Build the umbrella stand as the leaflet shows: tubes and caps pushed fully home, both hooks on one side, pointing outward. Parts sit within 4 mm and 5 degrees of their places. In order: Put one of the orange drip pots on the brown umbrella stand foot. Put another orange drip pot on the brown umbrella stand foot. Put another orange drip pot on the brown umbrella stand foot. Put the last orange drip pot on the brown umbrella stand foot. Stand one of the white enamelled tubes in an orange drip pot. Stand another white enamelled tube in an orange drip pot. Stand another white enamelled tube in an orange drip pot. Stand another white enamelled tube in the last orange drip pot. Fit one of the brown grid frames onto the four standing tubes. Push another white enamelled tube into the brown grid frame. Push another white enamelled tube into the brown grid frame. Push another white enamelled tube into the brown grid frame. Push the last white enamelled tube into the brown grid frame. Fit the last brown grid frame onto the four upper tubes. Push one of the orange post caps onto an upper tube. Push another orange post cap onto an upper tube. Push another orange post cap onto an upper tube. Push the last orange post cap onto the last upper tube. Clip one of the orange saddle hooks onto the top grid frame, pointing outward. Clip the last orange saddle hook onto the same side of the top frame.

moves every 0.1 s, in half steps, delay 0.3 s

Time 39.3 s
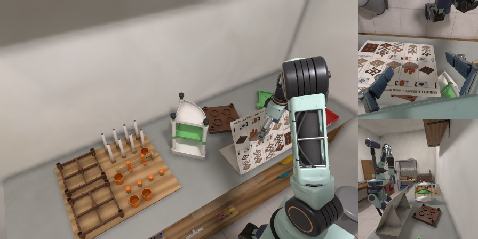C545 R598703431500600499434500424138e569583364

hold
B500498500
B501491500
B503483500
B504476500
B504471500
B504470500
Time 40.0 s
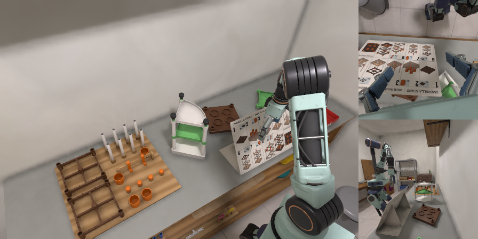C545 R599702432500600500435500424138e570583365

B504471500
B504476500
B503482500
B502490500
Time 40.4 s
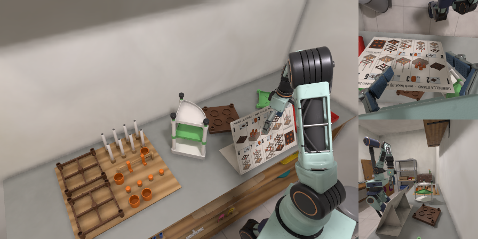C545 R606703443500600499434500424138e576583375

hold
hold
hold
hold
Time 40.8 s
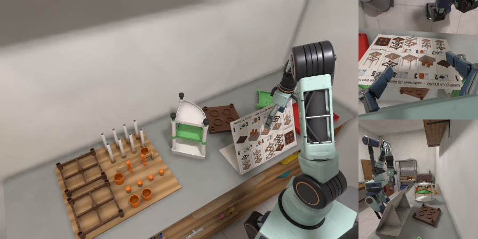C545 R610703449500600499434499424138e581583382

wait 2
R494500498
R484500497500502500500
R472500497499504497500e496496492
R462500494499504497500e495494488
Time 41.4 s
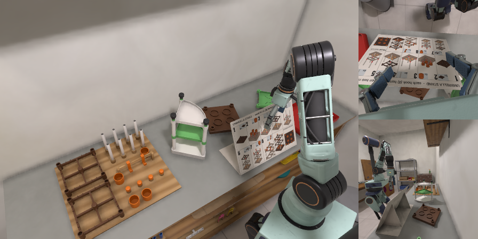C545 R609703449500600499435500424138e581583382

R450500492499506497500e493494483
R437500486499508497500e490492478
R430498484499508496500e491490476
R422496481502508494500e490488472
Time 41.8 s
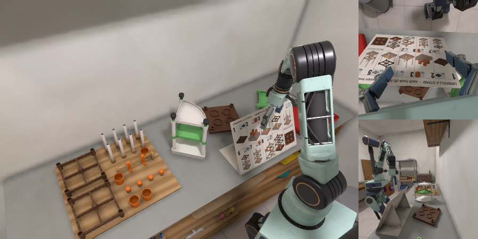C545 R604703448501600499433500426138e580582380

R414496479502510494500e491490468
R408494473504510495500e494488467
R405492469506510496500e495486463
R400488464509510497500e496486461
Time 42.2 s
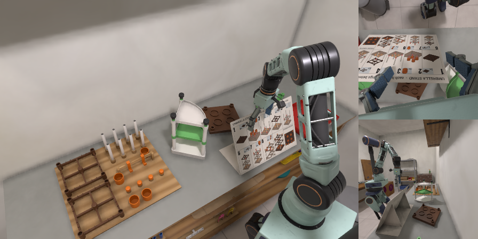C545 R589702445505600499428503430138e578580375

R398488459511510497500e498488460
R397486454513510498500e503488459
R396484450516510501500e507488460
R398480446517510506500e508486461
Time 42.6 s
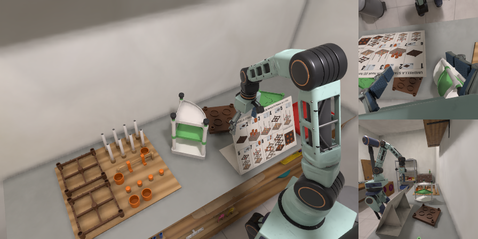C545 R568701438509599504423510436138e576578367

R401478441517510507500e510488461
R402478439517508512500e514490464
R408476435517506514500e517490466
R415476431514506515500e519492468
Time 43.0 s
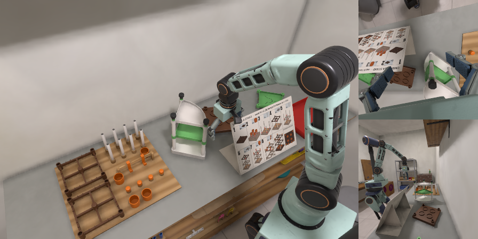C545 R546697427510598515419517444138e577575358

R420476430513506517500
R428476431511504518500
R435476433508502520500
R442478437508502520500
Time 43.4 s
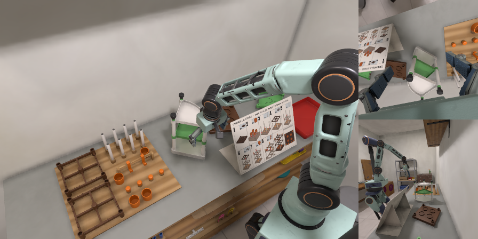C545 R525692413503596528415517451138e580573350

R451482442505502516500
R460482447504502514500
R470486457502500513500
R477490465501500511500
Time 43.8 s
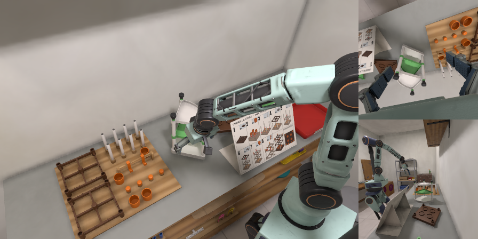C545 R511686399490593536412509454138e584572345

R485492476500500506500
R491496489501500503500
hold
hold
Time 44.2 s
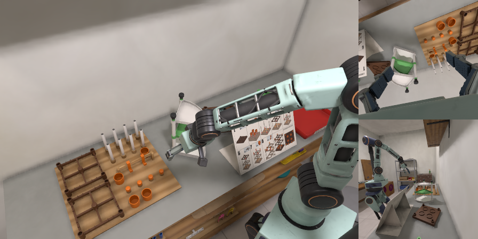C545 R504683389482590539411501455138e587571342

R499492504
R493488510
R476508528
R459536548500500500460
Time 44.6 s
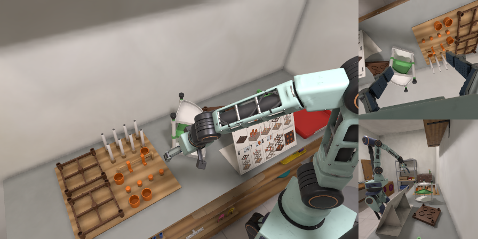C545 R502683387481590539411501455138e587571342

R450558557500500500460
R449566561499500502460
R449568561499500502460e415534542
R448570563502500501464e418540545
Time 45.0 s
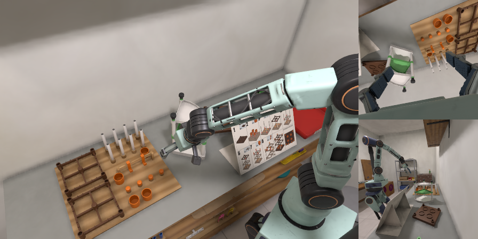C545 R498685393481590539411501455136e581572344

R449570561e421546544
R447570561e423550543
R446570563e428556542
R449570561
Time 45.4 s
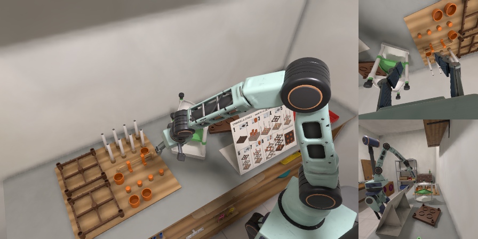C545 R485702408482590539410501456078e557583355

R447570561
R447568561
R447568561
R446570563
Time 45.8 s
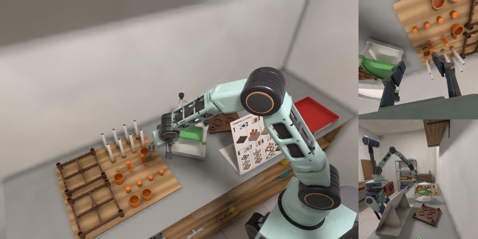C545 R475715420482590539410501456078e545592362

R446570563
R449568561
R450566557
R454560550
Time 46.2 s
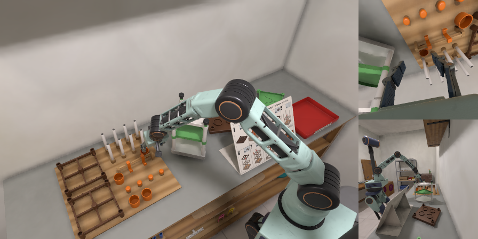C545 R462733435482590539410501456078e532614376

R463554543
R473544531
R486530518
R491518508
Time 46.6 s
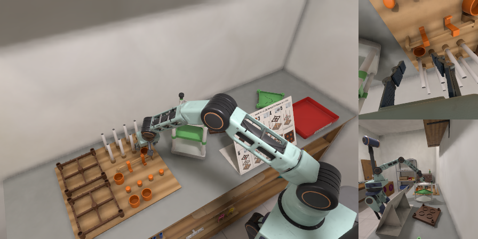C545 R453745445482590539410501456078e527629383

R496508501
R498504499
hold
hold
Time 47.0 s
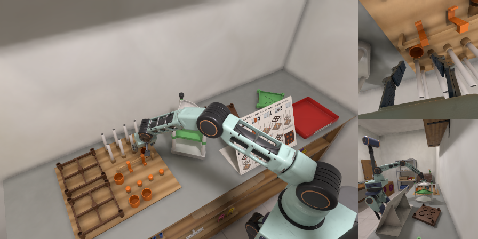C545 R450753450482590539410501456078e525640386

R501510503
R501522503
R503536503
R501542503
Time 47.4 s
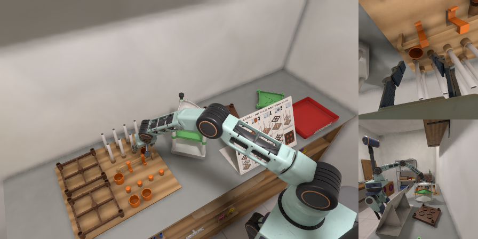C545 R449753450481590539411501455078e525640386

R501540503498500499500
R499530502
R500520500
R501514498
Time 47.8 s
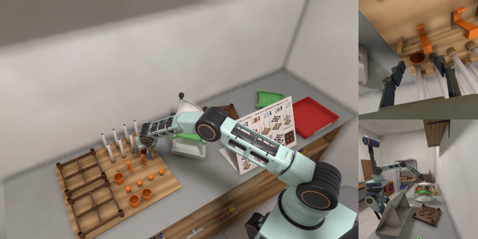C545 R450760450481590539411501455078e524645386

hold
hold
hold
R500500500500500500460
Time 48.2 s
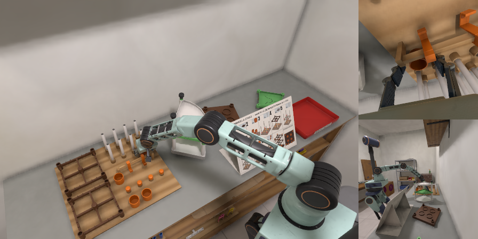C545 R450765451481591538411501455078e524650387

R500500500500500500460
R500500500500500500460
R500500500500500500460
R500500500500500500460
R500500500500500500490
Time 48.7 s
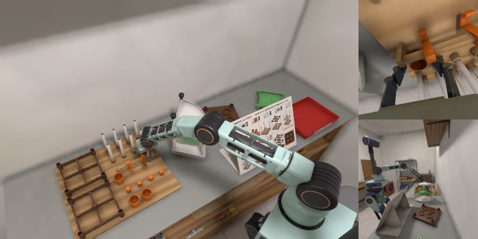C545 R450765451481590538411500455060e524650387

R500500500500500500490
R500500500500500500490
hold
hold
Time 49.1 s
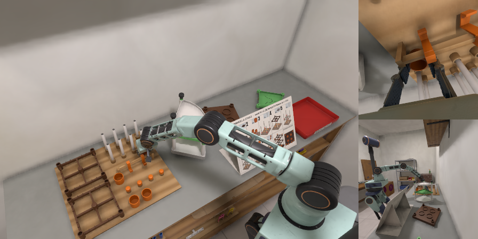C545 R450765451481590538411500455047e524650387

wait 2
R500482500
R500462500
R500432500
R502412501
R505396504
R507392504e528426503
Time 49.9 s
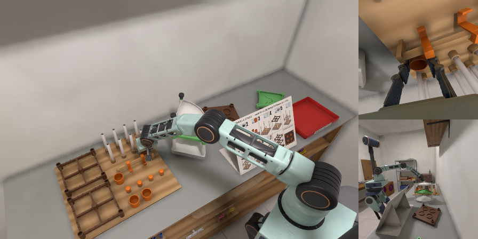C545 R450761451481590539411500455047e524646387

R510390507e533428502
R514390509e534434500
R518392510e536438499
R522394516501500498500e536442499
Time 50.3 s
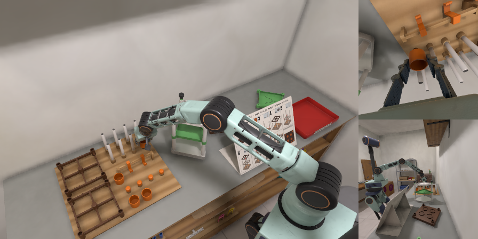C545 R450740451481590539411500455047e528630386

R527396519
R533400523
R540404527
R550410535
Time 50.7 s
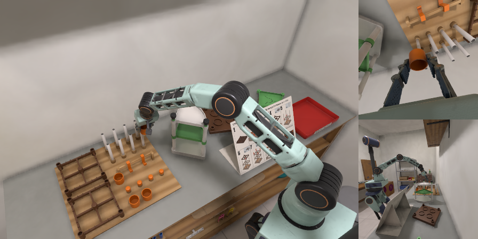C545 R454716453481590539411501455047e536616386

R561420540500504500500
R568428545500506500500
R575442549498512499500
R583456556498516499500
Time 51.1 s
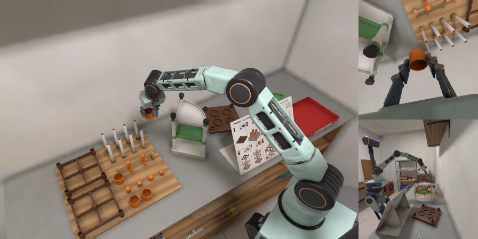C545 R463695460481590539411501455047e546605386

R588474560500518500500
R590486560500516500500
R590500560501514498500
R591508563501514498500
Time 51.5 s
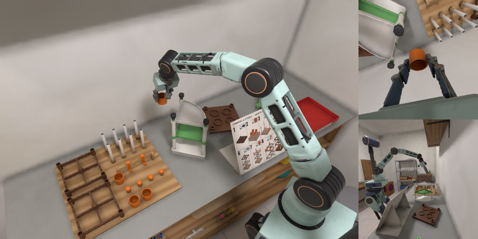C545 R479682470484591540407500463047e556598387

R591516563500512500500
R590520560500512500500e539504529
R590522560500512500500e536508531
R590522560500510500500
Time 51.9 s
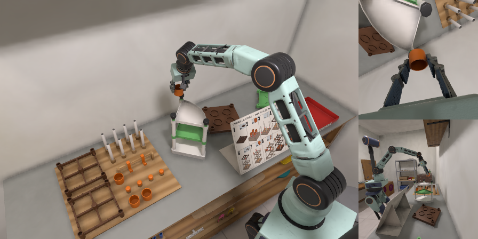C545 R502681485490590541403501474047e565596392

R590524560502510501500
R590526560502512501500
R587530557500512500500
R585534557501514498500
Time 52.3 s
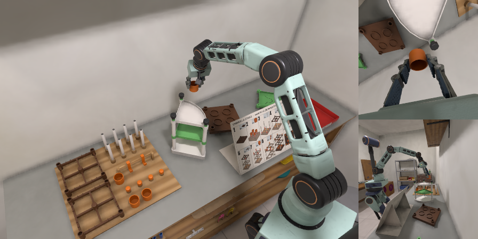C545 R519685497492591541402500481047e571598397

R585542557501516498500
R583548556500516500500
R579556555502516501500
R578562552502514501500
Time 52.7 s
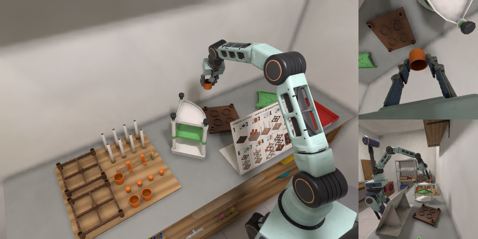C545 R538692510496591542400500491047e576602404

R569568545502508501500
R564578542
R557586539
R548590534
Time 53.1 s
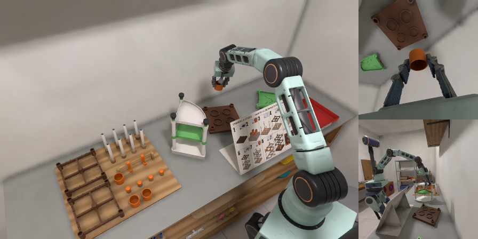C545 R555704522501591542400500502047e580612413

R538596527
R531600521
R522600516
R515594511
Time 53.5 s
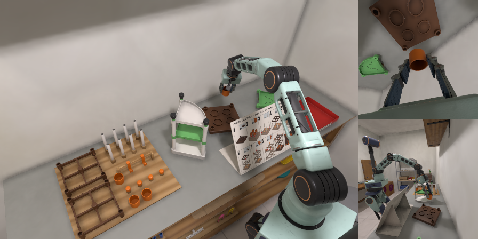C545 R568723530501591542400500503047e586626421

R509580505
R504562501
R500540500
R498526499
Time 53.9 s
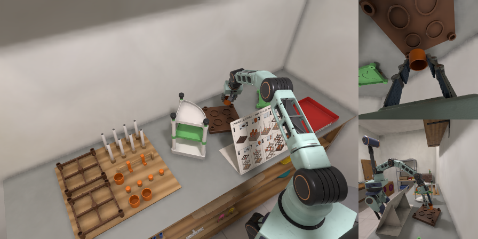C545 R573744534501591542400500503047e587642427

R500514500
R500504500
hold
hold
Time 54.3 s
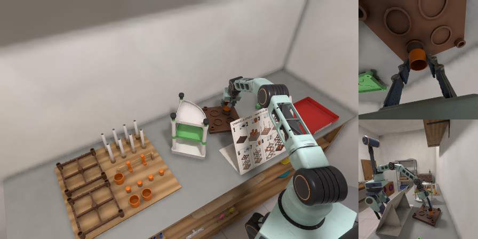C545 R574754534501590543400500503047e587649428

R501506496
R503510490498500499500
R503514490
R502514494
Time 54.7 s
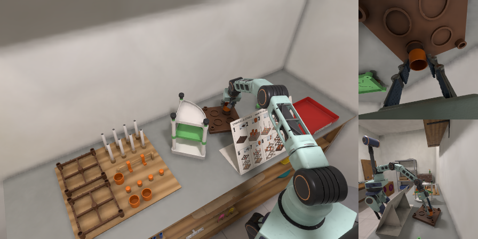C545 R574755534501590543400500503047e587650428

R501516498
R500516500
R500514500
R501512498
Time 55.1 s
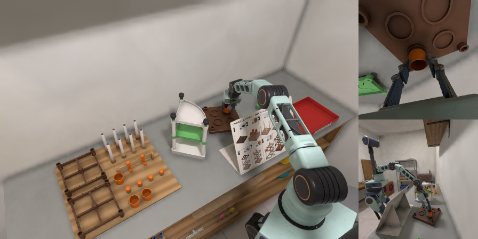C545 R574758532502591542400500503047e587650428

R500506500
hold
hold
R500500500500500500515
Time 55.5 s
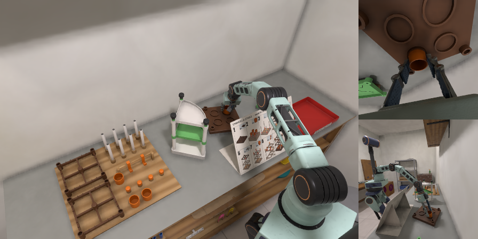C545 R574761532502591542400500503047e587652428

hold
hold
R500500500
R500498500
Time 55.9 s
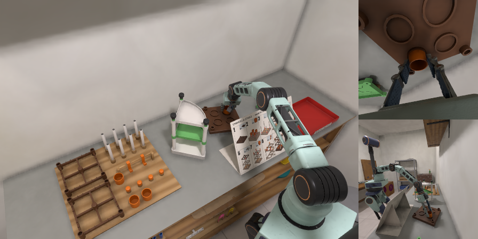C545 R574761532502591542400500503048e587653428

R500484500
R500462500
R500432500e515446492
R499408497e516430488
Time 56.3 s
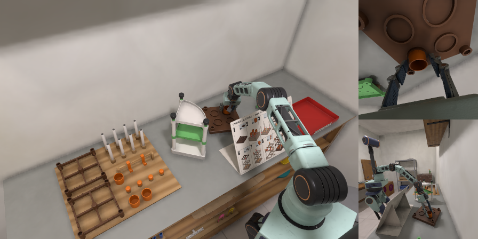C545 R574760532502591542400500503062e587651428

R496394494e504422482
R490390493
R483392486
R474394481
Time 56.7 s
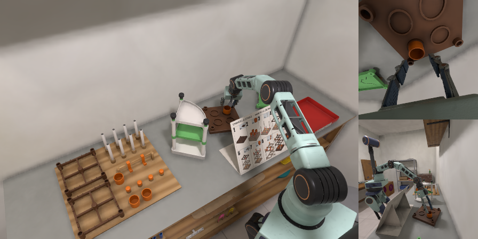C545 R574747532502591542400500503062e589641427

R466400474
R459404470
R453412462
R443416454
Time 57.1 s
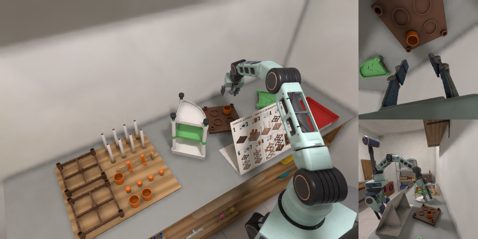C545 R571724529502590543400500503062e588624421

R437428448498496499500
R429438446498490499497
R424448442500484500500
R419456438500480500500
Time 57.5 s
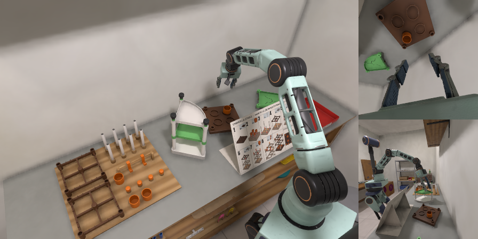C545 R559702520501590543400500503062e582607410

R418468434498478499500
R416476433497480501500e492470466
R415482433499482502500e489474469
R416488433500484500500
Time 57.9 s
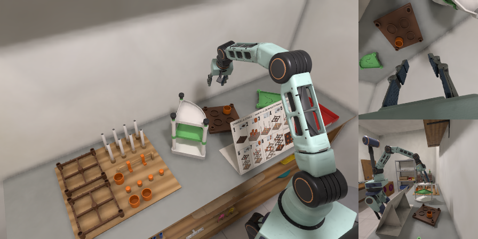C545 R545692509497590543400500492059e579599402

R411492431498486499500
R413496432498488499500
R413496432500486500500
R413496430500486500500
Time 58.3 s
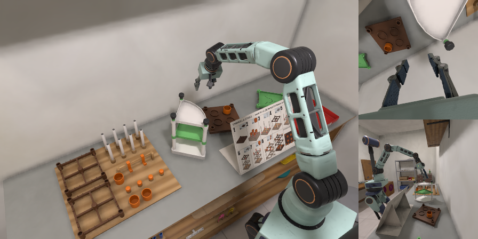C545 R526687494491590542402500478059e576593394

R413496430500486500500
R415496433500488500500
R413496432497488501500
R415496433497486501500
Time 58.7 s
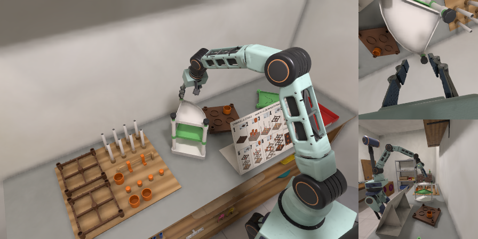C545 R507686479487590541405501469059e569591388

R415498431500486500500e473506485
R415496431500488500500
R413496430500488500500
R413498432500486500500
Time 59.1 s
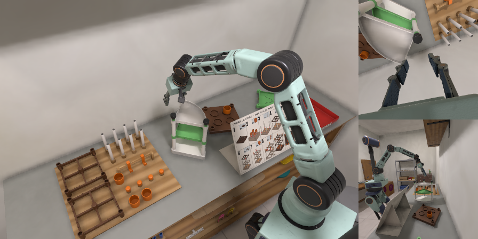C545 R488685464483591539408500460059e562591383

R413502432500484500500
R413508432499482502500
R416516433499482502500
R418522434500480500500
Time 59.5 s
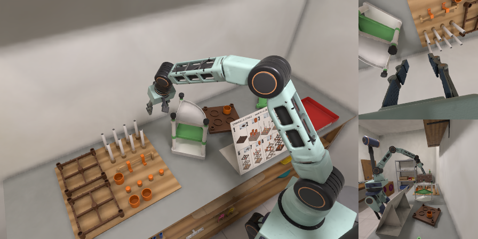C545 R470685448480591537413501451059e555593379

R418534434500476500500
R420544436502476501500
R426556443501486503500
R433566447
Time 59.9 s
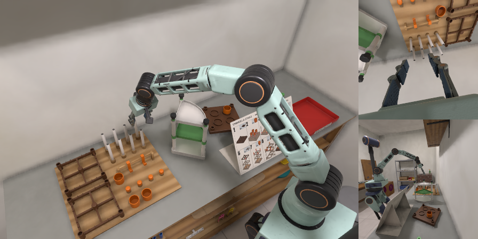C545 R451688434475591534420501440059e546599376

R441578454
R448584460
R457594465e456564494
R465598472
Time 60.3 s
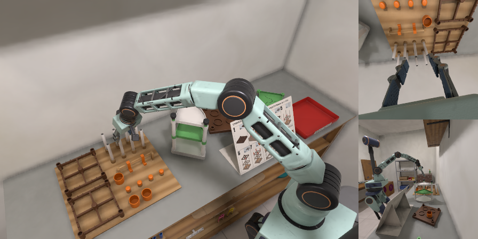C545 R433702419471591531428501431059e531612373

R471604478
R478604483
R487604489
R492596493
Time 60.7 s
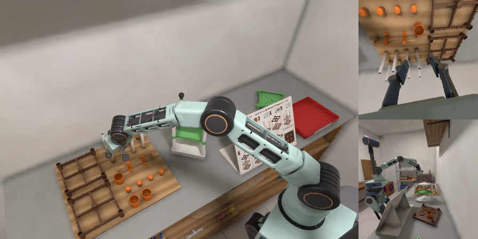C545 R425720413472591531427501431059e524623371

R495580496
R497562497
R500540500
R499526502
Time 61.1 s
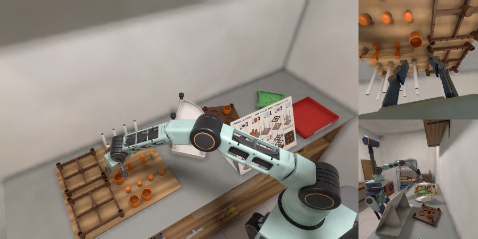C545 R422742410471590532427501431059e518638370

R500512500
hold
R500500500
hold
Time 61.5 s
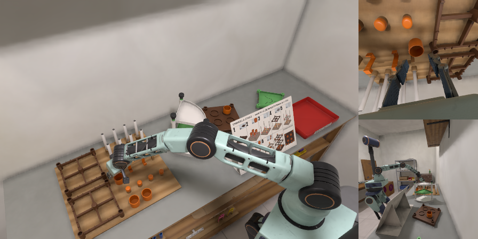C545 R421752410471590532428501431059e516645369

R500502500
R502510501
R502522501
R499536502
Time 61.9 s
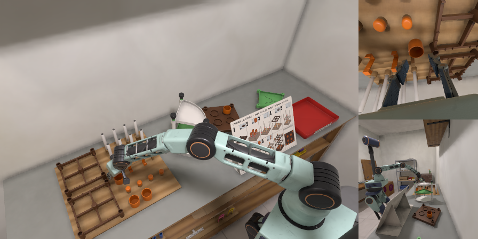C545 R421753410471590532428501431059e516646369

R497544501
R500542500
R500532500
R498520499
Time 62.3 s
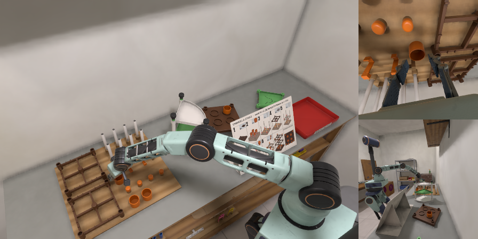C545 R421757410471590532428501431059e515649369

R500512500
R500504500
hold
hold
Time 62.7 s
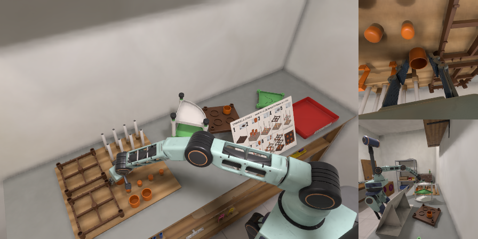C545 R421765410471590532428501431059e514656369

R501500498501500498460
R500500500501500498460
R500500500500498500460
R500500500499500502460
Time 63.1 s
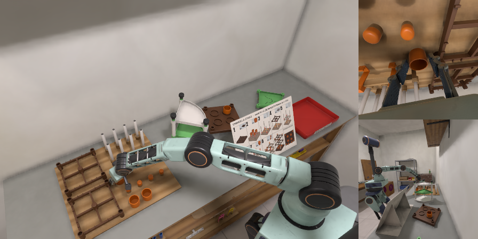C545 R421765410471590532428501431059e514656369

R500500500500500500490
R500500500500500500490
R500500500500500500490
hold
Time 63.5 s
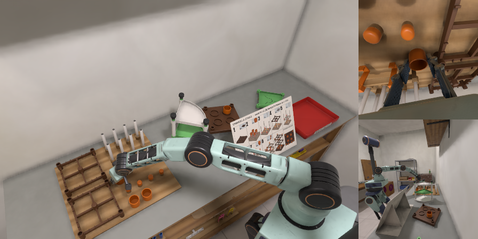C545 R421765410471590532428501431047e514656369

hold
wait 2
R500484500
R500462500
R500430500
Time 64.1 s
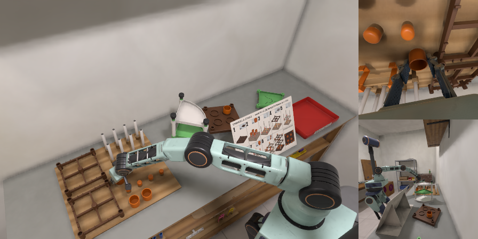C545 R421765410471590532428501431047e514656369

R503406503
R506392506
R510388509
R513390511e529426515
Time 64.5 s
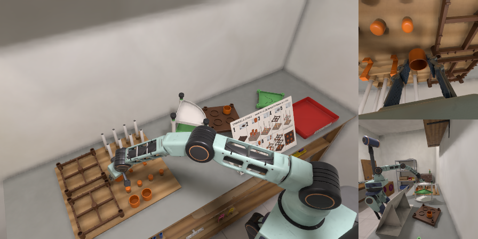C545 R421755410470590532428501431047e515649369

R517392514
R524394523
R529396526
R536400532
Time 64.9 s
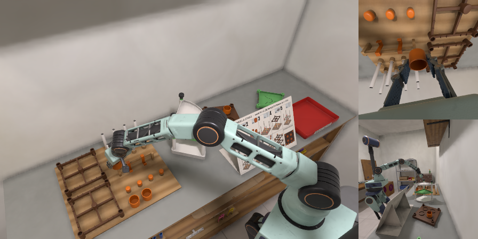C545 R424730412470590532428501431047e520631370

R543406537
R550414546
R557422552
R565432559500506500500
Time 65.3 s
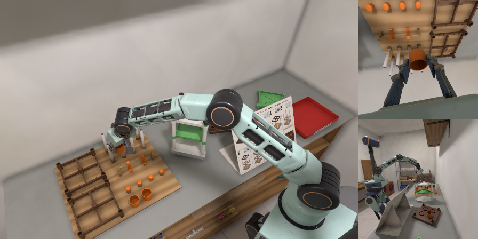C545 R432706419471590532428501431047e532612374

R570442562501510498500
R575454566499512497500
R578464571498512499500
R579474574500512500500
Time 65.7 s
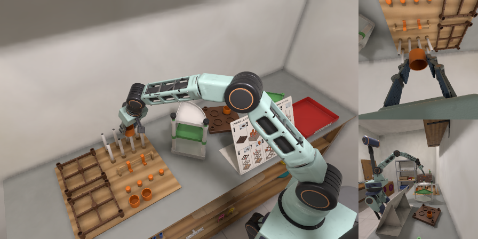C545 R444692430471590533426501433047e541603377

R582482572501510498500
R582490572501510498500e545484525
R583496575500508500500
R585500576500508500500
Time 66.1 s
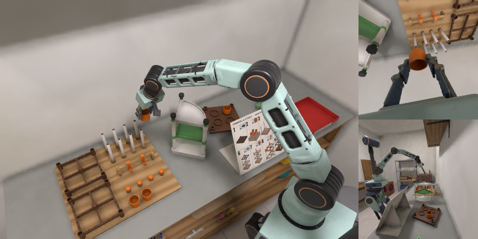C545 R461684445474590534421501439047e551596380

R584500573500508500500
R583500575501508498500
R583500575501508498500
R581500574500506500500
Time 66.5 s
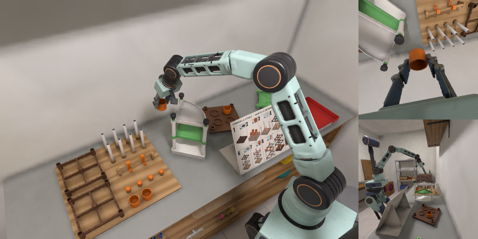C545 R479684461477590536417501444047e561593385

R584500573500506500500
R584500573500508500500
R581502574500508500500
R581508574503508499500
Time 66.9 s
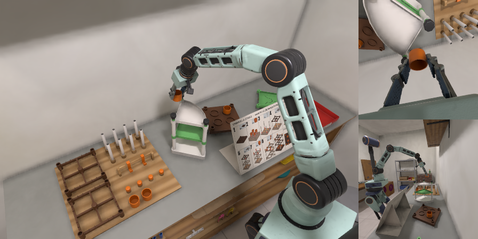C545 R497684478479591537414501448047e569593391

R583512575503510499500
R582520571500510500500
R582528571500512500500e531532540
R579538569502514501500
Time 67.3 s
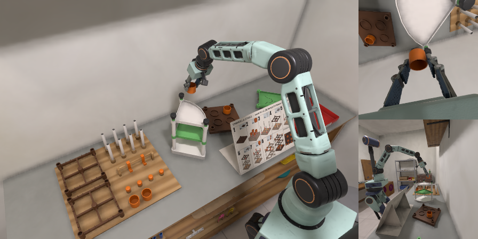C545 R515685494481590538411501454047e576595397

R575546568502514501500
R570558562
R565570559
R557580552
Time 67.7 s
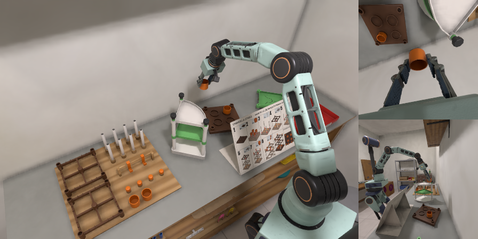C545 R534693511485591540407501463047e583604408

R549586543
R539594536
R533600529
R526604523
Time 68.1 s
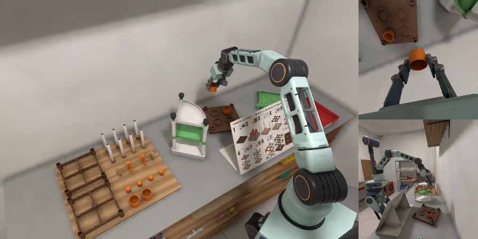C545 R546708521485591540407501464047e587614415

R522606517
R515604513
R508598509
R503580505
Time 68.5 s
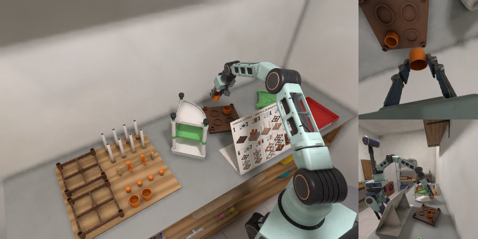C545 R553730527485591540407501464047e589628423

R501562503
R500542500
R501528498
R500512500
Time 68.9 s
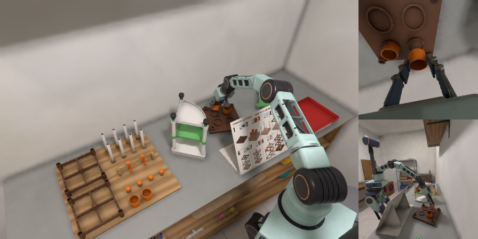C545 R555750529485591540407501464047e588643427

hold
R500500500
hold
hold
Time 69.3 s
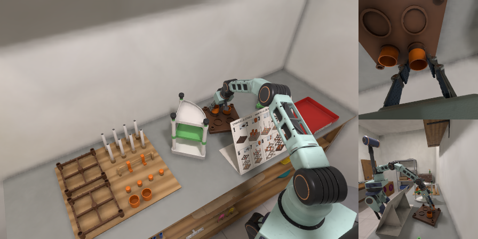C545 R555755529485590540407501464047e588648428

R500506500
R498514499498500499500
R498518499
R498516499
R500514500
R500516500
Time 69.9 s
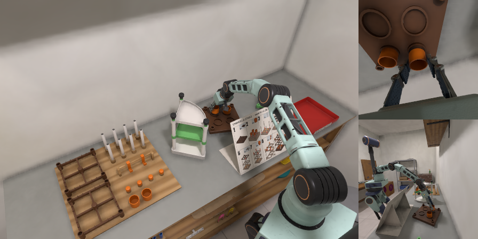C545 R555756529485591540407501464047e588650428

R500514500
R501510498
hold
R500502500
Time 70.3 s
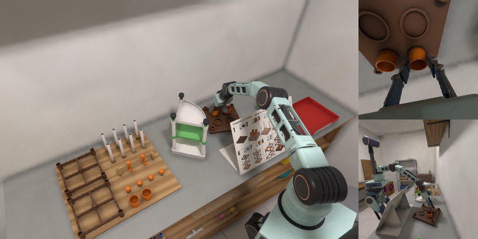C545 R554760529486591540407501464047e587652428

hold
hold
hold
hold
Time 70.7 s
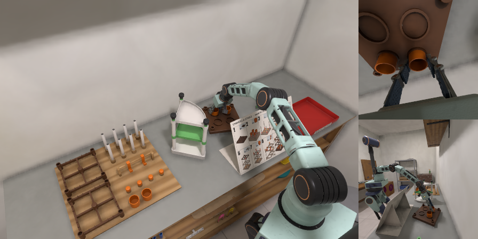C545 R554761529486591540407501464046e587654428

hold
hold
hold
hold
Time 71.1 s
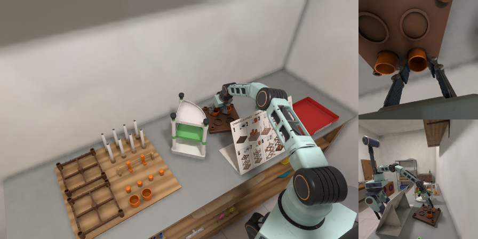C545 R554761529486591540407501464046e587654428

hold
hold
hold
hold
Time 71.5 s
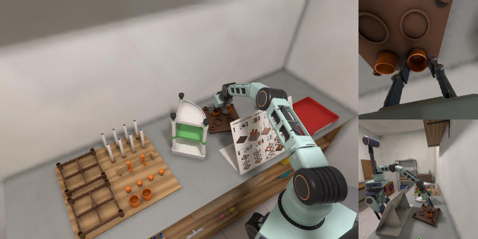C545 R554761529486591540407501464046e587654428

R500500500500500500516
hold
hold
hold
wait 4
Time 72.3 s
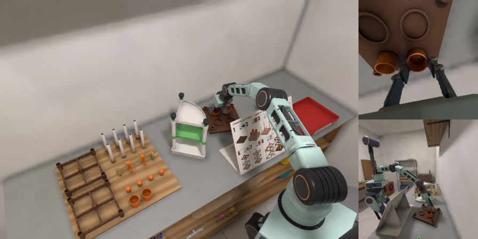C545 R554761529486591540407501464046e587654428

hold
hold
R500482500
R500460500
R499430497
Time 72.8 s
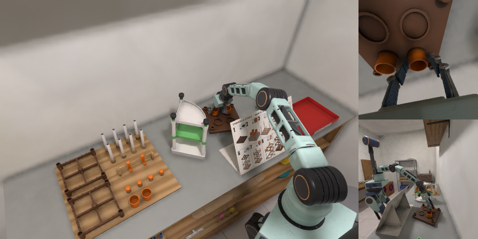C545 R554761529486591540407501464062e587654428

R498410493
R493396489
R488394484e509420480
R483396476
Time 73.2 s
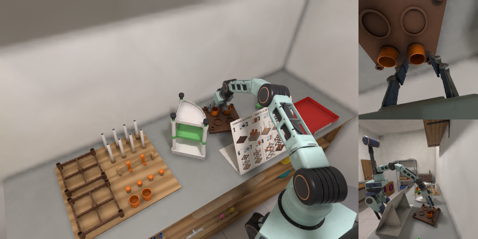C545 R554750529486591540407501464062e588642427

R479400468
R469404459
R464410449
R458420440
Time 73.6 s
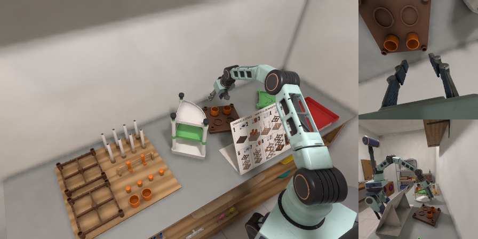C545 R552730525486590540407501464062e589628423

R452428434498498499516
R447438428495486496500
R447448424494474494500
R444460419492470493500
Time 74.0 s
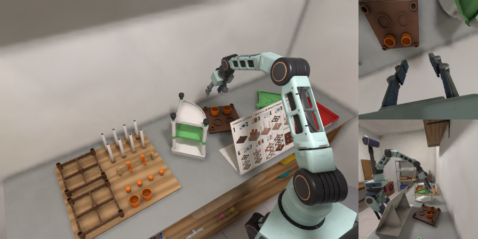C545 R545710515486590540407501464062e586610413

R440468413492468493500
R436476412492470493500
R436482412494474494500
R436488410494478494500e488478471
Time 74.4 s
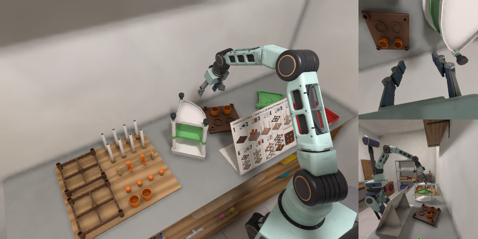C545 R533698498483592535413503450078e585599403

R439492409494480494500
R439496409495480496500
R435498408495480496500
R435496408495482496500
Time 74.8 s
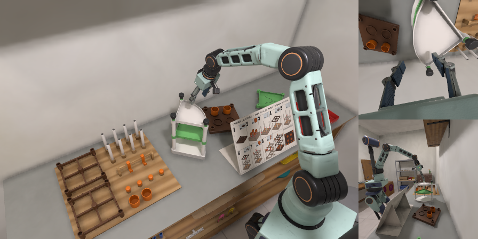C545 R520694478482594527425505434078e582592396

R436496410495482496500
R438496411495482496500
R439498409496482494500
R437500408496480494500
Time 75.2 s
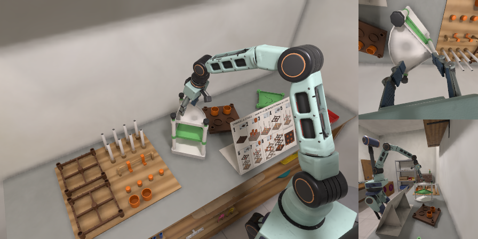C545 R506693458481596522435505424078e578589389

R437502408496478494500
R438506411493476496500e473510498
R436514410494474494500e470516503
R441524416494472494500
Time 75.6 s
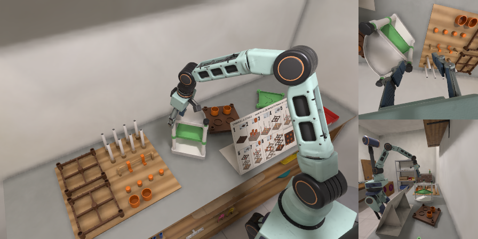C545 R492692439482597517447505415078e572587384

R440532411492468493500
R445540422494474494500
R449548425495480496500
R451562430
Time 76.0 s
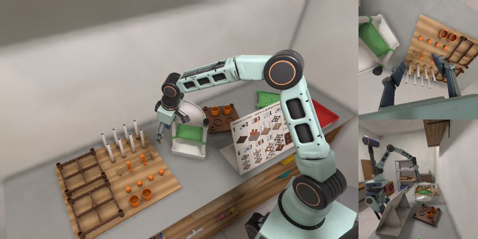C545 R479695419484598509465503406078e565590384

R456572435500496500500
R461584445
R467592454
R476598465
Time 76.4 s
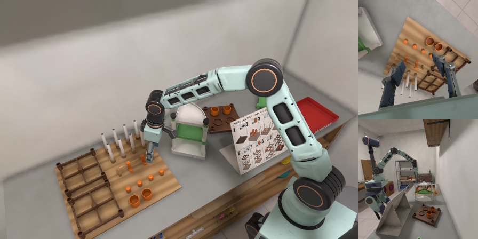C545 R466708401487599503479501402078e550599383

R481600473
R487600481
R491596489e464554507
R496578494
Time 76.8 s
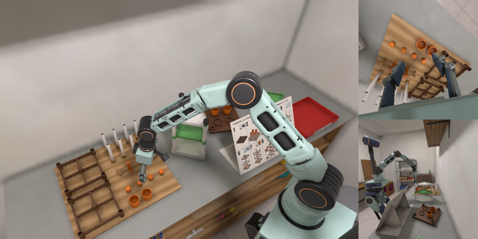C545 R460726392488599504480501402078e541606382

R499560497
R499542497
R500526500
R500512500
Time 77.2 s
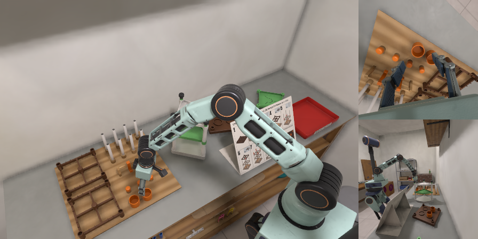C545 R458746389488599503480501402078e533618383

hold
R500500500
hold
R500502500
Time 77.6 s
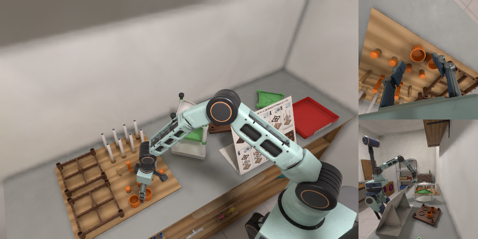C545 R458753389487599504480501402078e530622383

R500510500
R500522500
R500536500
R501544498499500502500
R500540500
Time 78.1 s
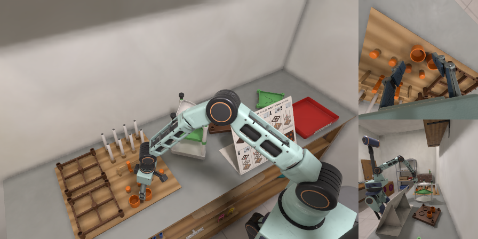C545 R458754389487599504480501402078e530623383

R499530502
R500520500
R500512500
R500504500
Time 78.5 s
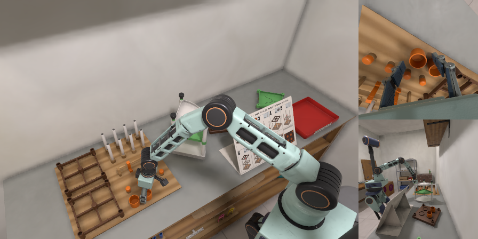C545 R458762388487599503480501402078e528628383

hold
R500500500500500500460
R500500500500500500460
R500500500500500500460
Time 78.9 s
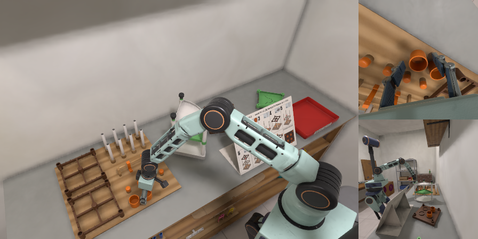C545 R458765389486599503480501402078e527630383

R500500500500500500460
R500500500500500500460
R500500500500500500460
R500500500500500500490
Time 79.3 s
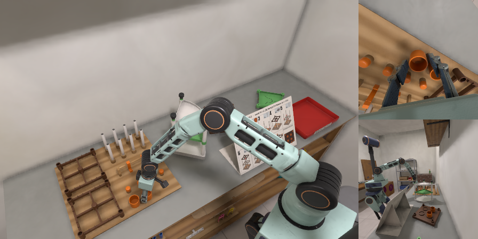C545 R458765389486599503480501402053e527630383

R500500500500500500490
R500500500500500500490
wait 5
R500484500
R500462500
R502430501
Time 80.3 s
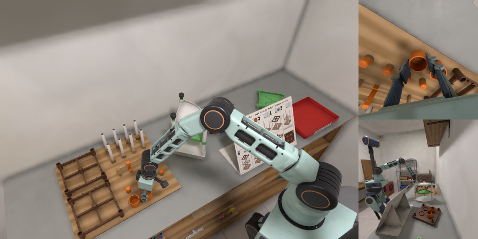C545 R458765389486599503480501402047e527630383

R504406501
R507394504
R508390509
R512390514e549440505
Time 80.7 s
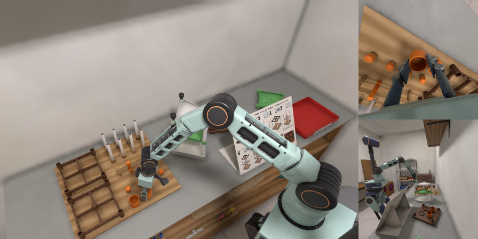C545 R458757389486599504480501402047e529624382

R516392516e551444506
R522394522
R527398528
R533402536
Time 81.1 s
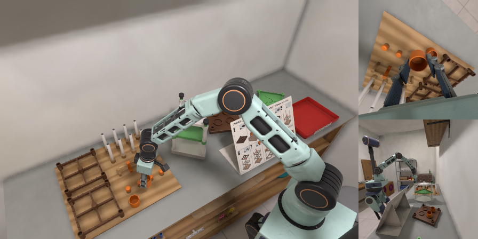C545 R460733390486599504480501402047e539609382

R539406542
R545414548
R552422554501504498500
R554436555501516498500
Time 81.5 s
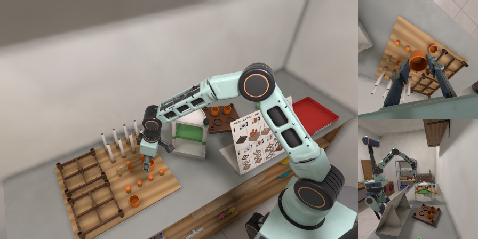C545 R466710397486599504480501402047e551597382

R554450555498528499500
R558460563498534499500
R564466569501536498500
R570472575501536498500
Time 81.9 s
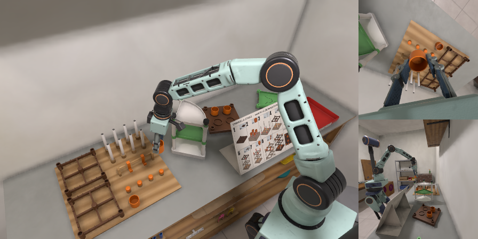C545 R477693408486599505475501403047e564589381

R575478579500534500500e539488504
R577486579500530500500e537494510
R577492579501528498500
R575498579501526498500
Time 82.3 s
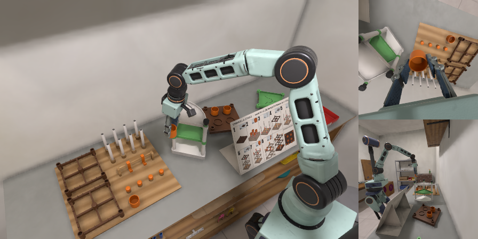C545 R491685422488599508450501413047e572584379

R575500581500524500500
R577502581500524500500
R579502582503524499500
R579500582503524499500
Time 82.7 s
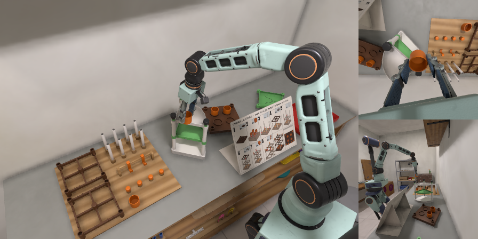C545 R507683440490599510433500426047e579583381

R577500579500524500500
R577502579500526500500
R577504579500526500500
R577510579503528499500e519524538
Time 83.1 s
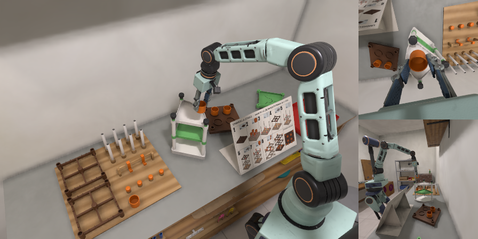C545 R524683457492599511420501439047e583585386

R576516579503532499500
R572522576502534501500
R567528572502536501500
R563536564502538501500
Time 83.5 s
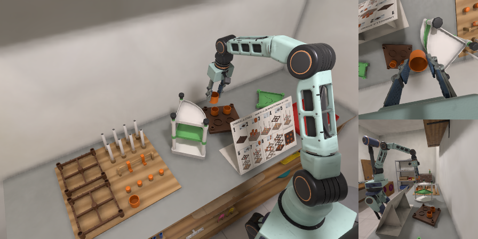C545 R541685475495599512410500457047e587589393

R558542561500536500500
R557552558501522498500
R557568558503508499500
R552580554
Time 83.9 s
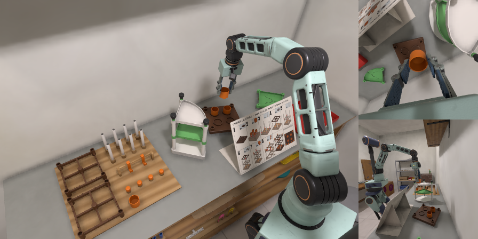C545 R556691491498599513401500483047e589597402

R547588549
R537594541
R531600533
R525604527
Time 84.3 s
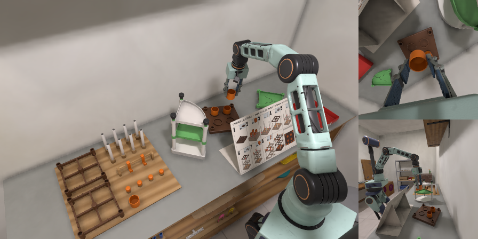C545 R569705503500599513400501493047e591609413

R519606521
R512604514
R508596509
R503582505
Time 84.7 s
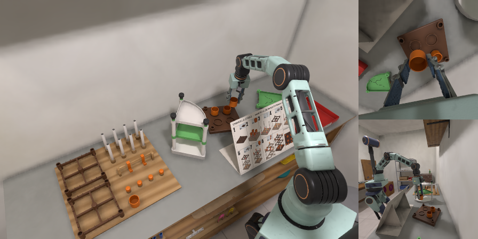C545 R576727511500599514400501493047e593624421

R499562502
R500542500
R500528500
R500514500
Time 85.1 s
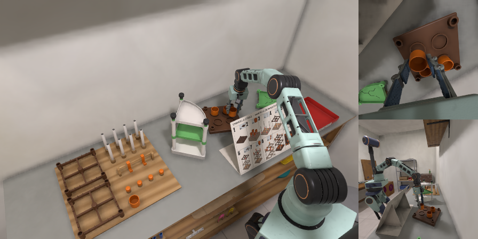C545 R578749513500599514400501493047e593640427

hold
hold
hold
R498508499
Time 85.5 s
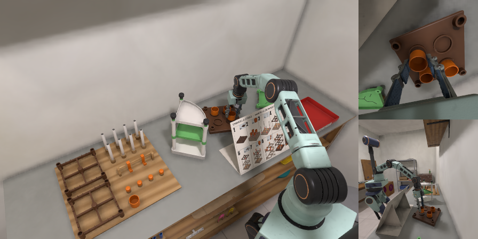C545 R578754513500599514400501493047e593642427

R499514497
R499518497
R500514500
R500514500
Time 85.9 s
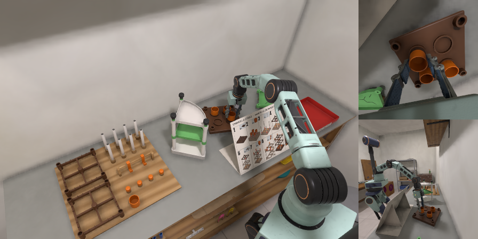C545 R578756513500599514400501493047e592643427

R500514500
R500514500
R500510500
R500504500
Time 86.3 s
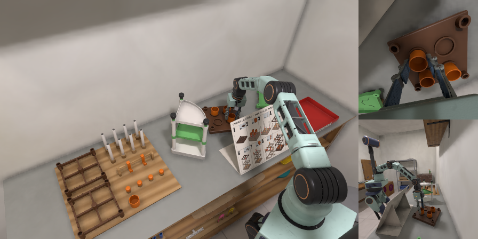C545 R578759513500599514400501493047e592645428

hold
hold
R500502500498502499515
hold
R500502500500500500500
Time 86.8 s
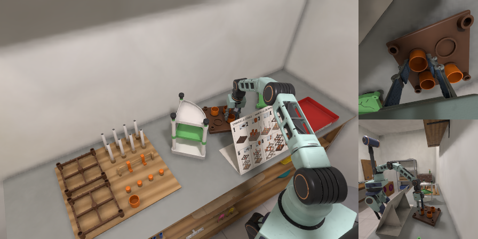C545 R578761513500599514400501493047e592647428

hold
hold
hold
R500490500
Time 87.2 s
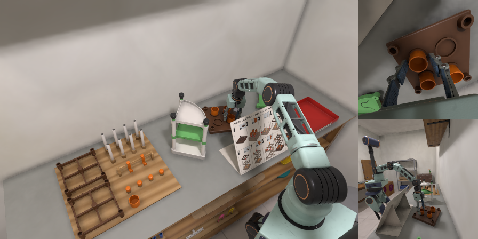C545 R578761513500599514400501493062e592647428

R500474500
R498448499e512464495
R499420497e512444489
R499398497
R496390494
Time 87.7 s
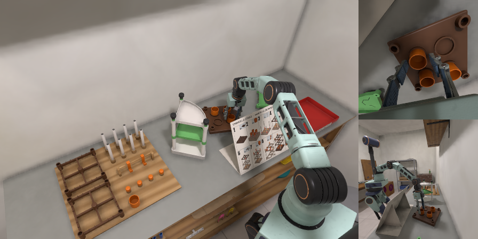C545 R578757513500599514400501493062e592645428

R490392491
R486394485
R480394479
R473398474
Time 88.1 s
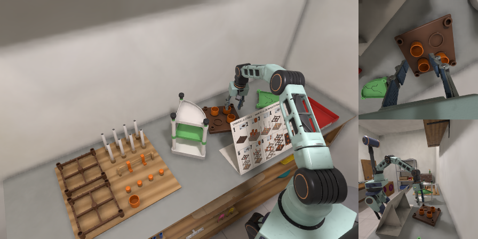C545 R577735512500599515400501494062e594631424

R464404468
R457408459
R451416451
R444428444497498501500
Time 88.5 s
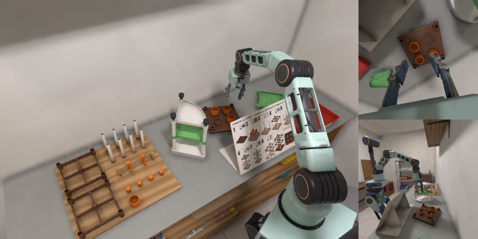C545 R572712507500599515400501494062e592616417

R438442438497496501516
R432452432500492500500
R426462428500488500500e486454451
R423472425500488500500e487462456
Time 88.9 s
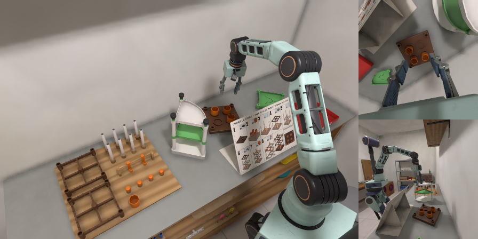C545 R561695496499599514400500493062e589602407

R425484426500490500500
R422494422500490500500
R422500422500492500500
R422504422499492502500
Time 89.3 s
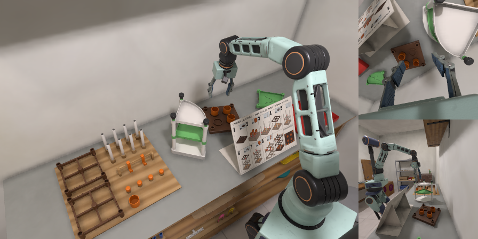C545 R545687480498599515401501485078e585592396

R422508422499492502500
R423508425500494500500
R421508424498494499500
R422508422498494499500
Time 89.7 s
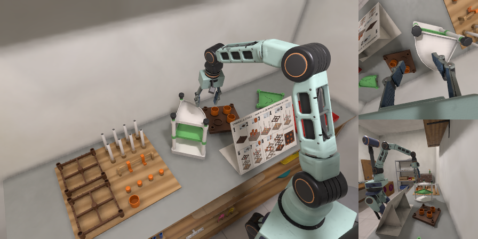C545 R528688463497599516402500478078e580586387

R424510423500494500500
R422510422499492502500
R421508424499492502500e473502485
R422508422500494500500e471506486
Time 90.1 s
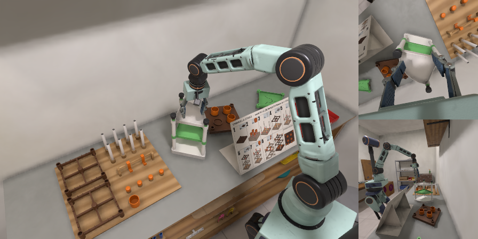C545 R511689446497599516403501474078e574585381

R422510422500494500500
R422510422499492502500
R423512425501492503500
R426518424502492501500
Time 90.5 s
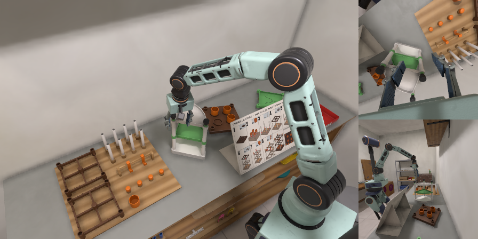C545 R494691429496599516405501469078e567585377

R425524426502490501500
R425530426500488500500
R426536428499490502500
R430546431501490503500
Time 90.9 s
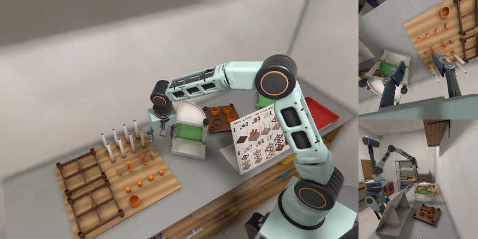C545 R477695412494598517407501463078e558588373

R433556434501492503500
R438564438e444546490
R444572444
R451582451
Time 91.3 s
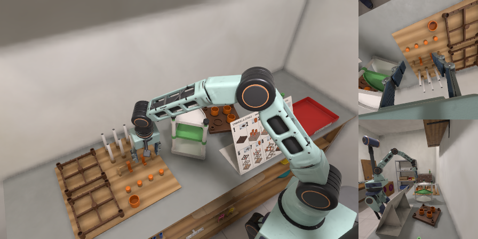C545 R461704397493598517410501456078e545595370

R458590459
R466598468
R474598477
R483598482
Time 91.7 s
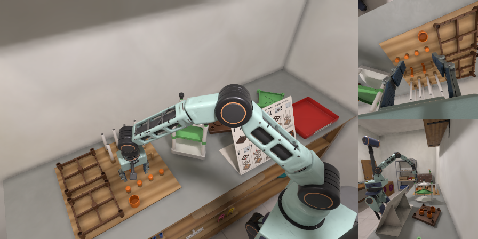C545 R450721385493598517410501456078e533607367

R490586491
R495570496
R497550501
R500534500
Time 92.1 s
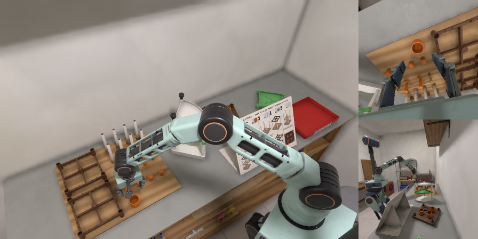C545 R445742380493598517410501456078e522621364

R500518500
hold
R500502500
hold
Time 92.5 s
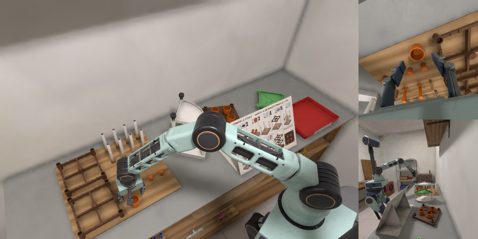C545 R444752380492598517410501456078e519628364

hold
R500510500
R502522501
R501536503
R499544502e490532505
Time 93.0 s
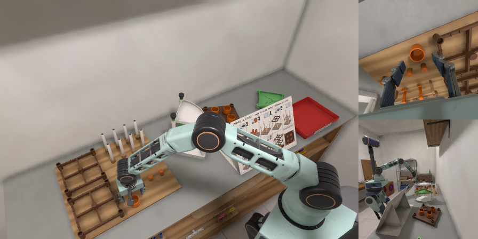C545 R444753380492598517410500456078e519629364

R500542500503498499500e491532503
R499532502e494524500
R500520500500500500500
R500512500
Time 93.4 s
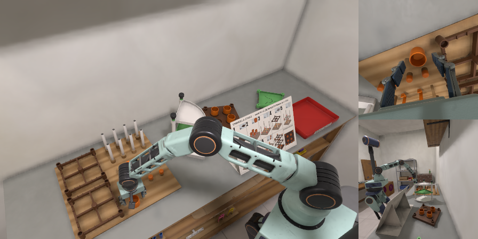C545 R444761380492598517410501456078e517634364

R500506500
hold
hold
R500498500500500500460
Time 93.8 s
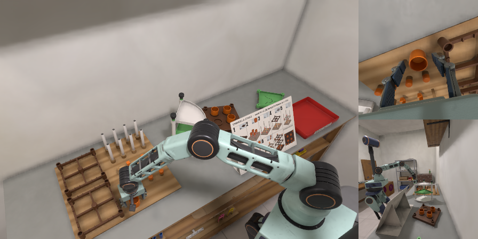C545 R444765380493598518411501455078e516638364

R500498500500500500460
R500500500500500500460
R500500500500500500460
R500500500500500500460
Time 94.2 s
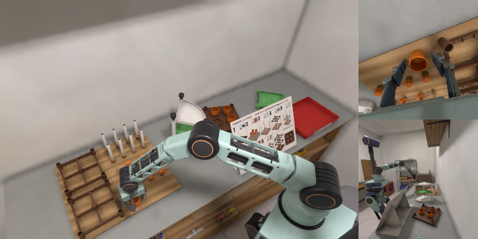C545 R444765380493598518411501455071e516638364

R500500500500500500490
R500500500500500500490
R500500500500500500490
hold
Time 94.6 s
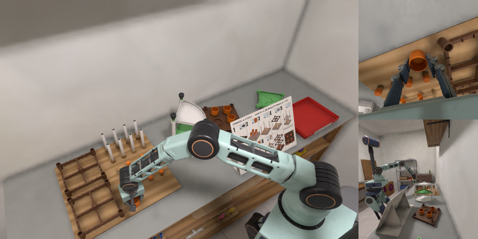C545 R444765380493598518411501455047e516638364

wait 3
R500484500
R500462500
R501432503
R504410506
R510396509
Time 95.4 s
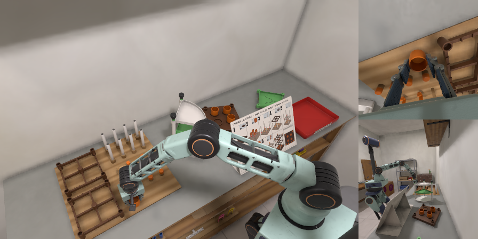C545 R444763380492598518411501455047e516637364

R514392515
R522396524
R528400532
R535408541
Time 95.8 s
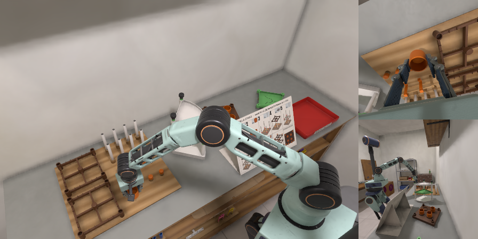C545 R446743381492598518411501455047e521624364

R542412547
R549420556e558446527
R554426561
R558436567
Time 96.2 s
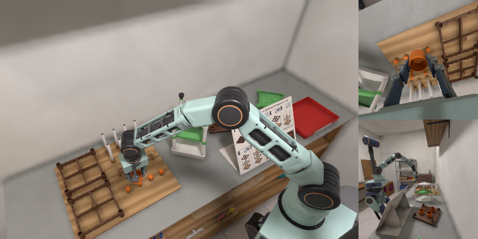C545 R452721389492598518411501455047e531609367

R560444570
R563454573
R566460576
R569464579
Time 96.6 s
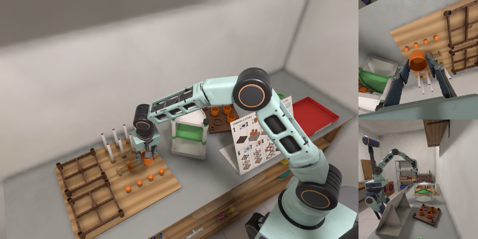C545 R464706403492598517411501455047e544597372

R571470580
R569476579
R570480581
R570480581e545492525
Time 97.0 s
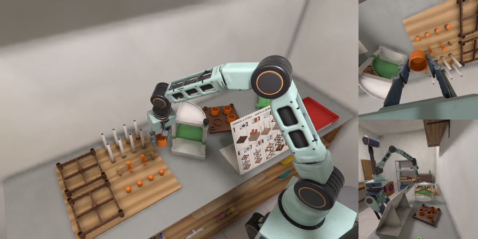C545 R479697419492598517411501455047e556590376

R570482581
R570482581
R572482582
R572482582
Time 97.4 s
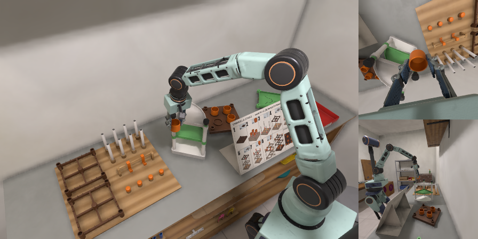C545 R494693437492598517411501455047e566588381

R570482581
R570482581
R572486582
R572492582
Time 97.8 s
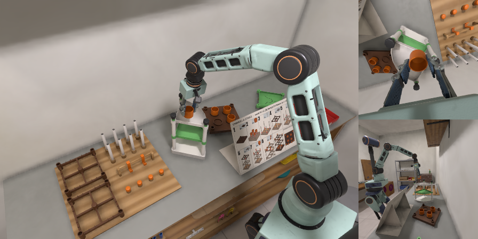C545 R510689455492598517411501455047e574587386

R571498580
R571508580503500499500e531528541
R570518581e530534545
R569532579
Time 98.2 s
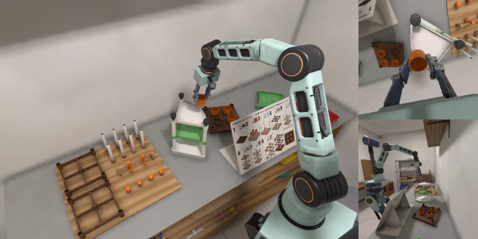C545 R528686475492598517411501455047e581591394

R564546575
R558560567
R552572561
R544582552
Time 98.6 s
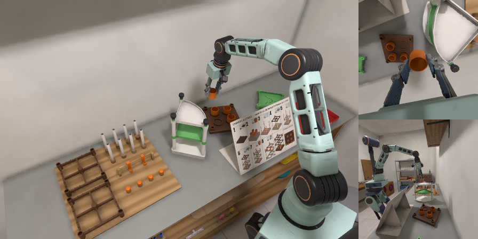C545 R541691490493598517411501455047e586597402

R538590544
R531596535
R523602526
R517604520
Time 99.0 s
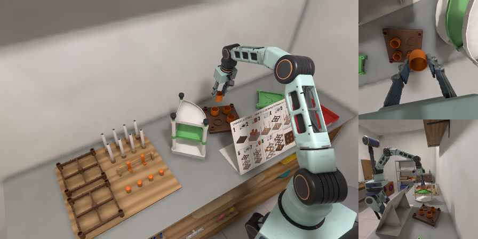C545 R553710503493598517411501455047e589612415

R513606517
R509602511
R504594508
R501576503
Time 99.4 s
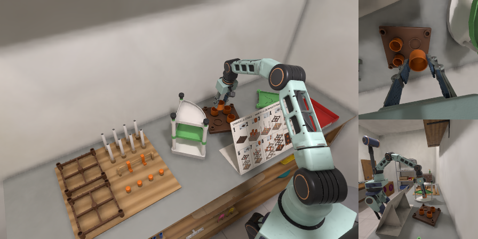C545 R557730508493598517411501455047e590622420

R502560501
R502540501
R500528500
R498514499
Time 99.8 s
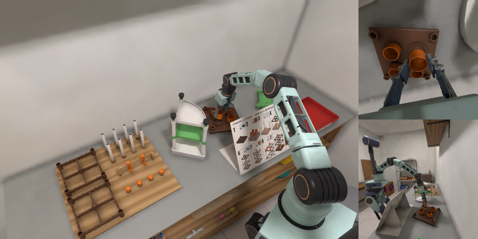C545 R558749509493598517411501455047e589636425

hold
hold
hold
R500506500
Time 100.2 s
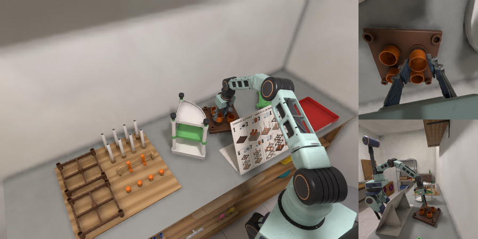C545 R558755509493598518411501455047e588640426

R500514500497500501500
R500518500
R500516500
R500514500
R500514500
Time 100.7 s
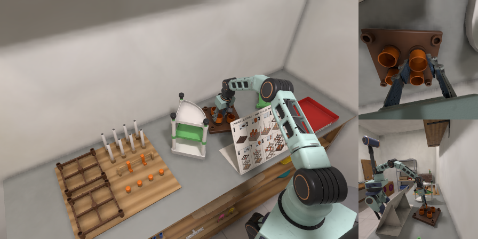C545 R558756509492598517411501455047e588641427

R500512500
R500510500
hold
hold
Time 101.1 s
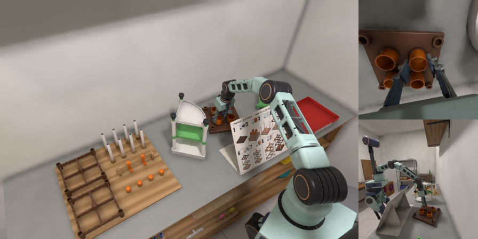C545 R558760509492598516411500455047e588644427

hold
R500500500498500499515
hold
hold
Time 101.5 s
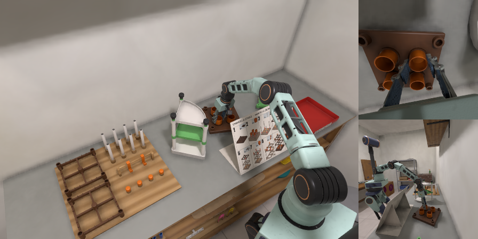C545 R558761509492598516411501455047e588645427

hold
R500498500
R500484500
R500462500
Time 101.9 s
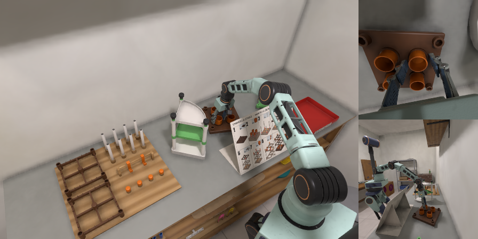C545 R558761509493598516411500455062e588646428

R500432500e513454492
R498406499
R494392498
R487394494
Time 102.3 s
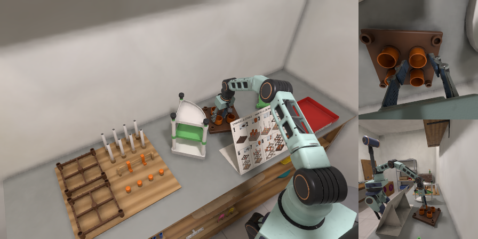C545 R558753509493598516411500455062e589640426

R480396491
R472394489
R461398483
R452404478
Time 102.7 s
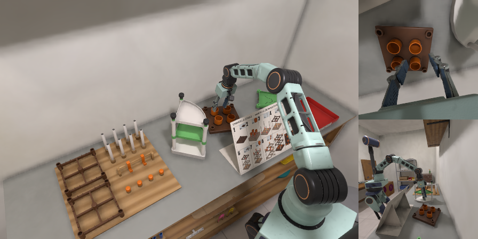C545 R556732509493598516411501455062e590628423

R441412475
R433420472500500500482
R422430467505496504500
R417440465508492507500
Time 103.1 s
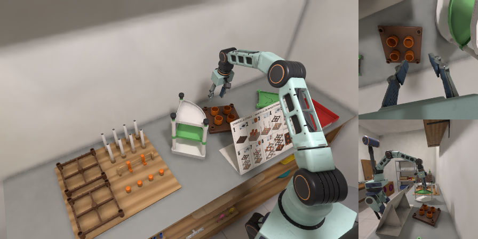C545 R545708504493598516411501455062e585615416

R409450462510490507500
R405460461512490508500
R402470458510490507500e481476473
R402478458510490509500e478484478
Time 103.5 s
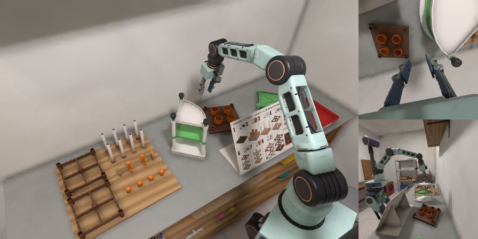C545 R530695498489597520412500452044e581608410

R400486459510490509500e467488477
R398490457508492507500e461494477
R398496457509492505500e459500483
R398500459508492507500e457504482
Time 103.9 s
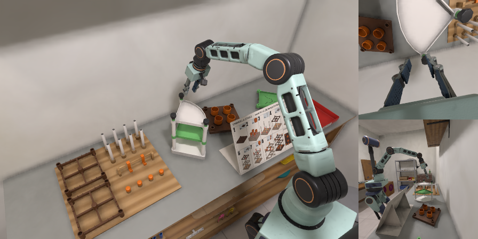C545 R508689489481594527416499445044e575602403

R400504457508492507500e456506482
R400506457510492507500
R396510456510490509500
R400514457511490510500
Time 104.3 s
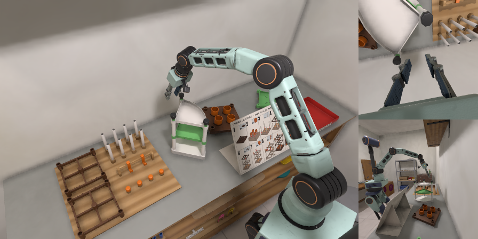C545 R486689479475592532420499440044e566602399

R402522460513488511500
R402530458515488511500
R407540462510492507500
R414552462
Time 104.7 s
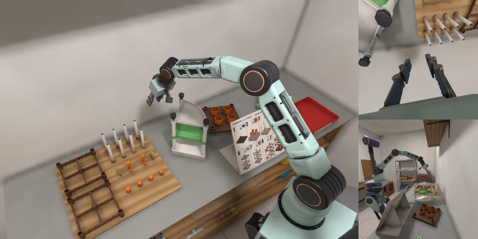C545 R464691470467587537424499435044e556604395

R422566469
R431578472
R449586477
R465588485
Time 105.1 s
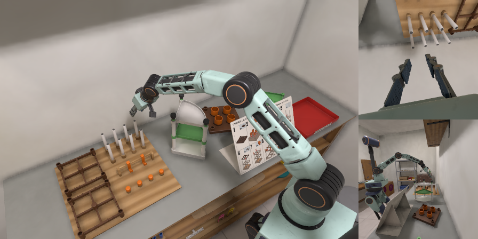C545 R444701461462584540428500431044e543612391

R481578494
R490562497
R498540499
R500526500
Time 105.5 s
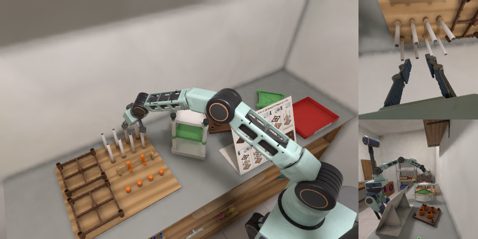C545 R434720457462584540428500431044e532627389

hold
hold
R500500500
hold
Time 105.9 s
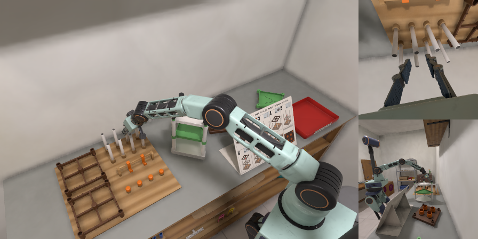C545 R433728457462583540428500431044e530633389

hold
hold
R500510500
R500524500
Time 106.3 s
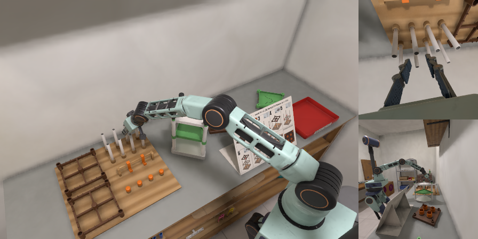C545 R433728457462583540428500431044e529633389

R500538500
R499546502503500499500
R500542500
R499534497
R499520502
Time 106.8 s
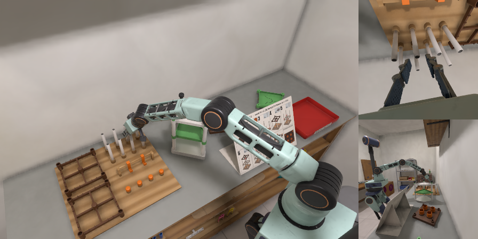C545 R433733457462583540428500431044e529636389

R502514501
R500506500
hold
hold
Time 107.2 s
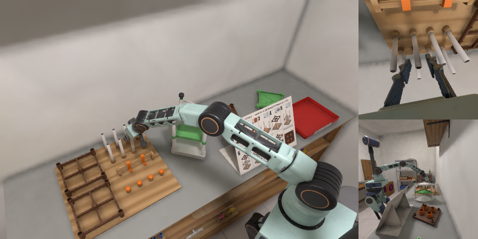C545 R433740457462583541428501431044e527641389

R500500500500500500460
R502500501500500500460
R500500500500500500460
R500500500500500500468
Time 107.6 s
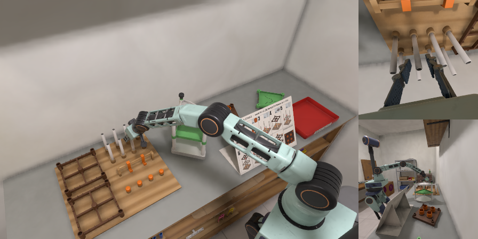C545 R433741457462583541428501431044e527642389

hold
hold
hold
hold
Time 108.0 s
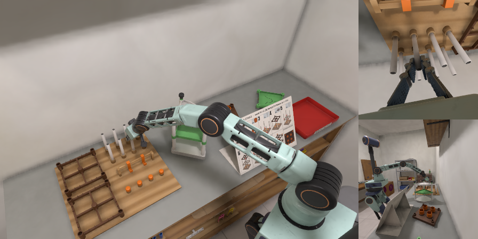C545 R433741457462583541428501431015e527642389

R500484500
R500462500e511476506
R500428500
R504408501
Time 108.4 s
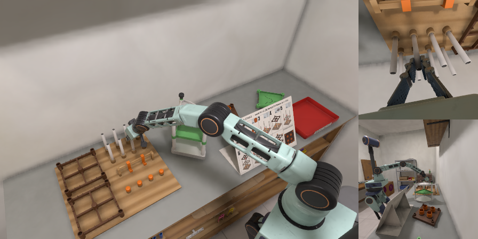C545 R433741457462583541428501431015e527641389

R504392501
R507392504
R514394509
R519394512
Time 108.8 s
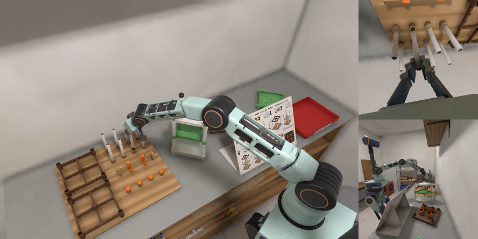C545 R433727457462583541428501431015e530632389

R525394514
R534396519
R541404524
R549408530
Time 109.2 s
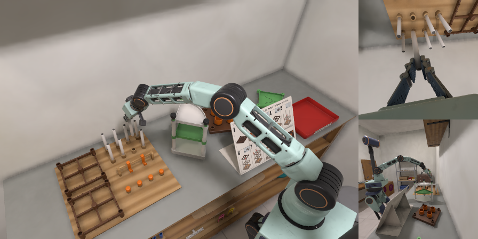C545 R436704458462583541428501431015e536620388

R558416535
R566424538
R574432545500506500500
R581442549500514500500
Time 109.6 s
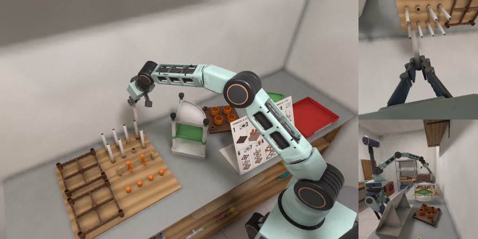C545 R445682464462583541428501431015e545609389

R585456550500516500500
R588464553500516500500e546476508
R590472554498514499500
R594480555499512497500
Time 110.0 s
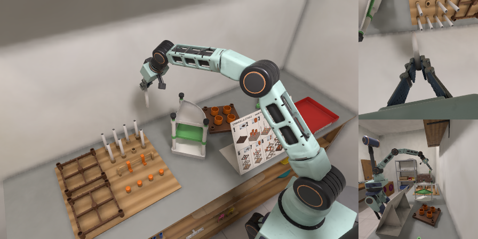C545 R460667473464583543425501434015e555600390

R594488555501510498500
R594494555500510500500
R595498558500510500500
R595498558500510500500
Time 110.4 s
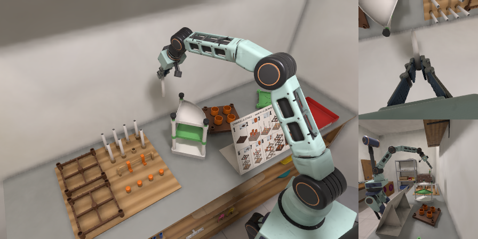C545 R480661485469583546418501443014e565596392

R595496556501510498500
R594498555501510498500
R595498556500510500500
R594500555500508500500
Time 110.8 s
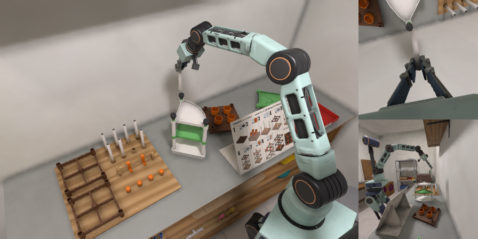C545 R503659499473583548414501450014e576594395

R595498556500508500500
R595500556500510500500
R595504558503512499500
R595510558503512499500e535522528
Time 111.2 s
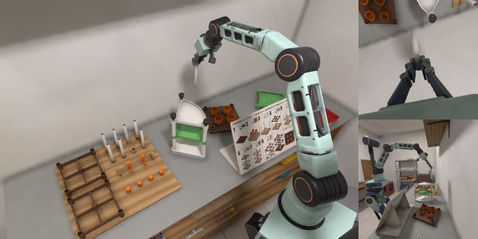C545 R522659509476583550411501455014e582595398

R594516555500512500500e534526530
R592526553500514500500e526528529
R587536551502516501500
R585546550503516499500
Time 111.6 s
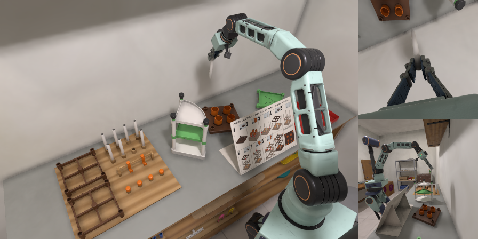C545 R542660522480583552408502462014e589598404

R579556548503510499500
R572568544500504500500
R567578540500502500500
R557586533
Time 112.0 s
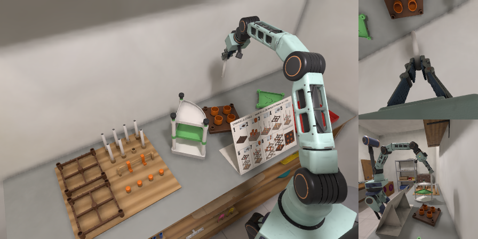C545 R562668533486583554404501472014e594606411

R546594527
R537598522
R530604518
R521604513
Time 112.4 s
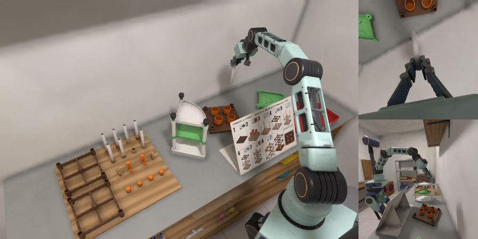C545 R576685542487583554403501474014e600616418

R516600509
R511594506
R508578502
R504560501
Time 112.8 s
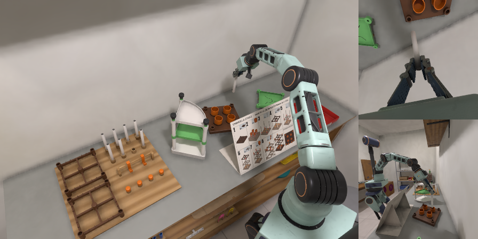C545 R583707546486583554403501474014e603628423

R502542501
R500528500
R498512499
hold
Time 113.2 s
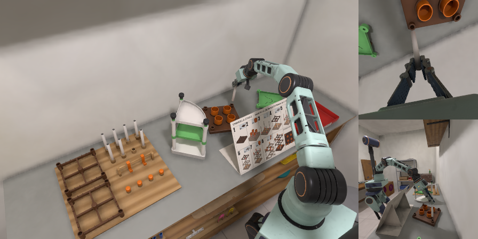C545 R585724547487583554403501474014e604637426

R500500500
hold
R500502500
R500508500
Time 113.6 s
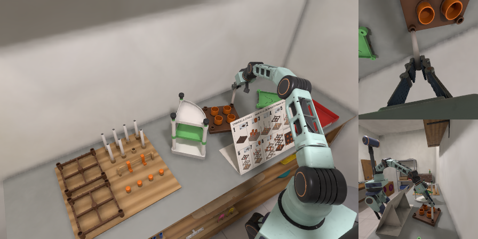C545 R584728547487583554403501474014e604640427

R500516500
R500520500
R500520500
R500522500
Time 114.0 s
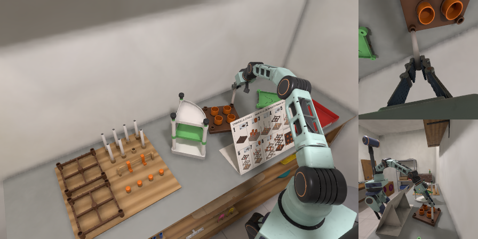C545 R585729547487583554403501474014e604640427

R500524500
R501528496
R502532494
R502532494
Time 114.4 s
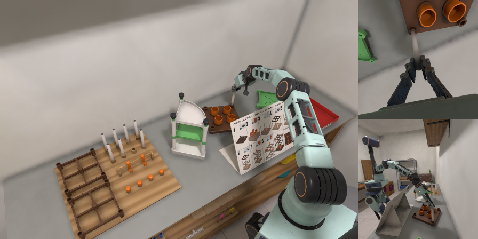C545 R584733547486583554403501474014e604643428

R502528492
hold
hold
R501516496
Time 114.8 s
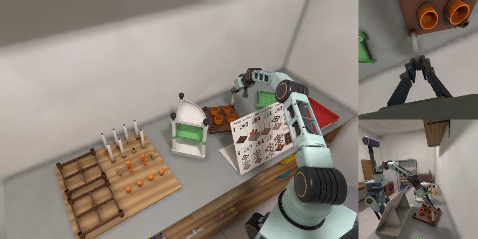C545 R584737547486582555403501474014e604646428

R501506498496500499520
R501504498
hold
hold
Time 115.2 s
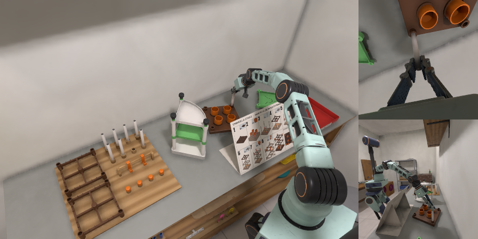C545 R584737547486582555403501474014e604645428

hold
hold
R500496500
R500482500
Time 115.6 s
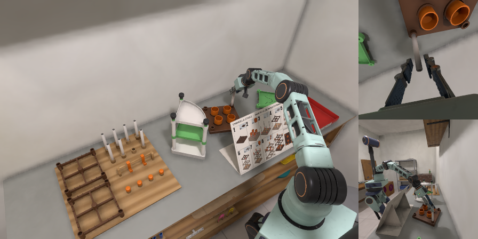C545 R585737547486583554403501474035e604646428

R500464500
R500436500
R498410499
R490398493
R479398487
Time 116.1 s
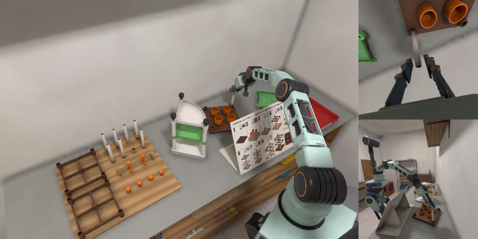C545 R585733547486583554403501474035e604643428

R464404480e491434476
R452410472
R438424463
R426436455498498499510
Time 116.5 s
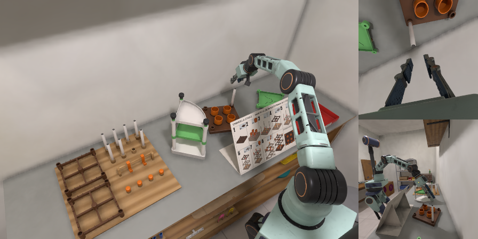C545 R582713546487583555403501474035e603629424

R419448451498494499500
R415460450500490500500
R412470448499486502500
R408476447499484502500
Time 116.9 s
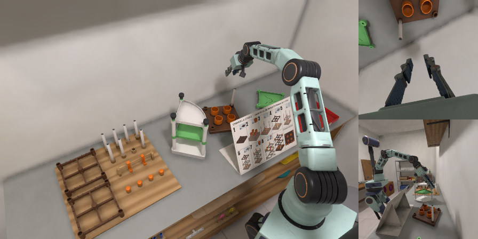C545 R570695538486583554403501474035e598615417

R408484445500484500500
R406490445500484500500
R406494445499486502500
R408496445499488502500
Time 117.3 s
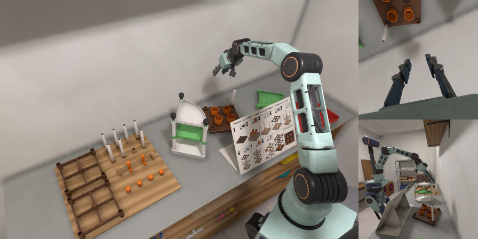C545 R551688527481582553406501465045e592605410

R408500445500490500500
R408502445500490500500
R406502445500490500500
R408500445502490501500
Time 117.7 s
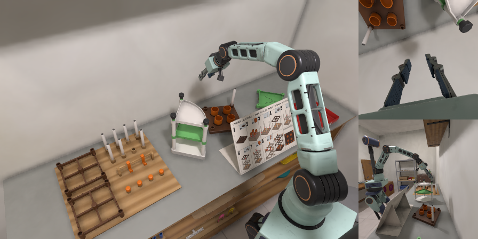C545 R530686514475582551410501455045e585600404

R406500445501490503500
R408502445499490502500e467502485
R408502445500490500500e464504486
R408502445500490500500
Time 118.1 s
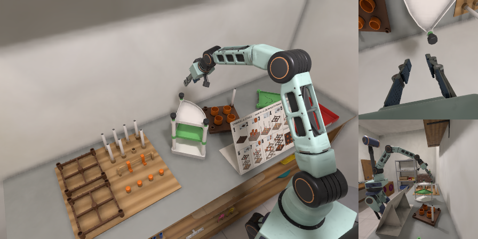C545 R510686502471582550414501449045e576597399

R405502442500490500500
R408502445500490500500
R408502445499490502500
R408502445501490503500
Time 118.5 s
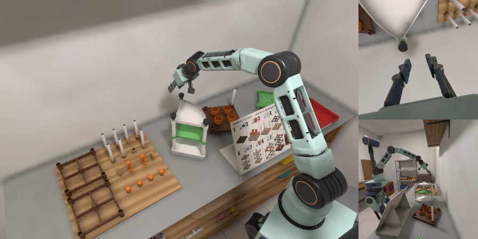C545 R490687490467581548418501443045e567598396

R408506445501488503500
R406510445502486501500
R410516446502484501500
R410520446501482503500
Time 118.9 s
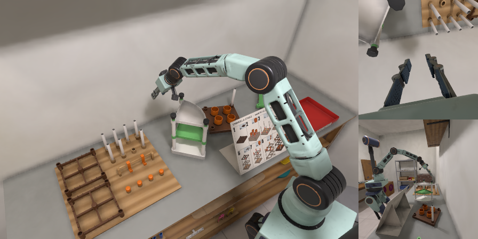C545 R470687478464581546422501437045e557600392

R410526448501484503500
R412534448500486500500
R415546450500492500500
R422554454
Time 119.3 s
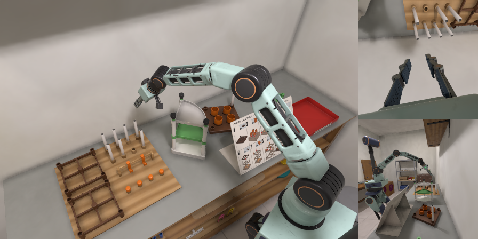C545 R450690466458581542430501428045e548606390

R432568457
R440578464
R455586475501500503500
R470586482
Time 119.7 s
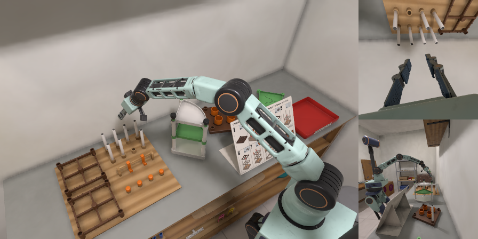C545 R431700455456581539435501424045e536618387

R484572491
R491558495
R498542499
R500526500
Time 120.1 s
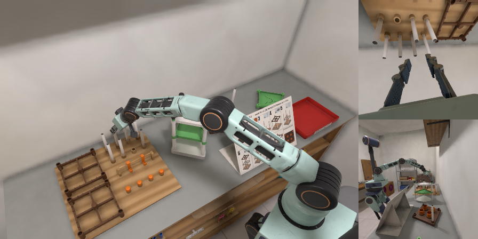C545 R421718449456580539435501424045e526632384

R502512501
hold
hold
hold
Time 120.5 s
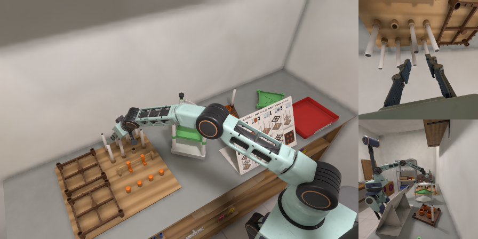C545 R420728448455580539435501424045e524638384

R498510499
R498524499
R500538500
R499546502
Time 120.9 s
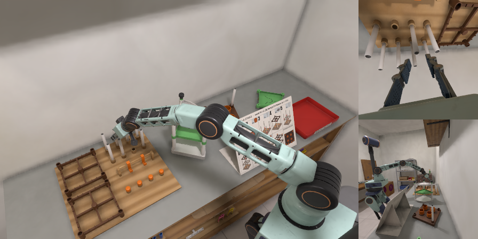C545 R420728448455580539435501424045e524639384

R499542502
R500534500
R500520500
R500512500
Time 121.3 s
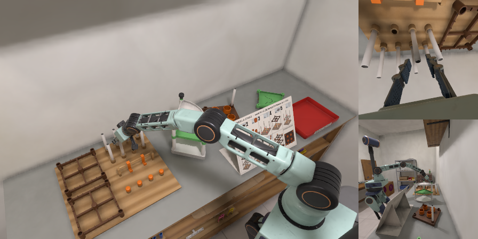C545 R420737449455580539435501424045e523644384

hold
hold
hold
R500500500501500498460
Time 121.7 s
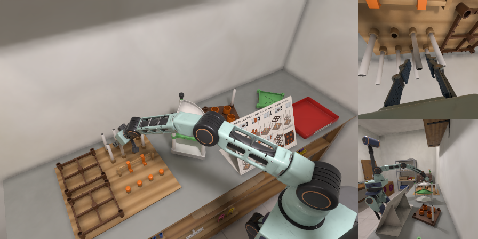C545 R420741449455580539435501424045e522648384

R500500500501500498460
R500502500500500500460
R500502500500500500467
R500500500
hold
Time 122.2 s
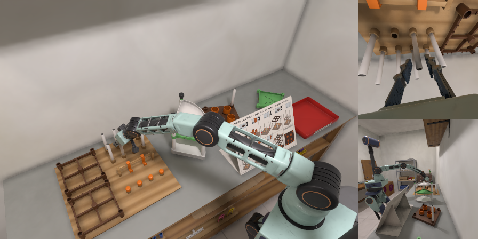C545 R420741449456580540435502424033e522648384

hold
hold
hold
hold
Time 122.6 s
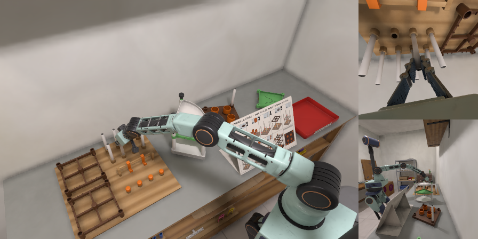C545 R420741449456580540435501424015e522648384

R500484500
R500462500
R502432501
R506410506e520440509
R522406524
R537414543
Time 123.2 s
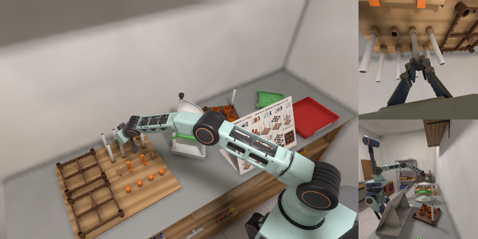C545 R420737449455580540435501424014e522645384

R550432560498504499500
R559448571500510500500
R565462578500510500500
R567472580500510500500
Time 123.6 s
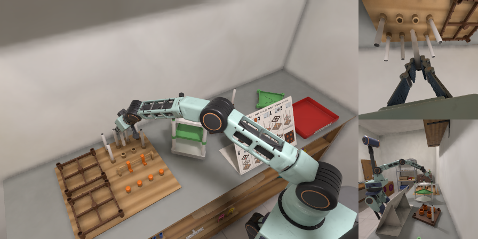C545 R424718454456580540435502424014e528632387

R570478583500510500500
R570482581500508500500
R573482580500508500500
R574480576500508500500
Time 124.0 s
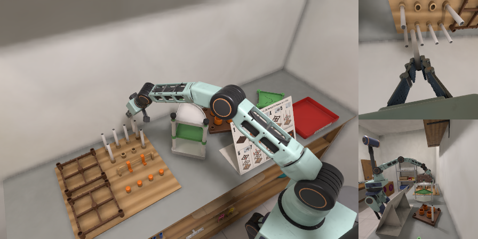C545 R438709470458580543430501429014e537625394

R577482575500508500500
R578482571500508500500
R582482571501508498500
R583482569501508498500
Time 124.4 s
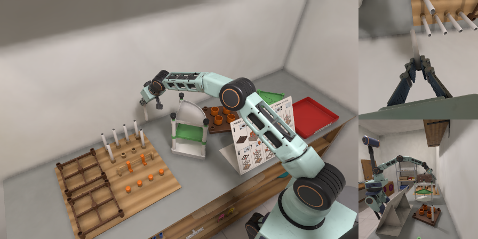C545 R454705488461580545425501433014e545624401

R585480567500510500500
R587480564500510500500
R590480558500508500500
R589482556500508500500
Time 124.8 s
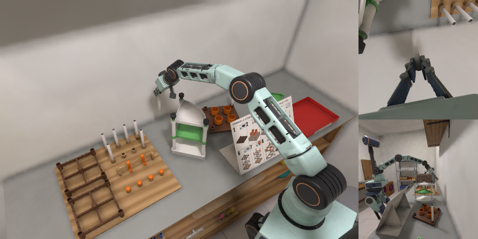C545 R474701505465581548421502439014e557622409

R592482555500508500500e552496521
R595482551500508500500e555496520
R598482548500508500500
R597484546500508500500
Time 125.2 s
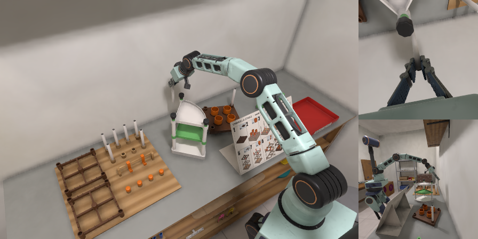C545 R491697516467581549418501443014e564621412

R597492546501510498500
R597502544501510498500
R590524539500510500500
R583548537500510500500
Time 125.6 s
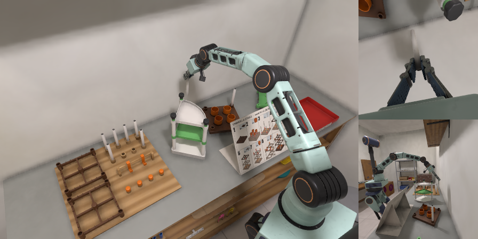C545 R512693527470580551414501448014e575620416

R567574532
R549588524
R533596515
R518590508
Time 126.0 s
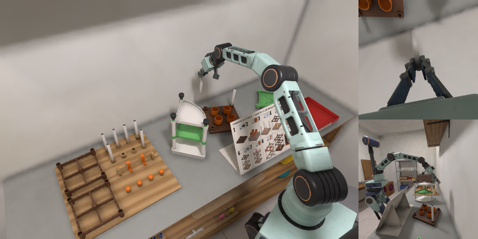C545 R532698536474581553411501455014e583623420

R510576503
R506560502
R504540501
R500526500
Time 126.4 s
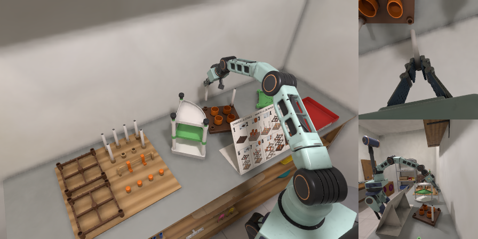C545 R539718540474581553411501455014e587633424

R500512500
hold
hold
R501508498
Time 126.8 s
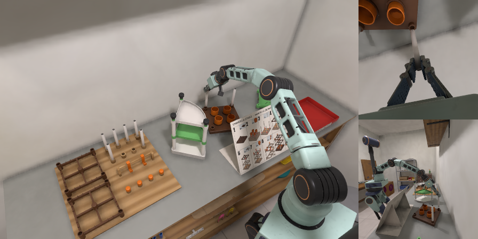C545 R540728540475581553411501455014e587639426

R499518497
R499522497
R500518500
R500518500
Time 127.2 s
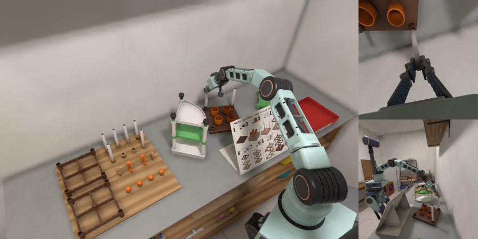C545 R540729540475581553411502455014e587639426

R500524500
R501532498
R501532496
R502530494
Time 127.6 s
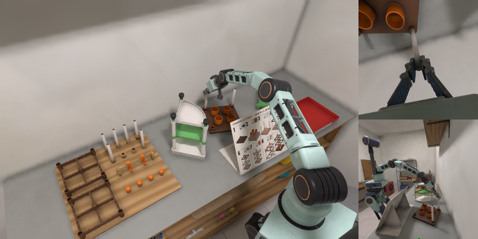C545 R540733540474580554411501455014e586642427

R502528492
R502528492
hold
hold
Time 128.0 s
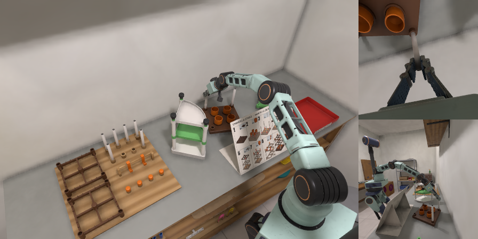C545 R540737540474580554411501455014e586645427

R501516496
R501506498496500499520
R501504498
hold
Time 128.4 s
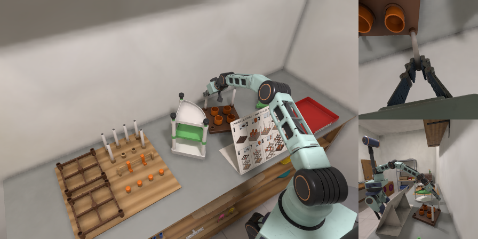C545 R540737540474579555411501455014e587645427

R500496500501500498500
R500496500
R500482500
R498464499
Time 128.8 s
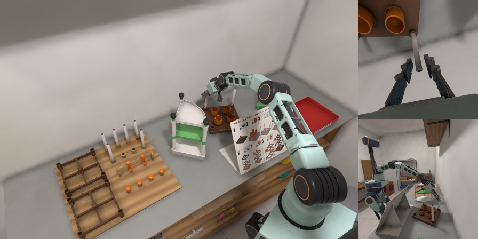C545 R540737540474580553411501455035e587645427

R498434499
R493412496
R475404486
R452412472498498499510
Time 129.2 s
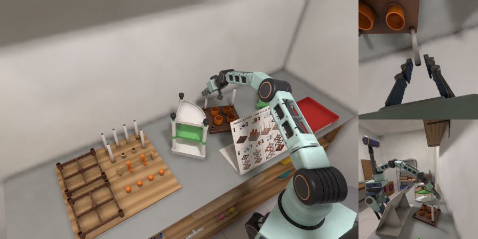C545 R540732540474580554411501455035e586642427

R434424462496494499500e478448476
R427434458496492499500e476458477
R420442455496492499500e469466478
R417446452496494499500
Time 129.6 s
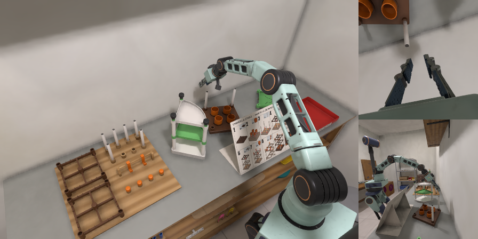C545 R531710534474581553411501454044e583626421

R419450453496494499500
R426454457498494499500
R438462465498494499500
R452472474498496499500
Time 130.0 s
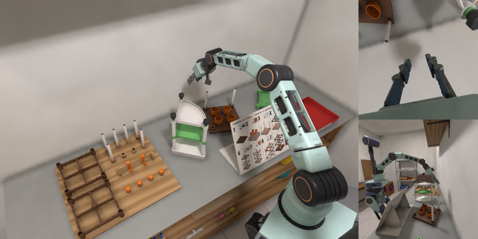C545 R516699525472582550414501450045e578620417

R468482483498498499500
R480490489
R491498495
hold
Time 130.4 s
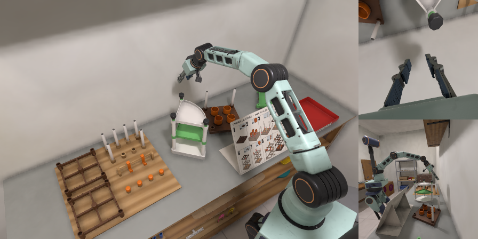C545 R503692518471583548415501447045e571617413

R500500500
hold
hold
B501503500
B503509500
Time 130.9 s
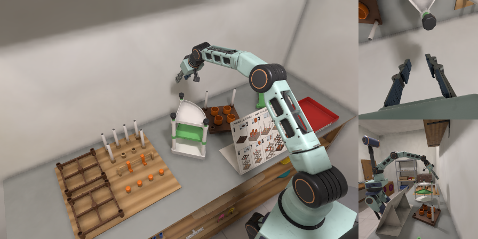C545 R501691517471583547415501447045e570617412

B505515500
B508521500
B509526500
B510529500
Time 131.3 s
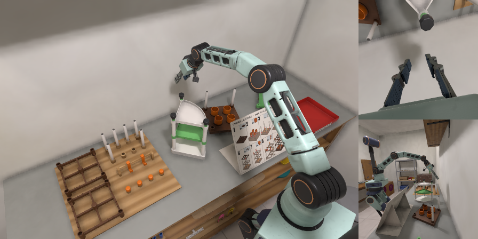C545 R499691516471583547415501447045e568617411

B512532501
B513534501
B513535500
B512535500
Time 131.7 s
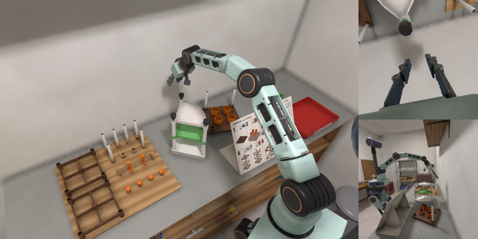C545 R487691509471583547415501447045e555617404

B511534500
B511531500
B510527500
B508523500
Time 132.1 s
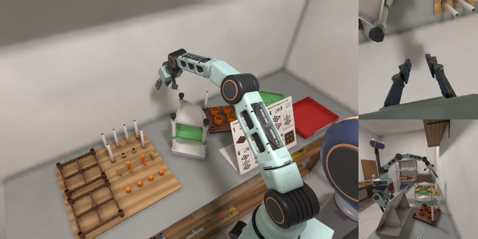C545 R474691502471583547415501447045e544617398

B506518500
B504511500
B502505500
hold
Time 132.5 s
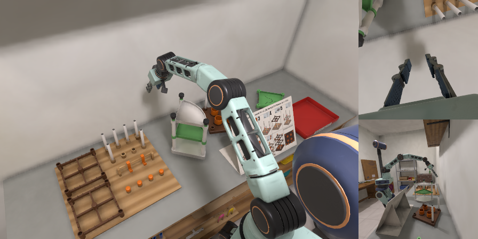C545 R463691495471583547415501447045e531617390

hold
hold
hold
R497492497
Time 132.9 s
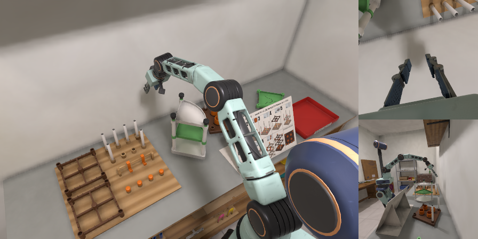C545 R462691495471583547415501447045e530617390

R489486494
R469504484
R450534473
R436556465
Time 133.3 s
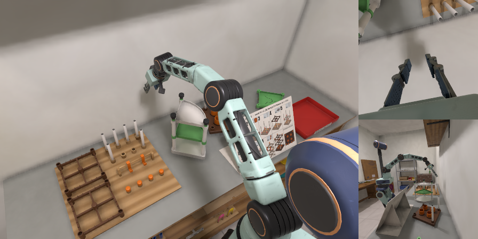C545 R461690495471583547415501447045e530616390

R434562464
R433566461
R433568461
R433568461
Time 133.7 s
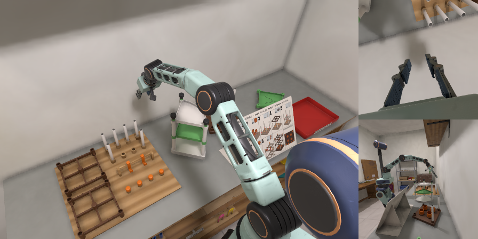C545 R448699488471583547415501447045e521620387

R432566463
R436564465
R443560469
R455550475
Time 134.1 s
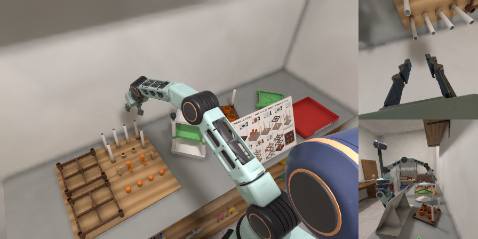C545 R433714479471583547415501447045e510628385

R468542481
R483530488
R493520496
hold
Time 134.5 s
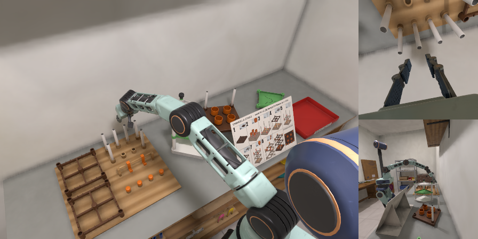C545 R424724474471583547415501447045e504635383

hold
R500500500
hold
R500502500
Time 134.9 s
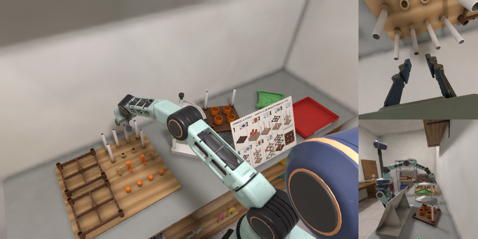C545 R422728473471583547415501447045e501639382

R500510500
R499524502
R499538502
R499546502
R499540502
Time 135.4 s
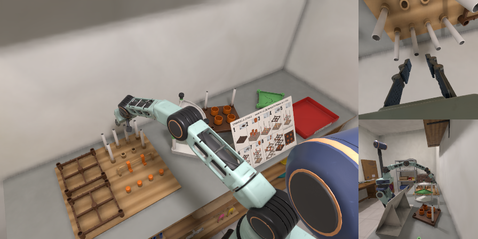C545 R422730473471583547415501447045e501639382

R500534500
R499524497
R498512499
R500504500
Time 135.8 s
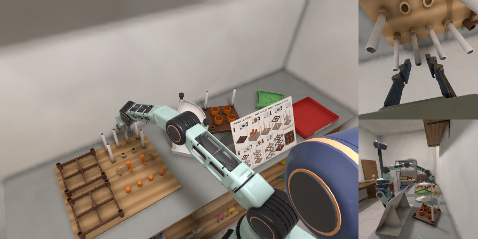C545 R422738474471583547415501447045e500645383

hold
hold
R500500500500500500460
R500500500500500500460
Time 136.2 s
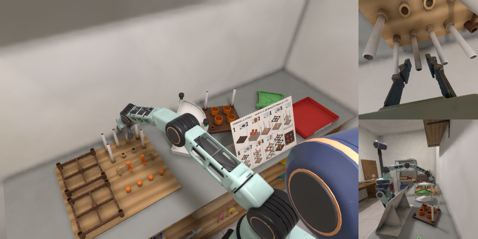C545 R422741473471583547415501447045e500648383

R500500500500500500460
R500500500500500500464
hold
hold
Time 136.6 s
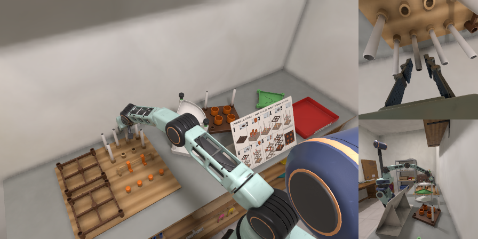C545 R422741473471583547415501447030e500648383

hold
hold
hold
hold
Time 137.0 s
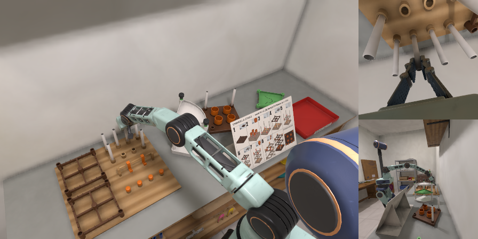C545 R422741473471583547415501447014e500648383

R500484500
R500462500
R500430500
R502406501
R504394499
R508392501
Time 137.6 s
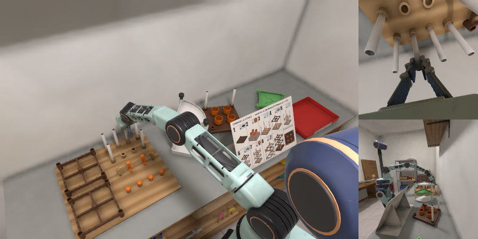C545 R422736473471583548415501447014e501642383

R516392503
R523392505
R530394505
R536400505e539444496
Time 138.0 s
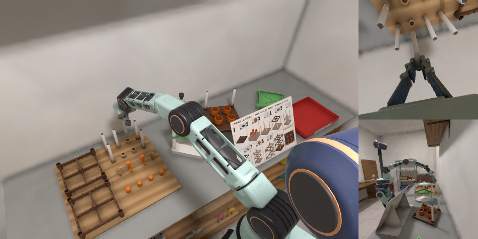C545 R423716473471583548415501447014e503631381

R550404508e545444496
R558410510e548446494
R568418511
R573428513501504498500
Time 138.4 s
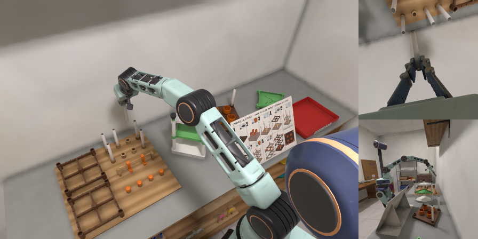C545 R429692474471583548415501447014e511618379

R571444515500516500500
R563460512498528499500
R563470512498536499500
R570472512501538498500
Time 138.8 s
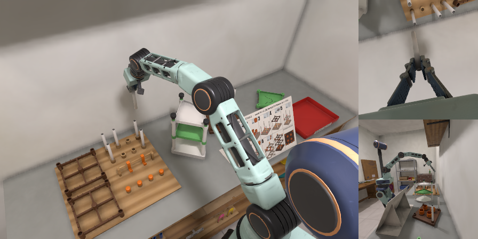C545 R446673478472583549414501449014e523604377

R580476513501538498500
R587478516500536500500
R598484517500536500500
R605490519500536500500
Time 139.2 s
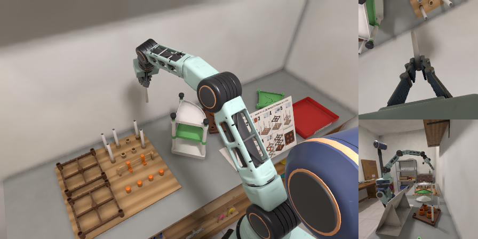C545 R459667480484583553405501470014e523600373

R607496520498534499500
R608500518499532497500
R608502518501530498500
R610502519500530500500
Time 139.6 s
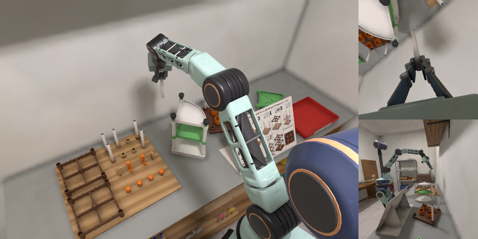C545 R479663483498583556400500497014e527595370

R610502519500530500500
R610504519500530500500
R608502518500530500500
R610504519499530497500
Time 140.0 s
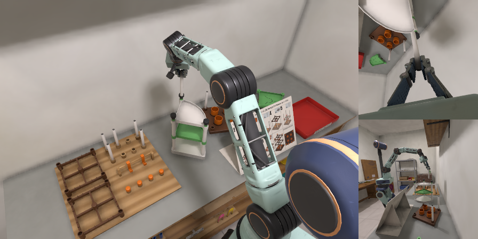C545 R503663488512583555402501520014e531593370

R608506518499532497500
R605510519500534500500e521518528
R599512517500536500500e519522531
R594518516500536500500e512530535
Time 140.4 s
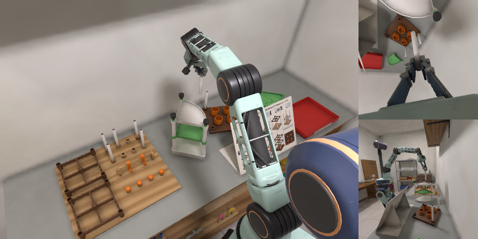C545 R527664492524583550409501541014e535594373

R582522514501536498500e507536536
R576526512501538498500
R568526511500538500500
R564530510500534500500
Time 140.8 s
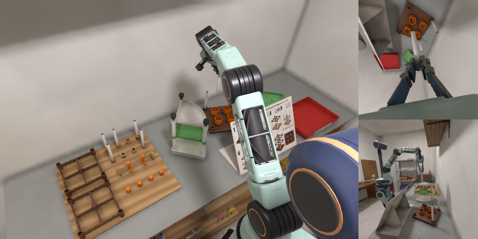C545 R549666495536584542423501564014e539599380

R564538510503524499500
R566546511503514499500
R568560511
R569574514
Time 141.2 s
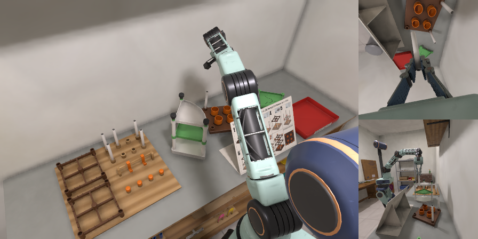C545 R566673498547583529446501584014e542611390

R563588512500500500500
R553594511
R542598507
R532602506
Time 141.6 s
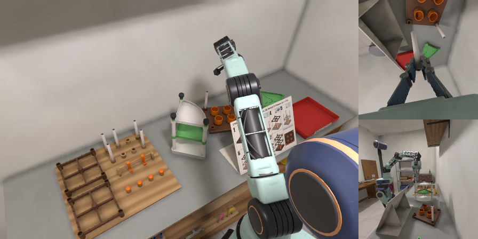C545 R580685500548583528449501586014e546615394

R522600503
R516596503
R508578502
R502560501
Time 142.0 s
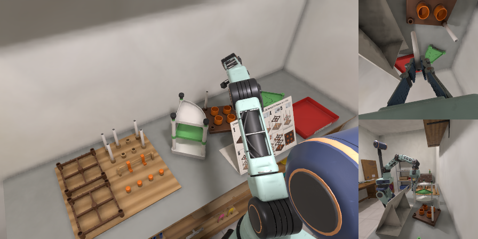C545 R589707502548583527449501586014e549624399

R500540500
R500526500
R500514500
hold
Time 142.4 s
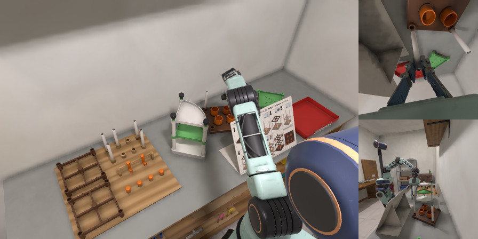C545 R592725503549583528449501586014e549633402

hold
R498506499
R498516499
R498520499
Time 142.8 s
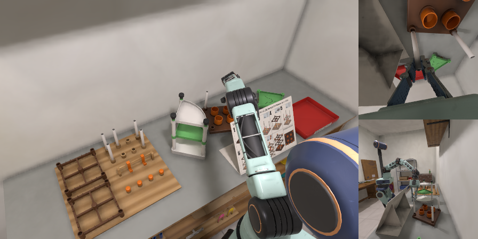C545 R592728503548583528449501586014e549635403

R498518499501500498500
R500520500
R500522500
R498528499
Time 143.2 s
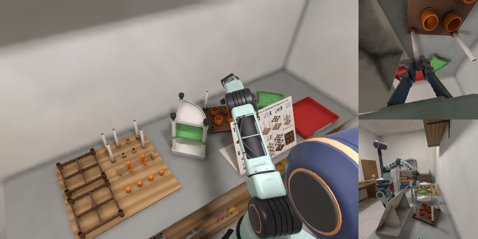C545 R591732502549583528449501586014e548637403

R497530497
R497528497
R495522496
R495524496
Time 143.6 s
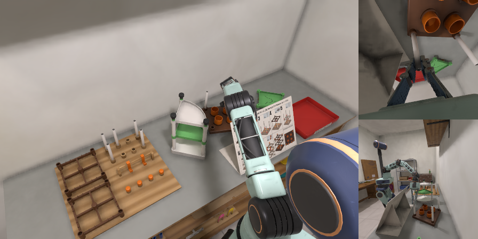C545 R592736503549582528449501586014e548640404

hold
hold
R497514497
R498506499497500503520
R498504499
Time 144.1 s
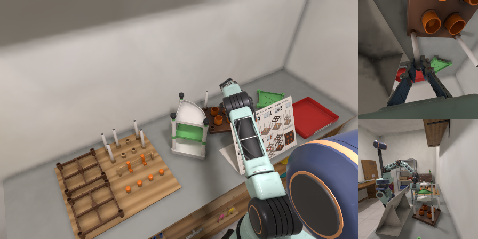C545 R592736503550582529449501586014e547641404

R498502499
hold
hold
hold
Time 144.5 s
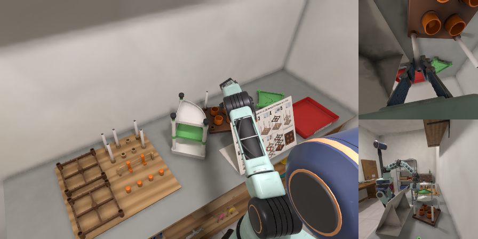C545 R591737503549583528449501586023e548641404

R500496500
R500484500
R500464500
R500434500
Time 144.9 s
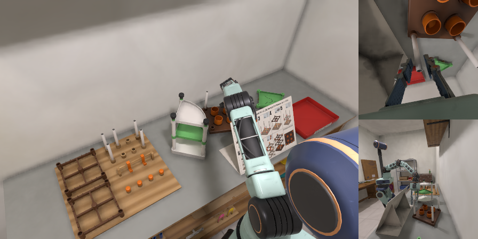C545 R591737502549583528449501586035e548640404

R497412497
R480402491
R460406487e485440474
R441420481e476444471
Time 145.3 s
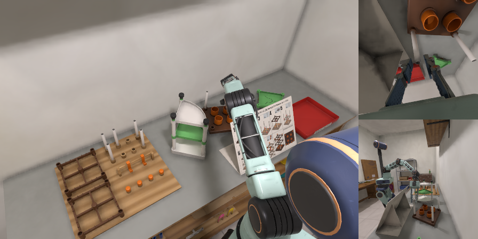C545 R591729503549583528449501586035e548635403

R428434475
R428452475498496499500
R437468480498490499510
R443478482496480499500
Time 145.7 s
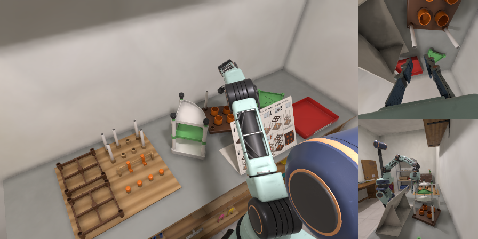C545 R584709500548583528449501586035e545622397

R437480480496468501500
R430480477496464501500
R424480475496464501500
R411484471493466502500
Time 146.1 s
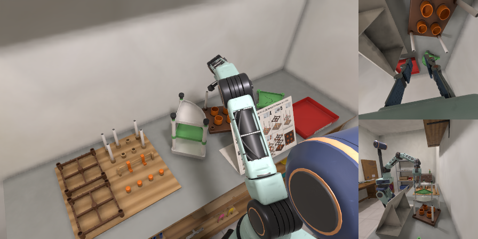C545 R567700494545583532439502579045e538609388

R403484469494466500500
R399486467496468501500
R399488467496472501500
R400490466496472501500
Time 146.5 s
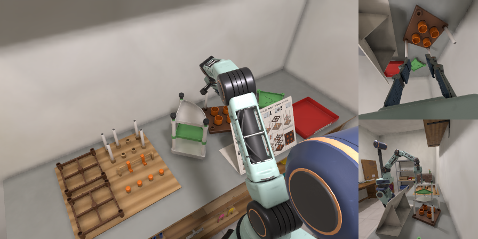C545 R552696489536584540422504562045e536602381

R396490464496472501500
R396488464496472501500e495486477
R397490467496472501500e495488482
R401490468495472503500
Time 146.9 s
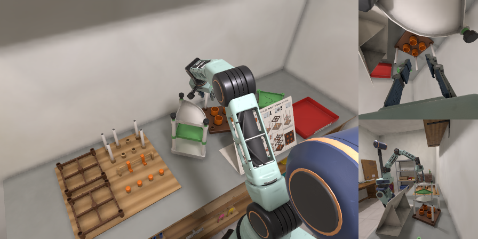C545 R530694482526586545410506542045e532596374

R397488467495472503500
R398488465496472501500
R396488464496470501500
R397490467496470501500
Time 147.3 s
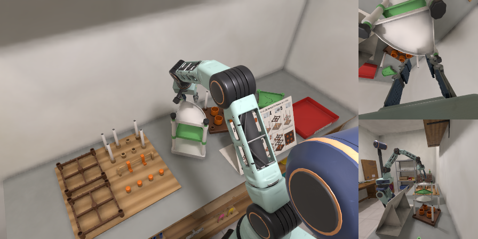C545 R507691475516587547403506522045e530593369

R399490467497472501500
R396490464497472501500
R398490465496472501500
R399492467496468501500
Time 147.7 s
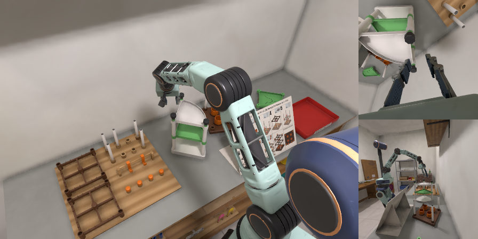C545 R485688467506589546400506500045e526593367

R401494468496466501500
R407498468495466503500
R413502470495464503500
R422506475495464503500
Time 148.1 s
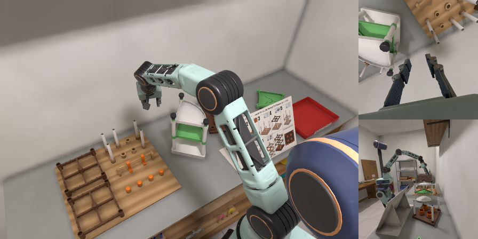C545 R462686459495590544403506477045e521595366

R431508478496464501500
R440510478497464501500
R442512479497466503500
R435520479497474503500
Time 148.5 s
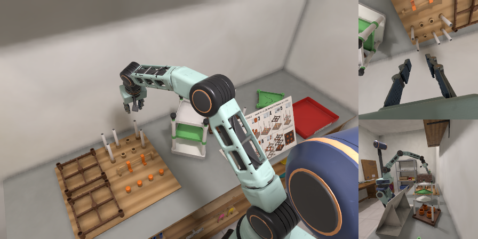C545 R443687453484591537412504453045e518600369

R426532476497486501500
R419550472
R423562473500498500500
R431576478
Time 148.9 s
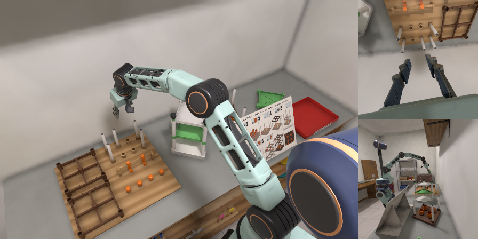C545 R430689448475592530426502433045e515607374

R443588482
R460592487
R475588492
R487574496e489542509
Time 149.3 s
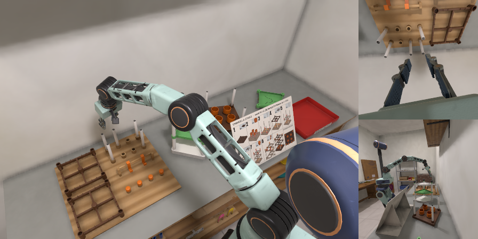C545 R413703442475593528428502431045e502621374

R492560498
R497540501
R500526500
R500512500
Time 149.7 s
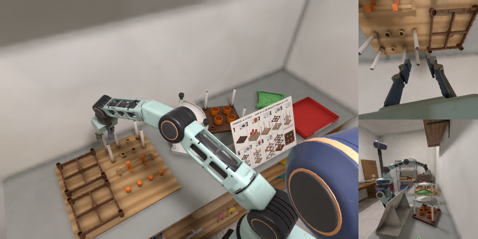C545 R407723440475592528428502431045e496635375

hold
hold
R500512500
R500524500
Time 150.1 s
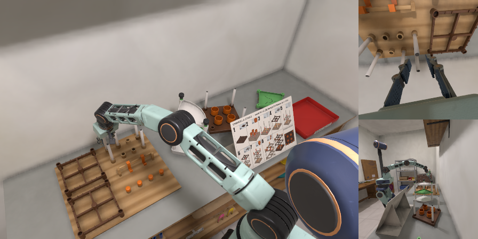C545 R407728440474592529428501431045e495636375

R500538500
R500544500
R500542500
R500534500
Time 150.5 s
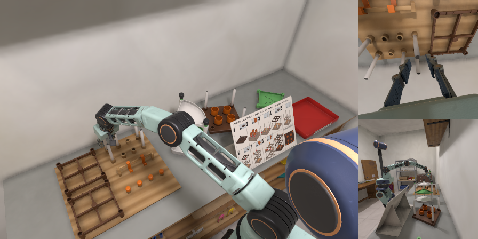C545 R407732440474592529428501431045e495638375

R500520500
R500514500
hold
hold
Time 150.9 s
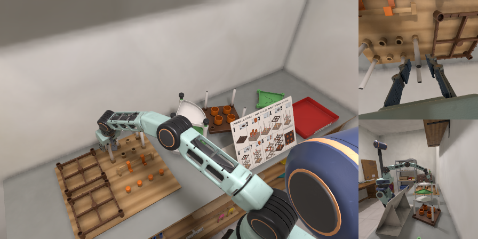C545 R407740440475592528428501431045e494643376

R500498500500500500460
R500500500500500500460
R500500500500500500460
hold
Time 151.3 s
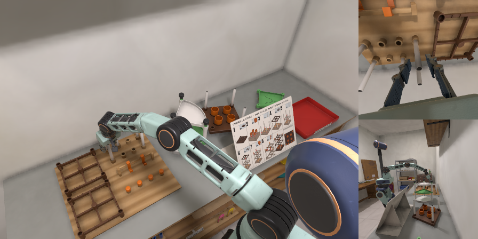C545 R407741440474592529428501431044e493644376

hold
hold
hold
hold
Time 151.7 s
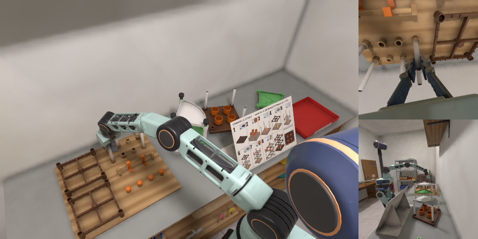C545 R407741440474592529428501431015e493644376

R500482500
R500462500
R500432500
R502410501
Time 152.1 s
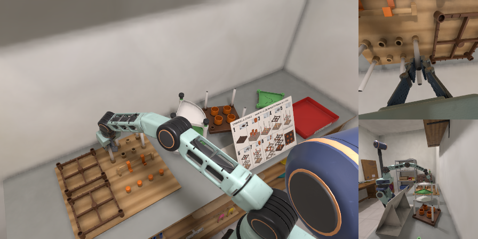C545 R407741440474592529428501431015e493644376

R506394502498500499500
R511390504
R519394506
R525396508
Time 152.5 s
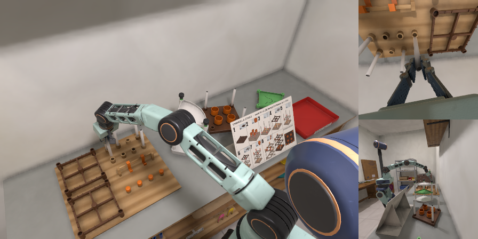C545 R407724440474592529428501431015e495635375

R532398512
R541400515
R552408521
R560412523
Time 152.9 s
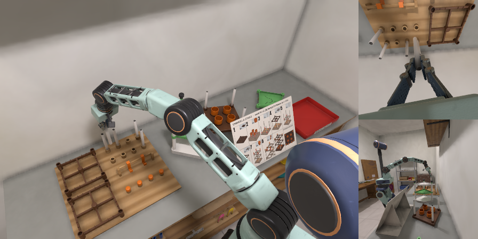C545 R411701442474592528428501431015e500623373

R569422527500504500500
R577428529500510500500
R582438533499518497500e549462497
R588446535499522497500
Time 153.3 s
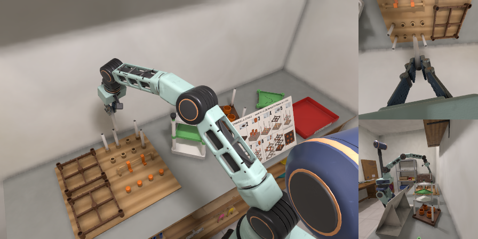C545 R425679447474592529427501432015e512608373

R593456536501522498500
R597460538500522500500
R597470538500520500500
R598476540498518499500
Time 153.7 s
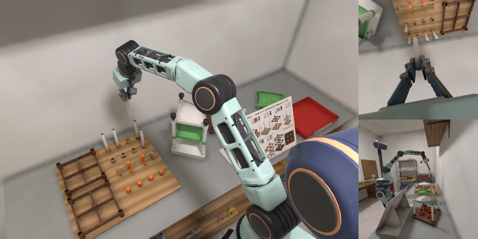C545 R441668454478592532419501441015e520601372

R601480539499516497500
R603484539501514498500
R601488539500514500500
R602486541500516500500
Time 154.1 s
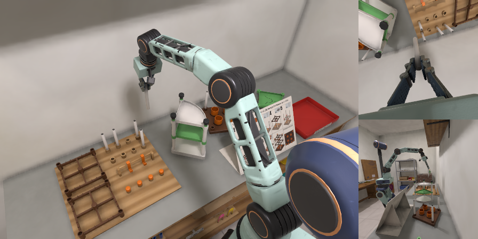C545 R463661462483592534411501454015e530594371

R600488541501516498500
R601492539501516498500
R601498539500516500500
R603504539500518500500
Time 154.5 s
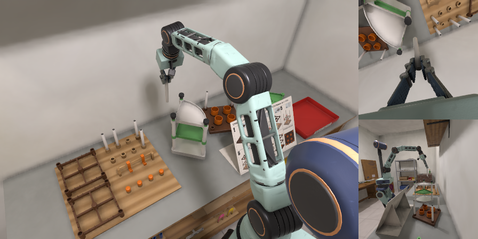C545 R486658471487592536407501464015e539591370

R603514540500522500500
R597526538501524498500e528510517
R595540537501524498500
R590550535500522500500
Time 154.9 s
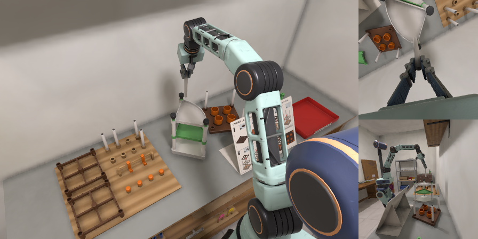C545 R508658480492592538403501477015e546590372

R582562533500514500500
R572574530
R562586524
R555592520
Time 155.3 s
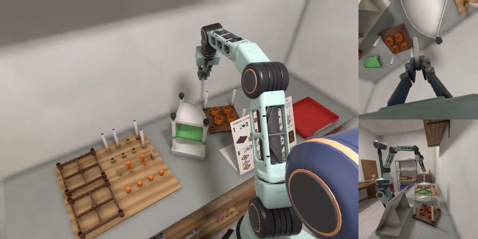C545 R528668488498593538400501493015e552593376

R543596516
R534602513
R526604511
R518604508
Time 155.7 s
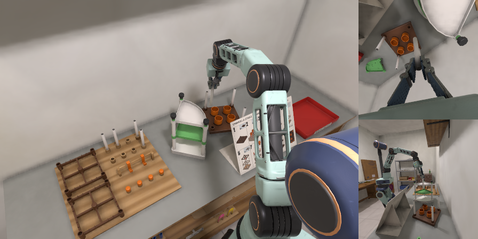C545 R542690493499593538400501494015e558600384

R513602504
R510594503
R506578502
R500558500
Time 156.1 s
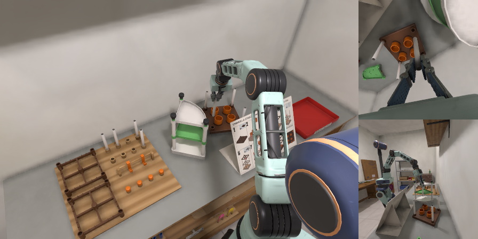C545 R546710495499593538400501494015e559606389

R498540499
R500528500
hold
R500502500
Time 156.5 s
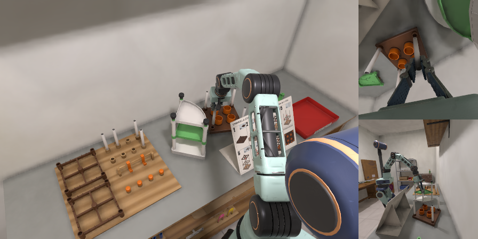C545 R547726495499592538400501494015e559614394

hold
hold
R500510500
R500518500
R500520500
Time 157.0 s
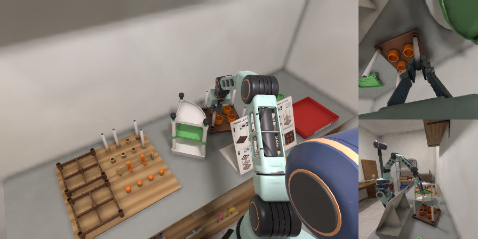C545 R547728495499592538400501494015e558616395

R500516500
R500518500
R500522500
R501526498
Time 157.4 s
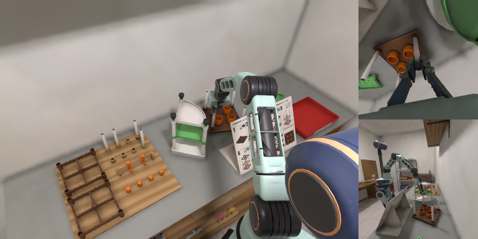C545 R547731495499592538400501494015e558617396

R501528498500500500500
R499526497
R499522496
R499522496
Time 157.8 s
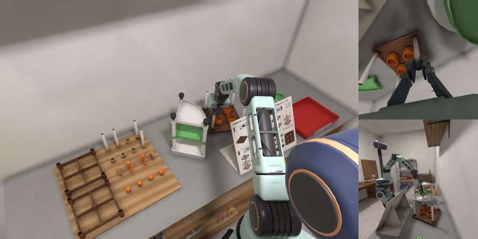C545 R547735495499592538400501494015e558620397

hold
hold
R499512497
R500506500498500499519
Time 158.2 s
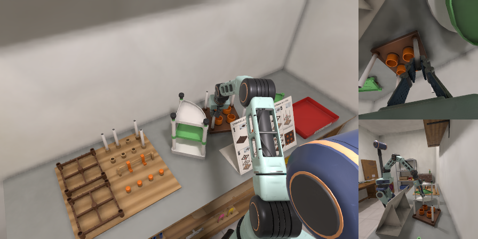C545 R547737495499592540400501494015e558620398

R500504500
hold
R500498500
hold
hold
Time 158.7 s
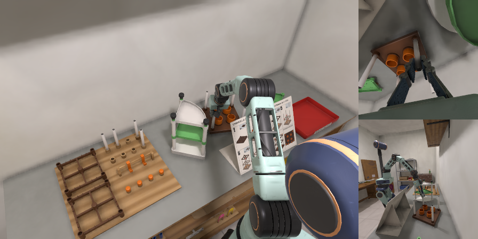C545 R547737495499592539400501494027e558621398

R500496500
R500482500
R498462499
R498432499
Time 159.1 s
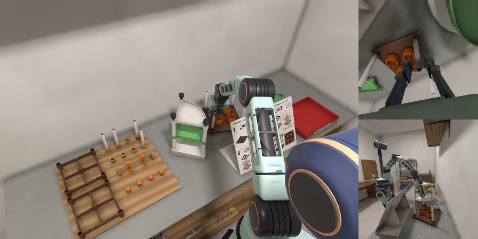C545 R547737495499592539400501494034e558620398

R499408497e512454475
R494396494
R487394489
R473398479
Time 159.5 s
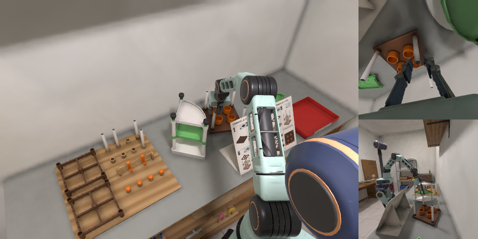C545 R547729495499592539400501494034e558615395

R460402468
R447418456
R437432448
R427450441500496500500
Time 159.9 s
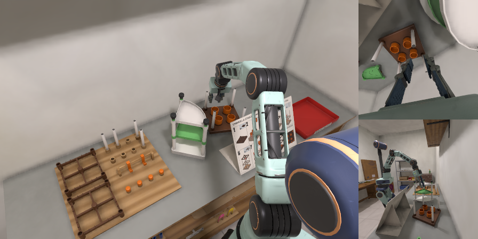C545 R544706493499592539400501494034e558603387

R420462434500492500516
R417476431502490501500
R415486431502490501500
R414498428501490503500
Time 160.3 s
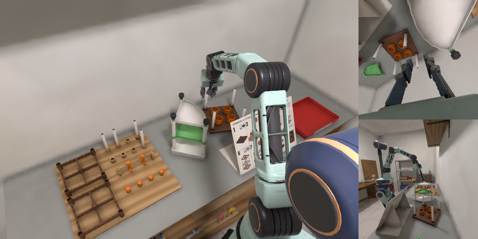C545 R531690482498592540400501493034e552592375

R412504427501490503500
R416510429502490501500
R415514431502492501500
R417516431502494501500e474492475
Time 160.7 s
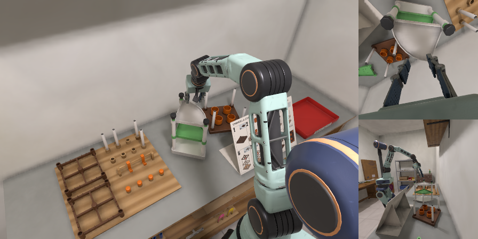C545 R512687466495591541401501486050e547585364

R415518431502494501500
R417518431501492503500
R416518429499492502500
R416518429502494501500
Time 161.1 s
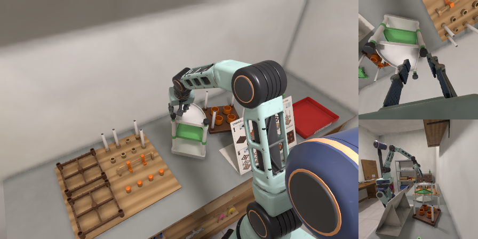C545 R494689451492590543402501480050e540582356

R415518431502494501500
R415518431502492501500
R419518432502492501500
R418520429502494501500
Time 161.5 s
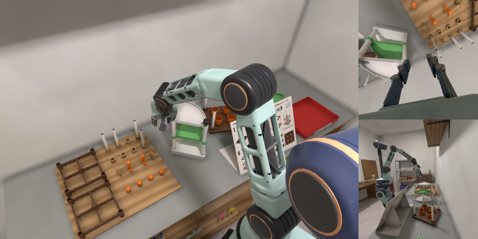C545 R476693435489589544403501475050e533581351

R418520429501494503500
R414520428501492503500
R415520431502492501500
R415522431502492501500
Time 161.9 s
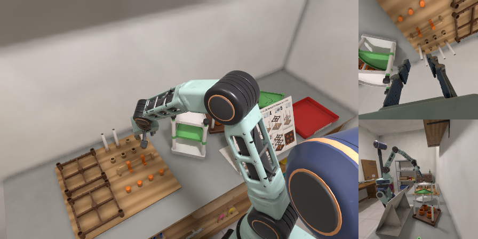C545 R457697420487588545405501470050e523583345

R417528431502490501500e455524483
R419532432504488501500e453528483
R420536434503488503500
R421542432503490503500
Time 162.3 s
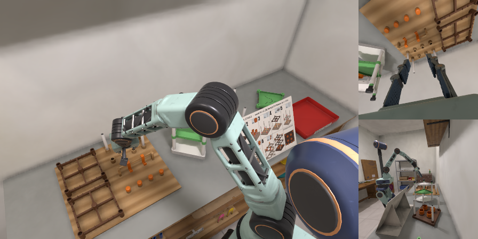C545 R439702405484587546406501465050e513587340

R425550438504492501500
R431558442502494501500
R434568445
R441578449
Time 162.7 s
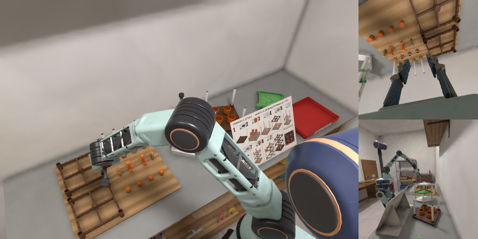C545 R419711388479586546410501457050e498597334

R449586456
R460590468
R473590479
R485578489
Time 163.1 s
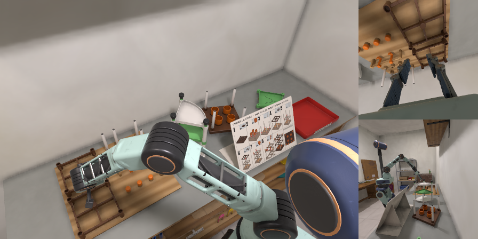C545 R407724378478586547411502455050e488608330

R494564494e479544500
R498542499e489528503
R500526500
R500512500
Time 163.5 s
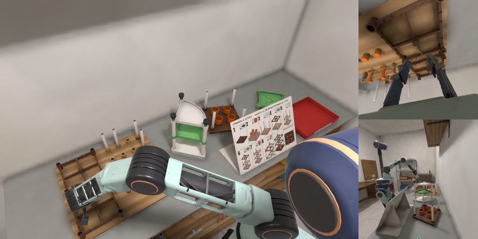C545 R400743372478586547411502455050e478623326

hold
hold
hold
R500514500
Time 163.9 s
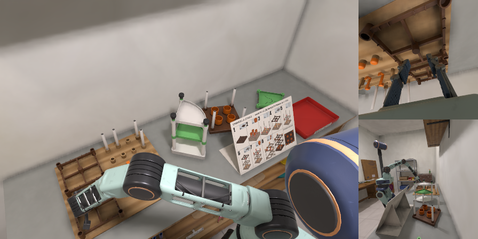C545 R400750372478586547411501455050e476628326

R502530501
R502540501502500501500
R500540500
R498530499
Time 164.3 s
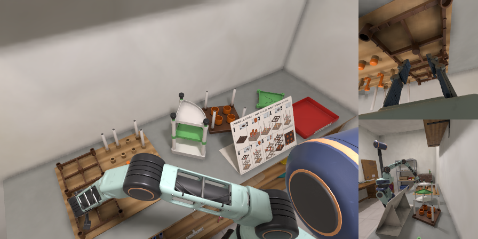C545 R400752372478586546411501455050e476628326

R500518500
hold
hold
R500500500
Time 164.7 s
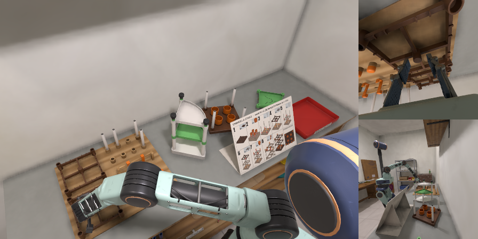C545 R400759372477585547411501455050e474634325

R500500500500500500460
R500500500500500500460
R500500500500500500460
R500500500500500500460
hold
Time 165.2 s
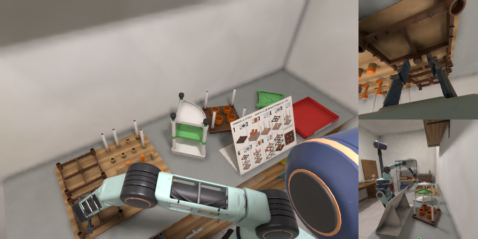C545 R400760372477585547411501455049e474635324

hold
hold
hold
hold
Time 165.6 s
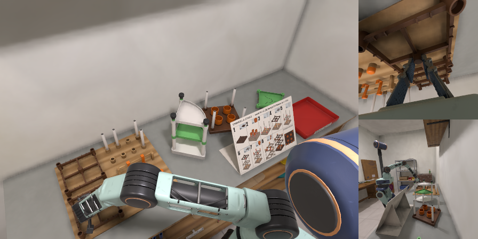C545 R400760372477585547411501455023e474635324

R500484500
R500462500
R502430501
R501406503
R505392504
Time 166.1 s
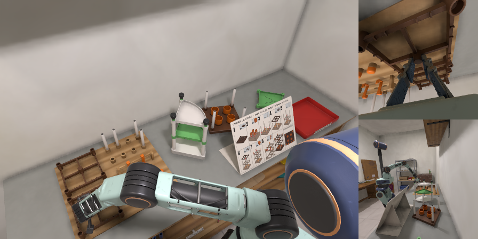C545 R400759372477585547411501455023e474634324

R508390507
R511390510e543428522
R516392516
R520394521
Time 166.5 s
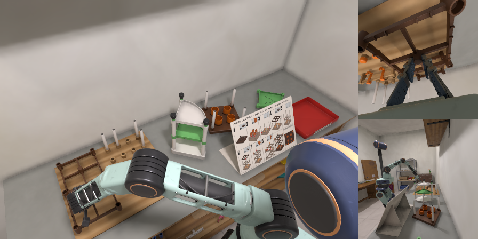C545 R401741373477585547411501455023e480620326

R526396523
R534400530
R539404536
R545412542
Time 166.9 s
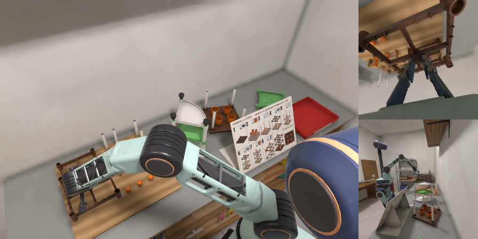C545 R404717376477585547411501455023e490605330

R554418549
R562426556501504498500
R567436559500508500500
R570448564500510500500
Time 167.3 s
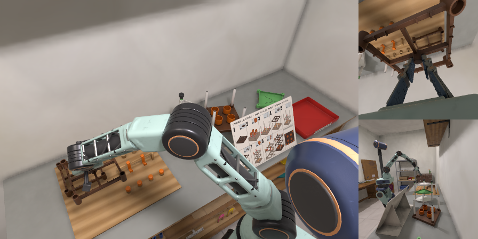C545 R413696383477585547411501455023e503592333

R575458566501510498500
R578468571501510498500
R582476573500508500500
R582484573500508500500
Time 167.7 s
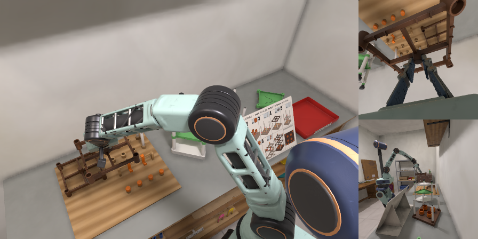C545 R427682396479585548409501459023e516584335

R582490573501508498500
R580496572501508498500
R582496573502506501500
R582498573502506501500
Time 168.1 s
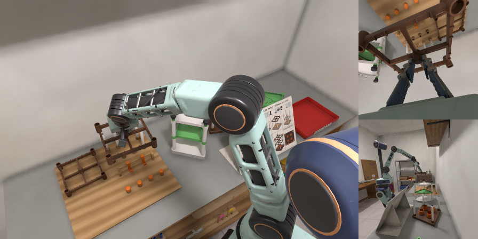C545 R445676412482585549407501464023e526579337

R584498573501506498500
R583498575501506498500
R582496573502506501500
R580496572502506501500
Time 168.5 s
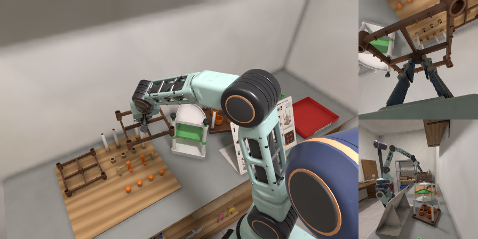C545 R462676428484585550405501469023e533578340

R582496573500506500500
R582498573500506500500
R584498573501506498500e526508536
R584498573503506499500
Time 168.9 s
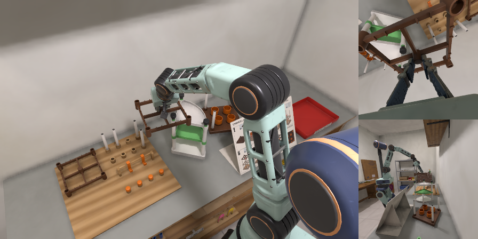C545 R481675444487585551404501473023e538578345

R584498573502506501500
R580498570500506500500
R582496573500506500500
R583498575502506501500
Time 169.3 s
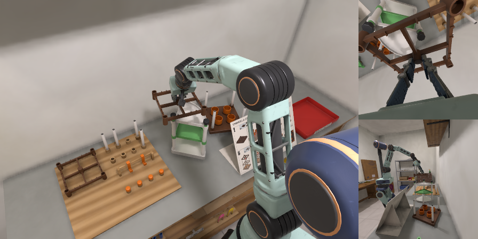C545 R499675460489585551403502477023e543579353

R584498573503508499500
R584502573503508499500
R580504572502508501500
R582510573502510501500
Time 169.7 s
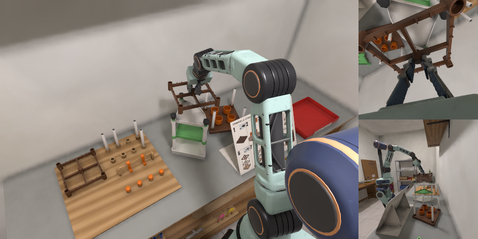C545 R516675476491585551402501481023e548583362

R584514573502510501500
R580522570502510501500
R580530570503508499500
R577540567
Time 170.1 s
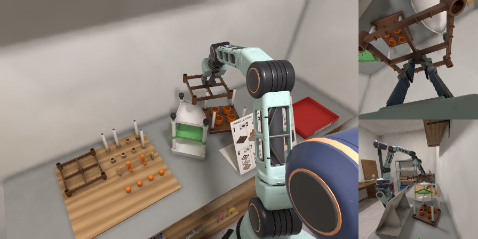C545 R534676492494585552401501488023e553590373

R570550563502502501500
R564564556
R555576549
R540584538
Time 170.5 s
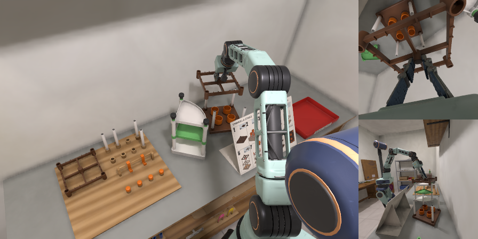C545 R552683507497585552400501493023e559602386

R527588526
R514576515
R504560506
R499540502
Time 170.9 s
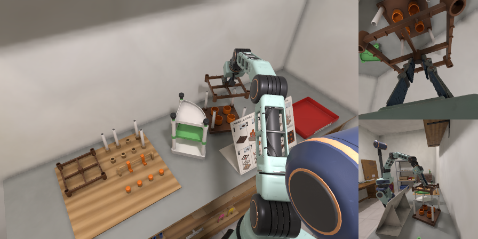C545 R564699518497585552400501493023e566618396

R498526499
R498512499
hold
hold
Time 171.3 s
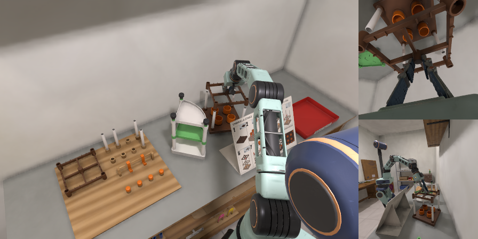C545 R566713520497585553400501493023e567625400

hold
R500508500498500499500
R500516500
R500520500
R500516500
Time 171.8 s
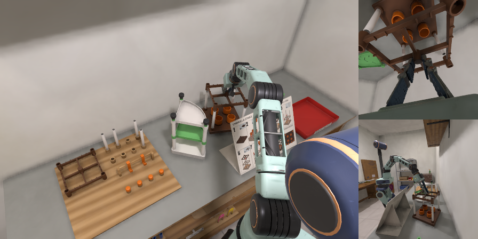C545 R566715520497585553400501493023e567627400

R500518500
R500522500499500502500
R501528498
R499534497
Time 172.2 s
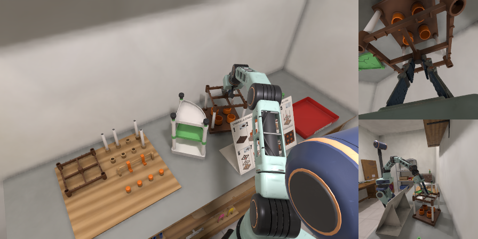C545 R566718520497585552400501493023e567629401

R499540496
R500546494
R501546492
R501548492
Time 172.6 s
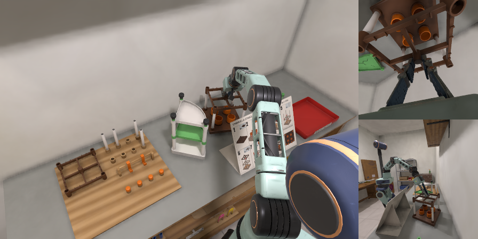C545 R566722520497585553400501493023e567631402

hold
hold
R499528496
R499512497492500499517
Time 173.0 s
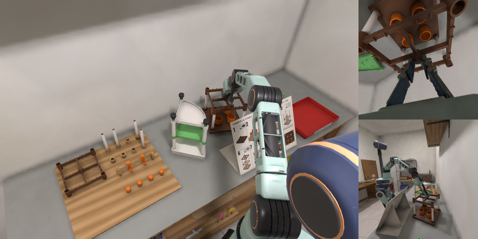C545 R566723520497584555400500493023e567631402

R499508497
hold
hold
R498500499
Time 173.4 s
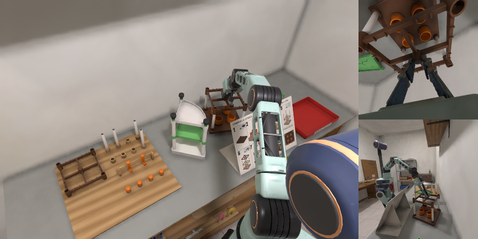C545 R566723520497585553400500493025e567631402

R500486500
R500464500
R496432499
R489408496
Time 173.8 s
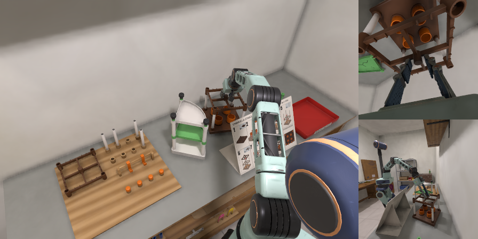C545 R566723520497586552400500493040e567631402

R470402490
R448408485e478450476
R429424479e468452475
R415438477500498500504
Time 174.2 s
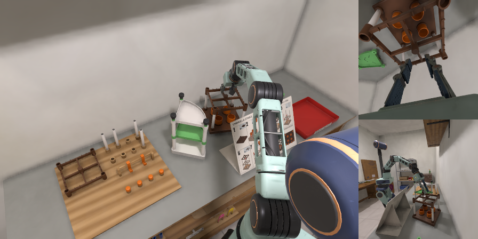C545 R565710520497585552400500493040e566624399

R406454474500494500500
R402466471500488500500
R399476469500486500500
R394482470502486501500
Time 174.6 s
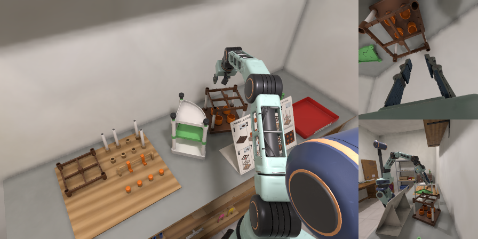C545 R550693516497585552400500493040e559613394

R390490469502486501500
R392494469500488500500
R392496469499488502500
R395500468500490500500
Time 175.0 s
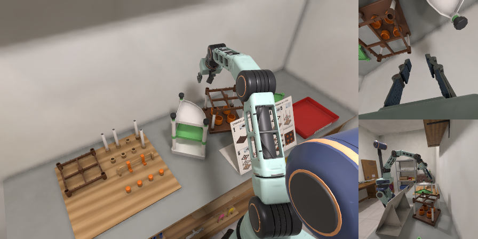C545 R528687509492585552401501484044e551606389

R397504469502490501500
R394506470502490501500
R394508470502490501500
R392510469502488501500
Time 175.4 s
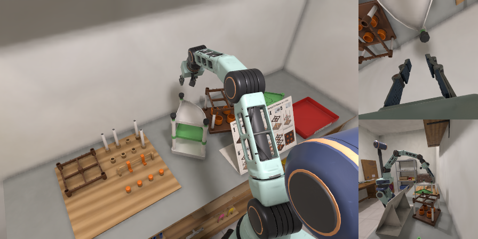C545 R505686502487585552403501475044e541605385

R393514468501486503500
R395520468499486502500
R398528471502484501500
R398536471502484501500
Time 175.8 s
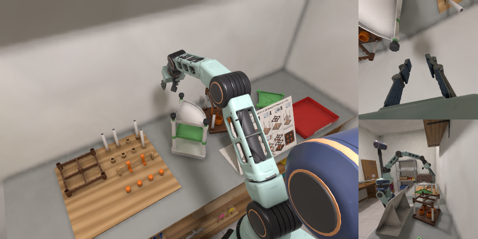C545 R481687495483584552405501467044e531606383

R404544471502490501500
R410554473
R418570475
R431580480
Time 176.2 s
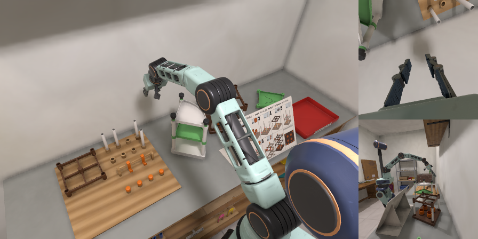C545 R459693489477583550410501457044e521612382

R448588485
R463588490
R478576495
R490560497
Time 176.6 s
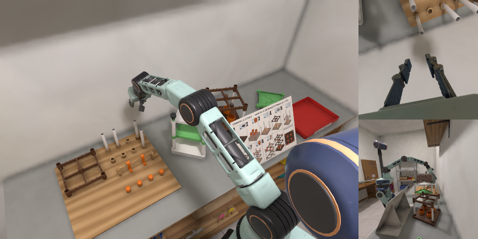C545 R441708483477583550410501456044e510623382

R496542499
R500528500
R500512500
hold
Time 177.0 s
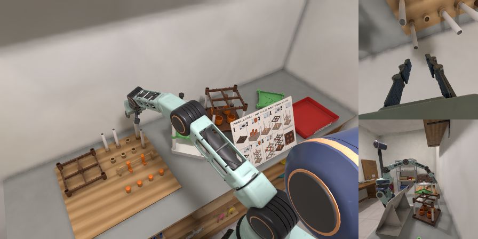C545 R435724482476583550410501456044e504634383

R500500500
hold
hold
hold
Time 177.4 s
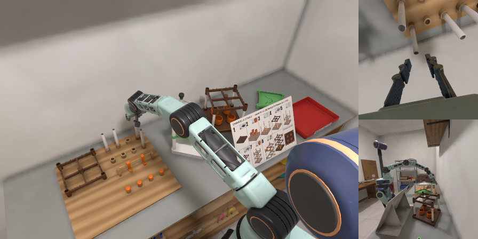C545 R435728482476583550410501456044e503637383

R500512500
R501524498
R501538498
R500544500
R502544501
R502534501
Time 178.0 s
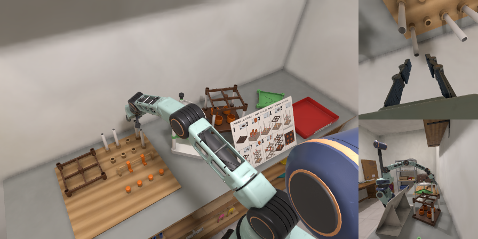C545 R435731481476583550410501456044e503638383

R500520500
R500512500
R500506500
hold
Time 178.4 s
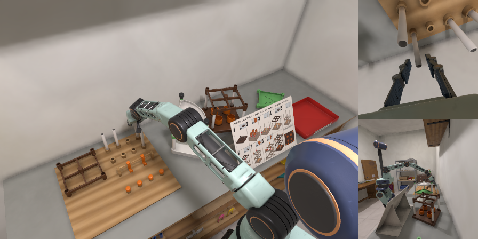C545 R436739481476583550410501456044e502643384

R500500500500500500460
R500500500500500500460
R500500500500500500460
R500500500500500500462
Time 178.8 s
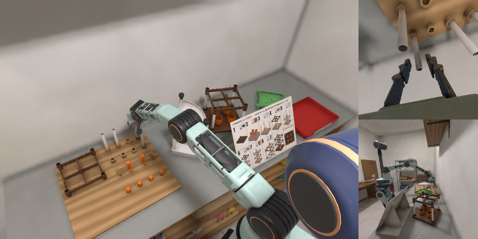C545 R436741481476583550410501456044e502645384

hold
hold
hold
hold
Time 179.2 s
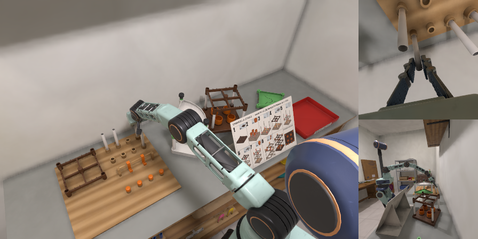C545 R436741481476583550410501456015e502645384

hold
hold
R500484500
R500464500
R500432500
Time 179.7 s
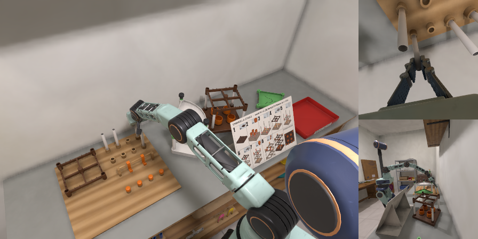C545 R436741481476583550410501456015e502645384

R503408499
R504394499
R506392500
R508394501e527446496
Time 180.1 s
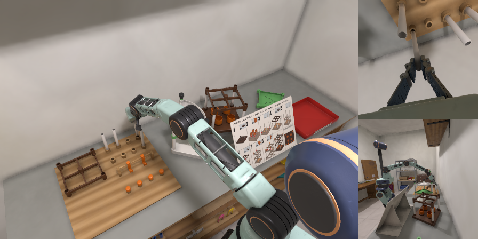C545 R435730482476583551410501456014e503639384

R512392502e529448495
R520392504e528450492
R524394504e528450490
R532398504e528452490
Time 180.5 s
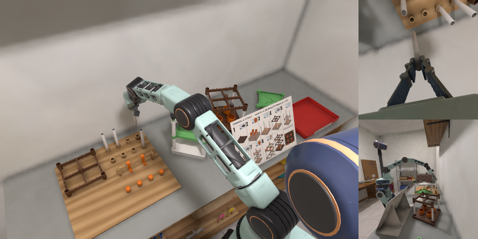C545 R437707481476583551410501456014e507626381

R542400507
R551408506
R561414507
R573424509
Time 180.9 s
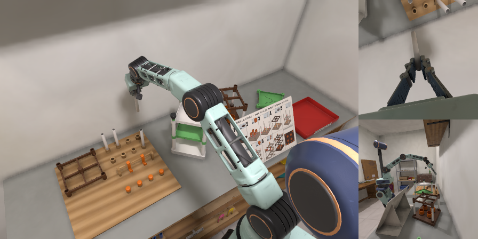C545 R445681483476583550410501456014e515612379

R582434512
R592448513500502500500
R601464514498504499500
R604480515
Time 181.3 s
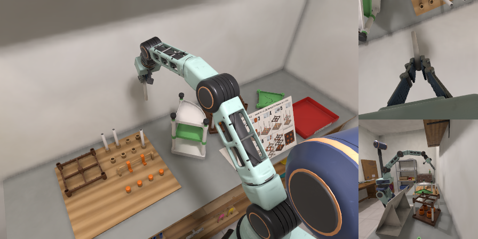C545 R460664485476583551410501456014e526601376

R606492515500502500500
R606502515500504500500
R607510514
R607520514499502497500
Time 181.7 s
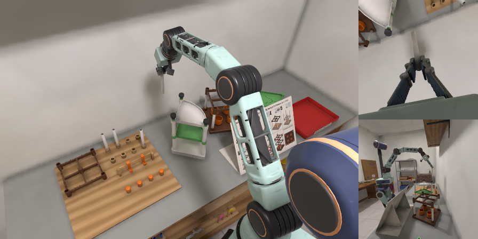C545 R480659487477583551410501457014e535595374

R607522514
R604522515500502500500
R605524515500504500500
R605526513
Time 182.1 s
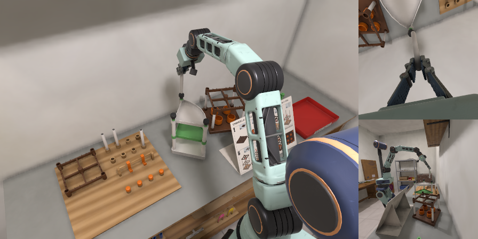C545 R506662491478583551409501459014e549590373

R607524514
R605524513500502500500
R604524515
R604524515501502498500
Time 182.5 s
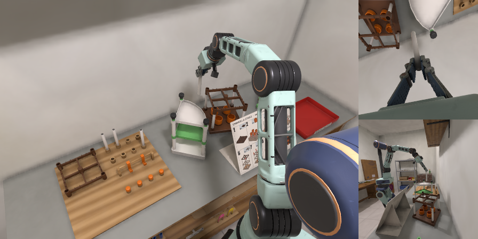C545 R529668494479583551408501460014e560590374

R605524515500504500500
R607526514
R607524514500502500500
R605524513501502498500
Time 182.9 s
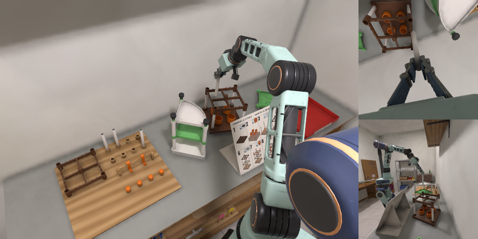C545 R549672497480583552408501462014e568592375

R601524514
R599530513500504500500
R592532513
R568536509
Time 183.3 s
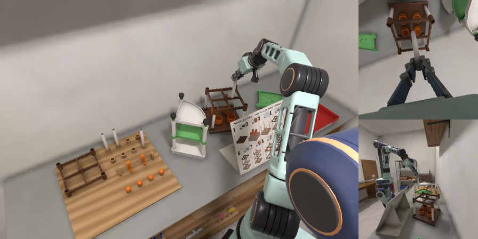C545 R572678500480583552407501463014e579597378

R546536507
R524530504
R510520501
R500510500
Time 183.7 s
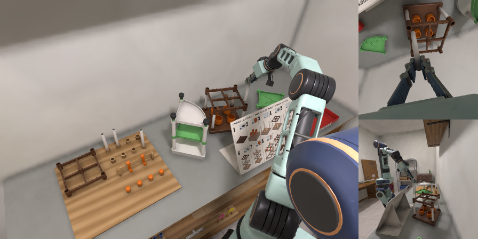C545 R589685502480583552407500464014e588604381

R498504499
hold
hold
R500508500
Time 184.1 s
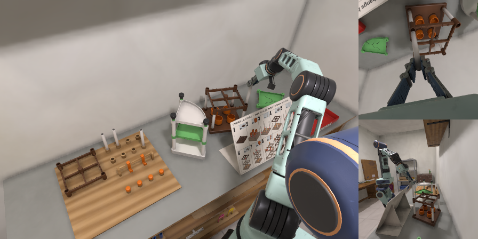C545 R592689503481583552407501464014e590606383

R500516500
R500520500
R500518500
R500520500
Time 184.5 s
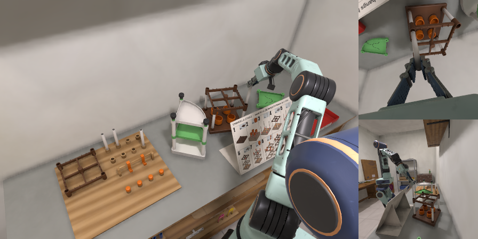C545 R592690502481583552407501464014e590606383

R500522500
R501526498
R501530498
R501528496
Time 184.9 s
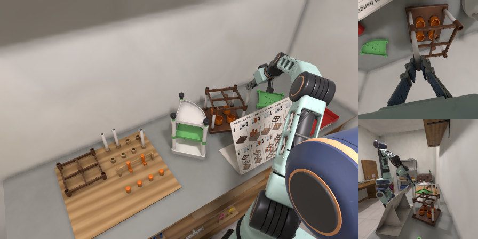C545 R592694502481583552406501465014e591608383

R501524496
R501524496
hold
hold
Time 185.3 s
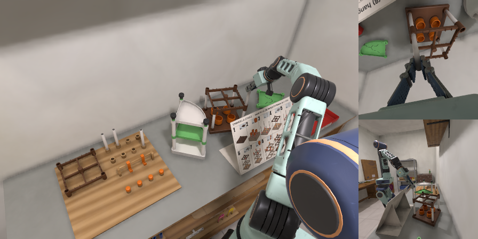C545 R592697502480582553406501465015e592609384

R501514498
R501506498496500499519
R501504498
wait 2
R500494500
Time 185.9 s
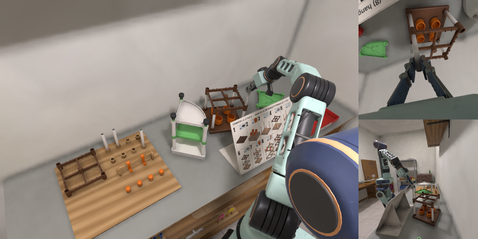C545 R592698502480583552407500464021e592609384

R499482502
R499466502
R500448500
R496440499
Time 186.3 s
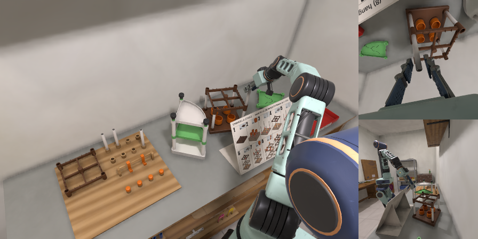C545 R592697502481583552406501465034e591609384

R477446495
R453464489500498500511
R425480486500496500500e478472482
R405494482499494502500e474472483
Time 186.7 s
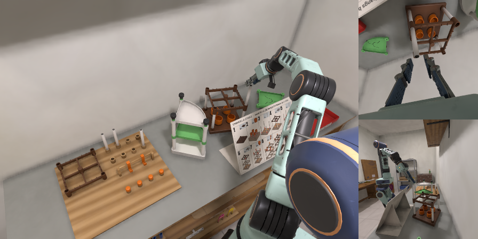C545 R590685502481583552406501465034e588604382

R395506479501492503500e466474487
R394510478502492501500e461476490
R394512478500492500500
R394514478500492500500
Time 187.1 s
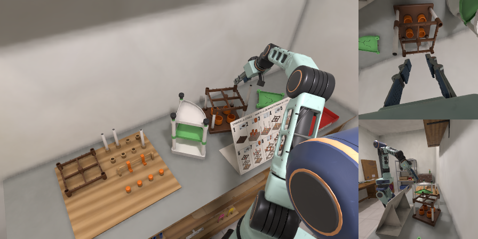C545 R574682499479583552408500461045e584599379

R395514479500492500500
R395514479499494502500
R395512479499494502500
R394514478500492500500
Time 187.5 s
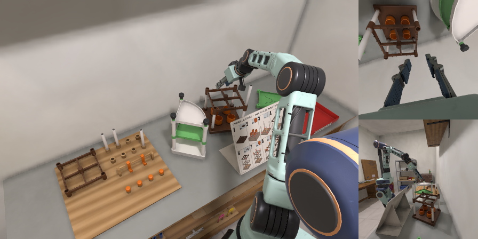C545 R550685494476582551410501456045e575595377

R395514479502492501500
R395512479502494501500
R395512479499494502500
R394512478500492500500
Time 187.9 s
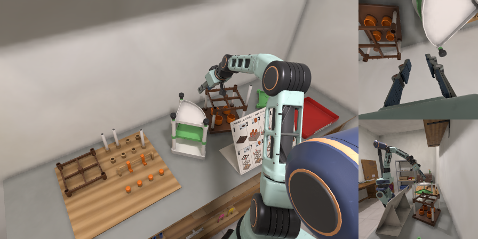C545 R527688489473582550412501452045e566593377

R397514481502492501500
R394514478502494501500
R395514479500494500500
R394512478499492502500
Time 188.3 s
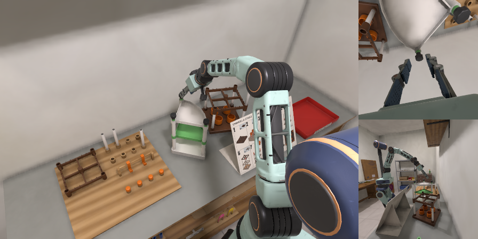C545 R504691485470582549415501447045e555593377

R395512479501492503500
R395514479502494501500
R394512478502494501500
R394514478500492500500
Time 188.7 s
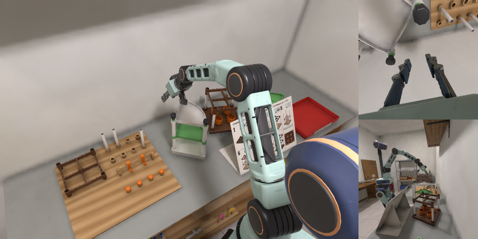C545 R481694480467582548418500443045e542596377

R397514479500492500500
R395516479502492501500
R394518476501492503500
R397522479501490503500
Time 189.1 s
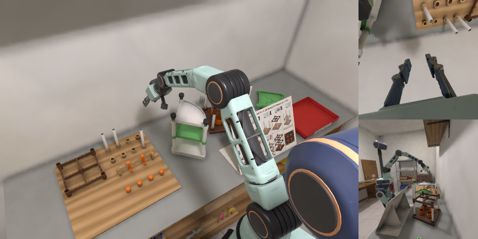C545 R458697475465581546421500439045e529601377

R399528480502488501500
R399536480502490501500
R404546479
R415556483501498503500
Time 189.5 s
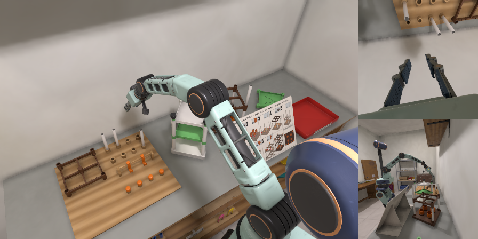C545 R436701471461581544425500433045e517609377

R429568485
R445574489
R466570493
R484558499
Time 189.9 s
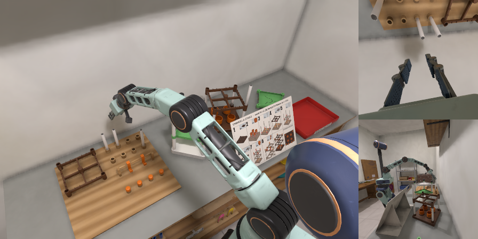C545 R416712466459581543428500431045e504624377

R494540500
R499524502
R502510501
hold
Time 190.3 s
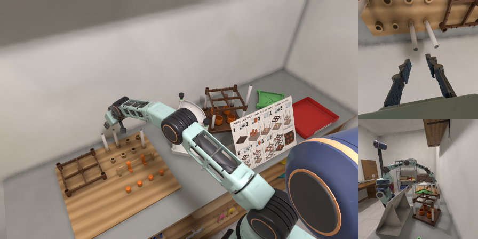C545 R409726465459581543428500431045e497638378

hold
hold
R500512500
R500524500
R500540500501500498500
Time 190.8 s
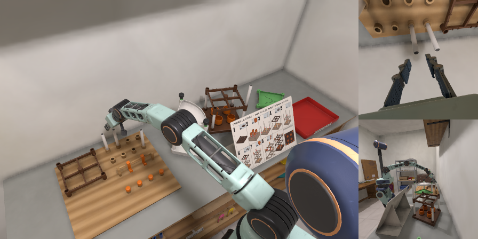C545 R409728465459580543428500431045e497639378

R499544502
R500542500
R499534502
R500524500
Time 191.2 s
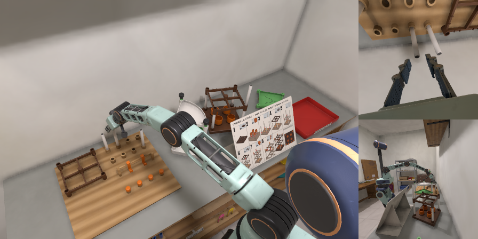C545 R409733465459580543428501431045e496643378

R500514500
hold
hold
hold
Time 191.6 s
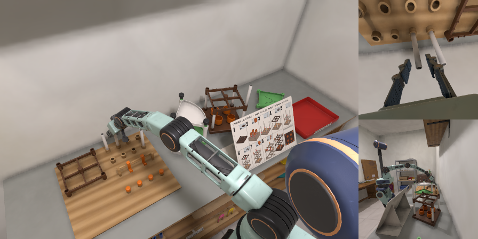C545 R409741465460581543428501431045e495649379

R500500500500500500460
R500500500500500500460
R500500500500500500460
R500500500500500500467
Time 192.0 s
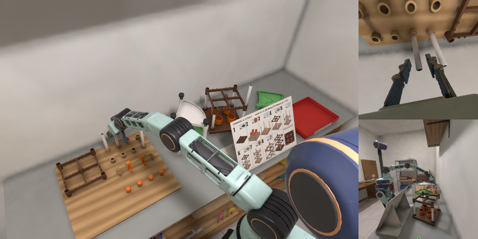C545 R409741465459581543428501431045e495649379

hold
hold
hold
hold
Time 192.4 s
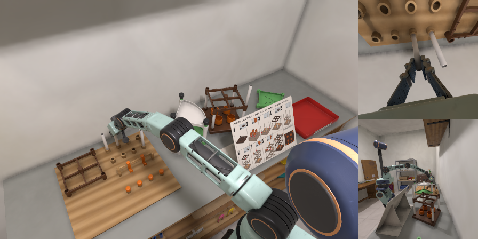C545 R409741465459581543428501431015e495649379

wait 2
R500482500
R500462500
R502438501
R509424505
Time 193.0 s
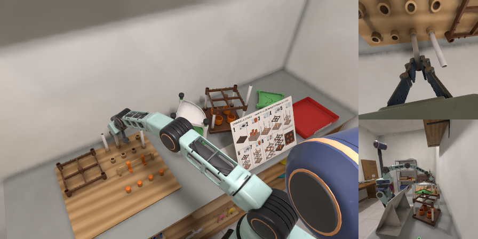C545 R409740465459580543428501431015e495648379

R525412512500504500500
R541406522500508500500
R550408529500510500500
R555412530498512499500
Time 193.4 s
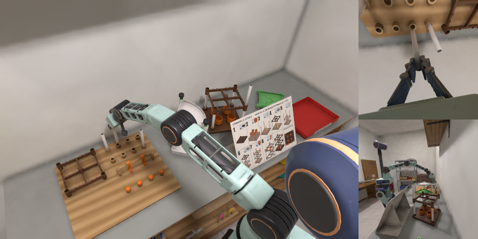C545 R411727466459580544428501431015e497640378

R559416534498514499500
R559414534499514497500
R559414534501512498500
R560412534500512500500
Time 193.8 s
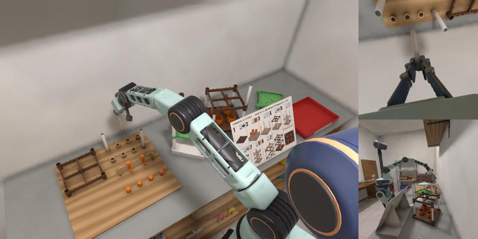C545 R422707472463580547422501437015e503625377

R561414532500512500500
R559414534500512500500
R555418532500512500500
R552426529498512499500
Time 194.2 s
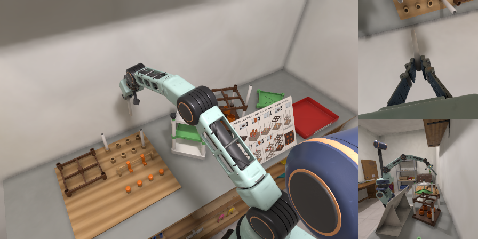C545 R435688480468580550417501445015e510615376

R545438525501510498500
R536450520501508498500
R525468514500506500500
R514482509
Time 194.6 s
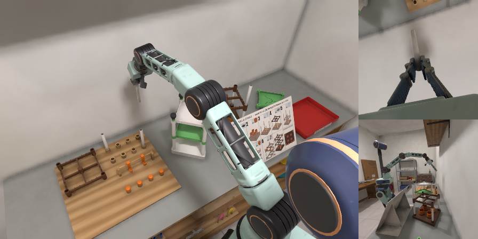C545 R447671486472581552412500452015e515610377

hold
hold
hold
hold
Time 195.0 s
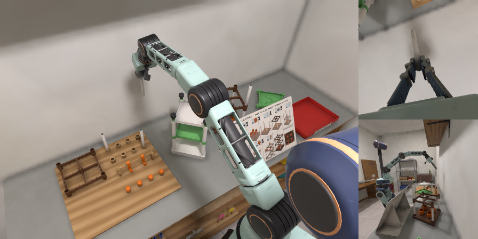C545 R451664489474581553411501455015e517609378

hold
B499497500
B497492500
B496487500
B494482500
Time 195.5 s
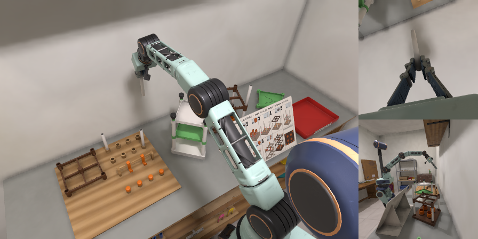C545 R451664489474581553411501455015e517609378

B493477500
B492473500
B491470500
B489467501
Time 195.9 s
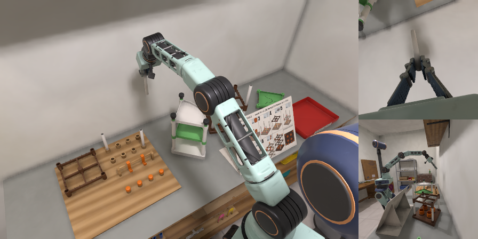C545 R458664493474581553411501455015e524609382

B489465501
B488464500
R499500502 B488463500
B489464500
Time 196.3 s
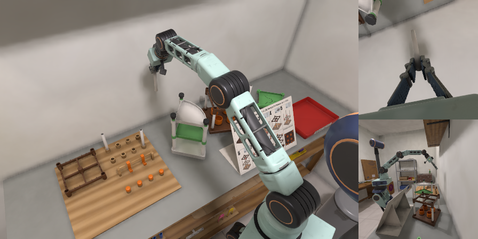C545 R471664501474581553411501455015e536609389

B490466500
B490468500
B490471501
B492474501
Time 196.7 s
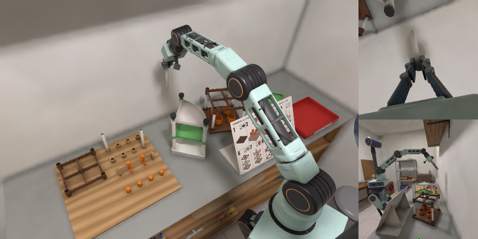C545 R483664509474581553411501455015e547609396

B493478500
B495483500
B496489500
B498494500
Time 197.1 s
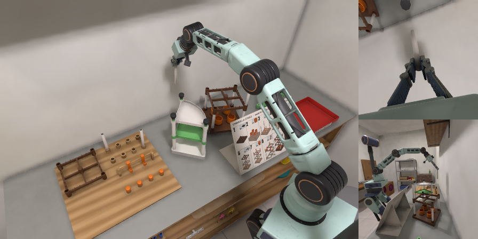C545 R494664515474581553411501455015e559609403

hold
hold
hold
hold
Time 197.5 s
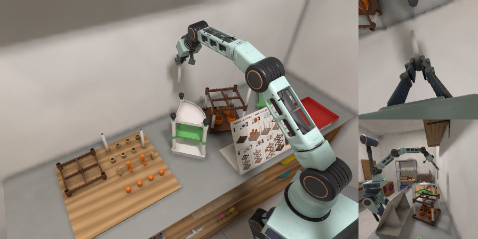C545 R498664517474581553411501455015e564609406

hold
R504490501
R509484505
R530494516
R552516527
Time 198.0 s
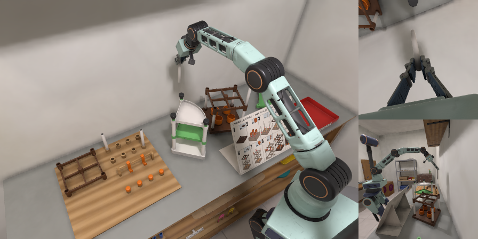C545 R498664518474581553411501455015e564609406

R568532537
R573540541
R575546541
R577548540
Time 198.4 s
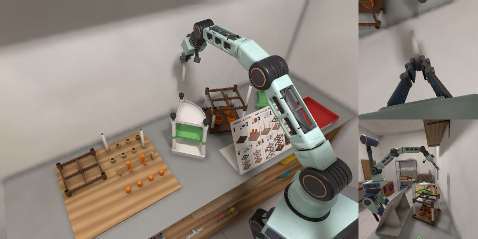C545 R506665522474581553411501455015e567609408

R576548539
R574546539
R570544537
R561542532500502500500
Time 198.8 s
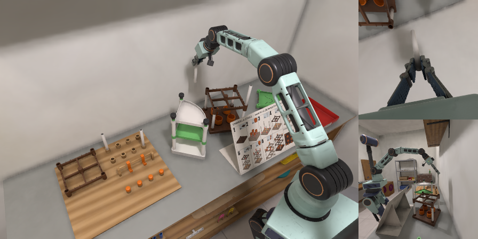C545 R522675531474581553411501455015e575609413

R548536526
R536530520
R520524511
R507516504
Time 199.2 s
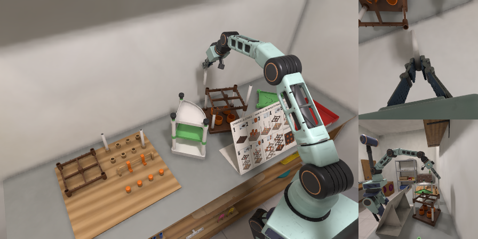C545 R536684538474581553410500456015e582613419

R500508500
hold
hold
R501508498
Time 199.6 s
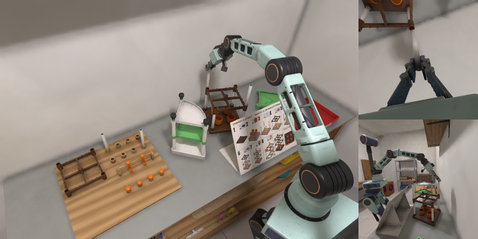C545 R540689540474581553410501456015e585616421

R501518496
R501522496
R501518498
R501520498
R502524501
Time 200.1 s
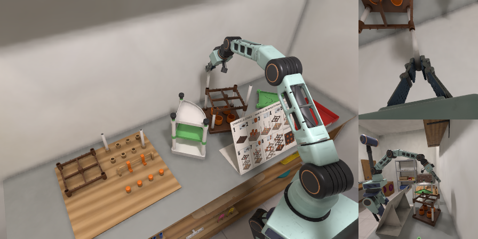C545 R540691540474581553410501456015e585616421

R501530498
R501532496
R502528494500500500500
R504528495
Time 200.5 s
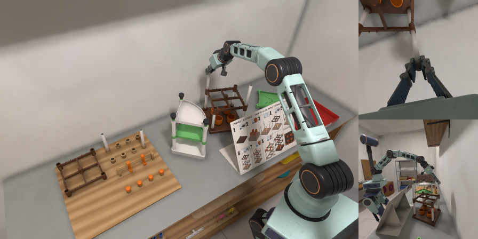C545 R540695540474580554410501456015e585617421

hold
hold
R501516496
R501506498496500499519
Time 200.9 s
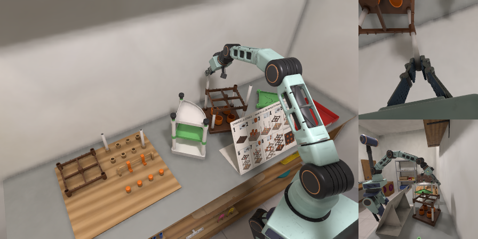C545 R540697540474579555410501456015e585617422

R501504498
hold
R501496503499500497500
R502498501
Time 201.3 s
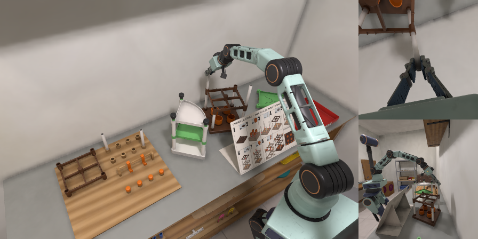C545 R540698540474580554410501456018e585617422

R500500500
R500498500
R500484500
R500466500
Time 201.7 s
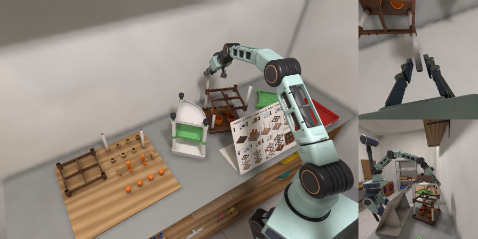C545 R541698540475581553410501456034e585618422

R498446499
R497438497
R483448486
R466462474500500500511
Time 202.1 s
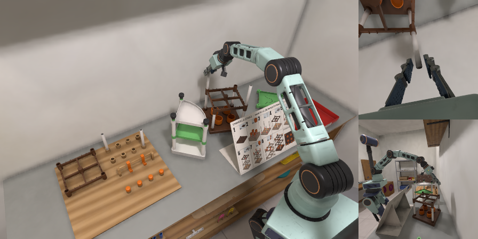C545 R541694540475581554410501456034e585616421

R441482455500496500500
R424494442500494500500
R417506433498494499500
R417510433498494499500
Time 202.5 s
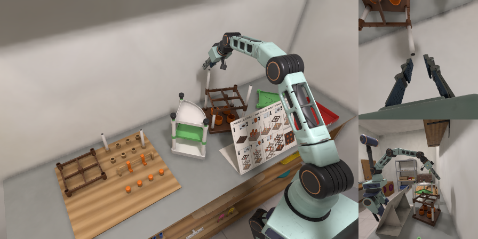C545 R537683537474581553410501456034e583611418

R416512435498494499500
R418512435498494499500
R418514435498496499500
R416516435498496499500
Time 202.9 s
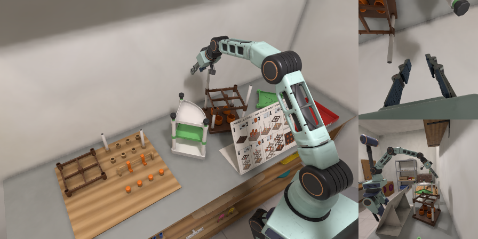C545 R519684523472581552413501452045e576605410

R416514435498494499500
R416512435498494499500
R417514433498494499500
R417518433498494499500
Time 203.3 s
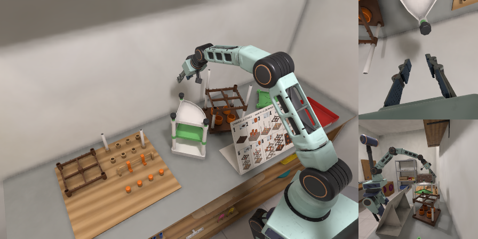C545 R501687509471581550414501449045e567603403

R420522436499494497500
R420524436499492497500
R418530435498492499500
R419536438498492499500
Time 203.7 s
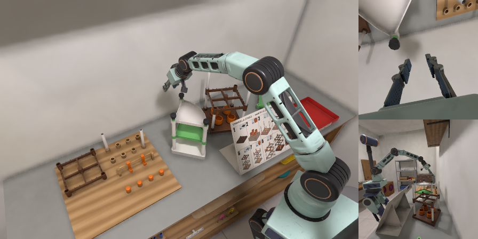C545 R483690494469582548417501445045e558604396

R423544439500494500500
R426552442500496500500
R433562447
R442572454499498502500
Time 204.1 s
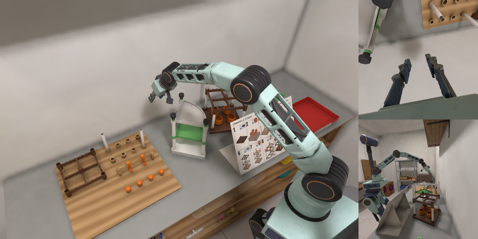C545 R466696481468583545420501440045e548609391

R453580464
R468580475
R482570486
R492558493
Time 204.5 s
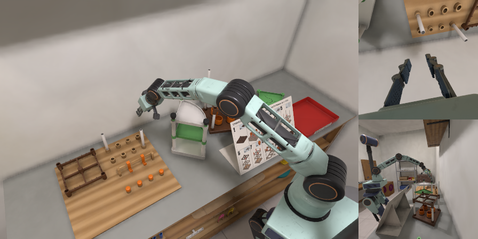C545 R451709469467583544421501439045e538619386

R497540497
R499524497
R500510500
R500502500
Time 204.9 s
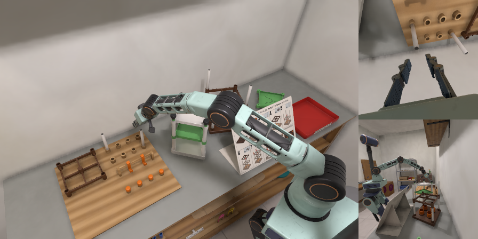C545 R446725465466583544421501438045e532628385

hold
hold
hold
R500512500
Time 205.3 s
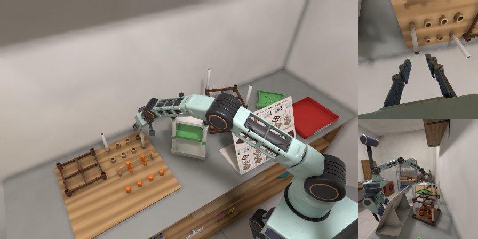C545 R446728465466583544421501438045e532630386

R500524500
R500538500
R500546500501500498500
R500544500
R498534499
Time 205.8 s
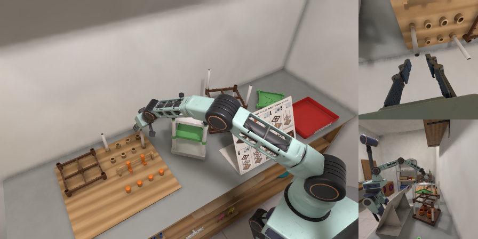C545 R446731465466583544421501438045e531632386

R500520500
R501514498
hold
R500502500
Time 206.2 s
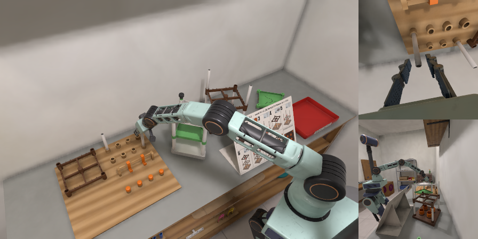C545 R446739465467583544421502438045e529638386

hold
R502500501500500500460
R500500500500500500460
R500500500500500500460
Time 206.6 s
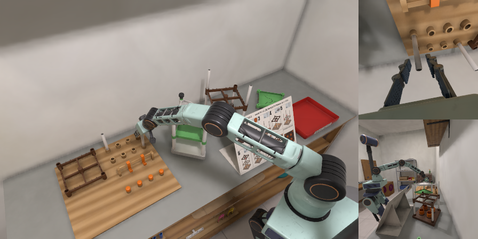C545 R446741465467583544421502438045e529639386

R500500500500500500464
hold
hold
hold
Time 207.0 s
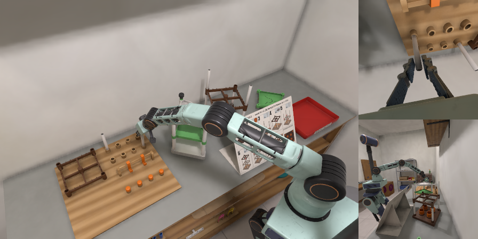C545 R446741465467583544421502438017e529639386

hold
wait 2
R500482500
R500462500
R500428500
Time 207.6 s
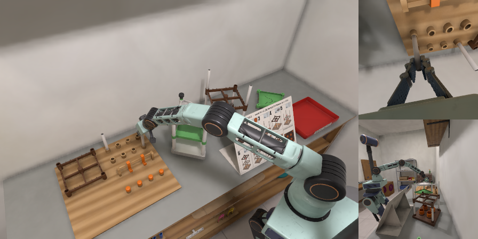C545 R446741465467583544421502438015e529639386

R502406501
R504390501
R508392502
R509392505
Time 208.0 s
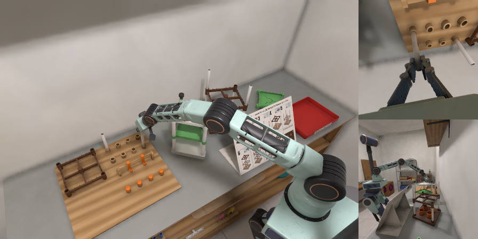C545 R446733465467583545421502438015e531633386

R512392508
R517390512
R523392514
R530394518
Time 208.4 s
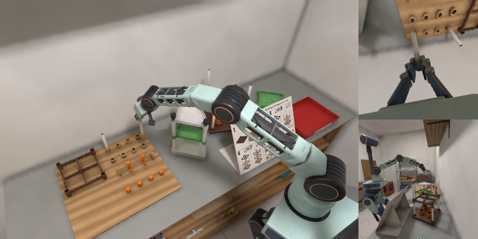C545 R448709465467583545421501438015e536620384

R537398523
R548406528
R557412533
R567424541500504500500
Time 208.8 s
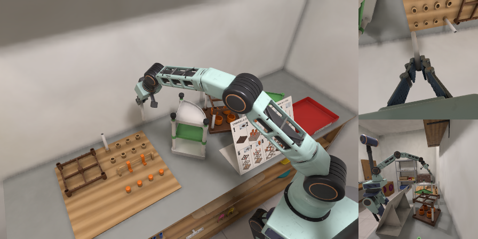C545 R452685468467583545421501438015e543609384

R576436546500508500500
R583450550500510500500
R590462553500512500500
R593480556500514500500
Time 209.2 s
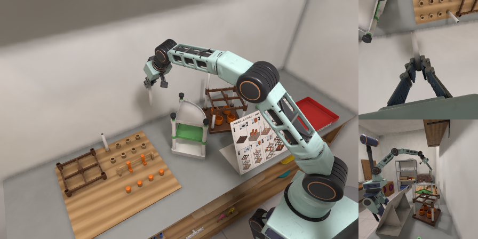C545 R465666476467583545421501439015e553600385

R595492558501512498500
R595502558501510498500
R595510556500510500500
R597518557500510500500
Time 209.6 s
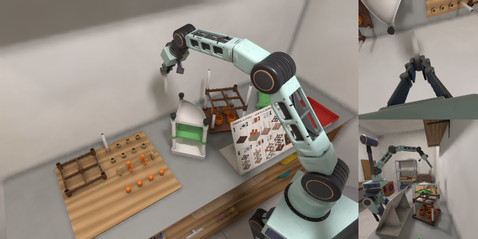C545 R484657487471583547416501446015e562594387

R595520556501508498500
R595522556501508498500
R595522556500508500500
R595520556500508500500
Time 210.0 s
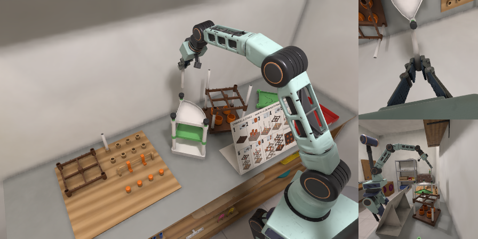C545 R505659500474583550412501453015e570592391

R595522556500508500500
R593520556500508500500
R595520556501508498500
R597522557501510498500
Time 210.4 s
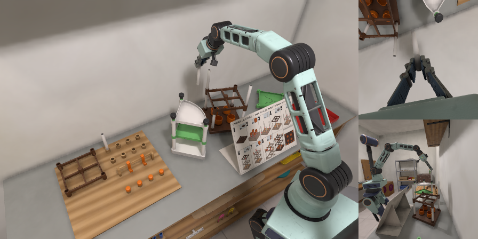C545 R525664512478583551409501458015e577593397

R595522556500510500500
R593520556502508501500
R593520556502508501500
R593524556501512498500
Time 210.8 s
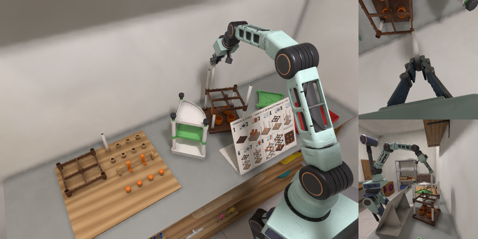C545 R546669524481583552407502463015e584596404

R591530555501514498500
R584538551
R576544544502504501500
R557550533
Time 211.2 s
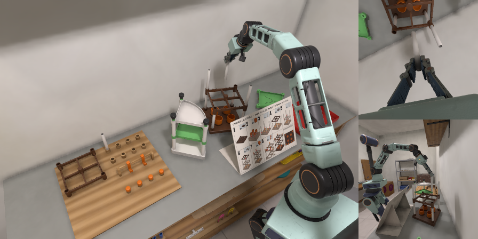C545 R569674538486584553404502471015e592605416

R534550519
R514538509
R504524501
R500510500
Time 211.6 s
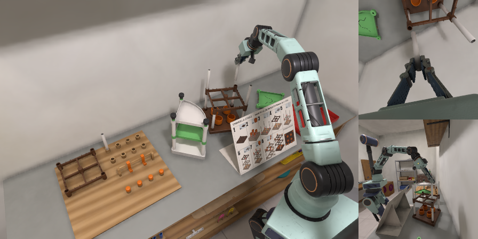C545 R583683546487583554403501474015e597612421

hold
hold
hold
R501508498
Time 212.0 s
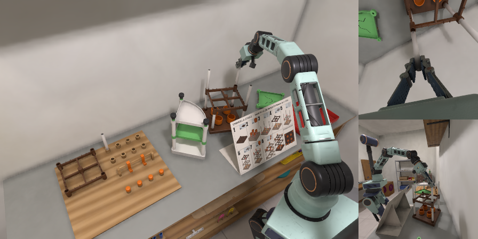C545 R585689547487583554403502474015e598615423

R501516498
R500520500499498502500
R500520500
R502522501
R501524498
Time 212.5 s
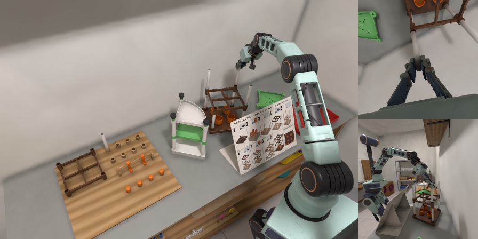C545 R584691547487583554403502474015e598615423

R501528498
R501530498
R501528496
R502526494
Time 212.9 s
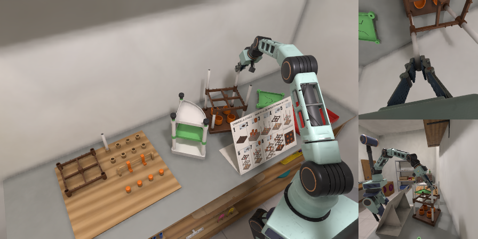C545 R585696547486583554404501474015e599616424

R501528496
hold
hold
R501516496
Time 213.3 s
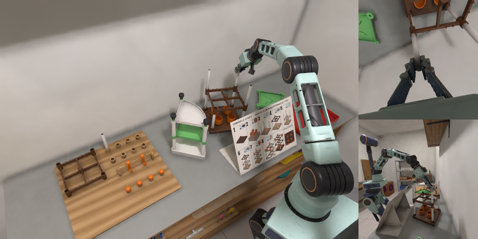C545 R585697547486582555404501474015e600616424

R501506498494500498519
R501504498
hold
hold
hold
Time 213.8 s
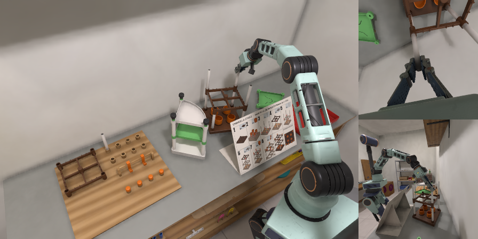C545 R585697547486583554404501474015e599616424

hold
R500498500
R500484500
R500466500
R500448500
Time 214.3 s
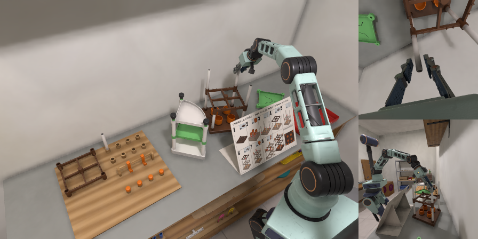C545 R585698547486584553404501474034e599617424

R496438499
R480444491
R457458484500500500510
R429478473500494500500
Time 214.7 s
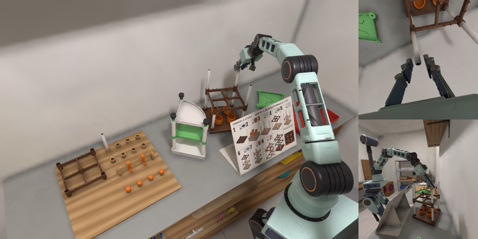C545 R585691547486583553404501474034e599615423

R408490466500488500500
R399500461500488500500
R399504461500488500500
R399508461500488500500
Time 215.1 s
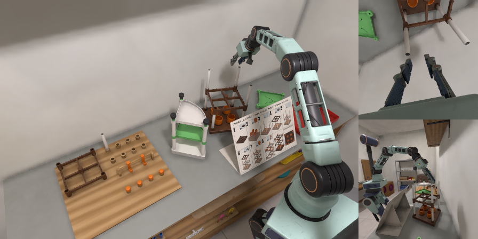C545 R576682543485583553404501472043e595610419

R401508461500490500500
R406508461500490500500
R412506465500490500500
R427504472499492502500
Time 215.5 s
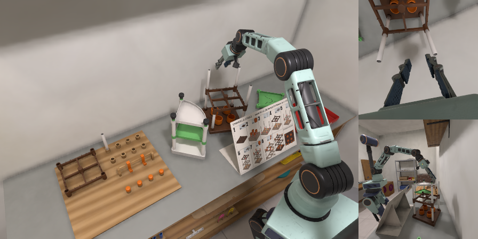C545 R554682535481583552407501463044e587606414

R442506477499492502500
R463506486
R480504491
R492502498
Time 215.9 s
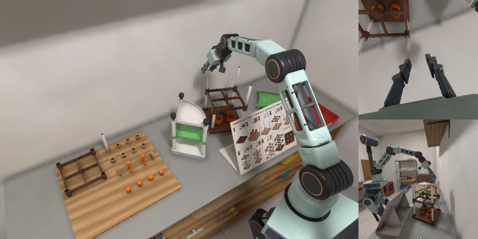C545 R535684527477583551410501457044e579605411

R498500499
hold
hold
B500501500
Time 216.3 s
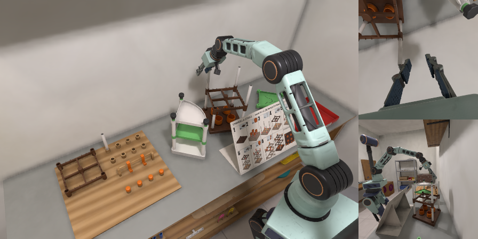C545 R529685525476583550411501455044e577605410

B501504500
B503507500
B504511500
B505515500
B506518500
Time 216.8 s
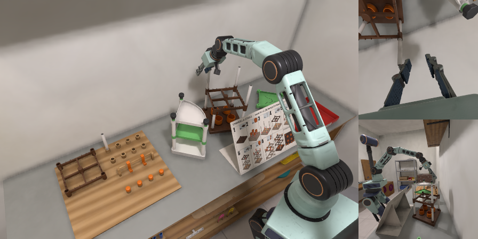C545 R529685525476583550411501455044e577605410

B507521500
B508524500
B509528500
B509530500
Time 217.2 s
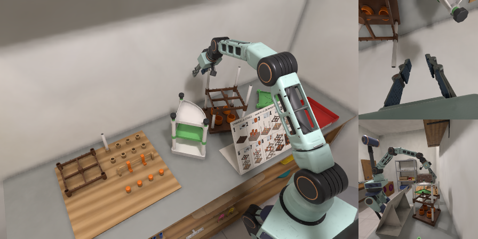C545 R523685521475583550411501455044e571605407

B510532500
B511533500
B512536500
B512537500
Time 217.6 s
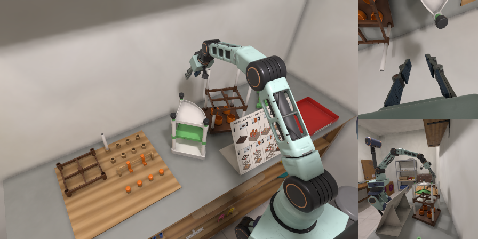C545 R513685515476583550411501455044e561605400

B512538500
B513538500
B513539500
B513539500
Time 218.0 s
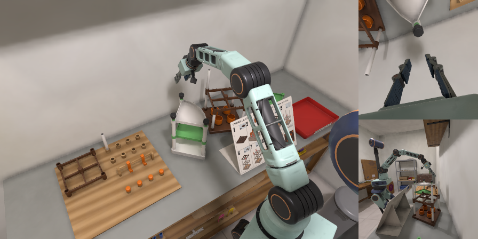C545 R499685506476583550411501455044e547605392

B512538500
B512536500
B512535500
B511534500
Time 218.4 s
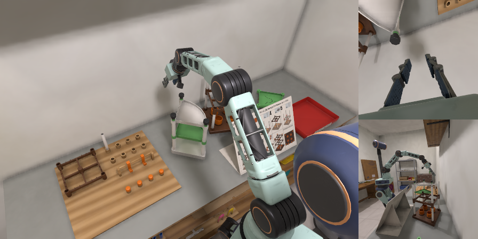C545 R484685497476583550411501455044e531605383

B510532500
B510529500
B509527500
B508524500
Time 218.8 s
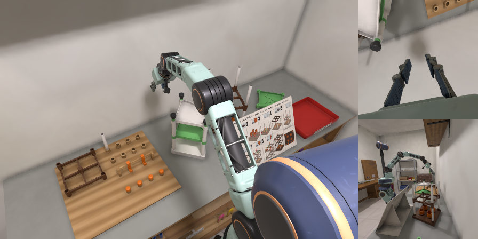C545 R469685489476583550411501455044e517605374

B507521500
B506518500
B504514500
B503510500
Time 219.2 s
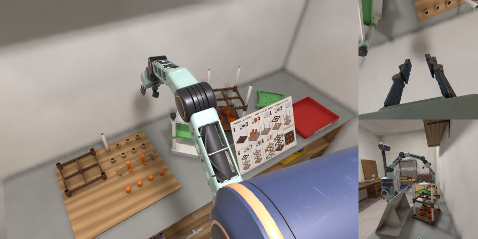C545 R458685482476583550411501455044e506605368

B502507500
hold
hold
hold
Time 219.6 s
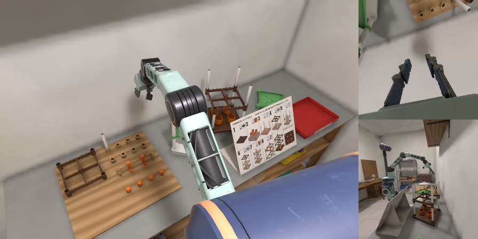C545 R453685479476583550411501455044e501605364

hold
hold
hold
R494492498
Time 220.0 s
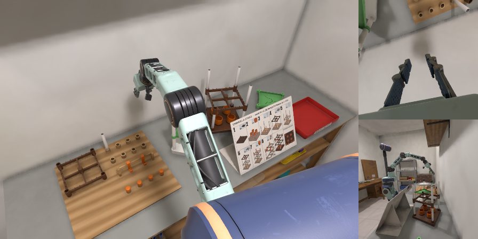C545 R452685479476583550411501455044e500605364

R485486493
R463504486
R442532477
R427554472
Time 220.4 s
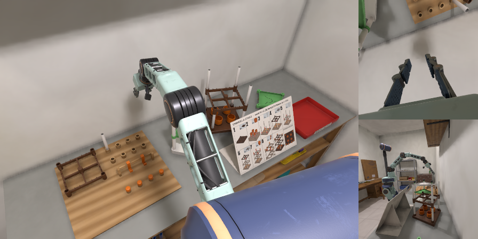C545 R451684478475583550411501455044e500605364

R421560470
R418564467
R419564470
R421564470
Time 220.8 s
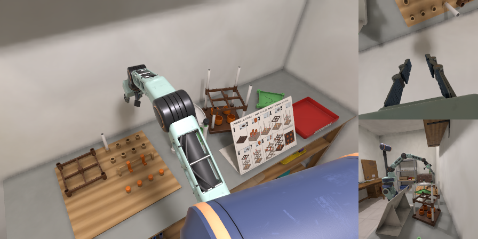C545 R438691473476583550411501455044e493607362

R420566468
R420564468
R420564468
R425562471
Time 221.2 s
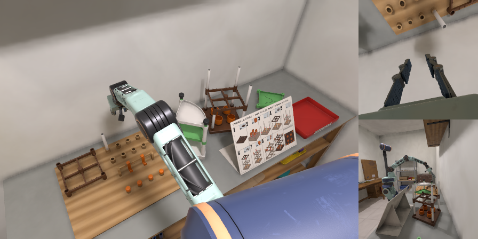C545 R421705466476583550411501455044e481615360

R431558473
R444550478
R459542483
R478530491
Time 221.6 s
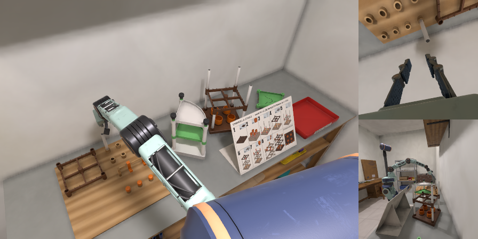C545 R404719459476583550411501455044e470627358

R490520497
R498510499
hold
hold
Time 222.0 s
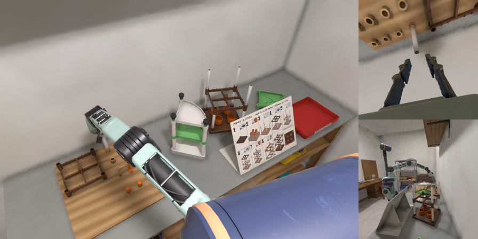C545 R396727456476583550410501455044e464637357

hold
R499510502
R499524504
R499538504
R499546502
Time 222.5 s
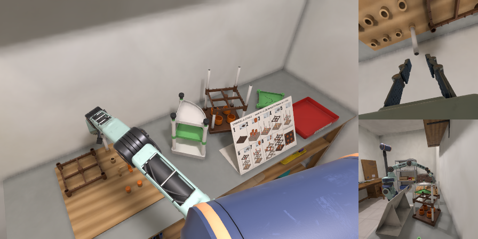C545 R396728456476583550411501455044e464638357

R499542502
R499534502
R502522501
R500512500
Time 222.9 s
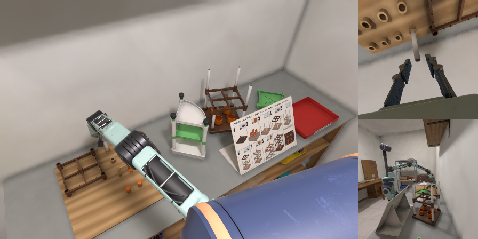C545 R396737457476583550411501455044e463645358

R500504500
hold
R500500500500500500460
R500500500500500500460
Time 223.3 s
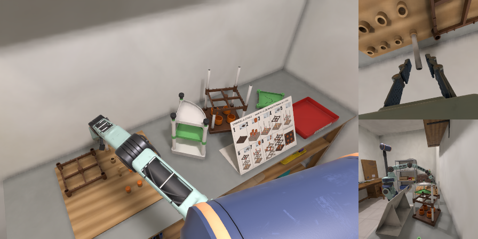C545 R396741457476583550411501455044e463647359

R500500500500500500460
R500500500500500500465
hold
hold
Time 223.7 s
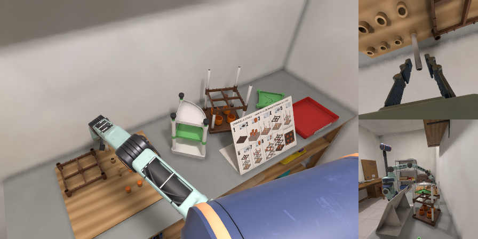C545 R396741457476583550411501455035e463647359

hold
hold
R500484500
R500464500
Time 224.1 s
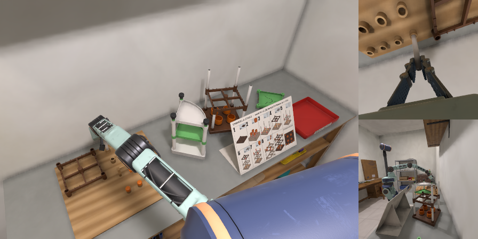C545 R396741457476583550411501455015e463647359

R501434498
R504412499
R512398502
R522398505
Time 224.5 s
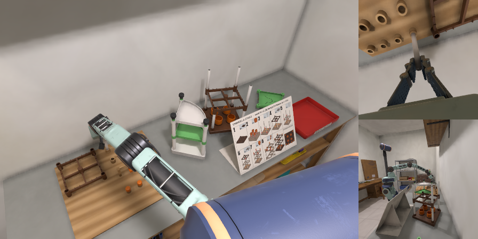C545 R396737457476583550411501455015e463644358

R535402509
R549408512
R560416515
R572422519
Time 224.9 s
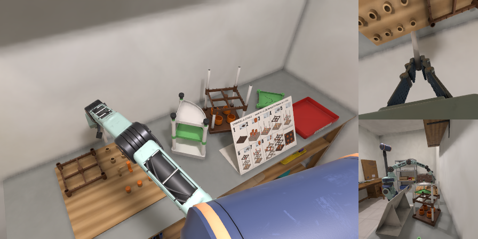C545 R398717457475583551411501455015e467630356

R580432520
R586440522499504497500
R587446522499506497500
R591452523500506500500
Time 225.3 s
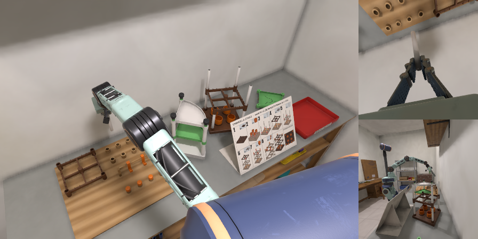C545 R411698461475583550411501455015e476615355

R595458525500506500500
R595462525500506500500
R597468525500506500500
R599470526500504500500
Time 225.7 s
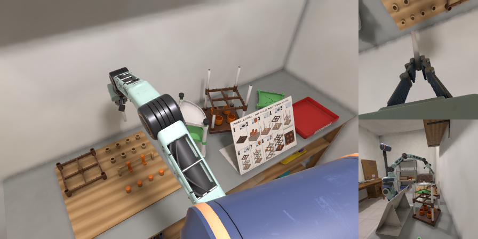C545 R431686466478583551409501458015e487604355

R599474526498504499500
R601476525498504499500
R601476525500504500500
R601476525500504500500
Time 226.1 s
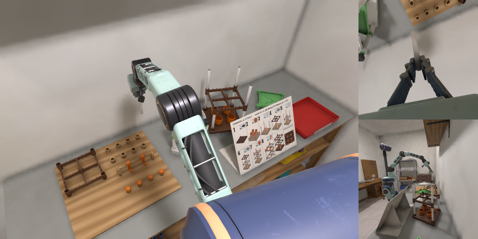C545 R452678471479583552408501462015e498598356

R601476527501504498500
R601476527501504498500
R601476527500506500500
R601478525
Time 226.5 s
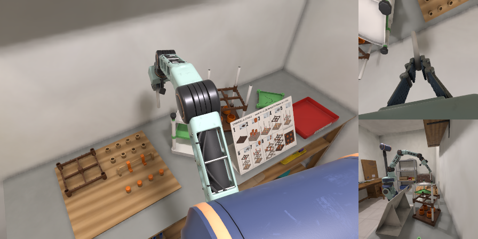C545 R474673477481583552407501464015e509594357

R603482527500504500500
R601486525500506500500
R603490527502506501500
R603494527502508501500
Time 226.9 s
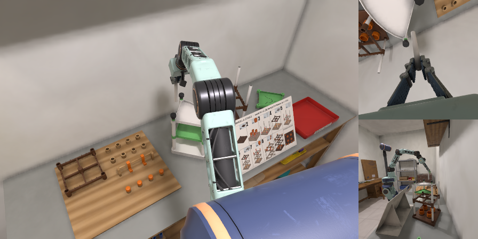C545 R496668482483583553405501467015e518594359

R605502526
R601512525501504498500
R599528526501504498500
R589546525
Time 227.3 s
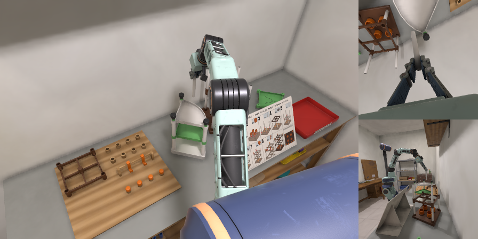C545 R519665488485583554404500472015e528597363

R570562519
R551572512
R529568507
R514558502
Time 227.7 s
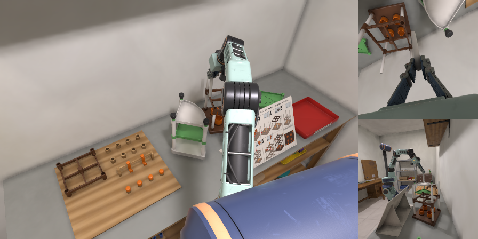C545 R540671494486583554403501474015e537604369

R504538499
R502524501
hold
R500502500
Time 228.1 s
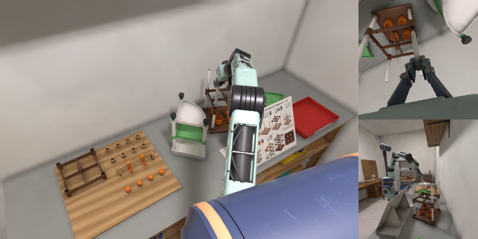C545 R547686495486583554403501474015e542609373

hold
hold
R500510500
R500518500499500502500
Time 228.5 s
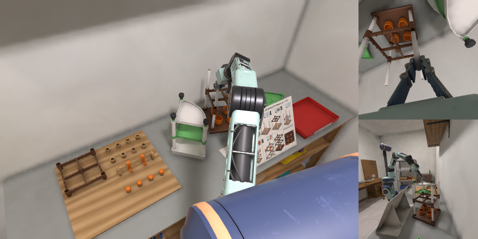C545 R547689495486583554403501474015e542610373

R500520500
R503518499
R501520498
R498524499
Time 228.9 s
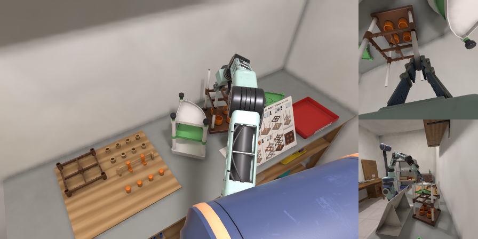C545 R547691495486583554403501474015e543611373

R501528498
R501530498
R501526496
R502524494
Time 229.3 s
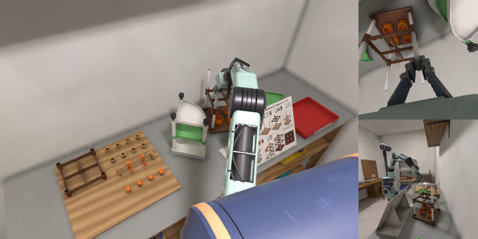C545 R547695495486583554403500474015e543612374

R502526494
hold
hold
R501516496
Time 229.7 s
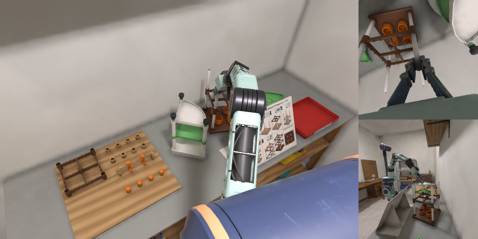C545 R547697495486582555403500474015e544612374

R501506498494500498519
R501504498
hold
R500496500500500500500
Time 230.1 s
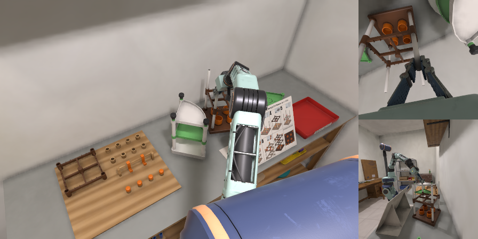C545 R547697495485582556403500474014e544612374

R499496502
R499482502
R500462500
R499432497
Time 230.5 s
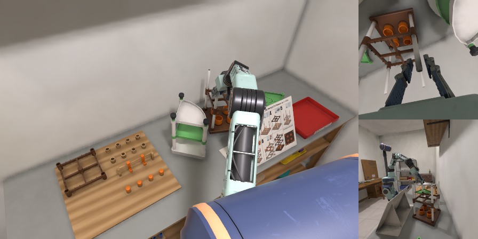C545 R547698495486583554403500474034e544613375

R492414498
R470420494
R447440489500498500516
R419472484500494500500
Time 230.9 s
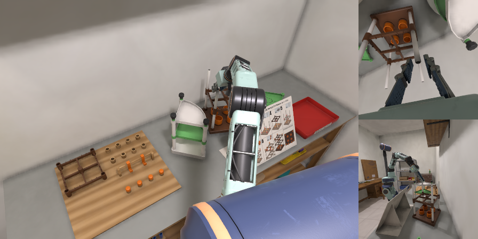C545 R547689495486583554403500474034e543610373

R402502478498492499500
R394522478498490499500
R396530477498490499500
R398538477498492499500
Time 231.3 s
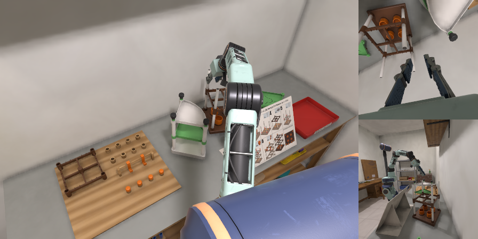C545 R536676493485583554404500472040e537603369

R400540478500492500500
R400542478500492500500
R401540476500492500500
R399542473498492499500
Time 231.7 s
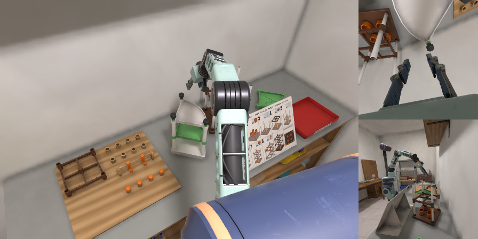C545 R513683488482584552406501466050e528600367

R402542472498492499500
R402542470499492502500
R403542468499492502500
R402542466498492499500
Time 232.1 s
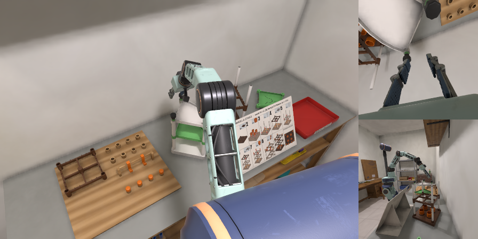C545 R491692482479584550408501460050e518601366

R402542466498492499500
R404540465500492500500
R405542463500492500500
R407542461500492500500
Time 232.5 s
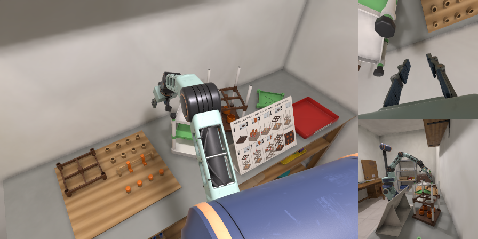C545 R470701475476584548411501455050e508603366

R406542459500492500500
R407542455498492499500
R407540455498492499500
R408542453500492500500
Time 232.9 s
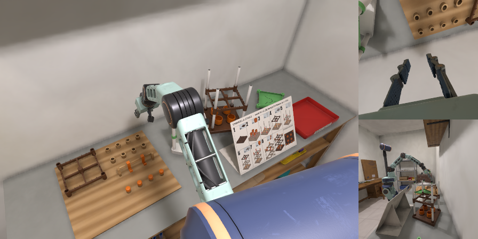C545 R449710467474584547414501450050e497607364

R407542451500492500500
R409542449500492500500
R413540451500492500500
R412542446500492500500
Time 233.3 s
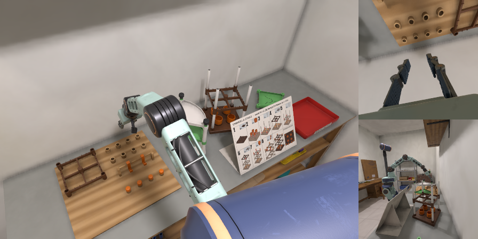C545 R429719457471585544417501445050e486612362

R410542446500494500500
R411542444500492500500
R413540444500492500500
R416542443500492500500
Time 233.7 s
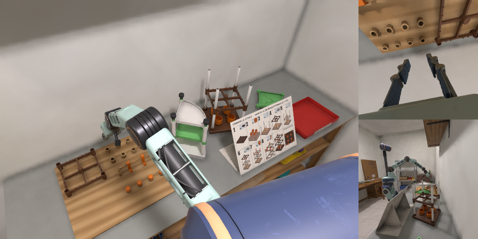C545 R410728446469585542420501440050e474620357

R414542442500492500500
R417540446500490500500
R422538449499490502500
R437534461
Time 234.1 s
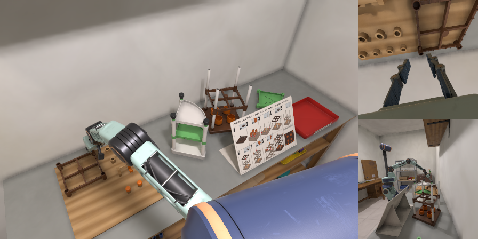C545 R390738434467586540424501435050e462629351

R453530470
R474526483500498500500
R488520492
R496510499
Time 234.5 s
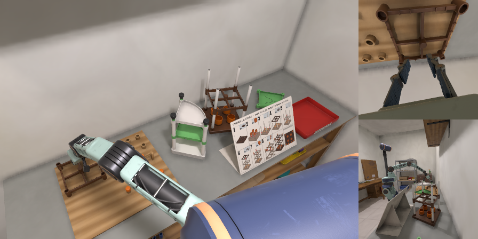C545 R374746423465586538427501431050e455641346

hold
hold
hold
R500516500
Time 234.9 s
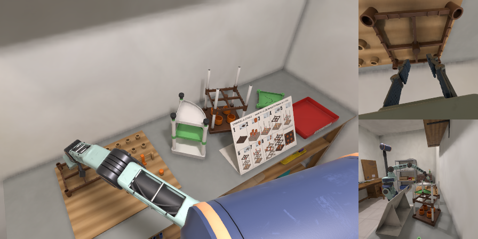C545 R370750421465586538428501431050e453647344

R500530500
R502540501
R499538502
R500532500
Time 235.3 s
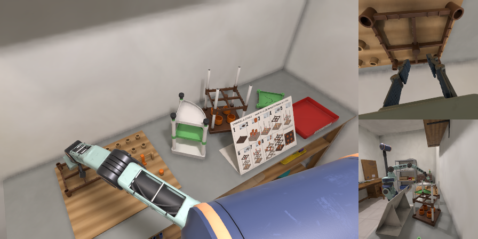C545 R370752421465586538428501431050e453647345

R500520500
hold
hold
hold
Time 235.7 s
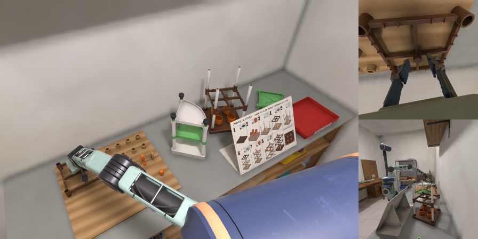C545 R370760421465586538428501431050e452654345

R500500500500500500460
R500500500500500500460
R500500500500500500460
R500500500500500500463
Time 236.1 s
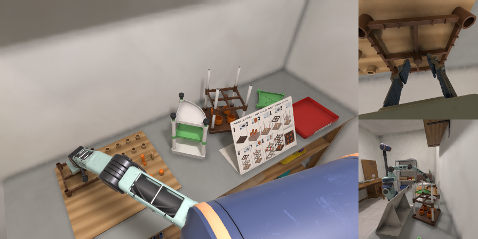C545 R370760421465586538428501431050e452655345

hold
hold
hold
hold
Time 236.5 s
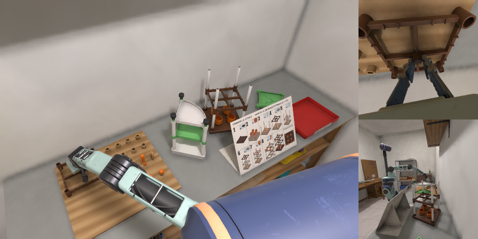C545 R370760421465586538428501431023e452655345

R500484500
R502468501
R511446506
R525434512500502500500
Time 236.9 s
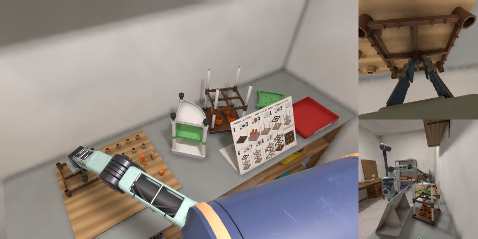C545 R370760421465586538428501431023e452655345

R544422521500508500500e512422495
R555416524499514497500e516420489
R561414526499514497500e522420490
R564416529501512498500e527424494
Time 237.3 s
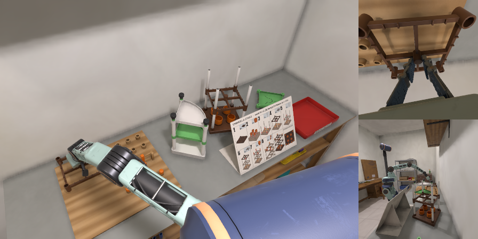C545 R374748423465585538427501431023e454644345

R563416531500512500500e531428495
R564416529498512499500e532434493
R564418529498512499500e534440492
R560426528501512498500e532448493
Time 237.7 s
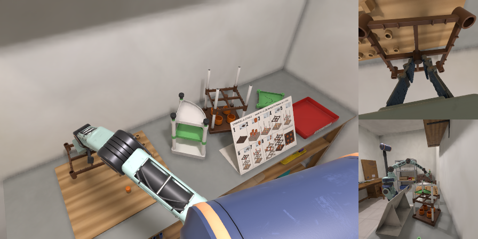C545 R387730429469585542421501439023e459626344

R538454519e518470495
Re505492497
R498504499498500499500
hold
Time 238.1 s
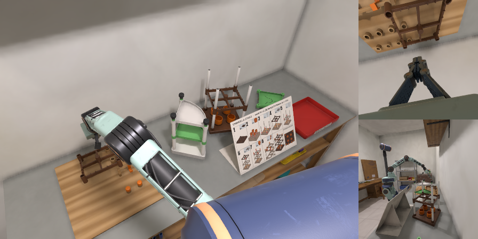C545 R400713435472585544416501446000e466613342

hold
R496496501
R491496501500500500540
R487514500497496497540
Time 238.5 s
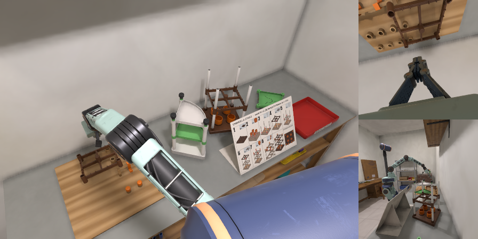C545 R401712435473586543416501446000e467612342

R481542500492490493540
R473572504487486489540
R467588504485484489528
R470586503487484489500
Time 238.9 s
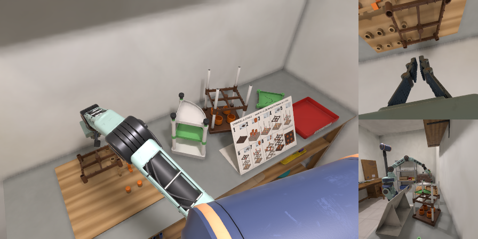C545 R398716435473588540418501443022e466616345

R475574500488486492500
R481560500491490495500
R485550501
R491536501
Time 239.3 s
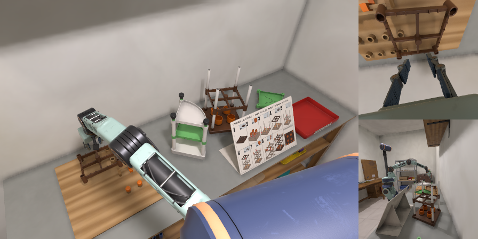C545 R392732435477593529424502435050e463632353

R496522501
R498510499
hold
hold
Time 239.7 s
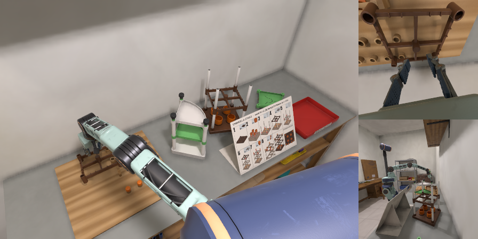C545 R390742435478594525426501432050e462646357

hold
R503514497
R506530494
R509540492
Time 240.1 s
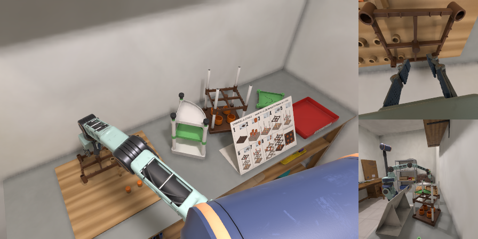C545 R389743435478594525426501432050e462647357

R507538492
R506530494
R504518495
R503508499
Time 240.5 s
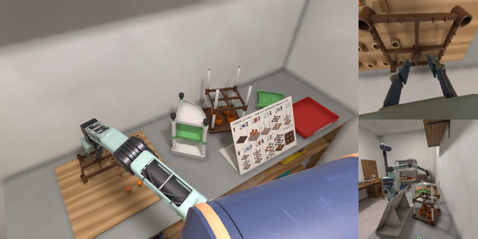C545 R391750434478594525426501432050e461648357

hold
hold
R500498500498500499460
R500500500498500499460
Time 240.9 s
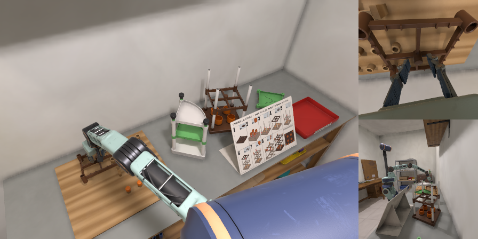C545 R392752433478594525426501432050e461649357

R500500500500500500460
R500500500500500500462
hold
hold
hold
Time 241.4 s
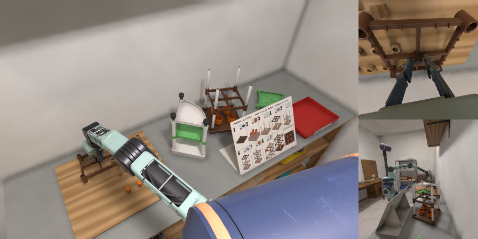C545 R392752433478594525426500432025e461649357

hold
R500482500
R500464500
R506440502
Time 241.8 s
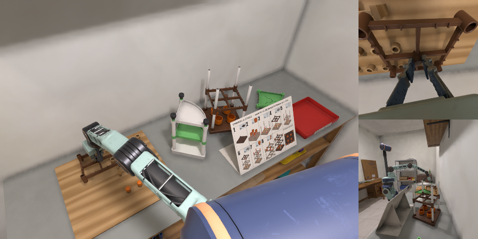C545 R392752433478594525426500432023e461650357

R515424505
R533410515504504501500
R548410520506510502500
R558410523507512504500
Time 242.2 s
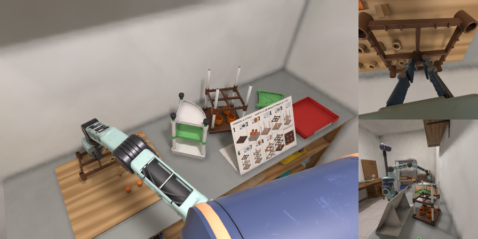C545 R392746433478594525426500432023e462644357

R561412526509512505500
R563416527507512504500
R565418527507512504500
R564416529507512504500
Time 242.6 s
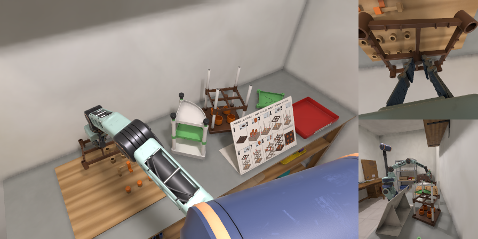C545 R401726437477593530423501437023e468625354

R563416527507512504500
R565416527507512504500
R565418527507512504500
R562416529507512504500
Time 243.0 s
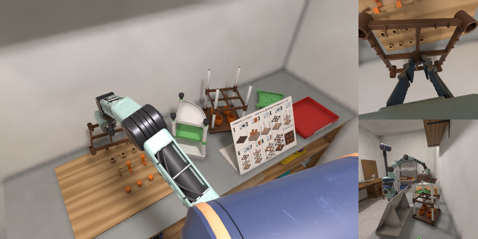C545 R415708443476589538417501444023e476609350

R561418526507510504500
R555426524507510504500
R548436520507510504500
R539450517506508502500
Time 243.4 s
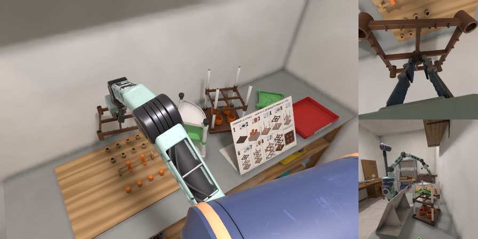C545 R429689450476586545412501452023e485598346

R531462514504506501500
R520474511502504501500
R513484506502502501500
R506492502
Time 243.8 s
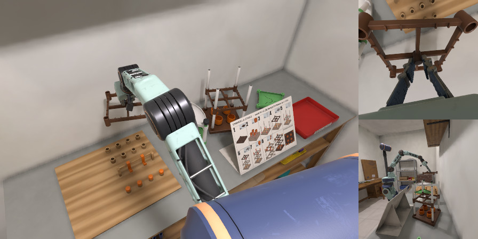C545 R439675454477583551409500458023e492591343

hold
hold
hold
hold
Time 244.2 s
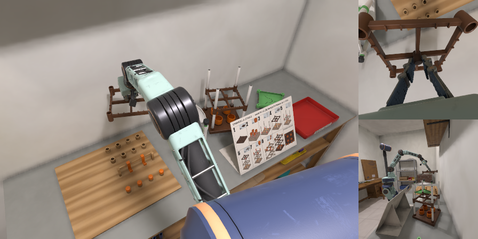C545 R443671456477582552409500459023e493590342

hold
B499498500
B498495500
B497490500
R502500501 B496486500
B494483500
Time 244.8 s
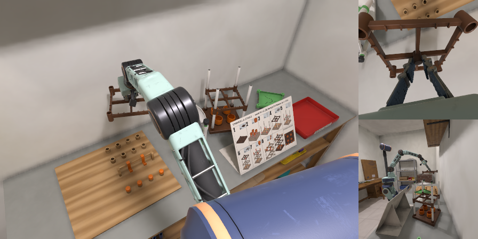C545 R443672456477582552409501459023e494590342

B493479500
B492476500
B491473500
B490470500
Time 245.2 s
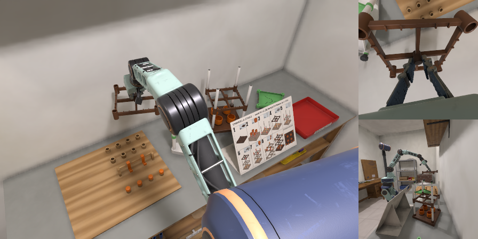C545 R449672459477582552409501459023e499590345

B489467501
B488466501
B488464500
B488463500
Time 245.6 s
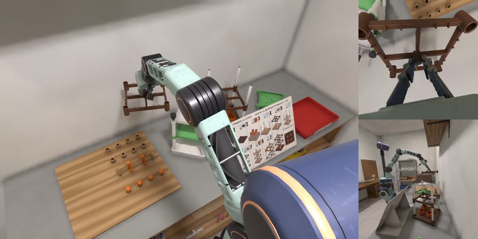C545 R460672466477582552409501459023e509590351

B487462500
B487462500
B487463500
B487462501
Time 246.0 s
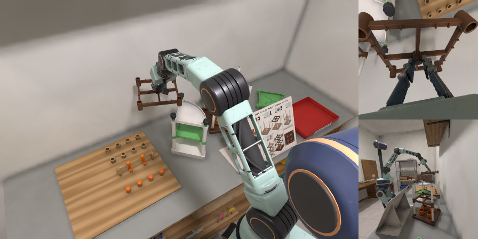C545 R474672475477582552409501459023e523590360

B487463501
B488465500
B489466500
B489467500
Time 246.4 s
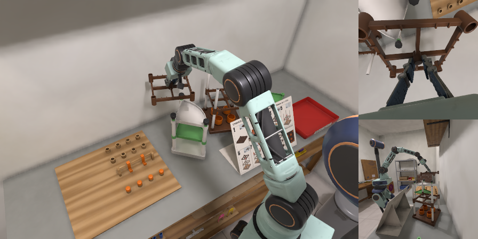C545 R489672483477582552409500459023e538590368

B490470500
B491473500
B492476500
B493480500
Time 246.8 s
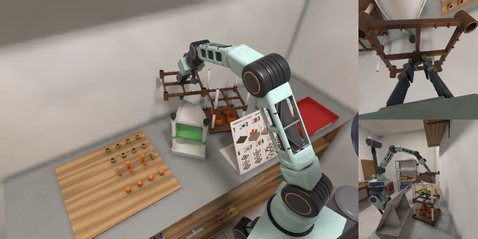C545 R503672491477582552409500459023e552590377

B494483500
B495487500
B497490500
B498494500
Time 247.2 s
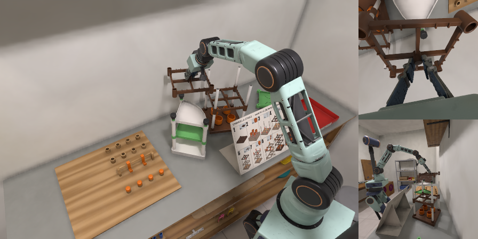C545 R512672496477582552409500459023e562590382

hold
hold
hold
hold
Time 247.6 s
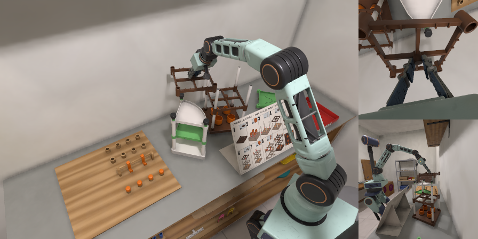C545 R515672498477582552409500459023e566590385

hold
R504488501
R509478503
R534478513
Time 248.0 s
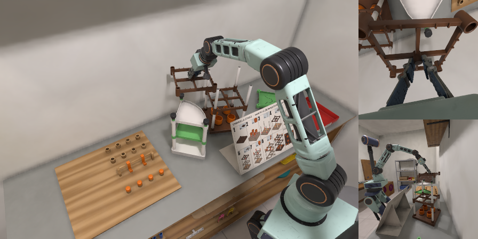C545 R515672498477582552409500459023e566590385

R559488526
R581498535
R591504538
R591508538
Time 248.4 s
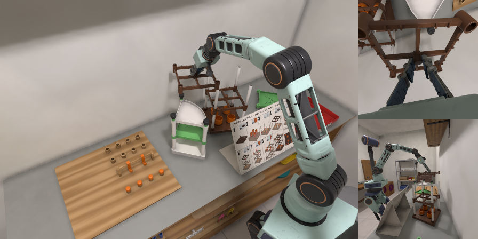C545 R520668500477582552409501459023e568589385

R591510538
R592510539
R591508538
R585508535
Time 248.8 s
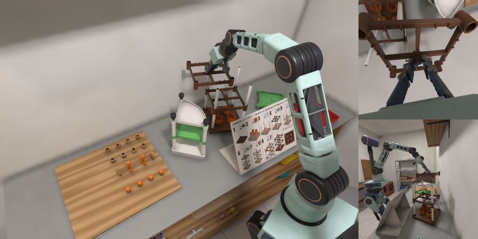C545 R541670510477582552409500459023e579589391

R576510531
R561512526
R546514519
R526514511
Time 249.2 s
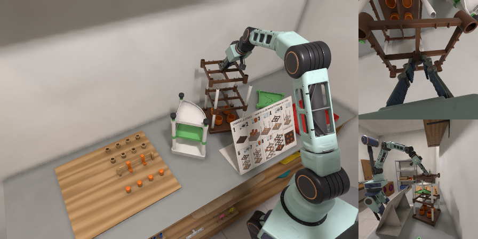C545 R558672517477582552409500459023e585590396

R509512503
R502508501501502498500
hold
R500500500500500500500
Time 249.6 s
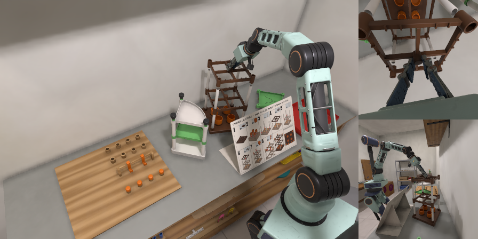C545 R566675520477582552409500459023e590592400

hold
hold
R499506497
R501514496
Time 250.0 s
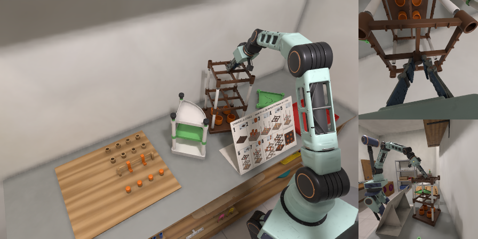C545 R566676520478582552409501459023e590592400

R501516498
R503516499
R501516498
R500518500
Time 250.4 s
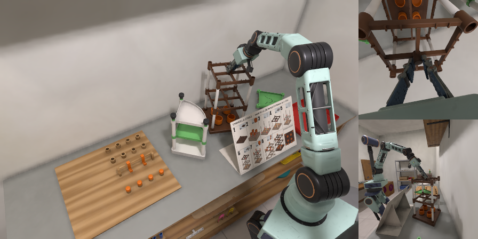C545 R567678520477582552409501459023e590593400

R503524499
R503532499
R503536497
R504540495
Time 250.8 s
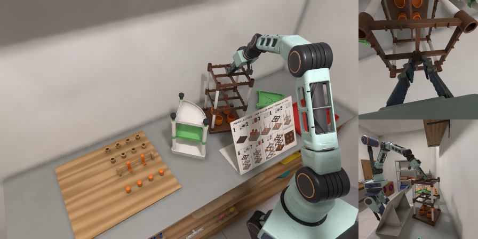C545 R567681520477582552409500459023e591593401

R504540495
R504540495
hold
hold
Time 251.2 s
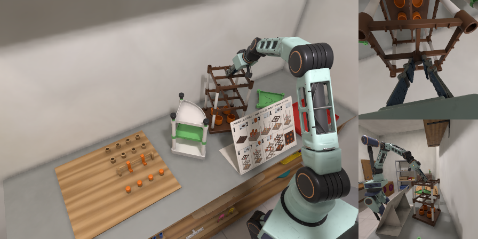C545 R567684520477581554409501459023e591594402

R501522496
R501510498492498497517
R501506498
hold
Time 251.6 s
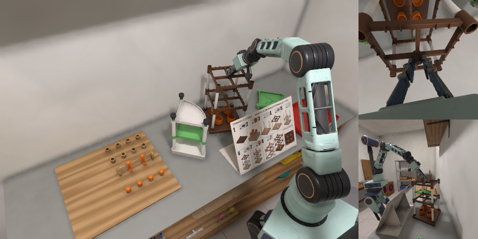C545 R567684520477581554409501459023e591593401

hold
R502502501
R502486501
R500466500
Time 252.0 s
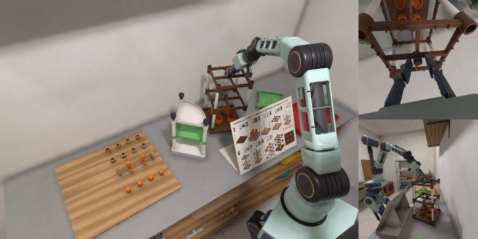C545 R566684520477582552409501459040e591594402

R494438494
R484424484
R461434464
R438460444500500500510
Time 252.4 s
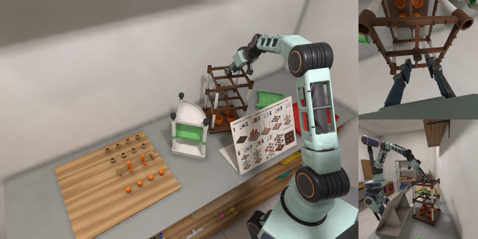C545 R567679520477582552409500459040e591593401

R422486430
R421504426
R419518425
R421524426
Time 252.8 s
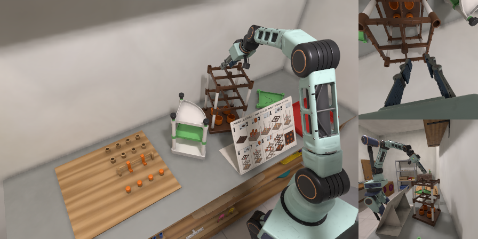C545 R557667510477582552409501459040e588587392

R423528426499498502500
R421530426
R421532428
R421532428
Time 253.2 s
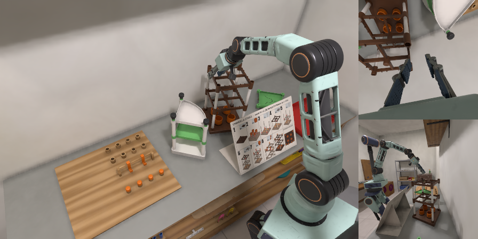C545 R537672492476582552409500458050e581581378

R421532426500498500500
R421532426
R423532426
R423532428
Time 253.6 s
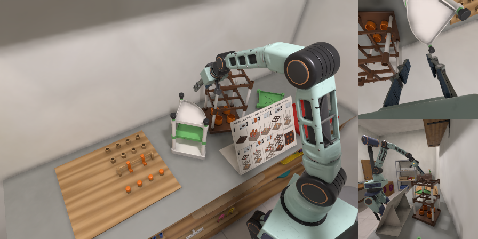C545 R522678478476582552409500458050e575580372

R421532426
R421532426
R423532426500498500500
R423532428
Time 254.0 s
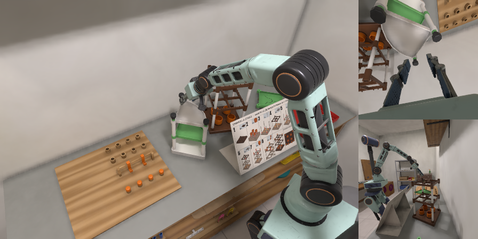C545 R505685462475581553409500457050e566581364

R421532426
R421532426502500501500e444532441
R423532426e445536442
R423534428500498500500e450538448
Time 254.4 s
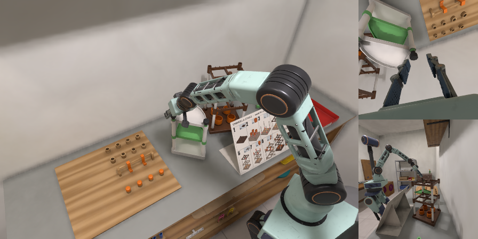C545 R488691446475581552410500457050e555585354

R424536431500498500500e453542451
R426540429
R425546427502498501500
R428550432
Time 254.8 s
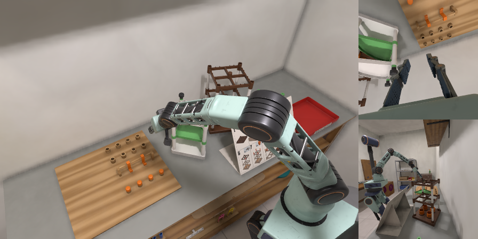C545 R472699430475581553410501456050e543593342

R431558435
R432562438499498502500
R437568441
R442574445
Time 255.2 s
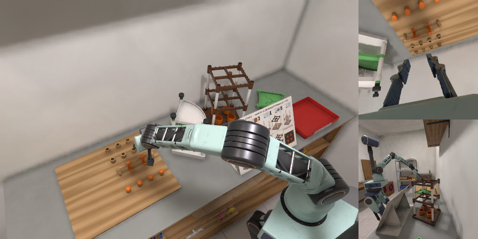C545 R455709414475580554410501456050e533604332

R451584452
R455592458
R464596467
R477594475
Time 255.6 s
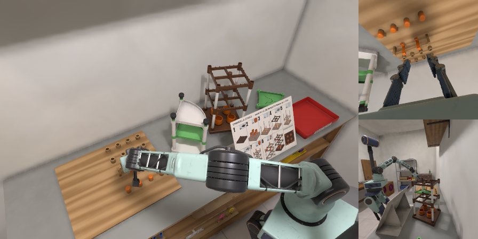C545 R442725402474580554410501456050e524619325

R487578487
R494562494
R496542499
R498526499
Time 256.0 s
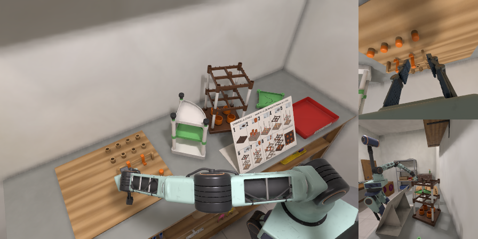C545 R436745395474580554410501456050e518637322

R500512500
hold
hold
hold
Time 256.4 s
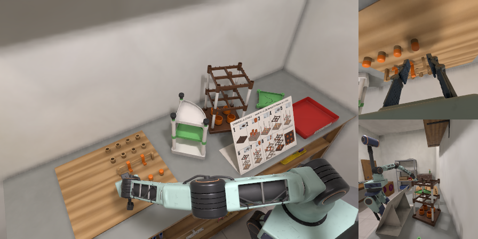C545 R435753395474580554410501455050e516646322

R500514500
R501530498503500499500
R501540498
R501540498
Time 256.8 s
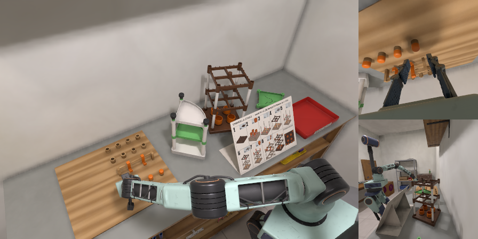C545 R435754395474580553411500455050e516646322

R500530500
R500520500
hold
hold
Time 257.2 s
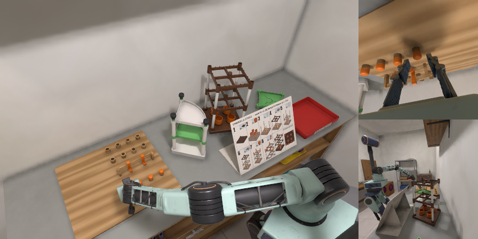C545 R435762395474580554410502455050e515653322

R502500501500500500460
R500500500500500500460
R500500500500500500460
R500500500500500500463
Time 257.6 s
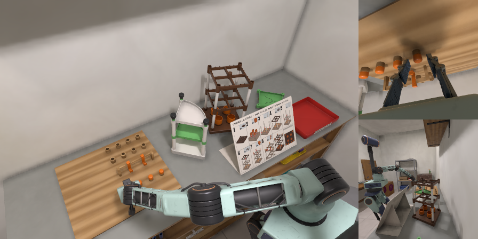C545 R435764395474580554411501455050e515655322

hold
hold
hold
hold
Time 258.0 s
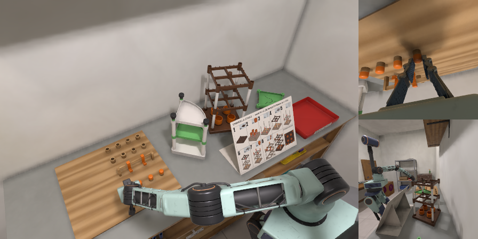C545 R435764395474580554411501455023e515655322

R500484500
R500462500
R500430500
R503406503
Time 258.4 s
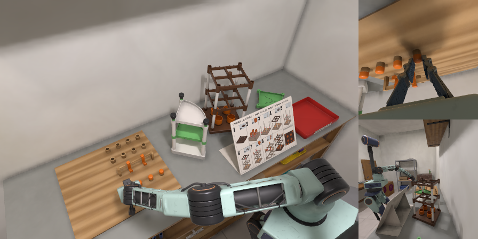C545 R435763395474580554411501455023e515655322

R506392506
R511392512
R516394516
R522394522
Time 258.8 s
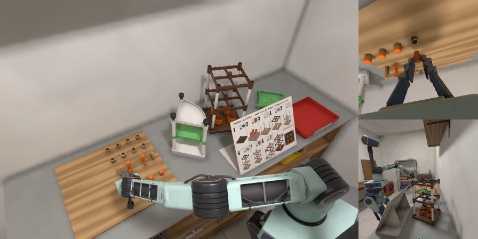C545 R435747395473580554411501455023e516643321

R529398528
R534402537
R542408545
R549414550
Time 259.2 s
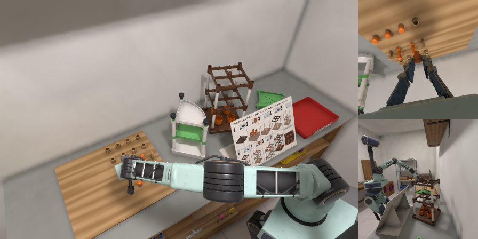C545 R439723399473580554411501455023e522625322

R555424556501502498500
R560432562501504498500
R566440568500508500500
R569448571500512500500
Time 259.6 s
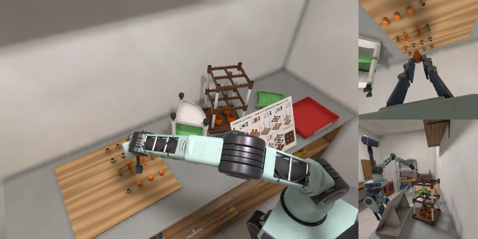C545 R449704409474580554411501455023e531608327

R571460572500512500500
R574466575501510498500
R576472576501508498500
R576476576500508500500
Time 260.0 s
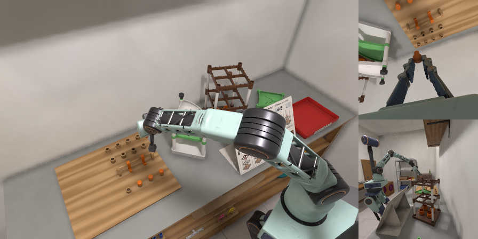C545 R463691423477580556408501461023e539597333

R577482578500508500500
R579484581500506500500
R577486578500506500500
R578486576501506498500
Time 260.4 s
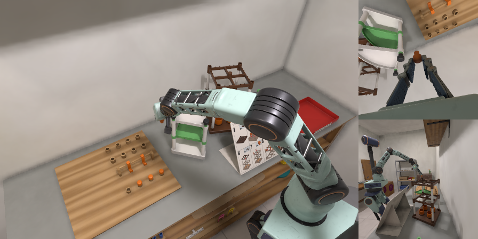C545 R480685440481580557406501466023e546590341

R576484578503506499500
R577484578502508501500
R577486578500508500500
R577486578500506500500
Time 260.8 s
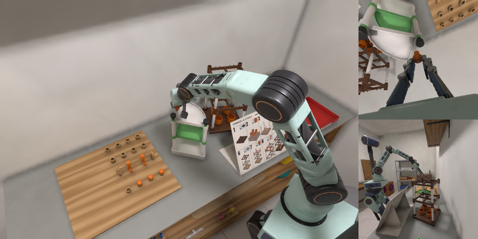C545 R499682460484580558404502471023e554586353

R579484579500506500500
R580484577500506500500
R577484578502506501500
R577486578502506501500
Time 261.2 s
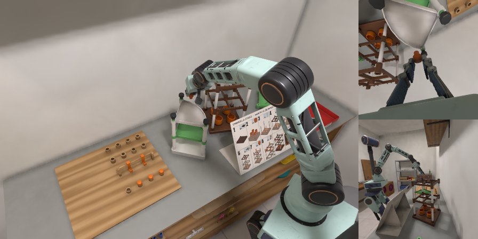C545 R516679477487580559403502476022e560584364

R577486578500506500500
R577486578500506500500
R576486576
R577484578502506501500
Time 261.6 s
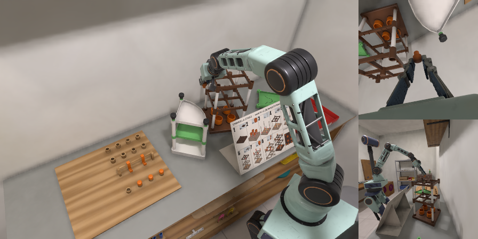C545 R531676492489580559402502480022e564585372

R578484576502506501500
R577484578502506501500
R579486579502506501500
R579486579500506500500
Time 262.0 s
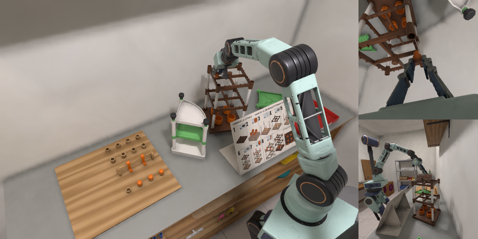C545 R548673509492580559401501484022e571587384

R579486579500506500500
R576486578502506501500
R574490575503508499500
R570496569503508499500
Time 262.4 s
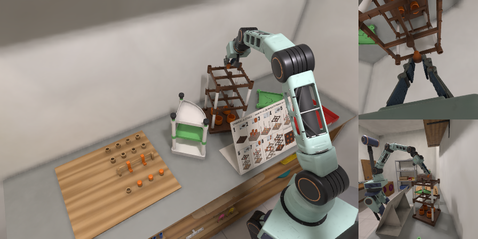C545 R565670526494580559401501488022e577594397

R555508556
R541518541
R522522524
R508520509
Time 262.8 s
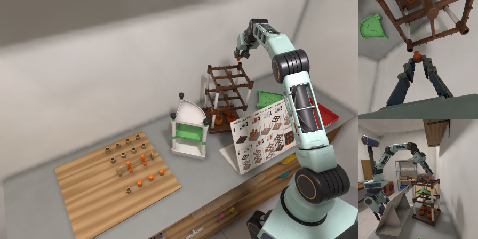C545 R581668541498580559400502494022e584605411

hold
R501504498
R500500500
hold
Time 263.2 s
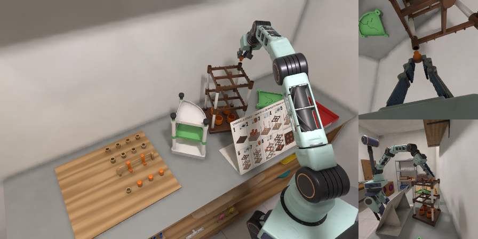C545 R585673546497580560400502494022e587611416

R500502500
R500508500499500502500
R498514499
R500518500
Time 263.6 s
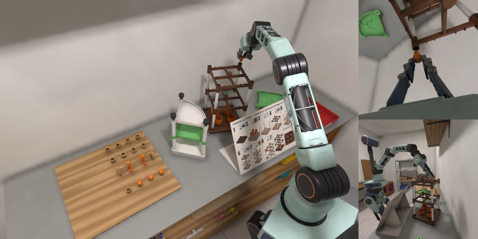C545 R585673546498580560400502494022e587611416

R498518499498500499500
R500518500
R500520500
R501526498
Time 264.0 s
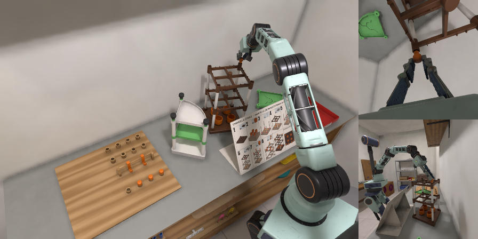C545 R585676546497580560400501494022e587612416

R499528496
R499528496
R499526496
hold
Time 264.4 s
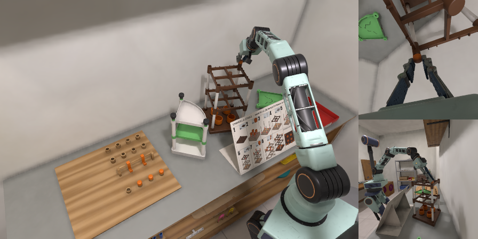C545 R585680546496580560400500494022e587612417

hold
R499516496
R501506498494500498516
R501504498
R500500500
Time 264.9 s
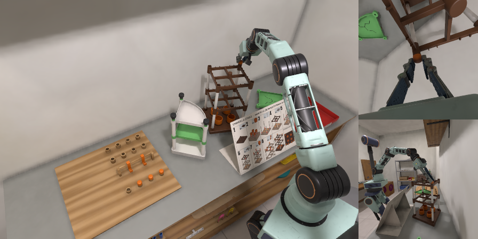C545 R585680546496579561400500494022e587611416

hold
R500496500
R500484500
R500464500
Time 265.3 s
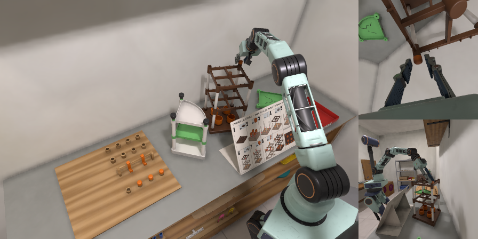C545 R585680545497580559400501494039e587612417

R494446494
R485440482
R461452460e470454458
R438472438500500500512e456440441
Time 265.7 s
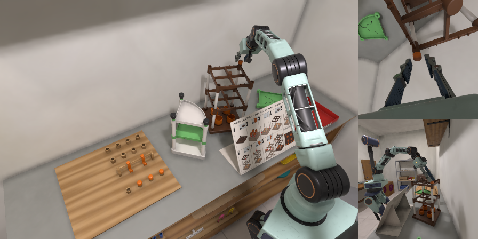C545 R585677545497580559400501494039e587611416

R424490424500496500500e459438432
R425506421500492500500
R426514423498492499500
R424518422498494499500
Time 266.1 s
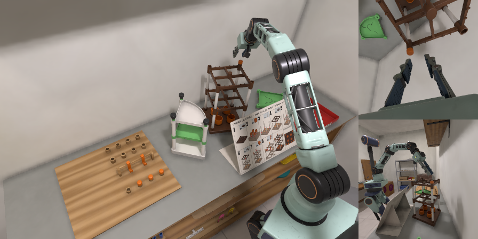C545 R577667537497580560400501493042e582602408

R423520422498496499500
R423520420498496499500
R426520423498496499500
R424522422498494499500
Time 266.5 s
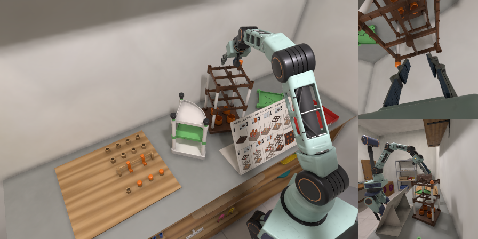C545 R560669520494580560401501488051e575591393

R424520422
R424520422497496501500
R424520422497494501500
R426520423500494500500
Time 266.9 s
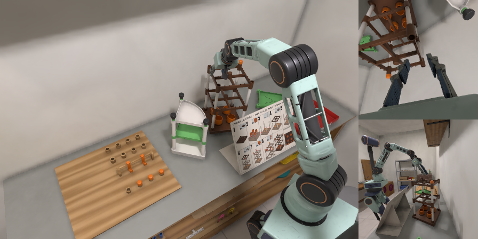C545 R544673503492580559401501485051e569586381

R424520422500496500500
R423520422498496499500
R424522422498496499500
R426522423498496499500
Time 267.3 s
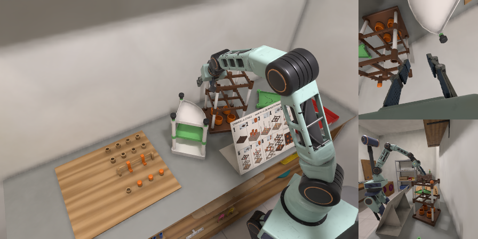C545 R527677486489580559402501481051e564584370

R423520420500494500500
R423520422500494500500
R424520422500496500500
R426520423498496499500
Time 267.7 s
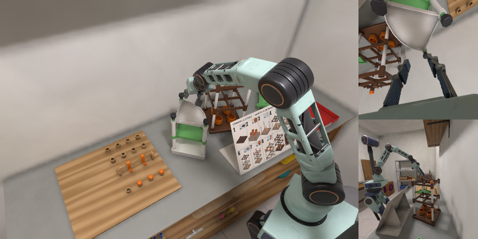C545 R511682469488580558402501478051e557585359

R424522422498494499500
R424524422500494500500
R426528425500494500500
R426532423500492500500
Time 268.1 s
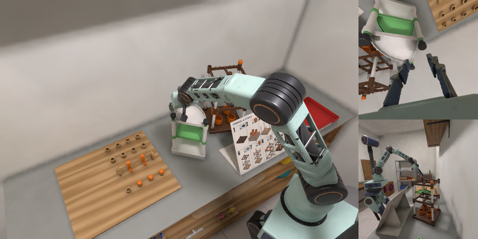C545 R495686452486580558403501474051e550587348

R428540426500492500500
R431546429500492500500
R433552429499492502500
R436560433499494502500
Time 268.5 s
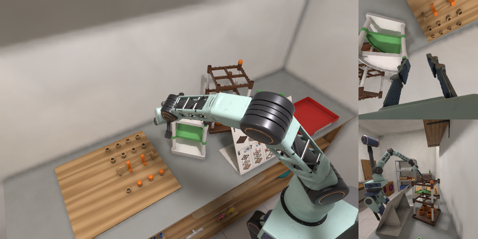C545 R478692435483580557405501470051e543593339

R442568439
R447576445
R452584448
R459590457
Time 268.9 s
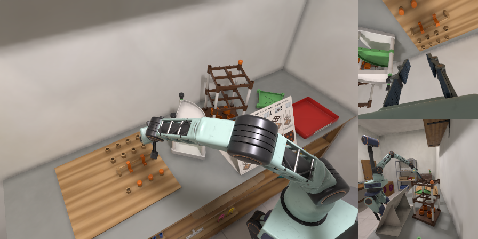C545 R464703419480580556406501465051e535602331

R465596465
R471602472
R482600479
R487594487
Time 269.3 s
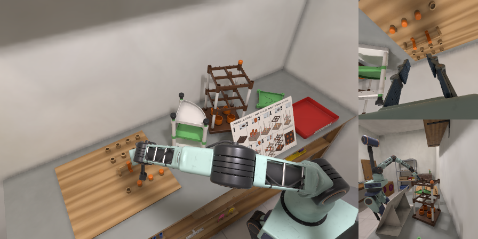C545 R453721408480580557406501465051e526617324

R494578494
R497560497498498499500
R499540497
R501528498
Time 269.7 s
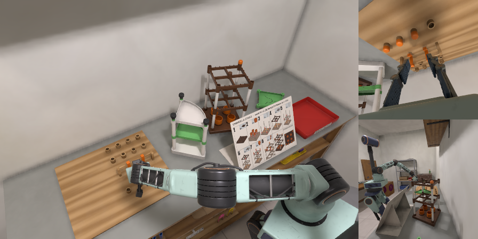C545 R448743404480580557406501465051e519634322

hold
R500502500
hold
hold
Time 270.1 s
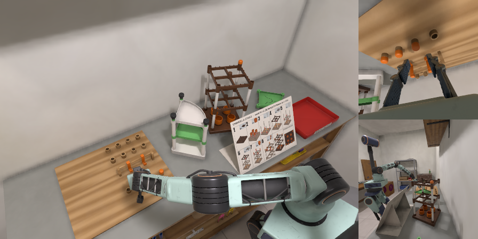C545 R448754403480580556407501465051e516641323

R500516500502500501500
R500530500
R500538500
R500538500
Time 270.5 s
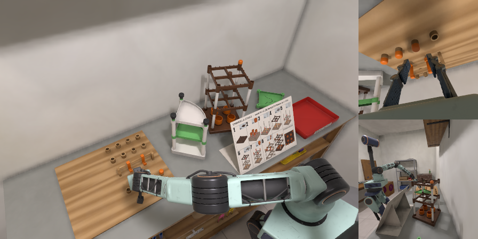C545 R448754403480580556407501464051e516641323

R500532500
R500518500
R502508501
hold
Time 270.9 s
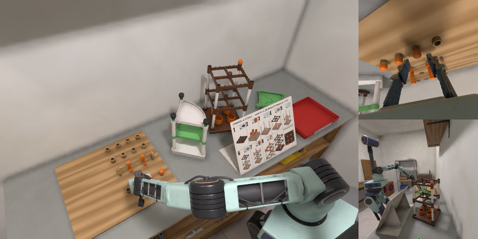C545 R448761403480580557406501465051e515648322

hold
R500500500500500500460
R500500500500500500460
R500500500500500500460
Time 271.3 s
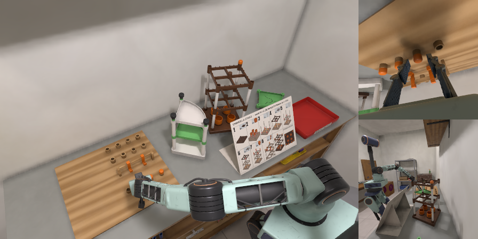C545 R448764403480580557407501464051e515650323

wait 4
R500500500500500500460
R500500500500500500471
hold
hold
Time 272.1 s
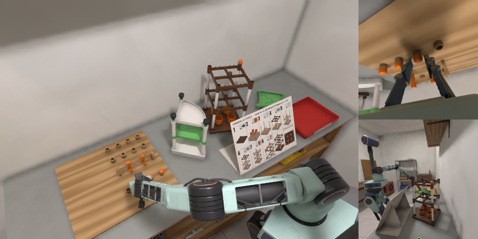C545 R448764403480580557407501464029e515650323

hold
R500482500
R500460500
R500430500
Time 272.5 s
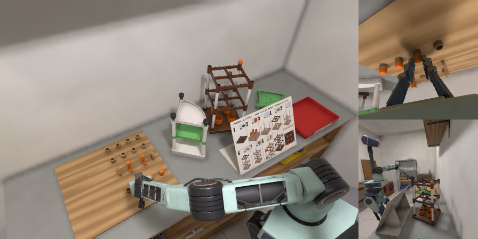C545 R448764403480580557407501464023e515650323

R501406503
R506392506
R509392511
R513394519
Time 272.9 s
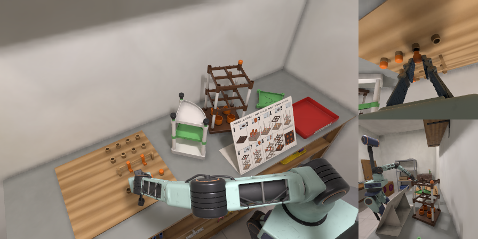C545 R448755403479580556407501464023e516643322

R517394527
R524396535
R529402541
R534408549
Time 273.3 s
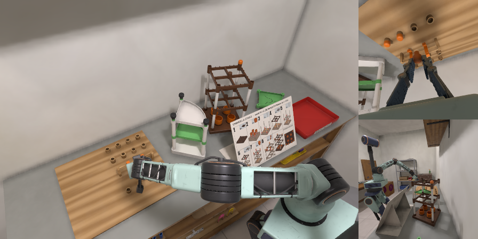C545 R450732405479580556407501464023e522624323

R538414557
R544422565
R548428571
R550438578
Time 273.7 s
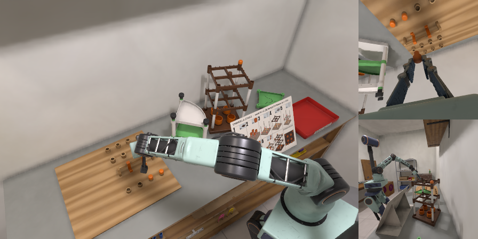C545 R456710414479580556407501464023e530608328

R553448581
R557454584
R560460587
R561468590
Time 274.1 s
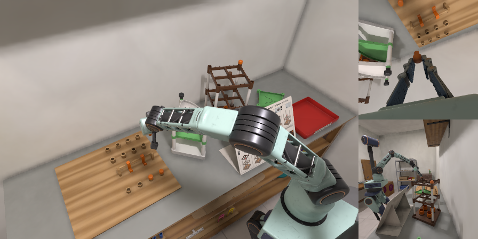C545 R468693432480580556407501464023e540595341

R561474590502500501500
R561476590
R561480590
R563482590
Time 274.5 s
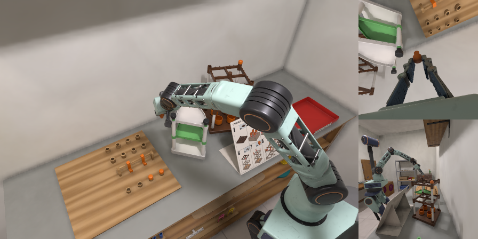C545 R479685448480580556407501464023e546591350

R562480592
R563480590
R563480590
R561482590
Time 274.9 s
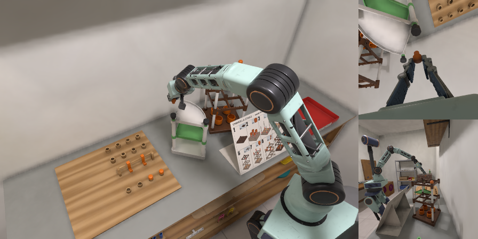C545 R492681468480580557407501464023e552588363

R561482590e524514556
R564482593
R562482592
R562480592
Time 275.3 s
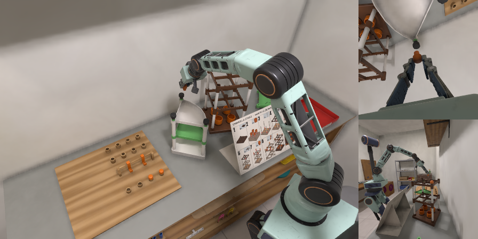C545 R506677488480580556407501464023e559589376

R563480590
R561482590
R561482590
R561486590
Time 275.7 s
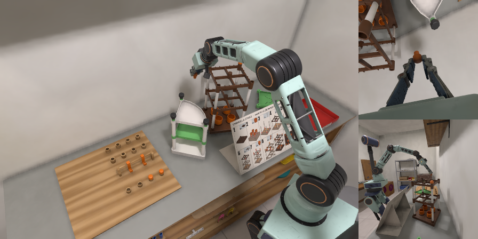C545 R520673508480580556407501464023e565594390

R557494582
R545506568
R534516551
R518520527
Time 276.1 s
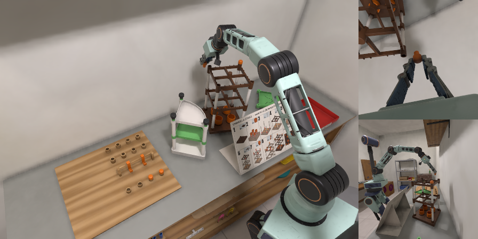C545 R533669528480580556407501464023e571603404

R506518508
R498510499
R498504499
hold
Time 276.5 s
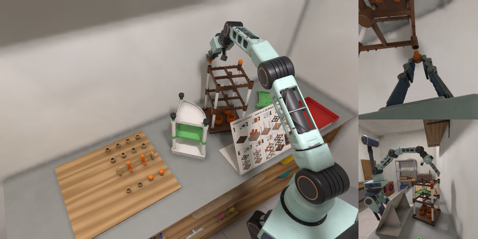C545 R541672539479580556407501464023e576613414

hold
R500508500
R500516500498500499500
R500518500
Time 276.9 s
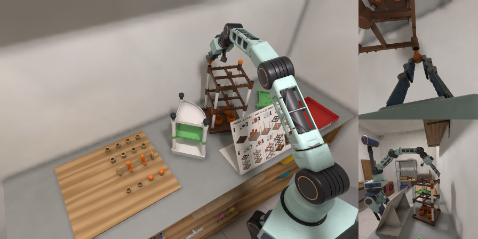C545 R541673539479580557407501464023e575613414

R500518500
R500520500
R500522500
R503526499
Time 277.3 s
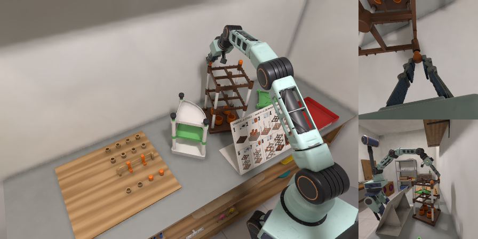C545 R541676539479580556407501464023e575614414

R503528497
R503526497
R504528495
hold
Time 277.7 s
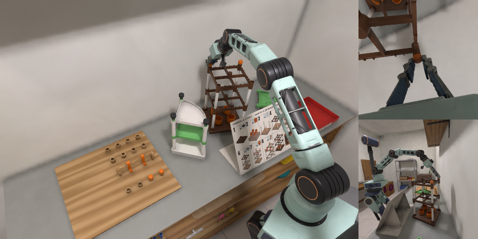C545 R541680539479580556407501464023e575614415

hold
R501518498
R501508498494500498515
R501506498
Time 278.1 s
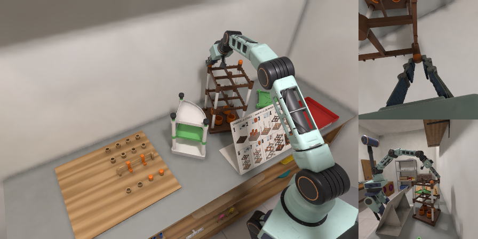C545 R541680539478579558407501464023e575613414

hold
hold
R500494500
R499482502
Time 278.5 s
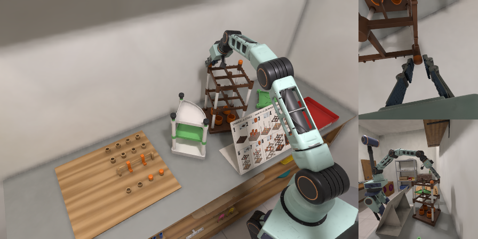C545 R541681539479580556407501464034e575614414

R498470499
R494466487
R482468471498500499512
R464484444494500498500
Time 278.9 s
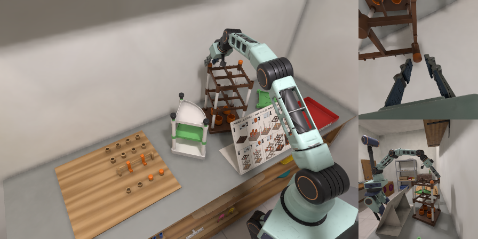C545 R541678539479580556407501464038e575614414

R450500422491500495500
R442508409489500494500
R440512407487500496500
R440516407487500496500
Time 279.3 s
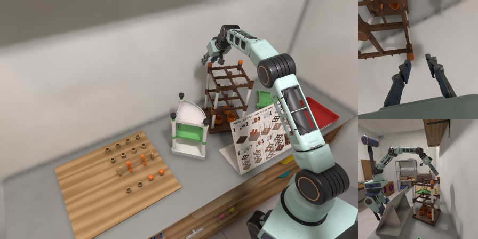C545 R535674530480582554407500464050e573608409

R440516407489500496500
R440516407489500494500
R440514407489500494500
R442516407489500496500
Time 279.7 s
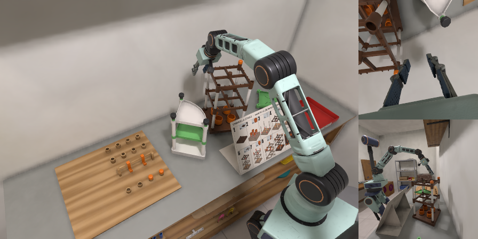C545 R522676510483586547407501464050e566599398

R440516407489500496500
R442514409489500496500
R440514408489500496500e470496458
R442514407489500496500
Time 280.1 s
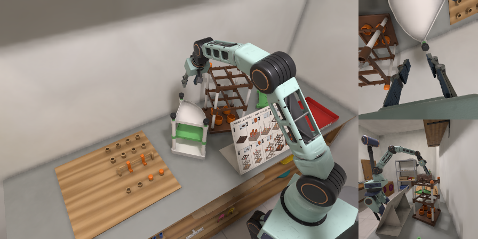C545 R508680487486591540407501464050e559594384

R440516407489500496500
R440520407489500496500
R442522409487500496500
R443528412487500496500
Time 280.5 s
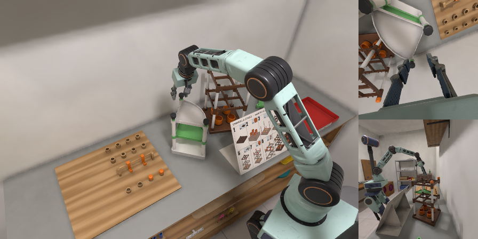C545 R495683466488594533407501464050e553593375

R443534412485500495500
R445544412484500492500
R447550417484500492500
R450558422487498496500
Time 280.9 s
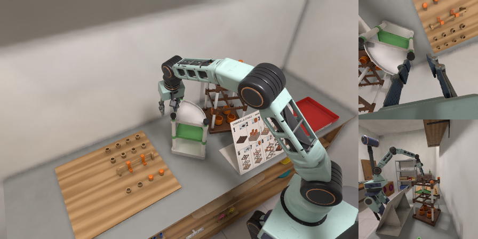C545 R484688449491596525407501464050e549594371

R454566428490498499500
R459576434
R461584439498500499500
R466590449
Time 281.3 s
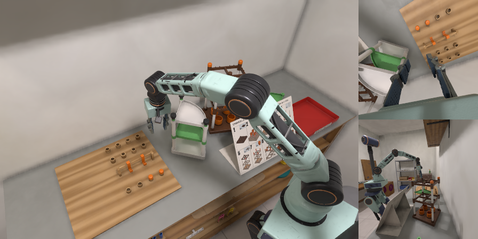C545 R473699431496599515407501464050e541600368

R470596456
R477600467
R482604473
R487602481
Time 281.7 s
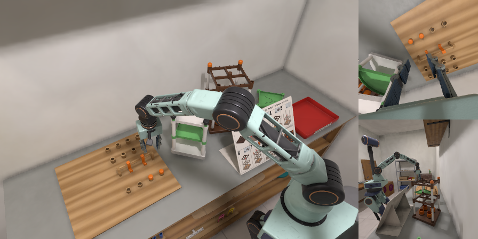C545 R465718419497599514407502464050e533608365

R492596487
R496580492
R499560497
R500540500
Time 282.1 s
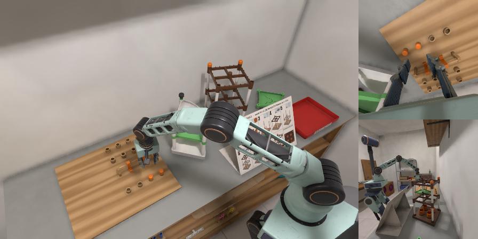C545 R461741413497599513407502464050e525620364

R500528500
R500514500
hold
hold
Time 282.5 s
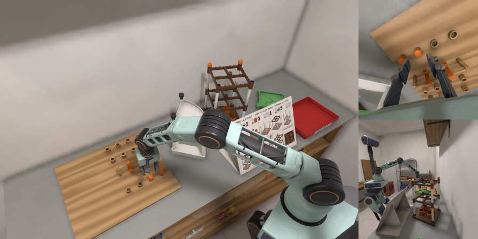C545 R461753412496599513407501464050e521628365

hold
hold
R501514498
R501530498
R499540497
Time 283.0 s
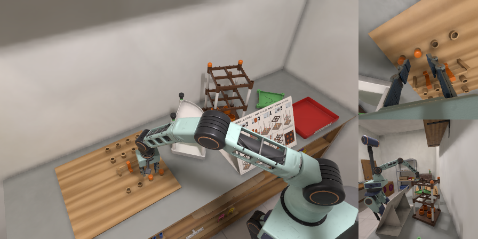C545 R461754412496599513407501464050e521629366

R499540497
R501530498
R502518501
R499506502
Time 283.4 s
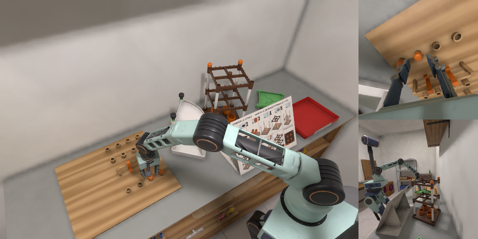C545 R461760412496599513407501464050e520633366

R500502500
hold
R500500500502500501460
R500500500502500501460
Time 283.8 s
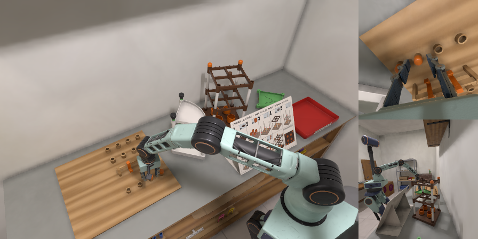C545 R461764412496599513407501464050e519636367

R500500500500500500460
R500500500500500500461
hold
hold
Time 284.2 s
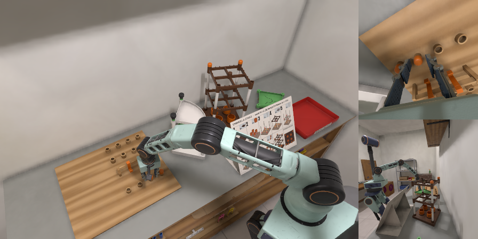C545 R461764412496599514407501464039e519636366

hold
hold
hold
hold
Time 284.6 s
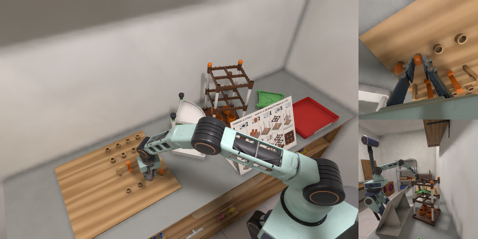C545 R461764412496599514407501464023e519636366

R500484500
R500464500
R500432500
R504410501
R507396504
R510394508
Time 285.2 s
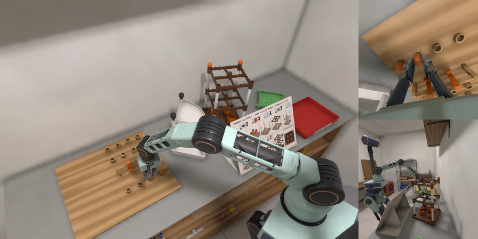C545 R461759412496599514407501464023e521630365

R515394511
R524398516
R530398523
R538404525e541444497
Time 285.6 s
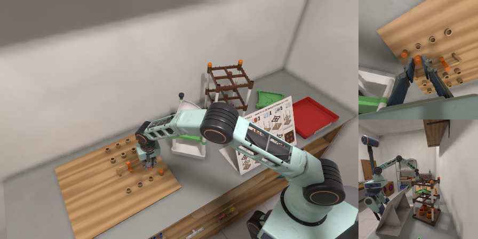C545 R462739413495599514407501464023e526618364

R546408532e543446497
R553414537
R561424543
R567430547
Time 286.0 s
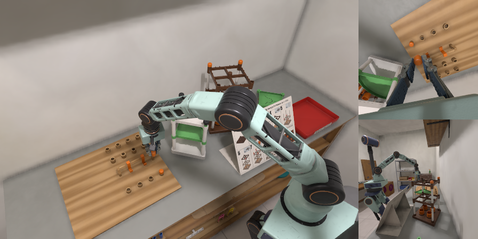C545 R469717417495599514407501464023e535605363

R572438549
R577444553
R581454556
R582462557
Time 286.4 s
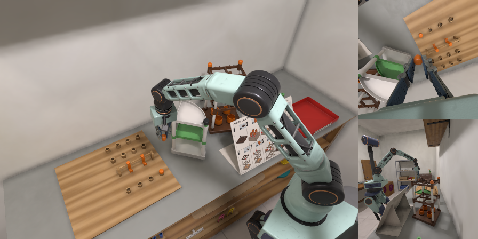C545 R481699426495599514407501464022e546594364

R582468559
R586472560
R587478560
R589482561
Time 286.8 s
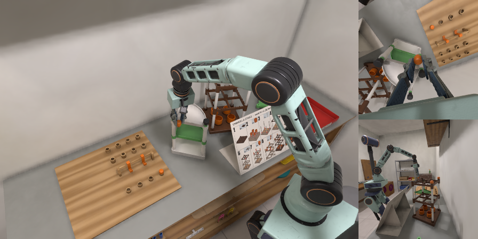C545 R499689438495599514407501464022e557587367

R587484560
R587484560
R587484560
R587484560
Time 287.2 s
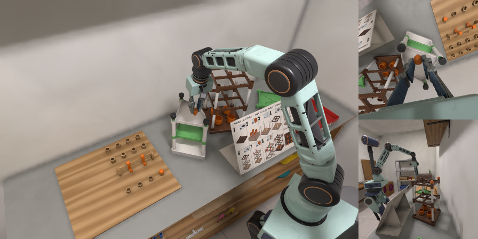C545 R518684451495599514407501464022e565584372

R589484563
R587484562
R587484560503502499500
R587484560
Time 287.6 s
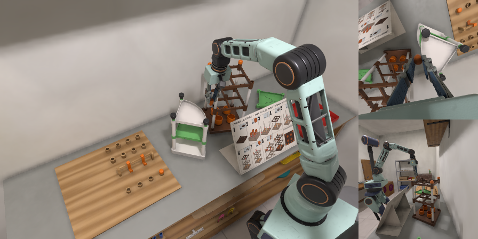C545 R537680465495599514407501464022e571583377

R589484561
R589486561
R589484561
R587484560
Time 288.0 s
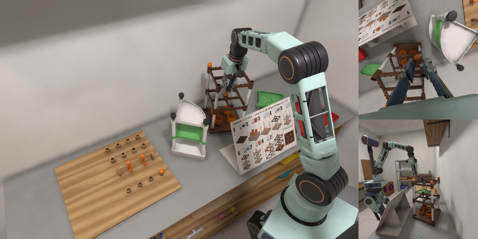C545 R556676478496599514406501465022e577585385

R584486559
R579488555
R563494544
R548500533
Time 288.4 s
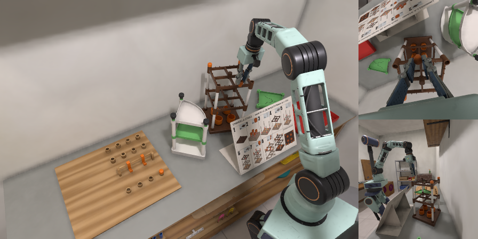C545 R576673491496599514406501465022e583590395

R529506520
R513512511e499512510
Re492506504
hold
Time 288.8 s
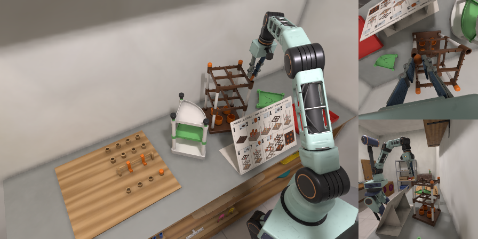C545 R591672502496599514406501465022e589597405

hold
hold
R499508502
R499514502497498501500
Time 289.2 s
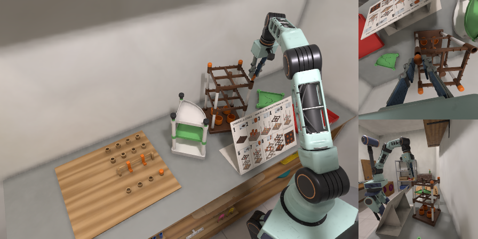C545 R592673503496599514406501465022e588598405

R499518502
R499516502
R498516499
R500524500
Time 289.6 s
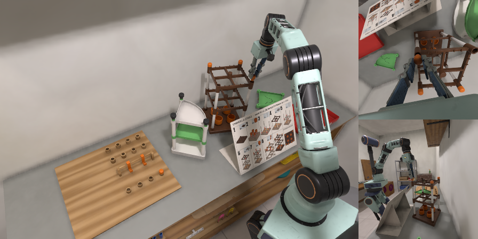C545 R592675503495599513407500464022e588599406

R499530504
R499526502
R499524502
R499526502
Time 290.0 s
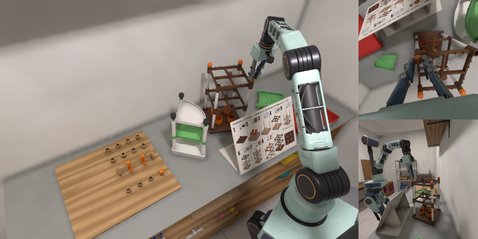C545 R592678503495599513407500464022e588599406

R499528504
hold
hold
R499532502
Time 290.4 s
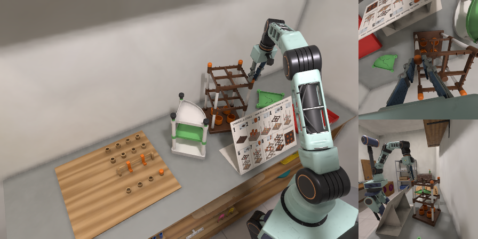C545 R592679502494599514407500464022e588599406

R499534502
R499538502
R499540502
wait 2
R499524502
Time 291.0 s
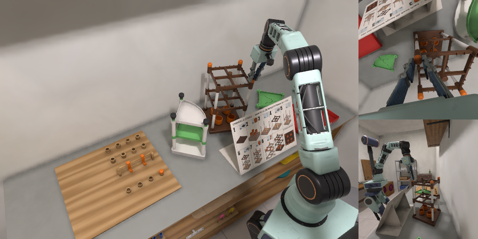C545 R592679502494599515407500464022e588599406

R500510500496500499516
R500508500
hold
hold
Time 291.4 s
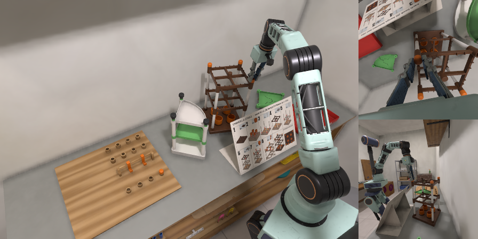C545 R592680502495599514407500464025e588598406

R502494501
R502484501
R498470499
R488466492
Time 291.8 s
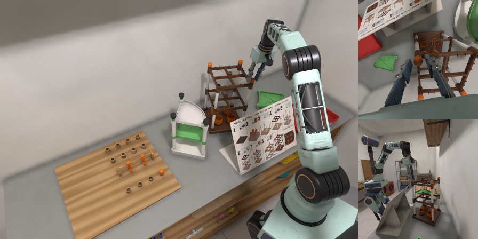C545 R592680502495599514407500464038e588599406

R475470481500500500512
R449486464
R425498448498498499500
R413508440
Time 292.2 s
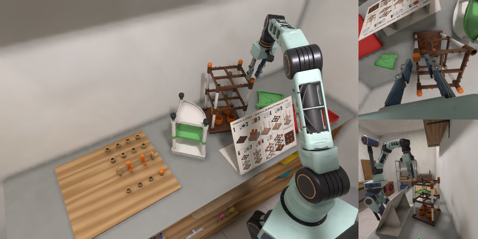C545 R590674501495599514407500464038e588597405

R411514439500498500500
R414516440500498500500
R413516440
R411516437498498499500
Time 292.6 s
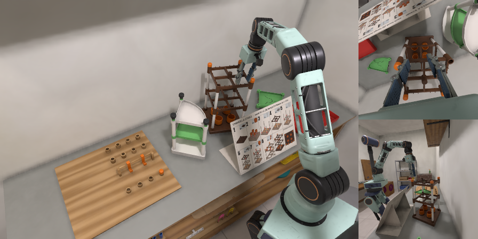C545 R574674490495599513407501463050e582591395

R409514436
R413514440497496501500
R413516440
R413516440500498500500
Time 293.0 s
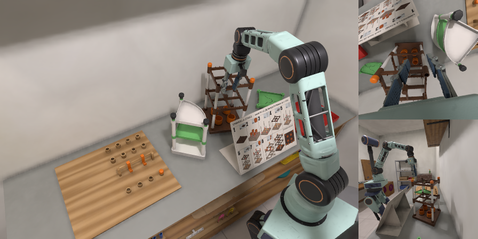C545 R555678477495599514408501462050e577586385

R411514437500498500500
R411514437
R413518440498498499500
R414520440500496500500e463506477
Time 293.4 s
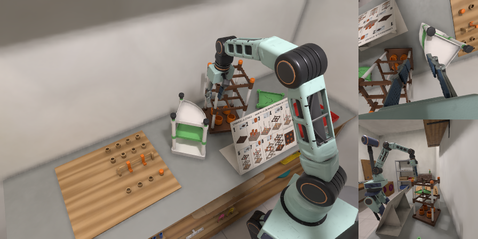C545 R536681463495599514408501460050e572584378

R413524440499496502500
R414530440
R418538443500498500500
R418546443500496500500
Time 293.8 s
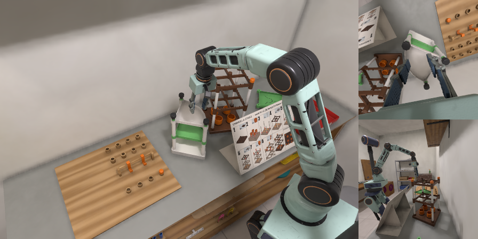C545 R517685450495599513409501458050e565584372

R421552447499496502500
R428560451
R433568453500498500500
R437578456
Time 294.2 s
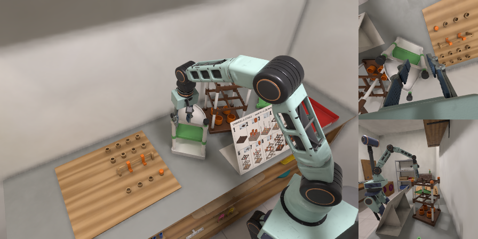C545 R499694437495599513410501456050e557587368

R445584461
R454592468499500502500
R460594474
R469598479
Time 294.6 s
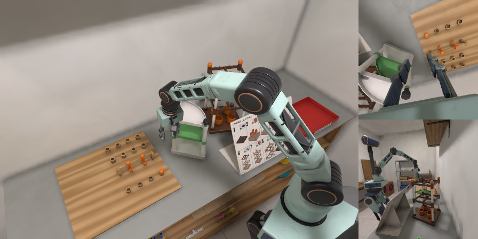C545 R484709427495599513411502455050e546595367

R477602482
R483600488
R487592494
R495574496
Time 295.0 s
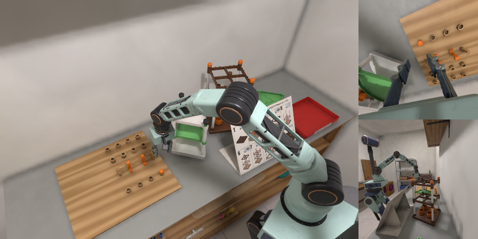C545 R476731422495599513410501455050e535606368

R499558497
R498540499
R500526500
R500514500
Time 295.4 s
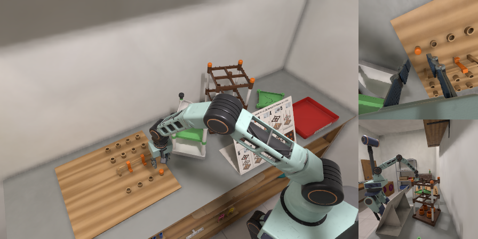C545 R474749420495599513411501455050e528618371

hold
hold
hold
R500514500
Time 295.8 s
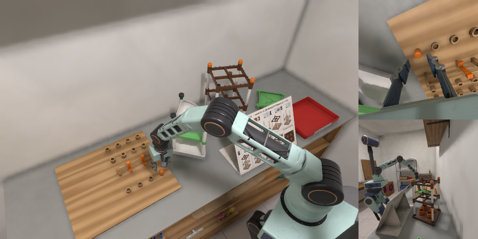C545 R474754420494599513411501455050e526622372

R501530498
R503540499
R500538500
R500530500
R500518500
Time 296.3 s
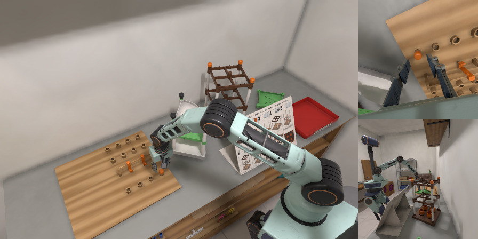C545 R474759420495599513411501455050e525626373

R500508500
hold
hold
R500500500500498500460
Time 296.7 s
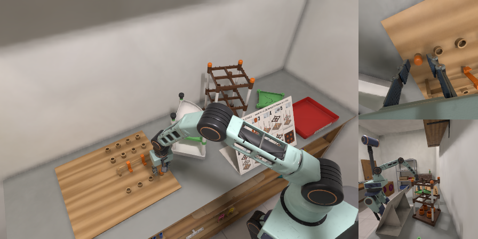C545 R474764420495599513411501455050e524629373

R502500501500498500460
R501500503500500500460
R500498500500500500462
hold
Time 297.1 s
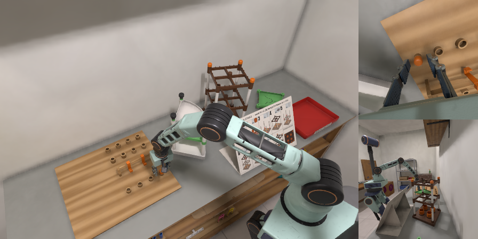C545 R474764420494599513411501455048e524629373

R500500500
hold
hold
hold
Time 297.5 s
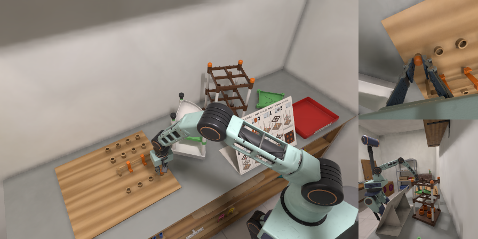C545 R474764420494599513411501454023e524629374

R500484500
R500466500
R500436500
R502414501
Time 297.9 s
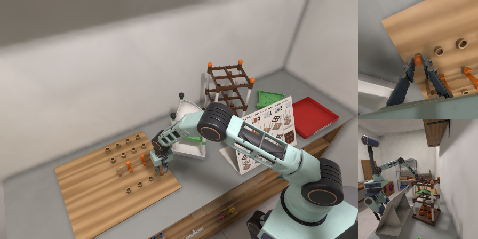C545 R474764420494599513411501454023e524629374

R503400503
R508398507
R513398513
R517398518
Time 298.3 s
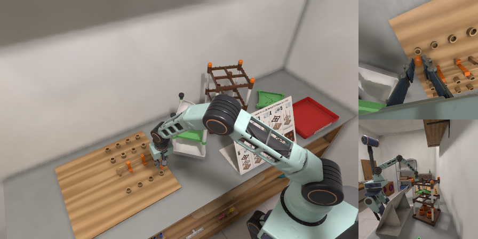C545 R475748420494599513411500454023e527620371

R523404525
R529408528e537454491
R536412537
R543416543
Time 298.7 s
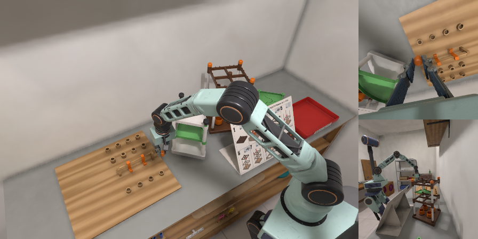C545 R477726423494599513411500454023e536606369

R551426555
R556436559
R561446564
R565456566
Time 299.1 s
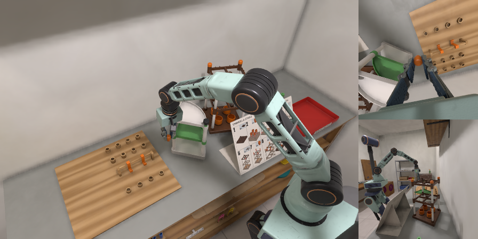C545 R488705434494599513411500454023e547595370

R568462569
R567464571
R569464571
R567464571
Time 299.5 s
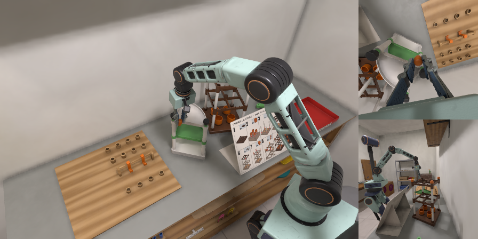C545 R500696446494599512411500454023e553592373

R567464571
R569464571
R570466569
R568464569
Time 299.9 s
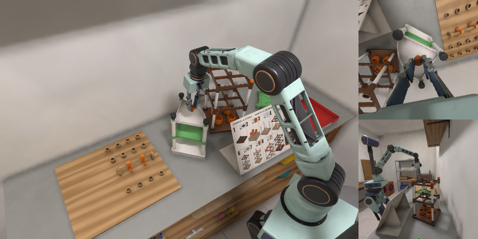C545 R515688462494599512411500455023e560590380

R567464571
R567466571
R564468567
R560472560
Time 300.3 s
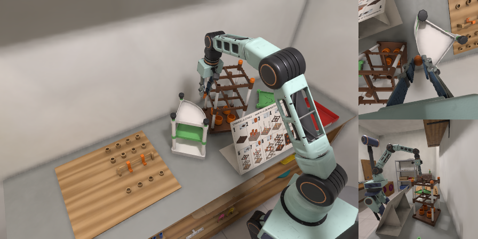C545 R530679477494599512411500454023e566592388

R551480550
R537488540
R522500524
R509508511
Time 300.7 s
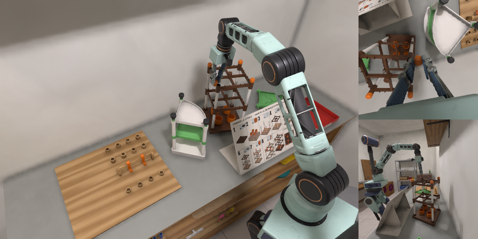C545 R543673491494599512411500455023e571596397

R503508503
hold
hold
hold
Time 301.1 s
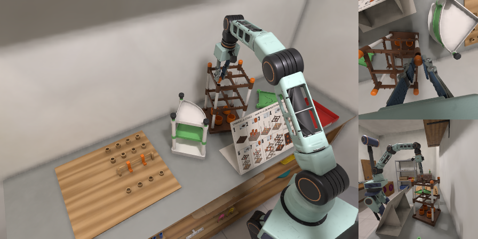C545 R548673496494599512411500455023e573599402

R498508499
R499514497
R499516497
R500514500
R500518500
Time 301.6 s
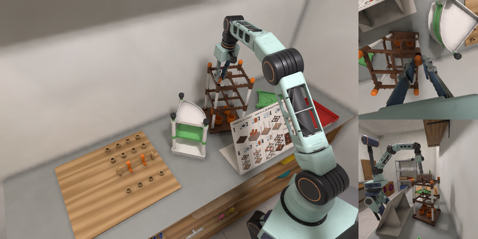C545 R548674496494599512411500455023e573599402

R500522500
R500522500
R501524498
R501524498
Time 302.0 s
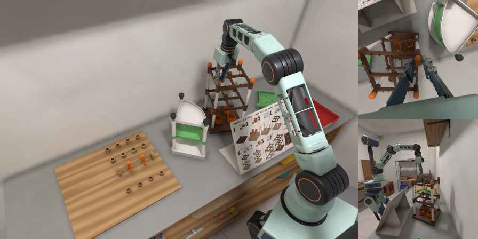C545 R548678495494599512411500455023e573599402

R501520498
hold
hold
R500512500
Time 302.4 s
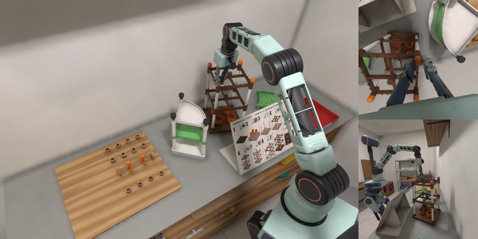C545 R548680495494599513411500455023e573599402

R500506500496500499515
R500504500
hold
hold
R503496499
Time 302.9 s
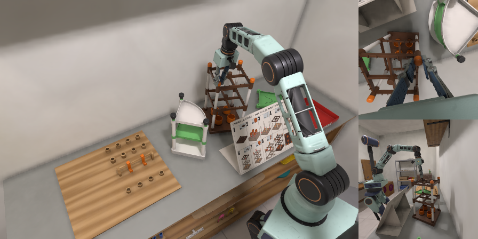C545 R548680495494599513411500455023e573600402

R502482501
R500466500
R493458496
R481458487
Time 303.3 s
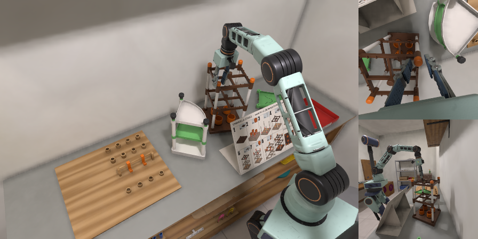C545 R548681495494599512411500455038e573600402

R452474472502500501500
R426494457504498501503
R410510447504496501500
R407518444504498501500
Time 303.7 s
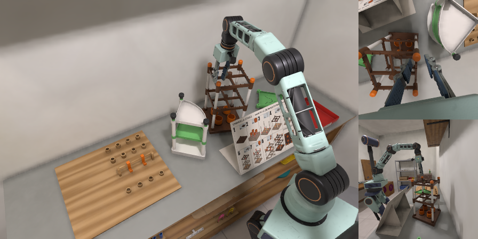C545 R546672494494599512411500455038e573599401

R407524444504498501500e461492460
R407524444503496503500e462496462
R407524444503496503500
R407524444503498503500
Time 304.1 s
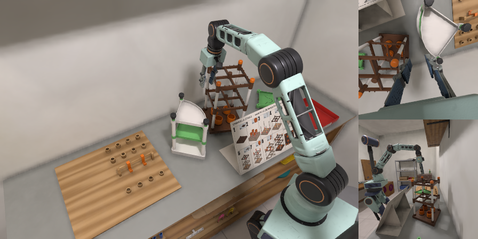C545 R528674483493599515412501453041e566595392

R407526444503498503500
R407526444504498501500
R407526444504498501500
R407526444503496503500
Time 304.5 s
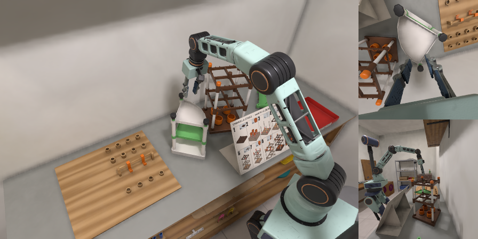C545 R508679471491598517413500452041e558594385

R408526447503496503500
R408528447503496503500
R410536447505496504500
R414544448505496504500
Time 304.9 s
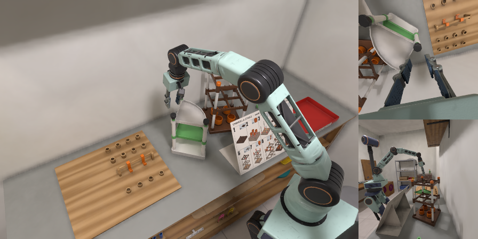C545 R485685457489597520414501450041e548598378

R421556453505498504500
R429570460503498503500
R440586464501498503500
R451594471
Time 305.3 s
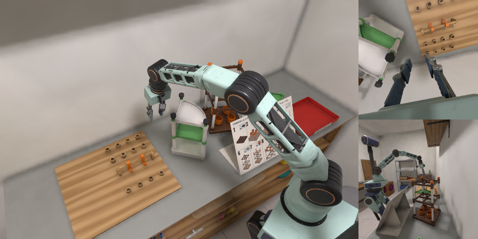C545 R468692447487597523415501448041e540603374

R461600477
R470602482
R481602487
R487594494
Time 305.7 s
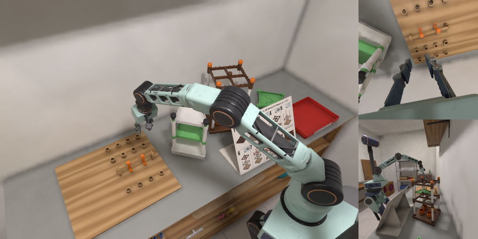C545 R455710439486596524415501447041e531615372

R493582496
R498564499
R500542500
R500526500
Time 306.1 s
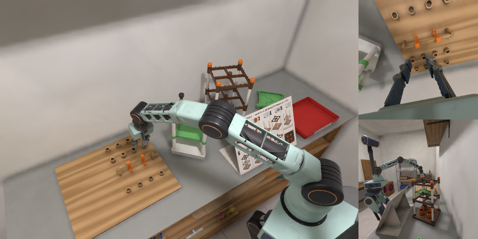C545 R450732436486596524415501447041e524627373

R500512500
hold
hold
hold
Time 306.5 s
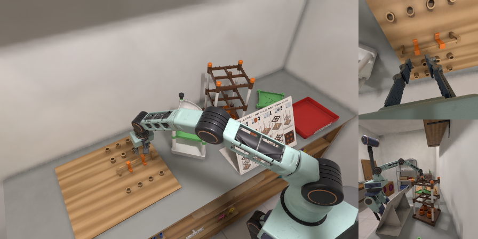C545 R449743436485596524415501447041e523634374

R500512500
R500526500
R500534500503500499500
R498532499
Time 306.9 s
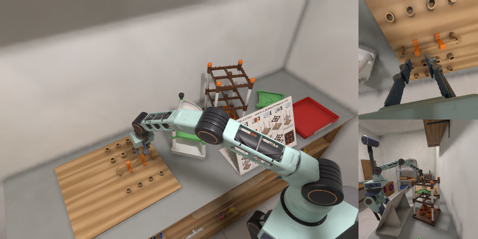C545 R449743436485596524415500447041e523634374

R500526500
R500516500
R500506500
hold
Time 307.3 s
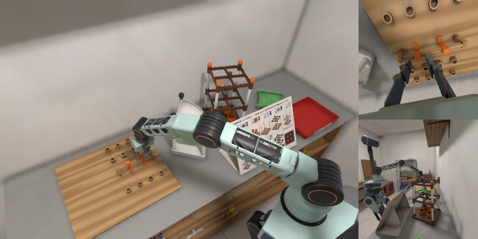C545 R449751436486596525415502447041e521639374

R500500500499500502460
hold
hold
hold
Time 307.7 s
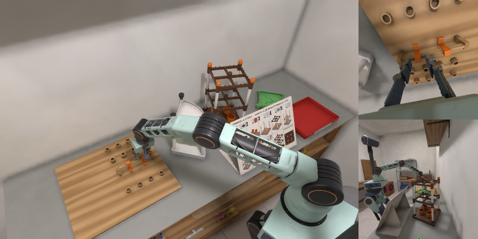C545 R449752436486596525415501447041e521640374

hold
hold
hold
hold
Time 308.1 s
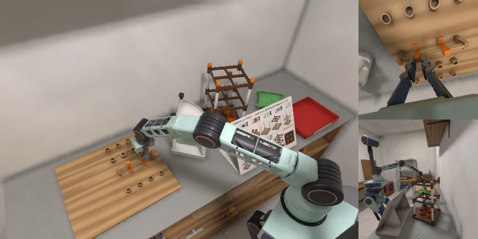C545 R449752436485596525415501447016e521639375

R501486498
R501464498
R503432497
R506408496
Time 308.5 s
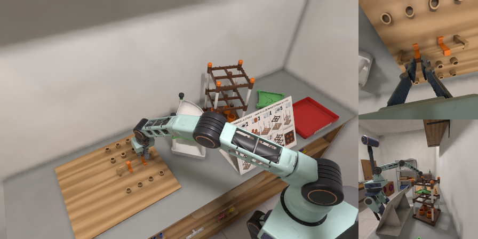C545 R449752436485596525415501447015e521639375

R509394497
R514394496499500497500
R519396500
R524396504
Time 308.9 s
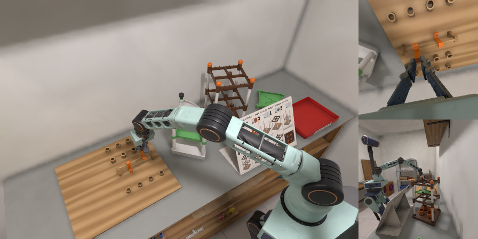C545 R450736435485596525415500447015e524629373

R531400508e532440485
R539400511
R547406516
R556412523
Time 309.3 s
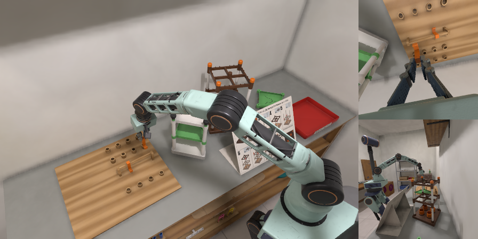C545 R455713436485596525416501446015e530615370

R565418528
R572426532501502498500
R579436536499508497500
R582446538498514499500
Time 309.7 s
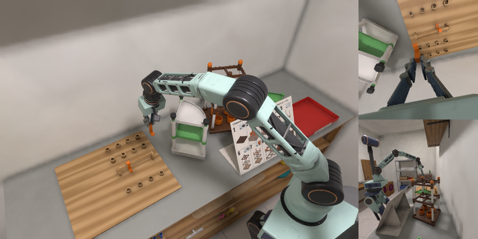C545 R466693439485596525416501446015e539601368

R587456541498514499500
R591464545499514497500
R592474547499512497500
R594482548498510499500
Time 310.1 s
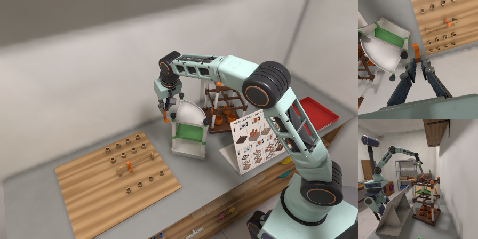C545 R483679447487596525412500452015e551591368

R594488548498510499500
R596494548498510499500
R598498549501510498500
R595498550501510498500
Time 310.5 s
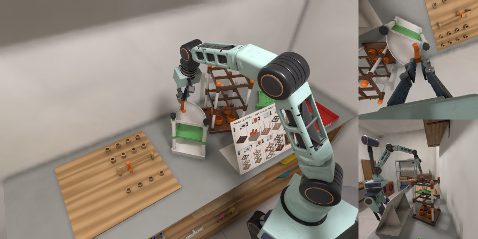C545 R503674458489596525408500460015e560586370

R595496550499508497500
R595498550498508499500
R597498551500508500500
R598498549500510500500
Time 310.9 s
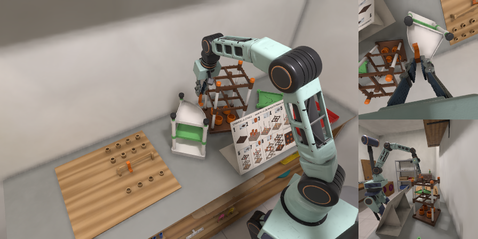C545 R524673468492596525406501467015e567583374

R596498548501510498500
R596498548501508498500
R596498548500508500500
R596498548500510500500
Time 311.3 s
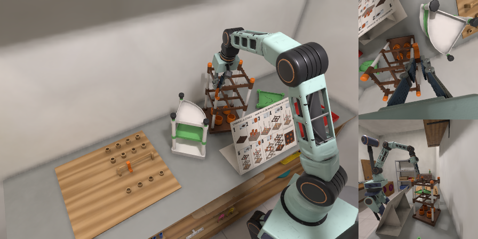C545 R546673479493597525404500473015e573583379

R589500548499510497500e513520536
R582504544499510497500e511522537
R568512535e513518532
R553516526502502501500
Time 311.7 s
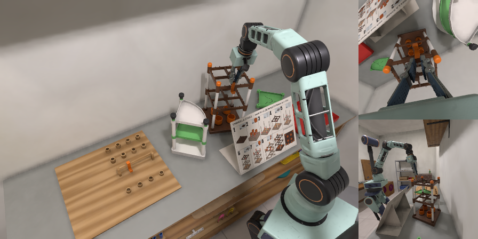C545 R566672490495597525402500479015e578585386

R529518516
R513516506
R504510501
hold
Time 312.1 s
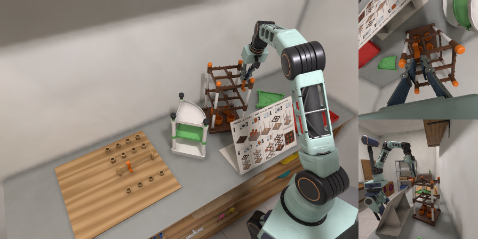C545 R580675497496597524401501483015e581589393

hold
R497502508
R496504513
R497508516
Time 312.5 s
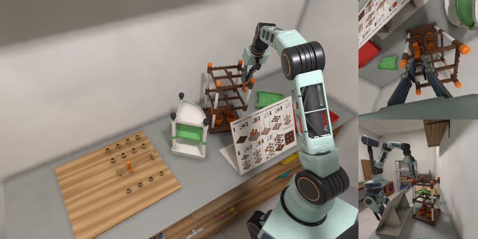C545 R581676497497597525401501483015e582590394

R498508512
R499512504499502502500
R499514502
R499516502
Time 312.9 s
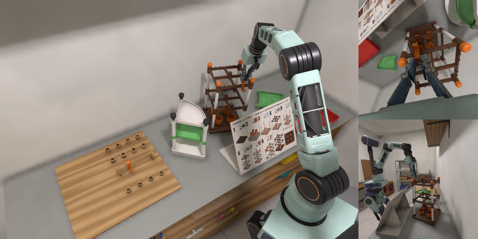C545 R580678500497597524401501483015e581592396

R499516502
R499516502
R501512503
R501506503
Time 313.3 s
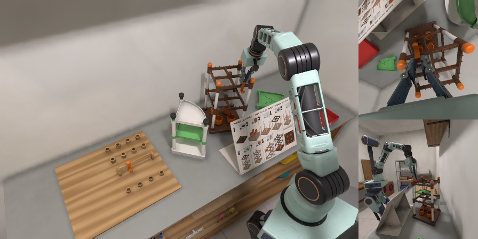C545 R580681500496597524401500484015e581593398

hold
R499502502
hold
hold
hold
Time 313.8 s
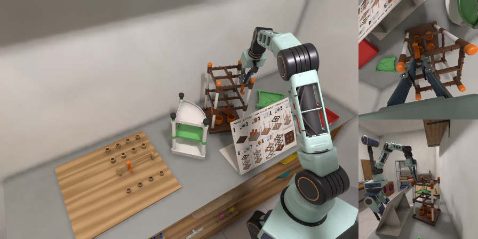C545 R580683500496597524401500484015e581593398

R500502500500500500513
hold
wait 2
R500496500
R500482500
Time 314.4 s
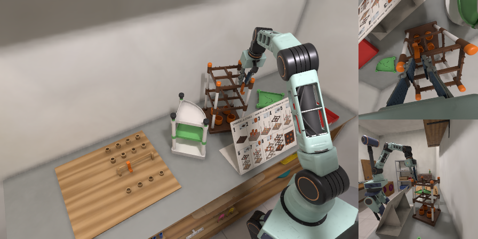C545 R580683500496597524401500484028e581593398

R498468499
R488454492
R469448486
R440458470500498500500
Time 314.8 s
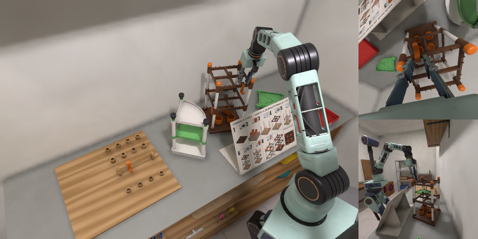C545 R580681500496597524401500484028e581593398

R419480459502496501512
R406496452504492501500
R404506452504488501500
R404514452504490501500
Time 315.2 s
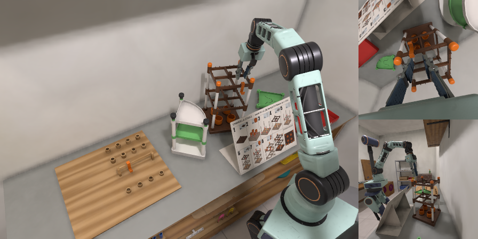C545 R573672497496597524401500483028e579590393

R404516452504492501500
R404516452504492501500
R406518452502492501500
R406518452502492501500
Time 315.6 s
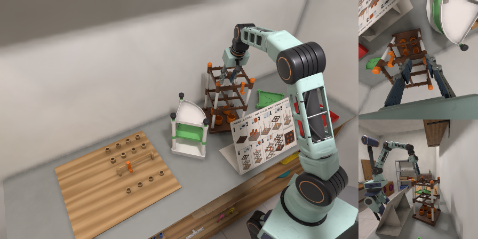C545 R553672486494596527403500477040e575585383

R406518452503492503500
R405518450503492503500
R406518452502492501500
R406518452502492501500
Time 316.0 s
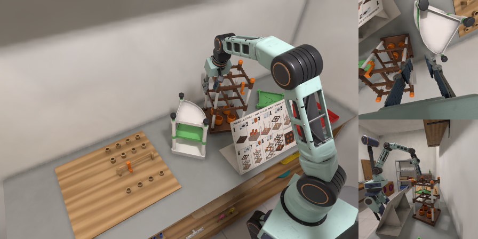C545 R532676476492595529404500471040e569584377

R406518452503494503500e459512476
R406518452503494503500
R404518452504492501500
R404518452504492501500
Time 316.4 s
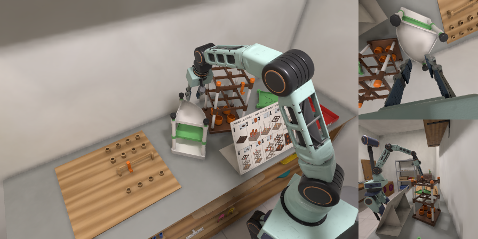C545 R511680465489595531406500465040e562586372

R406520452503492503500
R406522452503490503500
R406526452504490501500
R408530453506490502500
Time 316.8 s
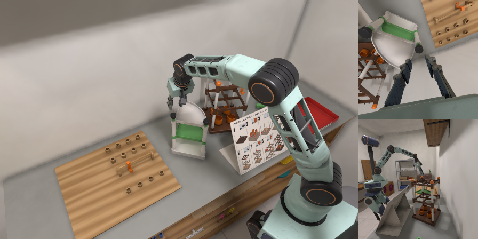C545 R488685453486593533408500460040e551591367

R410536453505488504500
R414542455505486504500
R413548457508486503500
R417556458
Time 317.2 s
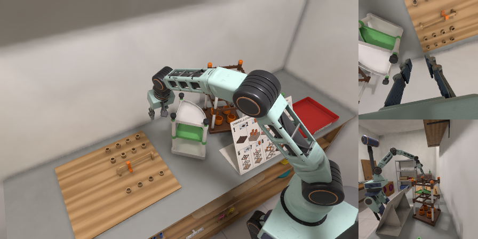C545 R470690444483592534411501454040e543596364

R422562462
R431572467
R439580469
R448590472
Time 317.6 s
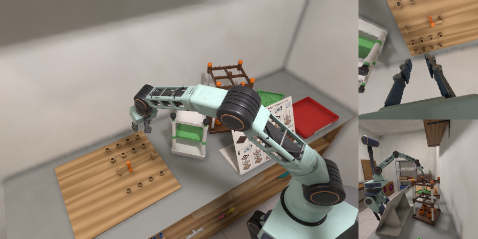C545 R449702433479591537415502447040e530610360

R459594478
R470596484
R478590491
R489574496
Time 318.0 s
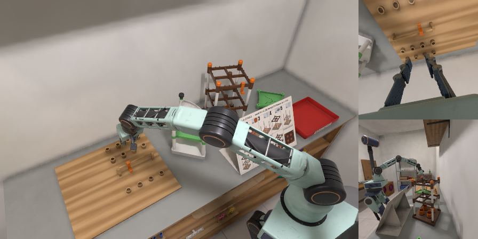C545 R438717427479591537415502447040e523622360

R494558498499498502500
R498540499
R500526500
R501512498
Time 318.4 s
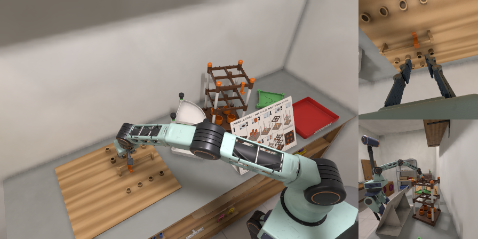C545 R433737425479591537415502447040e517637360

hold
hold
hold
R499512502
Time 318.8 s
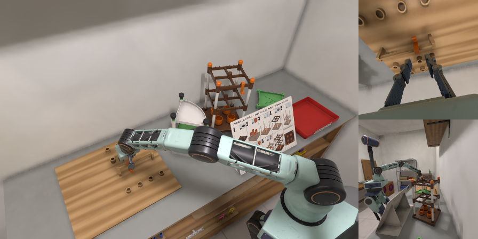C545 R433743425478591536416501447040e517640361

R499526502
R499536502
R500534500502500501500
R500526500
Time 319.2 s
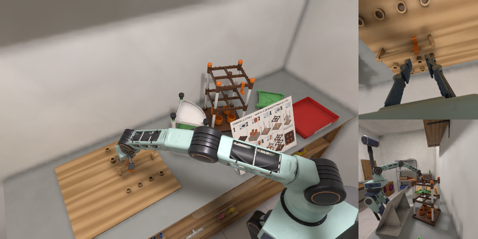C545 R432744425478591536416501446040e516641361

R501516498
R500508500
R500502500
hold
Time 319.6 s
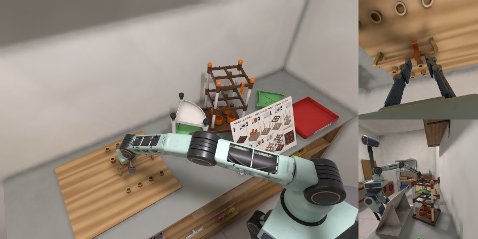C545 R432751425478590537415501447040e516646361

R500498500500500500460
hold
R500500500
hold
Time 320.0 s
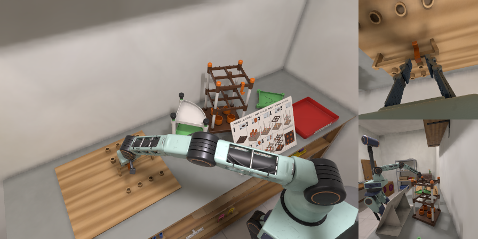C545 R432752425478590537416501447040e515646361

hold
hold
hold
hold
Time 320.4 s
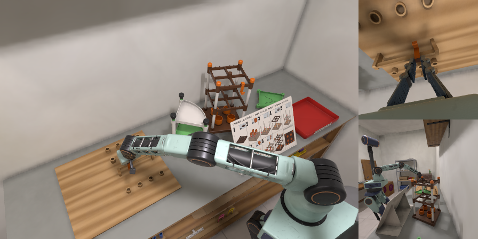C545 R433752425478590537415501447016e515646361

R500484500
R501464498
R503432497
R508412496
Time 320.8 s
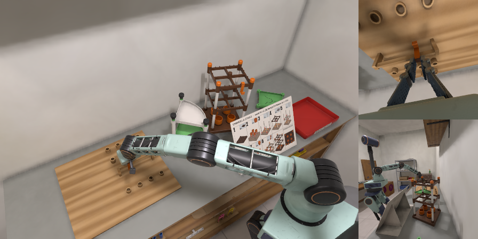C545 R433751425478590537415501447015e516645361

R511398497
R516396501
R522396505
R527398507
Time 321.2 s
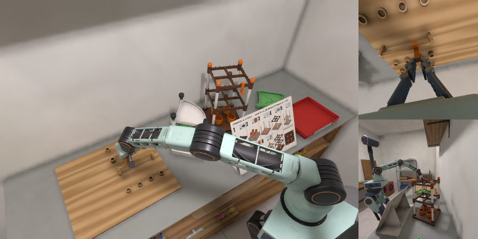C545 R434733424477590537416501446015e519632359

R536400512
R544404519
R553410524
R560416528
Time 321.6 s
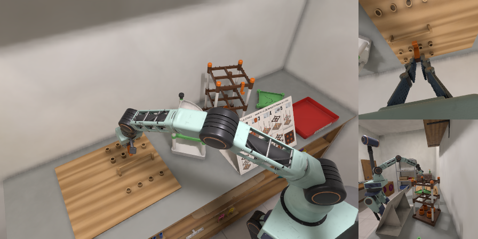C545 R439713425477590537416501446015e524619358

R567424535499504497500
R572434538499508497500e542452499
R577442542498512499500e542456499
R582448544498512499500
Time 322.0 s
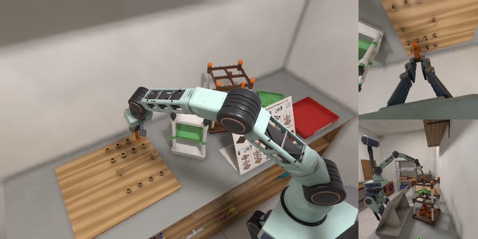C545 R451694431478590537415501447015e534604358

R587458548499512497500
R589466550499512497500
R589474550499512497500
R592478553498512499500
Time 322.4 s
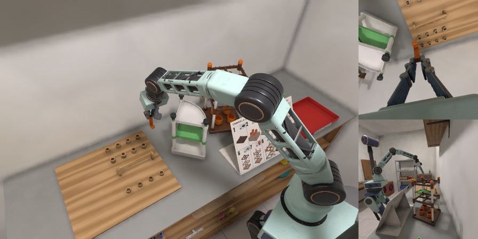C545 R468681440481591538411501454015e544594359

R594482554498510499500
R592486553501510498500
R592488553501510498500
R590488553499508497500
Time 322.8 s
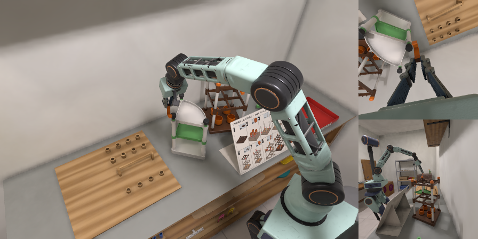C545 R488676451484591538408500461015e554587361

R592490553498508499500
R591490555500508500500
R592490553501508498500
R592488553501510498500
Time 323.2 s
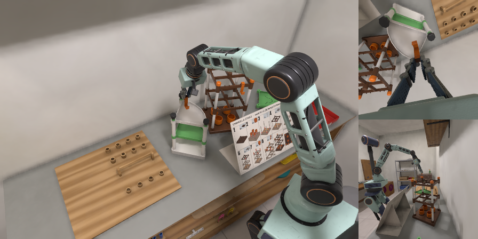C545 R508673463488592538406501467015e562583365

R590488553498510499500
R594488554498508499500
R594492554499510497500
R592494553501512498500
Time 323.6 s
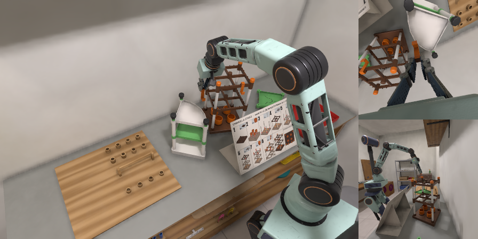C545 R528671475491592539404501474015e568582370

R586502552500510500500
R579512547500508500500
R560524535
R539532523
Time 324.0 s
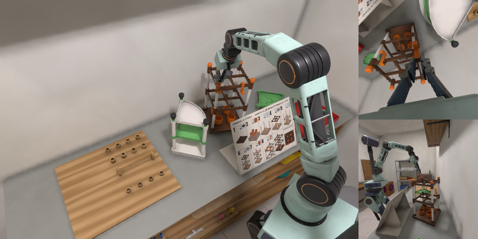C545 R548669486494592538402501481015e573582376

R520528511
R507522504
R500510500
hold
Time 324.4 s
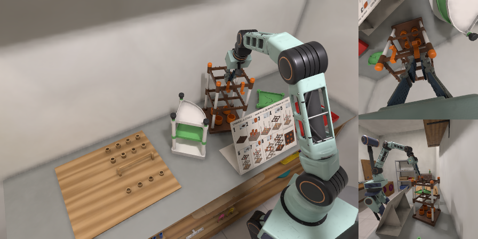C545 R560675493495592538401501484015e575585383

hold
R499500508
R498504514
R497508516
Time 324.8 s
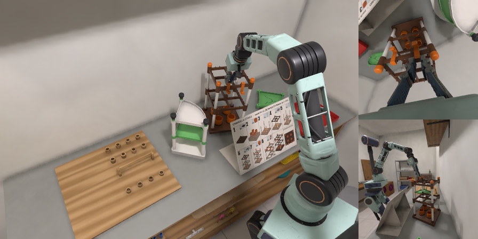C545 R560677494495592538401502484015e575585384

R498510512
R498512506e491508508
R499512502e492506504
R499516502e496504505
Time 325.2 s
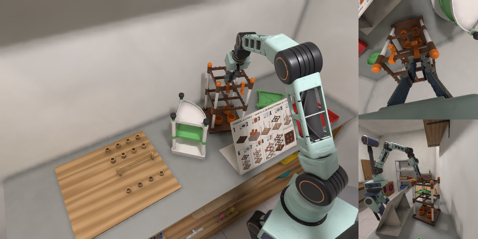C545 R559678496495592538401502483015e574587386

R501518503e498504506
R501516504e498504506
R499512504e498504506
Re499502504
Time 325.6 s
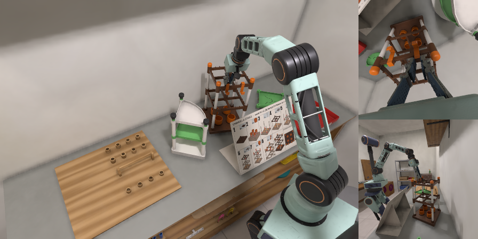C545 R559681496495592538401501483015e573588387

hold
hold
R499500502
R500500500500500500513
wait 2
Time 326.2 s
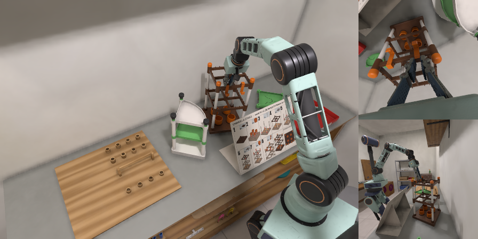C545 R559683497495592538401502483015e573589388

hold
R500498500
R500486500
R501472498
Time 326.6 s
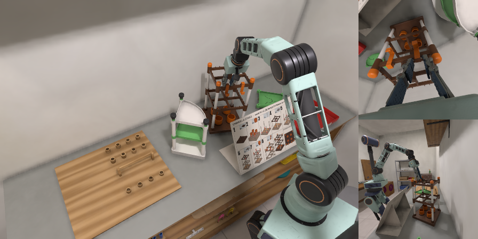C545 R559683497495593538401502483028e573589388

R506454494
R515442486500500500540
R532442468500500500540
R545454454500500500540
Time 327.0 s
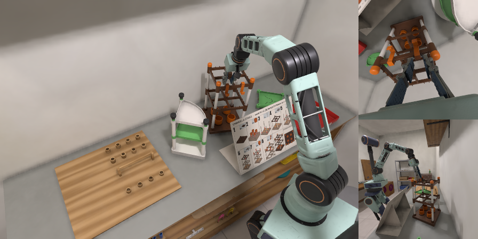C545 R559679496495592538401501483028e573588387

R545466452500500500540
R538476460500500500540
R526486473498500499540
R516492484498500499540
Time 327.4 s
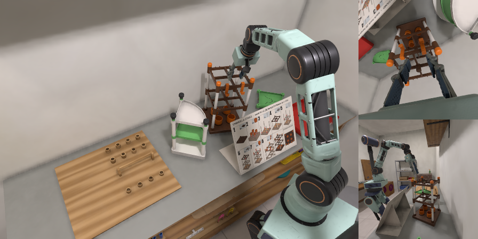C545 R567667489495592538401501484054e579581379

R509496492498500499540
R503498499500500500535
hold
hold
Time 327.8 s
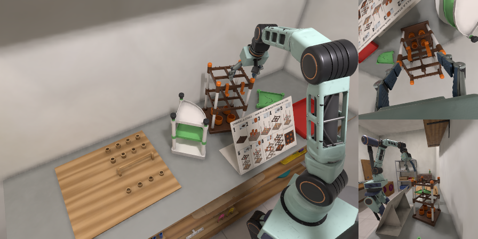C545 R572664483495592538401501483110e584577372

hold
hold
hold
hold
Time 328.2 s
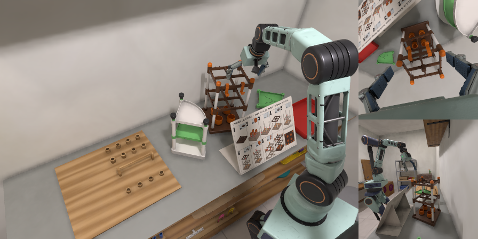C545 R572664483495592538401501483138e584577372

hold
hold
hold
hold
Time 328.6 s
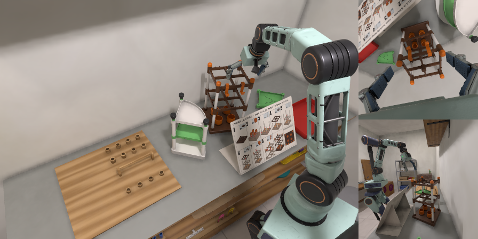C545 R572664483495592538401501483138e584577372

hold
hold
hold
hold
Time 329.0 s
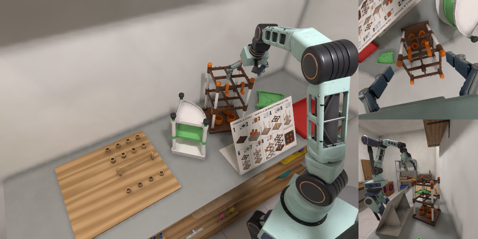C545 R572664483495592538401501483138e584577372

done
